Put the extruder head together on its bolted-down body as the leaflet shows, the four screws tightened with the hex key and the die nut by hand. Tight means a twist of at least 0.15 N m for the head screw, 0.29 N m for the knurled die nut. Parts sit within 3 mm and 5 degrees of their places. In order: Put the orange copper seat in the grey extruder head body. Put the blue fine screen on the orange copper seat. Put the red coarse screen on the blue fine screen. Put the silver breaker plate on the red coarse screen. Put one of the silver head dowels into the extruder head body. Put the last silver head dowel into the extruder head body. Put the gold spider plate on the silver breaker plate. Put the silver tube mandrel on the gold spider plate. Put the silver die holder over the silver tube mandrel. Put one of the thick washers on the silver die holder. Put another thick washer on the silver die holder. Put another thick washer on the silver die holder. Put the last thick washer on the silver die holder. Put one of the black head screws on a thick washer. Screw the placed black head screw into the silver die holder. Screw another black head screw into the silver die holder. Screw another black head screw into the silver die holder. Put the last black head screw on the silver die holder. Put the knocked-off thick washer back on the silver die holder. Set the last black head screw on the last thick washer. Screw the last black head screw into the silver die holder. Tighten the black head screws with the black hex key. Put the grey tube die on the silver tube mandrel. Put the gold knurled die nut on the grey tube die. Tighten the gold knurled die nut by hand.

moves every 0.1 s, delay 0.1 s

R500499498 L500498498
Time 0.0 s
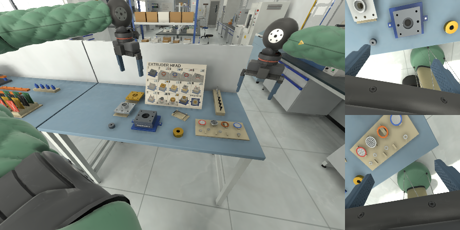C539 R585570372500600500585500448110e665532276 L452557398500600500585500448110e343518334

B502495500
B507483500
B513470501
B518460502
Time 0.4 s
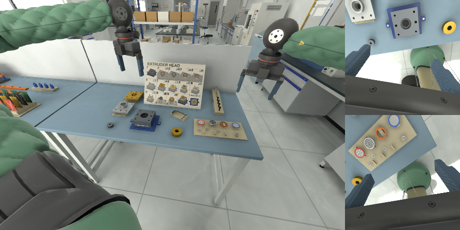C539 R586569372501600500585499448110e666532276 L453557398500600500585500448110e345518334

B519457502
B516463501
B511476500
hold
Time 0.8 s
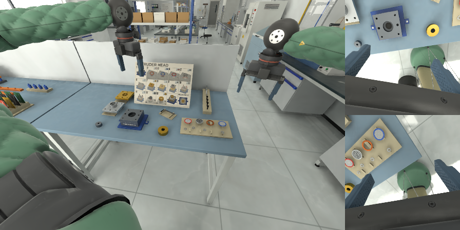C539 R585570373499600500585501448110e661533276 L451556398499600500585501448110e339517335

hold
R495497500
hold
hold
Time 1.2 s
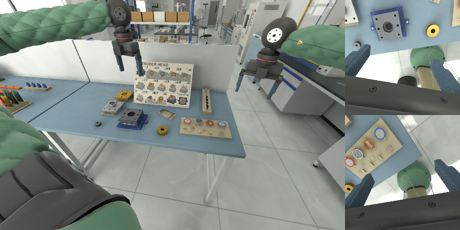C539 R585569372501600500585499448110e666532276 L451557398501600500585500448110e344520334

hold
L501499498
hold
hold
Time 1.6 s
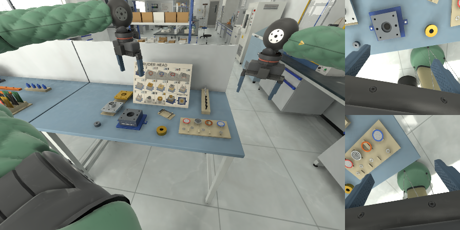C539 R585570373500600500585500448110e664533276 L451557398499600500585501448110e343518335

hold
R511496495
R524493492 L502498497
R537488489
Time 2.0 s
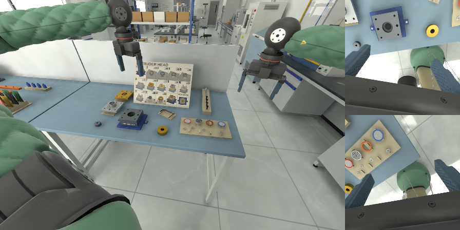C539 R588569372500600500585500448110e666532275 L452557398500600500585500448110e344518334

R543485487
R546484486
R543485487
R534487489e509498482
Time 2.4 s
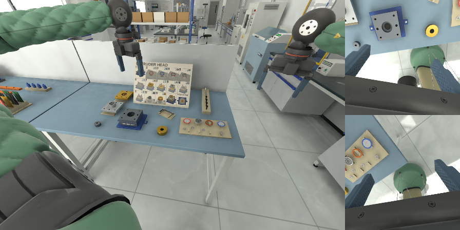C539 R605564367500600500585500448110e672532264 L452557398500600500585500448110e343519335

R525490492e505497489
R513494495
R505498497
hold
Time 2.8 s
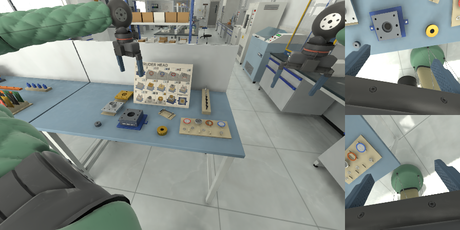C539 R614561365500600500585500448110e676531258 L451557399500600500585500448110e343519335

hold
hold
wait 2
R501498497
hold
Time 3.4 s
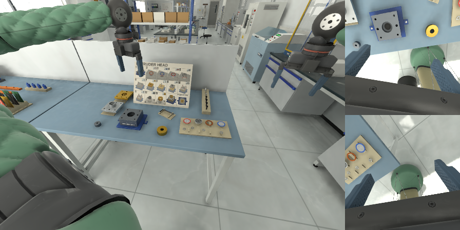C539 R615561365500600500585500448110e676531257 L451557398500600500585500448110e343519335

R500498497
hold
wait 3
L499499498
L498501499500499499500
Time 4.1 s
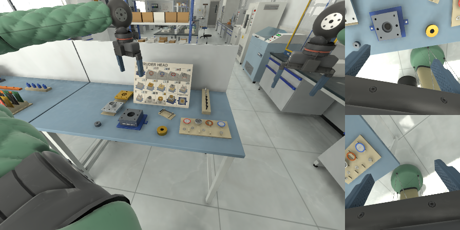C539 R615560365500600500585500448110e676531257 L451557398500600500585500448110e343519335

L498502500500498499500
L497503500499498499500e502496501
L497504500499497498500e501497500
L497505500499497498500
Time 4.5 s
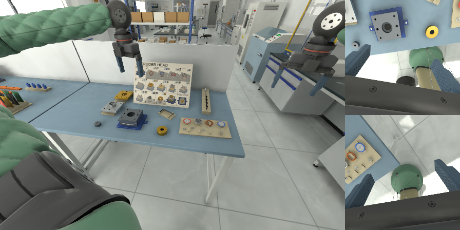C539 R615560365500600500585500448110e676531257 L451559399501600499586498450110e342522334

L497506500499496498500
L497509501499496498500e500507503
L497510502499496497500e499506501
L497511502498495497500e499508502
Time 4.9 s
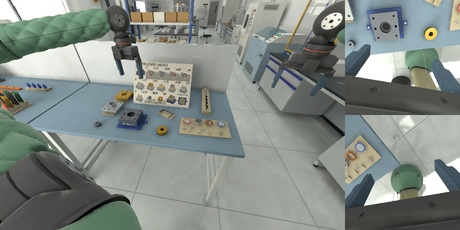C539 R615560365500600500585500448110e676531257 L450562400504600498589495454110e341526335

L497512501498495497500e499509502
L498513501498495496500e499508501
L499514501498495496500e499511502
L500515501498495496500e500515504
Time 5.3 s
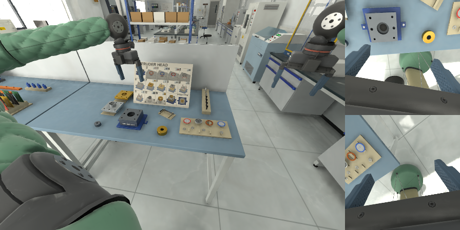C539 R615560365500600500585500448110e676531257 L449568402510599496591489461110e340532334

L501517502498494496500e501523507
L503518502497494496500e502530510
L506519502497495496500e505537514
L510520502497495496500e506542516
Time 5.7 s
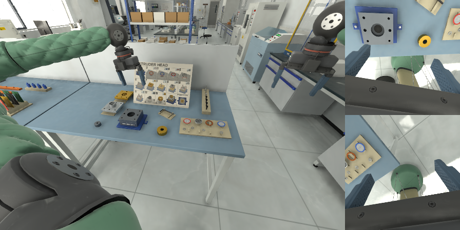C539 R615560365500600500585500448110e676531257 L450576404516598493593482469110e339536334

L512520502497495496500e508545518
L514521501496495496500e510546518
L516520501496496496500e511546519
L518521501496496497500e513544520
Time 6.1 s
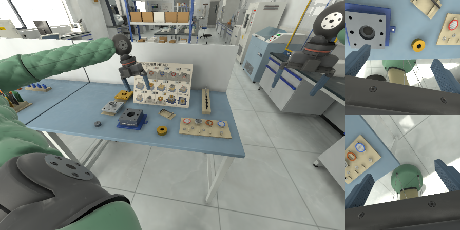C539 R615560365500600500585500448110e676531257 L455585406523597489594475477110e340547338

L521521500496496497500e515540520
L525519500497497497500e518538521
L528519500497497497500e520536522
L529519500496497498500e521531522
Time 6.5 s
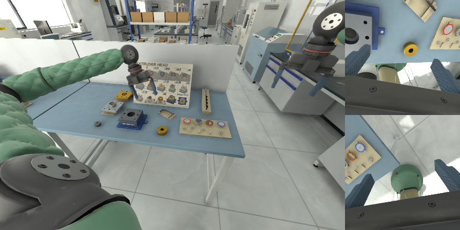C539 R615560364500600500585500448110e676531257 L464594407528595485594470484110e345560345

L531518499497498499500e523528523
L534516498497499499500e527526525
L535515497497499499500e528522525
L537514496497499499500e529519525
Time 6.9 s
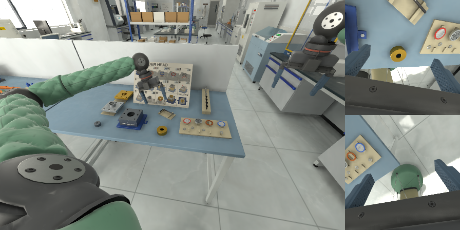C539 R615560364500600500585500448110e676531257 L478603407531593481594467489110e353570353

L538513495498499500500e530517525
L539512494498500501500e533514526
L539510493498500501500e535512526
L539509493499500501500e534507525
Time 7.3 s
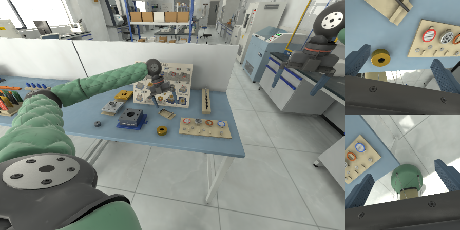C539 R614560364500600500585500448110e676531257 L493609406531592477594467491110e364576363

L538508492500500501500e534504524
L538506491500500502500e536503524
L538505491500501503500e537500524
L536504491501501503500e537495523
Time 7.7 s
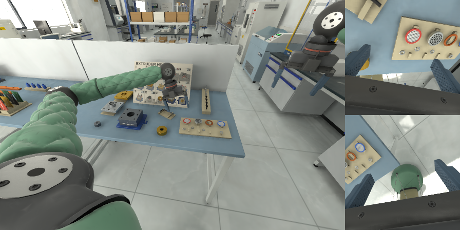C539 R614560364500600500585500448110e676531256 L510613403528593476595469491110e376577372

L534503491502501503500e535494521
L533502491502500503500e536493520
L531502491502500503500e536489519
L529501491503501504500e536488518
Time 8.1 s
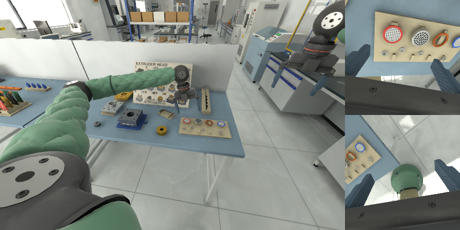C539 R614560364500600500585500448110e675531256 L527616400523595477596474489110e393571383

L526501492503501504500e534488516
L525500492503500504500e534485515
L523500493503500504500e531486513
L521499494504500504500e531485512
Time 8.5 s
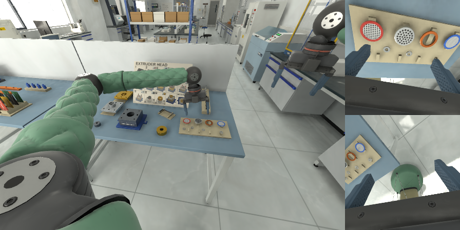C539 R614560364500600500585500448110e675531256 L536617397517596480597480488110e402566387

L519500495504500504500e531483511
L517499496504500504500e529483509
L516498496504500504500e528483509
L514498496505500503500e525484507
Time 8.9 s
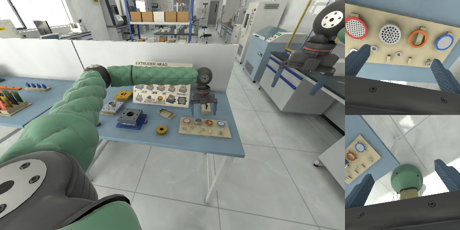C539 R614561364500600500585500448110e675531256 L544618396511598485598487487110e412559391

Re498506505 L511500497505500503500e524487506
L511495499504499503500e522482505
R500499498 L509498499504499503500e522485504
L508498499504500503500e521489504
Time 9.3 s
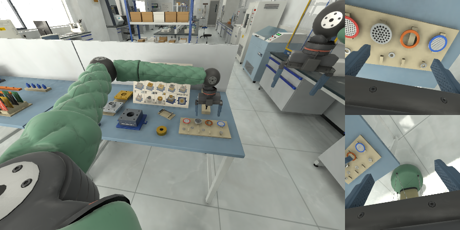C539 R614560364500600500585500448110e675531257 L550617395506600492599493487110e421548394

L506498500503500503500e519490503
L506497500503499502500e518490503
L504499499503499502500e515492502
L503497500e515494502
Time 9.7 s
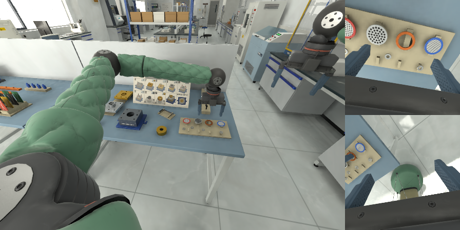C539 R614561364500600500585500448110e675530257 L553617396502600496599497487110e425545395

L502498500502500501500e511496501
L502497500502500501500e512495501
L501499499
L502496499
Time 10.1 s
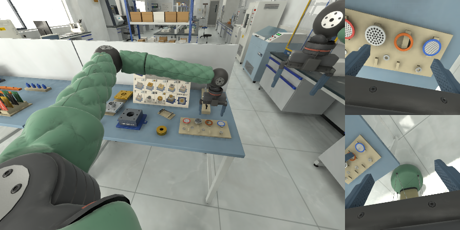C539 R614560364500600500585500448110e675530257 L554616396500600500599500488110e428540395

hold
hold
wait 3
L500497498
hold
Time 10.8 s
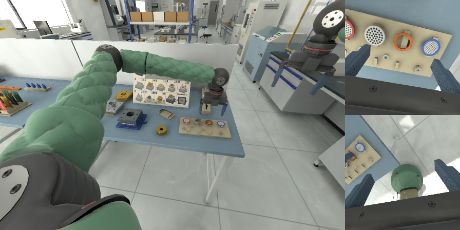C539 R614560364500600500585500448110e675530256 L554616396500600500599500488110e428540395

L500498498
hold
hold
L500506499501500501460
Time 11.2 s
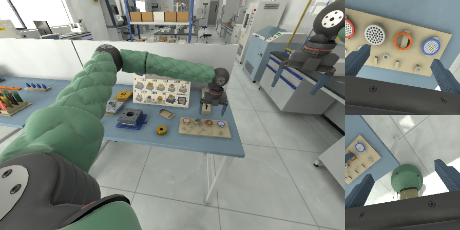C539 R614560364500600500585500448110e675530257 L554616396500600500599500488110e428540395

L500513499501500501460
L500516499500500500460
L500514499500500500500
L499509499500500500469
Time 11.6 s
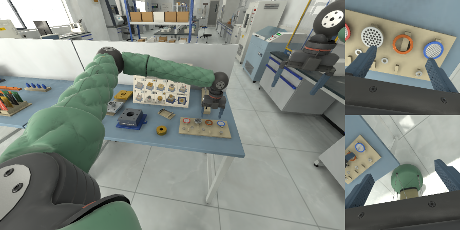C539 R614560364500600500585500448110e675530256 L554622396500600500599500488070e430543395

hold
hold
hold
hold
hold
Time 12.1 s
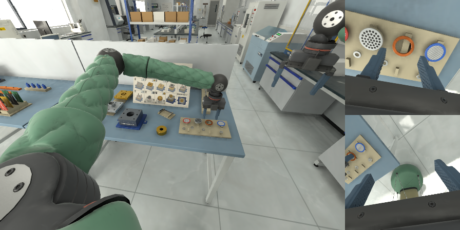C539 R614560364500600500585500448110e675530257 L554623396500600500599500488058e429543395

L500508498501500500495
L500516498
L500517498e509509502
L500513499e510508502
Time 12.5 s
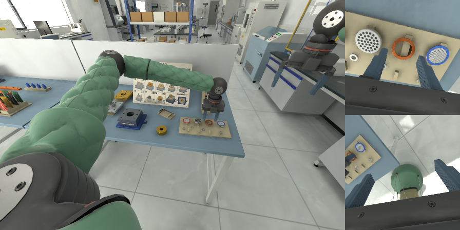C539 R614560364500600500585500448110e675530256 L554629396500600501599501488053e430546395

Re499504504 L500510498e508507502
L500508498
L500504499
hold
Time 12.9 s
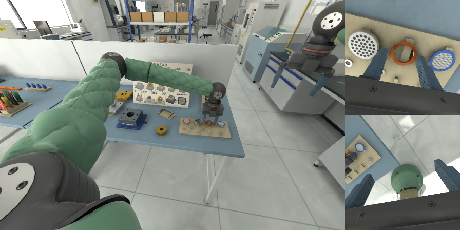C539 R614560364500600500585500448110e675530256 L554633395500600501599500488053e431547396

L499499499500500500481
hold
hold
hold
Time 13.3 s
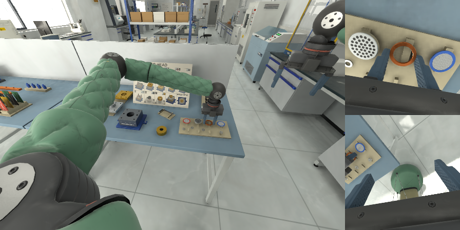C539 R614560364500600500585500448110e675530256 L554633395500600500599500488045e431548396

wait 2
L496488499
L489478499500498500500
L473475501499494500500
L456479502497491500500e461496492
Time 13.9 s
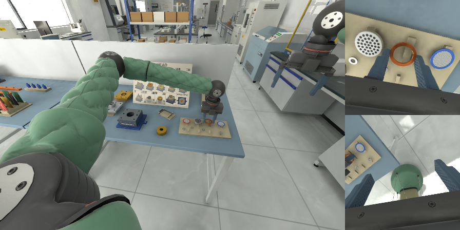C539 R614560364500600500585500448110e675530256 L552629395500600501599500489045e428546395

L445484503496489500500e450496488
L443487503497488500500
L443490503497489501500
L444491503497489501500
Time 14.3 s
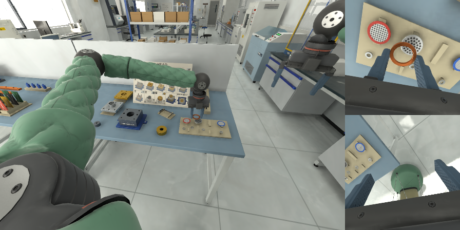C539 R614560364500600500585500448110e675530257 L528621397501600496600500506045e400544387

L444491503497489500500e450503478
L445491503497490500500
L444491503497490500500
L443491503497489500500
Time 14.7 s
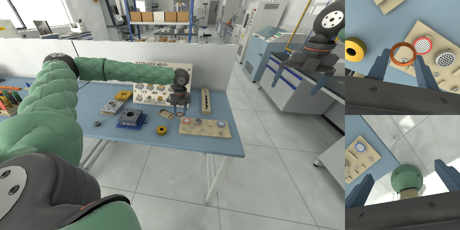C539 R614560364500600500585500448110e675530256 L504618398502600492598500521045e377546375

L443491503497489500500
L445491503497489499500e461507469
L444492503497489499500e461506466
L444492503498490499500e464507465
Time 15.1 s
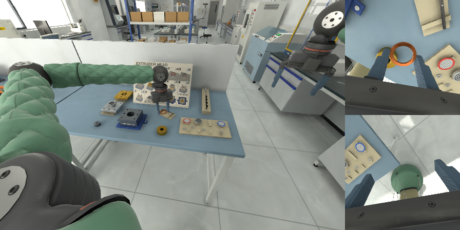C539 R614560364500600500585500448110e676531256 L480616400505599488593500537045e357550359

L443492503498489500500
L443491503497489499500
L443493503497489499500
L445496503497489499500
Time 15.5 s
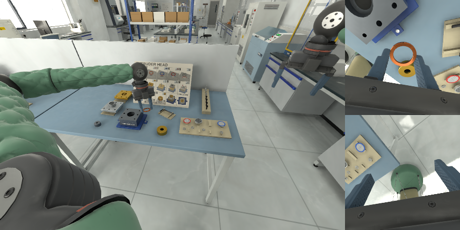C539 R615560364500600500585500448110e676531257 L456613402509598485586500552045e341554340

L453501503498491499500
L462505503499493499500
L479508501
L492510499
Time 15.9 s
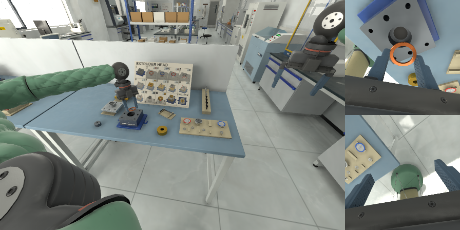C539 R615560365500600500585500448110e676531257 L439614403513598484579500561045e335557330

L499506499
hold
hold
hold
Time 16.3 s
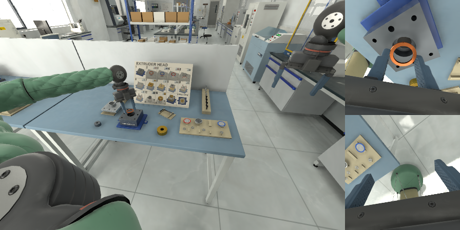C539 R615560365500600500585500448110e676531257 L436617403513598484579500562045e334557328

L500498498
L500499498
L501505499
L502510499
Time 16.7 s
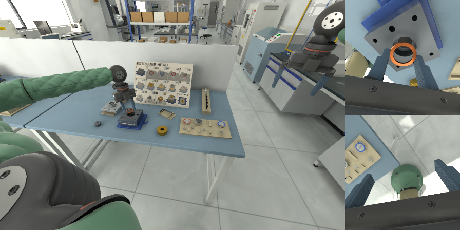C539 R615560365500600500585500448110e676531257 L436617403513598484579500562045e334557328

L502509499
L501506498
L500503499
hold
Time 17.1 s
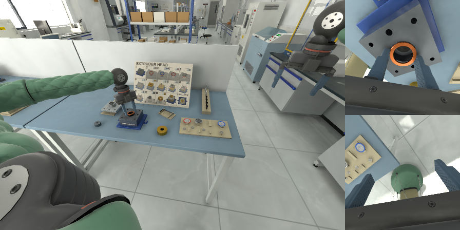C539 R615560365500600500585500448110e676531257 L437621403513598484579500562045e334557328

L500499499
L500499499
hold
hold
L500498499500500500510
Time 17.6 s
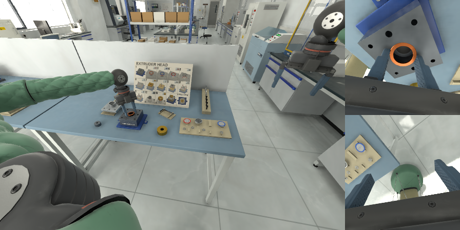C539 R615560365500600500585500448110e676531257 L437622403513598484579500562045e334557329

L500498499500500500508
hold
hold
hold
hold
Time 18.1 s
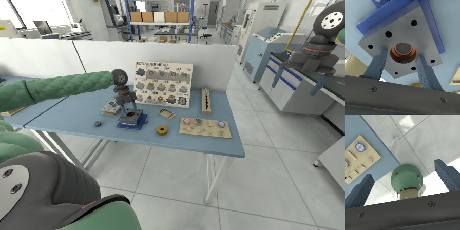C539 R615560365500600500585500448110e676531257 L437622403513598484579500562053e334557329

hold
L506488498
L515480497501501501505
L533480496501506501500
L548486495502510502500
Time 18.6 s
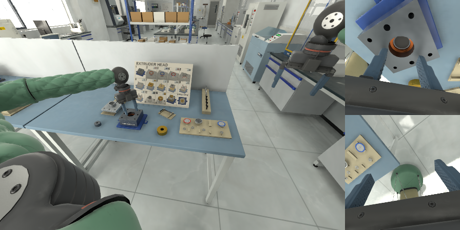C539 R615560365500600500585500448110e676531257 L440618403512598484579500561053e335557330

L557492494502511502500
Re498502505 L558495494502510501500e537487547
L558497494502510501500
L558496494503510501500
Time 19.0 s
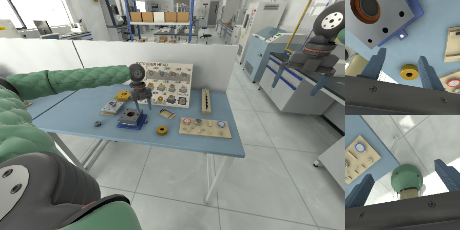C539 R615560365500600500585500448110e676531257 L464615401507599485588501547058e350551352

L559499492503510501500
L558499493503509500500
L559498494503509500500e551490541
L559499494502510501500e555488540
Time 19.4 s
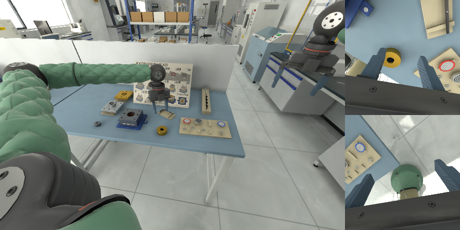C539 R614560364500600500585500448110e676531257 L486615400504599488593500536058e364548365

L558499494502510501500e557490537
L558499494503509500500e557492533
L557498494503509500500
L558499494503510500500
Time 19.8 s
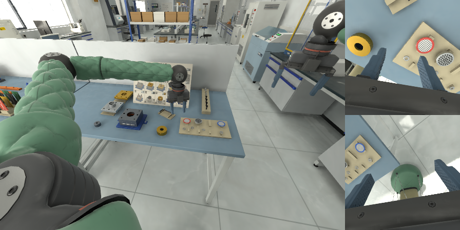C539 R614560364500600500585500448110e675531256 L510615398501600491597501523058e386543380

L559499494503510500500
L558499494503509500500e562495521
L557499494503509500500e563497518
L559499493503510499500e564498515
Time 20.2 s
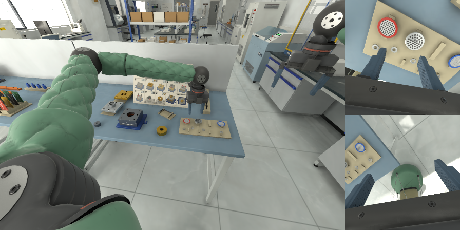C539 R614560364500600500585500448110e675530256 L535615396500600495600501509058e410541390

L559501494503510499500e564502513
L557504494503510499500e563503509
L553508494502509499500
L544513495502506500500
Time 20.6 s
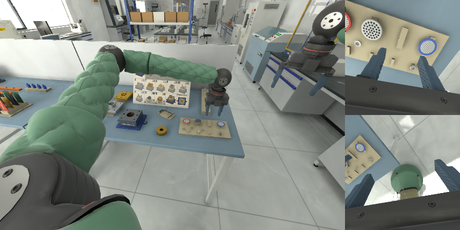C539 R614560364500600500585500448110e675530256 L559617395499600498600501494058e435540396

L526515498501503500500
L510516499501501499500
L500510499
hold
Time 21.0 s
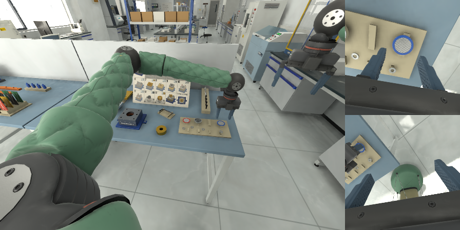C539 R613559364500600500585500448110e674530256 L572622394499600500599501488058e447542397

hold
L500499499
hold
hold
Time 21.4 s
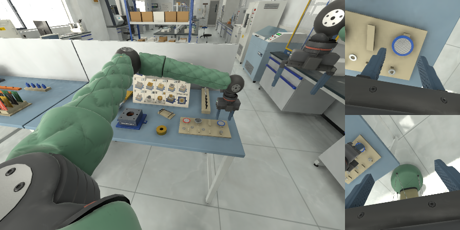C539 R614559364500600500585500448110e675530257 L572623394500600500599500488058e448543397

L499498500
hold
hold
L499499499
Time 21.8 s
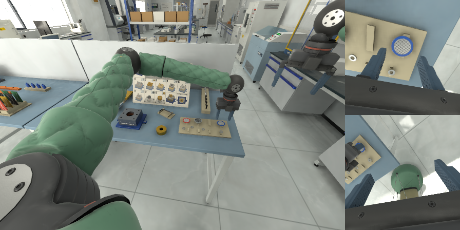C539 R614559364500600500585500448110e674530257 L572623394500600500599500488058e447543397

hold
hold
L499508499500500500496
L499516499e509510501
L499518498
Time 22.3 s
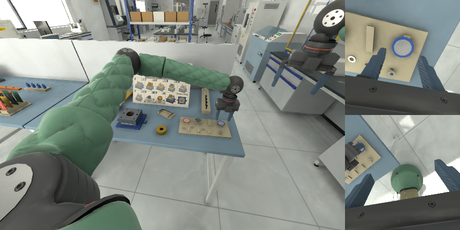C539 R614559364500600500585500448110e675530257 L572626394500600500599500488057e447544397

L499513498
L499511498
L500508500
hold
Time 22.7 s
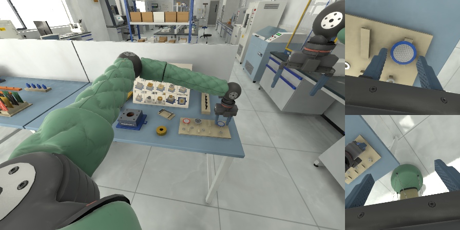C539 R614560364500600500585500448110e675530256 L572633394500600500599500488054e448547397

hold
L499498499500500500481
hold
hold
hold
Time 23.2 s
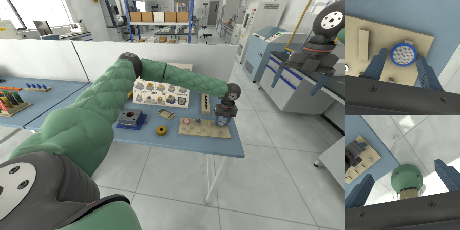C539 R614560364500600500585500448110e675530256 L572634394500600500599500488045e448548397

L500499499
hold
hold
L495488499
L487477500500499500500
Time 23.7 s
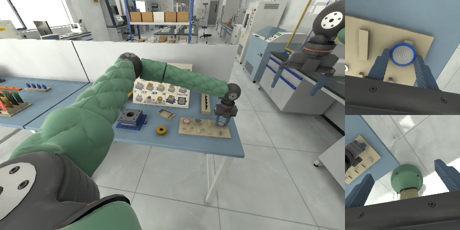C539 R614560364500600500585500448110e675530256 L572634394500600500599500488045e448548397

L470474501499495500500e474492499
L453479502498491500500e459494497
L443484504497490500500e448495494
L439488504496490500500
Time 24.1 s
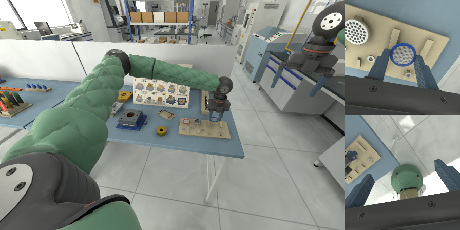C539 R613561364500600500585500448110e675530256 L557625394500600499600500497045e436544396

L440488504497490501500
L441490504497490501500
L442491504497490500500e447502484
L441491504497490500500e446501481
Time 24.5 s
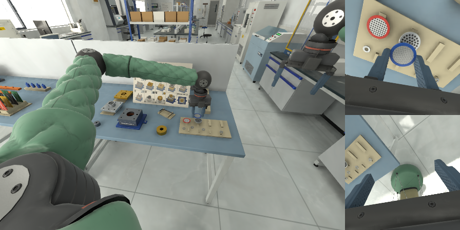C539 R614559364500600500585500448110e675530256 L532620396501600494599500511045e410543391

L443491503497490500500e451505480
L443492503497490500500e451506477
L441492504498490500500e449505473
L442492503498491500500
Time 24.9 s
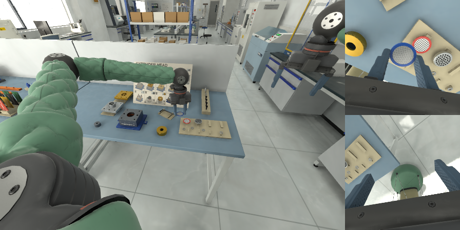C539 R614560364500600500585500448110e675530257 L507618398503599490597499526045e385544380

L441491504497491500500
L442493503497491500500
L442493503498490500500
L442492503498490499500
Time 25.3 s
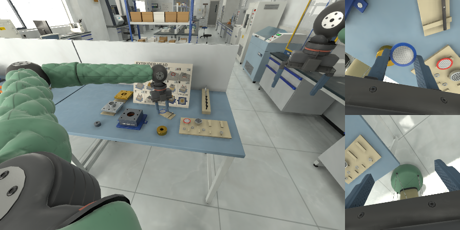C539 R614560364500600500585500448110e676531257 L482615400506599487592500539045e363548364

L443493503497490499500
L441494504497490499500
L443495504498490499500
L444497504498490499500
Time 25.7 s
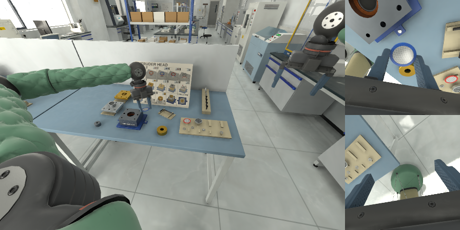C539 R615560364500600500585500448110e676531257 L457612401510598485585500553045e345553346

L451502503498492500500
L460507502499495500500
L476510501500497500500
L490510500
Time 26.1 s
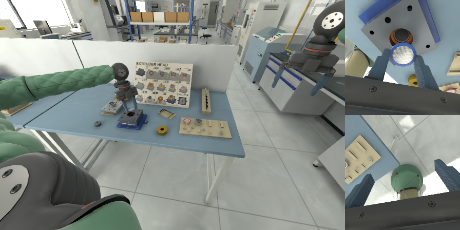C539 R615560365500600500585500448110e676531257 L438615403513598484579500561045e335556330

L498506499
L500501499
hold
hold
hold
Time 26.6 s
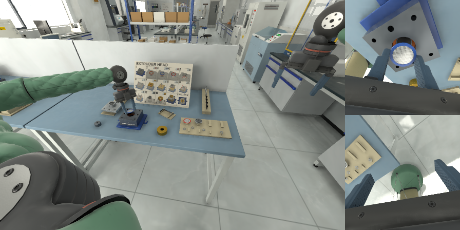C539 R615560365500600500585500448110e676531257 L437617403513598484579500562045e334557328

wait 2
L502497499
hold
L501498498
hold
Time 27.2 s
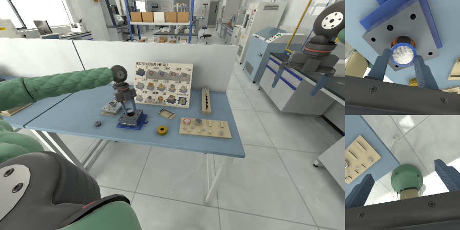C539 R615560365500600500585500448110e676531257 L437617403513598484579500562045e334557329

hold
L499504499
L499510499
L500510499
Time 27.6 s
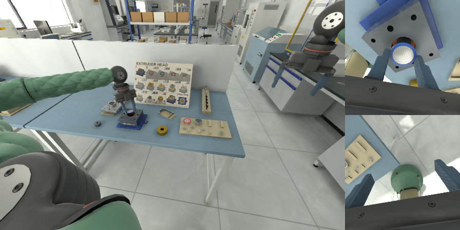C539 R615560365500600500585500448110e676531257 L437619403513598484579500562045e334557329

L500506499
L500502499
L500500500
L500499500
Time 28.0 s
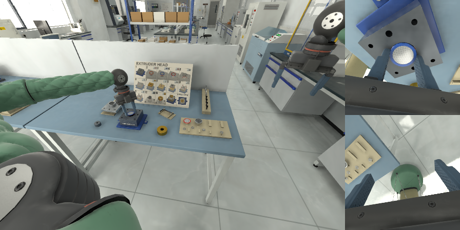C539 R615560365500600500585500448110e676531257 L437622403513598484579500562045e334557329

hold
hold
L500498499500500500510
L500498499500500500508
hold
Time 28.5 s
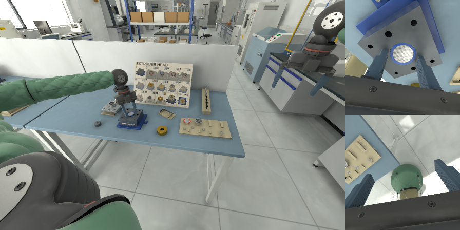C539 R615560365500600500585500448110e676531257 L437622404513598484579500562055e334557329

hold
hold
hold
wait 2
L506490498500501500500
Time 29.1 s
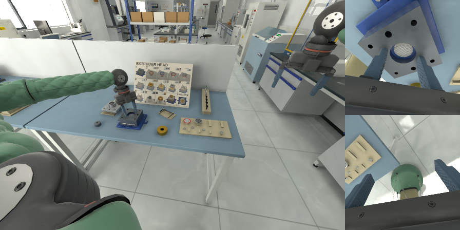C539 R615560365500600500585500448110e676531257 L437622404513598484579500562053e334556329

L515482498501503501505
L531483497502509502500
L546490496503514502500
L554495496504516502500
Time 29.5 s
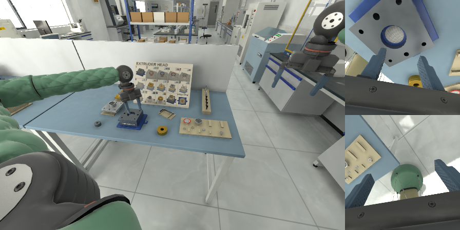C539 R615560365500600500585500448110e676531257 L446617403510598485584500554058e338556334

Re498502505 L557497495504516502500e538488548
L557499495504515502500e541486548
L560497495504516501500e546485549
L560499494504516501500e549486547
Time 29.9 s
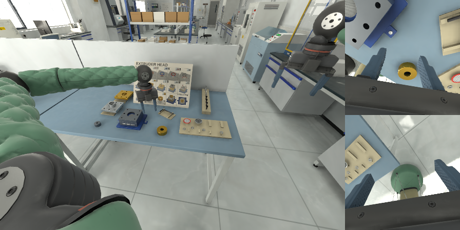C539 R615560364500600500585500448110e676531257 L470617402504599489594500534058e350552351

L555499495504515501500
L555499496504515500500
L556499496504514500500
L556500496504515500500
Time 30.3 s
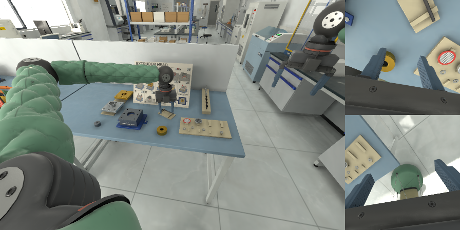C539 R614560364500600500585500448110e676531257 L493617401500600493599501512058e369546369

L556501495504515500500e556493533
L550505496504513499500e552494527
L544508496503511499500
L525513497502506499500
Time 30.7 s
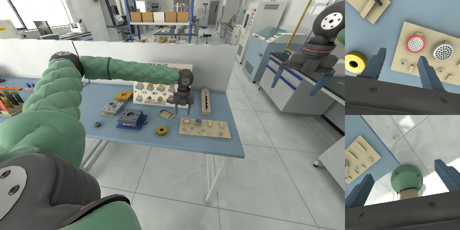C539 R614561364500600500585500448110e675530256 L516619400499600499600501491058e390543382

L510513498
L501510499
hold
hold
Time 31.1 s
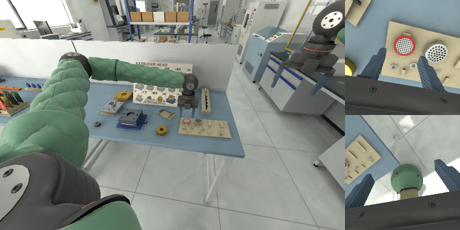C539 R614560364500600500585500448110e675530257 L520624400500600500599500488058e396545385

hold
L501507499500500500496
L502516499
L501518498
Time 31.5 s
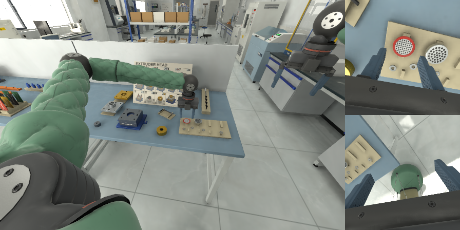C539 R614560364500600500585500448110e675531257 L521628400500600500599500488053e397547386

L500514498
L500510499
L501507499
L501503498
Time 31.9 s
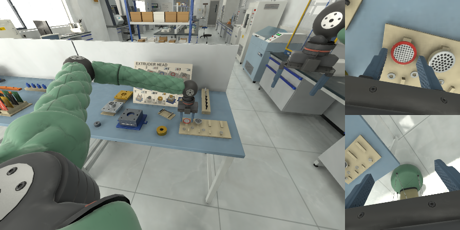C539 R614560364500600500585500448110e675531256 L521633400500600500599500488054e398549386

L500500498
hold
L500498499500500500481
hold
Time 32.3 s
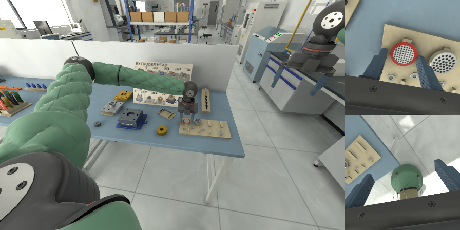C539 R614560364500600500585500448110e675531257 L521634400500600500599500488054e398549386

hold
hold
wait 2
L496488499e501495500
L489478499500499500500e495491497
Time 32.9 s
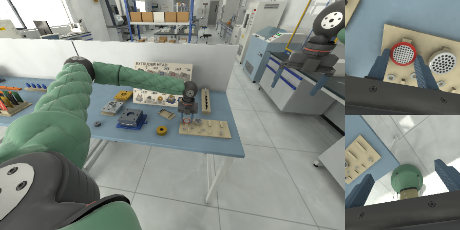C539 R614560364500600500585500448110e675530257 L521633400500600500599500488045e398549386

L471476500498495501500
L454479500496491501500
L443484501496489500500
L442485502496489500500
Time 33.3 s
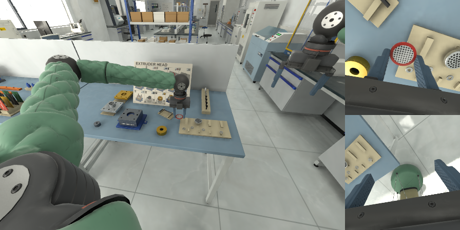C539 R614560364500600500585500448110e675530257 L503623400500600496600500499045e380547377

L443488501496490501500e458502472
L442489501495489501500e457504469
L442488502495489500500e457507466
L443488501496490500500e462507466
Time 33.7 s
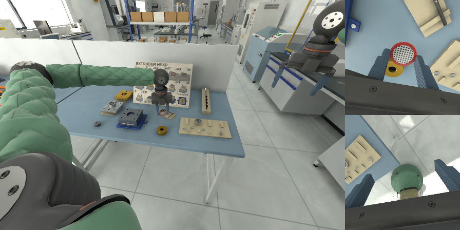C539 R614560364500600500585500448110e676531257 L482620401501600490599500513045e365549366

L443488501496490500500
L442488501496490500500
L442489502496490499500
L444491502496490499500
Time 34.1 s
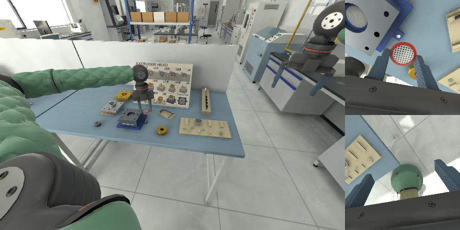C539 R614560364500600500585500448110e676531257 L457615402504599485596500527045e347553348

L452496502497491500500
L461500501498493500500
L476506500
L490509499499499500500
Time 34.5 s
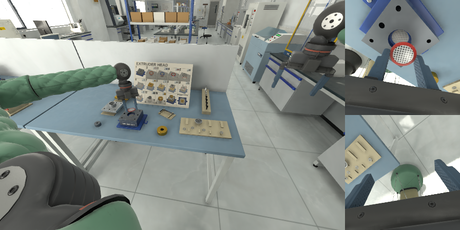C539 R615560365500600500585500448110e676531257 L438615403508598481592500539045e337556333

L498506499
hold
hold
hold
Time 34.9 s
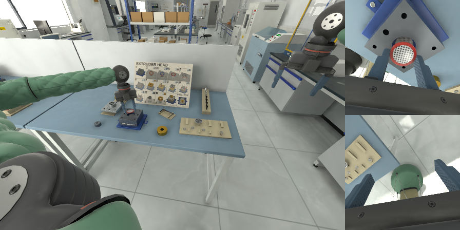C539 R615560365500600500585500448110e676531257 L436618403508598481592500539045e335557331

hold
L501504499
L501509499
L501510498
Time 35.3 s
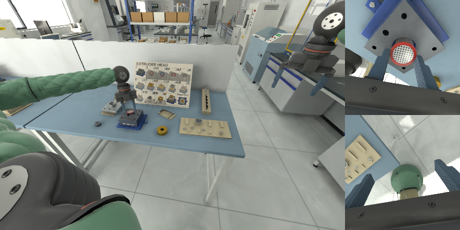C539 R615560365500600500585500448110e676531257 L437619403508598481592500539045e336557331

L500506498
L500502499501500500500
L500500500
hold
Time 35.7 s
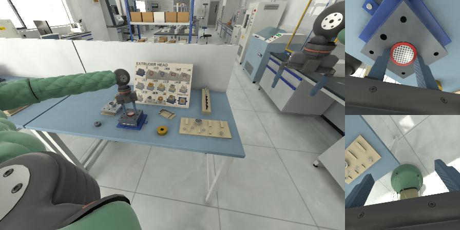C539 R615560365500600500585500448110e676531257 L437622403508598481592500539045e336557331

hold
L500498499
hold
L500498499500500500510
L500498499500500500508
hold
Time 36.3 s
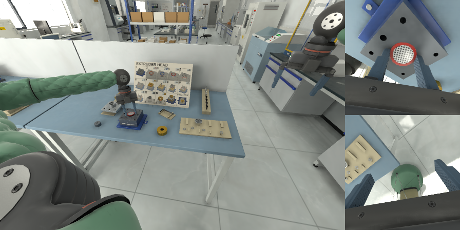C539 R615560365500600500585500448110e676531257 L436622403508598481592500539052e336557331

hold
hold
hold
L507488498
L517480498501502500505
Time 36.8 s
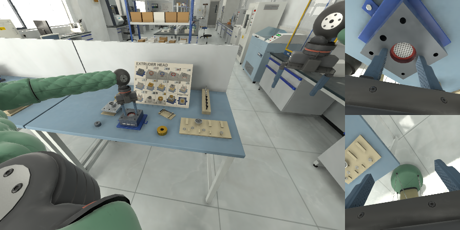C539 R615560365500600500585500448110e676531257 L437622403508598481592500539053e336557331

L535481497502506501500
L550488496503508501500
L559493496504509501500
Re498502505 L559496496504509501500e539487547
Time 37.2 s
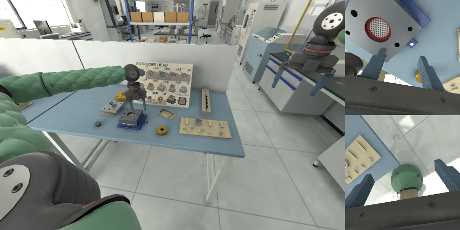C539 R615560365500600500585500448110e676531257 L453616403505599484595500531058e342555341

L559498496503509501500
L559496496503509501500
L559499495503509500500
L559498496504508500500
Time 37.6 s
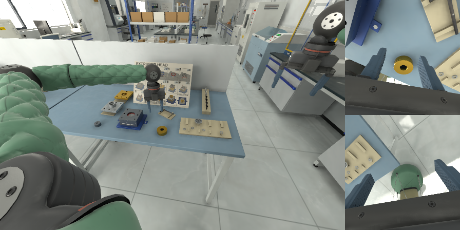C539 R614560364500600500585500448110e676531257 L481615401501599488599501516058e362549363

L559498496504508500500e554490540
L560498495504509500500e557489538
L560498496504509499500e559491535
L560499496504509499500e560493532
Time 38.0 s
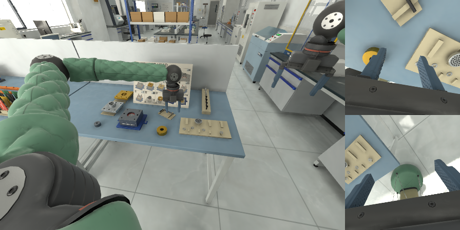C539 R614560364500600500585500448110e676531256 L503615401500600493600501505058e378545375

L559500496504509500500e561493529
L559500495504509500500e561496526
L555504496503508499500e559501522
L546509497503506499500e550503517
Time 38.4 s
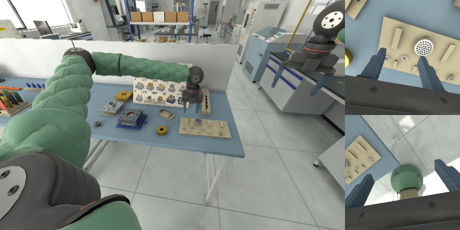C539 R614560364500600500585500448110e675530256 L528616400499600498600501492058e401541387

L528513498
L512516498501501499500
L502510498
L500502499
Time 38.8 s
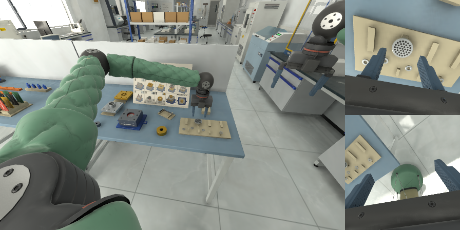C539 R614561364500600500585500448110e675531257 L538623399500600500599500488058e413543392

hold
hold
L500508498500500500496
L500516498
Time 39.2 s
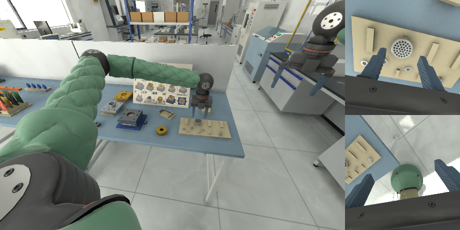C539 R614560364500600500585500448110e675531257 L539623400500600500599500488058e414544392

L499518498
L500513498
L500510498
L500507499e508503502
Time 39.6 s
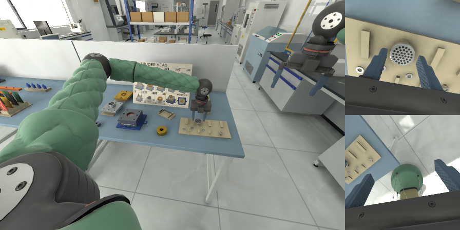C539 R614561364500600500585500448110e675531256 L538631399500600500599500488054e414547392

L500504499
hold
hold
L500498498500500500481
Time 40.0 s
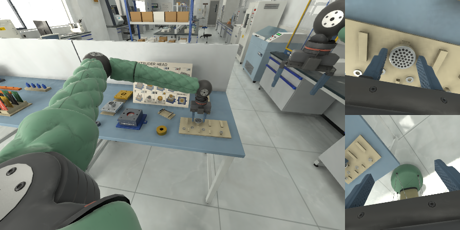C539 R614560364500600500585500448110e675530257 L538632399500600500599500488054e415547392

hold
L500498499
hold
hold
hold
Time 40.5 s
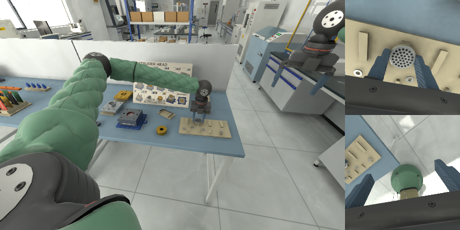C539 R614560364500600500585500448110e675530257 L538632399500600500599500488045e415547392

L497488499
L491478499
L474475500500496500500
L457479501500493500500e464495488
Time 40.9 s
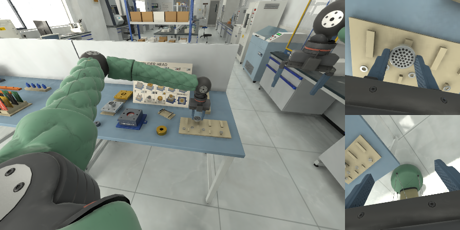C539 R614560364500600500585500448110e675530256 L535626399500600500599500488045e412545391

L448484501500492500500
L445486502500491501500
L446490502500491501500
L446490502500492501500e456504477
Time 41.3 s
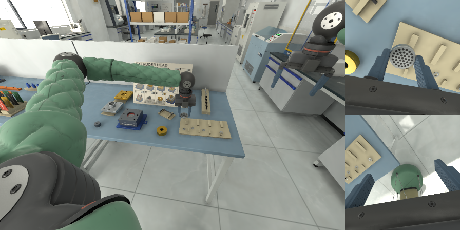C539 R614560364500600500585500448110e676531257 L513621400500600500600500501045e392545383

L446490502500492500500e456503474
L445490502500492500500e455504471
L446490502500492501500
L446490502500492501500
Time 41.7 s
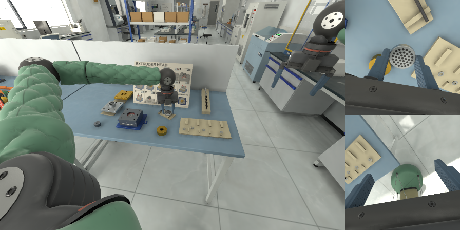C539 R614560364500600500585500448110e676531257 L487617402500600500599500514045e366547367

L445491502500492500500
L444492502500492500500
L445492502500492501500
L445491502500492501500
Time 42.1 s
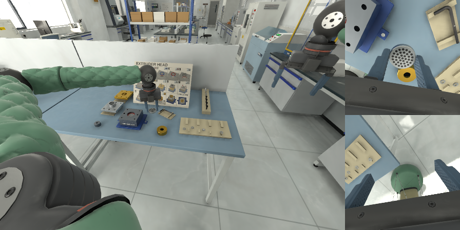C539 R614560364500600500585500448110e676531257 L467614403500600500597500525045e352551354

L445492502500492500500
L446494502500492500500
L453499502500493501500
L465504501500495501500
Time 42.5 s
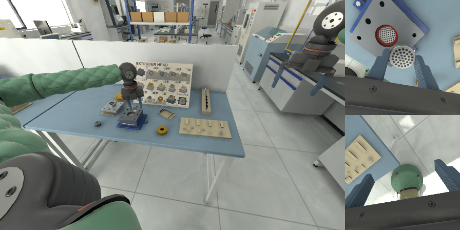C539 R615560365500600500585500448110e676531257 L441613404500600500593500537045e336556332

L480508500
L493509499
L499505499
hold
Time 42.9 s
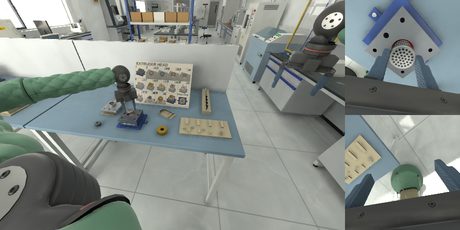C539 R615560365500600500585500448110e676531257 L436616404500600500592500539045e334557329

hold
hold
hold
L501504498
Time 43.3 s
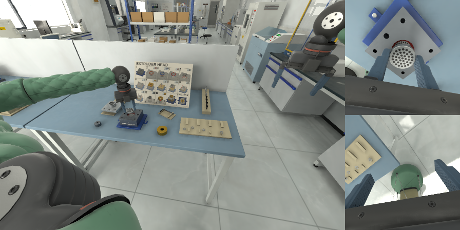C539 R615560365500600500585500448110e676531257 L436616404500600500592500539045e334557328

L501510499
L501511499500500499500
L500508498
L500505498
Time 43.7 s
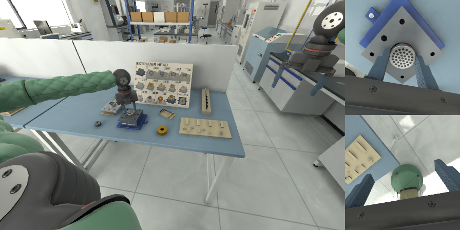C539 R615560365500600500585500448110e676531257 L436621404501600500592500539045e334557329

L500502499
L501500499
hold
hold
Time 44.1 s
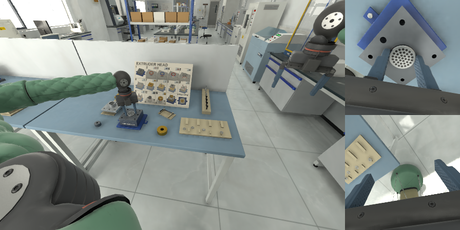C539 R615560365500600500585500448110e676531257 L436622404501600500592499539045e334557329

hold
L500498498500500500510
L500498498500500500508
hold
L500498499
hold
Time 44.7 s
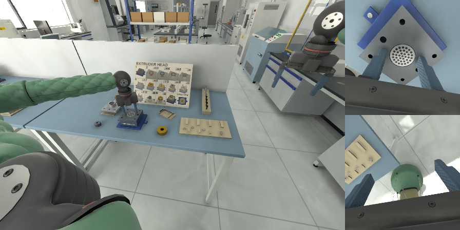C539 R615560365500600500585500448110e676531257 L436622404501600500592500539055e334557329

hold
hold
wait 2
L506488501
L515479504500500500473
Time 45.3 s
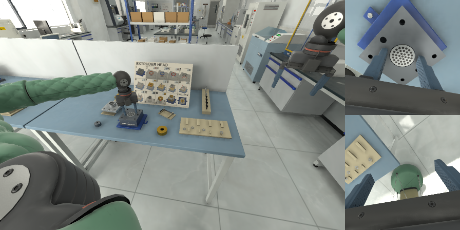C539 R615560365500600500585500448110e676531257 L436622404501600500592500539053e334557329

L532478511500501500500
L546483517500502500500
L553487520500503501500e540486552
L555491521e544483552
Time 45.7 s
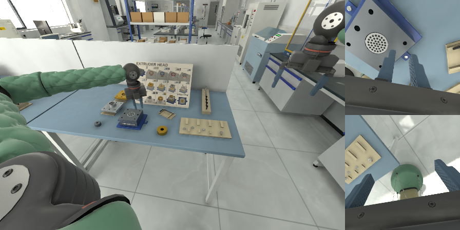C539 R615561365500600500585500448110e676531257 L454614412500600499593500537026e345553346

L555492521501502500500e547483550
L554493520501502500500e547485546
L555492520501503499500e552486545
L556493520
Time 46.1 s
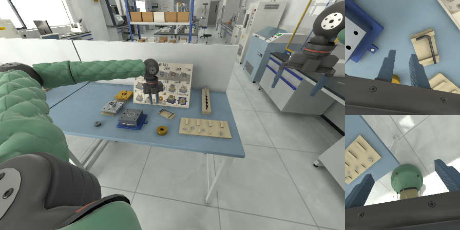C539 R614560364500600500585500448110e676531256 L474612420500600500594500534026e359548360

L556494520500502500500
L557494520500503500500
L556495520e558492534
L554495520501502500500e558491530
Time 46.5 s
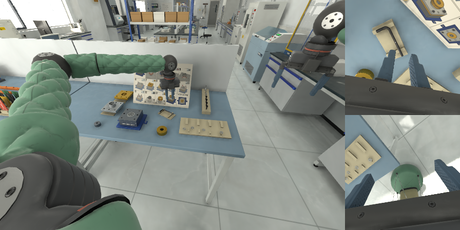C539 R614560364500600500585500448110e676531256 L497610429500600499595500531026e379543376

L555493521501502500500e560493528
L554493521501502500500e561495525
L555494522501503499500
L554495522
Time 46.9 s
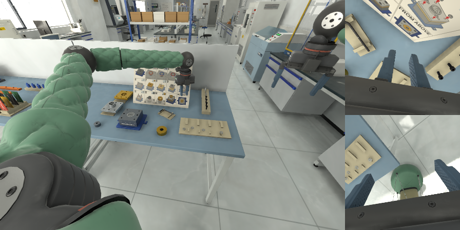C539 R614560364500600500585500448110e675531256 L523609440500600500596500527026e407539389

L554495524501502500500
L553495525501503500500e569501515
L551495529e568502511
L547497533501502500500e569506508
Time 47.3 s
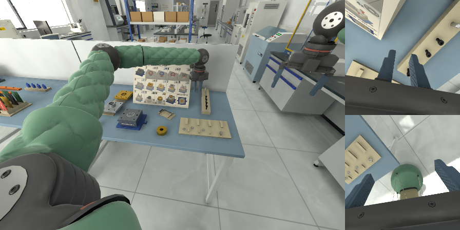C539 R614560364500600500585500448110e675530256 L543607450500600500597500524026e426539394

L542500539501503500500e571512506
L535503545501503500500e571514502
L526508550501502500500e572517499
L519512549501502500500
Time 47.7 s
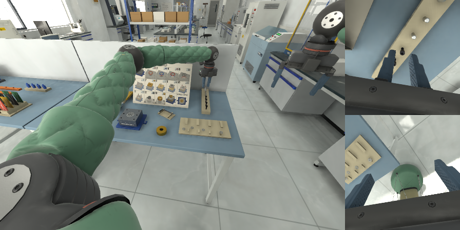C539 R613560364500600500585500448110e675530256 L559608468499600499598501521026e451540396

L511515538
L505517523
L499517511
L498515503
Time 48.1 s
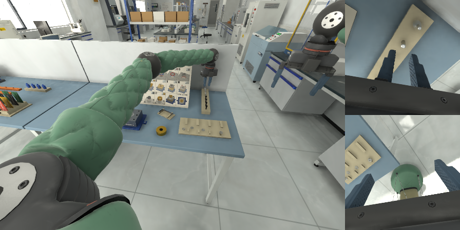C539 R613560364500600500585500448110e674530256 L564616482499600499598501519026e470547395

L498509500
hold
hold
hold
L499506498500500499494
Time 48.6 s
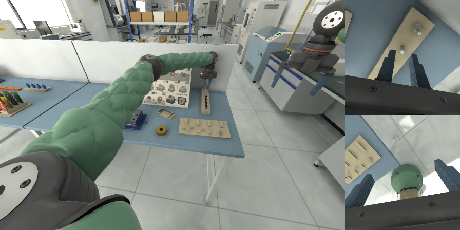C539 R613560364500600500585500448110e675530256 L564619483499600500598501519026e471550395

L499513498
L499514498
L500510498
L500507498e520509496
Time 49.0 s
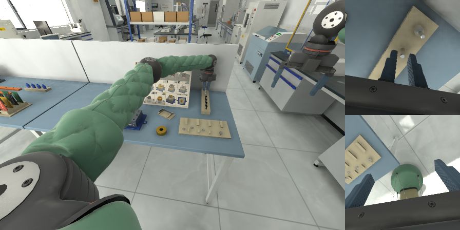C539 R613560364500600500585500448110e675530256 L564625483500600500598500519020e471553395

L499506498
L499502499
L499501499
hold
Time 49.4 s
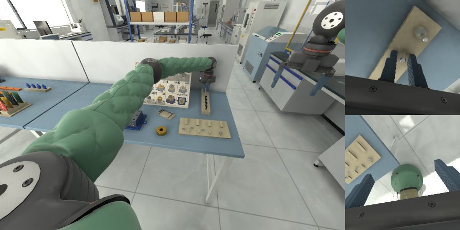C539 R613561364500600500585500448110e675530256 L564628483500600500598500519020e471553395

L499498498501500500480
hold
hold
hold
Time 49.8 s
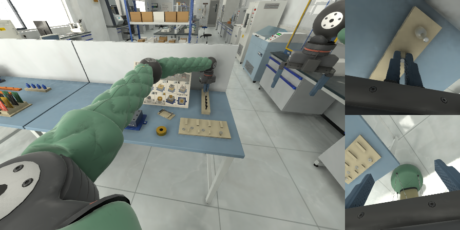C539 R613561364500600500585500448110e675530256 L564628483500600501598500519009e471553395

L500498499
hold
hold
hold
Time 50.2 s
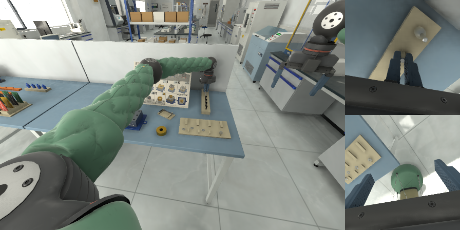C539 R613561364500600500585500448110e675530256 L564628483500600500598500519009e471553395

L499486498
L498474495
L495465486500501500500
L491465474
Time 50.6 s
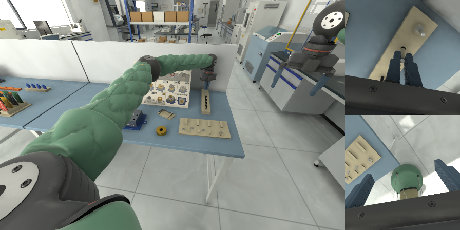C539 R613561364500600500585500448110e674530256 L564621482500600501598500519009e469551395

L485466462499502500500e472483502
L480472453499503500500e465485502
L474478450499503500500e458489500
L468483451499503500500e457492499
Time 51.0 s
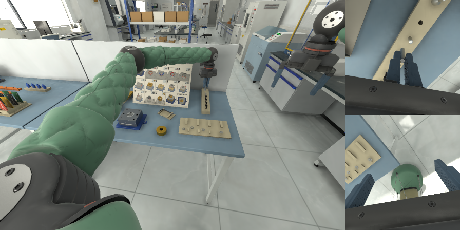C539 R613560364500600500585500448110e675530256 L556608463500600501599499515009e446540396

L461488457499504501500
L456491463499504501500
L451494467499503500500e453501493
L448494469499503500500
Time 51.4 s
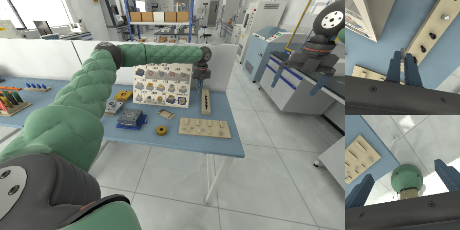C539 R614560364500600500585500448110e675530256 L541605448500600501599500511009e429538394

L447495471499503500500
L447496472499503501500
L447496473499503501500e454504484
L446496473499503500500e455504482
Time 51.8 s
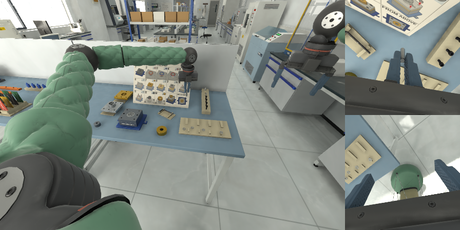C539 R614560364500600500585500448110e675530256 L519603437500600501600500506009e404538388

L445497473499503500500e453507479
L446498474e456509478
L446498475500503501500e457510476
L446499475500503501500e456512473
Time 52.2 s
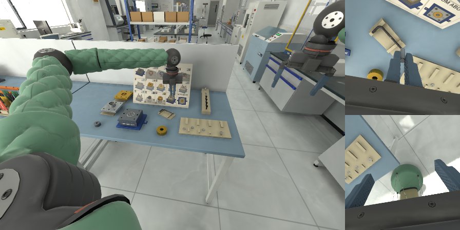C539 R614560364500600500585500448110e676531256 L494602424500600501600500502009e376541374

L446500475499503500500e457511470
L446500475499503500500
L447500475500503500500
L447502474500503501500
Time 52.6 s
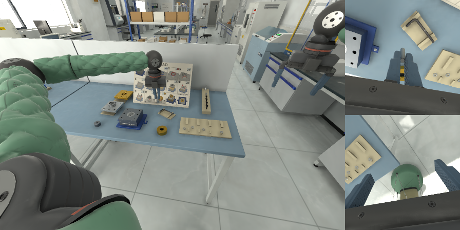C539 R614560364500600500585500448110e676531256 L474602415501600501600499498009e361545362

L447505474500503501500
L449507476499503500500
L458510480499502500500
L470512486
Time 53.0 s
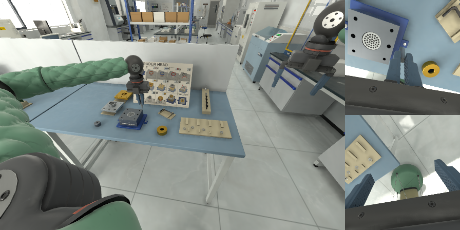C539 R615560364500600500585500448110e676531257 L452606405501600500600499493009e344553343

L485513492
L495511497
L500506499
hold
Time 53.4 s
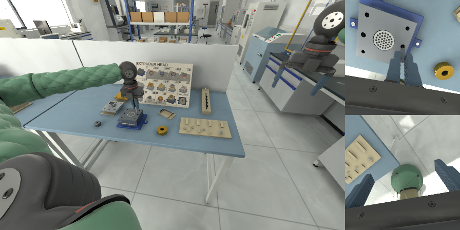C539 R615560365500600500585500448110e676531257 L446611403500600500600500493009e338556336

hold
hold
L500502498501500500500
L501507498
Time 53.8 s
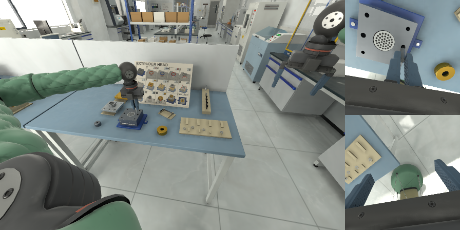C539 R615560365500600500585500448110e676531257 L446612403500600500600500493009e338556335

L501507498501500500500
L500506499
L500506499
L500506498
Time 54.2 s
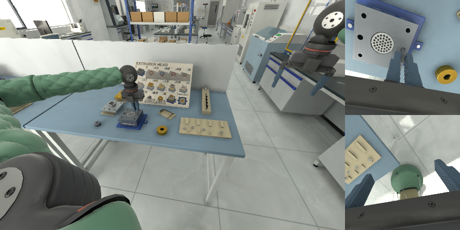C539 R615560365500600500585500448110e676531257 L446616403500600501600500493009e338556335

L500507498
L500507498
hold
L500500498
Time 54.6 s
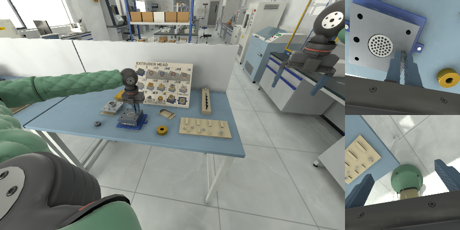C539 R615560365500600500585500448110e676531257 L446619403500600501600500493009e338556335

hold
hold
L500498498500500500510
hold
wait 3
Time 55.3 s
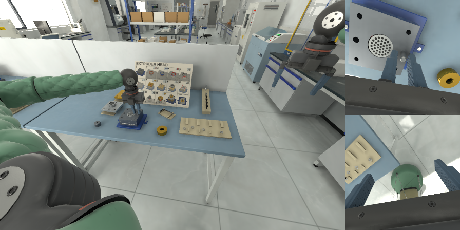C539 R615560365500600500585500448110e676531257 L446619402501600501600500493019e338556335

hold
hold
hold
L500487499
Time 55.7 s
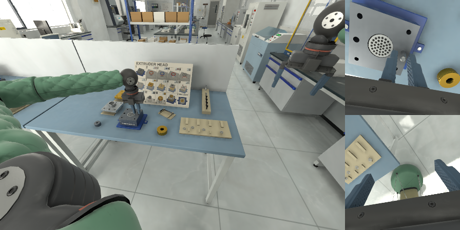C539 R615560365500600500585500448110e676531257 L446619402500600501600500493019e338556335

L502475500
L514471504
L528474510500499500507
L543482517500497500500e535484544
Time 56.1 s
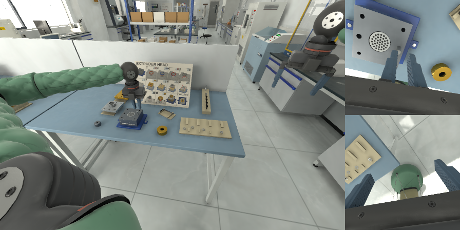C539 R615560365500600500585500448110e676531257 L452609405501600501600499494019e342554341

L552489522500496500500e544480551
L555494523500497501500e547479551
L554496523500497500500
L555496523500497500500
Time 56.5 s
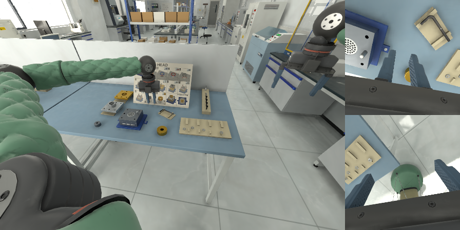C539 R615560365500600500585500448110e676531257 L471607414500600501600500498026e354548356

L554497522500497500500
L554498522501497500500
L554498523501496499500e555490535
L556498524501496499500e560489534
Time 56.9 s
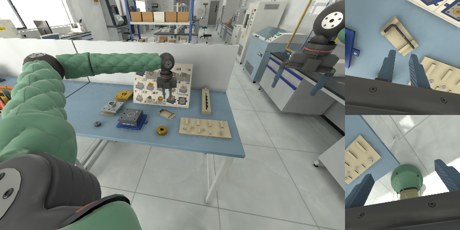C539 R614560364500600500585500448110e676531256 L497606426500600500600500504026e380542376

L554497524501497500500
L554498524500497500500
L554498525500497499500
L554499525501497499500e563498522
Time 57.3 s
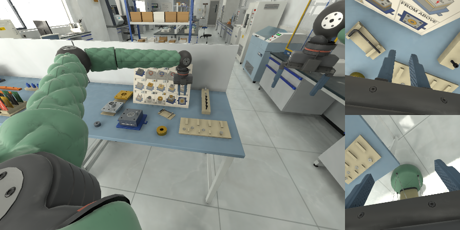C539 R614560364500600500585500448110e675531256 L517606435500600500600501508026e397539385

L554499525501497500500e565497519
L554499526501497500500e567502517
L551500527501497500500e567505514
L549501530501497500500e569507511
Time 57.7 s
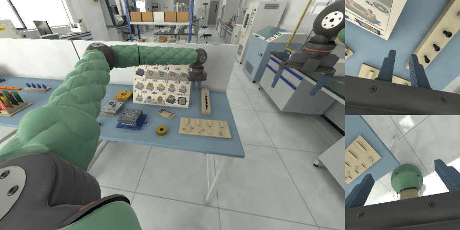C539 R614560364500600500585500448110e675530256 L539607447500600500599500513026e421538393

L545502534501496499500e568509508
L540507540501496499500e568515505
L531512543501497500500e567519502
L521516535501498500500e556521500
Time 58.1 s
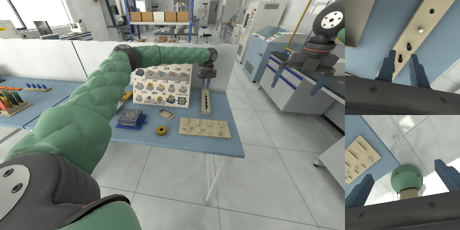C539 R613560364500600500585500448110e675530256 L558610463500600500598500518026e446540396

L511517522e539521499
L502516511e524518499
L499515503e518514499
L498509500
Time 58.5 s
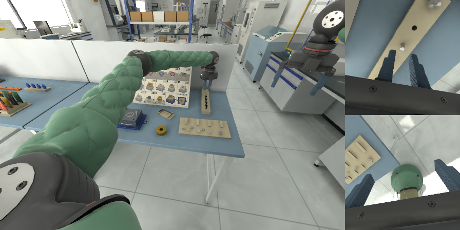C539 R613560364500600500585500448110e674530256 L562617472500600500598500519026e459545396

hold
hold
hold
hold
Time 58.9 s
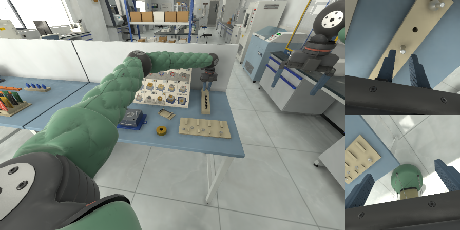C539 R613560364500600500585500448110e675530256 L562619472500600500598500519026e459546396

hold
L498497498
hold
L498498499
hold
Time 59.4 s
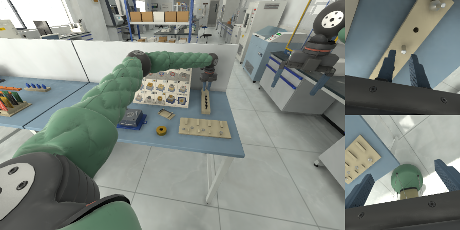C539 R613560364500600500585500448110e675530256 L562619472500600501598500519026e459546397

hold
hold
L501506498500500500494
L502513498
L502514498
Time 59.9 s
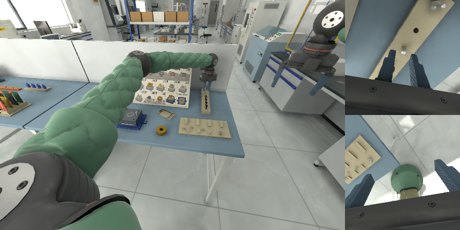C539 R613560364500600500585500448110e675530256 L562621472500600500598500519026e459548397

L501510498
L500508498
L499506499
L499503499
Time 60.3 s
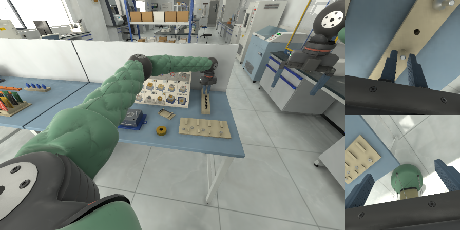C539 R613560364500600500585500448110e675530256 L562626472500600500598500519020e460550397

hold
hold
L500498499500500500480
hold
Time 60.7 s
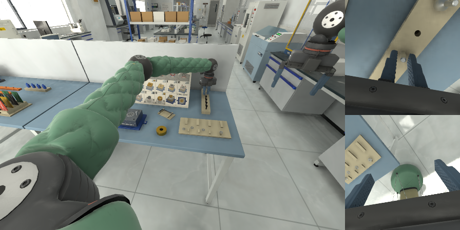C539 R613560364500600500585500448110e675530256 L562627472500600500598500519018e460550397

hold
hold
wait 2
L499486498
L498473496
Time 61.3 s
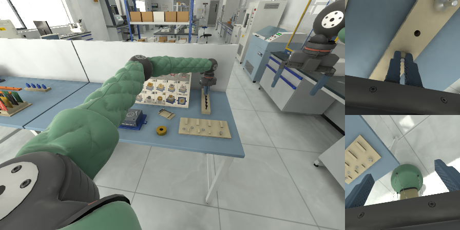C539 R613560364500600500585500448110e675530256 L562627472500600500598500519009e460551397

L493463486e495486499
L485463474e483482500
L475465464e469484500
L467473459e461490499
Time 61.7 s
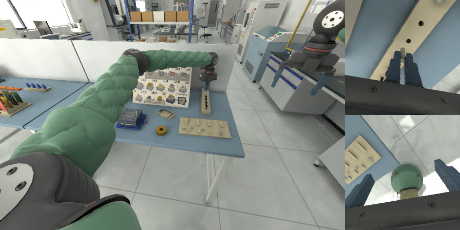C539 R613560364500600500585500448110e674530256 L559615466500600501598500519009e452543396

L458481462e455494497
L451486466e450496494
L446491470e449499492
L444493473
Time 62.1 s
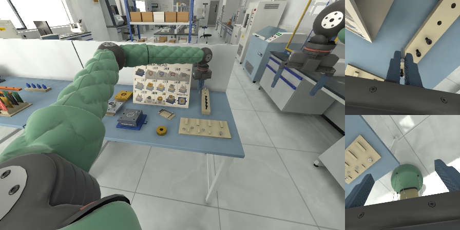C539 R614560364500600500585500448110e675530256 L543606451500600501598500519009e428537394

L442495475
L442495476
L441496477e452504483
L442496478
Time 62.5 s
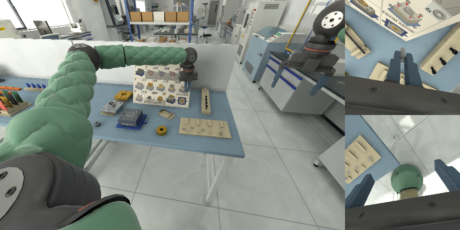C539 R614560364500600500585500448110e675530256 L519604440500600501598499519009e403538387

L442497478
L443497478
L441497478
L442497478e456509471
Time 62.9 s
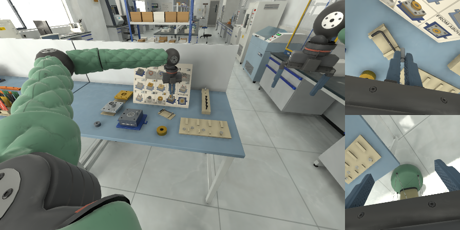C539 R614560364500600500585500448110e676531256 L492603430500600501598499519009e374542372

L443498478e459509470
L442498478e459513467
L443498479e461513465
L441499478
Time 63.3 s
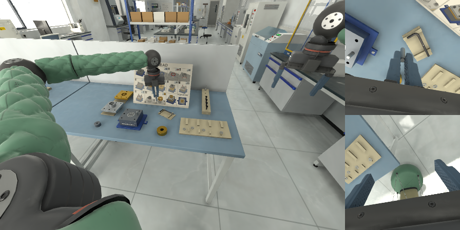C539 R614560364500600500585500448110e676531256 L471603422500600501598500519009e359546360

L442499478
L443501478
L443503479
L445505479
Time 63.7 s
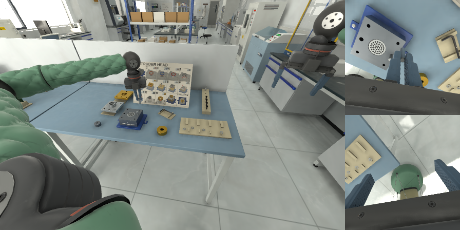C539 R615560364500600500585500448110e676531257 L443603412500600501598500519009e338556335

L455509482
L466513487
L482514493
L493512497
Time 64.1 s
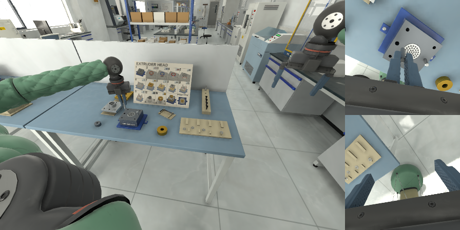C539 R615560365500600500585500448110e677531257 L426609406500600500598500519009e331560322

L499506498
hold
hold
hold
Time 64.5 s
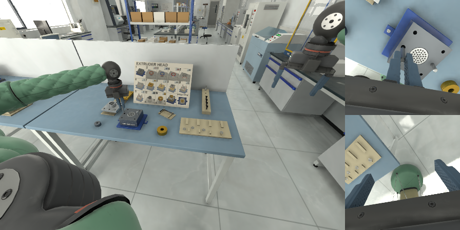C539 R615560365500600500585500448110e676531257 L425611406500600500598500519009e330560321

hold
hold
L502499499
hold
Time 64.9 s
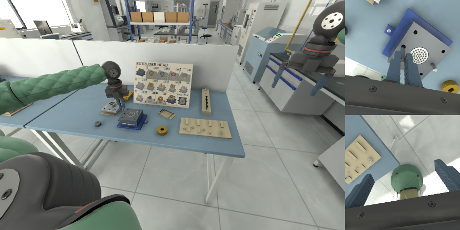C539 R615560365500600500585500448110e676531257 L425611406500600500598500519009e330560321

L502498499
L501498499
hold
hold
L500503499499500500500e503502506
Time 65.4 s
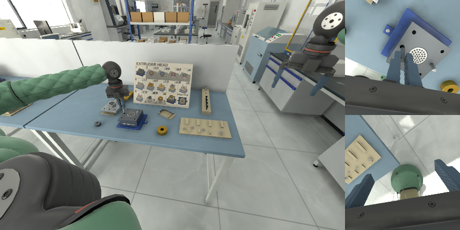C539 R615560365500600500585500448110e676531257 L426612406500600500598500519009e331560321

L499507499
L500507499
L500506499
L500506498
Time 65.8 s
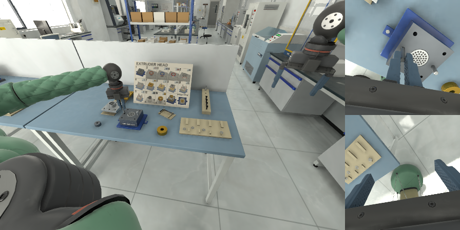C539 R615560365500600500585500448110e676531257 L425614406500600499598500519009e331561322

L500506498
L500507499
L500507499
hold
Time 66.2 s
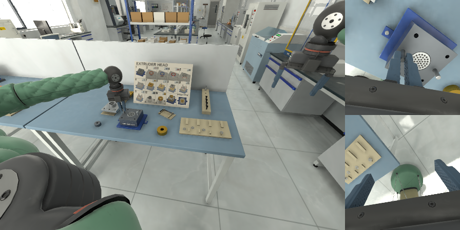C539 R615560365500600500585500448110e676531257 L425618406500600499598500519009e331560322

hold
hold
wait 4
L500498498500500500510
hold
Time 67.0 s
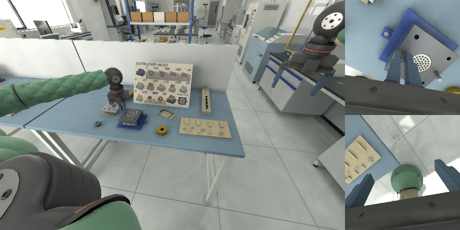C539 R615560365500600500585500448110e676531257 L425619406500600499598500519009e331560322

hold
hold
L500498499
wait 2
L500486498
L499475500500498500507
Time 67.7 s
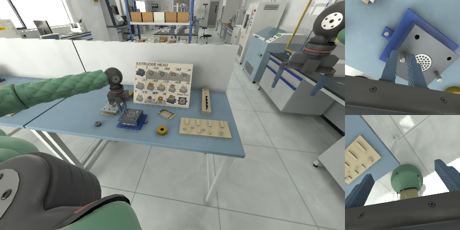C539 R615560365500600500585500448110e676531257 L425619406500600499598500519019e331560321

L496475510496490499500
L493483521492480498500
L490493532489470496500
L487500539487463493500
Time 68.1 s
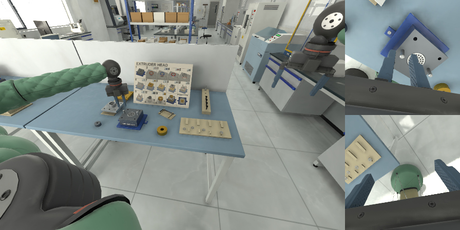C539 R615560365500600500585500448110e676531257 L423611411502600494594500533026e332559325

L486504543488461491500
L486504546489459489500
L487504548491459487500
L487504549493459486500
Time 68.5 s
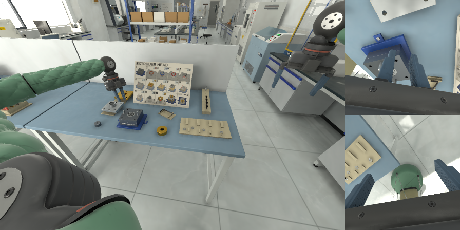C539 R615560364500600500585500448110e676531256 L417613431526595482555500583026e337556332

L486504551496459485500
L486505551498460485500
L485505552500460484500
L485505553503459484500
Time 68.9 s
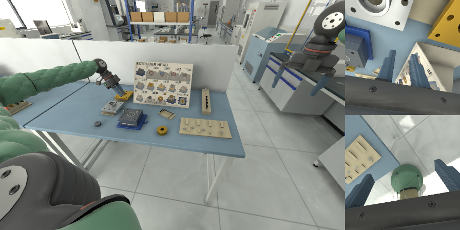C539 R615560364500600500585500448110e677531256 L411615450550587496507501600026e338556334

L484506550506460485500
Re498502507 L484508546507463487500e502505502
L489509531505477492500
L494510521504487496500
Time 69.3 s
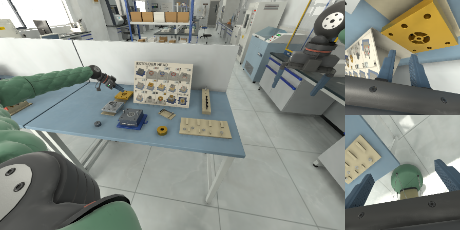C539 R615560364500600500585500448110e677531256 L405619471560574531454501589026e337557333

L497512509502495499500
L500510500
L500505498
hold
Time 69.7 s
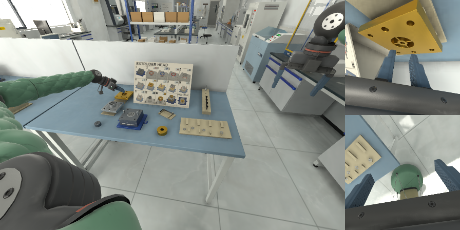C539 R615560364500600500585500448110e677531256 L403624477558571540444500583026e338558335

hold
hold
L501498498
hold
L501498498
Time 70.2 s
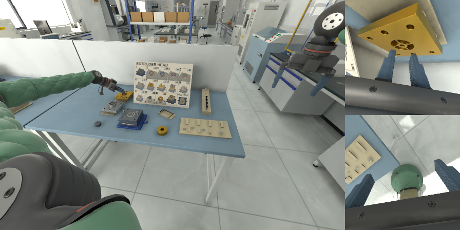C539 R615560364500600500585500448110e677531256 L403625477558571540444500583026e338558335

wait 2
L503502497500500500494
L505506496500501500500
L504504497
hold
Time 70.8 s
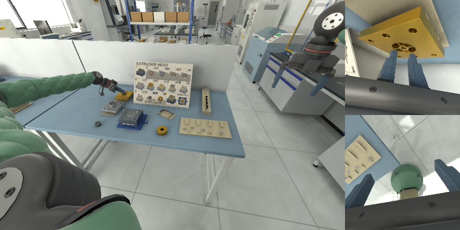C539 R615560364500600500585500448110e677531256 L404627477559571539444500583020e338558335

hold
hold
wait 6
L500500499
L500502499
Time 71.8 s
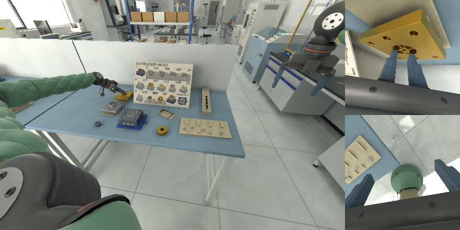C539 R615560364500600500585500448110e677531256 L404627477559571539445500583020e339558335

L500504499
L500504499
L500502498
hold
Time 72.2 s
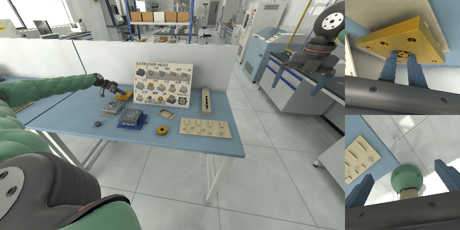C539 R615560364500600500585500448110e677531256 L404630477559571539445500583020e339557336

hold
hold
L500498498500500500480
hold
hold
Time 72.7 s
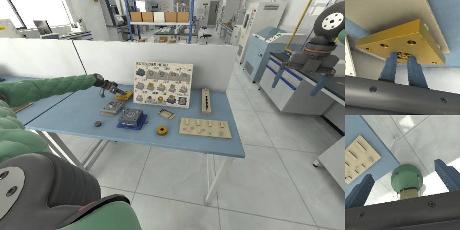C539 R615560364500600500585500448110e677531256 L404630477559571539445500583019e339558336

hold
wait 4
L500491499
L500484498
L501476498
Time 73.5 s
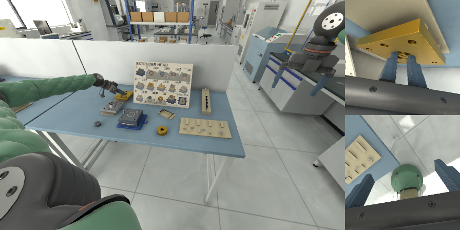C539 R615560364500600500585500448110e677531256 L404630476558571539445500583018e339557335

L501472494501501499500
L497470482501508499500
L494471472501514499500
L493477464501519499500
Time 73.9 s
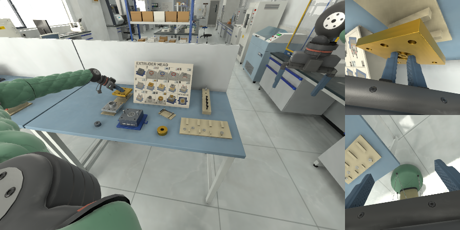C539 R615560364500600500585500448110e677531255 L403619470562571532454500589018e336558330

L496482459501522499500
L501485456501523499500
L506485455500523499500e498506495
L509486454500524500500e499505498
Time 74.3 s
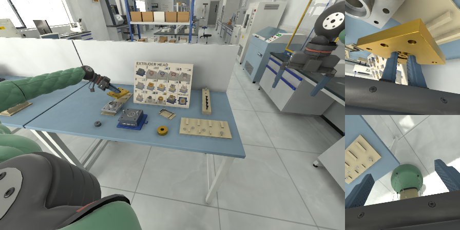C539 R615560364500600500585500448110e677531256 L402615455569571514481500598018e333559325

L511486455501524499500
L511488455501523499500
L510488454500524499500
L509488453500524499500
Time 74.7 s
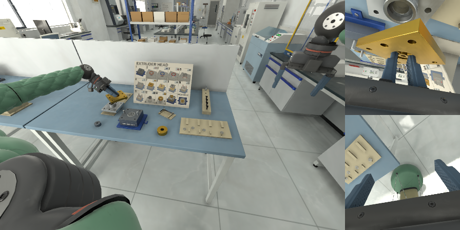C539 R615560364500600500585500448110e677531256 L407611436569571490515500599018e331561320

L509489453500524499500
L510490454500524499500
L510491456500524499500e502501504
L510493455499524499500e502502504
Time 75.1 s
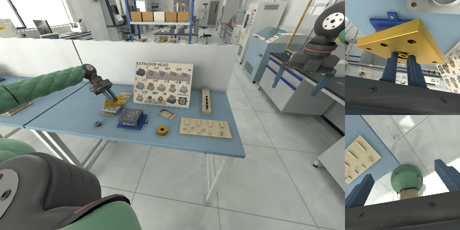C539 R615560364500600500585500448110e677531256 L411609417562571467548500588018e329562317

L509494454499524499500
L509496452500523499500
L509499453500521499500
L508502460499514499500
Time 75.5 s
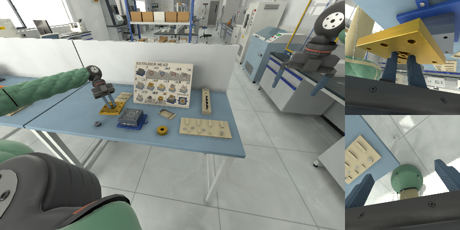C539 R615560364500600500585500448110e677531256 L415609396545571447577500564018e328563314

L507503469499507499500
L504501483
L501498493500501500500e502503504
hold
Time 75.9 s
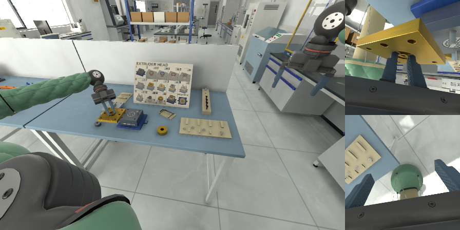C539 R615560364500600500585500448110e677531257 L417611388542571444580500559018e327564311

hold
L510496506499500499500
L520496513
L526495517499501500500
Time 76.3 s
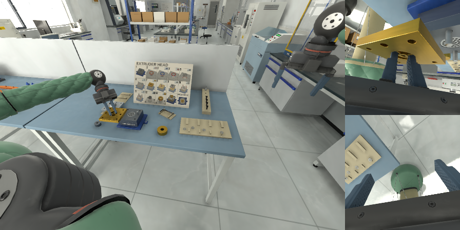C539 R615560364500600500585500448110e677531257 L420611390542571443581500559018e327564313

L528495518499501500500
L528495519
L526496518
L522497515
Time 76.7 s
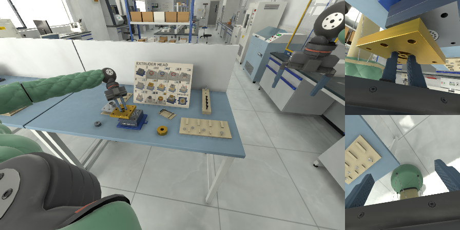C539 R615560364500600500585500448110e677531256 L431611398541570442581500558018e333559325

L518498511499500500500
L510499505
L503500501
L499501499
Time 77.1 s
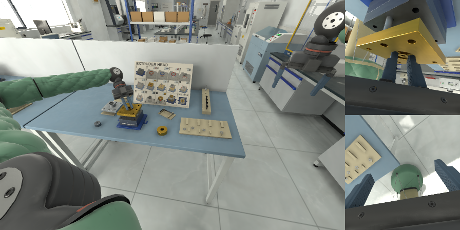C539 R615560364500600500585500448110e676531256 L437613402541570442581501558018e338557334

L499502499
L500504499
L500505499
L500504499
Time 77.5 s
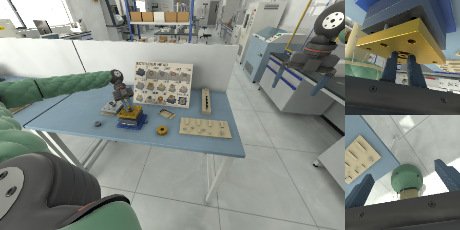C539 R615560364500600500585500448110e677531256 L437616402541570442581501558018e338557334

L500503499
L500502499
L499500499
hold
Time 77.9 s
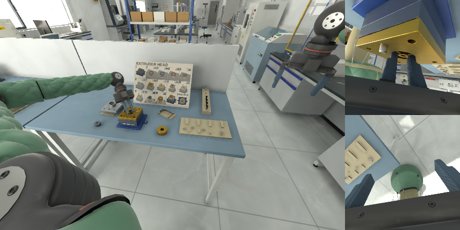C539 R615560364500600500585500448110e677531256 L437619402541570442581501558018e338557335

L500497499
hold
hold
L500496499
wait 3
L500498499500500500510
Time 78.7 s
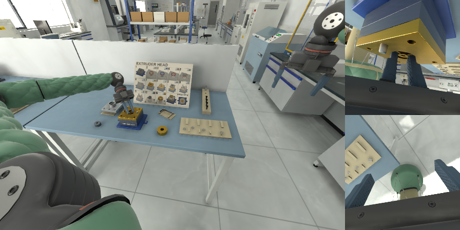C539 R615560364500600500585500448110e676531256 L437619402541570442581501558018e338557335

hold
hold
L500498499500500500497
hold
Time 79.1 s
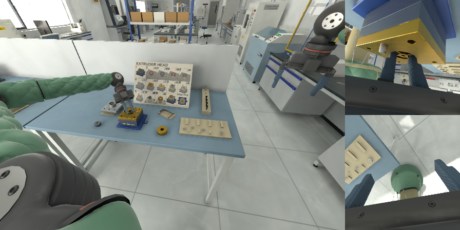C539 R615560364500600500585500448110e676531257 L437619403541570442581500558019e338557335

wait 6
L500499498
L499499498
hold
hold
hold
L503488499
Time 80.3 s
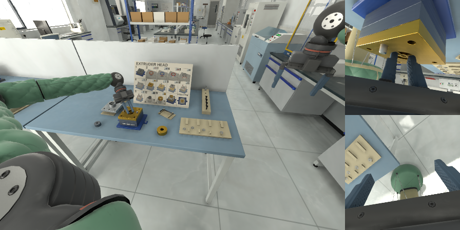C539 R615560364500600500585500448110e676531257 L437619403542570442581500558019e338557335

L508478501501501501503
L524475508504504503500
L541478515507506504500
L552484519509508505500
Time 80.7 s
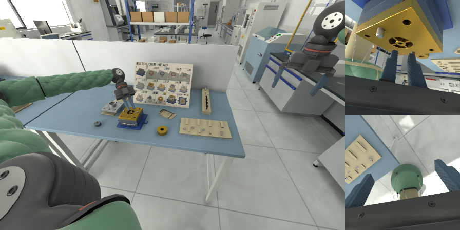C539 R615560364500600500585500448110e677531257 L441613404539572443582501557020e340556338

L553489520510508506500
L552492520510508505500e544484546
L553493519510508505500e548483546
L553492519510508504500e548484542
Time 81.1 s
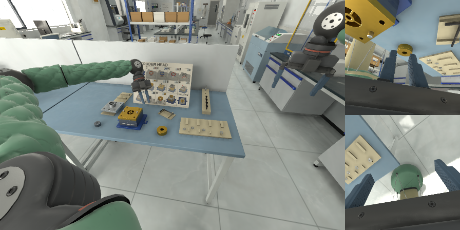C539 R615560364500600500585500448110e676531256 L463609414526582449589501546022e355550356

L554493519510508504500e552486541
L555494520510507503500e553487538
L555494521510507503500e556487536
L555493521511508503500e559487534
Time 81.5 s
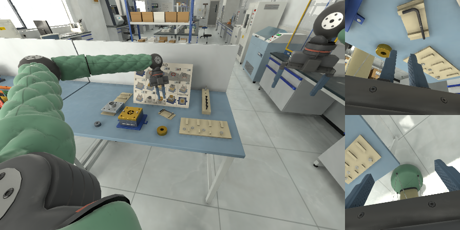C539 R614560364500600500585500448110e676531256 L489607424514591460594500534022e379542376

L554493521511508503500e559487530
L554493521510507502500e559490527
L553493522510507502500e560491524
L554493523511508502500e563490522
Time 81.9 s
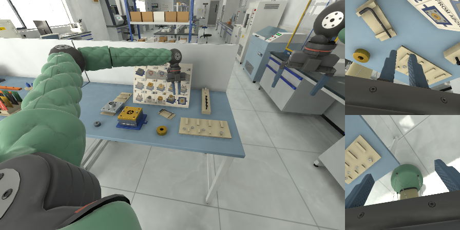C539 R614560364500600500585500448110e675531256 L511604434506596472597500524022e401537386

L555493524512508502500e564491519
L554493525511508501500e563495516
L553493526511508501500e563497513
L551494530512508500500e564498511
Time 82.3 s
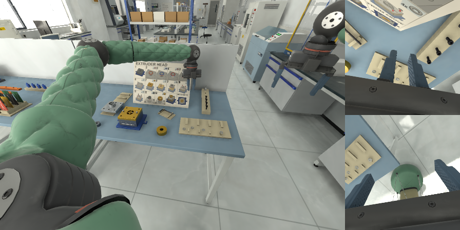C539 R614560364500600500585500448110e675531256 L534602445501599487599500512022e424532393

L549495534512508500500e564500508
L543498540512508500500e562506506
L538500547513509500500e561510504
L530504553513509499500e557512502
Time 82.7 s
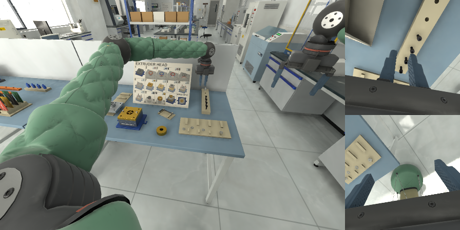C539 R614560364500600500585500448110e675530256 L552601459500600501600500501022e441531395

L523506556513509498500e555516502
L518509558513508498500e553521500
L514513554511507498500e552525498
L509516541508504499500e546528497
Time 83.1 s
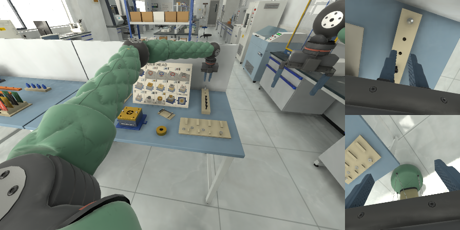C539 R613560364500600500585500448110e675530256 L563604482502598517599500488022e460535395

L503517526e539527497
L500517512
L498515503
L498508499
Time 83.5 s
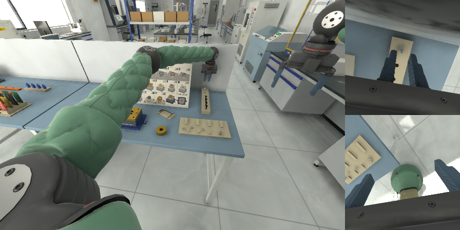C539 R613560364500600500585500448110e674530256 L566613495504597523599500485022e470543395

hold
L499499499
hold
L499500499500501500494
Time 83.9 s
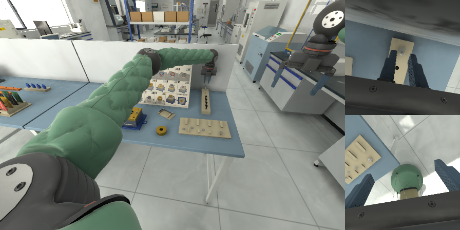C539 R613560364500600500585500448110e675530256 L566614495504597524599500485022e470543395

L499506498
L500513498
L500515498
L500511499
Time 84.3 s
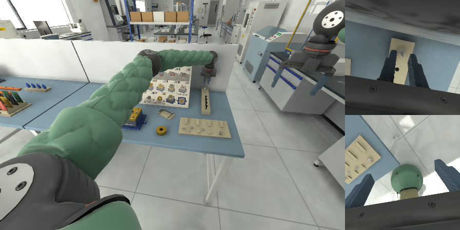C539 R613560364500600500585500448110e675530256 L566618495504597524599500484022e471545395

L499508499
L499507498
L499504498
hold
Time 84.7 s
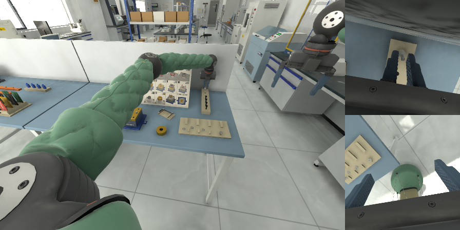C539 R613560364500600500585500448110e675530256 L566623495504597524599500484016e471548395

hold
L500498498500500500484
hold
hold
hold
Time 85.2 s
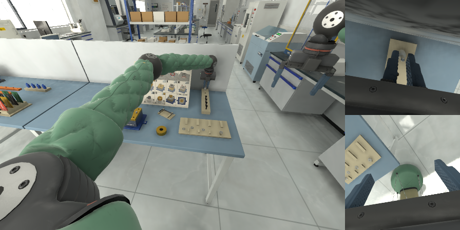C539 R613560364500600500585500448110e675530256 L566623495504597524599500484006e471548395

hold
hold
L499486498
L498474495e512495498
L495466483e495485499
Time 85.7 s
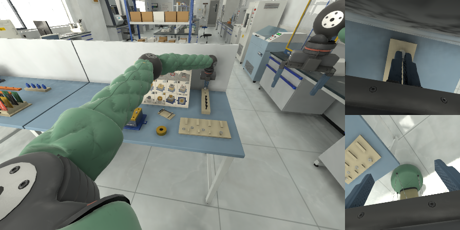C539 R613560364500600500585500448110e675530256 L566622495504597524599500484005e471548395

L491468468e481481501
L485472455
L481478448
L476484447e461488499
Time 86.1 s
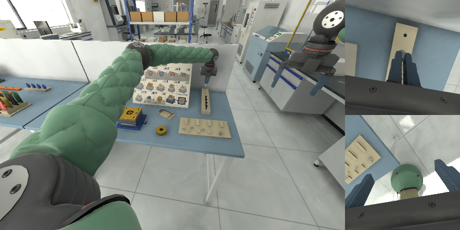C539 R613560364500600500585500448110e675530256 L562608481504597525599500484005e451535396

L472486447e462489498
L467488452e459493496
L460490455e456497495
L453491459e453499493
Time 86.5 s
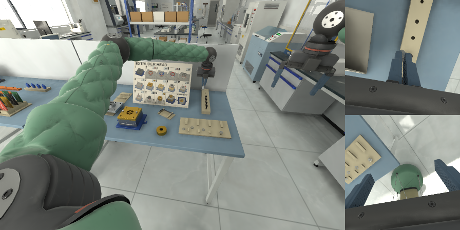C539 R614560364500600500585500448110e675530256 L550603460505597525599500484005e429529393

L450492464e454500491
L447493467e454502489
L447493470e454504487
L445494472e451507484
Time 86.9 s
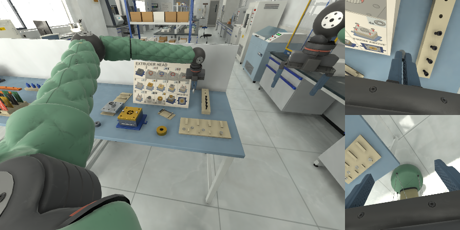C539 R614560364500600500585500448110e675531256 L529601445505597524599499484005e405528386

L445494474e452509482
L444495474e453511480
L444494475e452512477
L443495475e454514475
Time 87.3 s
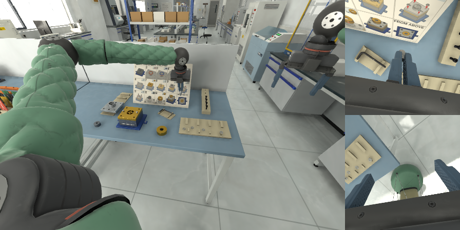C539 R614560364500600500585500448110e675531256 L509599436505597524599499484005e387531379

L444496476e456516473
L443497476e456519470
L444496476e456521467
L444496476e459521465
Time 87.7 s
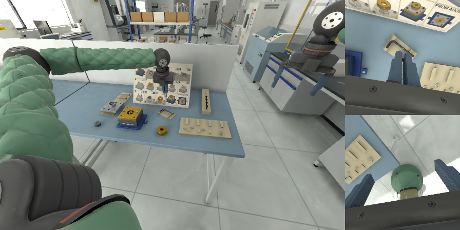C539 R614560364500600500585500448110e676531257 L485598426505597524599499484005e365538365

L444498476
L444499476
L444500476
L445502476
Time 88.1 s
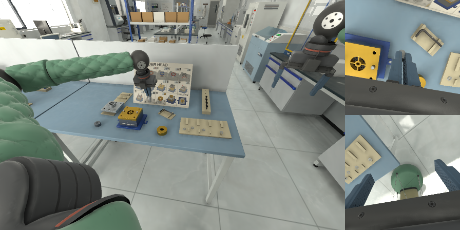C539 R614560364500600500585500448110e676531257 L459597414505597524599499484005e341553340

L447506477
L456510480
L468512485e485519471
L483513492e494512486
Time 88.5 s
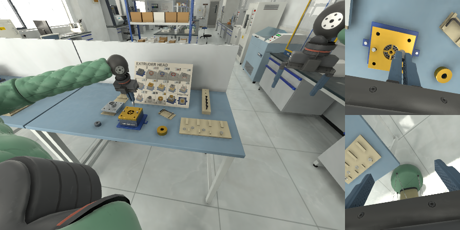C539 R615560365500600500585500448110e676531257 L440600406505597524599499484005e332563325

L494512497e500504498
L500506499e502497504
Le501496504
hold
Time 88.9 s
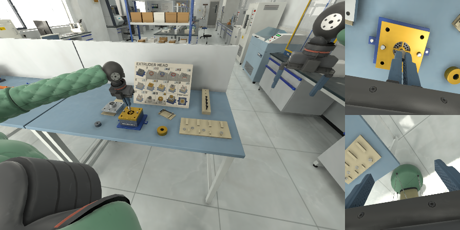C539 R615560365500600500585500448110e676531257 L436606405504597524599500484005e330566320

hold
L500502499
L500507499
L501508499
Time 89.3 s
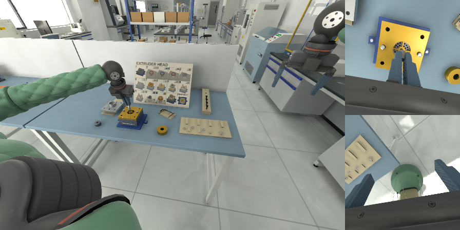C539 R615559365500600500585500448110e676531257 L436606405504597524599500484005e330565320

L501506498
L500506498
L500506498
L500504498
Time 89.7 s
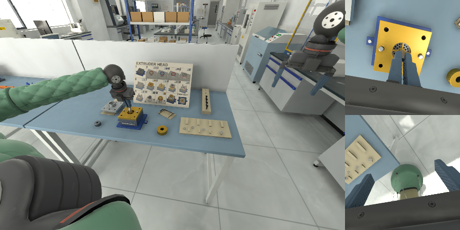C539 R615560365500600500585500448110e676531257 L436609405504597524599500484005e330565319

hold
hold
hold
L500497498500500500510
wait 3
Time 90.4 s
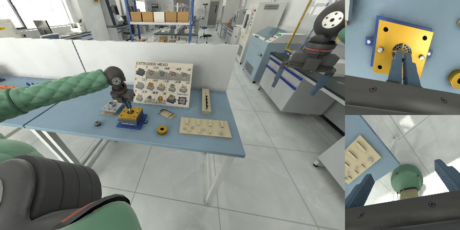C539 R615560365500600500585500448110e676531257 L436611405504597524599500484005e330565319

L500498498
hold
hold
hold
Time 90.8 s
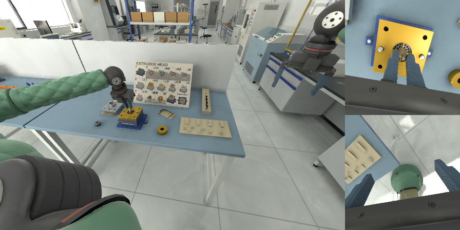C539 R615559365500600500585500448110e676531257 L436611404504597524599500484015e330565319

L500487499
L498477501500499500540
L487477509498495500540e504500507
L475484519495491500540e504501507
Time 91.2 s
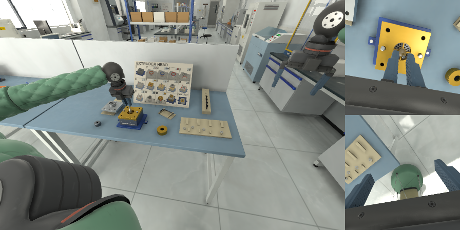C539 R615560365500600500585500448110e676531257 L434605406504597523599499487020e330566319

L465494526494488501540
L459503530493486501522
L457508531493486500500
L458508531493486500500e504497509
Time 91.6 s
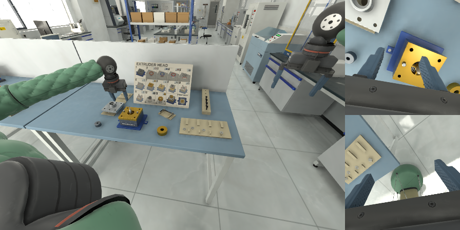C539 R615561365500600500585500448110e676531257 L419605417500599514600499504064e330566320

L459508530493485500500
L459508530493485500500
L463509527494487500500
L469509522495489499500
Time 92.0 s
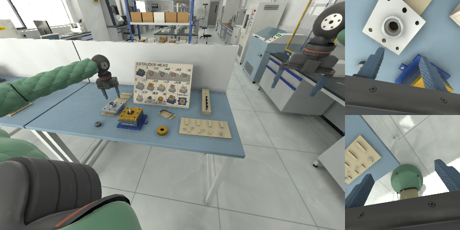C539 R615561365500600500585500448110e677531257 L400611432500600502596500527064e332564323

L480509514498493500500
L490509506
L498508501
L500508499
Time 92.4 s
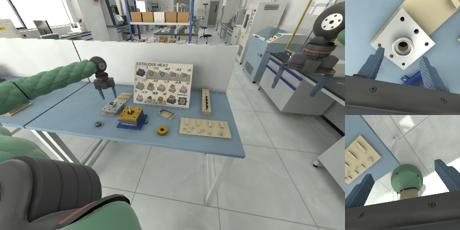C539 R615561364500600500585500448110e677531256 L394615436500600500594500533064e332563324

L501505498
hold
hold
hold
L501508498500500500494e504501507
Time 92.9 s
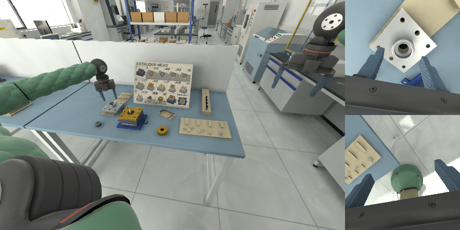C539 R615561365500600500585500448110e677531257 L394617436500600500594500533064e332563324

L502519498
L501519499
L501514498
L501510498
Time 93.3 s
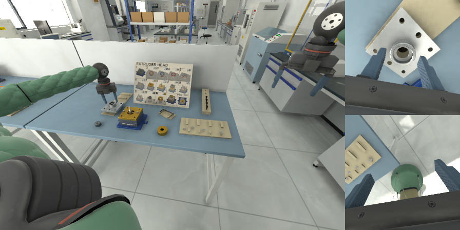C539 R615560365500600500585500448110e677531257 L394623436500600500594500533058e332564324

L500509498
hold
L500500499
hold
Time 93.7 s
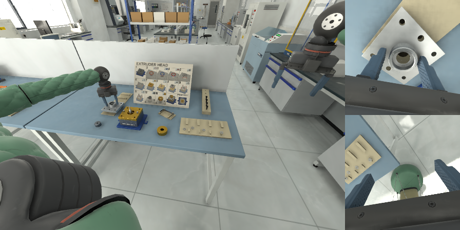C539 R615560364500600500585500448110e677531257 L394628435500600500594500533058e332563324

L501498499500500500479
hold
hold
L500498498
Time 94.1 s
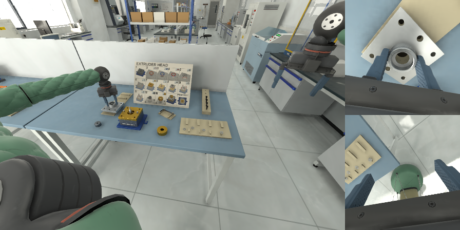C539 R615560364500600500585500448110e677531257 L394628436500600500594500533048e333563325

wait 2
L500490498
L500483498
L501476499
L502472499501501499500
L505468498501506499500
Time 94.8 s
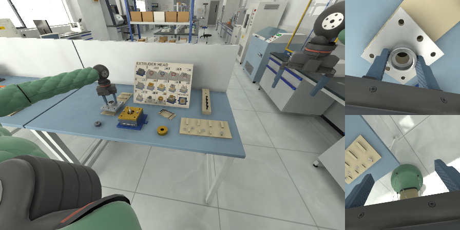C539 R615560364500600500585500448110e677531256 L395623435500600500594500533048e333563323

L509470496500512500500
L518475495500525500500
L526479493500537500500e508494515
L530479492501542500500e509495516
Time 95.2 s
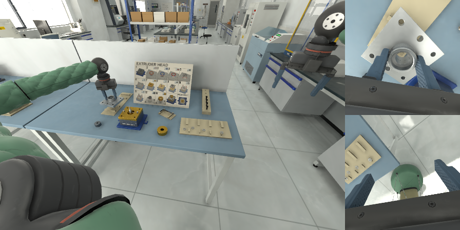C539 R615560364500600500585500448110e677531256 L398615434500600500599500514048e333562325

L530479491501542500500
L530478490500542500500
L530480490500542500500
L530479491500542500500
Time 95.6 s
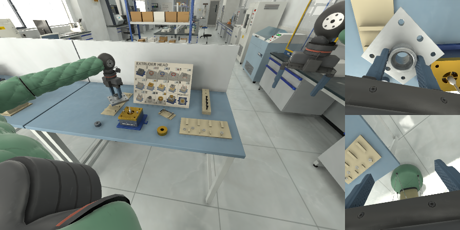C539 R615560364500600500585500448110e677531256 L411608431500600500587500452048e335560329

L531480491500542500500
L529480492501534500500
L523483493501523499500
L513487495500512499500
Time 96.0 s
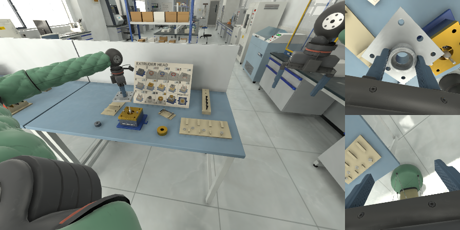C539 R615560364500600500585500448110e677531256 L423602428500600500546500411048e338557334

L504491497
hold
hold
L505494487500500501500
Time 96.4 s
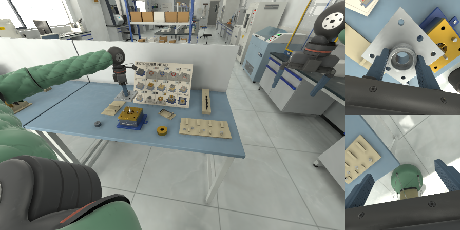C539 R615560364500600500585500448110e677531256 L427601427501600500536500407048e339556335

L510494474
L513494466
L513494464
L513494464e500505497
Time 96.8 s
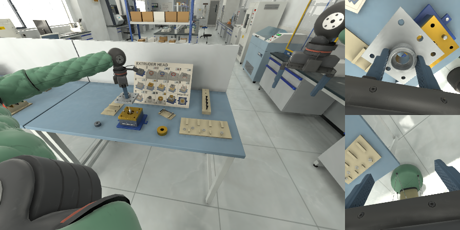C539 R615560364500600500585500448110e677531256 L431601417500600500536500407048e336558332

L513495466500500501500e500505499
L510497474
L507499483
L504501491499500500500
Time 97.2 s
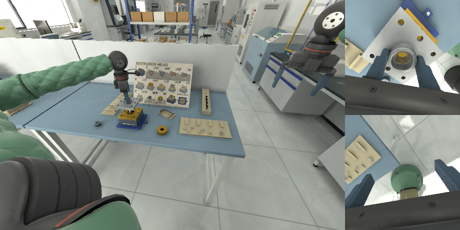C539 R615560364500600500585500448110e676531256 L436601405499600500536500407048e335560330

L501502496
L500506498
L500510498
L500510498
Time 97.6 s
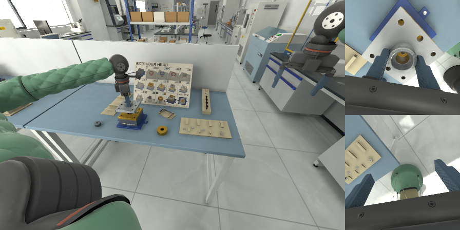C539 R615560364500600500585500448110e676531256 L436606404499600499536500407048e335560329

L500508498
L500504498
L501501498
L501500499
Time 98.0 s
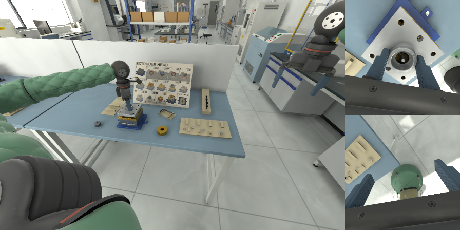C539 R615560364500600500585500448110e676531256 L436611404499600499536500407048e335560329

L500501499
L500500498
L500498498
hold
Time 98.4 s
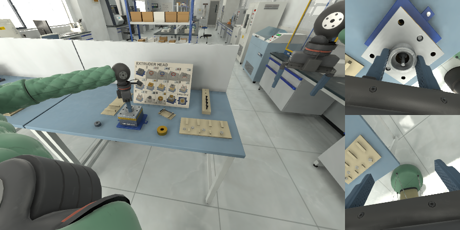C539 R615560364500600500585500448110e676531256 L436614404499600499536500407048e335560329

L500497499
hold
hold
L500494499500500500500
hold
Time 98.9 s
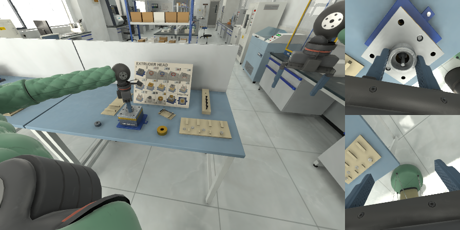C539 R615560365500600500585500448110e676531257 L436614405499600499536500407048e335560329

hold
hold
L500494498
hold
hold
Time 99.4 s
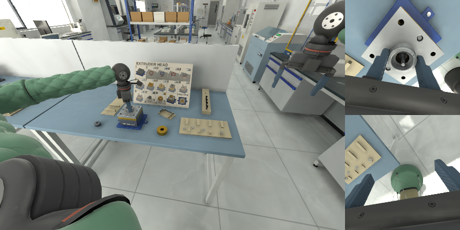C539 R615560364500600500585500448110e676531256 L436614404499600500536500407048e335560329

hold
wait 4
L500498498500500500510
hold
hold
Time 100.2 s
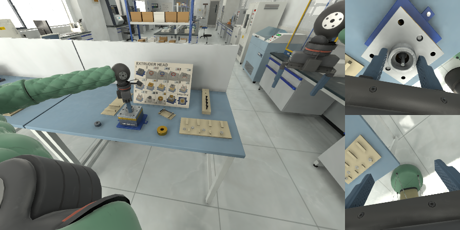C539 R615560364500600500585500448110e676531257 L436613404499600500536500407058e335560329

hold
hold
hold
hold
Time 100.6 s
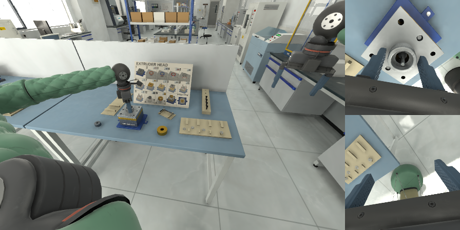C539 R615560365500600500585500448110e676531257 L436614404499600499536500407058e335560329

hold
L500487499
L501477499
L504470498
L510470497500501500472
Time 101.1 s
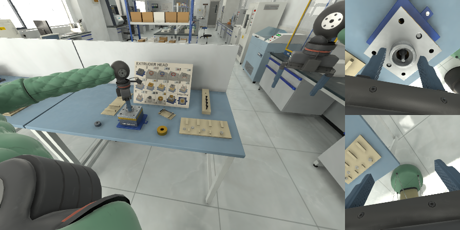C539 R615560365500600500585500448110e676531257 L436608404499600499536500407058e335559330

L527480494500505500500
L545494490500510500500
L557504488500512500500
L558509488500512500500
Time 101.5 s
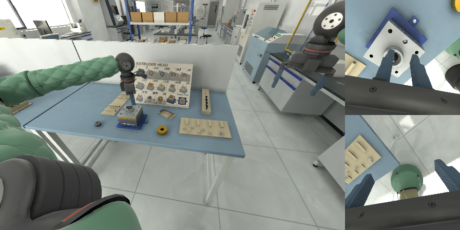C539 R615560365500600500585500448110e676531257 L450602402499600500527500404030e343553342

L558510488500511500500e538476544
L556510488500511499500
L558510488500511499500
L557512487500511499500
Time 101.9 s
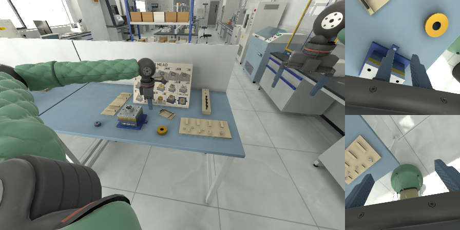C539 R615560364500600500585500448110e676531257 L472607398499600500512500401030e353546355

L557511488500511499500
L557512488500511499500e554484539
L558512488501511499500
L557511488501511499500
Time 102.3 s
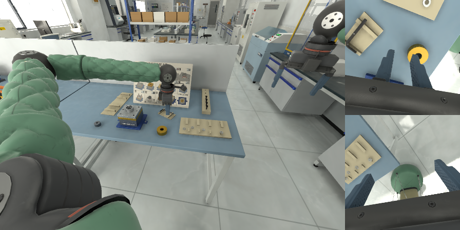C539 R614560364500600500585500448110e676531257 L496613394499600499496499400030e373539371

L556513488500511499500e562495532
L554515489500511499500e560496528
L543515491500509499500
L530516493500505500500
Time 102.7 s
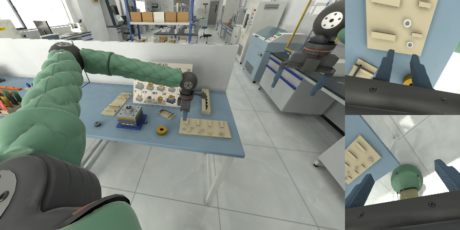C539 R614560364500600500585500448110e675531257 L522619389500600500478500403030e401535386

L515515495
L504513497
L500508499
hold
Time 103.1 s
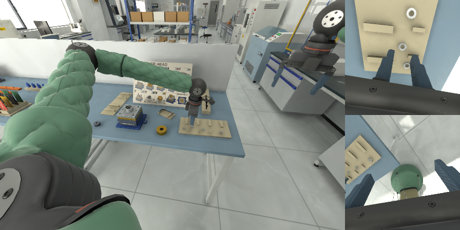C539 R614559364500600500585500448110e675530257 L528625388499600500475499403030e405537388

hold
hold
L501506498500500500494
L502514498
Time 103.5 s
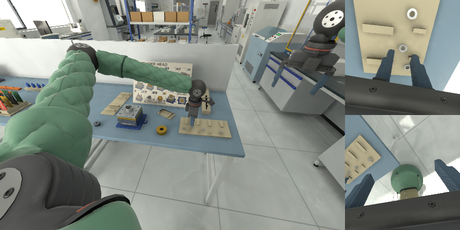C539 R614559364500600500585500448110e675530257 L528626388500600500475500403030e406538389

L501515498e509506504
L501511499
L501508499501500499500
L500507498
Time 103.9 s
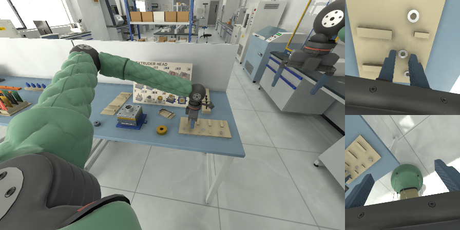C539 R614559364500600500585500448110e675530257 L528633388500600500475500403024e407540389

hold
L500500499
L500499499500500500484
hold
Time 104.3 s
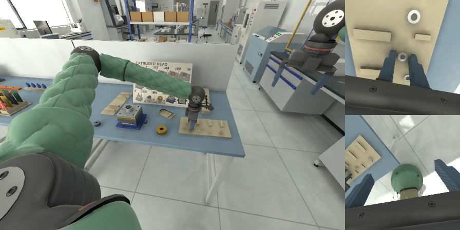C539 R614559364500600500585500448110e675530257 L528634388500600500475500403024e407540389

hold
hold
hold
hold
L500487499
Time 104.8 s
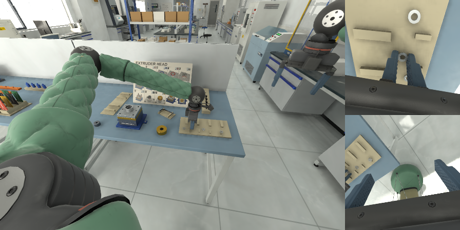C539 R614559364500600500585500448110e675530257 L528634388500600500475500403017e407540389

L498476499
L486471503500497500500
L472472508500494500500e475493490
L458477512500490500500e462496484
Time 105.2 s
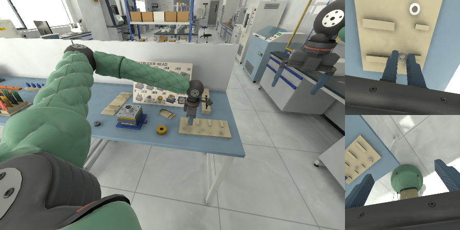C539 R614559364500600500585500448110e675530257 L524626389501600500478500402017e403538388

L450481514500488501500e455499480
L447485514500488501500e456507478
L448484516500488501500e455508476
L448486515500488500500e458508474
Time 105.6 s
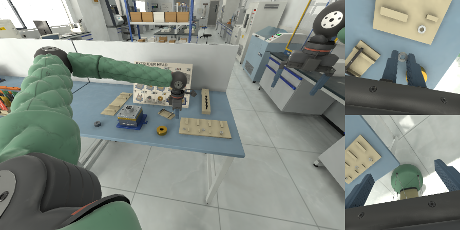C539 R614560364500600500585500448110e675531257 L504619396500600500495500400017e383539378

L447486515500488500500e459509472
L446485514500488501500e460511471
L447486513500488501500e466511472
L447486514500488501500
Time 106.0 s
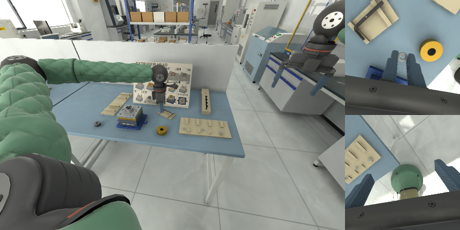C539 R614560364500600500585500448110e676531257 L478613403501600500515500401017e359544360

L447486514500488501500
L448487514500488500500
L448487515500489500500
L447488515500489501500
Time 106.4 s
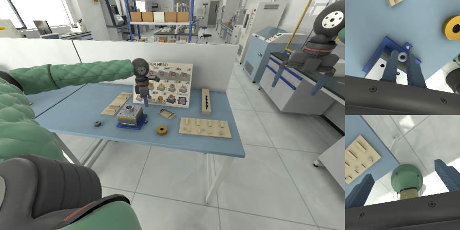C539 R614560364500600500585500448110e676531257 L458608409501600500530499405017e348550349

L447490514501488501500
L447494513501487501500
L452499510500488501500
L465506506
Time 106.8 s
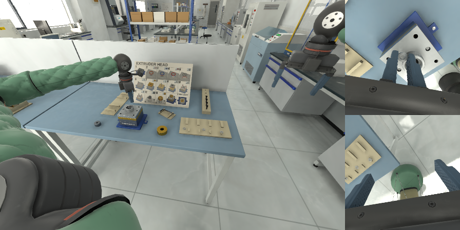C539 R615560365500600500585500448110e676531257 L435605415500600500547500412017e338556335

L480512503500497500500
L492513500
L498511499
L501505499
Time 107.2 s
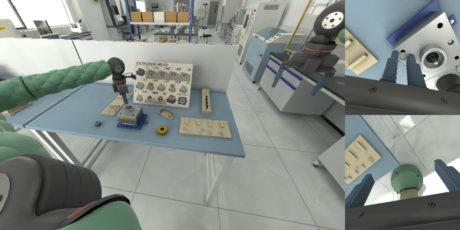C539 R615560365500600500585500448110e676531257 L427611416500600500551500414017e335559329

hold
L500498498
hold
L500499498
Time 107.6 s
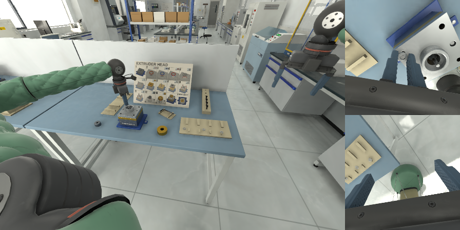C539 R615560365500600500585500448110e676531257 L427612416500600500551500414017e335559329

L500504498
L500508498
L500507498
L501504498
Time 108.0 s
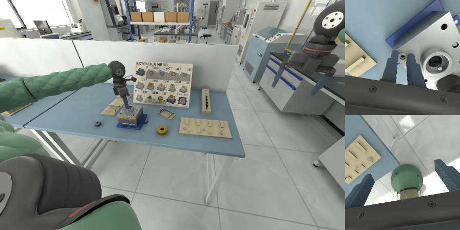C539 R615560365500600500585500448110e676531257 L427615416500600500551500414017e334559329

hold
hold
L500498499
hold
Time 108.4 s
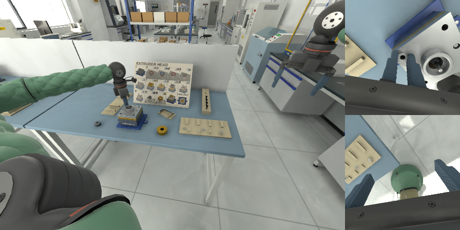C539 R615560365500600500585500448110e676531257 L427615416500600500551500414017e334559329

hold
hold
L500498498500500500510
L500498498500500500507
hold
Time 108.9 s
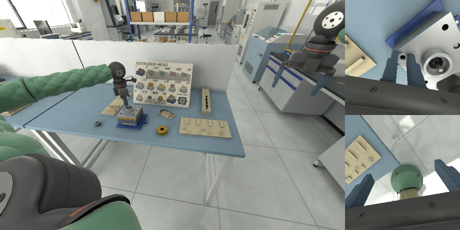C539 R615560365500600500585500448110e676531257 L427615416500600500551500414017e334559329

hold
hold
hold
L501488499
L503477498
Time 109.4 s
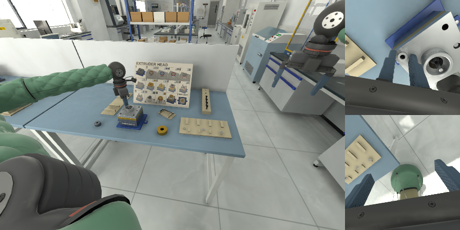C539 R615560365500600500585500448110e676531257 L427615416500600500551500414024e334559329

L514470496501502500500
L527472494501505500506
L541480490500508501500
L551491486499511501500
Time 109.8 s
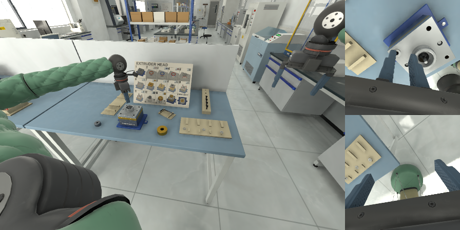C539 R615560365500600500585500448110e676531257 L433605415500600501548500412024e337557332

L556499484500512500500
L556503483500511499500
L554505482500510499500e532484536
L555506483500511500500
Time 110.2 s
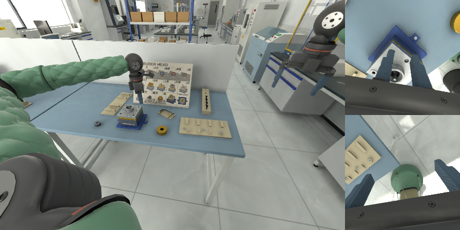C539 R615560365500600500585500448110e676531257 L456604409500600500533500406030e345552346

L556507483500511500500
L556509483500510500500
L555508483500510499500e544486537
L554507483500511499500
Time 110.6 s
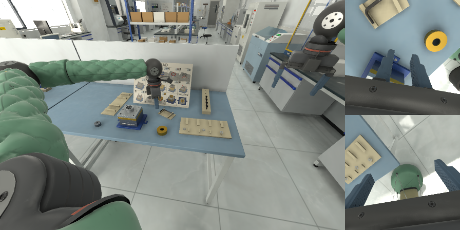C539 R615560364500600500585500448110e676531257 L479608403499600500518500402030e360546361

L555507483500511499500
L556508483500511500500
L556507483500511500500e555491533
L555507483500510499500e557494530
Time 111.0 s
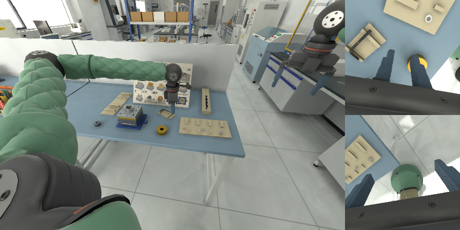C539 R614560364500600500585500448110e676531257 L503612396499600500502500400030e379541376

L554507482500510499500e558496527
L555509481500511499500e559497525
L554510481501512500500
L551511483501511500500
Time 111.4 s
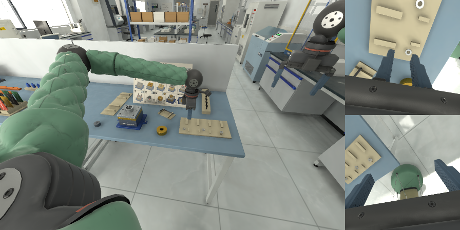C539 R614560364500600500585500448110e675531257 L526616390500600500486500401030e401538387

L540515486500507499500
L527516490500503499500
L513515495e521508506
L504513497e514505503
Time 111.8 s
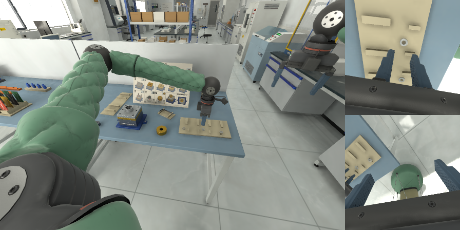C539 R614560364500600500585500448110e674530257 L543623384500600500475500403030e419540393

Le506506502
L499502499
L500498499
L500500499500501500500
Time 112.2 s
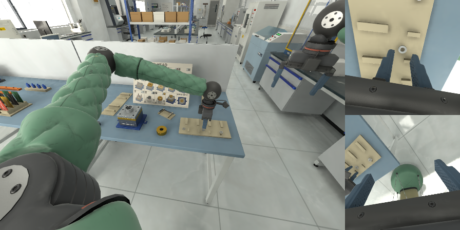C539 R614560364500600500585500448110e675531257 L544627384500600500475500403030e421542394

hold
L500498499
hold
hold
L500506499500500500494
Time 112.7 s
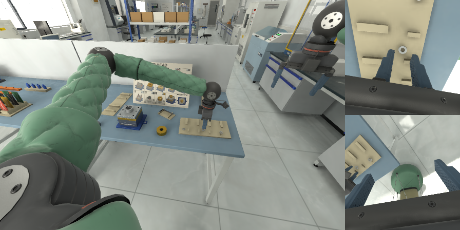C539 R614560364500600500585500448110e675531257 L544627384500600500474500403030e421542394

L499514498
L499515498
L500511499
L500508499
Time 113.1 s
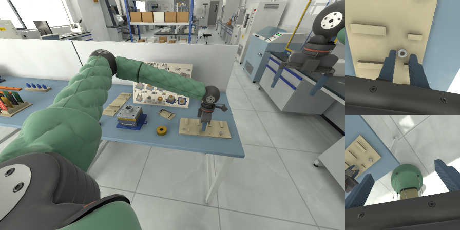C539 R614560364500600500585500448110e675531257 L544633384500600500474500403024e422545394

L500507499
Le507502501
hold
hold
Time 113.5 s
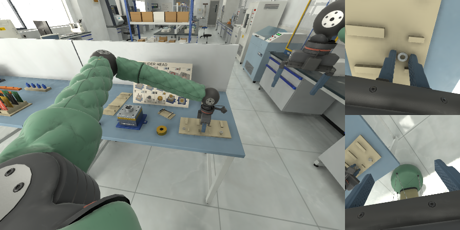C539 R614559364500600500585500448110e675530257 L544634384500600500474500403024e422544394

L500498498500499500485
L500499498
hold
L500499499
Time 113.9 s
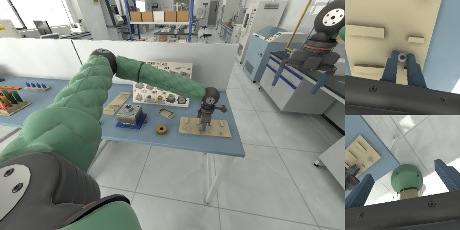C539 R614559364500600500585500448110e675530257 L544634384500600500475500403017e422544394

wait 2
L497488500
L490477502500499500500
L474474507500494500500
L458476511500489500500e461495489
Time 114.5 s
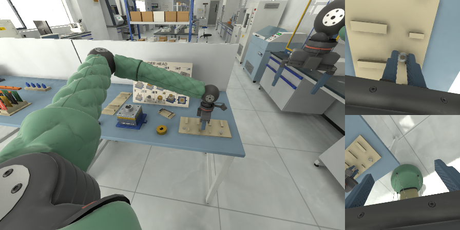C539 R614559364500600500585500448110e675530257 L542630384500600500476500403017e419542393

L448480514500487500500e451495484
L445482516500487501500
L445485516500487501500
L447484516500487501500
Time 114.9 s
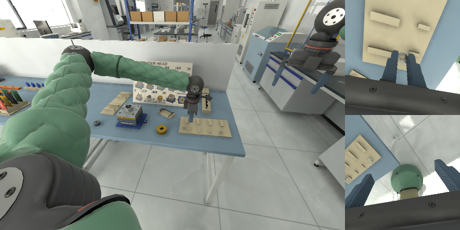C539 R614558364500600500585500448110e675529257 L519620391500600500495500400017e392540383

L447486515500488501500e455502477
L445485516500487500500
L446485515500487500500
L447486514500488501500
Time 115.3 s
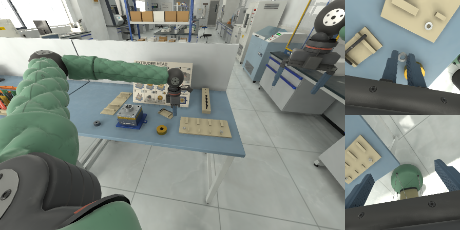C539 R614559364500600500585500448110e675530257 L496615398501600500514500401017e370543370

L446485515500488501500
L445486516500487501500
L446486516500487500500
L447487515500488500500
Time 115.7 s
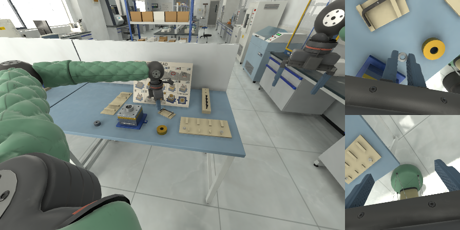C539 R614559364500600500585500448110e676530257 L473609405500600500533500405017e354548355

L447489515500487501500
L451493514500488501500
L461499511501491501500
L476505506
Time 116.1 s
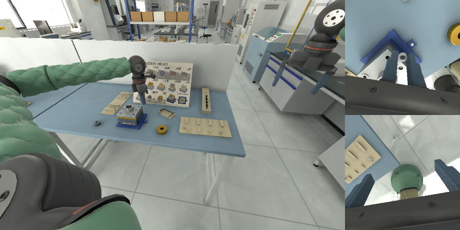C539 R615559364500600500585500448110e676530257 L454606411500600500547499412017e345552345

L489509502
L497510500500500500500
L500506499
hold
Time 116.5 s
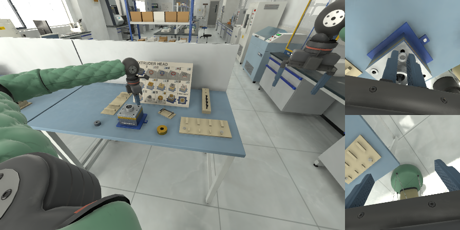C539 R615559365500600500585500448110e676530257 L447610413500600500550500414017e342554341

hold
hold
L501504498
L502509499
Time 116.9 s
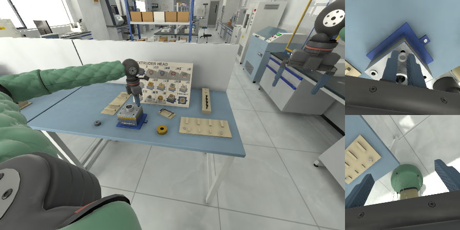C539 R615559364500600500585500448110e676530257 L447612413500600500550500414017e342554341

L501508499
L500503499
L500500499
hold
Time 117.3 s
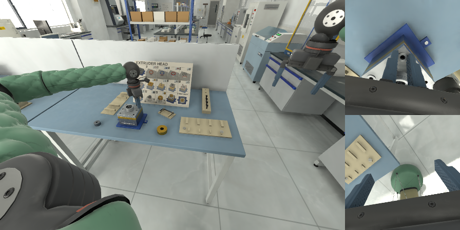C539 R615559364500600500585500448110e676530257 L447614413500600500550500414017e342554341

hold
hold
L500499499500499500510
L500499499500499500507
hold
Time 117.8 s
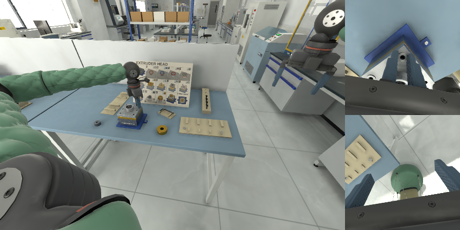C539 R615559365500600500585500448110e676530257 L447614413500600500551500414017e342554341

hold
hold
L501499498
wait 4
L507490495500502500500
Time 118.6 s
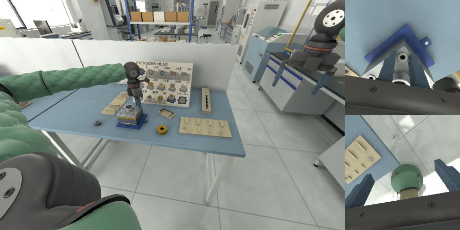C539 R615559365500600500585500448110e676530257 L447614413500600500551500414024e342554341

L517483492500504500506
Re498502505 L534487486500507500500e519489524
L548497479500511500500e527487532
L555502477500513500500e534484537
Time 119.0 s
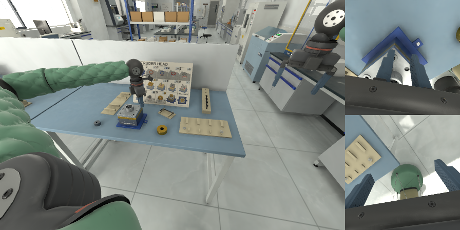C539 R615559365500600500585500448110e676530257 L455611410500600500546500411030e346552346

L556507476500512500500
L557507476500512500500
L555507476500512499500
L555507476500512499500e546488537
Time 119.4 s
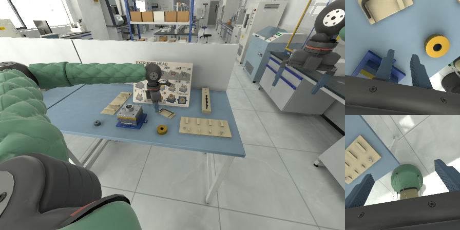C539 R615559365500600500585500448110e676530257 L478613401499600500529501404030e359546360

L556508475500512500500e551489538
L555508477500512500500e554490536
L554510477500512499500e556494533
L544512481500510499500e547496526
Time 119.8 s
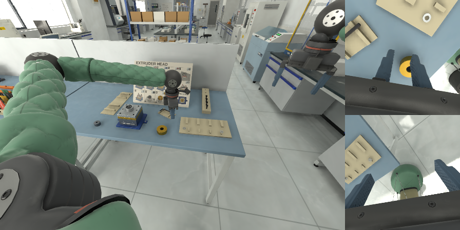C539 R614559364500600500585500448110e676530257 L502617392499600500512501401030e378542375

L531513486500507500500e536501519
L515513493
L505513496
L500507498
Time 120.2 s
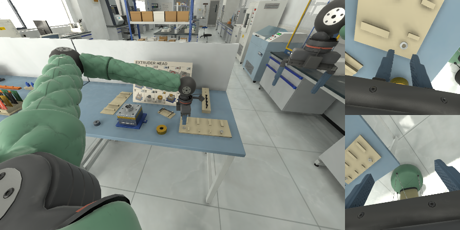C539 R614558364500600500585500448110e675530257 L515622386499600500501500400030e392540383

hold
hold
L501499499
hold
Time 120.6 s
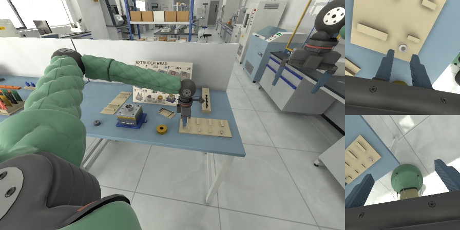C539 R614558364500600500585500448110e675530257 L516625386499600500501500400030e393541383

hold
hold
L499499499
hold
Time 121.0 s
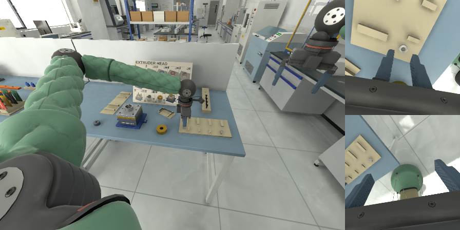C539 R614558364500600500585500448110e675530257 L516625386500600500501500400030e392541383

hold
hold
Re500500504 L501506498500500500493e508499504
L502513498
L502514498
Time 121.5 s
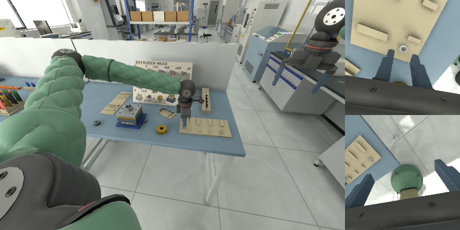C539 R614559364500600500585500448110e675530257 L516627386500600500501500400030e393542384

L501512499
L501508499
L501506499
L500503499
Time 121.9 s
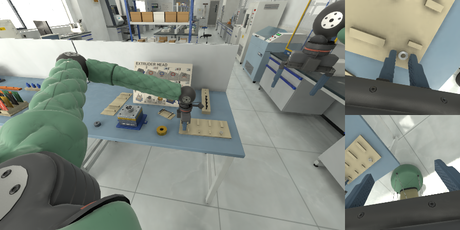C539 R614560364500600500585500448110e675531257 L516635386500600500501500400023e394545385

hold
hold
L500498498500500500485
hold
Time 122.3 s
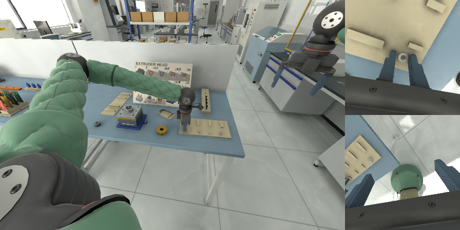C539 R614560364500600500585500448110e675531257 L516635386500600500501500400023e394546385

hold
hold
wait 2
L501488499
L498476499
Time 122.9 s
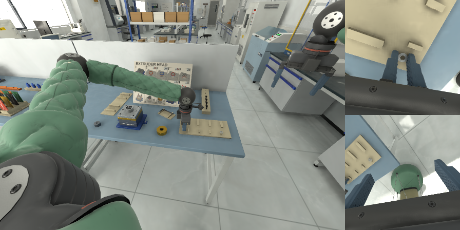C539 R614560364500600500585500448110e675531257 L516635386500600500501500400017e394546385

L485471500500496500500e487491493
L470473501500492500500
L457477503500489500500
L449481504500487500500
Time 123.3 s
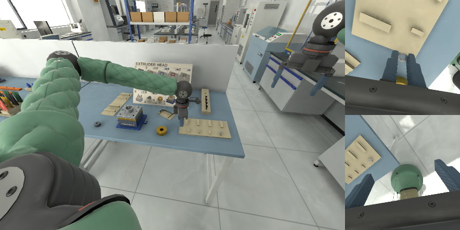C539 R614561364500600500585500448110e675531257 L510626386500600500507500400017e386543380

L446482504500486500500
L445483504500485500500
L447483504500486501500
L446483504500487501500
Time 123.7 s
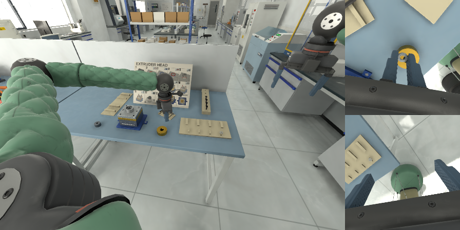C539 R614560364500600500585500448110e676531257 L485618389501600500529500404017e359548361

L446483505500487501500
L446484505500487500500
L445484505500487500500
L445485505500487501500e471515460
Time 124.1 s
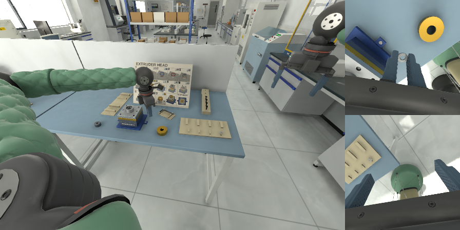C539 R614561364500600500585500448110e676531257 L462611391501600500547500412017e342554341

L446486505500487501500e477518462
L446488506500486501500
L448494508500486500500
L450501508500487501500
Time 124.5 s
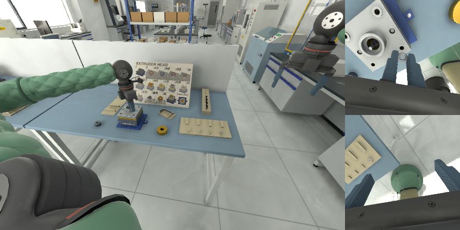C539 R615560365500600500585500448110e676531257 L439606394500600500564500423017e331561323

L463506506500492501500e491511480
L479509504e496507491
L491511502500499500500
L498511499
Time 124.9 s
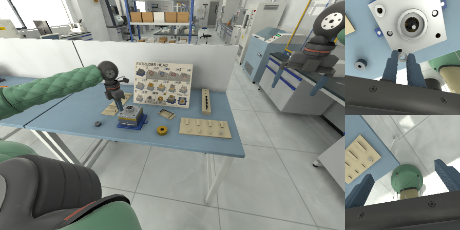C539 R615560365500600500585500448110e677532257 L425610396500600500571500430017e328565315

L500506498
hold
hold
L500498499
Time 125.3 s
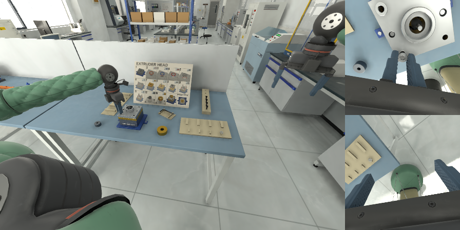C539 R615560365500600500585500448110e676531257 L425612396500600500571500430017e328565314

hold
hold
L501498499
hold
hold
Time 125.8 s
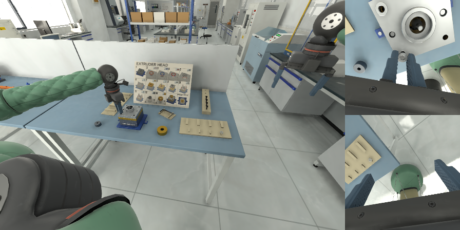C539 R615560365500600500585500448110e676531257 L425612396500600500571500430017e328565315

L501498498
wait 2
L500503499
L500508499
L500508499
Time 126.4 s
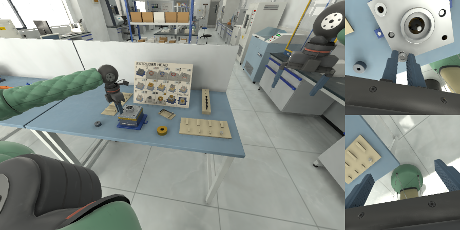C539 R615560365500600500585500448110e676531257 L425614396500600500571500430017e328565315

L501504498
L501501498
hold
hold
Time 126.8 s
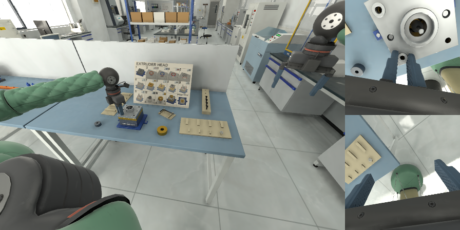C539 R615560365500600500585500448110e676531257 L425616396500600500571500430017e328565315

L500499498500500500510
L500499498500500500507
hold
hold
hold
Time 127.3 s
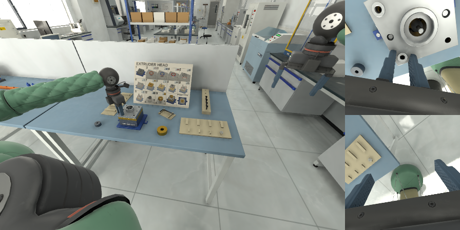C539 R615560365500600500585500448110e676531257 L425616396500600500571500430024e328565315

hold
L501488499
L506476497500500500506
L522472494500502500500
L540478490500503500500
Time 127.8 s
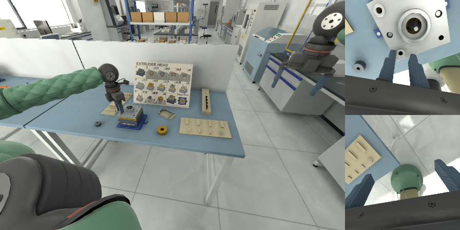C539 R615560365500600500585500448110e676531257 L427610396500600500571500430024e328564315

L553486489500504501500
L558494489500505500500
L560499490500505500500
L560501491500505500500
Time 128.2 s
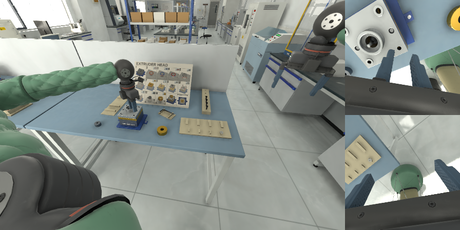C539 R615560365500600500585500448110e676531257 L449606392500600500567500425030e335557331

L560503491500505500500
L560504491500505499500e543479550
L561504491500505499500e548477550
L561503491500505499500e554479549
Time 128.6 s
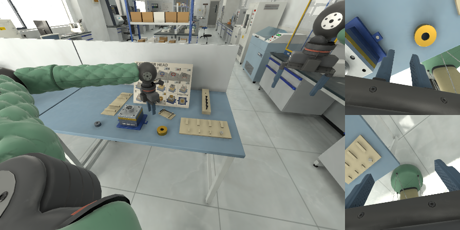C539 R615560365500600500585500448110e676531257 L475608389499600500561500421030e351549352

L560504491500505500500e555481546
L559505491500504499500e557484542
L559505491500504499500e559486539
L560505490500505499500
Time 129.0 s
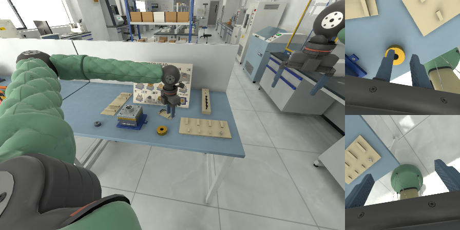C539 R614560364500600500585500448110e676531257 L500610386500600500556500417030e372540371

L560504490501505500500
L560505490501505500500e567494531
L560505490500504499500e566494526
L560505490500505499500e568496522
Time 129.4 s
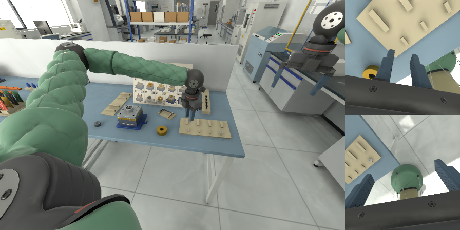C539 R614560364500600500585500448110e675531257 L528614382499600500549500413030e404535388

L560507490500505499500e568501519
L559507491500505499500e566503516
L558508492500505500500e565506513
L556512492501505500500e566507509
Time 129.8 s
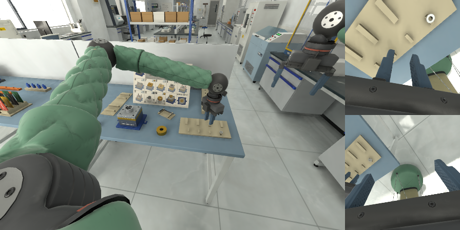C539 R614560364500600500585500448110e675531257 L551617380499600500543500410030e424535393

L544515494501503499500
L531516496
L515516498
L505514498
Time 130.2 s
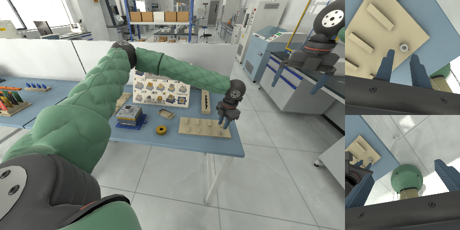C539 R613560364500600500585500448110e674530257 L568624378499600500539500408030e446538396

L499508500
hold
hold
L500499499
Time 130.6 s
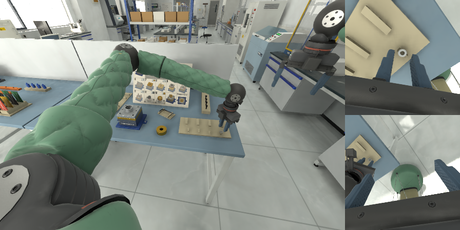C539 R614559364500600500585500448110e675530257 L568626378500600500539500408030e447539397

hold
hold
hold
L498499499
hold
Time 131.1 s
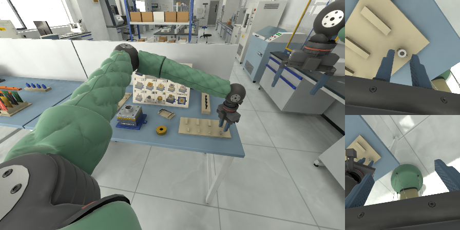C539 R614560364500600500585500448110e675530257 L568627378500600500539500408030e447539397

hold
hold
L498505499500501500494
L497512498
L497514498
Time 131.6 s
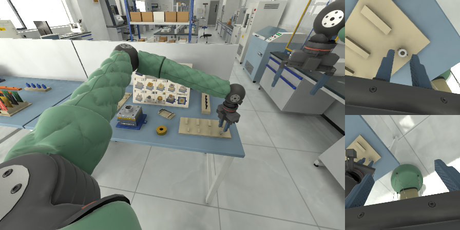C539 R614560364500600500585500448110e675531257 L568627378500600500539500408030e447540397

L498510499e506508501
L499506499e508504500
Le507502500
hold
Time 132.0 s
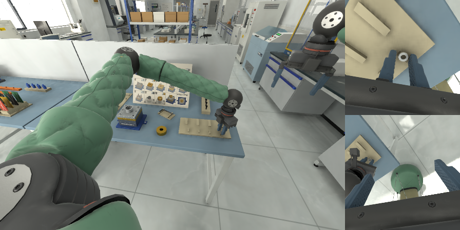C539 R614560364500600500585500448110e675531257 L567633377500600500539500408024e447542397

L500498499500500500485
hold
hold
hold
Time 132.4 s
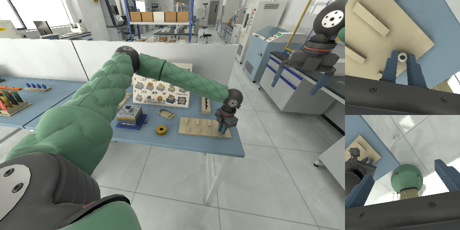C539 R614560364500600500585500448110e675531257 L567633377500600500539500408017e447541397

hold
hold
L496488499
L489478500500499500500
L473475503500496500500
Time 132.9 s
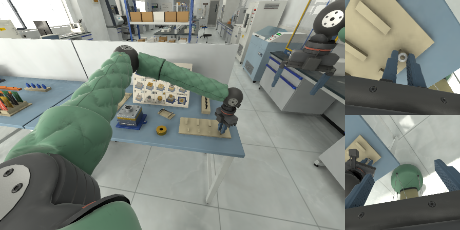C539 R614560364500600500585500448110e674531257 L566630377500600500539500408017e446541397

L457477505500494500500
L446481507500493500500e449496494
L443485508500493500500e447495491
L443487508500493501500
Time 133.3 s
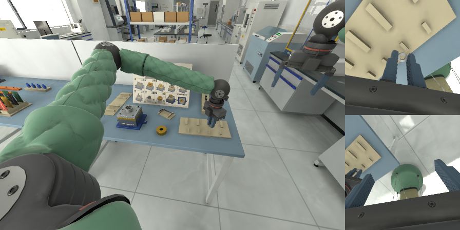C539 R614560364500600500585500448110e675531257 L548622380500600501547500412017e429538394

L444489507500493501500
L444488507500493501500
L445489506499493500500e448505481
L444489506500493500500e448505478
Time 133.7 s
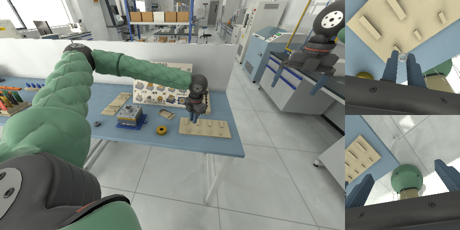C539 R614560364500600500585500448110e675531257 L524617383500600500555500417017e403538387

L444489507500493501500e449506476
L445490507500493501500e450507473
L445489506500494501500
L444488507500494500500
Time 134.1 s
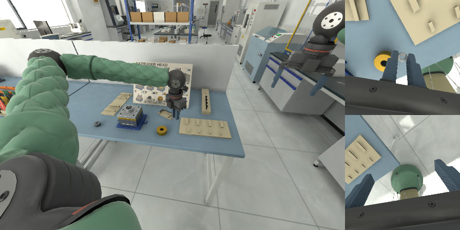C539 R614560364500600500585500448110e676531257 L501613386500600500564500423017e379540375

L444488507500493501500
L443489507500493501500
L446490506500493501500
L445491506500493500500
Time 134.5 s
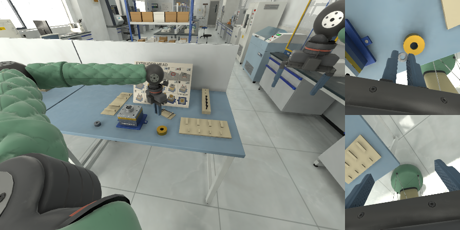C539 R614560364500600500585500448110e676531257 L477609389500600500571500430017e357546358

L445491507500493500500
L446494507500493501500
L449497506500493501500
L462503504
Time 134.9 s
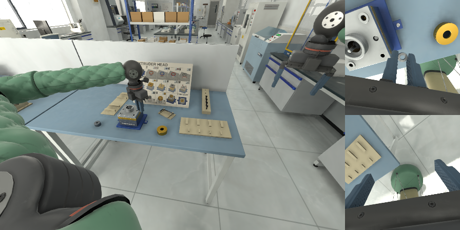C539 R615560365500600500585500448110e676531257 L451606393500600500579500438017e338556335

L477508502
L490510501
L497510500
L501506499
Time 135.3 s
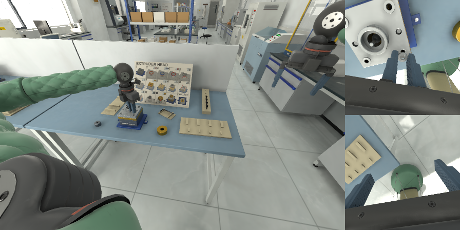C539 R615560365500600500585500448110e676531257 L444610394500600500579500439017e335558330

hold
hold
hold
hold
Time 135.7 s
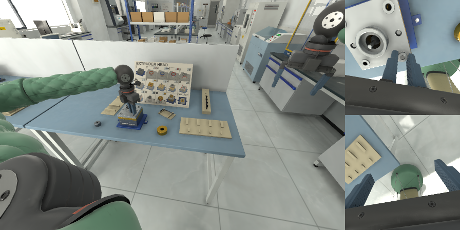C539 R615560365500600500585500448110e676531257 L444612394500600500579500439017e335558330

hold
hold
L501498498
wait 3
L501503499500499500500
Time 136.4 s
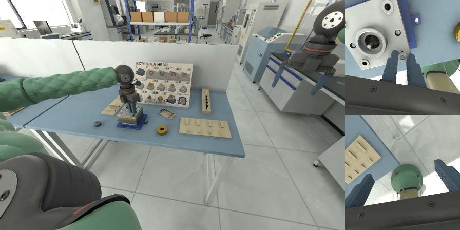C539 R615560365500600500585500448110e676531257 L444612393500600500579500439017e335558330

L501508498
L500508498
L500504499
L500501499
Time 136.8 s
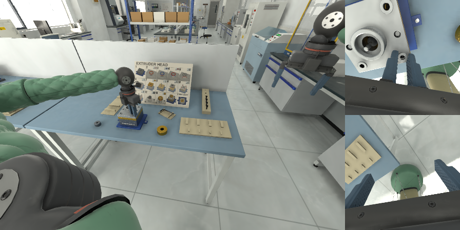C539 R615560365500600500585500448110e676531257 L445615393500600500580500440017e335558330

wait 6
L500499498
hold
hold
hold
L500499498500500500510
L500499498500500500507
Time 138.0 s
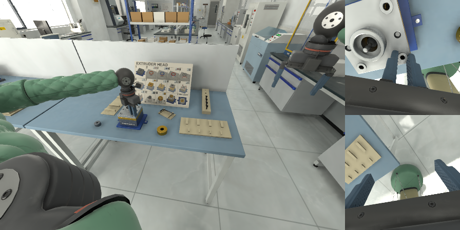C539 R615560365500600500585500448110e676531257 L444615393500600500580500440017e335558330

hold
L500499499
hold
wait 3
L506489502
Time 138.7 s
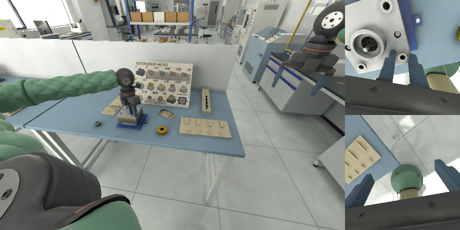C539 R615560365500600500585500448110e676531257 L444615393500600500580500440024e335558330

L515480506500500500505
L531480514501502500500
L545485522501503500500e536480551
Re498501505 L553491526500503500500e544475556
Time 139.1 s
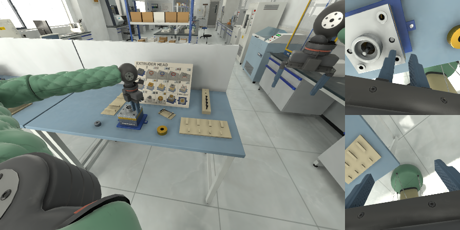C539 R615560365500600500585500448110e676531257 L454609398500600500579500438029e343553343

L554495525500503500500e547475553
L555495527e552476552
L555496526500503500500
L552498524
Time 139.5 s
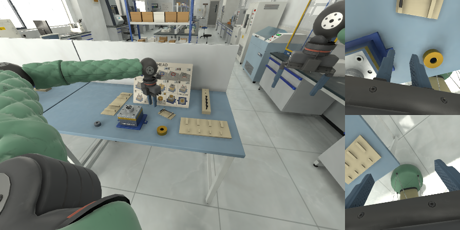C539 R615560365500600500585500448110e676531257 L473608409499600500577500436029e357545358

L554498525501503499500
L554498526501503499500e556487537
L555498526501503500500e559487535
L553497525501502500500e559490531
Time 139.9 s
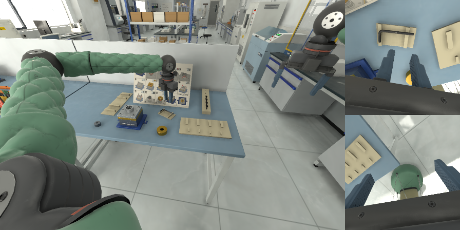C539 R614560364500600500585500448110e676531257 L496608420500600499574500433029e378539375

L553498525501502499500e560492528
L554498526501503499500
L553498526501503500500
L552499526500503500500
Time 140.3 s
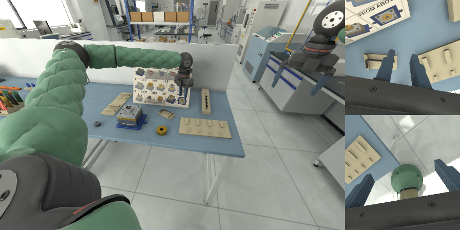C539 R614560364500600500585500448110e675531256 L518608432500600500571500430029e400535386

L552499528e566501518
L552500530501503499500e567502515
L549500531e566505512
L547504533501503500500
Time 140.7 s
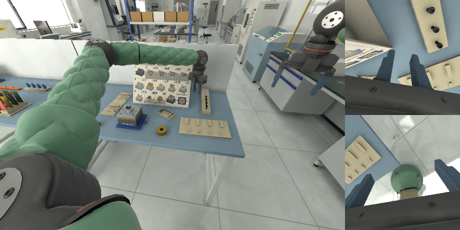C539 R614560364500600500585500448110e675531256 L540608444500600499569500427029e425534393

L544507533501503500500
L532513525
L519515516
L507516507e524514501
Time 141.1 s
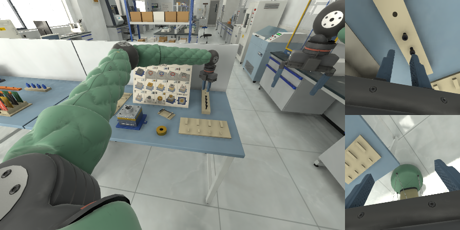C539 R613560364500600500585500448110e674531256 L558612458499600499566500425029e447538396

L501514502e518511501
L498508500
hold
hold
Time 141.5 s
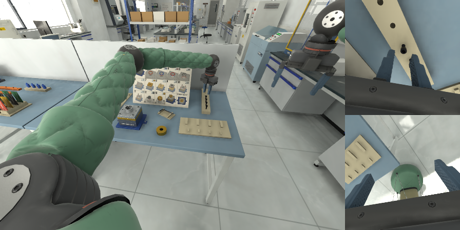C539 R613560364500600500585500448110e675530256 L560618460500600500566500425029e451541396

hold
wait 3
L499498499
hold
hold
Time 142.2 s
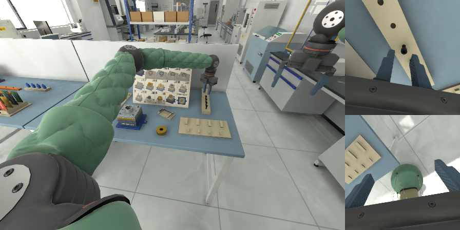C539 R613560364500600500585500448110e675530256 L560618460500600500566500425029e451541396

hold
L501505498500500500494
L501512498
L501514498
L501509498
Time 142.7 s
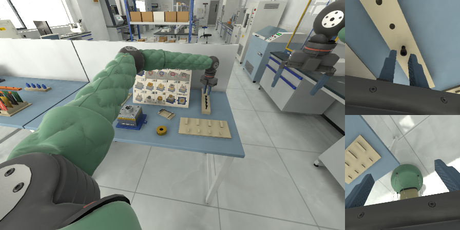C539 R613560364500600500585500448110e675531256 L560622460500600500566500425023e451543397

L500507498
L500506498
L499503499
L500500499
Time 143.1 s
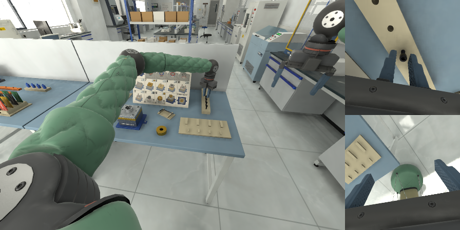C539 R613560364500600500585500448110e675530256 L560626460500600500566500425023e451545397

hold
L500499498500501500477
hold
L500498499
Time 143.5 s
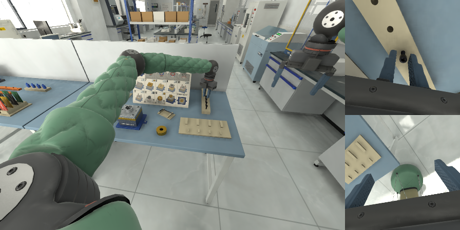C539 R613560364500600500585500448110e675530256 L560626460500600500565500424023e452545397

hold
hold
hold
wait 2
L499486498
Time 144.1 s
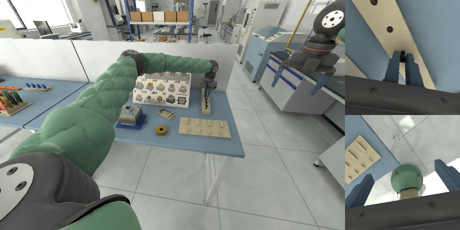C539 R613560364500600500585500448110e675530256 L560626460500600500565500424012e452545397

L497474497e506493499
L487466490e494485499
L476464481
L464468472
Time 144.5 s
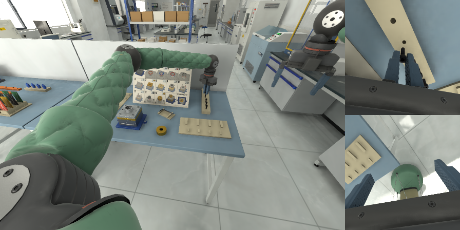C539 R613560364500600500585500448110e674530256 L555614456500600500565500424012e443538396

L456474468
L450480469e452494493
L447484471e451496491
L445487475e451500489
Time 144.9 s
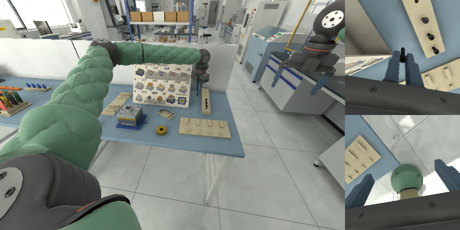C539 R614560364500600500585500448110e675531256 L536606443500600501565500424012e420534392

L444490478e452502487
L443491480e453503485
L441491481e451505482
L441491483e452507480
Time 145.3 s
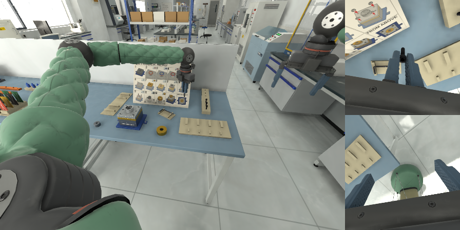C539 R614560364500600500585500448110e675531256 L515603436500600500565500424012e401534386

L440492484e453509478
L441492485e454511476
L440493485e456511474
L441493486
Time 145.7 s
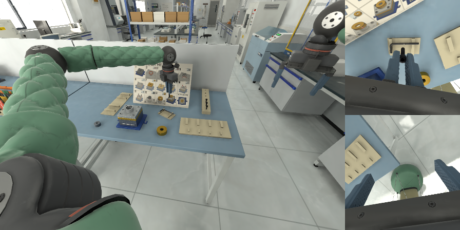C539 R614560364500600500585500448110e676531256 L487600429500600500565500424012e373538371

L440492486
L441493486
L441493486
L442494487
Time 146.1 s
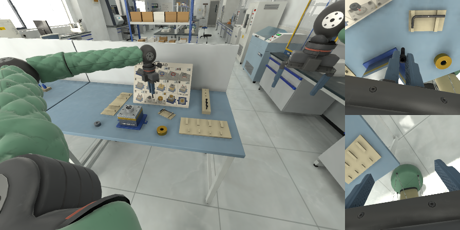C539 R614560364500600500585500448110e676531257 L462597423500600500565500424012e354545356

L440496487
L441498487
L443500487
L452505489
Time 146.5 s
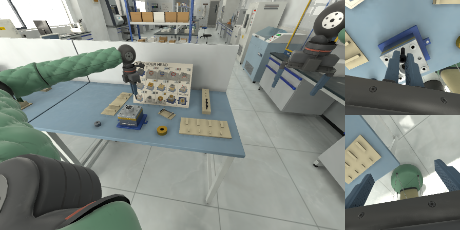C539 R615560364500600500585500448110e676531257 L440597419500600500565500424012e343552342

L464509491
L481511494
L493511497
L500506499
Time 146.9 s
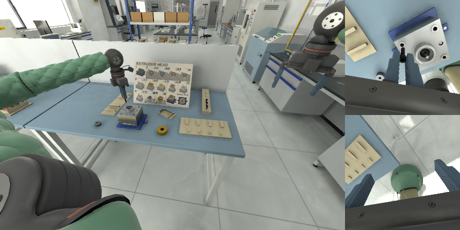C539 R615560365500600500585500448110e677531257 L428602416500600500565500424012e335558330

L500501499
hold
hold
hold
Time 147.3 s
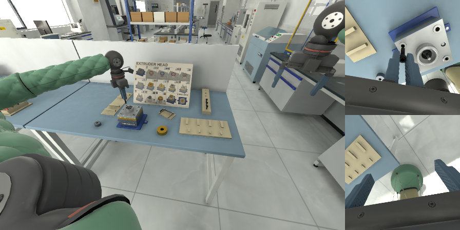C539 R615560365500600500585500448110e676531257 L427602416500600500565500424012e335558329

hold
L502498499
hold
hold
hold
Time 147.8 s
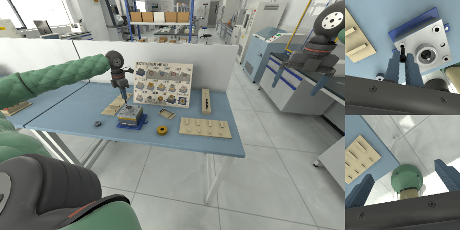C539 R615560365500600500585500448110e676531257 L428602416500600500565500424012e335558330

L500499498
L500502498501500500500
L500504498
L500504498501500501500
L500503499
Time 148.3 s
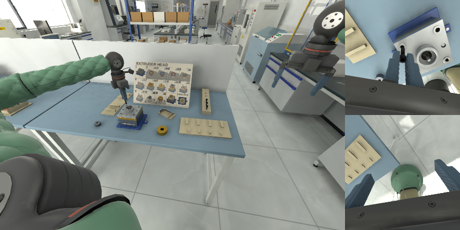C539 R615560365500600500585500448110e676531257 L428604416500600501565501424012e335558329

L500503499
L499503499
L500502498
L501502498
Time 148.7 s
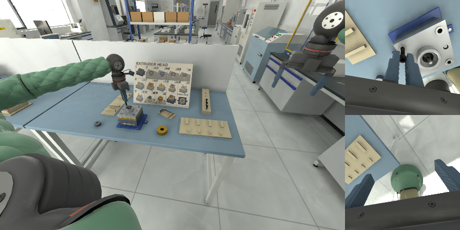C539 R615560365500600500585500448110e676531257 L427606416499600501565502424012e335558329

L501502498
L500503499
L500503499
L500504498
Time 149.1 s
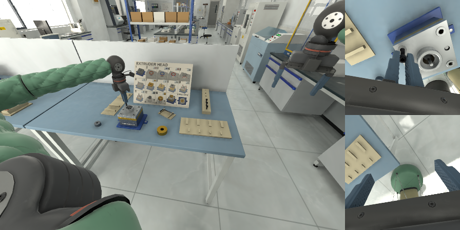C539 R615560365500600500585500448110e676531257 L428608416499600501565502424012e335558329

L500504498e504501506
L500504499e504501505
L500503499e504500506
L501503499e504498506
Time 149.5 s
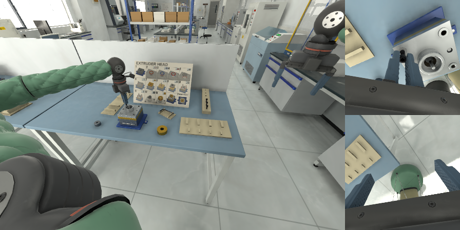C539 R615560365500600500585500448110e676531257 L427610416499600501565501424012e335559329

L500505498
L500504498
L500504498
L500502499
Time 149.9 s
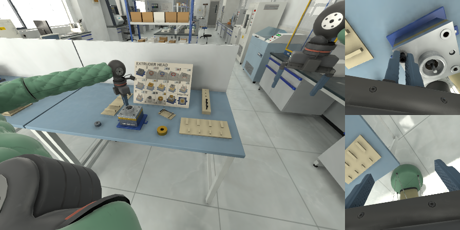C539 R615560365500600500585500448110e676531257 L427613416499600501565502424012e335560329

L500500499
hold
hold
L500498499500500500510
L500498499500500500504
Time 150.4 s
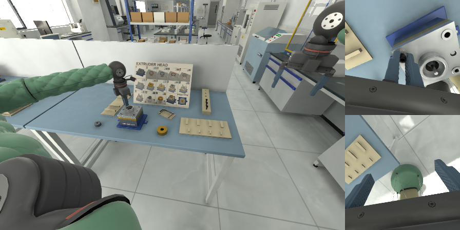C539 R615560365500600500585500448110e676531257 L427614416499600501565501424012e335559329

hold
hold
hold
hold
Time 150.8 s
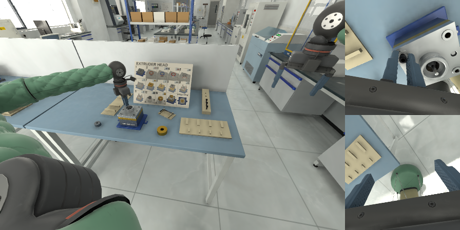C539 R615560365500600500585500448110e676531257 L427614416499600501565501424016e335559329

L499498500
L498499502500499499500
L496499501
L492498498500500499500
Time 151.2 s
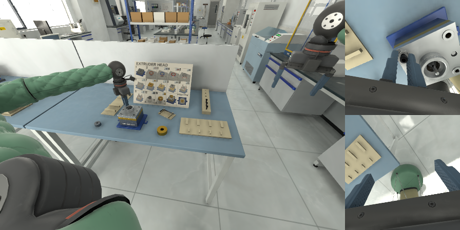C539 R615560365500600500585500448110e676531257 L427614416500600500566500425017e334559329

L494498494
L500498490
L506498492
L509498498
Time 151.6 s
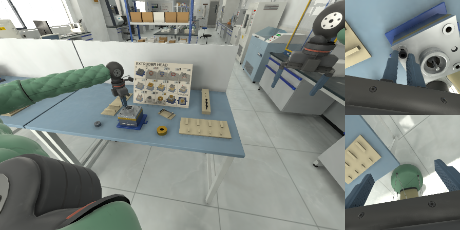C539 R615560365500600500585500448110e676531257 L427614414500600500566500425017e333560327

L512498502
L513498504
L509497505
L501497507
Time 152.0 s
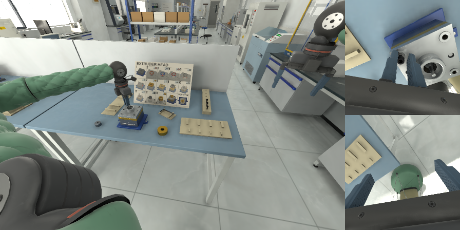C539 R615560364500600500585500448110e677531256 L430614416500600501566501425018e335559330

L494497505
L491498499
L489498495
L488499493
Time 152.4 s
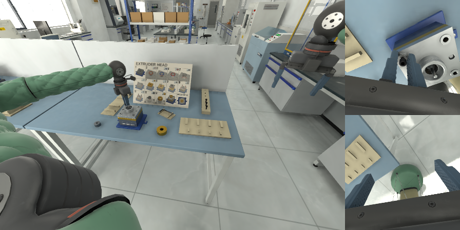C539 R615560365500600500585500448110e676531257 L427614417501600500566500425018e334559330

L492499492
L500499490
L507499493
L510498499
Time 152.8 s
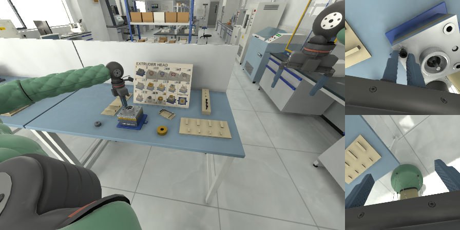C539 R615560365500600500585500448110e676531257 L426614414501600500566500425017e333560326

L512497502
L513497504
L508497505
L501497507
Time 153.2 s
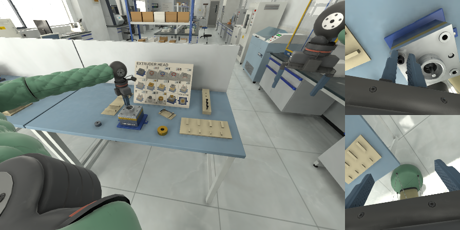C539 R615560364500600500585500448110e677531256 L430615416500600501566501425018e335558330

L494497505
L491498499
L489498494
L488498493e499506496
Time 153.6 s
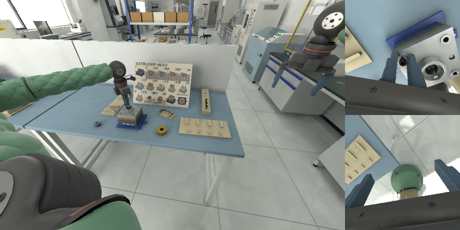C539 R615560365500600500585500448110e676531257 L427614417501600500566500425017e334558330

L492498492
L500498490
L506498492
L510498498500500501500
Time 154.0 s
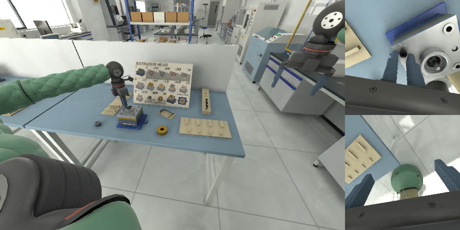C539 R615560365500600500585500448110e676531257 L427614414501600500566500425017e333561327

L512498503
L513498504
L508498505
L501497507
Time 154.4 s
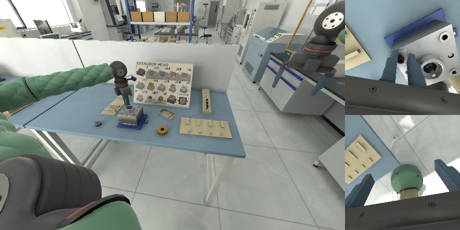C539 R615560364500600500585500448110e677531256 L430614416499600500566501425016e336559331

L494497505
L491498499
L489499494
L487499493
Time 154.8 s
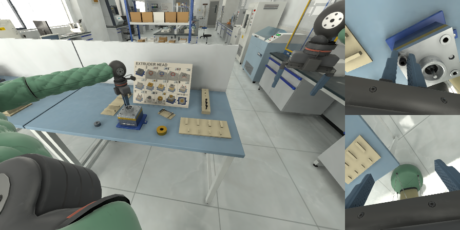C539 R615560365500600500585500448110e676531257 L427614417500600500566500425017e334559330

L492499492
L500498490
L506498492
L510498498
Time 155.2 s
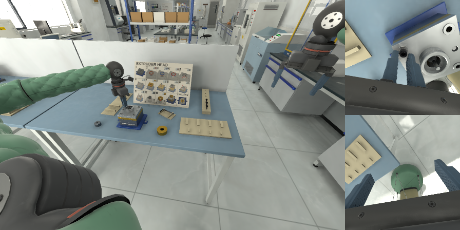C539 R615560365500600500585500448110e676531257 L426614414501600500566500425017e333560327

L511498504
L510498507
L507498506
hold
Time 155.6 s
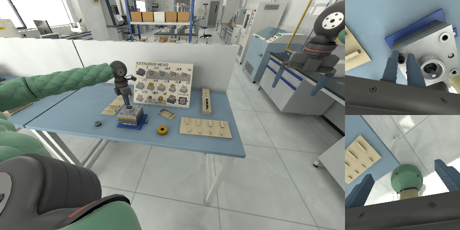C539 R615560364500600500585500448110e676531257 L430614417500600500566500425016e336558331

hold
hold
hold
hold
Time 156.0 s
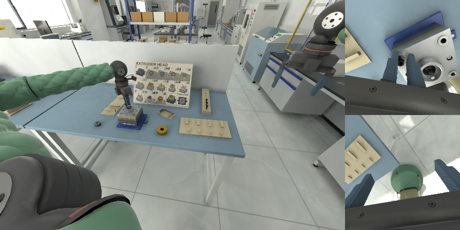C539 R615560365500600500585500448110e676531257 L430614417500600500566500425016e336558331

L498498502
L496498504
L494498500
L491498496
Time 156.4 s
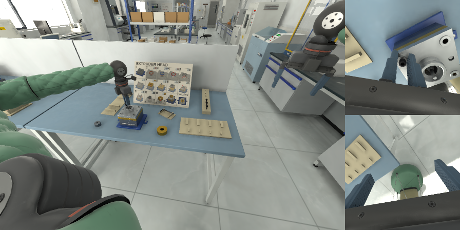C539 R615560365500600500585500448110e676531257 L428614418500600500566500425017e335558331

L489498494
L489498493
L496498491
L503498490
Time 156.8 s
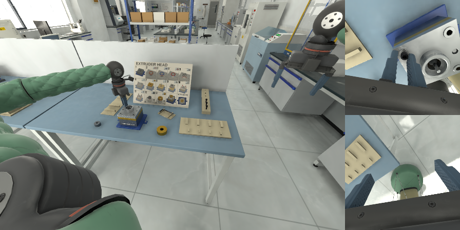C539 R614560365500600500585500448110e676531257 L426614415501600500566499425017e333559328

L508498495
L511498501
L513498503
L512497504
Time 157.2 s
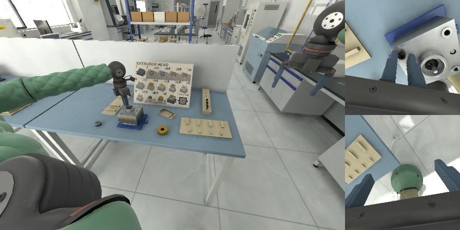C539 R615560365500600500585500448110e677531257 L429614415500600500566501425018e335559328

L504497506
L497497506
L492497502
L490498496
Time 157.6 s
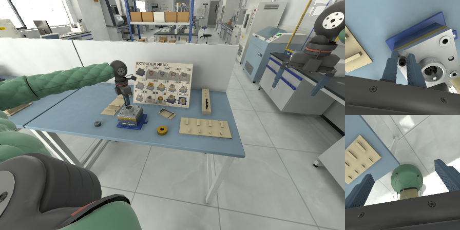C539 R615560364500600500585500448110e676531257 L428614417500600500566500425017e335558331

L488499494e498505495
L489499493
L496499491
L504498490
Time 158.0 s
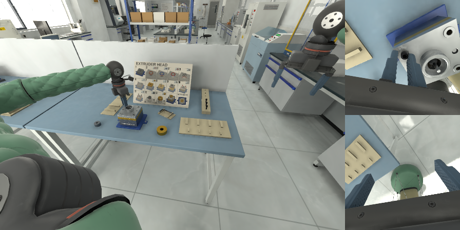C539 R614560365500600500585500448110e676531257 L426614415501600500566499425017e333560328

L509498495
L511498501
L512497503
L512497504
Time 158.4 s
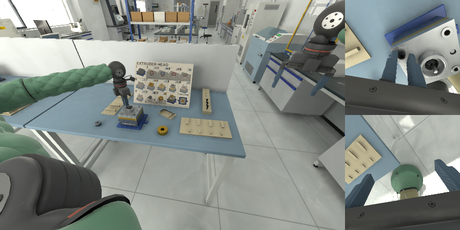C539 R615560364500600500585500448110e677531256 L429614415499600500566501425018e335559329

L505497506
L497497507
L492497502
L490498496
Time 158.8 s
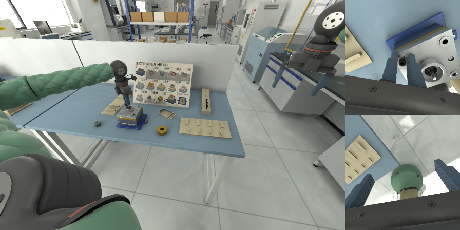C539 R615560364500600500585500448110e676531257 L428614418500600500566500425017e335558331

L488499493
L489499493
L496499491
L504499490
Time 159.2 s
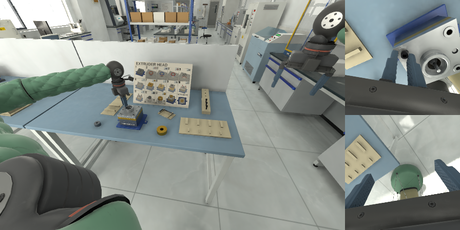C539 R614560365500600500585500448110e676531257 L426614415501600500566499425016e333560327

L509498495
L511498501
L513497503
L511497504
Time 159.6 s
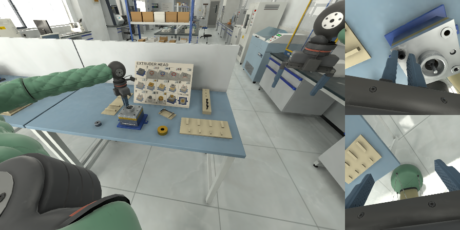C539 R615560364500600500585500448110e677531256 L429614415499600500566501425018e335558329

L505497506
L498497507
L493498502
L490499496
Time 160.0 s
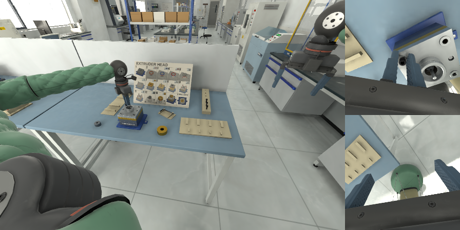C539 R615560364500600500585500448110e676531257 L429614418500600500566500425017e336558331

L488499493
L489499492e498505495
L496499490
L504499490
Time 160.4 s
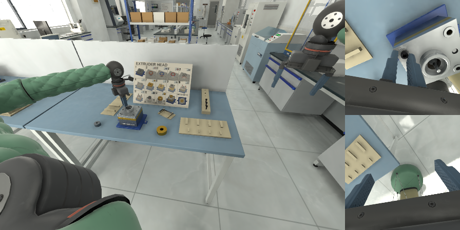C539 R614560365500600500585500448110e676531257 L425614415501600500566499425016e333560327

L509499495
L511498501
L511497506
L509497507
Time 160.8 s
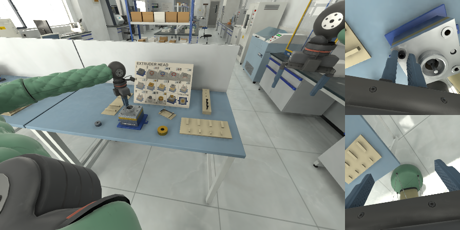C539 R615560365500600500585500448110e677531257 L429614415499600500566501425017e335559329

L506497505
hold
hold
hold
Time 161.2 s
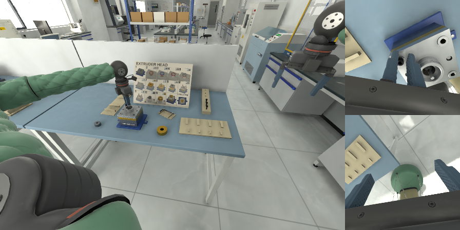C539 R615560365500600500585500448110e676531257 L430614417499600500566500425016e336558331

hold
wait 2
L500498498
hold
hold
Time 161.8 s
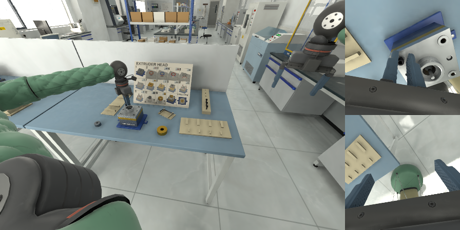C539 R615560365500600500585500448110e676531257 L429614417500600500566500425016e336558331

hold
L497498502
L495498504
L493498500
L491498496
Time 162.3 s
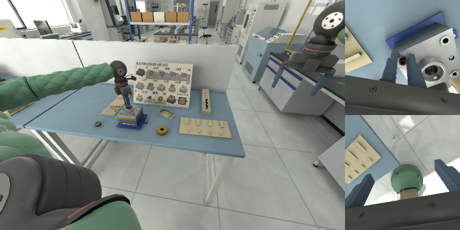C539 R615560365500600500585500448110e676531257 L429614418500600500566500425018e335559330

L488498494
L488499492
L495499490
L503499490
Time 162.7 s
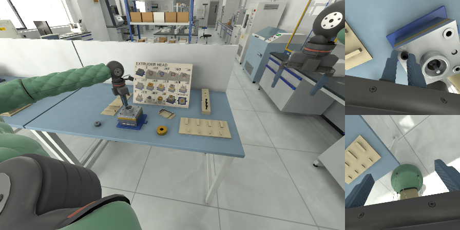C539 R614560365500600500585500448110e676531257 L425614415501600500566499425017e333560327

L509499495
L510498501
L512498503
L512497504
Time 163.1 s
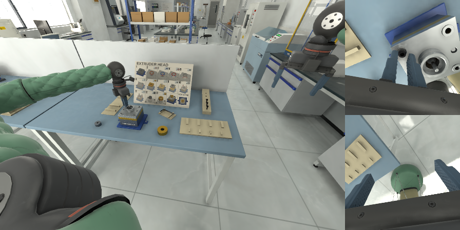C539 R615560365500600500585500448110e677531257 L428614414500600500566501425017e335559328

L505497507
L498497508
L493498503
L491498496
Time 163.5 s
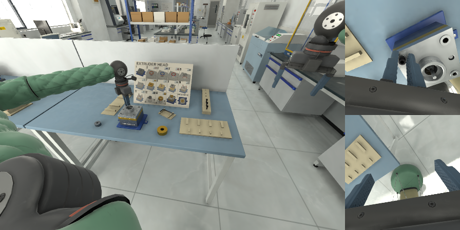C539 R615560364500600500585500448110e676531257 L428614417500600500566500425018e335558331

L488498494
L488499492
L495499490e500503499
L503499489e502503503
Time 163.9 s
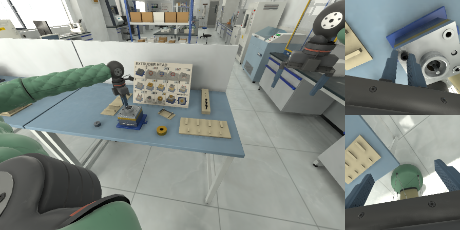C539 R614560365500600500585500448110e676531257 L426614415501600500566499425018e333559327

L509499495
L510498501
L512498503
L512497504
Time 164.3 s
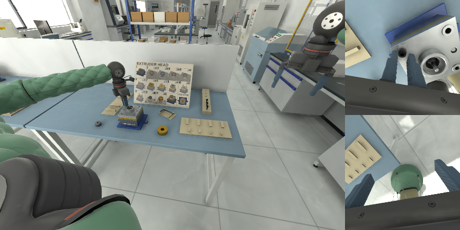C539 R615560365500600500585500448110e677531257 L428614414500600500566501425017e335560328

L507497503
L502498503
L500498501
hold
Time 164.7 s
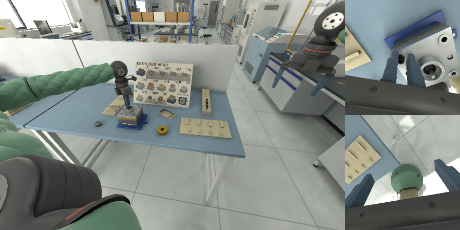C539 R615560364500600500585500448110e677531256 L429614417499600500566501425016e336559331

hold
hold
hold
L501487499
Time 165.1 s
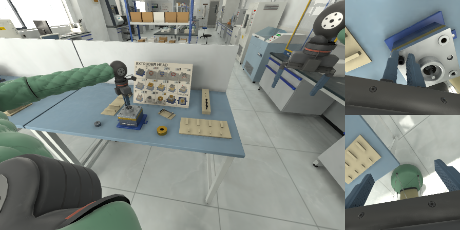C539 R615560365500600500585500448110e676531257 L429614417500600500566500425016e336559331

L504476499
L518473502500501500500
L533478506500503500513
L547486509500504500500
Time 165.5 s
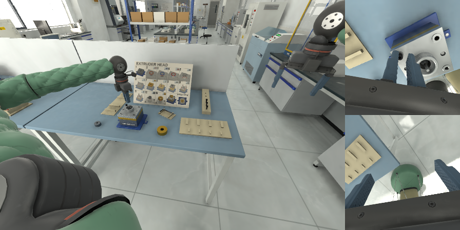C539 R615560365500600500585500448110e677531257 L432607418500600500565500424016e337557333

L554493511500504500500
L555497512500504500500
L556498511501505500500e541478544
L555499510501505500500e543479542
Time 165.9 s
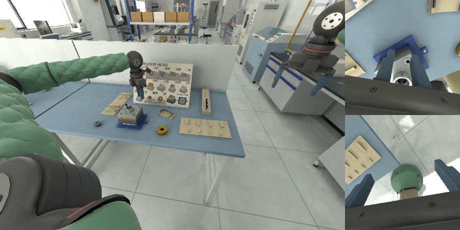C539 R615560365500600500585500448110e676531257 L456604423500600500560500420029e353547354

L555499510500504500500e546481541
L555501510500504500500e548483539
L557501511501504499500
L556501511501504499500
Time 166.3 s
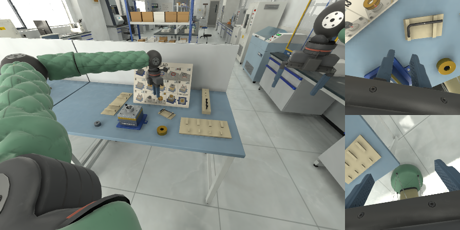C539 R614560364500600500585500448110e676531257 L477605428499600500555500417029e367541366

L555501511500504500500
L557500512500504500500e558489532
L557501511501504500500
L557500511501505499500
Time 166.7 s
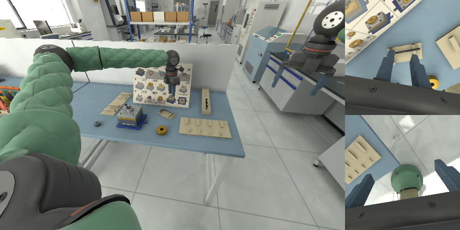C539 R614560364500600500585500448110e676531256 L503606435499600500550500413029e392535382

L556500511500505499500
L555501512500504500500e561497521
L555502512501504500500e563498519
L555501513501505500500e563501516
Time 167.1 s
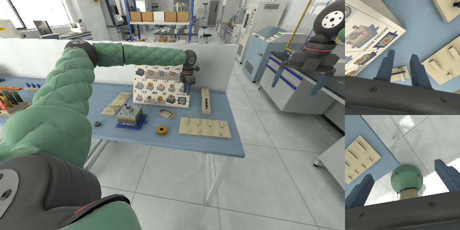C539 R614560364500600500585500448110e675531256 L527607440499600500544500410029e415533390

L554503514501504499500e563506514
L554505514501504499500e565509512
L549508513501504500500e562513509
L538513509501503500500e551514506
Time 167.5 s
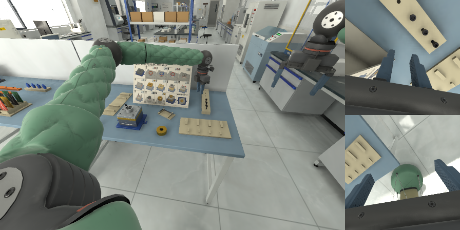C539 R614560364500600500585500448110e675531256 L547609446500600500539500408029e432534394

L522515506
L509516503
L501514500
L499508499
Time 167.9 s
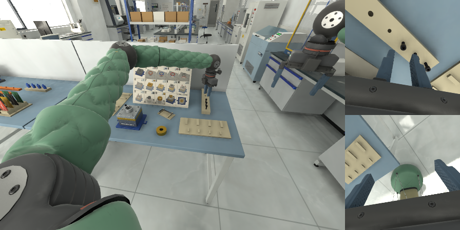C539 R613560364500600500585500448110e674531256 L558616450499600500536500407029e444538396

hold
hold
hold
L501505498500500500494
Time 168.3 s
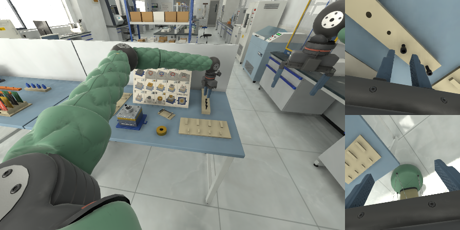C539 R614560364500600500585500448110e675531256 L558619450500600500536501407029e444539396

L501512498
L501514498
L500509499
L500508499e513508501
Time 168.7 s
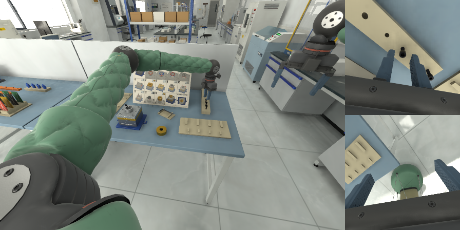C539 R614560364500600500585500448110e675531256 L559623450500600500536500407029e445541396

L500507499e513508501
Le513507501
hold
L499498499
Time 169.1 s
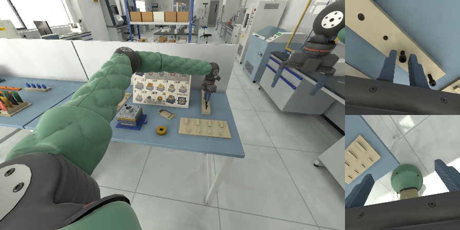C539 R613560364500600500585500448110e675531256 L559627450500600500536500407023e446542396

L499499498500500500477
hold
hold
L500498499
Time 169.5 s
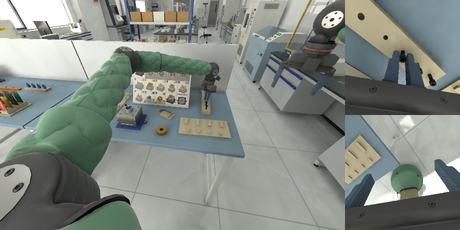C539 R614560364500600500585500448110e675531256 L559626450500600500536500407012e446542397

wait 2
L500486498
L497474497
L483469493
L467471488500498500500e473489497
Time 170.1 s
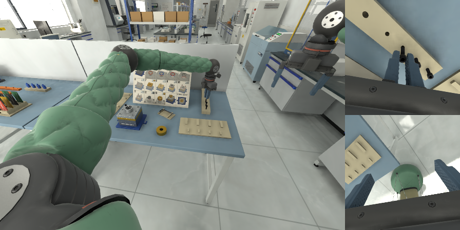C539 R613560364500600500585500448110e675531256 L558620449500600500536500407012e444540396

L453476485500497500500e460490495
L446482482499496500500e454495493
L443486481499496500500e452499491
L442487481499496500500e449500488
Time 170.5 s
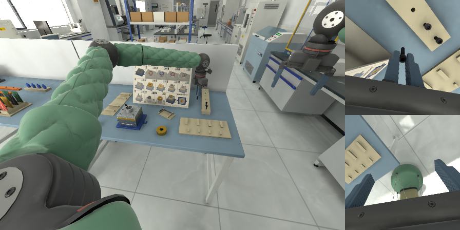C539 R614560364500600500585500448110e675531256 L535611441500600501541501409012e419534392

L442488481499496501500e450502486
L442488481500496501500e451503484
L442489481500496501500e452504482
L444489481499496500500e454506480
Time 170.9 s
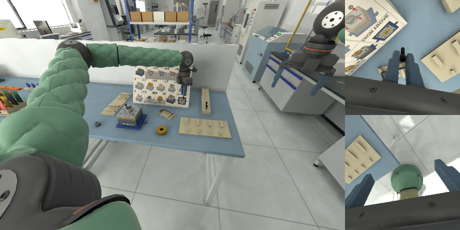C539 R614560364500600500585500448110e675531256 L514607434500600501546501411012e400534385

L443489481499496500500e455508478
L442489481500496501500e454509475
L442488481500496501500e455511473
L442488481499496500500e457512471
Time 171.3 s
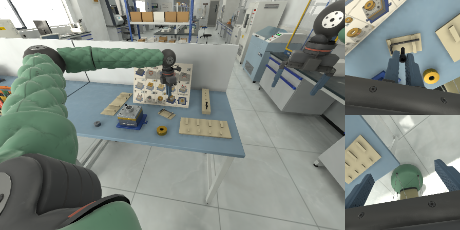C539 R614560364500600500585500448110e676531256 L487602426500600501551501414012e372538370

L443489481499497500500
L442490480500496501500
L442492480500496501500
L444493481499496501500
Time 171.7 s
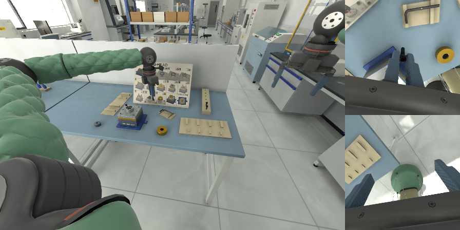C539 R614560364500600500585500448110e676531257 L466599419500600501556501417012e357544358

L454499484499497500500
L465505488
L480510493
L493510497
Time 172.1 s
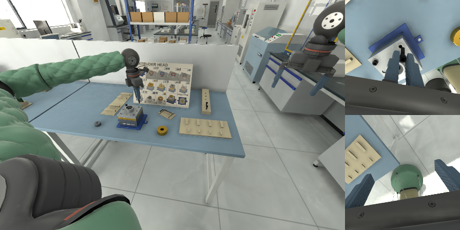C539 R615560365500600500585500448110e676531257 L448600413501600500558500419012e343552343

L499506499
hold
L500498498
hold
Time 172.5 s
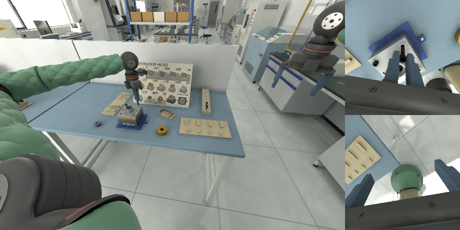C539 R615560364500600500585500448110e676531257 L447603413500600500558500419012e342553341

hold
L501501499500500501500
L501503499
L500504499500499501500
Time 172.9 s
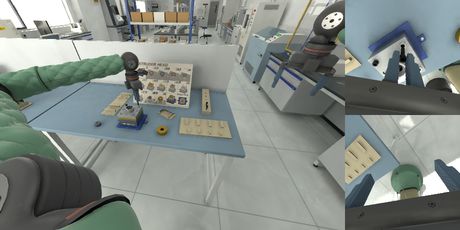C539 R615560365500600500585500448110e676531257 L447604413499600500558500419012e342553342

L500504499501499501500
L500503498
L500503498
L500502498
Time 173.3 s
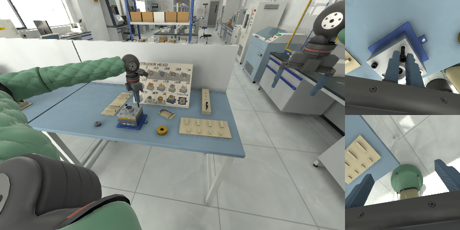C539 R615560364500600500585500448110e676531257 L447606413498600500559501419012e342553342

L501502498
L501502498
L500503498
L500503498
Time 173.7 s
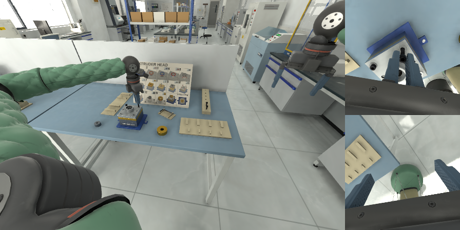C539 R615560364500600500585500448110e676531257 L447608413499600500559501419012e342553342

L500503498
L501503499
L500504499
L500504499
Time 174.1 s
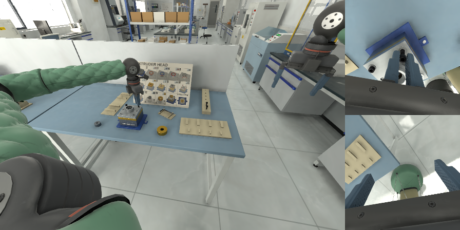C539 R615560364500600500585500448110e676531257 L447610413498600500559501419012e342554342

L500504498
L501503498
L500503499
L500504499
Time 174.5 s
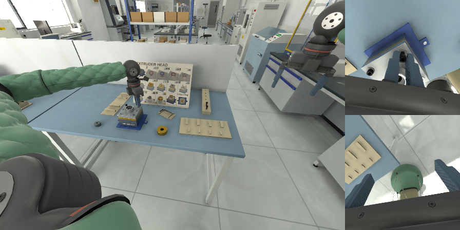C539 R615560364500600500585500448110e676531257 L447612413499600500559501419012e342554341

L500504499
hold
L500499499
hold
hold
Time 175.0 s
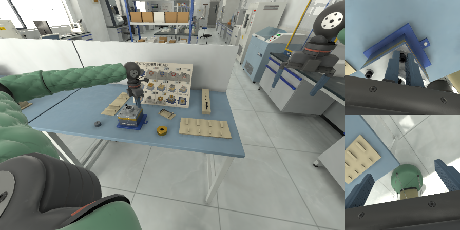C539 R615560365500600500585500448110e676531257 L447614413499600500559501419012e342554342

L500499499500500500510
L500499499500500500504
L499499500
L497499503500500499500
L495498501
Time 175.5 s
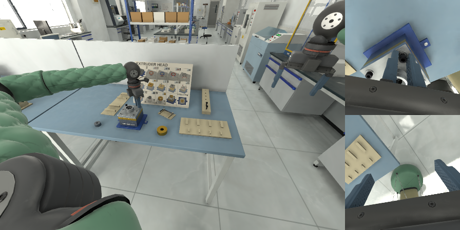C539 R615560365500600500585500448110e676531257 L447614413499600500559501419016e342554342

L492498498
L493498495
L499498491501500500500
L505498492
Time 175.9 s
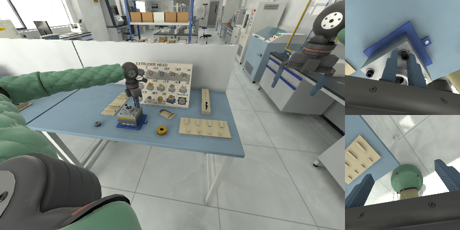C539 R614560365500600500585500448110e676531257 L445614412500600500559500419017e340555340

L510497497
L512497502
L514497503
L509497505
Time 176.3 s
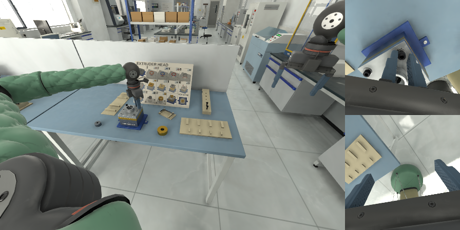C539 R615560364500600500585500448110e677531257 L448614411499600501559501419018e343554341

L501497507
L494497505
L490498500
L489499496
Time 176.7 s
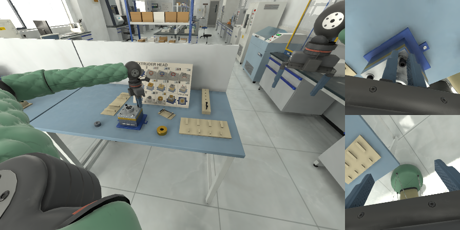C539 R615560364500600500585500448110e676531257 L448614414500600500559500419018e343554343

L487499495
L491499493
L499499490
L506499492
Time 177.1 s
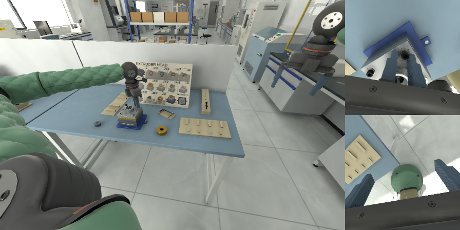C539 R614560365500600500585500448110e676531257 L445614412500600500559500419016e340555339

L510498498
L512497502
L513497503
L509497505
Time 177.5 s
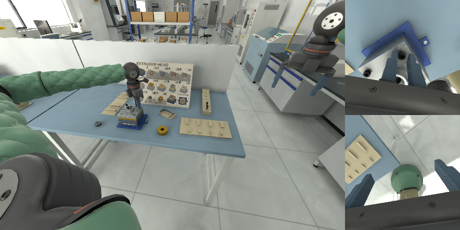C539 R615560364500600500585500448110e677531256 L448615412499600501559501419018e343554342

L501497507
L494497505
L491498500
L489498496
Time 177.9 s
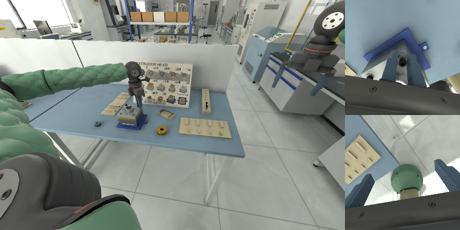C539 R615560364500600500585500448110e676531257 L448614414500600500559500419018e343554343

L487498495
L491498493
L499498490
L506498492
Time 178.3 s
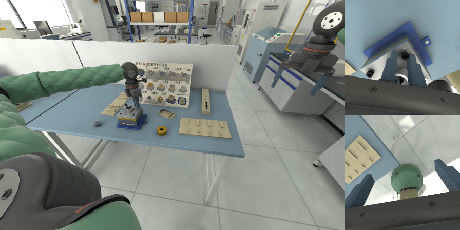C539 R614560365500600500585500448110e676531257 L445614412500600500559500419017e340555339

L510498497
L512498502
L513498503
L509498505
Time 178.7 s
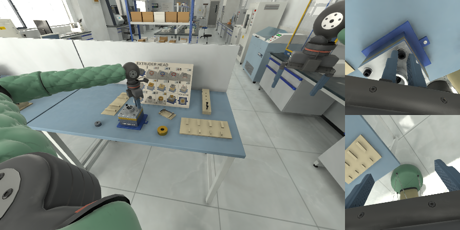C539 R615560364500600500585500448110e677531256 L448614412499600501559501419018e343554342

L501497507
L494497505
L490498500
L489499496
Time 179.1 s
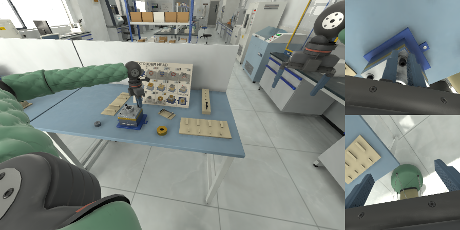C539 R615560364500600500585500448110e676531257 L448614414500600500559500419018e343554343

L487499495
L491499493
L499499490
L506498492
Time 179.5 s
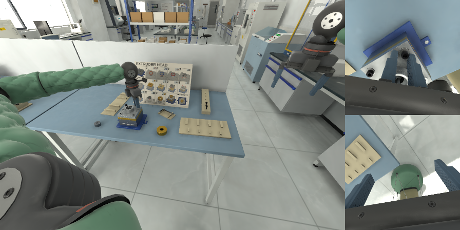C539 R614560365500600500585500448110e676531258 L445614412501600500559500419016e340555339

L510498498
L511498503
L511497507
L508497506
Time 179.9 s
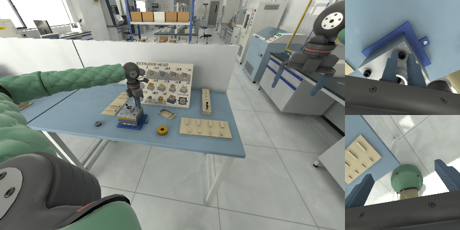C539 R615560364500600500585500448110e677531256 L448614412499600501559501419017e343554342

hold
hold
hold
L497499502
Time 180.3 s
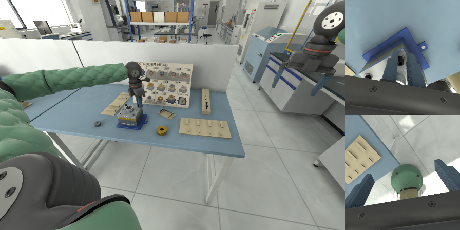C539 R615560364500600500585500448110e676531257 L449614414500600500559501419016e343554343

L495499504
L494498501
L491498497
L488498495
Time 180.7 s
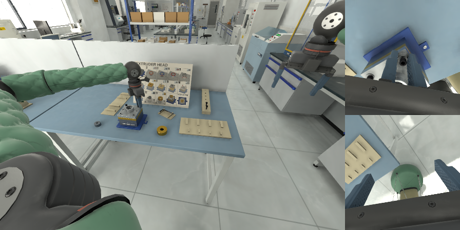C539 R615560365500600500585500448110e676531257 L448614414500600500559500419018e343554343

L488498494
L495498492
L503498490
L508498494
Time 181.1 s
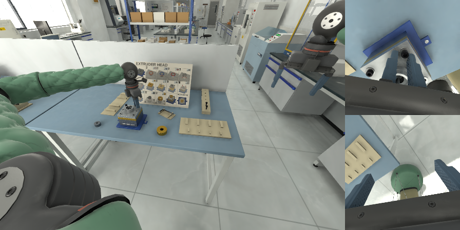C539 R614560365500600500585500448110e676531257 L445614412500600500559500419016e340555339

L511497500
L513497503
L512497504
L505497506
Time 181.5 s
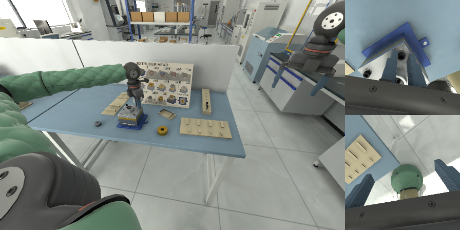C539 R615560364500600500585500448110e677531256 L448614412499600501559501419018e343554341

L497497507
L492497503
L490498497
L488498495
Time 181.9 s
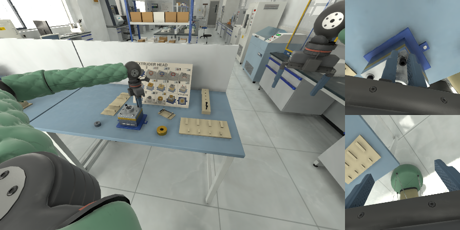C539 R615560364500600500585500448110e676531257 L448614414500600500559500419018e343554342

L489498494
L495498492
L503498490
L508498494
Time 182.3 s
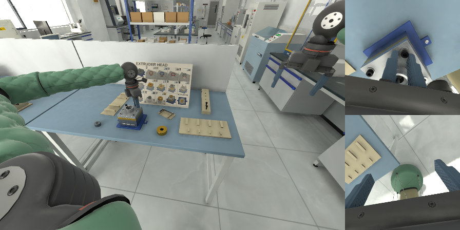C539 R614560365500600500585500448110e676531257 L445614412500600500559500419016e340555339

L510498500
L513498503
L512498504
L505498506
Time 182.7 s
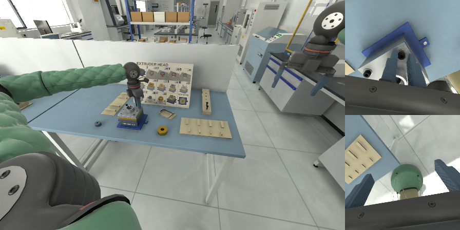C539 R615560364500600500585500448110e677531257 L448614412499600501559501419018e343554341

L497497507
L492497503
L490498497
L488498495
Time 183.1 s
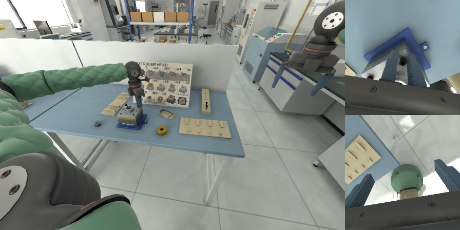C539 R615560364500600500585500448110e676531257 L448614414500600500559500419018e343554342

L488499494
L495498492
L503498490
L508498494
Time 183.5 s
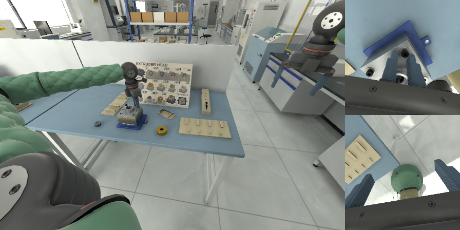C539 R614560365500600500585500448110e676531257 L445614411500600500559500419016e340555339

L511498500
L513498503
L512498504
L505498505
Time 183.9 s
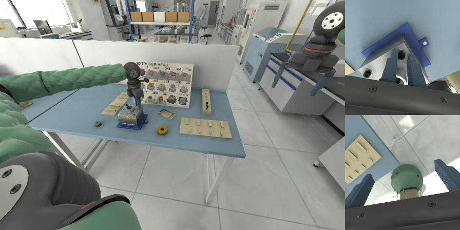C539 R615560364500600500585500448110e677531256 L449614412499600501559501419018e344554342

L497498507
L492498503
L490498497
L488499495
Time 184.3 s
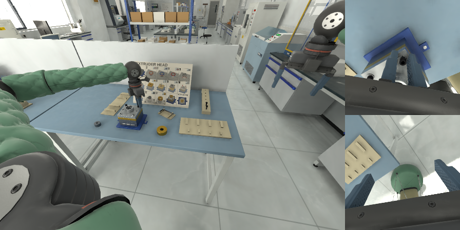C539 R615560364500600500585500448110e676531257 L448614414500600500559500419018e342554342

L488499494
L495498491
L502498490
L508498494
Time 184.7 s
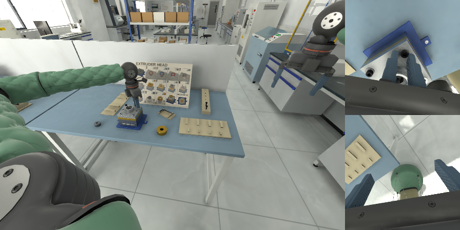C539 R614560365500600500585500448110e676531257 L445614412500600500559500419016e340555339

L510498501
L512498505
L512498509
hold
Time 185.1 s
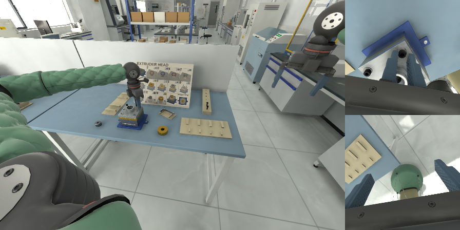C539 R615560365500600500585500448110e677531257 L449614413499600501559501419017e344554343

L502498501
hold
hold
hold
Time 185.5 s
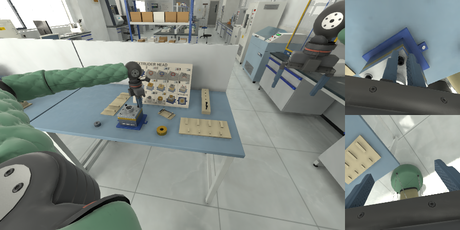C539 R614560364500600500585500448110e676531257 L449614414500600500559501419016e343554343

hold
L499499502
L496498504
L493498500
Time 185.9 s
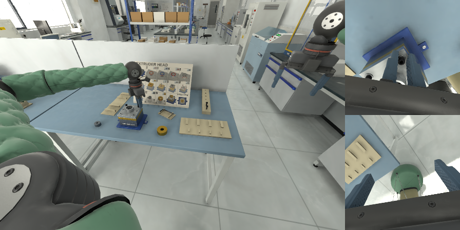C539 R615560365500600500585500448110e676531257 L449614414500600500559500419016e343554343

L490498497
L487498495
L488498494
L495498491
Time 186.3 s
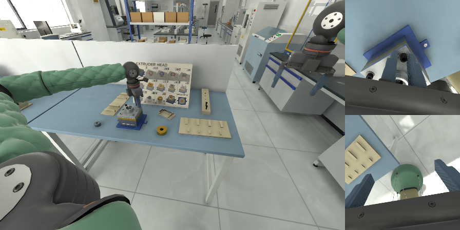C539 R614560365500600500585500448110e675531257 L446614413501600500559499419019e340555340

L501499490
L507498494
L510498500
L513498503
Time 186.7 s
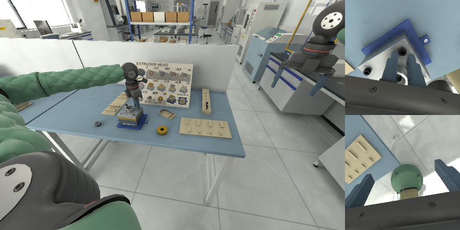C539 R615560365500600500585500448110e677531257 L446614411500600500559501419018e342554340

L514497505
L510497505
L504497504
hold
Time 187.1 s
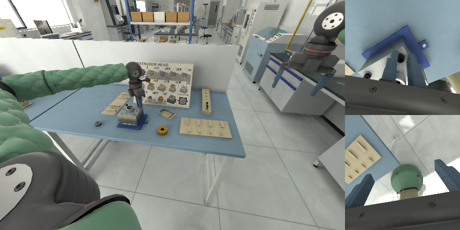C539 R615560364500600500585500448110e677531257 L449614413499600500559501419017e344554343

L499498500
hold
hold
hold
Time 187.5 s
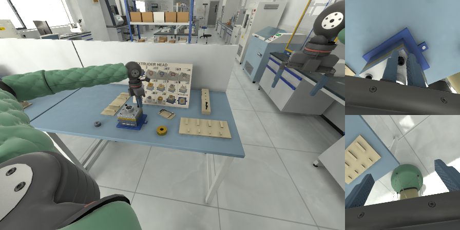C539 R615560364500600500585500448110e676531257 L449614414500600500559500419016e343554343

hold
L501486498
L504476499500500500513
Re497502506 L518474502500501500500e515491519
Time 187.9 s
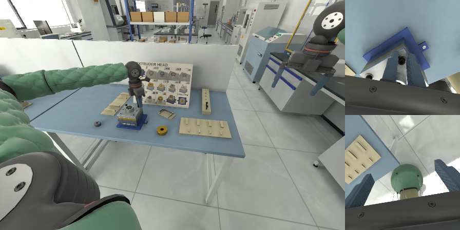C539 R615560364500600500585500448110e676531257 L449613414500600500559500419016e343554343

L534480506500503500500
L550485511500504500500
L558493512500504500500
L557501511500504500500
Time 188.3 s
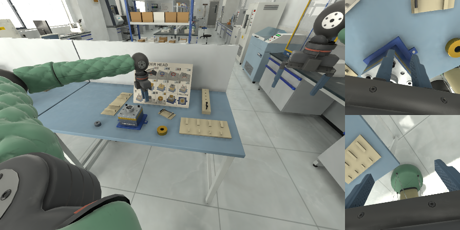C539 R615560365500600500585500448110e676531257 L462604417500600500556500417029e352549353

L556501510500504500500
L557500511500504500500
L556500511501504500500e553489537
L557501511501504499500
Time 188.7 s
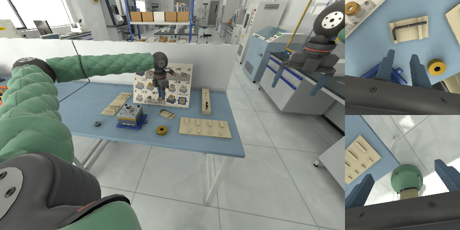C539 R614560364500600500585500448110e676531256 L485605423499600500551500414029e370545370

L558501511501504499500
L557502511500504500500
L558501511500504500500
L557502511500504500500e559496524
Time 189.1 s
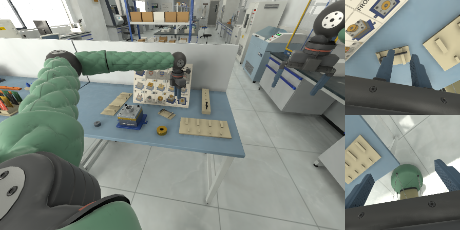C539 R614560364500600500585500448110e675531256 L509607428500600500546500411029e391542383

L556502511501504499500
L557501511501504499500
L555503511501503500500
L556505511501504500500e565504514
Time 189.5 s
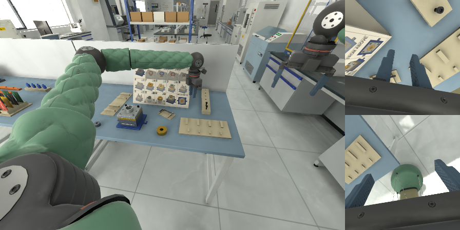C539 R614560364500600500585500448110e675531256 L536609435500600500540500408029e420541393

L551508510501504500500e559506510
L539511507e548510507
L523514504501501499500e532511504
L510515502
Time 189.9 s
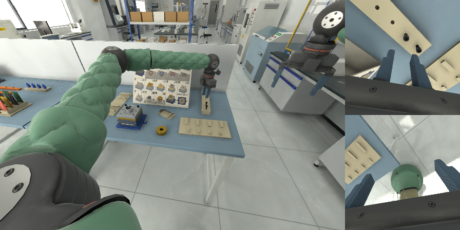C539 R614560364500600500585500448110e674531256 L554613439499600500536500407029e435542396

L502513500
L499508499500500500500
L499502499
hold
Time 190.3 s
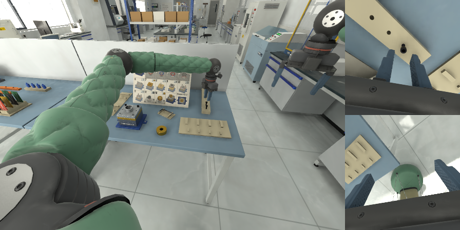C539 R614559364500600500585500448110e675530256 L557618439500600500536500407029e438544396

hold
L501506498500500500494
L501513498
L501514498
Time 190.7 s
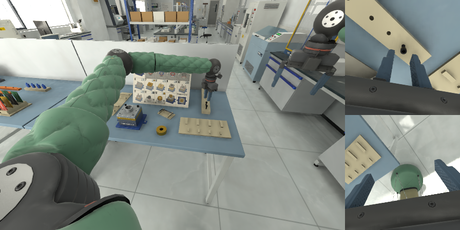C539 R614560364500600500585500448110e675530256 L557620439500600500536500407023e438546396

L500510499
L500507499
L500506499
L500503498
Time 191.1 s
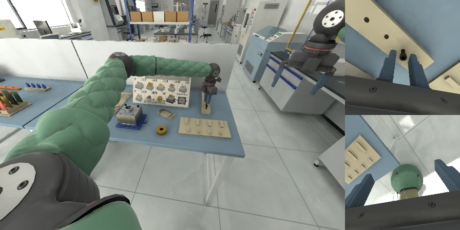C539 R614560364500600500585500448110e675530256 L557625439500600500536500407023e439548396

hold
hold
L500499499500500500477
hold
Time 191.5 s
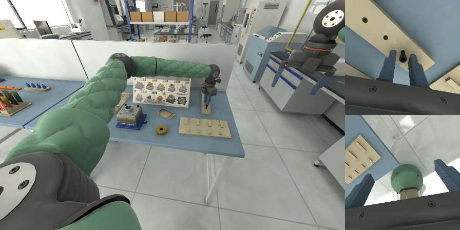C539 R614560364500600500585500448110e675530256 L557626439500600500536500407023e439548396

hold
hold
hold
hold
L500486498e507496500
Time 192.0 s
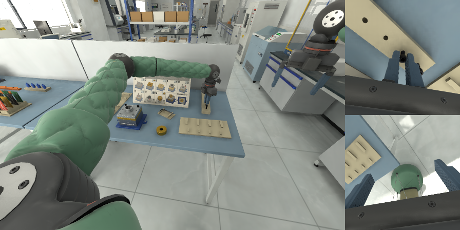C539 R614560364500600500585500448110e675530256 L557626439500600500536500407012e439548396

L497474497
L484469494500499500500
L469472489500498500500
L456476485500497500500e462492494
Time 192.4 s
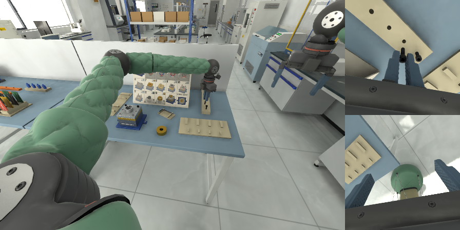C539 R613560364500600500585500448110e674530256 L553617438500600500537500407012e435545396

L447480483500497500500
L445485482500497500500
L443488481499496501500
L444488480499496501500e454499485
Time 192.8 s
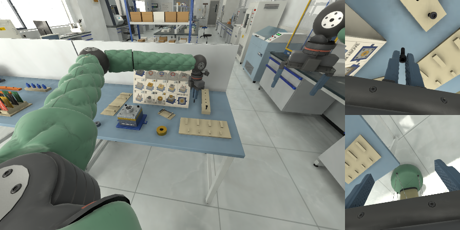C539 R614560364500600500585500448110e675531256 L531610431501600501541501409012e414542391

L445489480499497500500
L445489481500497500500
L443489481500497501500
L443489481499497501500
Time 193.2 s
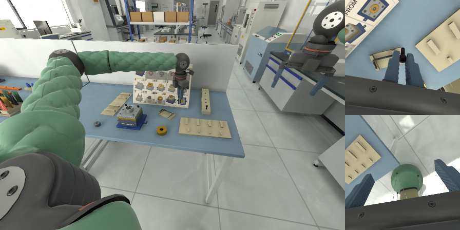C539 R614560364500600500585500448110e675531256 L508606423500600501545501411012e390542382

L444489481499497500500e456504473
L445488481500497500500
L443488481500497501500
L445489481499497501500
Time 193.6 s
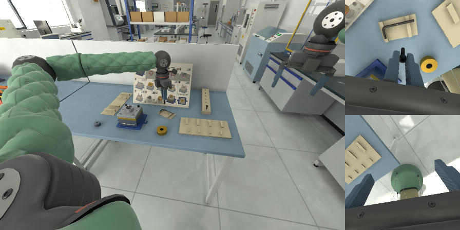C539 R614560364500600500585500448110e676531257 L484602415501600501549500413012e368544368

L444489481499497500500
L445489480500497500500
L444490479500497501500
L444492480500496501500
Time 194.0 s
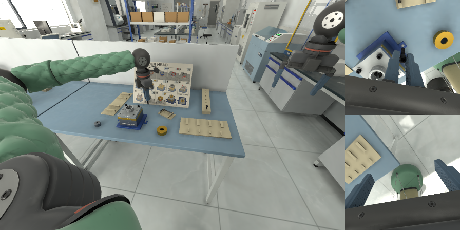C539 R614560364500600500585500448110e676531257 L460598407501600501553500415012e350550351

L444494481500496500500
L443497482499497500500
L445500484499497501500e475516457
L454506487500498501500e481514464
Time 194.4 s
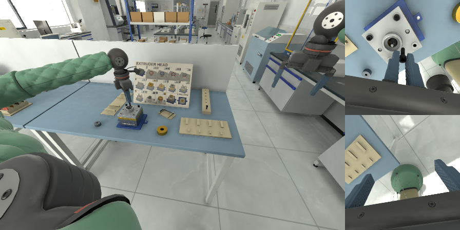C539 R615560365500600500585500448110e676531257 L437596399501600500557500418012e335556330

L467510492e488512474
L482512495e495506488
L494510498500499500500e499500498
L499507498
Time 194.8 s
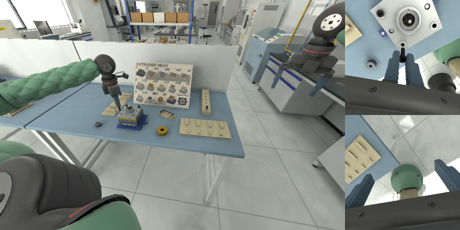C539 R615561365500600500585500448110e677531257 L425602396500600500558500419012e328563316

L501500499
hold
hold
hold
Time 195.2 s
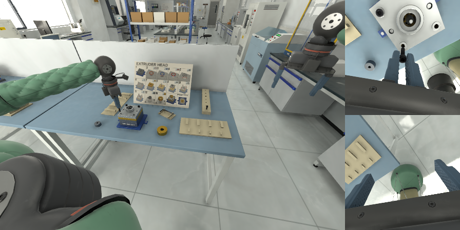C539 R615560365500600500585500448110e676531257 L424603396500600500559500419012e328562315

L500500499
L501502499501500501500
L501504499
L501504498
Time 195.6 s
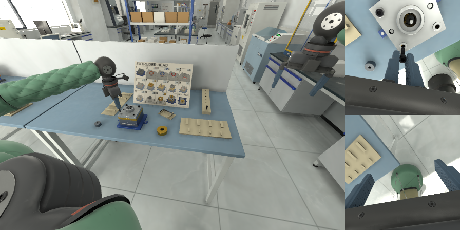C539 R615560365500600500585500448110e676531257 L425604396499600501559501419012e328562315

L501503498500500501500
L501503498
L500502499
L499501498
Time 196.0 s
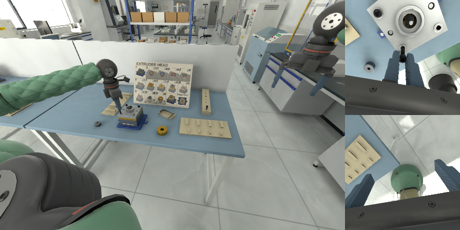C539 R615560365500600500585500448110e676531257 L425606396498600501559501419012e328562316

L500501498
L500501498
L500501498
L500502498
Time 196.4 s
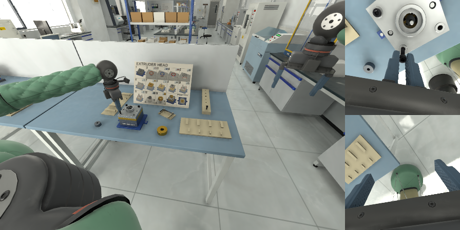C539 R615560365500600500585500448110e676531257 L424608396498600501559501419012e328562315

L500503498
L500504498
L500504498
L500504498
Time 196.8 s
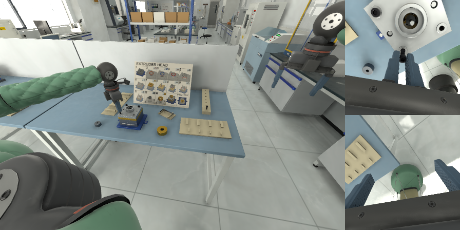C539 R615560365500600500585500448110e676531257 L424610396499600501559502419012e328562315

L500504499
L500504499
L500503498
L501503498
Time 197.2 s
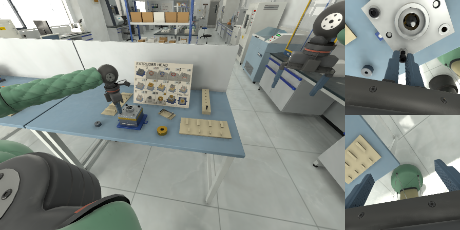C539 R615560365500600500585500448110e676531257 L424613396499600501559501419012e327562314

L501503499
L500503499
L500502499
hold
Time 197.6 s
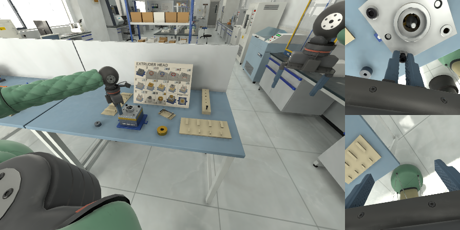C539 R615560365500600500585500448110e676531257 L424614396499600501559501419012e327562315

hold
L500499498500500500510
L500499498500500500504
L499499499
L498498501500500499500
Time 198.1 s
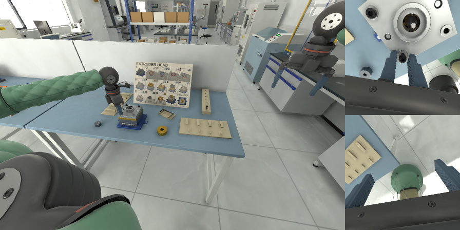C539 R615560365500600500585500448110e676531257 L424615396499600500559501419019e327561314

L497497503
L494497501500500499500
L492497497
L496497492
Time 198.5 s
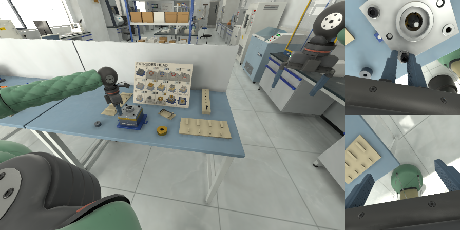C539 R615560365500600500585500448110e676531257 L423615396500600500559499419018e327562314

L502498490e501504502
L508498494e504500510
L510498500e507496516
L513498503e508495519
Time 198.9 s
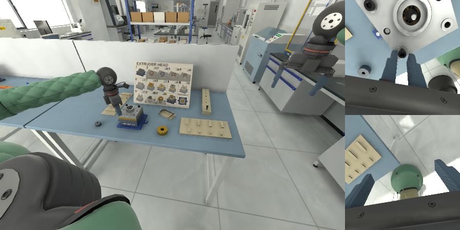C539 R615560365500600500585500448110e677531257 L425614394500600500559501419018e328562313

L512498504
L505498506
L498497507
L492498503
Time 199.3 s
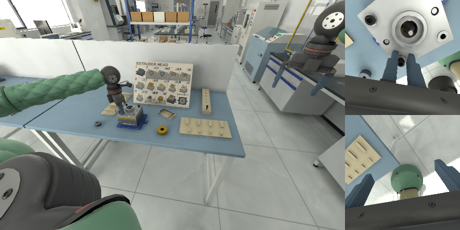C539 R615560365500600500585500448110e676531257 L426614398500600500559500419017e328561316

L490499497
L488499495
L489498494
L495498492
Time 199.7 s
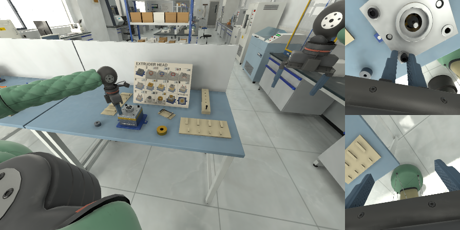C539 R614560365500600500585500448110e676531258 L423614396501600500559499419018e326562313

L503498490
L508498494
L510498500
L513498503
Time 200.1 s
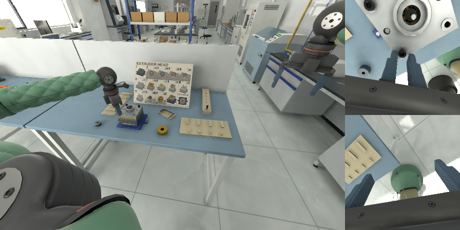C539 R615560365500600500585500448110e677531257 L424614394500600500559500419018e327562312

L512498504
L505497506
L497497507
L492498503
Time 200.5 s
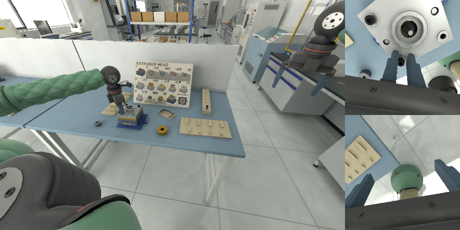C539 R615560365500600500585500448110e676531257 L426614397500600500559501419016e328560316

L490499497e499504497
L488499495e498504495
L488499494e498504494
L495499492
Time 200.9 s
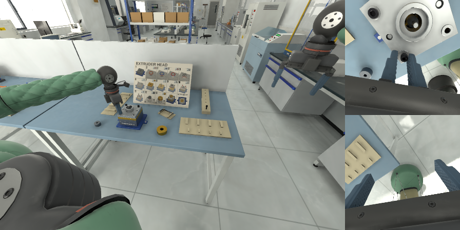C539 R614560365500600500585500448110e676531258 L423614396501600500559499419018e327561314

L503499491
L509499494
L511497500
L513497503
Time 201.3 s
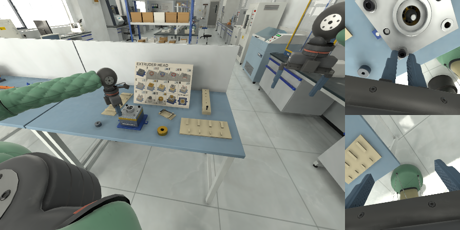C539 R615561365500600500585500448110e677532257 L425615395500600500559501419018e328563313

L512497503
L505497506
L497496507
L492497503
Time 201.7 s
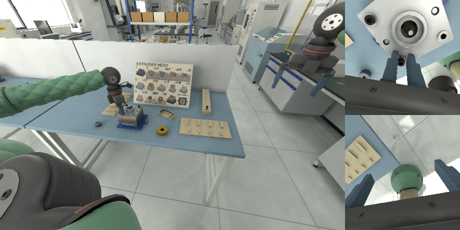C539 R615561364500600500585500448110e677532257 L426615397500600500559501419016e328562316

L490498497
L488498495
L489499494
L495499492
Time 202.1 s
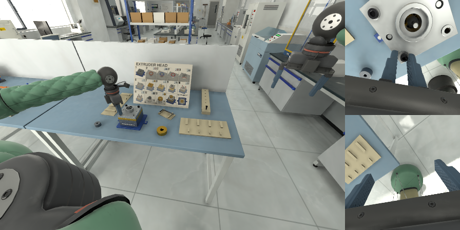C539 R615561365500600500585500448110e676531258 L423615396501600500559499419018e327562314

L502499490
L508499494
L510498501e507500516
L511498505
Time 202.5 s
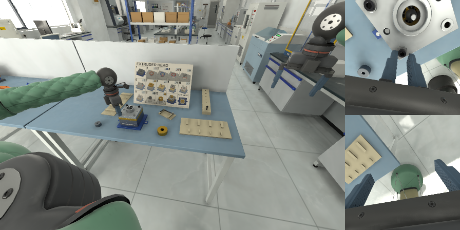C539 R615560365500600500585500448110e677531257 L425615395500600501559501419018e328562313

L510497507
L506497504
hold
hold
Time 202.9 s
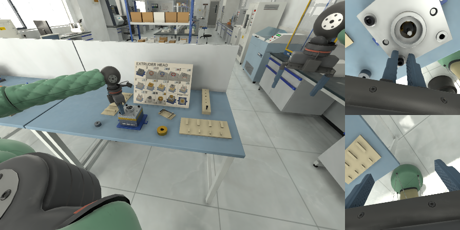C539 R615560365500600500585500448110e676531257 L427614397500600500559500419016e328562316

hold
L497498502
L495498505
L494498501
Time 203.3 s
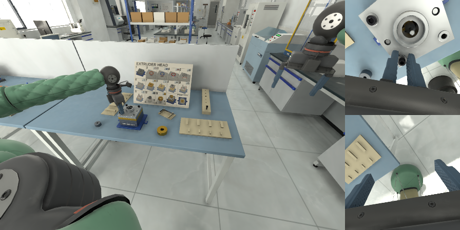C539 R615560365500600500585500448110e676531257 L426614398500600500559500419018e328562316

L491498497
L488499495
L488499494
L495499491
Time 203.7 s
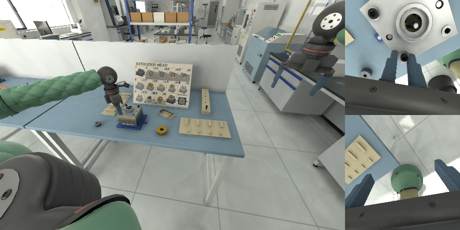C539 R614560365500600500585500448110e676531258 L423614396501600500559499419018e327562314

L502498490
L508498495
L511498501
L513498503
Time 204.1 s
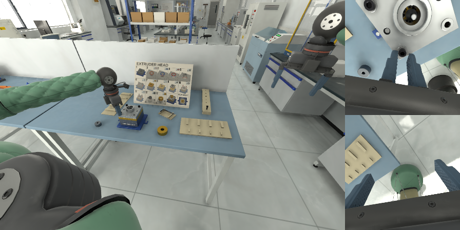C539 R615560365500600500585500448110e677531257 L425615395500600500559500419018e328562313

L512498503
L505497505
L497497507
L492497503
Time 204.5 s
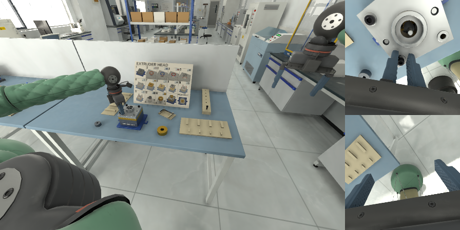C539 R615560365500600500585500448110e676531257 L426614397500600500559501419016e328561316

L490498497e499504497
L487499495
L488499494
L495499492
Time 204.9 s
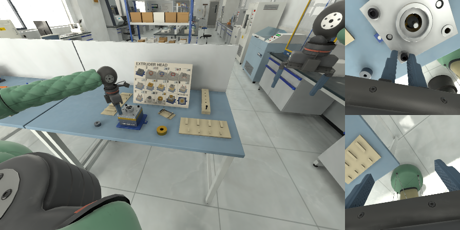C539 R614560365500600500585500448110e676531258 L423614396501600500559499419019e327562314

L503498490
L508498494
L511498500
L513498503
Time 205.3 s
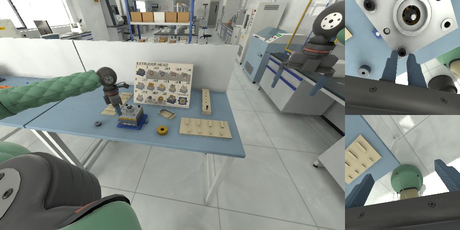C539 R615560365500600500585500448110e677531257 L424614394500600500559500419018e327562312

L512498504
L505497506
L497497507
L492498503
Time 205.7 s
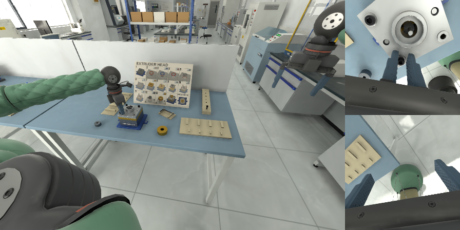C539 R615560365500600500585500448110e676531257 L426614397500600500559501419016e328561316

L490499497
L488499495
L488499494e498505494
L495498491
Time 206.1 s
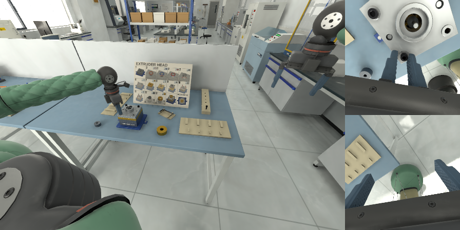C539 R614560365500600500585500448110e676531258 L423614396501600500559499419018e327562314

L503498490
L508499495
L511498501
L513498503
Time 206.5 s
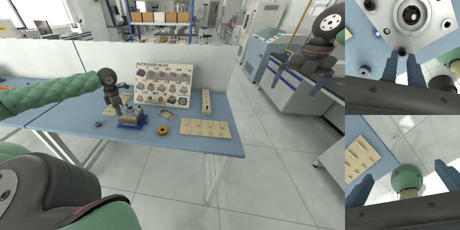C539 R615561365500600500585500448110e677532257 L425615395500600500559501419018e328563313

L512498503
L505497505
L498497507
L492498503
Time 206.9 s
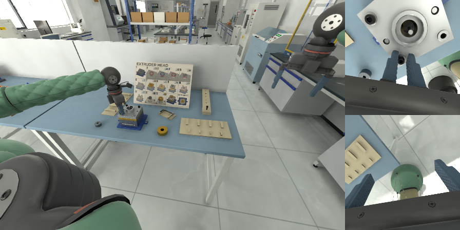C539 R615561365500600500585500448110e676532257 L426615398500600500559500419017e328562317

L490499497
L487499495
L488499494
L494499491
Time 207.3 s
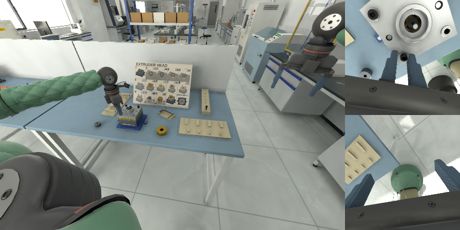C539 R614561365500600500585500448110e676531258 L423615396501600500559499419018e326563312

L501499490e502502504
L508498494
L510498501
L511498506
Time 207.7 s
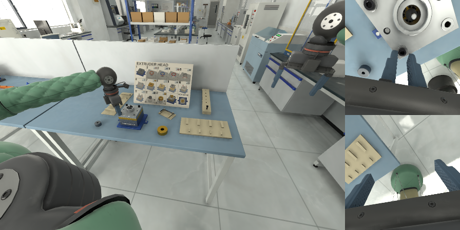C539 R615560365500600500585500448110e677531257 L424614394500600500559500419018e327563312

L510498507
L506497504
L502498501
hold
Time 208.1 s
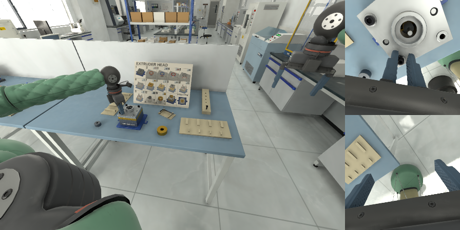C539 R615560365500600500585500448110e676531257 L426614397500600500559500419016e328561316

hold
hold
hold
L498498502
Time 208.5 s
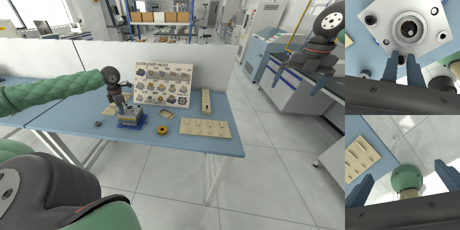C539 R615560365500600500585500448110e676531257 L427614397500600500559500419016e328561316

L495498504
L493498501
L490498497
L488498495
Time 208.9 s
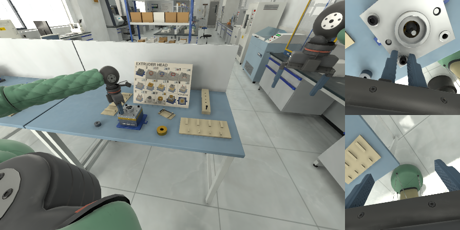C539 R615560365500600500585500448110e676531257 L425614398501600500559499419019e328561316

L488499494
L494499492
L502498490
L508498494
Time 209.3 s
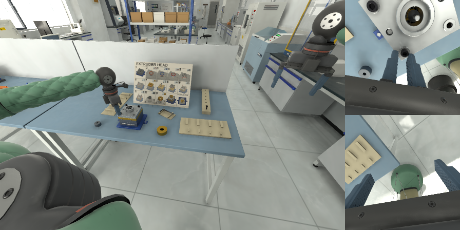C539 R615560365500600500585500448110e676531258 L423615394501600500559499419016e326562311

L511497500
L513497503
L513497504
L506498506e506500513
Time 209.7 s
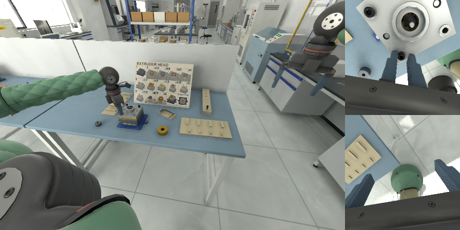C539 R615560365500600500585500448110e677531257 L426614395499600500559501420018e328561314

L499498508
L493498504
L490498497
L487499495
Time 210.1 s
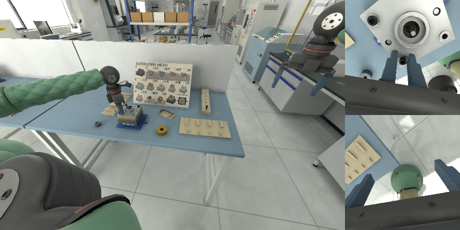C539 R615560365500600500585500448110e676531257 L425614398500600500559500419018e328562316

L488499494
L494499491
L502499490
L508498494
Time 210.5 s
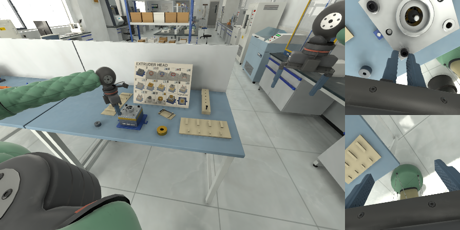C539 R615560365500600500585500448110e676531258 L423614395501600500559499419016e326563312

L511498500
L513498503
L513497504
L508497504
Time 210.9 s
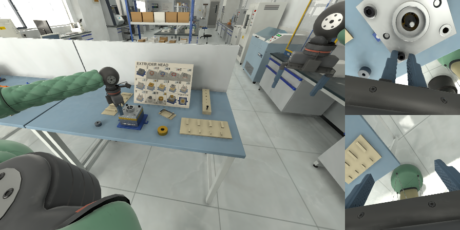C539 R615560365500600500585500448110e677531257 L426615396499600501559501420018e328561314

L502497503
hold
hold
L499499499
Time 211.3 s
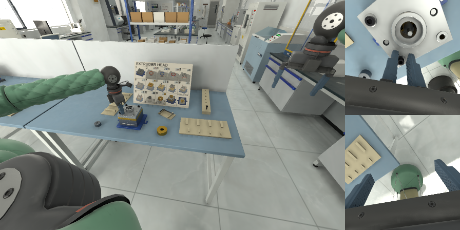C539 R615560365500600500585500448110e676531257 L427614397500600500559500419016e328561317

hold
hold
hold
L501487499
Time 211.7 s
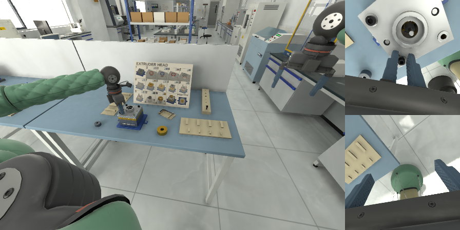C539 R615560365500600500585500448110e676531257 L426614397500600500559500419016e328561316

L504476500500500500513e505499511
L518472503500502500500e512498524
L534474506500504500500
L547481510500506500500
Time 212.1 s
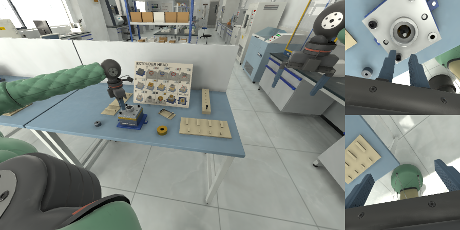C539 R615560365500600500585500448110e677532257 L431606399500600500557500418029e330561320

L554491511500507501500
L556496511500507500500
L556498511500507500500
L555500511500506500500
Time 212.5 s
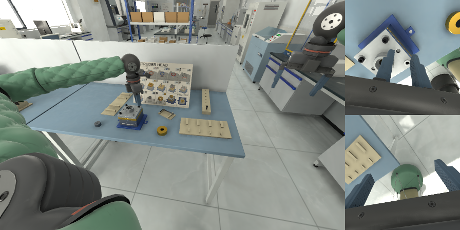C539 R615561365500600500585500448110e676531257 L454603404500600500549500413029e341554340

L555500511501506499500
L556501511501506499500
L556501511500507500500
L556501512500507500500e552485542
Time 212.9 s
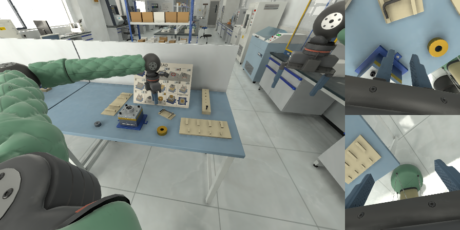C539 R615560364500600500585500448110e676531257 L477604410499600500541500409029e357548359

L556501512501506499500
L556501511501506499500
L555502511500506500500
L555502512500506500500
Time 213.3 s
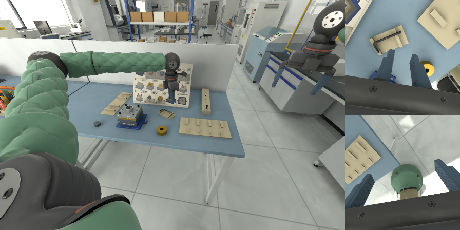C539 R614560364500600500585500448110e676531257 L500605415499600500532500405029e377542375

L556501512501507499500e557495528
L556502511501507499500e558494525
L556502511501507500500
L555504511501506500500
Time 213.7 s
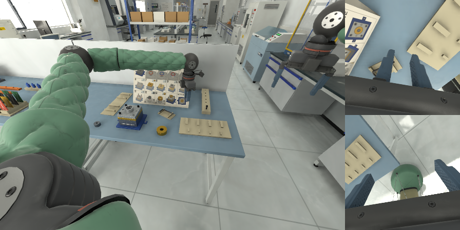C539 R614560364500600500585500448110e675531256 L524607421499600500522500403029e399539386

L555505512500506499500
L553507511500506499500e560506515
L549510510501507499500e558506512
L536513507
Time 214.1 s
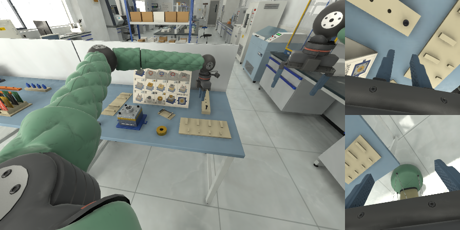C539 R614560364500600500585500448110e675531256 L547610427500600499513499401029e422540393

L521516504
L509515502
L503515499
L499509499500500500500
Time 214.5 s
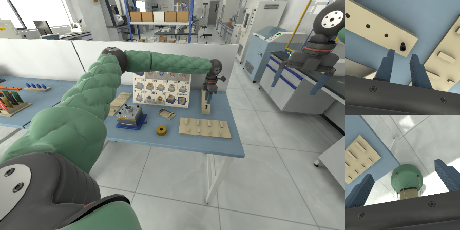C539 R613560364500600500585500448110e675530256 L555617429500600500511500401029e433542395

hold
hold
hold
L501505499501500500494
L501512499
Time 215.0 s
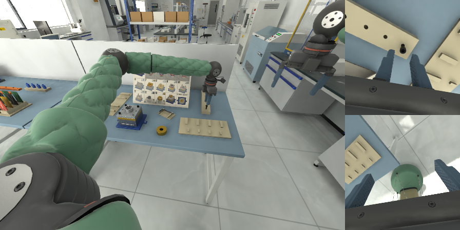C539 R614560364500600500585500448110e675531256 L555620429500600500510500401029e434544396

L501514498
L501510498e512507502
L500508499e510504501
L500506499500500500500
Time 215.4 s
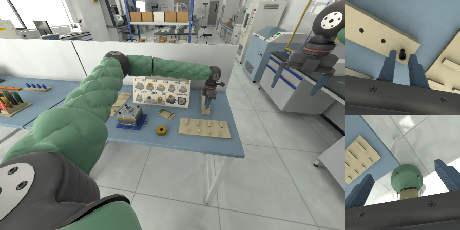C539 R614560364500600500585500448110e675531256 L556625429500600501510501401023e435546396

L500504498
hold
L500499499500500500477
hold
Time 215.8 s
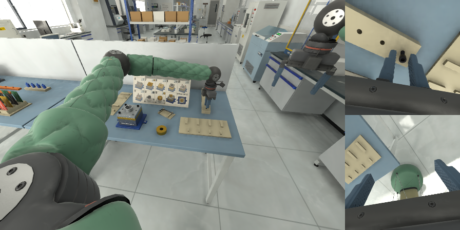C539 R614559364500600500585500448110e675530256 L556626429500600500510500401023e435545396

hold
hold
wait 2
L499486498
L497474497
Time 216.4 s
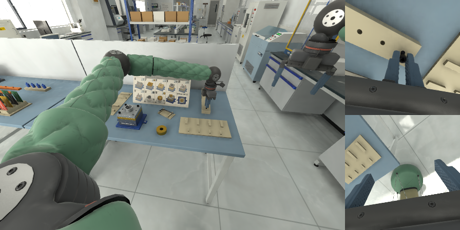C539 R614559364500600500585500448110e675530256 L556626429500600500510500401012e435545396

L484469494500499500500
L467472489500498500500
L454476485500497500500e461492493
L446482482500496500500e454494490
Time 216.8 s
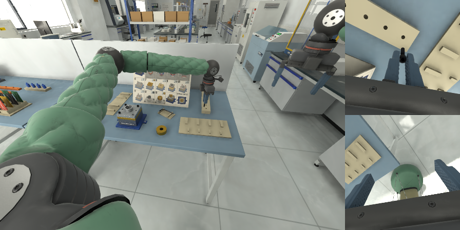C539 R613559364500600500585500448110e675530256 L546614426500600501512501401012e421540393

L443485481500496500500e450499487
L443489482499496501500e451503485
L444488482499496501500e453502483
L444488481499496501500e451504480
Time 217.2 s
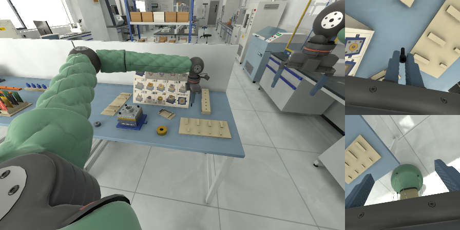C539 R614560364500600500585500448110e675531257 L523609418500600501518501402012e397540385

L443489481499496501500e453505478
L443488481500496500500e451505474
L443488481500497500500
L442489481499497501500
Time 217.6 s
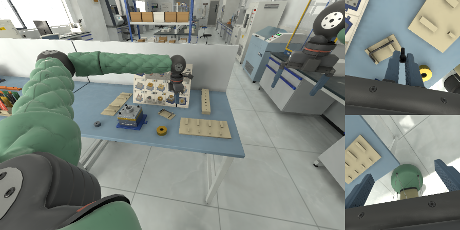C539 R614560364500600500585500448110e675531256 L502606412500600501523501403012e380542376

L442489481499496501500
L443489481500496500500
L442489481500496500500
L443489481499496501500
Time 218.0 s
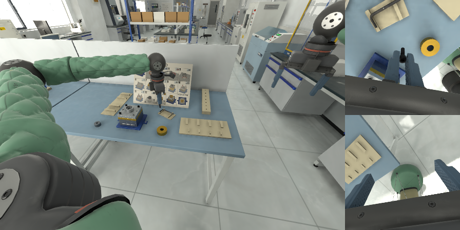C539 R614560364500600500585500448110e676531257 L475601403501600501529501404012e353548355

L443491481499496501500
L444493482500496501500
L454499485500497500500
L465505488
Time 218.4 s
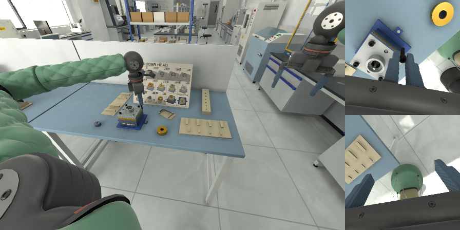C539 R615560364500600500585500448110e676531257 L454598396500600501534500406012e341553339

L481509493500499501500
L492510497
L499506499e502502503
Le503502504
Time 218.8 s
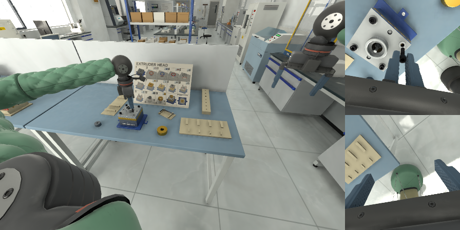C539 R615560365500600500585500448110e676531257 L444603393500600500536500407012e335557330

hold
L500498498
hold
L501501499502500498500
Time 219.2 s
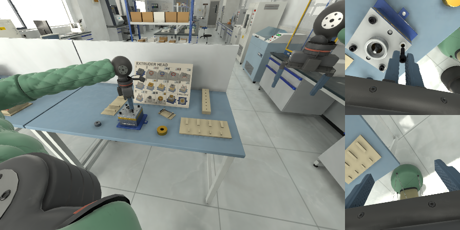C539 R615560365500600500585500448110e676531257 L444603393500600500536500407012e335557330

L502503500504500496500
L502504500505500495500
L501503500505500495500
L501504499
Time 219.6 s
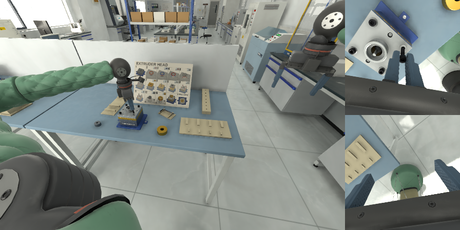C539 R615560365500600500585500448110e676531257 L445604394505600506536504407012e332558325

L501504499502500499500
L501503498
L500501498
L500503498
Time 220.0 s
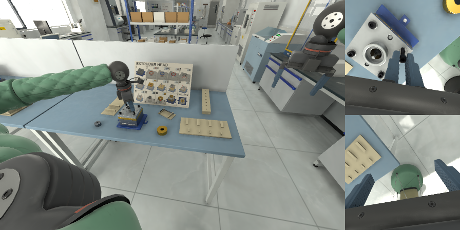C539 R615560365500600500585500448110e676531257 L445606394507599509536506407012e332558325

L500505498
L500507498
L500499499500500500500
hold
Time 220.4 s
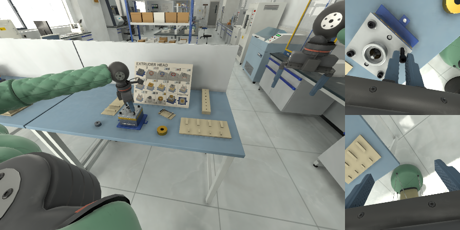C539 R615560365500600500585500448110e676531258 L445606394507599509536506407012e332558325

hold
hold
L500497498500500500500
hold
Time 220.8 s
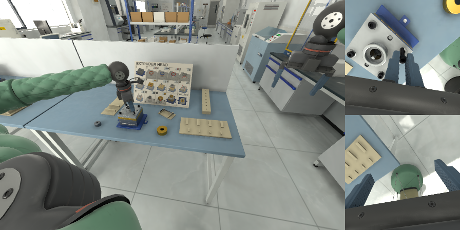C539 R615560365500600500585500448110e676531257 L445606394507599509536506407012e332558324

L500498498
L500501498
L500503499
L500505499
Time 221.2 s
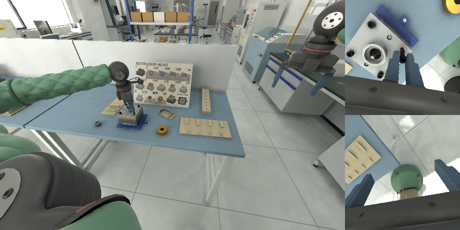C539 R615560365500600500585500448110e676531257 L445606394507599509536505407012e332558324

L500507499
L500499499
hold
hold
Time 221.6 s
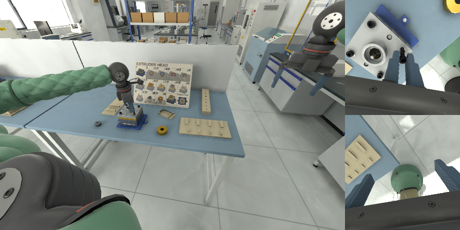C539 R615560365500600500585500448110e676531258 L445607394507599509536506407012e332558325

hold
hold
hold
hold
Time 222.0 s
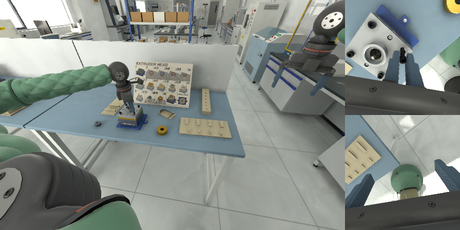C539 R615560365500600500585500448110e676531257 L445607394507599508536505407012e332558324

hold
L500499499
L500500498
L500501498
hold
L500502499499500500500
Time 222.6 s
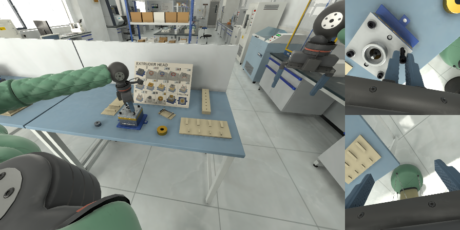C539 R615560365500600500585500448110e676531257 L445607394507599509536506407012e332558324

L500502498
L501501498
hold
L500501497
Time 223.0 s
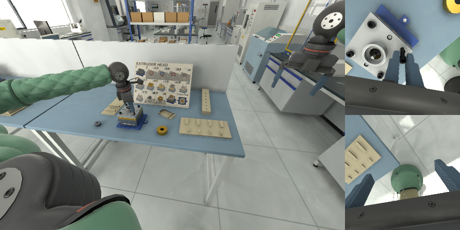C539 R615560365500600500585500448110e676531257 L445607394507599508536505407012e332558325

L499501497
L499501498
L501501499
L501501500
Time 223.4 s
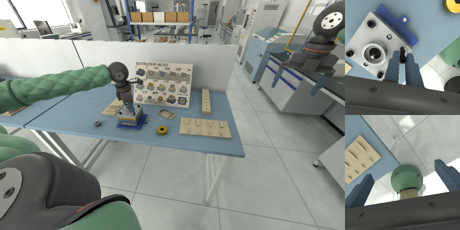C539 R615560365500600500585500448110e676531258 L445607394507599508536505407012e332558324

L501501500
L502501500
L503501499
hold
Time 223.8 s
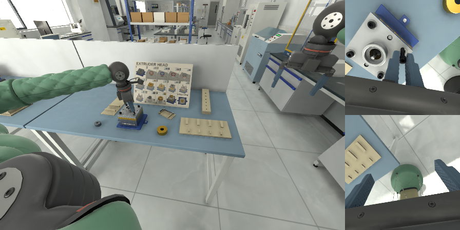C539 R615560365500600500585500448110e676531258 L445607394507599508536505407012e332558325

L501501497
L501501496
L500501495
L499501495
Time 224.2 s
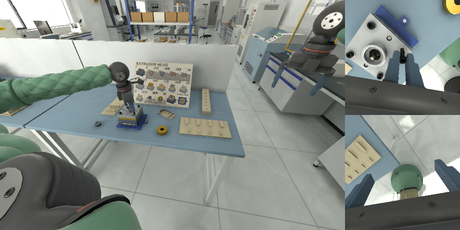C539 R615560365500600500585500448110e676531257 L445607394507599509536505407012e332558325

hold
L498501498
L498501498
L498501499
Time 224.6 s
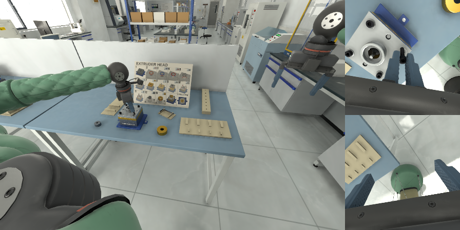C539 R615560365500600500585500448110e676531257 L445607393508599508536505407012e331558324

L500501500
hold
L501501499
hold
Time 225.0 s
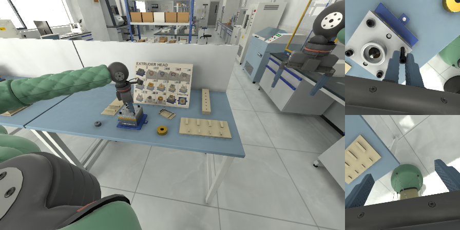C539 R615560365500600500585500448110e676531258 L444607393507599508536505407012e332558324

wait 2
L500501500
L500501501
L500501502
L501501501
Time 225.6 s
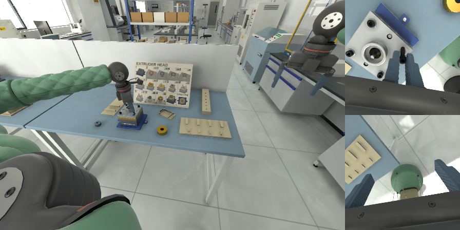C539 R615560365500600500585500448110e676531258 L444607394507599508536504407012e332558324

L501501500
L501501500
hold
L502501499
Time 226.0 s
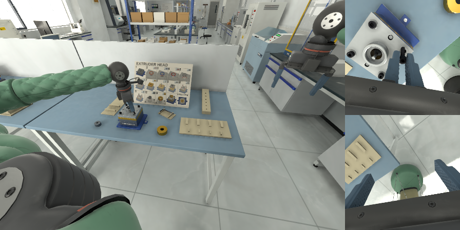C539 R615560365500600500585500448110e676531258 L444607394507599508536504407012e332558325

L503501498
L503501498
hold
L503501497
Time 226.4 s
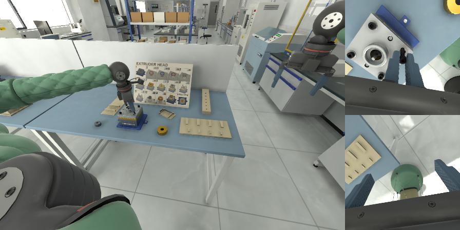C539 R615560365500600500585500448110e676531258 L445607394507599508536505407012e332558325

hold
L501501496
hold
L501501496
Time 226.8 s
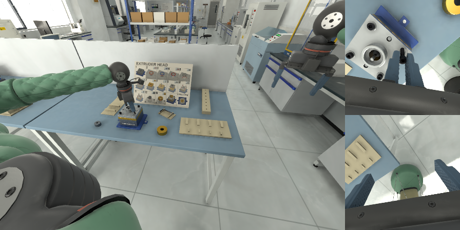C539 R615560365500600500585500448110e676531257 L445607394507599509536505407012e332558325

L500501496
hold
L500500497
L500501496
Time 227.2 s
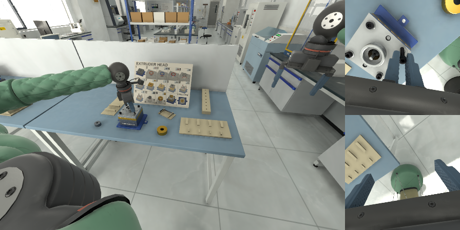C539 R615560365500600500585500448110e676531257 L445607393507599508536505407012e332558325

L499501497
hold
hold
hold
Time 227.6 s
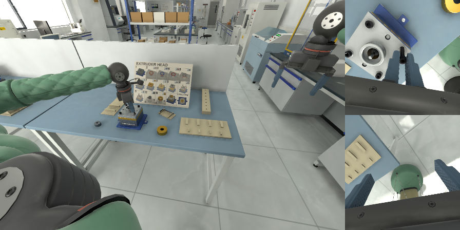C539 R615560365500600500585500448110e676531257 L445607393508599508536505407012e332558324

L501501499
hold
hold
L499501498
hold
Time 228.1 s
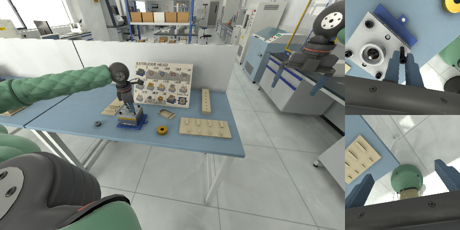C539 R615560365500600500585500448110e676531258 L445607393507599508536505407012e332558325

L499501499
L498501499
hold
L499501500
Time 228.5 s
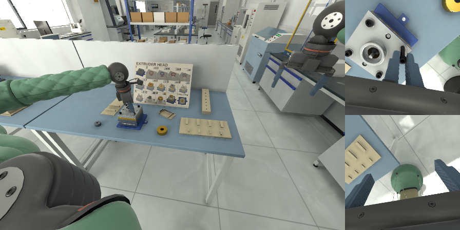C539 R615560365500600500585500448110e676531258 L444607393508599508536505407012e331558324

L499500501
hold
L500501500
L501501500
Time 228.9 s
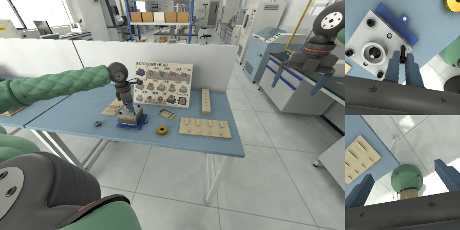C539 R615560365500600500585500448110e676531258 L444607393508599508536504407012e331558324

L501501501
L500501501
L501501501
hold
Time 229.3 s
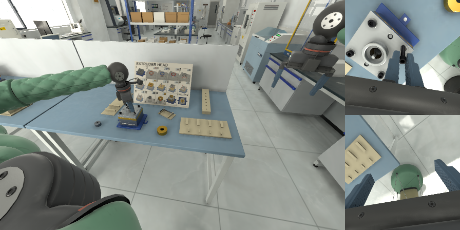C539 R615560365500600500585500448110e676531258 L444607394508599508536504407012e332558324

hold
L502501500
L502501499
L503501499
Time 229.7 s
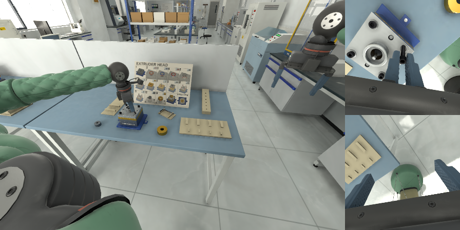C539 R615560365500600500585500448110e676531258 L444607395507599508536505407012e332558325

hold
L502501498
L502501497
L503501497
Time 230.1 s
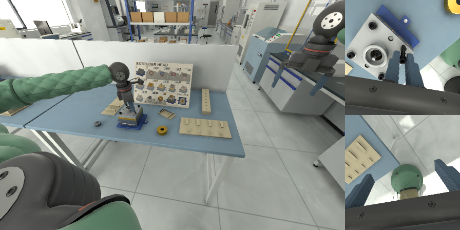C539 R615560365500600500585500448110e676531257 L445607395507599508536505407012e332558325

L503501497
hold
L502501497
hold
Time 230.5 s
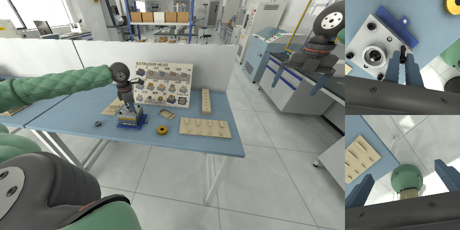C539 R615560365500600500585500448110e676531257 L446607394507599508536505407012e332557325

L501501496
hold
L501501496
L500501498
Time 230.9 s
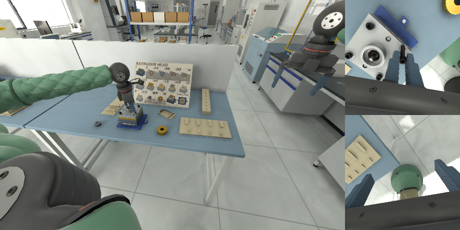C539 R615560365500600500585500448110e676531257 L446607394507599508536505407012e332558325

L500501499
hold
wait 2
L500502499
hold
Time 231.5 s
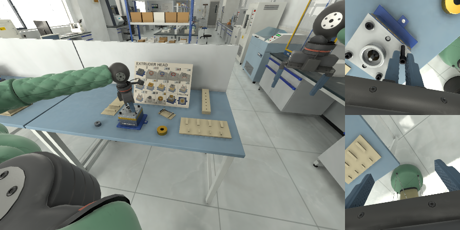C539 R615560365500600500585500448110e676531258 L446607394508599508536505407012e332558325

L500501499
hold
L500501498
hold
L500501497
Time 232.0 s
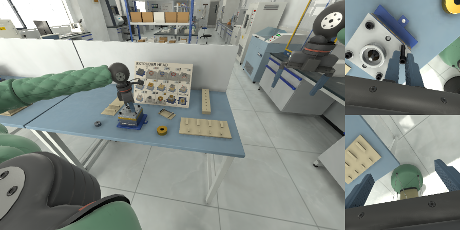C539 R615560365500600500585500448110e676531258 L445608393508599508536505407012e332558325

L500501497
L499501497
L499501497
L499501497
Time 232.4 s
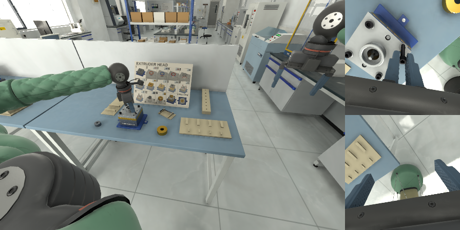C539 R615560365500600500585500448110e676531257 L445608393507599508536505407012e332558324

L499501497
L499501498
L499501500
hold
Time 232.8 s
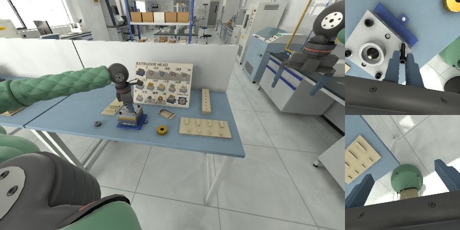C539 R615560365500600500585500448110e676531257 L444608393508599508536505407012e331558324

L501501500
L501501501
L500501502
L500501501
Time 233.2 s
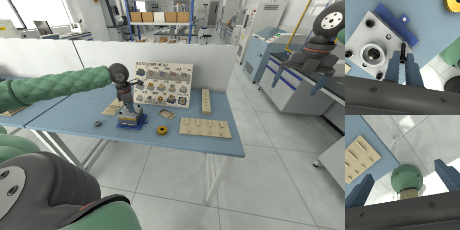C539 R615560365500600500585500448110e676531258 L444608394507599508536505407012e332558324

L502500499
hold
L501501498
hold
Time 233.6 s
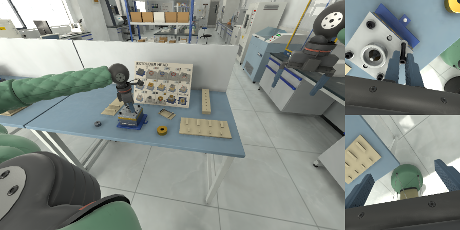C539 R615560365500600500585500448110e676531257 L445609394507599508536505407012e332558324

L501502498
hold
L500503499500500500500
L500502499
hold
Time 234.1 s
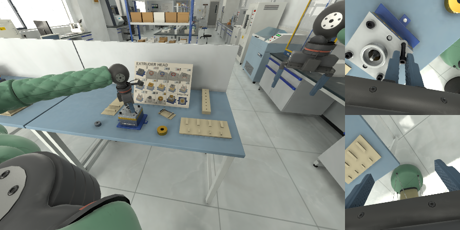C539 R615560365500600500585500448110e676531258 L445609394507599508536505407012e332558324

hold
L500498499
hold
hold
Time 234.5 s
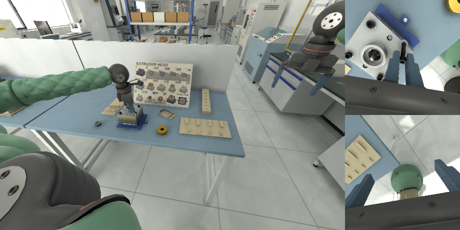C539 R615560365500600500585500448110e676531257 L444609394507599508536505407012e332558324

hold
hold
L501499498
L501501498
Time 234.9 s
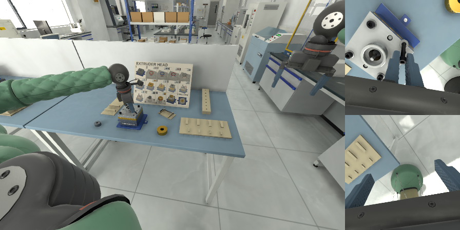C539 R615560365500600500585500448110e676531257 L444609394507599508536505407012e332558324

L500503499
L500505499
L501507499
L501498499
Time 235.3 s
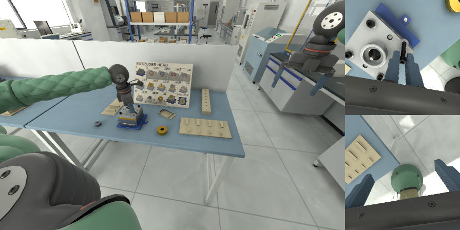C539 R615560365500600500585500448110e676531258 L444609394507599509536505407012e332558324

hold
hold
L500498498
hold
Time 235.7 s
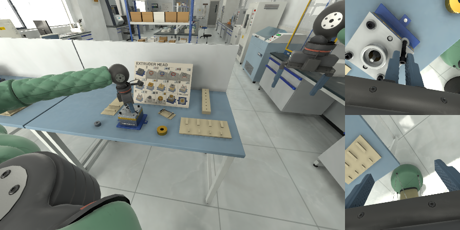C539 R615560365500600500585500448110e676531257 L444609394507599508536505407012e332557324

hold
hold
hold
hold
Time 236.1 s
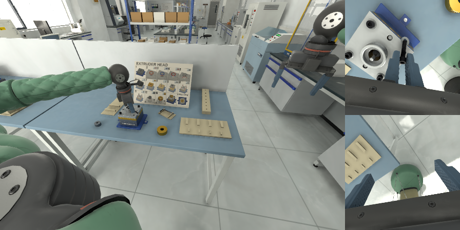C539 R615560365500600500585500448110e676531257 L444609394507599508536505407012e332557324

hold
hold
hold
hold
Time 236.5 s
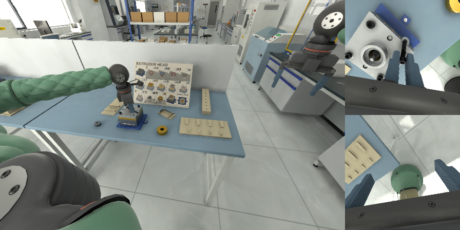C539 R615560365500600500585500448110e676531257 L444609394507599508536505407012e332557324

L501499498
L501501498
L500502499
L500501499
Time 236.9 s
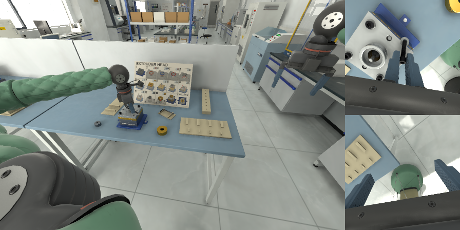C539 R615560365500600500585500448110e676531257 L444610394507599508536505407012e332557324

L500501498
L500502498
hold
hold
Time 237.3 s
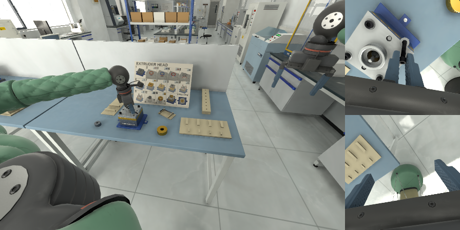C539 R615560365500600500585500448110e676531257 L444611394508599509536505407012e332557324

hold
L501501499
hold
L501501498
L500501497
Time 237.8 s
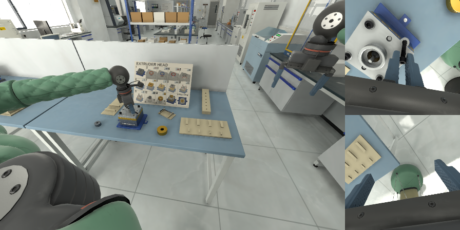C539 R615560365500600500585500448110e676531258 L444611394508599508536505407012e332557324

L499501498
L500501500
L501501500
hold
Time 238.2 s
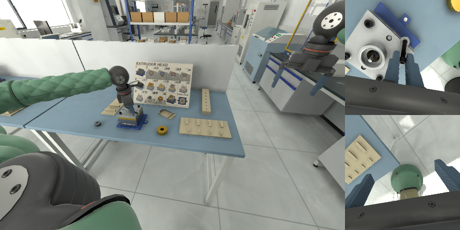C539 R615560365500600500585500448110e676531257 L444611394508599508536505407012e332557324

L501502498
L500502498
L500501498
L500501498
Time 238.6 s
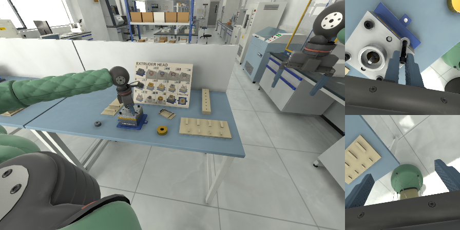C539 R615560365500600500585500448110e676531257 L444612394508599508536505407012e331557324

hold
L501502498500500500500
L501502499
L500502499
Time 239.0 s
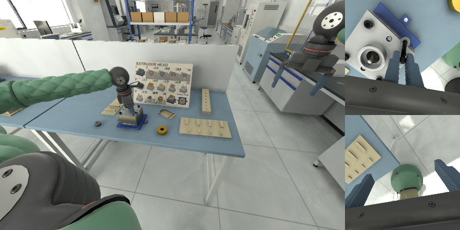C539 R615560365500600500585500448110e676531257 L444612394508599509536505407012e331557324

L500502499501500500500
hold
L501501499
L501501499
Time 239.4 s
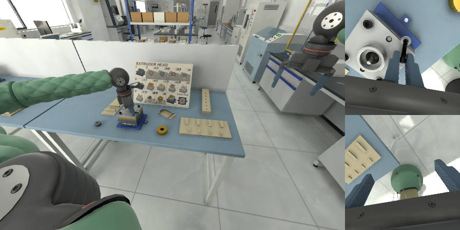C539 R615560365500600500585500448110e676531257 L444613394508599510536506407012e331557323

hold
L500500499
L500500498500500499500
L500500498
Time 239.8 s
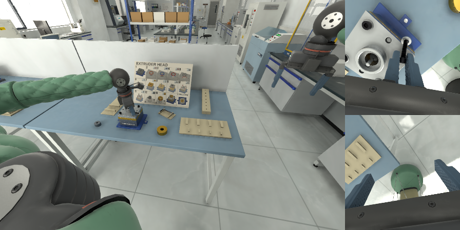C539 R615560365500600500585500448110e676531257 L444614394508599509536506407012e331557323

L500500498
L501501499
L501502499
L500502499
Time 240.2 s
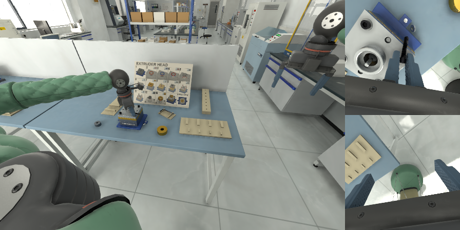C539 R615560365500600500585500448110e676531257 L445615394509599509536505407012e331557323

L499502499
hold
L500502499
hold
L500502499500500500500
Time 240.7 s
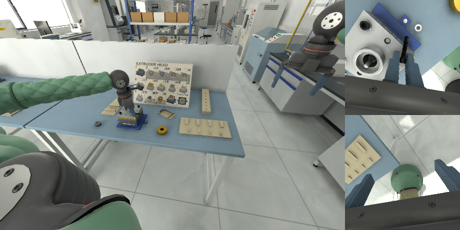C539 R615560365500600500585500448110e676531258 L444615394509599509536505407012e331557323

hold
L500502498500500500500
hold
L500501498
hold
hold
L500498499
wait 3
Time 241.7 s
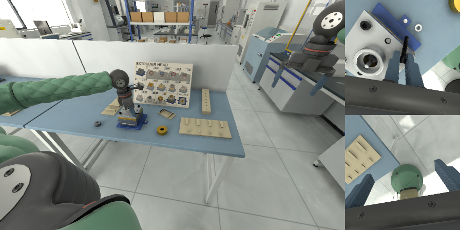C539 R615560365500600500585500448110e676531257 L444615394510599509536505407012e331557323

hold
L501498498500500500510
L501498498500500500504
hold
hold
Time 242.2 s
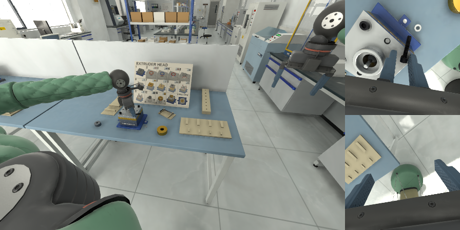C539 R615560365500600500585500448110e676531257 L445615394510599509536505407016e331557323

L500499499
L499497502496500505500
L498495506492500509500
L496496504493500508500
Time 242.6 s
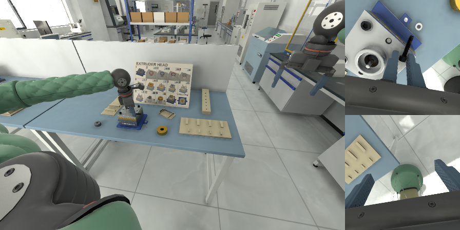C539 R615560365500600500585500448110e676531257 L444614396503600503536501407016e334556329

L493498498
L496497490
L501497485
L507498490
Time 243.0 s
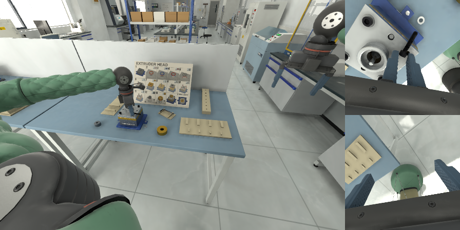C539 R615560364500600500585500448110e676531257 L442614393500600500536500407016e334556328

L510498498
L512499503
L511499504
L504498507
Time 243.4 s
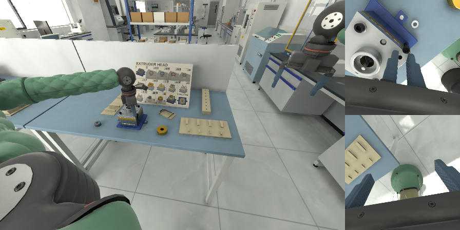C539 R615560365500600500585500448110e676531257 L447614393500600500536500407016e335556331

L497497510
L493498506
L491498499
L490499495
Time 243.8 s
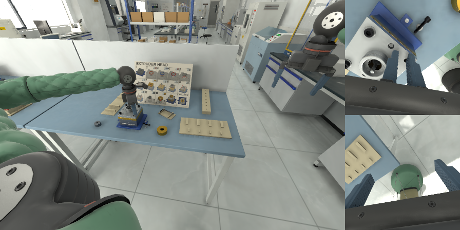C539 R615560365500600500585500448110e676531257 L445614396500600500536500407016e336556331

L490499494
L496498491
L503498487
L508499490
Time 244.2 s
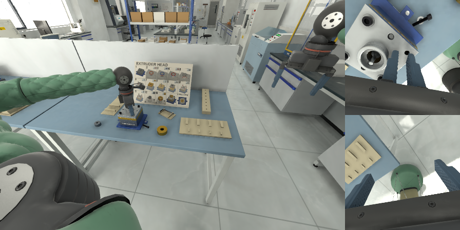C539 R615560365500600500585500448110e676531257 L443614393500600500536500407016e334556328

L509499498
L510498502
L510498504
L505498507
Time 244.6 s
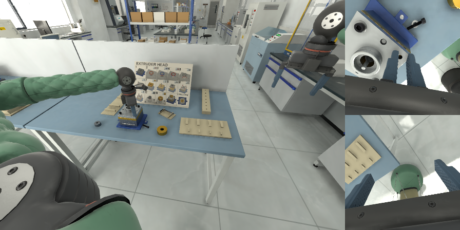C539 R615560365500600500585500448110e676531257 L446614393500600500536500407016e335555331

L498498510
L493498506
L491498499
L490498495
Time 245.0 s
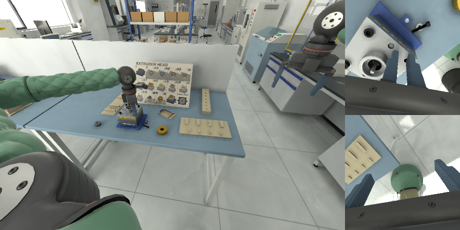C539 R615560365500600500585500448110e676531257 L445614396500600500536500407016e336555332

L490498494
L496498491
L503498487
L508498491
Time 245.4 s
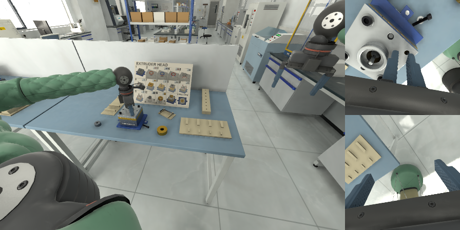C539 R615560365500600500585500448110e676531257 L443614393500600500536500407016e334556328

L509498498
L510499502
L510499503
L505498507
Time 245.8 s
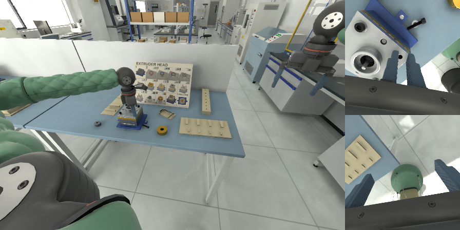C539 R615560365500600500585500448110e676531257 L446614393500600500536500407016e335555331

L498498510
L493498506
L491498499
L490498495
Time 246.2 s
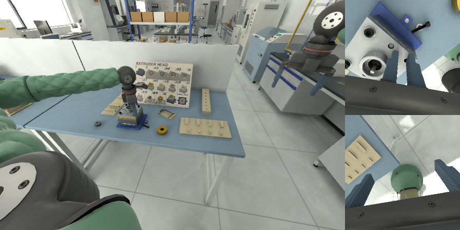C539 R615560365500600500585500448110e676531257 L445614396500600500536500407016e335555331

L490498494
L496499491
L503499487e501503501
L508498491
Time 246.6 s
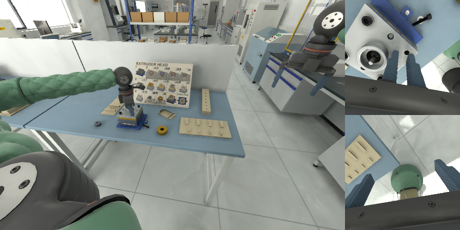C539 R615560365500600500585500448110e676531257 L443614393500600500536500407016e334555328

L509498499
L510498505
L508499507
L505498505
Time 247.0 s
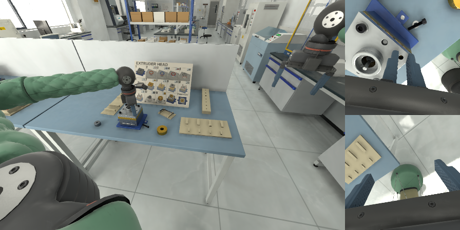C539 R615559365500600500585500448110e676531257 L446613394500600500536500407016e335555331

hold
hold
hold
R488504500 L501486498
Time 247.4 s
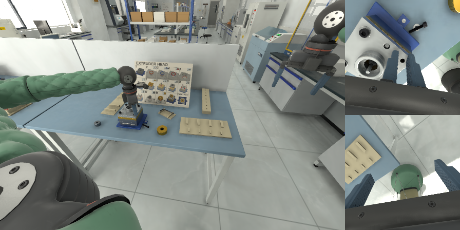C539 R615559365500600500585500448110e676531257 L447613395500600500536500407016e336555332

R474510503499502501460 L500475499500502500512
R459515505497507502460 L494473500500514500500
R450518506495513504460e482506536 L487477499500526500500
R444520506494516506460e480508538 L483480499500532500500e495502492
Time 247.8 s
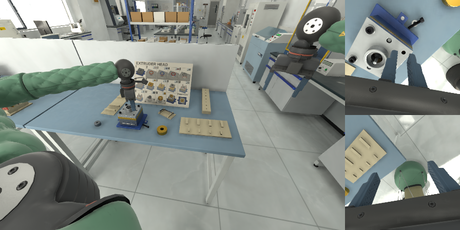C539 R602565366498600497581500442076e673532263 L445605395500600500523500403028e336555332

R444520506494517506460e480511536 L483483499500530500500
R445521506494517507500e479516536 L490489499500519500500
R446519506494516508500e478515535 L497495498500507500500
R445519507495517508500
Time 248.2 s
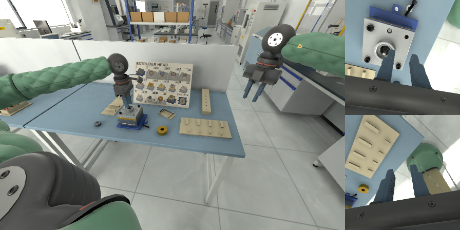C539 R578574369487599489564500424029e666536277 L440600395500600500488500401028e334556327

R444520507495517508500
R444519507496517508500
R443519507497517509500
R443519508498517509500e478521526
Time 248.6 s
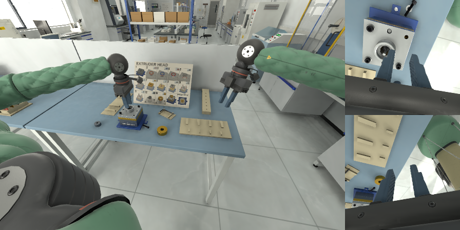C539 R551585373471595487540499408029e655545291 L440601395500600500488500401028e334556326

R445519508498516509500e478519524
R444519509498517509500 Le503500505
R444519509499517510500
R445518510500517510500
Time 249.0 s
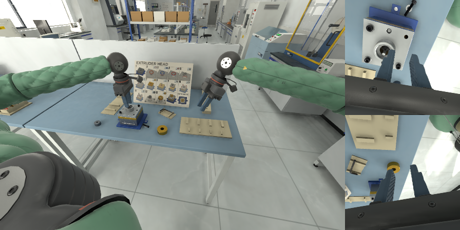C539 R529592376459591491520499402029e649550298 L440600395500600500488500401028e334557327

R446520509500517509500
R443519510501517510500
R444518511502517510500
R446519511502517509500
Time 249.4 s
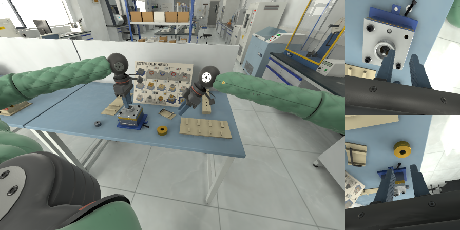C539 R506601381446584502495500400029e640559305 L440600394500600500488500401028e334556327

R446520511502518509500
R447520511503518509500
R446521511504518510500
R449523511505518509500
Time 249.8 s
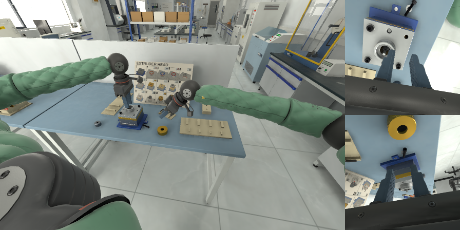C539 R479611386437575522466499406029e625568315 L440600394500600500488500401028e334556327

R453525510505517508500
R464524508504511505500
R476522504503505503500
R490518501
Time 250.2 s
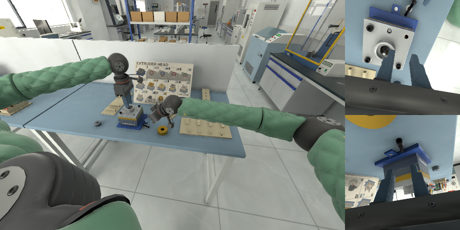C539 R464621390436569535452499413029e616575319 L441600394500600500488500401028e335556327

R497515499
R500508499
R500502499
hold
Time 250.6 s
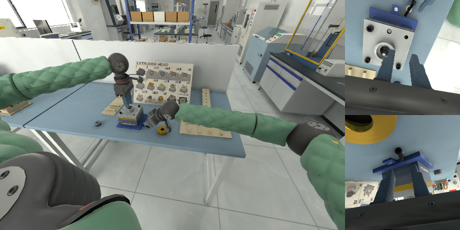C539 R462627390436568536451500413029e613581319 L441600394500600500488500401028e334556327

hold
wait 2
L501498499
R501497499 L502498499
hold
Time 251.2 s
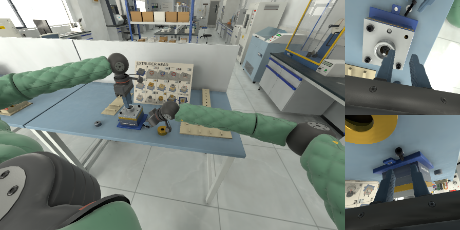C539 R462627390436568536451500413029e613581319 L441600394500600500488500401028e334556327

R500498499
hold
hold
R500507498500501500495
R500514498500502500500
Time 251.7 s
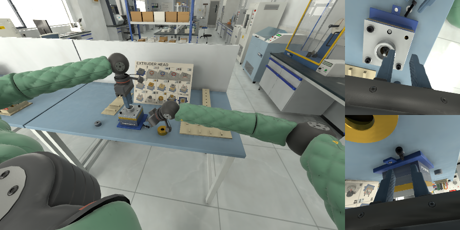C539 R462628390436568536450500413029e613582319 L441600395500600500488500401028e335556327

R500515498500502500500e493510501
R500511498
R500510498
R500509498
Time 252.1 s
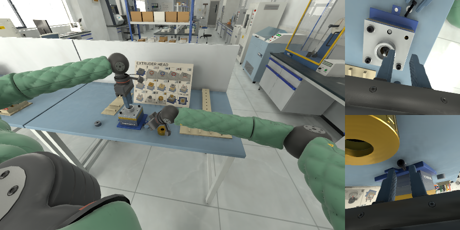C539 R462633390437568537449500414024e612584319 L441600395500600500488500401028e335556327

hold
R500500499
R500498499500500500476
hold
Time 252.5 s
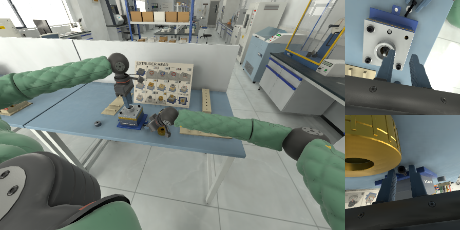C539 R462635390437568537449500414018e612586318 L441600395500600500488500401028e335556327

hold
hold
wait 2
R501490498
R501482498501500499500
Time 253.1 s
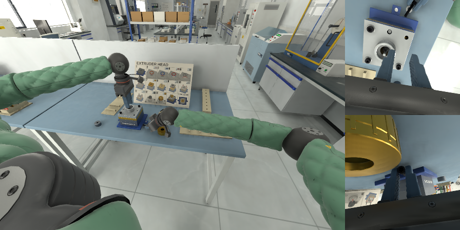C539 R462635390437568537449500414012e612586318 L441600395500600500488500401028e335556327

R502478496503496496500
R504478493507491493500
R509480491512483487500
R514483488517476482500e501448507
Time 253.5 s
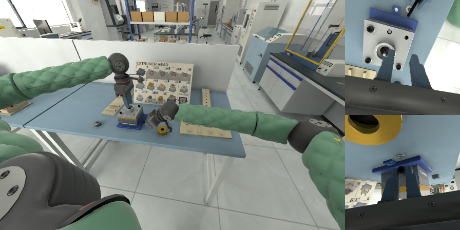C539 R464626388440571536461514409012e614574320 L441600395500600500488500401028e335556327

R515482486519472479500e502442505
R515483486520472479500e500446504
R515485486519472479500
R516485486520472479500
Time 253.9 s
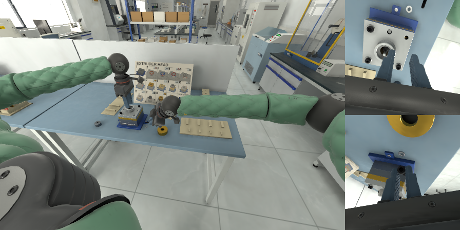C539 R470620384446577535503543410012e615556321 L441601395500600500488500401028e335556327

R514488486519473479500
R513488487520473479500e489454499
R512490487520472478500
R513490487519473478500 L502499498
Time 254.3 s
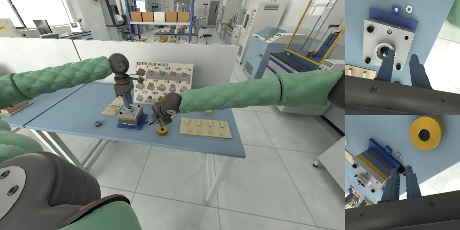C539 R476615379456581539551559437012e615534320 L441600395500600500488500401028e334556327

R513490488520472478500 L512505497
R513491487519472479500 L524512495
R513491487519473479500e486459493 L536519493
R513490488519473479500e484459492 L542524492
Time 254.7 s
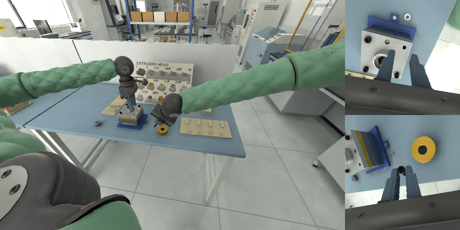C539 R481612374464581546585549482012e612515317 L448604394500600500488500401028e337555331

R513490488520473479500e484461491 L535524493
R512490487520473479500e485464490 L521519495
R510490486519473479500e485467490 L509517496
R509491488517475481500e487471491 L502516498
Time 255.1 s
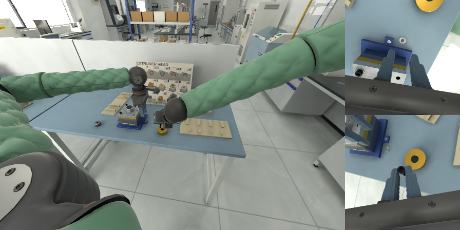C539 R486608369467576556593518531012e606498311 L460614392500600500488500401028e344554342

R506493492511485488500e491483495 L500516498
Re494495500 L500517499
L501517500
L501515499
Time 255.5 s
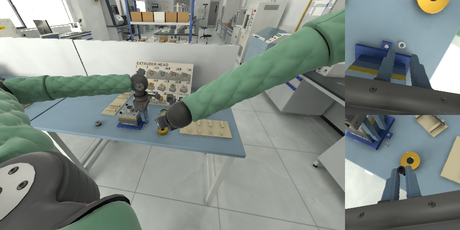C539 R489606367467573560587500548012e604490308 L460622392500600500488500401028e345555343

L500509498
hold
hold
hold
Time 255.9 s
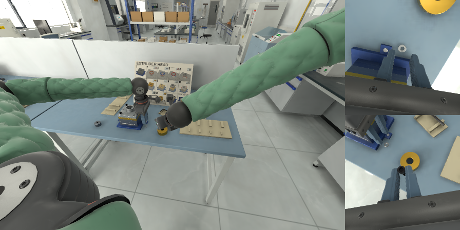C539 R488606367467573560588500548012e604489308 L460626392500600500488500401028e345555343

L501508499500500500496
L501518499
L500521499
L500517499
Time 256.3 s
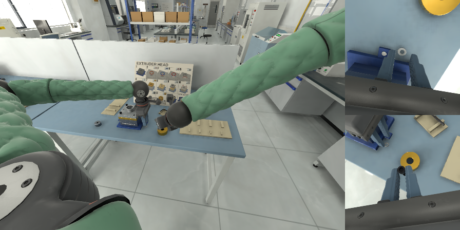C539 R489606367467573560588500548012e604490308 L460631392500600499488500401024e345556344

L500512499
L500509498
L500504498
L500504498500499501485
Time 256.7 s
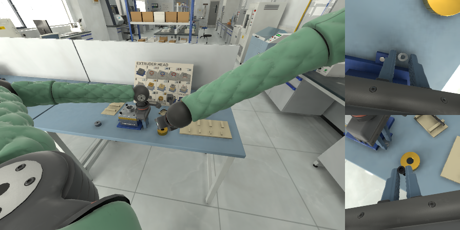C539 R488606367467573560588500548012e604490309 L460636392500600500488500401024e346556345

hold
L500503498499500500500
hold
L500499499500500500500
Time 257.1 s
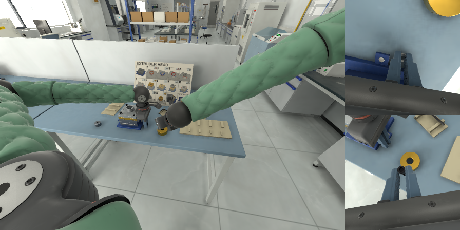C539 R488607367467573560588500548012e604490308 L460636392499600500489500401007e346556345

hold
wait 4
L501500499
L503500498500500499500
L505500497
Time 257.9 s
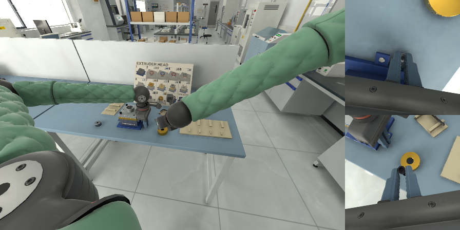C539 R488606367467573560588500548012e604490308 L460636392499600500489500401007e346556345

L507500496
L508500496
L507500496
L506499496
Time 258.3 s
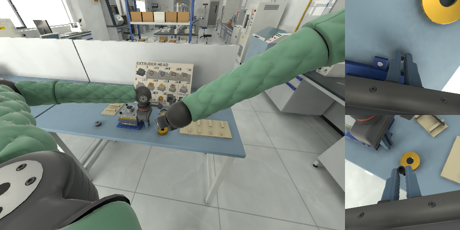C539 R489607367467573560588500548012e604490308 L463636391500600500489500401007e347556347

L504498497
L502495498500500500520
L501491499
L500489499
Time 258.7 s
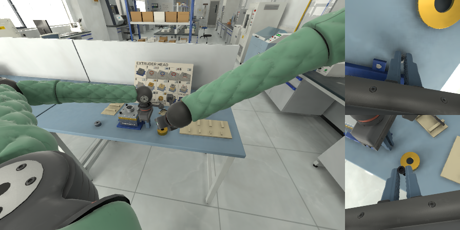C539 R488606367467573560588500548012e604489308 L464636390500600500489500401008e348556347

L500492499
hold
hold
hold
hold
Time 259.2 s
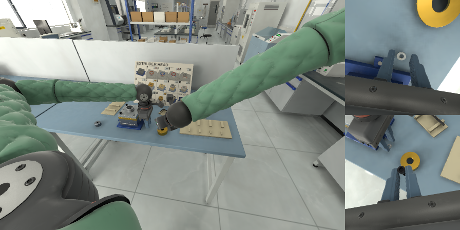C539 R488606367467573560588500548012e604489308 L464634390500600500489500401027e348556347

hold
L498502499500500500496
L497506500
L498507500
L499505499
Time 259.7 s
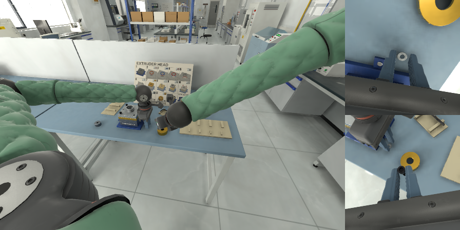C539 R488606367467573560588500548012e604490308 L463636391500600500489500401023e347556347

L500502498
hold
hold
L500498499500500500485
hold
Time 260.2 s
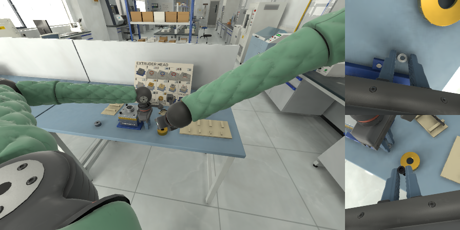C539 R488606367467573560588500548012e604490308 L463637391500600500489500401023e347556347

hold
hold
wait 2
L500488499
L499477499500499500500
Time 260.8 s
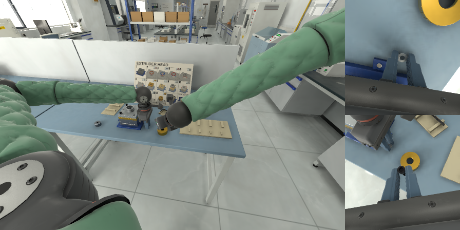C539 R488606367467573560588500548012e604490308 L463637391500600500489500401017e347556347

L495464500500495500500
L490456501500491500500
L485450501500489500500
L482452500500489501500
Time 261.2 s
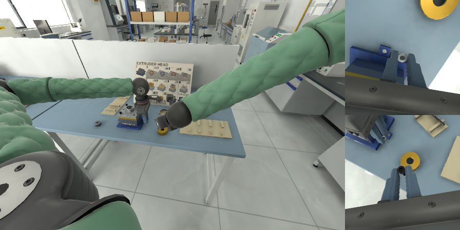C539 R488606367467573560588500548012e604490308 L461624391500600500496500400017e344555343

L474463501500489501500
L469477502500490500500
L473491503500493500500
L483501501
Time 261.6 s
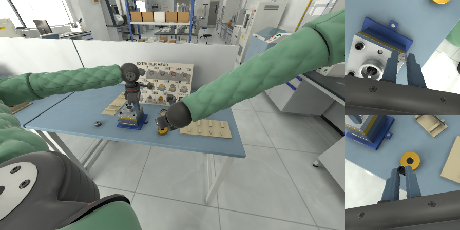C539 R488606367467573560588500548012e604490308 L450608392500600500511500401017e338554334

L493508500
L498509499
L500506499
hold
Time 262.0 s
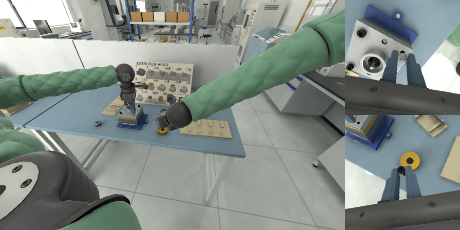C539 R489607367467573560588500548012e604490308 L446611393500600500514500401017e336555330

hold
hold
L501503498500499500500
L501508498
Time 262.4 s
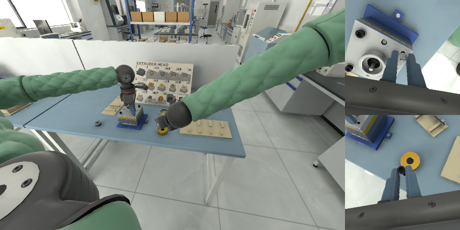C539 R489606367467573560588500548012e604490308 L446612393500600500514500401017e336555330

L500507499
L500503499
hold
hold
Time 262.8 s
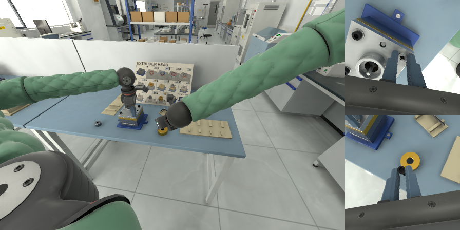C539 R489607367467573560588500548012e604490308 L446615393500600500515500401017e336555330

hold
L501498499500500500510
L501499499500500500507
hold
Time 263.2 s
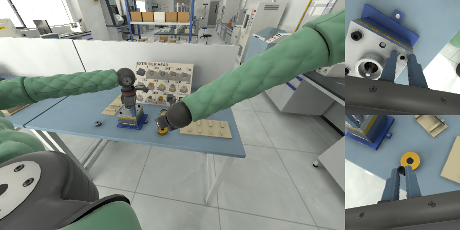C539 R489606367467573560588500548012e604490308 L446615393500600500515500401027e336555330

hold
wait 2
L500487498
R499499500 L498476498501501499526e499502499
R489496505 L489470497501503495500
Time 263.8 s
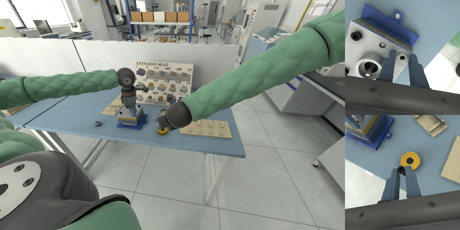C539 R489606367467573560588500548012e604490308 L446614393500600500515500401024e336555330

R477494512 L477471496501505491500
R464490520 L462477499501506488500e477510452
R455490525 L453486502501507486500e478515449
R451489529 L449492504501508485500e480515447
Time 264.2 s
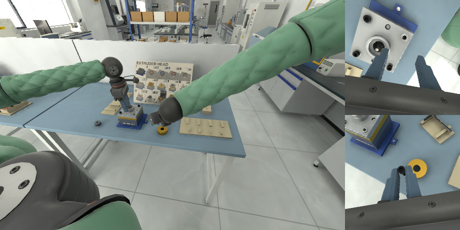C539 R477604374467573560588500548012e589488313 L434602393514599501507500400050e326558310

R452489529 L451495503500507487500e485513455
R452487529e464520520 L462495502500505491500
R455490527e480543526 L474497499500503495500
R464494524e485546525 L487497500
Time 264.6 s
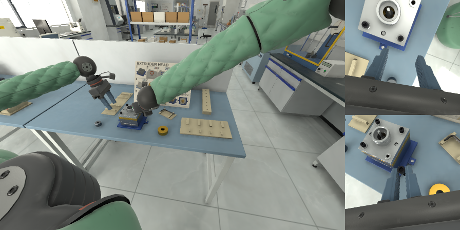C539 R457600387467573560588500548012e576494320 L416601394530595499498500400050e323563294

R472499517e488544521 L496498499
R484504509e492534515
R495509501
R500505498
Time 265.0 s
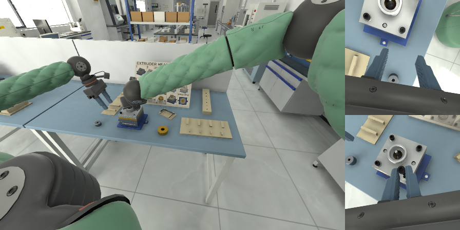C539 R446601393467573560588500548012e573505324 L414601394531595499497500400050e322563293

hold
hold
hold
hold
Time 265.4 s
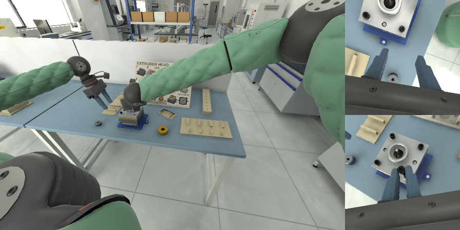C539 R446603393467573560588500548012e573507325 L413601394531595499497500400050e322563293

hold
R500500498
R500502498499500500500
R500504498498500500500
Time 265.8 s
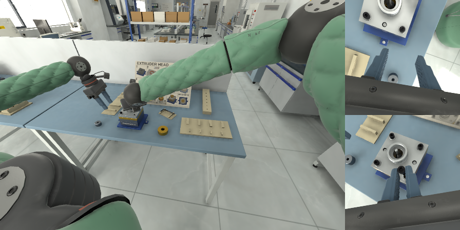C539 R446603393467573560588500548012e573507325 L413601394531595499497500400050e322563293

R501505499498500501500
R501505499498500501500
R501504499e499516506
R500503498499500500500e501521507
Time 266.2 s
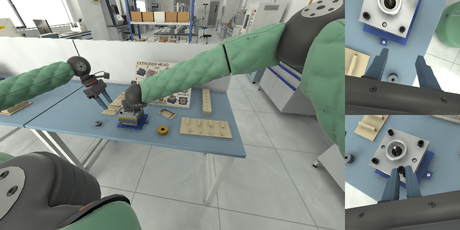C539 R446606393466575558588502548012e573509326 L413601394531595499497500400050e322563293

R500503498e502523507
R500502498e500520506
R500502498
R500502498
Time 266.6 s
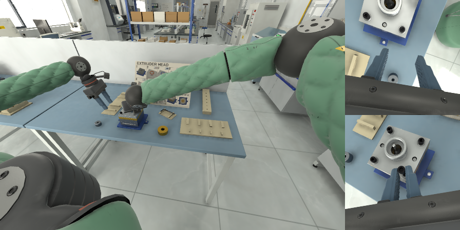C539 R446608393466575557588503548012e576516328 L413601394531595499497500400050e322563293

R500503498
R500504498
R500504499
R500504499
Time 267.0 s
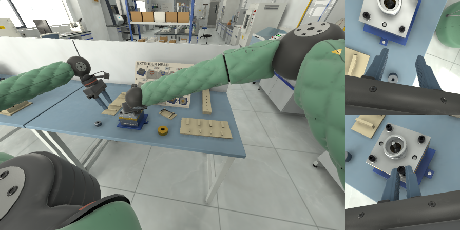C539 R446610393466575557588502548012e576517328 L413601394531595499497500400050e322563293

R501504498
R501504498
R500505498
R500503499
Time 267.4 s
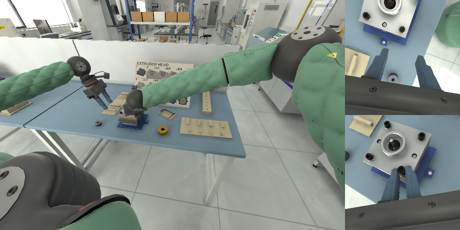C539 R446612393466575557588503548012e576519329 L413601394531595499497500400050e322563293

hold
hold
hold
R501499498500500500510
R501499498500500500509
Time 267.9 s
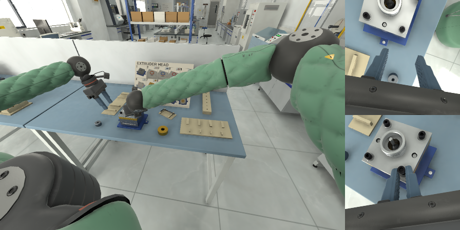C539 R446613393466575557588503548012e576520329 L413601394531595499497500400050e322563293

hold
hold
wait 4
R501486498
R505474495
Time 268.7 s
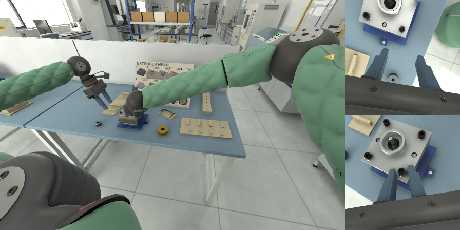C539 R446613393466575557588503548021e576519328 L413601394531595499497500400050e322563293

R518468486498500498500
R531470475495500497500 L503498498501499500471
R541473469493500496500 L514498498500497503500
R546477465492500496500 L527500498500493506500
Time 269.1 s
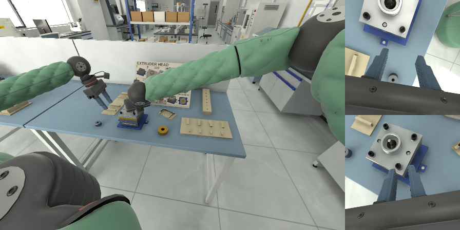C539 R456600386469578554588502548021e588506322 L414601394531595500499500400050e323563294

R548481465492500496500 L541502497499488510500
R549482464492500496500e536479478 L551504495499483513500
R549483463492500495500 L554507494498481515500
R549483462492500495500 L549509495497482514500
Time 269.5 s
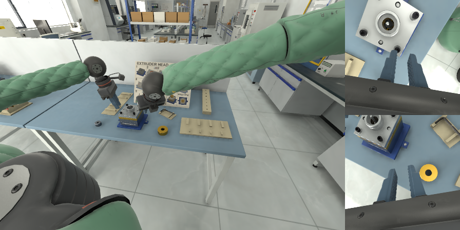C539 R473593374473585546588502548021e600498315 L429602393517598502515500401021e326558308

R549482461492500495500 L537513497497485511500
R548483462492500496500e537488473 L521514500498490507500
R548483462492500496500e537490471 L508513500
R548483462492500495500e537492470 L502510499500499501500
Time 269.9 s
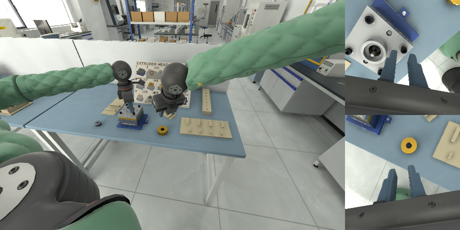C539 R493586358479591537588502547021e617490302 L445608393501600501536500407021e335555328

R548484462492500495500e537495468 L500509498
R550483462492500495500e538496465 L500509499
R550484463492500496500e538499464 L500506499
R550483463492500496500e536499463
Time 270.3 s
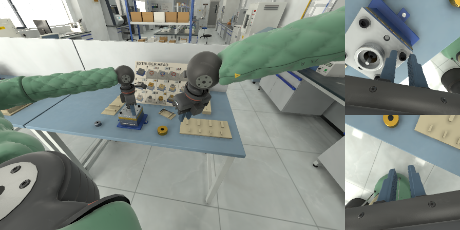C539 R514580344485595527588501547021e634486287 L445613393500600500537500407021e336555330

R551483462492500496500e535500460
R549483462492500495500e533501460
R548483463492500495500e531503459
R550482463491500495500e530503455 L500498499
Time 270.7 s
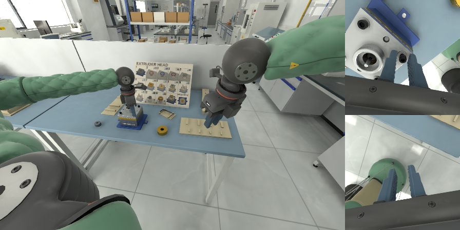C539 R535573329491598517588500547021e650485268 L445614393500600500537500407021e335555330

R550483462491500496500e528505454
R549483463492500496500e527506453
R549483463493500496500e525507452
R548484464494500496500e523510451
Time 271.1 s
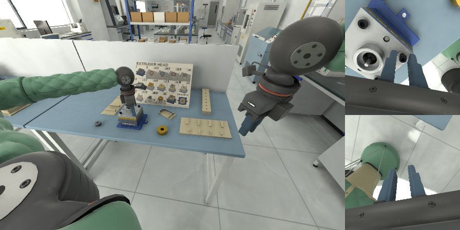C539 R558565312497600505588500547021e666486241 L445614393500600500537500407021e335555330

R540486469e519510456
R529490478e514510468
R516494488
R505498496
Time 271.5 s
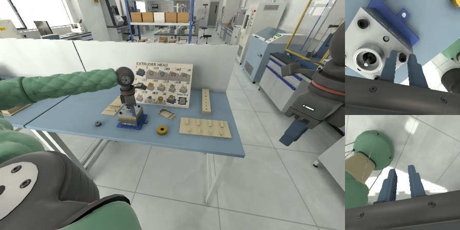C539 R572561303500600501588500547021e672490227 L445614394500600501537501407021e335555331

hold
hold
hold
hold
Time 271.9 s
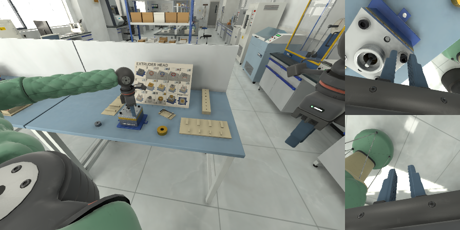C539 R573560302500600500588500547021e673490225 L444614394500600500537500407021e335555330

R501499497 L501497498
R501499497 L500497498
hold
hold
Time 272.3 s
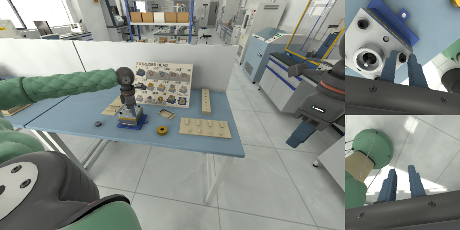C539 R574561301500600500588500547021e673490225 L445614394500600500537500407021e335555330

hold
L501498499500500500495
hold
hold
L500499498
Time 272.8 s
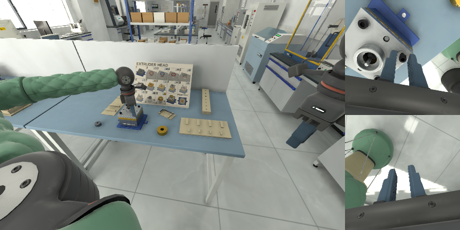C539 R574560301500600500588500547021e673490225 L445614394500600500537500407018e335555330

L499499500
L498499502
L496499502
L492499500
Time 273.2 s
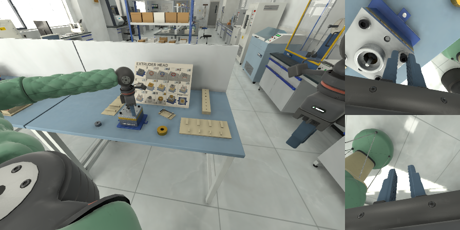C539 R574560301500600500588500547021e673490225 L444614394500600500536500407017e335555330

L492499495
L497499490
L503499490
L509498495
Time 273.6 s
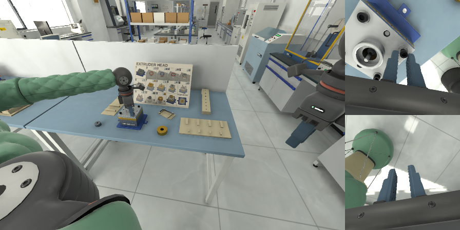C539 R573560302500600500588500547021e673490225 L442614392500600500536500407016e333555328

L513498498
L515498499
L511498501
L504498505
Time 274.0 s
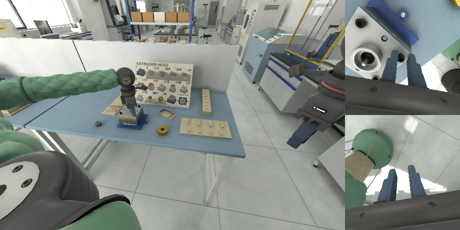C539 R574560301500600500588500547021e674491224 L446614393499600501537501407018e336555331

L496497506
L491498502
L488499498
L487499497e496503492
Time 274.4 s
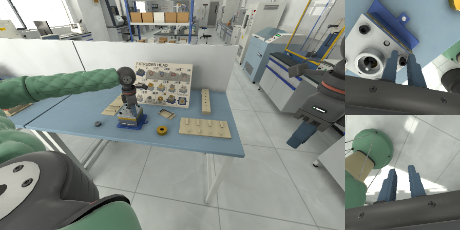C539 R573560301500600500588500547021e673490225 L445614395500600500537500407017e335555332

L491498495e497504494
L498498491e499502498
L505498491e504500504
L510498495
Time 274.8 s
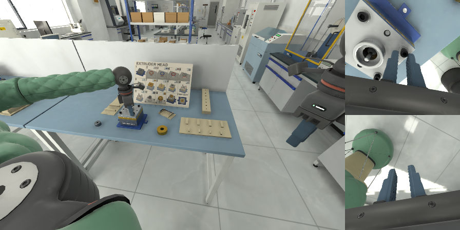C539 R573560302500600500588500547021e673490225 L442613392500600500537500407016e333555328

L513498498
L514498499
L510498501
L503497505
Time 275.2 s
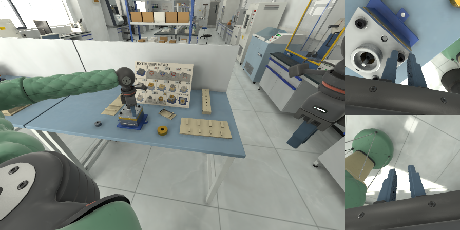C539 R574560301500600500588500547021e674491224 L446614393499600501537501407018e336555331

L497497506
L492498502
L488499498
L486499497
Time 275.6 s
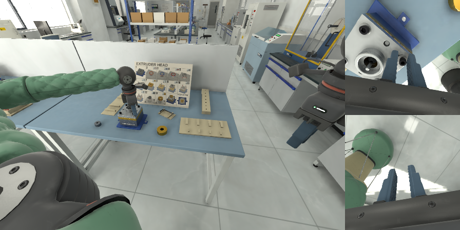C539 R573560301500600500588500547021e672490225 L445614395500600500537500407017e334555330

L491499495
L498499491
L504499490
L509498495
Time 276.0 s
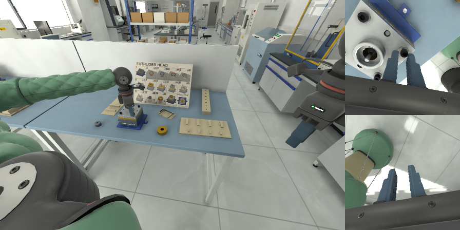C539 R574560302500600500588500547021e673490225 L443614392500600500537500407017e334555328

L513498498
L514498498
L510498501
L504498506
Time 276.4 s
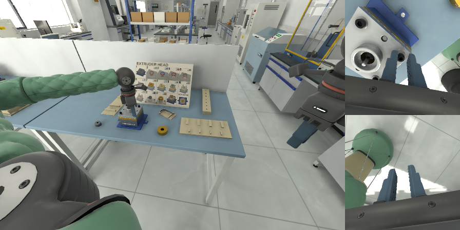C539 R574560301500600500588500547021e673490224 L446614393499600501537501407018e336555331

L497497506
L492498502
L489498498
L487498497
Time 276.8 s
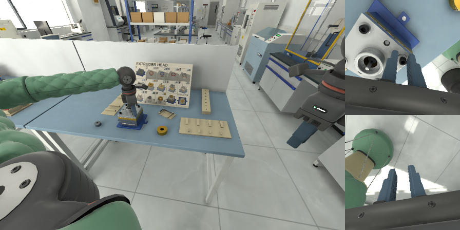C539 R574560301500600500588500547021e673490225 L445614395500600500537500407017e335555332

L491499495
L498499491
L504498490
L509498495
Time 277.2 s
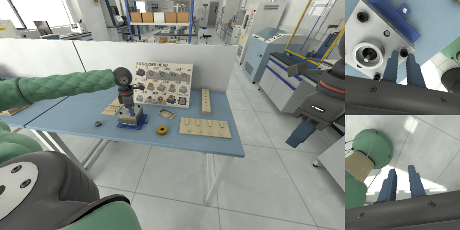C539 R574560302500600500588500547021e673490225 L443614392500600500537500407017e334555328

L512498499
L513497503
L510497503
hold
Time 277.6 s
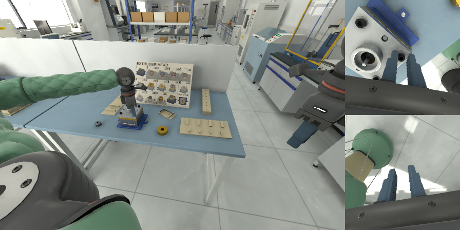C539 R574560301500600500588500547021e673490224 L446614393499600501537501407016e336555331

hold
hold
L499499502
L497499505
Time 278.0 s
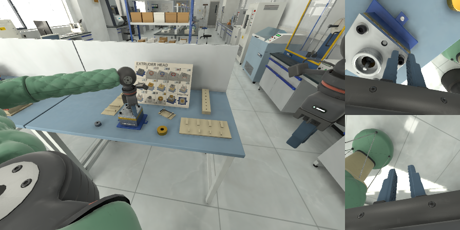C539 R574560301500600500588500547021e673490225 L447614394500600501536501407016e336555332

L494498503
L491498499
L488498498
L488498497
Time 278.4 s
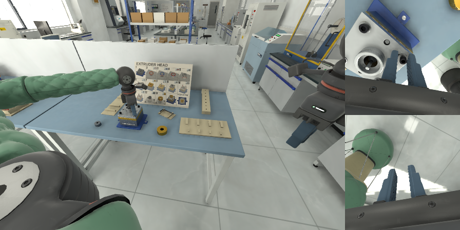C539 R573560302500600500588500547021e672490225 L445614395500600500537499407018e335555331

L493498493
L500498490
L507498492
L511498497
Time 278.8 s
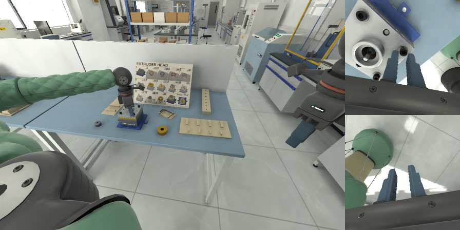C539 R573560302500600500588500547021e673490225 L442614392500600500537500407017e334555328

L514498499
L514498500
L508497504
L500497507
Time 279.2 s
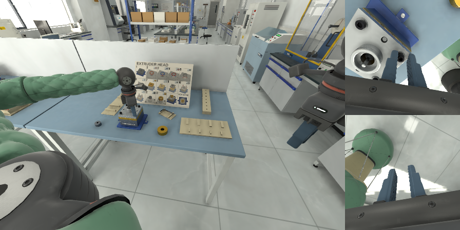C539 R574560301500600500588500547021e673491224 L446614393499600501537501407018e336555331

L494497504
L490499499
L487498498e496503492
L488499497e496503493
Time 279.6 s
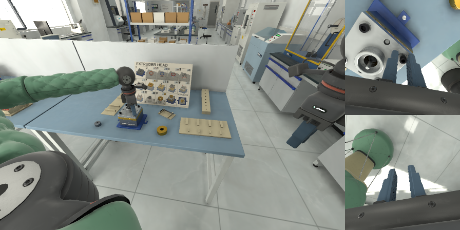C539 R573560301500600500588500547021e672490225 L445614395500600500537500407017e335555331

L495499493e498502496
L501498490e501500500
L507498492e504500506
L510498497e508499513
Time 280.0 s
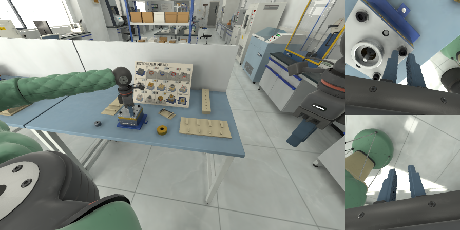C539 R573560302500600500588500547021e673490225 L443613392500600500537500407017e333555328

L513498498e509499515
L513498500e509500515
L508497504
L501497507
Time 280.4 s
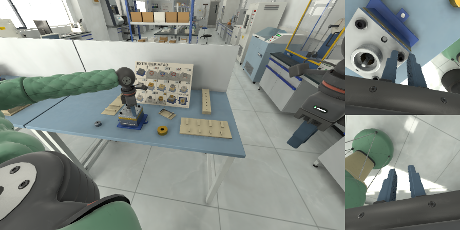C539 R574560301500600500588500547021e673490224 L447614393499600501537501407017e336555332

L494498504
L490499499
L487499497
L488499497
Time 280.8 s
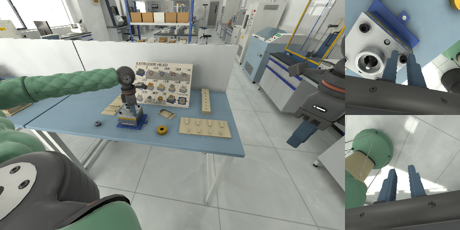C539 R573560302500600500588500547021e672490225 L444613395500600500537500407017e334555330

L494499493
L502499490
L508498492
L511498497
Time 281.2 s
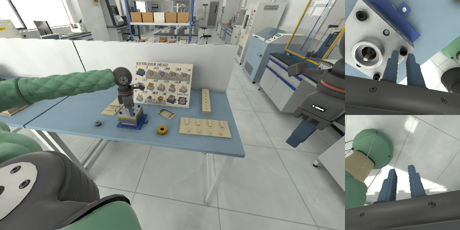C539 R574560302500600500588500547021e673490225 L443614392500600500537500407018e334555328

L514498499
L513497500
L507497504
L500497507
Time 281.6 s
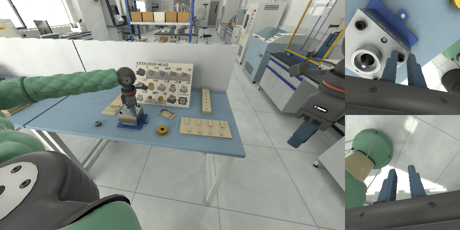C539 R574560301500600500588500547021e673490224 L446614393499600501537501407018e336555331

L494497504
R499499499 L490499499
L487499498
L488499497
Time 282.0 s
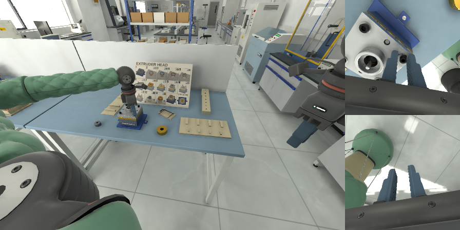C539 R573560301500600500588500547021e672490225 L445613395500600500537500407017e335555331

L494499493
L500499490
L507498492
L510498498
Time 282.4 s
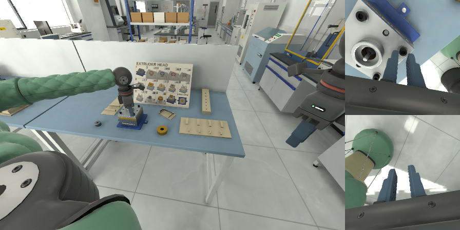C539 R573560302500600500588500547021e673490225 L443614392500600500537500407017e334555328

L512498502
L512498504
L508498502
L503498500
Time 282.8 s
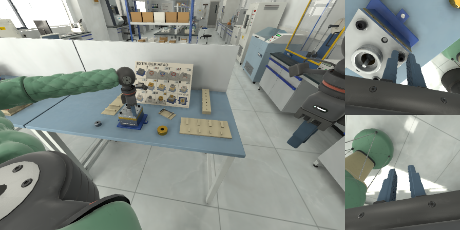C539 R574560301500600500588500547021e673490224 L447614394499600501537501407016e336555332

hold
hold
hold
hold
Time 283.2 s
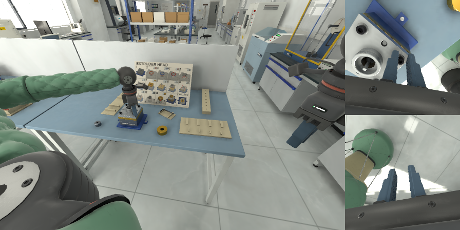C539 R574560301500600500588500547021e673490225 L447614394500600500536500407016e336555332

L500499500
L499499500
hold
hold
hold
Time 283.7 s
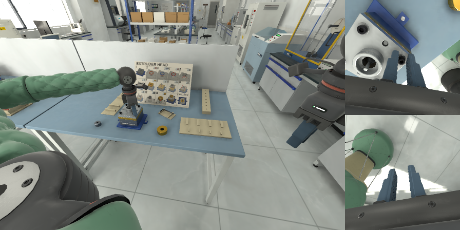C539 R574560301500600500588500547021e673490225 L446614394500600500537500407016e336555332

L499498502
L497498505
L494499502
L490498500
L487498499
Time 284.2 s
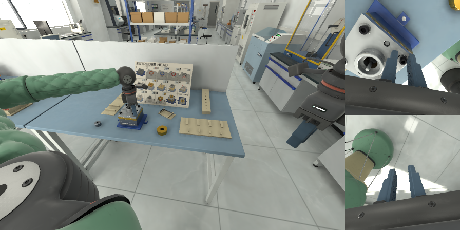C539 R573560301500600500588500547021e672490225 L445614395500600500536499407018e335555332

L487499498
L494498494
L500498491
L507498493
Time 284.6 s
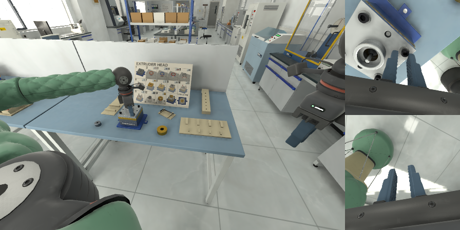C539 R573560302500600500588500547021e673490225 L442614393501600500537499407016e333555328

L511498498
L513498500
L512498500
L507498505
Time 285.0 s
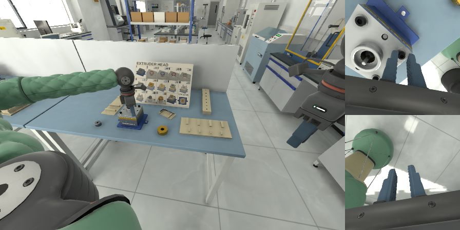C539 R574560301500600500588500547021e673490224 L446614393499600501537501407017e336555331

L501498508
L494499505
L490499500
L486499498
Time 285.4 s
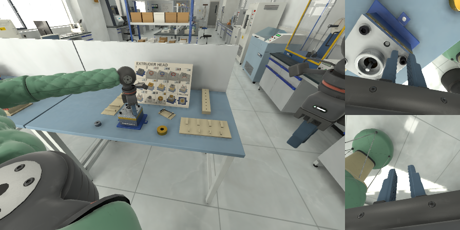C539 R574560301500600500588500547021e673490225 L446614395500600500537500407018e336554332

Re500501504 L485499497e495504492
L491499493
L499498490
L506498493
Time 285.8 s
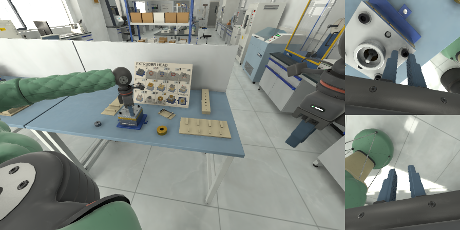C539 R573560302500600500588500547021e672490226 L442614393501600500537499407016e333556328

L511497498
L514497500
L514498500
L510498502
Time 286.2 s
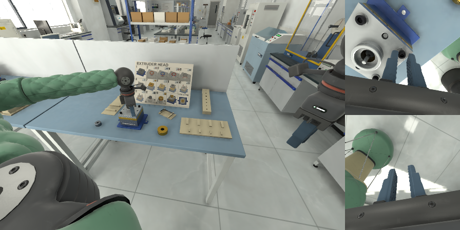C539 R574560301500600500588500547021e674490224 L445614392499600501537501407017e335555330

L504498503
L500498501
hold
L499499499
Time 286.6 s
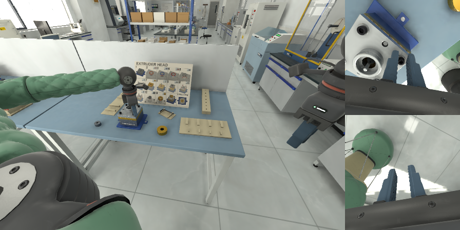C539 R574560301500600500588500547021e673490225 L446614394500600501537501407016e336555332

hold
hold
hold
L503488501500498501500
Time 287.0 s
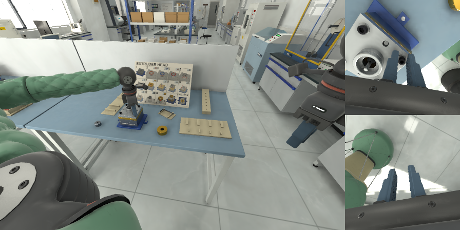C539 R574560301500600500588500547021e673490225 L446614394500600500537500407016e336555332

L506480503498494502508
L513482508495482506500
L519490513491470509500
L524497516488464510500
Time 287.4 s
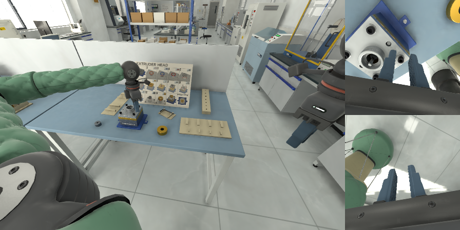C539 R574560301500600500588500547021e673490225 L450608397495600495553498415024e340554338

L525502517486462510500
Re500501504 L524505517485462508500e534496537
L524506516485462505500
L525506516485463502500
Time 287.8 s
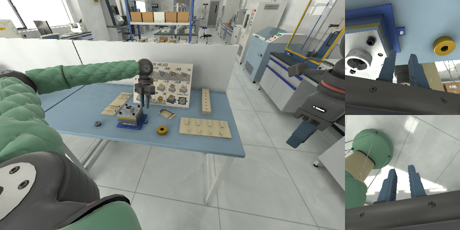C539 R573560301500600500588500547021e672490224 L460610405493595469590493458024e353553355

L527508517484462500500
L528507518484462498500
L529507518485462496500
L530507519486462494500e507504507
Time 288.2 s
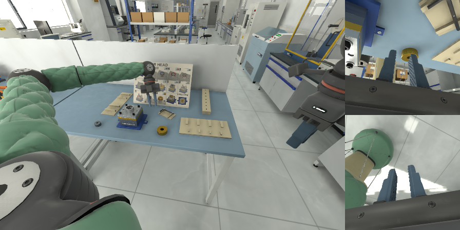C539 R573560301500600500588500547021e672490224 L471614413517585450598489514024e361554363

L530506520487462491500
L529505521488462489500
L525507520490464488500
L520510518494472491500
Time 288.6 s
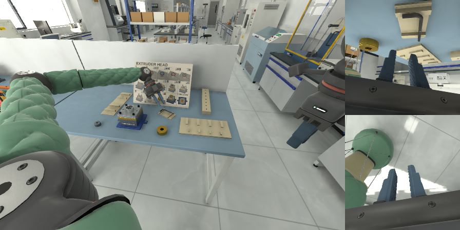C539 R573560301500600500588500547021e672490224 L484617422554570454574486565024e362556363

L514513512497483494500
L508513505499493497500
L503513501
L501507499
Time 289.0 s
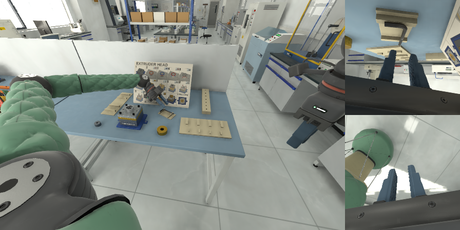C539 R573560301500600500588500547021e673490224 L489623427568564463557485581024e361559362

hold
hold
hold
L501506497501500500492
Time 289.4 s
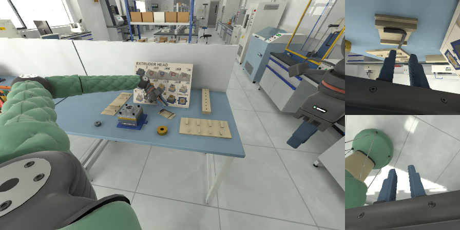C539 R573560301500600500588500547021e673490224 L489625427568564464557485581024e361560362

L502514496
L502515496
L501511498e508501507
L501508499
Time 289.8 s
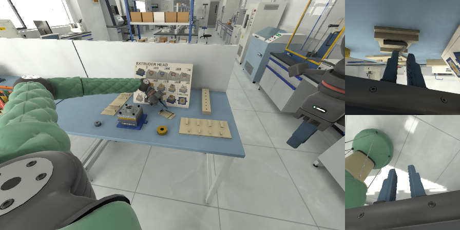C539 R573560301500600500588500547021e673490224 L489630426568564464557484580016e361561363

L501506500
L500504499
hold
hold
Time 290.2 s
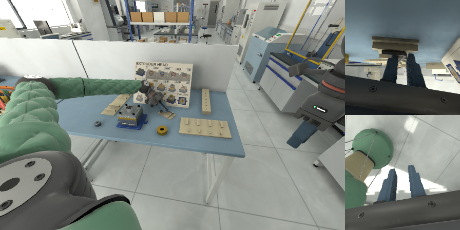C539 R573560301500600500588500547021e673490224 L490633426568564464557484580016e362561364

L500498499500500500484
hold
hold
hold
hold
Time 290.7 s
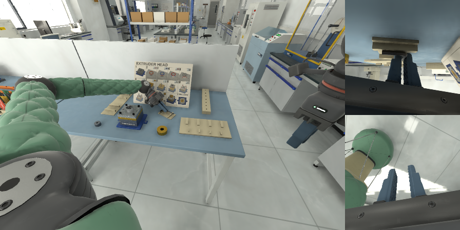C539 R573560301500600500588500547021e673490224 L490633426568564464557484580006e362561364

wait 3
L500486498
L500473498501501500500
L497468497502504502500
L492469495505509505500
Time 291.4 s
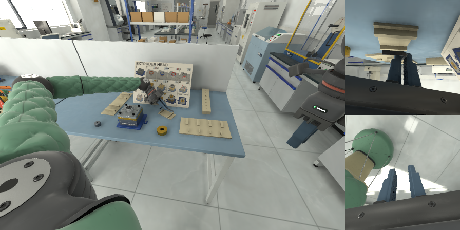C539 R573560301500600500588500547021e673490224 L489625426567565463559484579006e361559362

L485473493511519510500
L478479492517528514500
L474480493522533514500e507487508
L471479493525534512500
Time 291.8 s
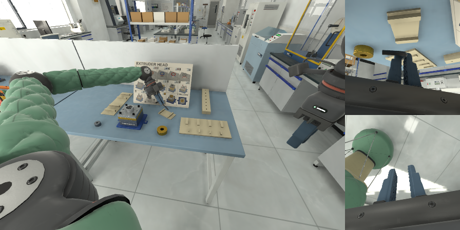C539 R573560301500600500588500547021e673490224 L482617424545580460581482555006e362556363

L470478493527534509500
L471478494527534506500
L472477495528535502500
L475478495527534498500
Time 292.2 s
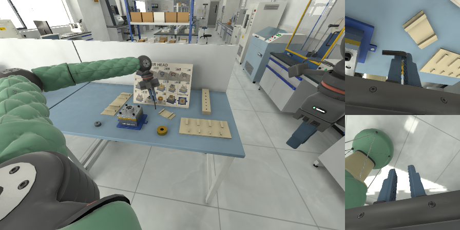C539 R573560301500600500588500547021e672490224 L468608422518597484598481494006e355552357

L476477494526533494500
L477476494525534490500
L478477493524534486500
L478478491522533483500
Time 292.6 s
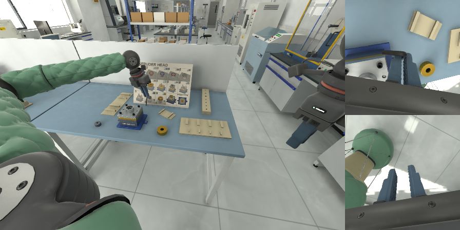C539 R573560301500600500588500547021e673490224 L459600420526596507583482447006e344553344

Re500503505 L479481491518532481500e471510453
L478485491515531480500
L483492493510522485500
L487500495506512491500
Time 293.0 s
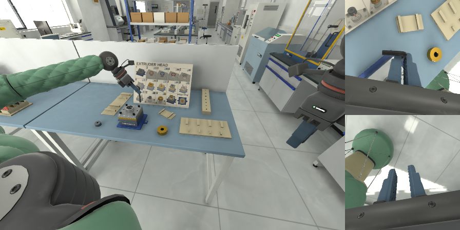C539 R574560301500600500588500547021e673491225 L450593416557582511543483411006e330557320

L493506496502506496500
L497509497
L500506498
hold
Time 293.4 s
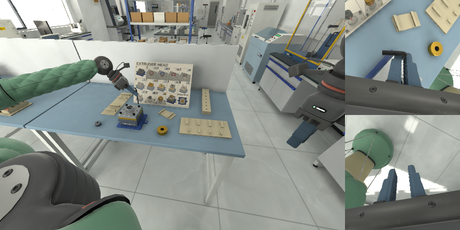C539 R574560301500600500588500547021e673491225 L448596416560579510537483409006e329558317

L500498498501500500500
hold
hold
L501501498500501499500
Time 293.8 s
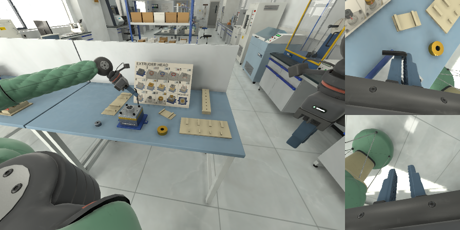C539 R574560301500600500588500547021e673491225 L448596416560579510537484409006e329558317

L501504498500502499500
L500505499500502499500
L500503499
L500501499
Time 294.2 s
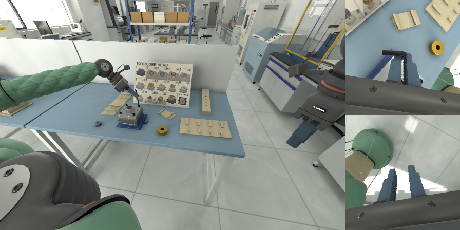C539 R574560301500600500588500547021e673491225 L448599416561578509535483408006e329558317

L500499499
L500499500
hold
L500499498504500500500
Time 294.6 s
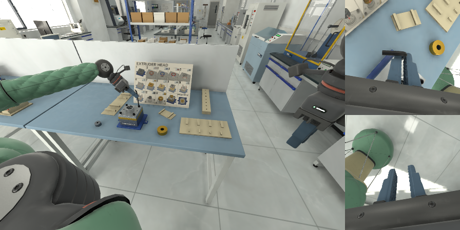C539 R574560301500600500588500547021e673491225 L448599416562578508535483408006e329558318

L500499495509500500500
L500499493512500500500
L500499492512500501500
L500499494508500501500
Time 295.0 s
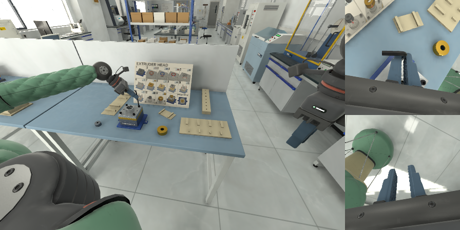C539 R574560301500600500588500547021e673491225 L448599414561577518534494406006e327558313

L500499497503500500500
hold
hold
L500498498500507500500
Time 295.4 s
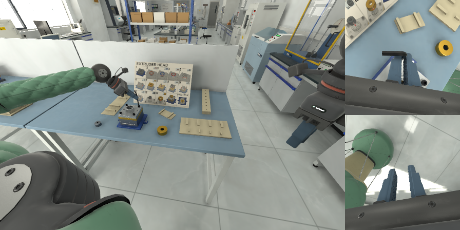C539 R574560302500600500588500547021e673491225 L448600413561576522535499406006e326558311

L500498498501515500500e505503512
L500498498501518500500
L500498499500518501500
L500498499500518501500
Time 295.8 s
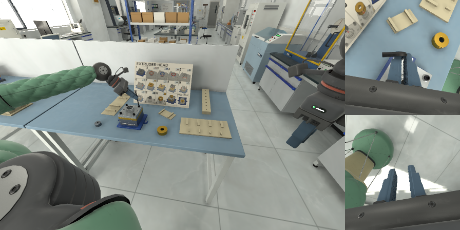C539 R574560301500600500588500547021e673491225 L448600413565576507512499401006e328559315

L501498498501518500500
L501498498501518500500
L501498498500518500500
L500498498500519501500
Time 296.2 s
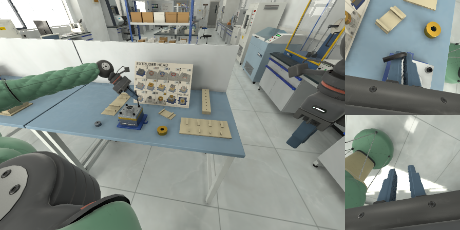C539 R574560301500600500588500547021e673491225 L448600413565576492489499401006e330558320

L500498498500517501500
L500498498500511500500
L500498498500505500500
hold
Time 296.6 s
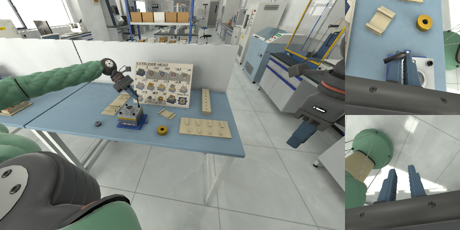C539 R574560301500600500588500547021e673491224 L448600413562576481470500404006e333557326

hold
L500498499499494501500
L500498499500487501500
L499497499500486500500
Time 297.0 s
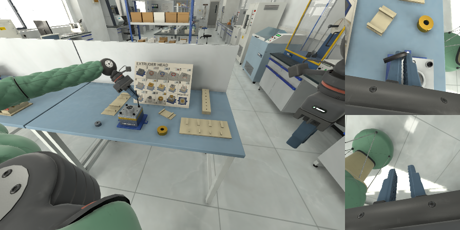C539 R574560301500600500588500547021e673491224 L448600413563576484476499403006e332557325

L499495498500488500500e497504493
L499492499500493501500
L499489499
L499481498
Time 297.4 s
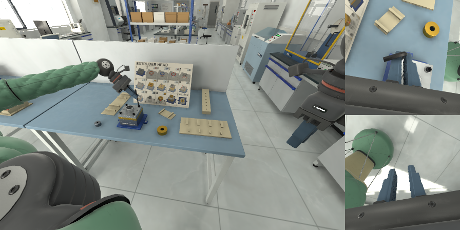C539 R574560301500600500588500547021e673491225 L448598413564576493490500400006e330558320

L497474496499500500500
L484476489496497500500
L470484480493493500500
L459491473491491501500e485509464
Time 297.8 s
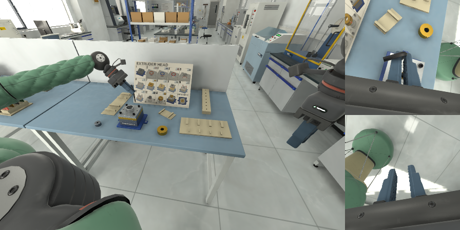C539 R574560301500600500588500547021e673491224 L443589410564576492493496400006e329558318

L455497472490491501500e486512462
L464502478491493501500
L476507485493495501500
L489510492
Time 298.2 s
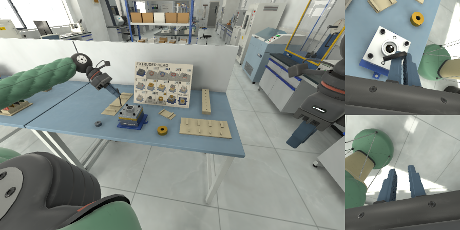C539 R574560302500600500588500547021e674491225 L427590401565576491506483402006e323563302

L496511496499499500500
L498511497
L499510497
L499505498
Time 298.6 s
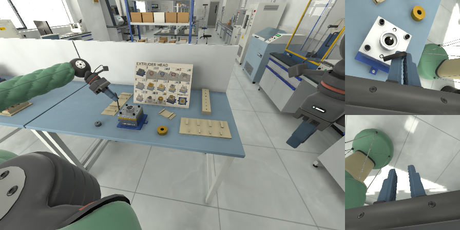C539 R574561302500600500588500547021e673491225 L425595399565576490507481402006e322563298

hold
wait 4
L501498498
hold
L501498499
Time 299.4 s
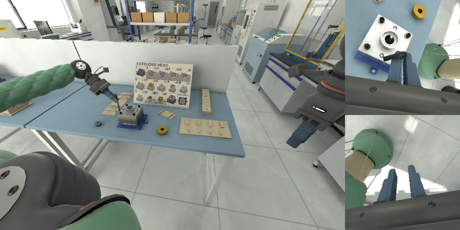C539 R574560302500600500588500547021e673491225 L425596399565576490507481402006e322563297

hold
hold
L501503498501501499500
L502506497501503497500
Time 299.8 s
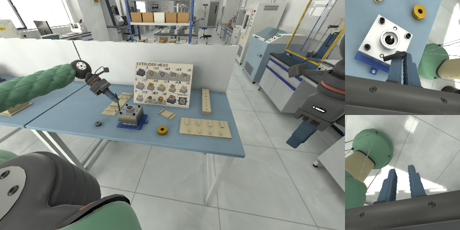C539 R574560302500600500588500547021e673491225 L425596399565576490507481402006e322563298

L502506497
L501503499
hold
L500500500
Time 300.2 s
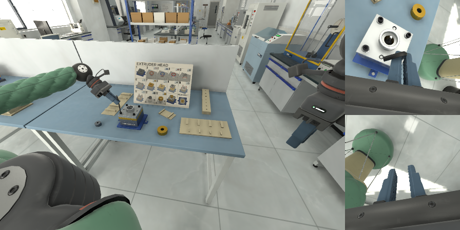C539 R574560302500600500588500547021e673491225 L425599399566574489504481402006e322563298

hold
L500499500501500500500
L500498498506500500500
L500499495510500500500
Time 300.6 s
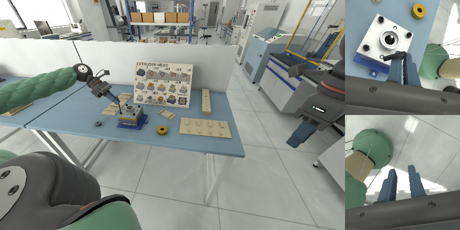C539 R574560302500600500588500547021e673491225 L425599399566574490503484401006e322563297

L500499493513499500500
L500499493512500500500e497508485
L500499495507500500500
hold
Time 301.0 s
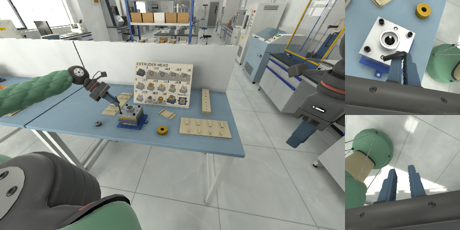C539 R574560302500600500588500547021e673491226 L425600397566575501504499400006e321565291

hold
hold
L500498498501507500500
L500498498501513500500
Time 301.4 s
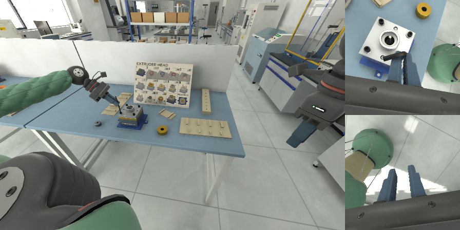C539 R574560302500600500588500547021e673491225 L425600397566575499500499400006e321565291

L500498499500516500500
L501498499500517500500
L500498499501517500500
L500498499501516500500
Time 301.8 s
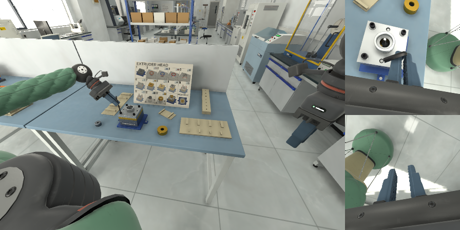C539 R574560302500600500588500547021e673491225 L425600397565574484477499403006e322564298

L500498498500511501500
L500498499500505501500
hold
hold
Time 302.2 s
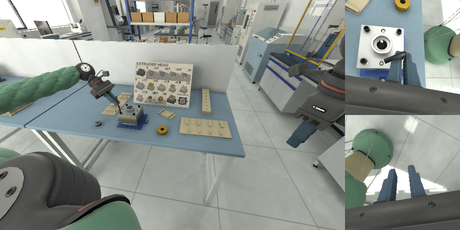C539 R574560302500600500588500547021e673491225 L425600397563574478468499405005e323563301

L500498499500493501500e499505496
L500498499500486501500
L500496499500488500500
L500493499500493500500
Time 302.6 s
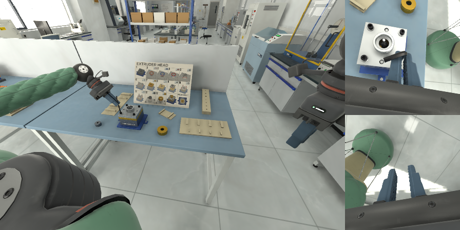C539 R574560302500600500588500547021e673491225 L425600397565575486480499402006e322565298

L500487500
L501483504
L505486520496501502500
L508493537491502503500
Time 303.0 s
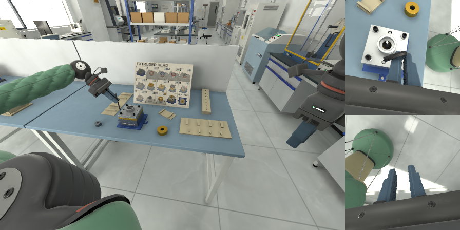C539 R574560302500600500588500547021e674491225 L426595399565575488484498401006e322565297

L510498546489502503500
L509500542491501502500
L506503526495501501500
R500498496500500500500 L502506510498500501500
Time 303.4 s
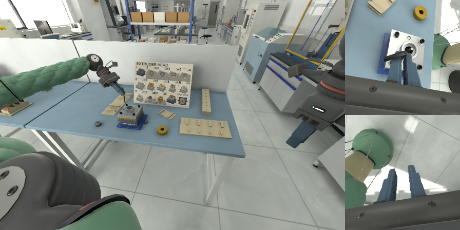C539 R574561301500600500588500547021e673491224 L429595417562574474481483403006e330558321

hold
L500499498500500500500
hold
hold
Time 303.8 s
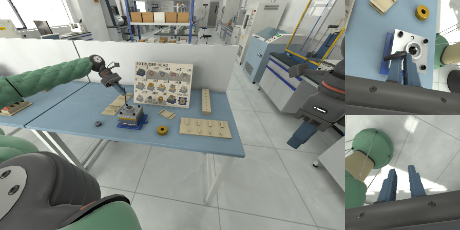C539 R574560301500600500588500547021e674491225 L429597418562574474481482403006e331558323

hold
hold
L500501498500507499500
L501504498500513498500
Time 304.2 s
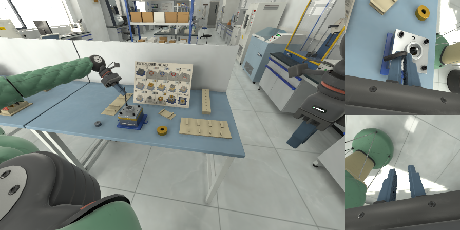C539 R574561301500600500588500547021e673491225 L429597418562574473480482404006e331558322

L501505499500510499500
L501504499
hold
L501499499
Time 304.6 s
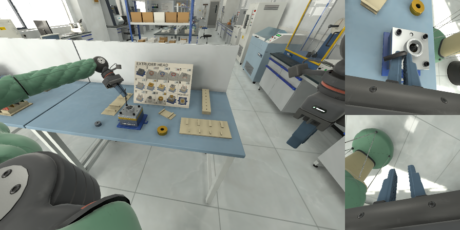C539 R574561301500600500588500547021e673491224 L429599418559573466469482407006e333557326

L501499500
hold
R500499499 L501500498505500498500
L500500495510500496500e494505488
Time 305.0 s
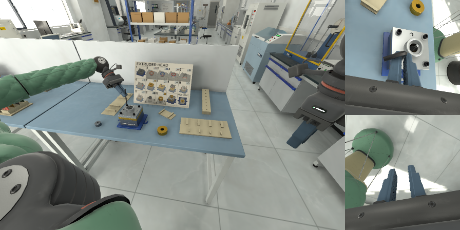C539 R574560301500600500588500547021e673491225 L429600419559573466469482407006e334557327

L498500493512500496500e492508484
L498501492511500496500
L499501495507500498500
hold
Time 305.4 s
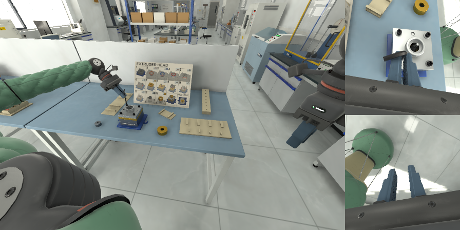C539 R574560301500600500588500547021e673491225 L429600417564574477468498405006e330560320

hold
L501500499500506500500
L500500498501513500500
L501500499501516500500
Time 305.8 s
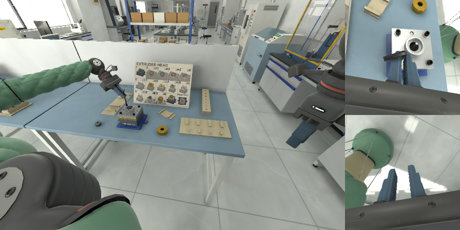C539 R574560302500600500588500547021e673491225 L428600416562574472460499408006e331559322

L501500499501517500500
L500500499501517501500
L500500499501516501500
L500500499501511501500
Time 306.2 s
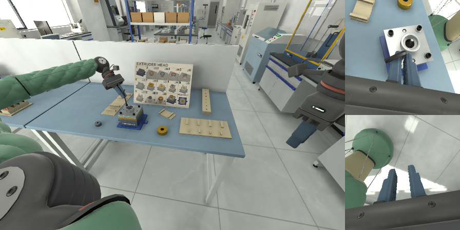C539 R574560301500600500588500547021e673491225 L428600416555573460442499419006e334558328

hold
hold
L500500499501493501500
L501499499501487501500
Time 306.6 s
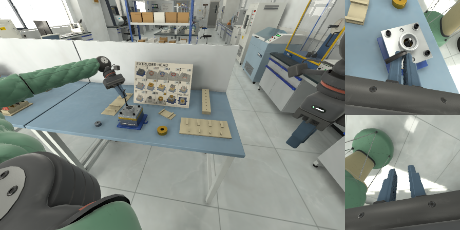C539 R574560301500600500588500547021e673491225 L428600416553573457438499421006e335557330

L500497498501488501500
L500494498500493500500
L501487499
L502480498500498500500
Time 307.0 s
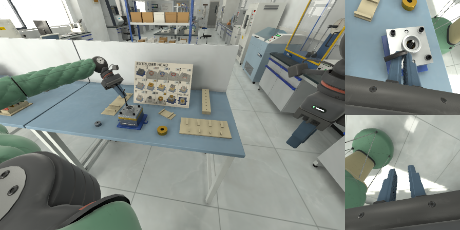C539 R574560301500600500588500547021e673491225 L428599416558574466450499413006e333558325

L505476493499493500500
L508476486498486500500e493505486
L514483477495473500500e487510472
L519492471493463500500e482510459
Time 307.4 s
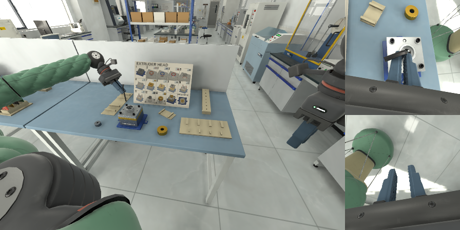C539 R574560301500600500588500547021e673491224 L432590411564573477471495404006e328560317

L520498468493459500500e482508454
L520500468493458500500e484506454
L518502472493461500500e488502462
L514505478495468499500
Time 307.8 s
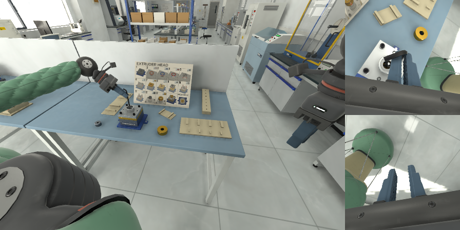C539 R574560302500600500588500547021e674491225 L441590399568573510530486406006e322563298

L509510486497481499500
L504511492
L501512496
L500511497
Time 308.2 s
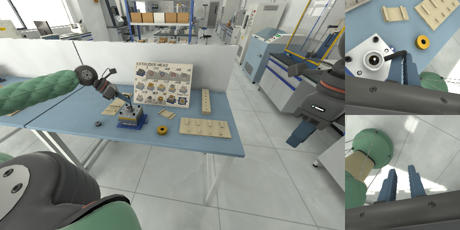C539 R574560302500600500588500547021e673491226 L443595396566572520545483412006e321562293

L500507498500500501500
hold
L501498498
hold
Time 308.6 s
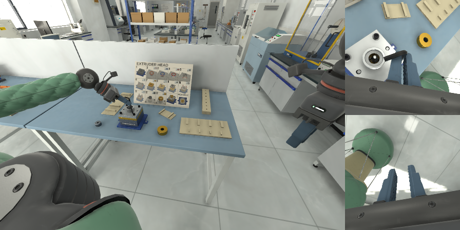C539 R574560302500600500588500547021e673491225 L443597395566573519545483412006e321561292

hold
L502499500501502499500
L504500501501504498500
L504500500
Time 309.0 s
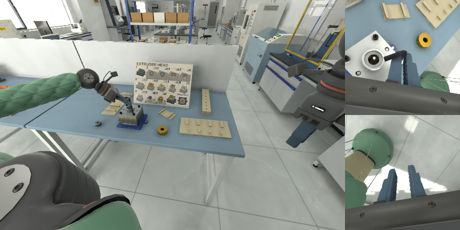C539 R574560302500600500588500547021e673491226 L444598396567572519543483411006e321561292

L502501499
L501502498
L500502498
L499501499
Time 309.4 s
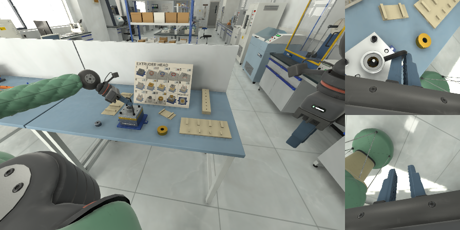C539 R574560302500600500588500547021e673491225 L444599396568572518542483411006e321561293

L499501500
hold
L500501500501500501500
L501501498505500503500
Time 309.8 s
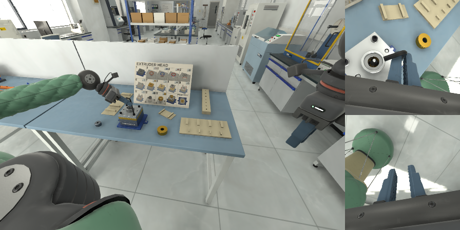C539 R574560302500600500588500547021e673491226 L444599396568571517541483411006e321561294

L502499495509500504500e499502496
L503500493511500505500
L503501493510500505500
L502500495506500503500
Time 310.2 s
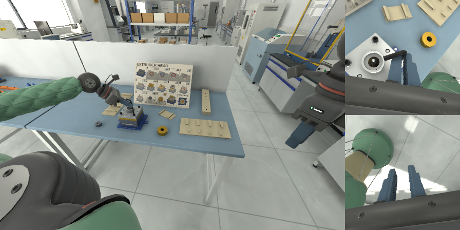C539 R574561302500600500588500547021e673491226 L445601395563573526542496409006e320562291

hold
L501499499500500501500
hold
hold
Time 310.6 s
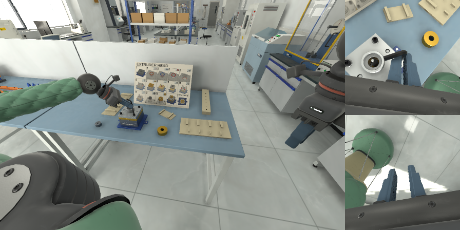C539 R574561302500600500588500547021e673491226 L445601394562573529542500409006e320562290

L500499499500507500500
L500499499500513500500
L500499499500516500500
L501499499501517500500
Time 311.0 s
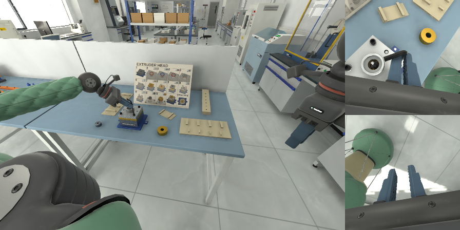C539 R574561302500600500588500547021e673491226 L445601394565573521531500405006e320562292

L501499499500517500500e505504519
L501499498500516501500
L501499498501511501500
hold
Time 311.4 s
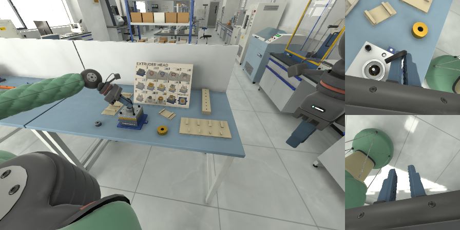C539 R574560302500600500588500547021e673491225 L445600394568573506509500400006e322563297

hold
L500499499500494501500
L501499499500487501500
L500498499500485501500
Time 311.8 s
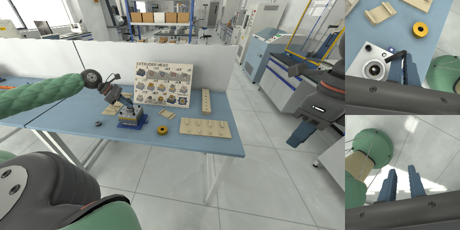C539 R574560302500600500588500547021e673491225 L445600394568573510514500401006e322563297

L500497499500489500500
L500494499500494500500
L501490499500497500500
L504483501500498501500e503501510
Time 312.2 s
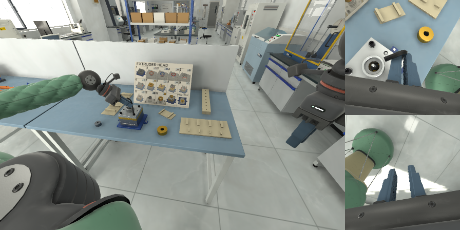C539 R574560302500600500588500547021e673491226 L445599394565573519528500404006e321561293

L508479503498495503500e504499517
L512486507495487509500e508491531
L516497511492478515500e514485547
L519505514488472518500
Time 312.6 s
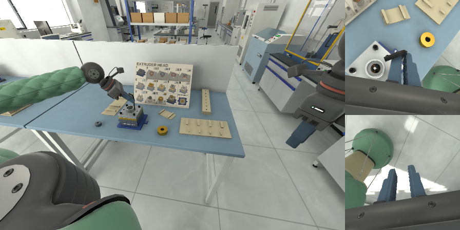C539 R574560302500600500588500547021e674491226 L450594398552582525546498411006e324558305

L521508516485469518500
L522513517482468517500
L521516517480467516500
L520517515478467513500
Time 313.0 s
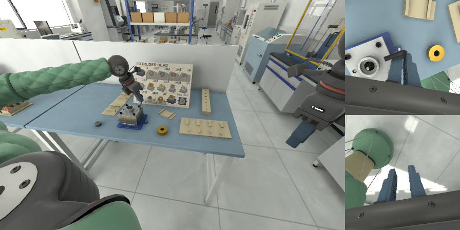C539 R574561302500600500588500547021e673491225 L458599405519597517582494443006e337554334

L520517514477467509500
L521516514477468506500
L522516514476468503500
L524516514475467500500
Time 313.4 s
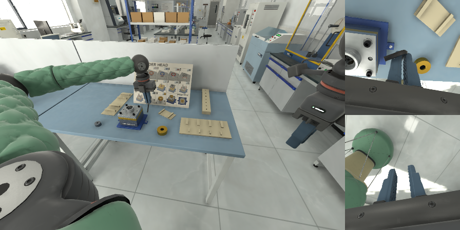C539 R573560301500600500588500547021e673490225 L467607412508599488599491491006e352554354

L526515513476467496500e527504527
L527515513477466493500e521505520
L527513514478467490500e514506513
L528513514480467486500
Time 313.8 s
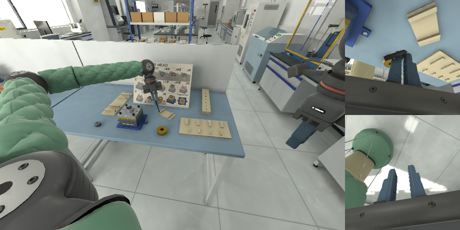C539 R573560301500600500588500547021e672490225 L476614417525590465592488536006e359555361

L528512515482467484500
L524514514485471485500
L520516513490478488500
L513515509496488492500
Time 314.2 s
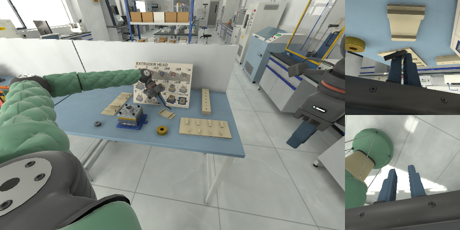C539 R573560301500600500588500547021e673490224 L487620424558572463565486575006e361559362

L506514503499495496500
L502512500
L500511498
L500507498
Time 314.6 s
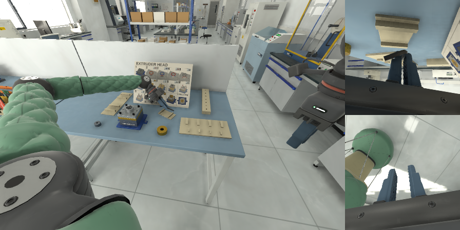C539 R573560301500600500588500547021e673490224 L490627426565568465558485580006e361562362

hold
L500499499
hold
hold
L500503499
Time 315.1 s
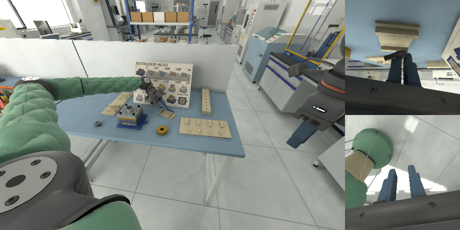C539 R573560301500600500588500547021e673490224 L490629426565568465558485580006e361562362

L500510500
L500512500500499500500
L500508499
L500503498
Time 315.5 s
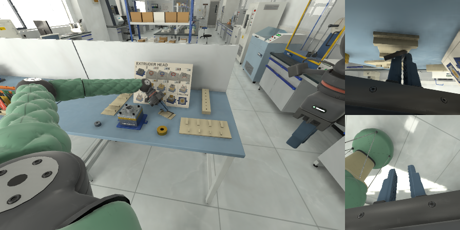C539 R573560301500600500588500547021e673490224 L490633426565568466558485580006e362563363

L500500498
hold
hold
L500498499
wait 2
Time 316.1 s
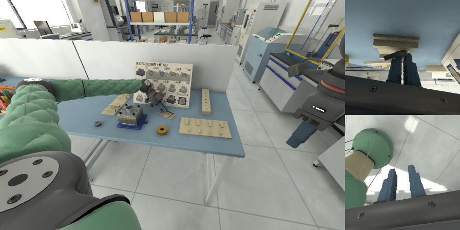C539 R573560301500600500588500547021e673490225 L490633426565568466558485580006e362564363

hold
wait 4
L500498499500500500512
hold
hold
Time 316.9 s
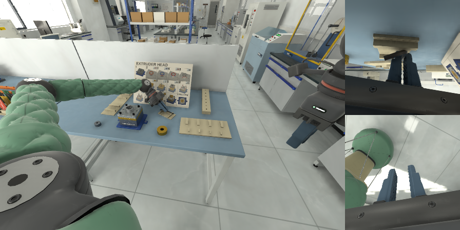C539 R573560301500600500588500547021e673490224 L489633426565568466558485580006e362564363

L501498498
hold
hold
L500487498
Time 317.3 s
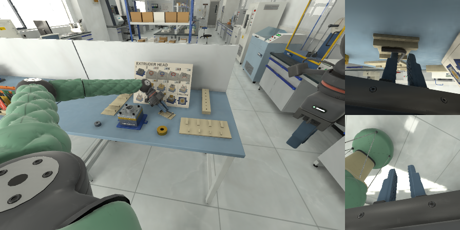C539 R573560301500600500588500547021e673490224 L490633426565568466558485580018e362564363

L499476498
L493468497501501501500
L484465495502501503534
L469466492504501507500
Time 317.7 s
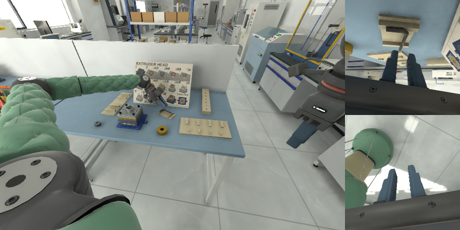C539 R573560301500600500588500547021e673490224 L487623425564569466559485580018e360562361

L456467490506502510500
L448469488506502512500
L447473488506502512500
L444477488506503512500
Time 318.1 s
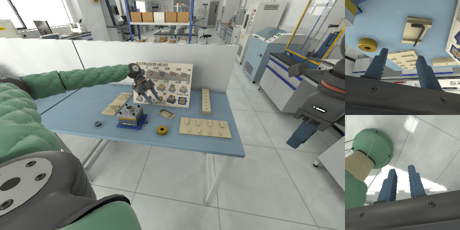C539 R573560301500600500588500547021e673490224 L469610421552580471562487577052e350557351

L445481487506503512500
L443487486507503512500
L441494485507502512500
L440500483507502511500
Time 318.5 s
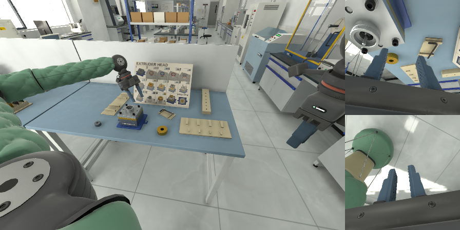C539 R573560301500600500588500547021e673490225 L445604416537590478567491574052e339554337

L442506482506502511500e479499466
L442510481506502511500e480502464
L443512481506503511500
L444514480507502510500
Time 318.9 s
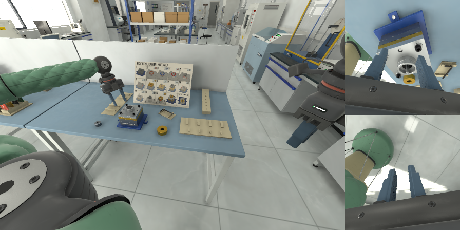C539 R574560301500600500588500547021e673491225 L420607409522597486569495572052e330553320

L444516479507502511500
L444517480507502511500
L447519481507502511500e489493463
L456520484506502508500e492498470
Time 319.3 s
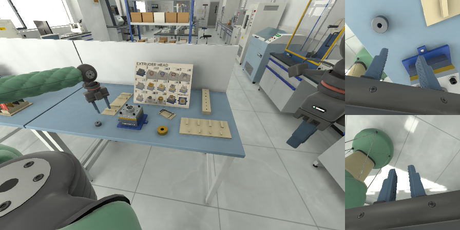C539 R574560302500600500588500547021e673491225 L394616400504600497572499569052e322549297

L467521487504501506500
L482519492
L493517496
L499508499
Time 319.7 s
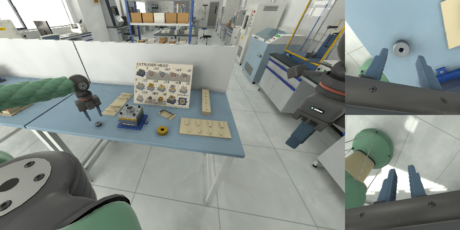C539 R574561302500600500588500547021e674491226 L385625397499600500573501568052e320549290

L500501499
hold
hold
L502506497500500500494
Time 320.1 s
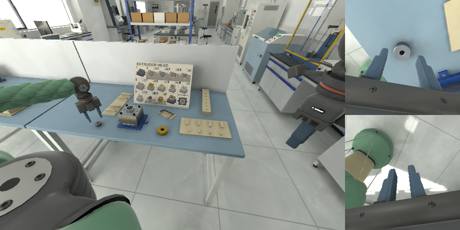C539 R574561302500600500588500547021e674491225 L384626396499600500573501568052e320548290

L503513497
L502514497
L501511498
L501509498
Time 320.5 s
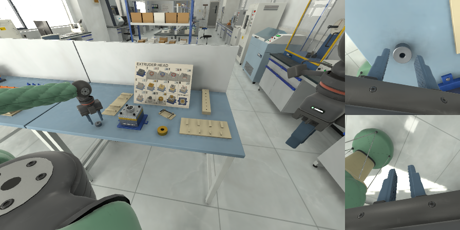C539 R574561302500600500588500547021e673491225 L385632396499600500573501568046e320548291

L501507498
hold
hold
L500498499500500500479
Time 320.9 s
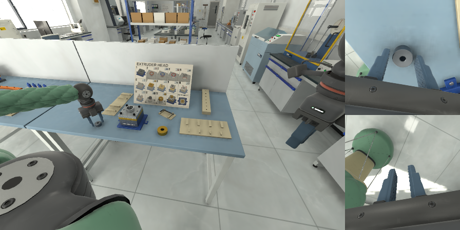C539 R574561302500600500588500547021e674491225 L385635396499600500573501568046e321548292

Le501504504
hold
hold
hold
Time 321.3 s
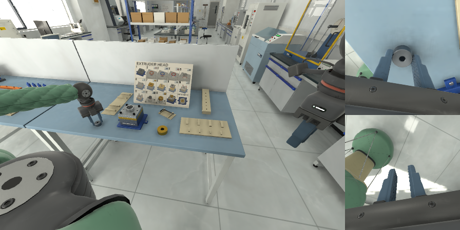C539 R574560302500600500588500547021e673491225 L385634396499600500573501568035e320548291

hold
L502486499
L507474500
L521465502501503500500
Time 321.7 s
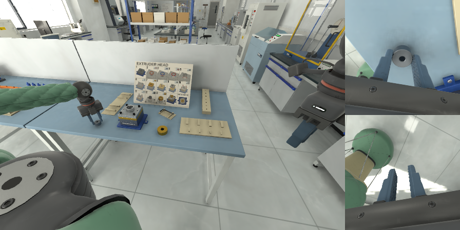C539 R574560302500600500588500547021e674491225 L386631396499600500573501568035e321548291

L536461505500507500500e505506523
L545461507500508500500e508508532
L549462508500508500500e512507540
L551464507500508500500e515506544
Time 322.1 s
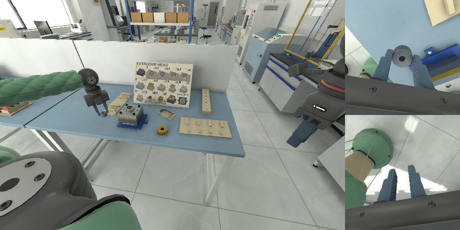C539 R574560302500600500588500547021e673491225 L404613399499600500580501560035e323550302

L552465507500508500500e517504546
L554470507500507499500e520505549
L554475507500507499500
L549482506500506500500
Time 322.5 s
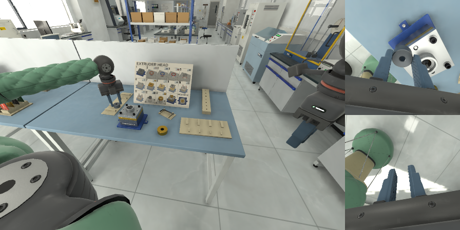C539 R574560301500600500588500547021e673491225 L426601403500600500586500551035e330552321

L538491504500505500500
L522500502
L508507500
L500506498500500500500
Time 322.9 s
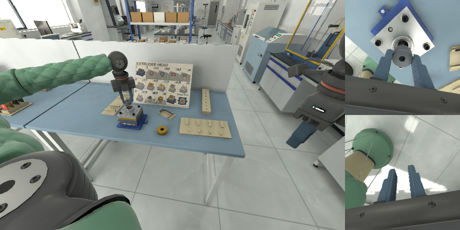C539 R573561301500600500588500547021e673491225 L436601405499600500588500547035e334552329

hold
hold
hold
L501503500
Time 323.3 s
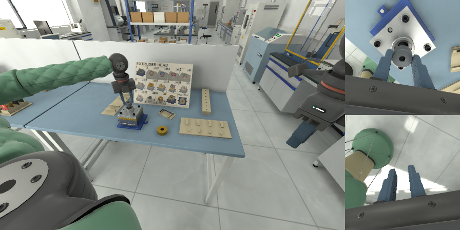C539 R574560301500600500588500547021e673491225 L436602405499600500588501547035e335552330

L500508500
L500509500
L500507500
L500504499
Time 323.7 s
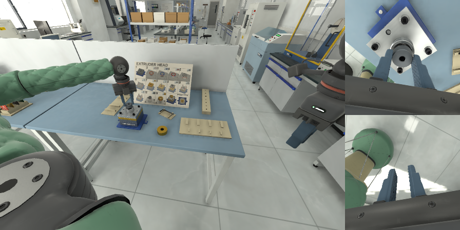C539 R574560301500600500588500547021e673491225 L436606405499600500588501547035e335552330

L500503499
L500503499
L501504499
L501502498
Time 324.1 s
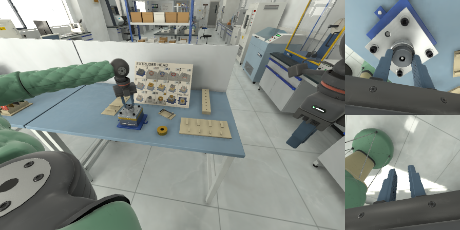C539 R574560301500600500588500547021e673491225 L436609405499600500588501547035e335552330

L501500498
hold
hold
L500498499500500500511
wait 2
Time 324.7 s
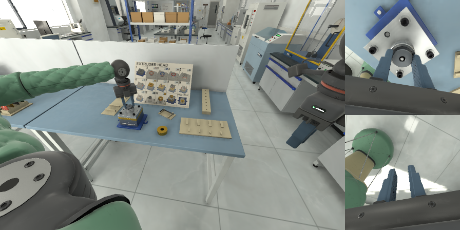C539 R574560301500600500588500547021e673491225 L436609405499600500588501547035e335553330

hold
hold
hold
L500487498
L503476497500501500529
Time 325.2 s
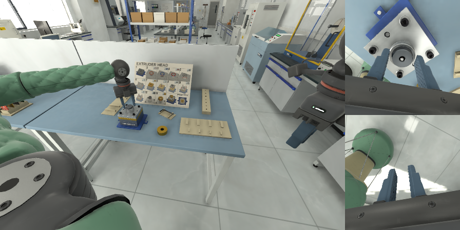C539 R574560301500600500588500547021e673491225 L436609405499600500588501547046e335553330

L518479490500505500500
L535490481500510500500
L545503476500513500500
L549513474500515500500
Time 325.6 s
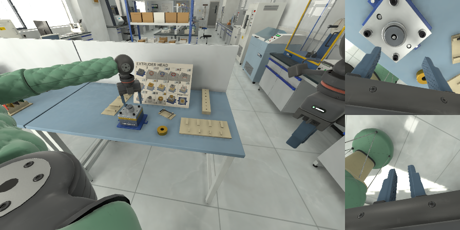C539 R574560301500600500588500547021e673491225 L446603400499600500592501538075e337553334

L550519474500516500500
L550521474500516499500
L549523474500516499500
L547523474500516500500e533509537
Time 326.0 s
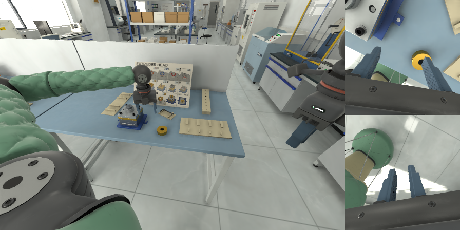C539 R573560301500600500588500547021e673490225 L467612390499600500599501516075e347555347

L542523477500514500500e532507534
L533521483500510500500
L518519489500506499500
L506515495
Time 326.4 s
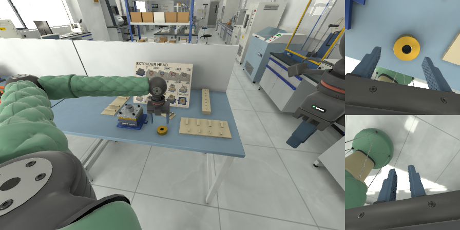C539 R573560301500600500588500547021e672490225 L483622382499600500600501497075e358558360

L499508498
L500502499
hold
hold
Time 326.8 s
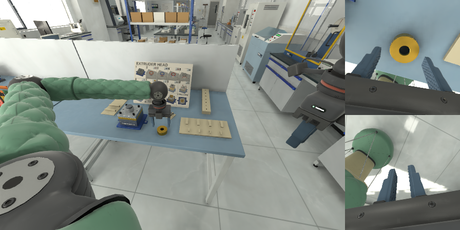C539 R573560301500600500588500547021e673490225 L484625382500600500600500496075e360560362

L502507499500500501494
L502516499
L502517499
L501512499
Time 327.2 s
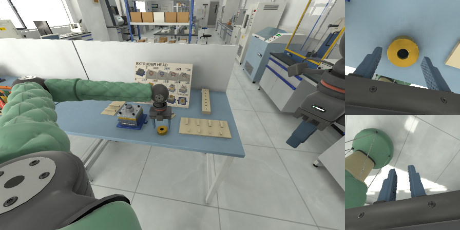C539 R573560301500600500588500547021e672490225 L484630382499600500600501497069e360561362

L501509498
L500509498
hold
L500500499
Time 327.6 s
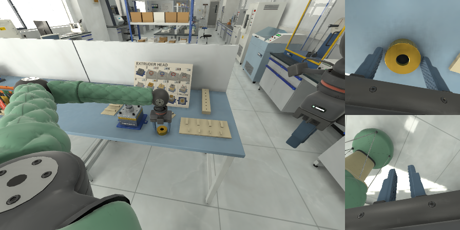C539 R573560301500600500588500547021e672490225 L484635382499600500600501496069e361563363

hold
L500498499500499500479
hold
hold
hold
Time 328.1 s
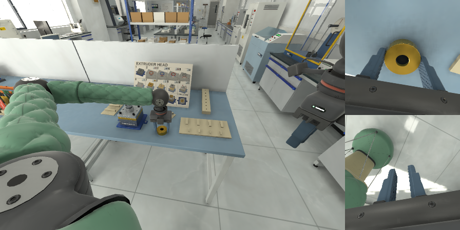C539 R573560301500600500588500547021e672490225 L484635382499600500600501497059e361563363

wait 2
L500488499
L497477500
L487468505500495500500
L475465511500490500500
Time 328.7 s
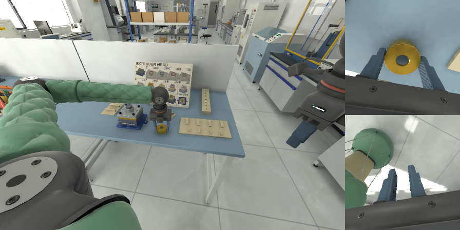C539 R573560301500600500588500547021e672490225 L484631382499600500600501497059e360562362

L466464515500488500500
L461464518501487500500
L459465519501486500500
L460466520500486500500
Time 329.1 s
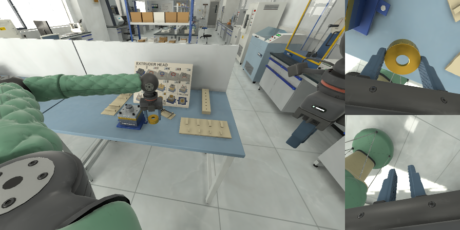C539 R573560301500600500588500547021e673490225 L469615389500600500599500516059e347556348

L459467520500486500500
L458469520500486500500
L456474520500487501500
L457481519500488501500
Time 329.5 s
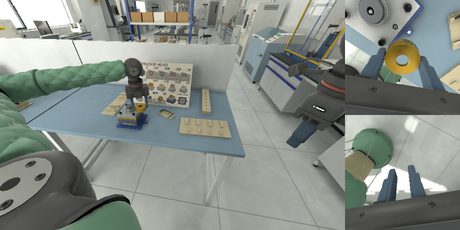C539 R573560301500600500588500547021e673490225 L453604397500600500594500534059e340553339

L464490516501491500500
L473498512501494500500
L486505506
L496508501500499501500
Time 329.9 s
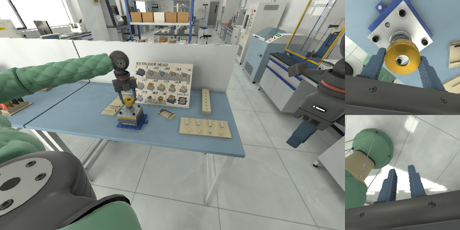C539 R574560301500600500588500547021e673490225 L438600404500600500589500547059e335552330

L501506498
L501501498
hold
hold
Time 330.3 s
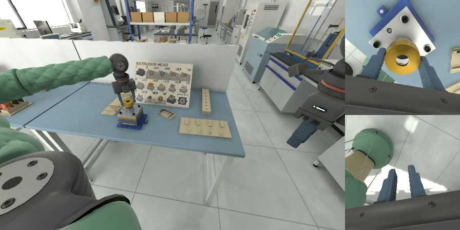C539 R574560301500600500588500547021e673491225 L436603405499600500588501547059e335551330

L500503498
L500508498500500499500
L501509499
L500506499e502505506
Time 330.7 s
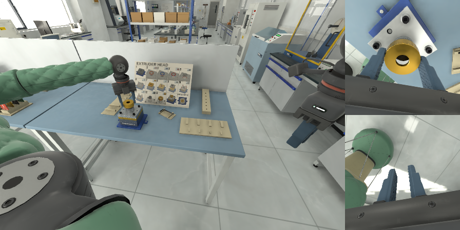C539 R574560301500600500588500547021e673490225 L436605405500600500588500547059e334551329

L500504499
L500502499500500500500
hold
hold
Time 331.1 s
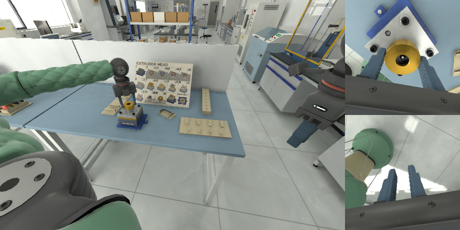C539 R574560301500600500588500547021e673490225 L436608405500600499588500547059e334552329

L501499498500523500500
L501499498500546500500
L501499498500557500500
L500499498500558500500
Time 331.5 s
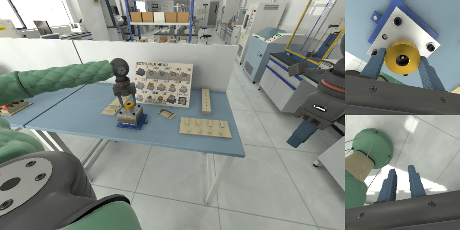C539 R574560301500600500588500547021e673490225 L436608405500600499599500517059e335552330

L500499498500557500500
L500499498500558500500
L500499498500557500500
L500499498500557500500e502503505
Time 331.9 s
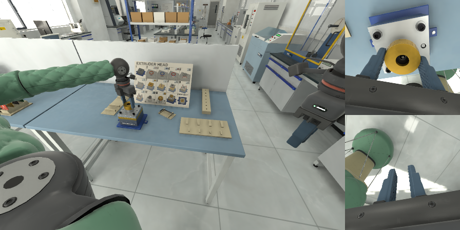C539 R574560301500600500588500547021e673490225 L436608405499600500578501438059e335551330

L500499498500541500500
L501499498500520499500
hold
hold
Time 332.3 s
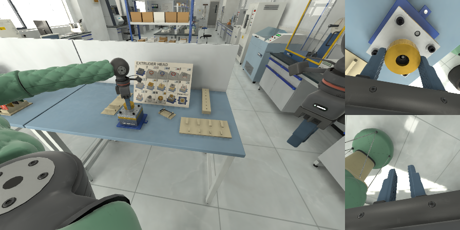C539 R573559301500600500588500547021e673490225 L436607405499600500530501405059e335552330

L500497499500500500500
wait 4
L501498499500500500510
L501498499500500500508
hold
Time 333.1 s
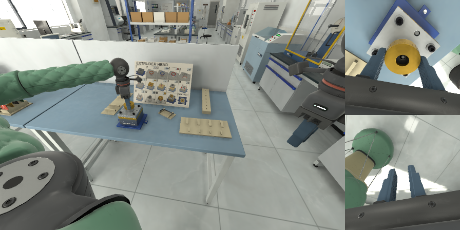C539 R574559301500600500588500547021e673490225 L436607405499600500530501404059e335552330

hold
L500495498
L500488498
L498484500499500504500
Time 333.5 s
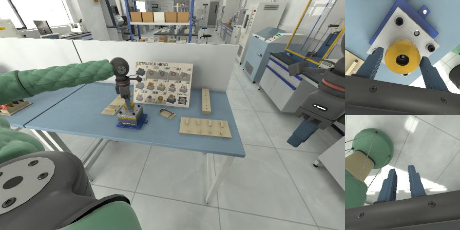C539 R574560301500600500588500547021e673490225 L436606405499600500530500404067e335552330

L494487506496500513500
L493493510495500516500
L495500507496500512500
L490503502498500506500
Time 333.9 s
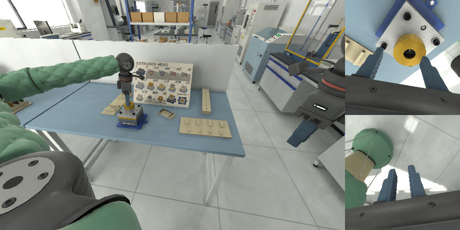C539 R574560301500600500588500547021e673490225 L434603408482598494530500404067e340553338

L480502498
L474501503
L480501517
L493501528
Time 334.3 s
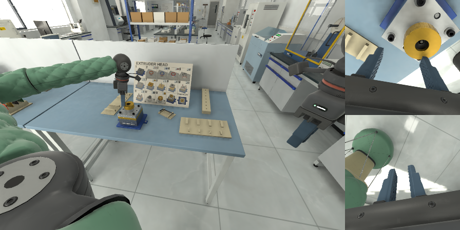C539 R573559301500600500588500547021e673490225 L426604410481598493530499405067e337552335

L510501529
L523501521
L531501506
L530501490
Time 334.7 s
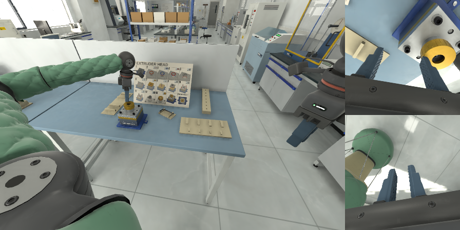C539 R574560302500600500588500547021e673490225 L431604420481598492529498404067e343554342

L521501475502499501500
L507501467
L490501468
L476501477
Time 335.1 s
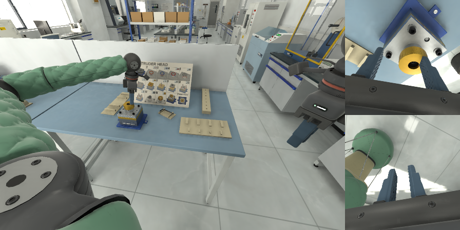C539 R573560301500600500588500547021e672490225 L438604411480598493530499405067e344555345

L467501492
L468501508
L478501522
L493501530
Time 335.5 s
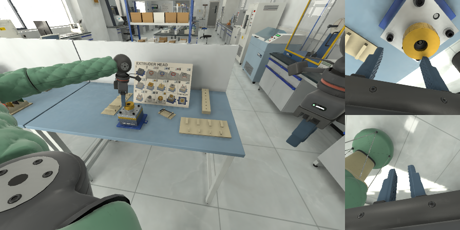C539 R573559302500600500588500547021e673490226 L426604410481598493531499405067e338552336

L510501529
L522501519
L530501505
L529501490
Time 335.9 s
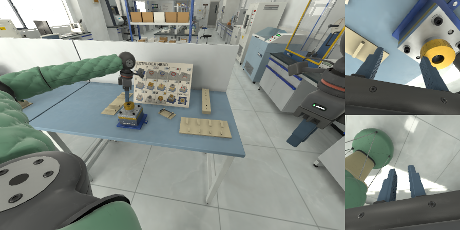C539 R573560302500600500588500547021e673490225 L431604420480598492530498405067e343554343

L521501476
L507501468
L491501467
L476501476
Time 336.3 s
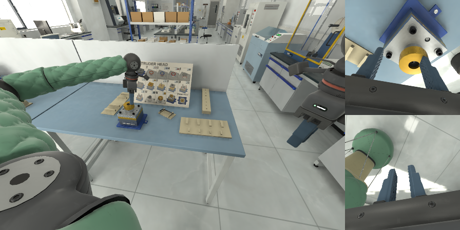C539 R573560301500600500588500547021e672490224 L438604411480598493530499405067e344555344

L467501491
L469501508
L479501522
L493501529
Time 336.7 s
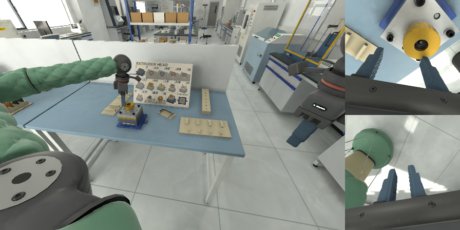C539 R573559302500600500588500547021e673490226 L426604410481598493531499405067e338552335

L509501529
L522501521
L530501506
L529501490
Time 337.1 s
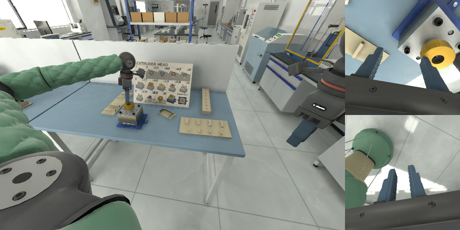C539 R573560302500600500588500547021e673490225 L431604420481598492530498405068e343554343

L522501475
L508501468
L491502468
L476502476
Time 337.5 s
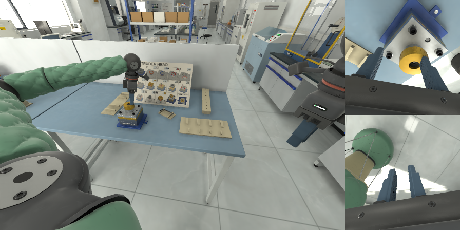C539 R573560301500600500588500547021e672490225 L437604409481598493530500405067e342554342

L467502491
L471502507
L484502521
L496501523
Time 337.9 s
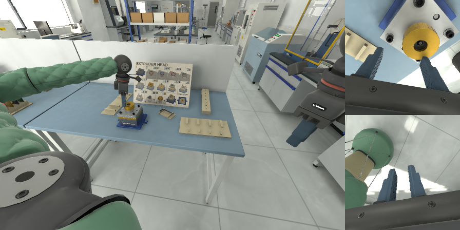C539 R573559302500600500588500547021e673490226 L427605410481598493531499405067e338552336

L501501514
hold
hold
hold
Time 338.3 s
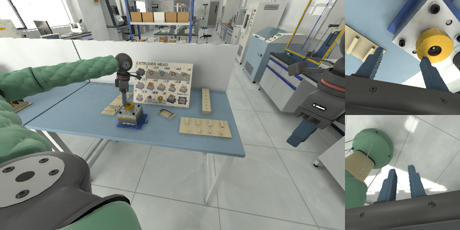C539 R573560301500600500588500547021e672490225 L426605415481598492530498405067e339553338

L505501510
L512500519
L523500513
L529500498
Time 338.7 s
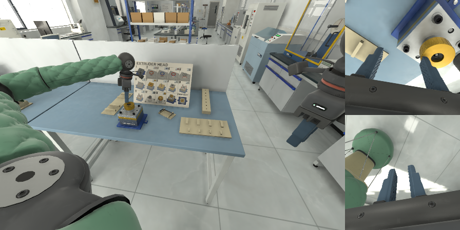C539 R573559302500600500588500547021e673490225 L430605420481598492530498405067e343554342

L525500481
L514501470502500500500
L497501467
L481501472
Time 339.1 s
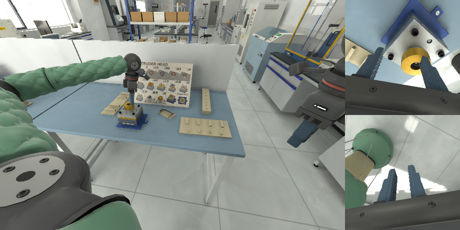C539 R573560301500600500588500547021e672490224 L437605410480598493530500405067e343555343

L470501486
L467501502
L475501518
L487501527
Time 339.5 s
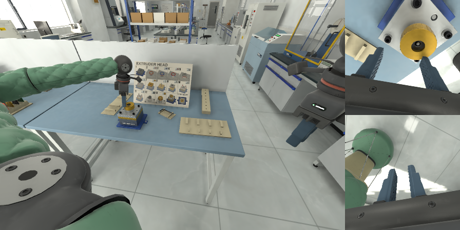C539 R573559302500600500588500547021e672490226 L427605409481598494530500405067e338551336

L504501529
L517501525
L528501511
L530501496
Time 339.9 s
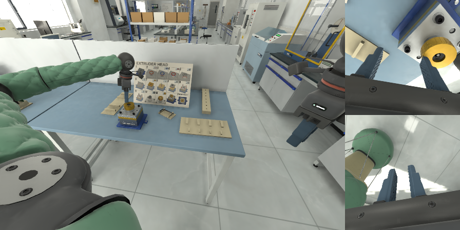C539 R574560302500600500588500547021e673490225 L431605420481598492530498405067e344555344

L525501481
L514501471
L497501468
L481501471
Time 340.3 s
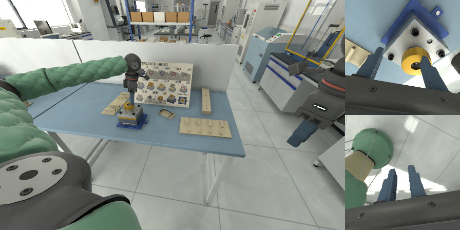C539 R573560301500600500588500547021e672490225 L438605412480598493530499405067e345556345

L470501485
L467501501
L474501518
L486501527
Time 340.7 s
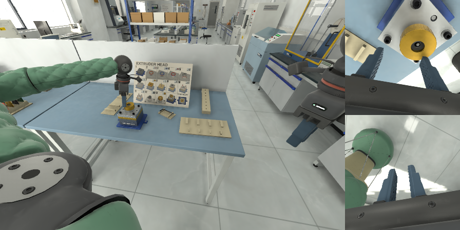C539 R573559302500600500588500547021e673490226 L427605409481598493530499405067e338551336

L505501525
L517501518
L516501509
hold
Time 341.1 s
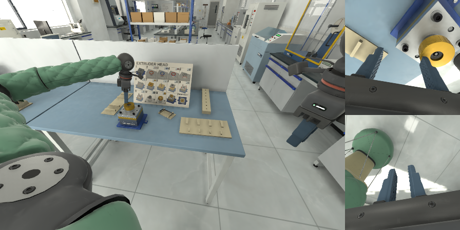C539 R574560302500600500588500547021e673490225 L429605418481598492530498405067e342554341

hold
hold
L502498494502500499500
L505495489503500496500
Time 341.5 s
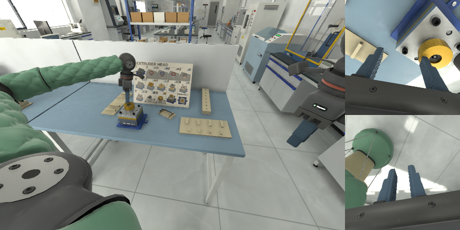C539 R573559301500600500588500547021e673490225 L430605419481598493530499405066e343554342

L508495482503500493500
L510495476503500491500
L510496473504500490500
L510496475504497490500e488495483
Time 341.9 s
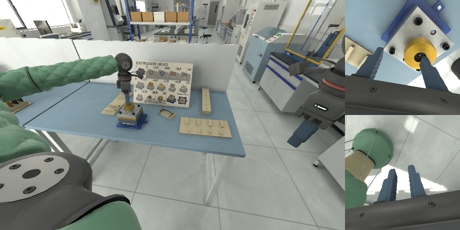C539 R573559301500600500588500547021e673490224 L434604409492600498530500404067e337550334

L508497483503485493500
L505498491501471496500
L502500496500459498500
L500500498500453499500
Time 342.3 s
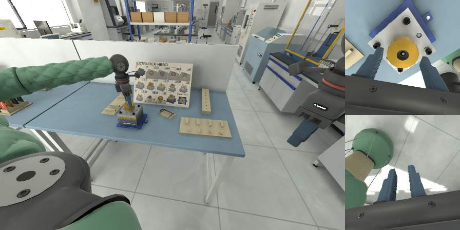C539 R574559302500600500588500547021e673490225 L436604405500600500556500417067e335549330

L500501498500458500500
L500503498500470500500
L500508498500483500500
L500511499500494500460
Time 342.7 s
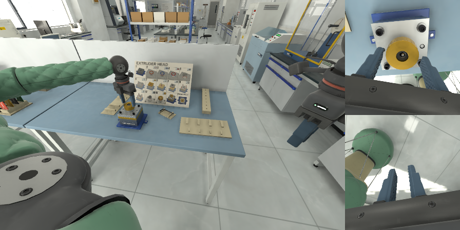C539 R574559301500600500588500547021e673490225 L436605405500600500591500458067e335549329

L500507499500499500460
L501501499500501500460
L500499499500501500490
L500499499500500500490
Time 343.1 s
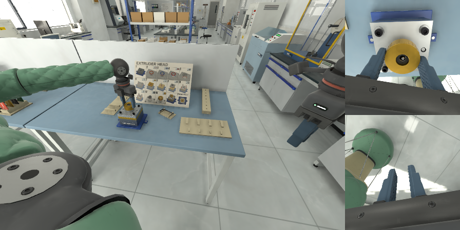C539 R574559301500600500588500547021e673490225 L436608405500600500591500459058e335549330

L500499499500500500490
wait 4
L500500499500512500500
L500500499501524500500
L500500499501529500500
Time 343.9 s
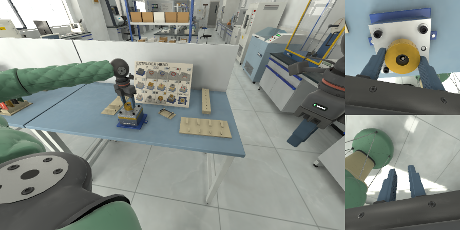C539 R573559301500600500588500547021e673490225 L436608405500600500586500449059e335549330

L500500499500530500500
L500500499500531500500
L500498499500496500500
hold
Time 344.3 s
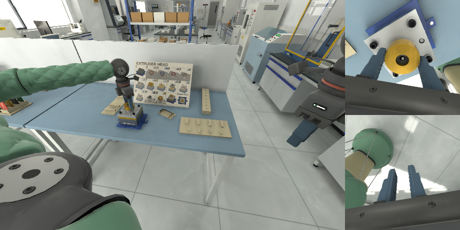C539 R573559302500600500588500547021e673490225 L436608405500600500563500422059e335548330

hold
L500498498500499500500
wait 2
L500498499500503500500
L500498499500506500500
L500498499500507500500
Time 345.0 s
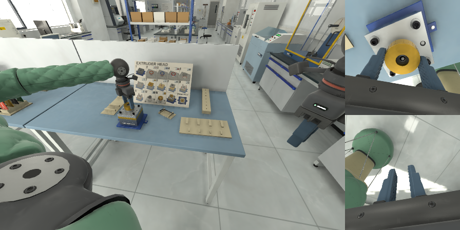C539 R573559301500600500588500547021e673490225 L436608405500600500572500430059e335548330

hold
hold
L500498498500502500510
L500498498500502500508
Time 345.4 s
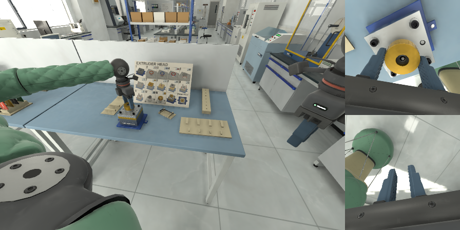C539 R573559301500600500588500547021e673490225 L436608405500600500570500428059e335548330

hold
hold
hold
hold
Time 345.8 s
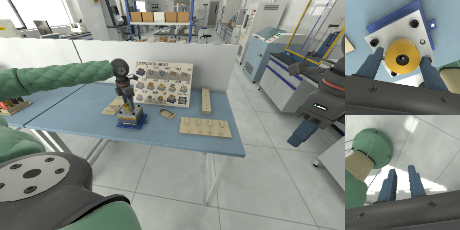C539 R574559301500600500588500547021e673490225 L436608405500600500569500427067e335548330

L500488499
L498478500
L490472505
L480471512
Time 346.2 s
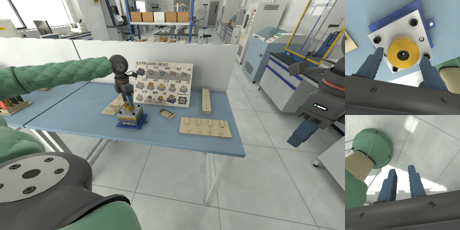C539 R574559301500600500588500547021e673490225 L436603405500600500568500427067e335548329

L470471517
L464472521
L461472523
L465474521e499503499
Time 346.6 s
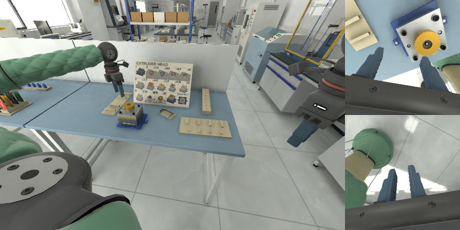C539 R574559301500600500588500547021e673490225 L422591414500600500568500427067e333546325

L472478516
L480484512
L489491505
hold
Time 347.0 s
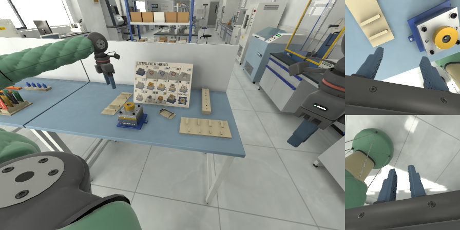C539 R574559301500600500588500547021e673490225 L411584420500600499568500427067e332546323

hold
hold
hold
hold
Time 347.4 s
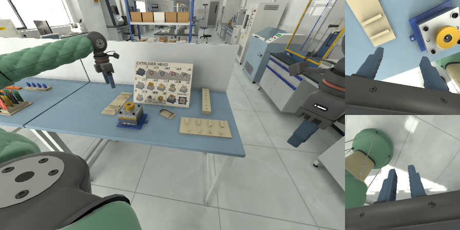C539 R574560301500600500588500547021e673490225 L411583420500600500568500427067e332546323

L500498499
hold
hold
hold
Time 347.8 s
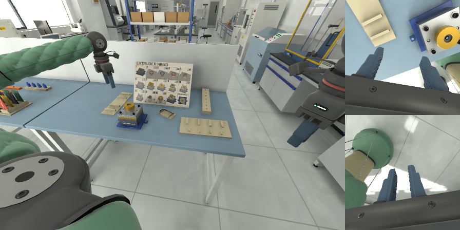C539 R574559301500600500588500547021e673490225 L411583421500600500568500427067e332546323

hold
hold
hold
hold
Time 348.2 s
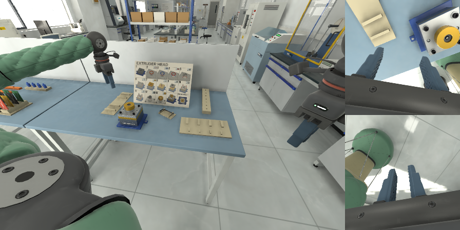C539 R574559301500600500588500547021e673490225 L411583421500600500568500427067e332546323

done
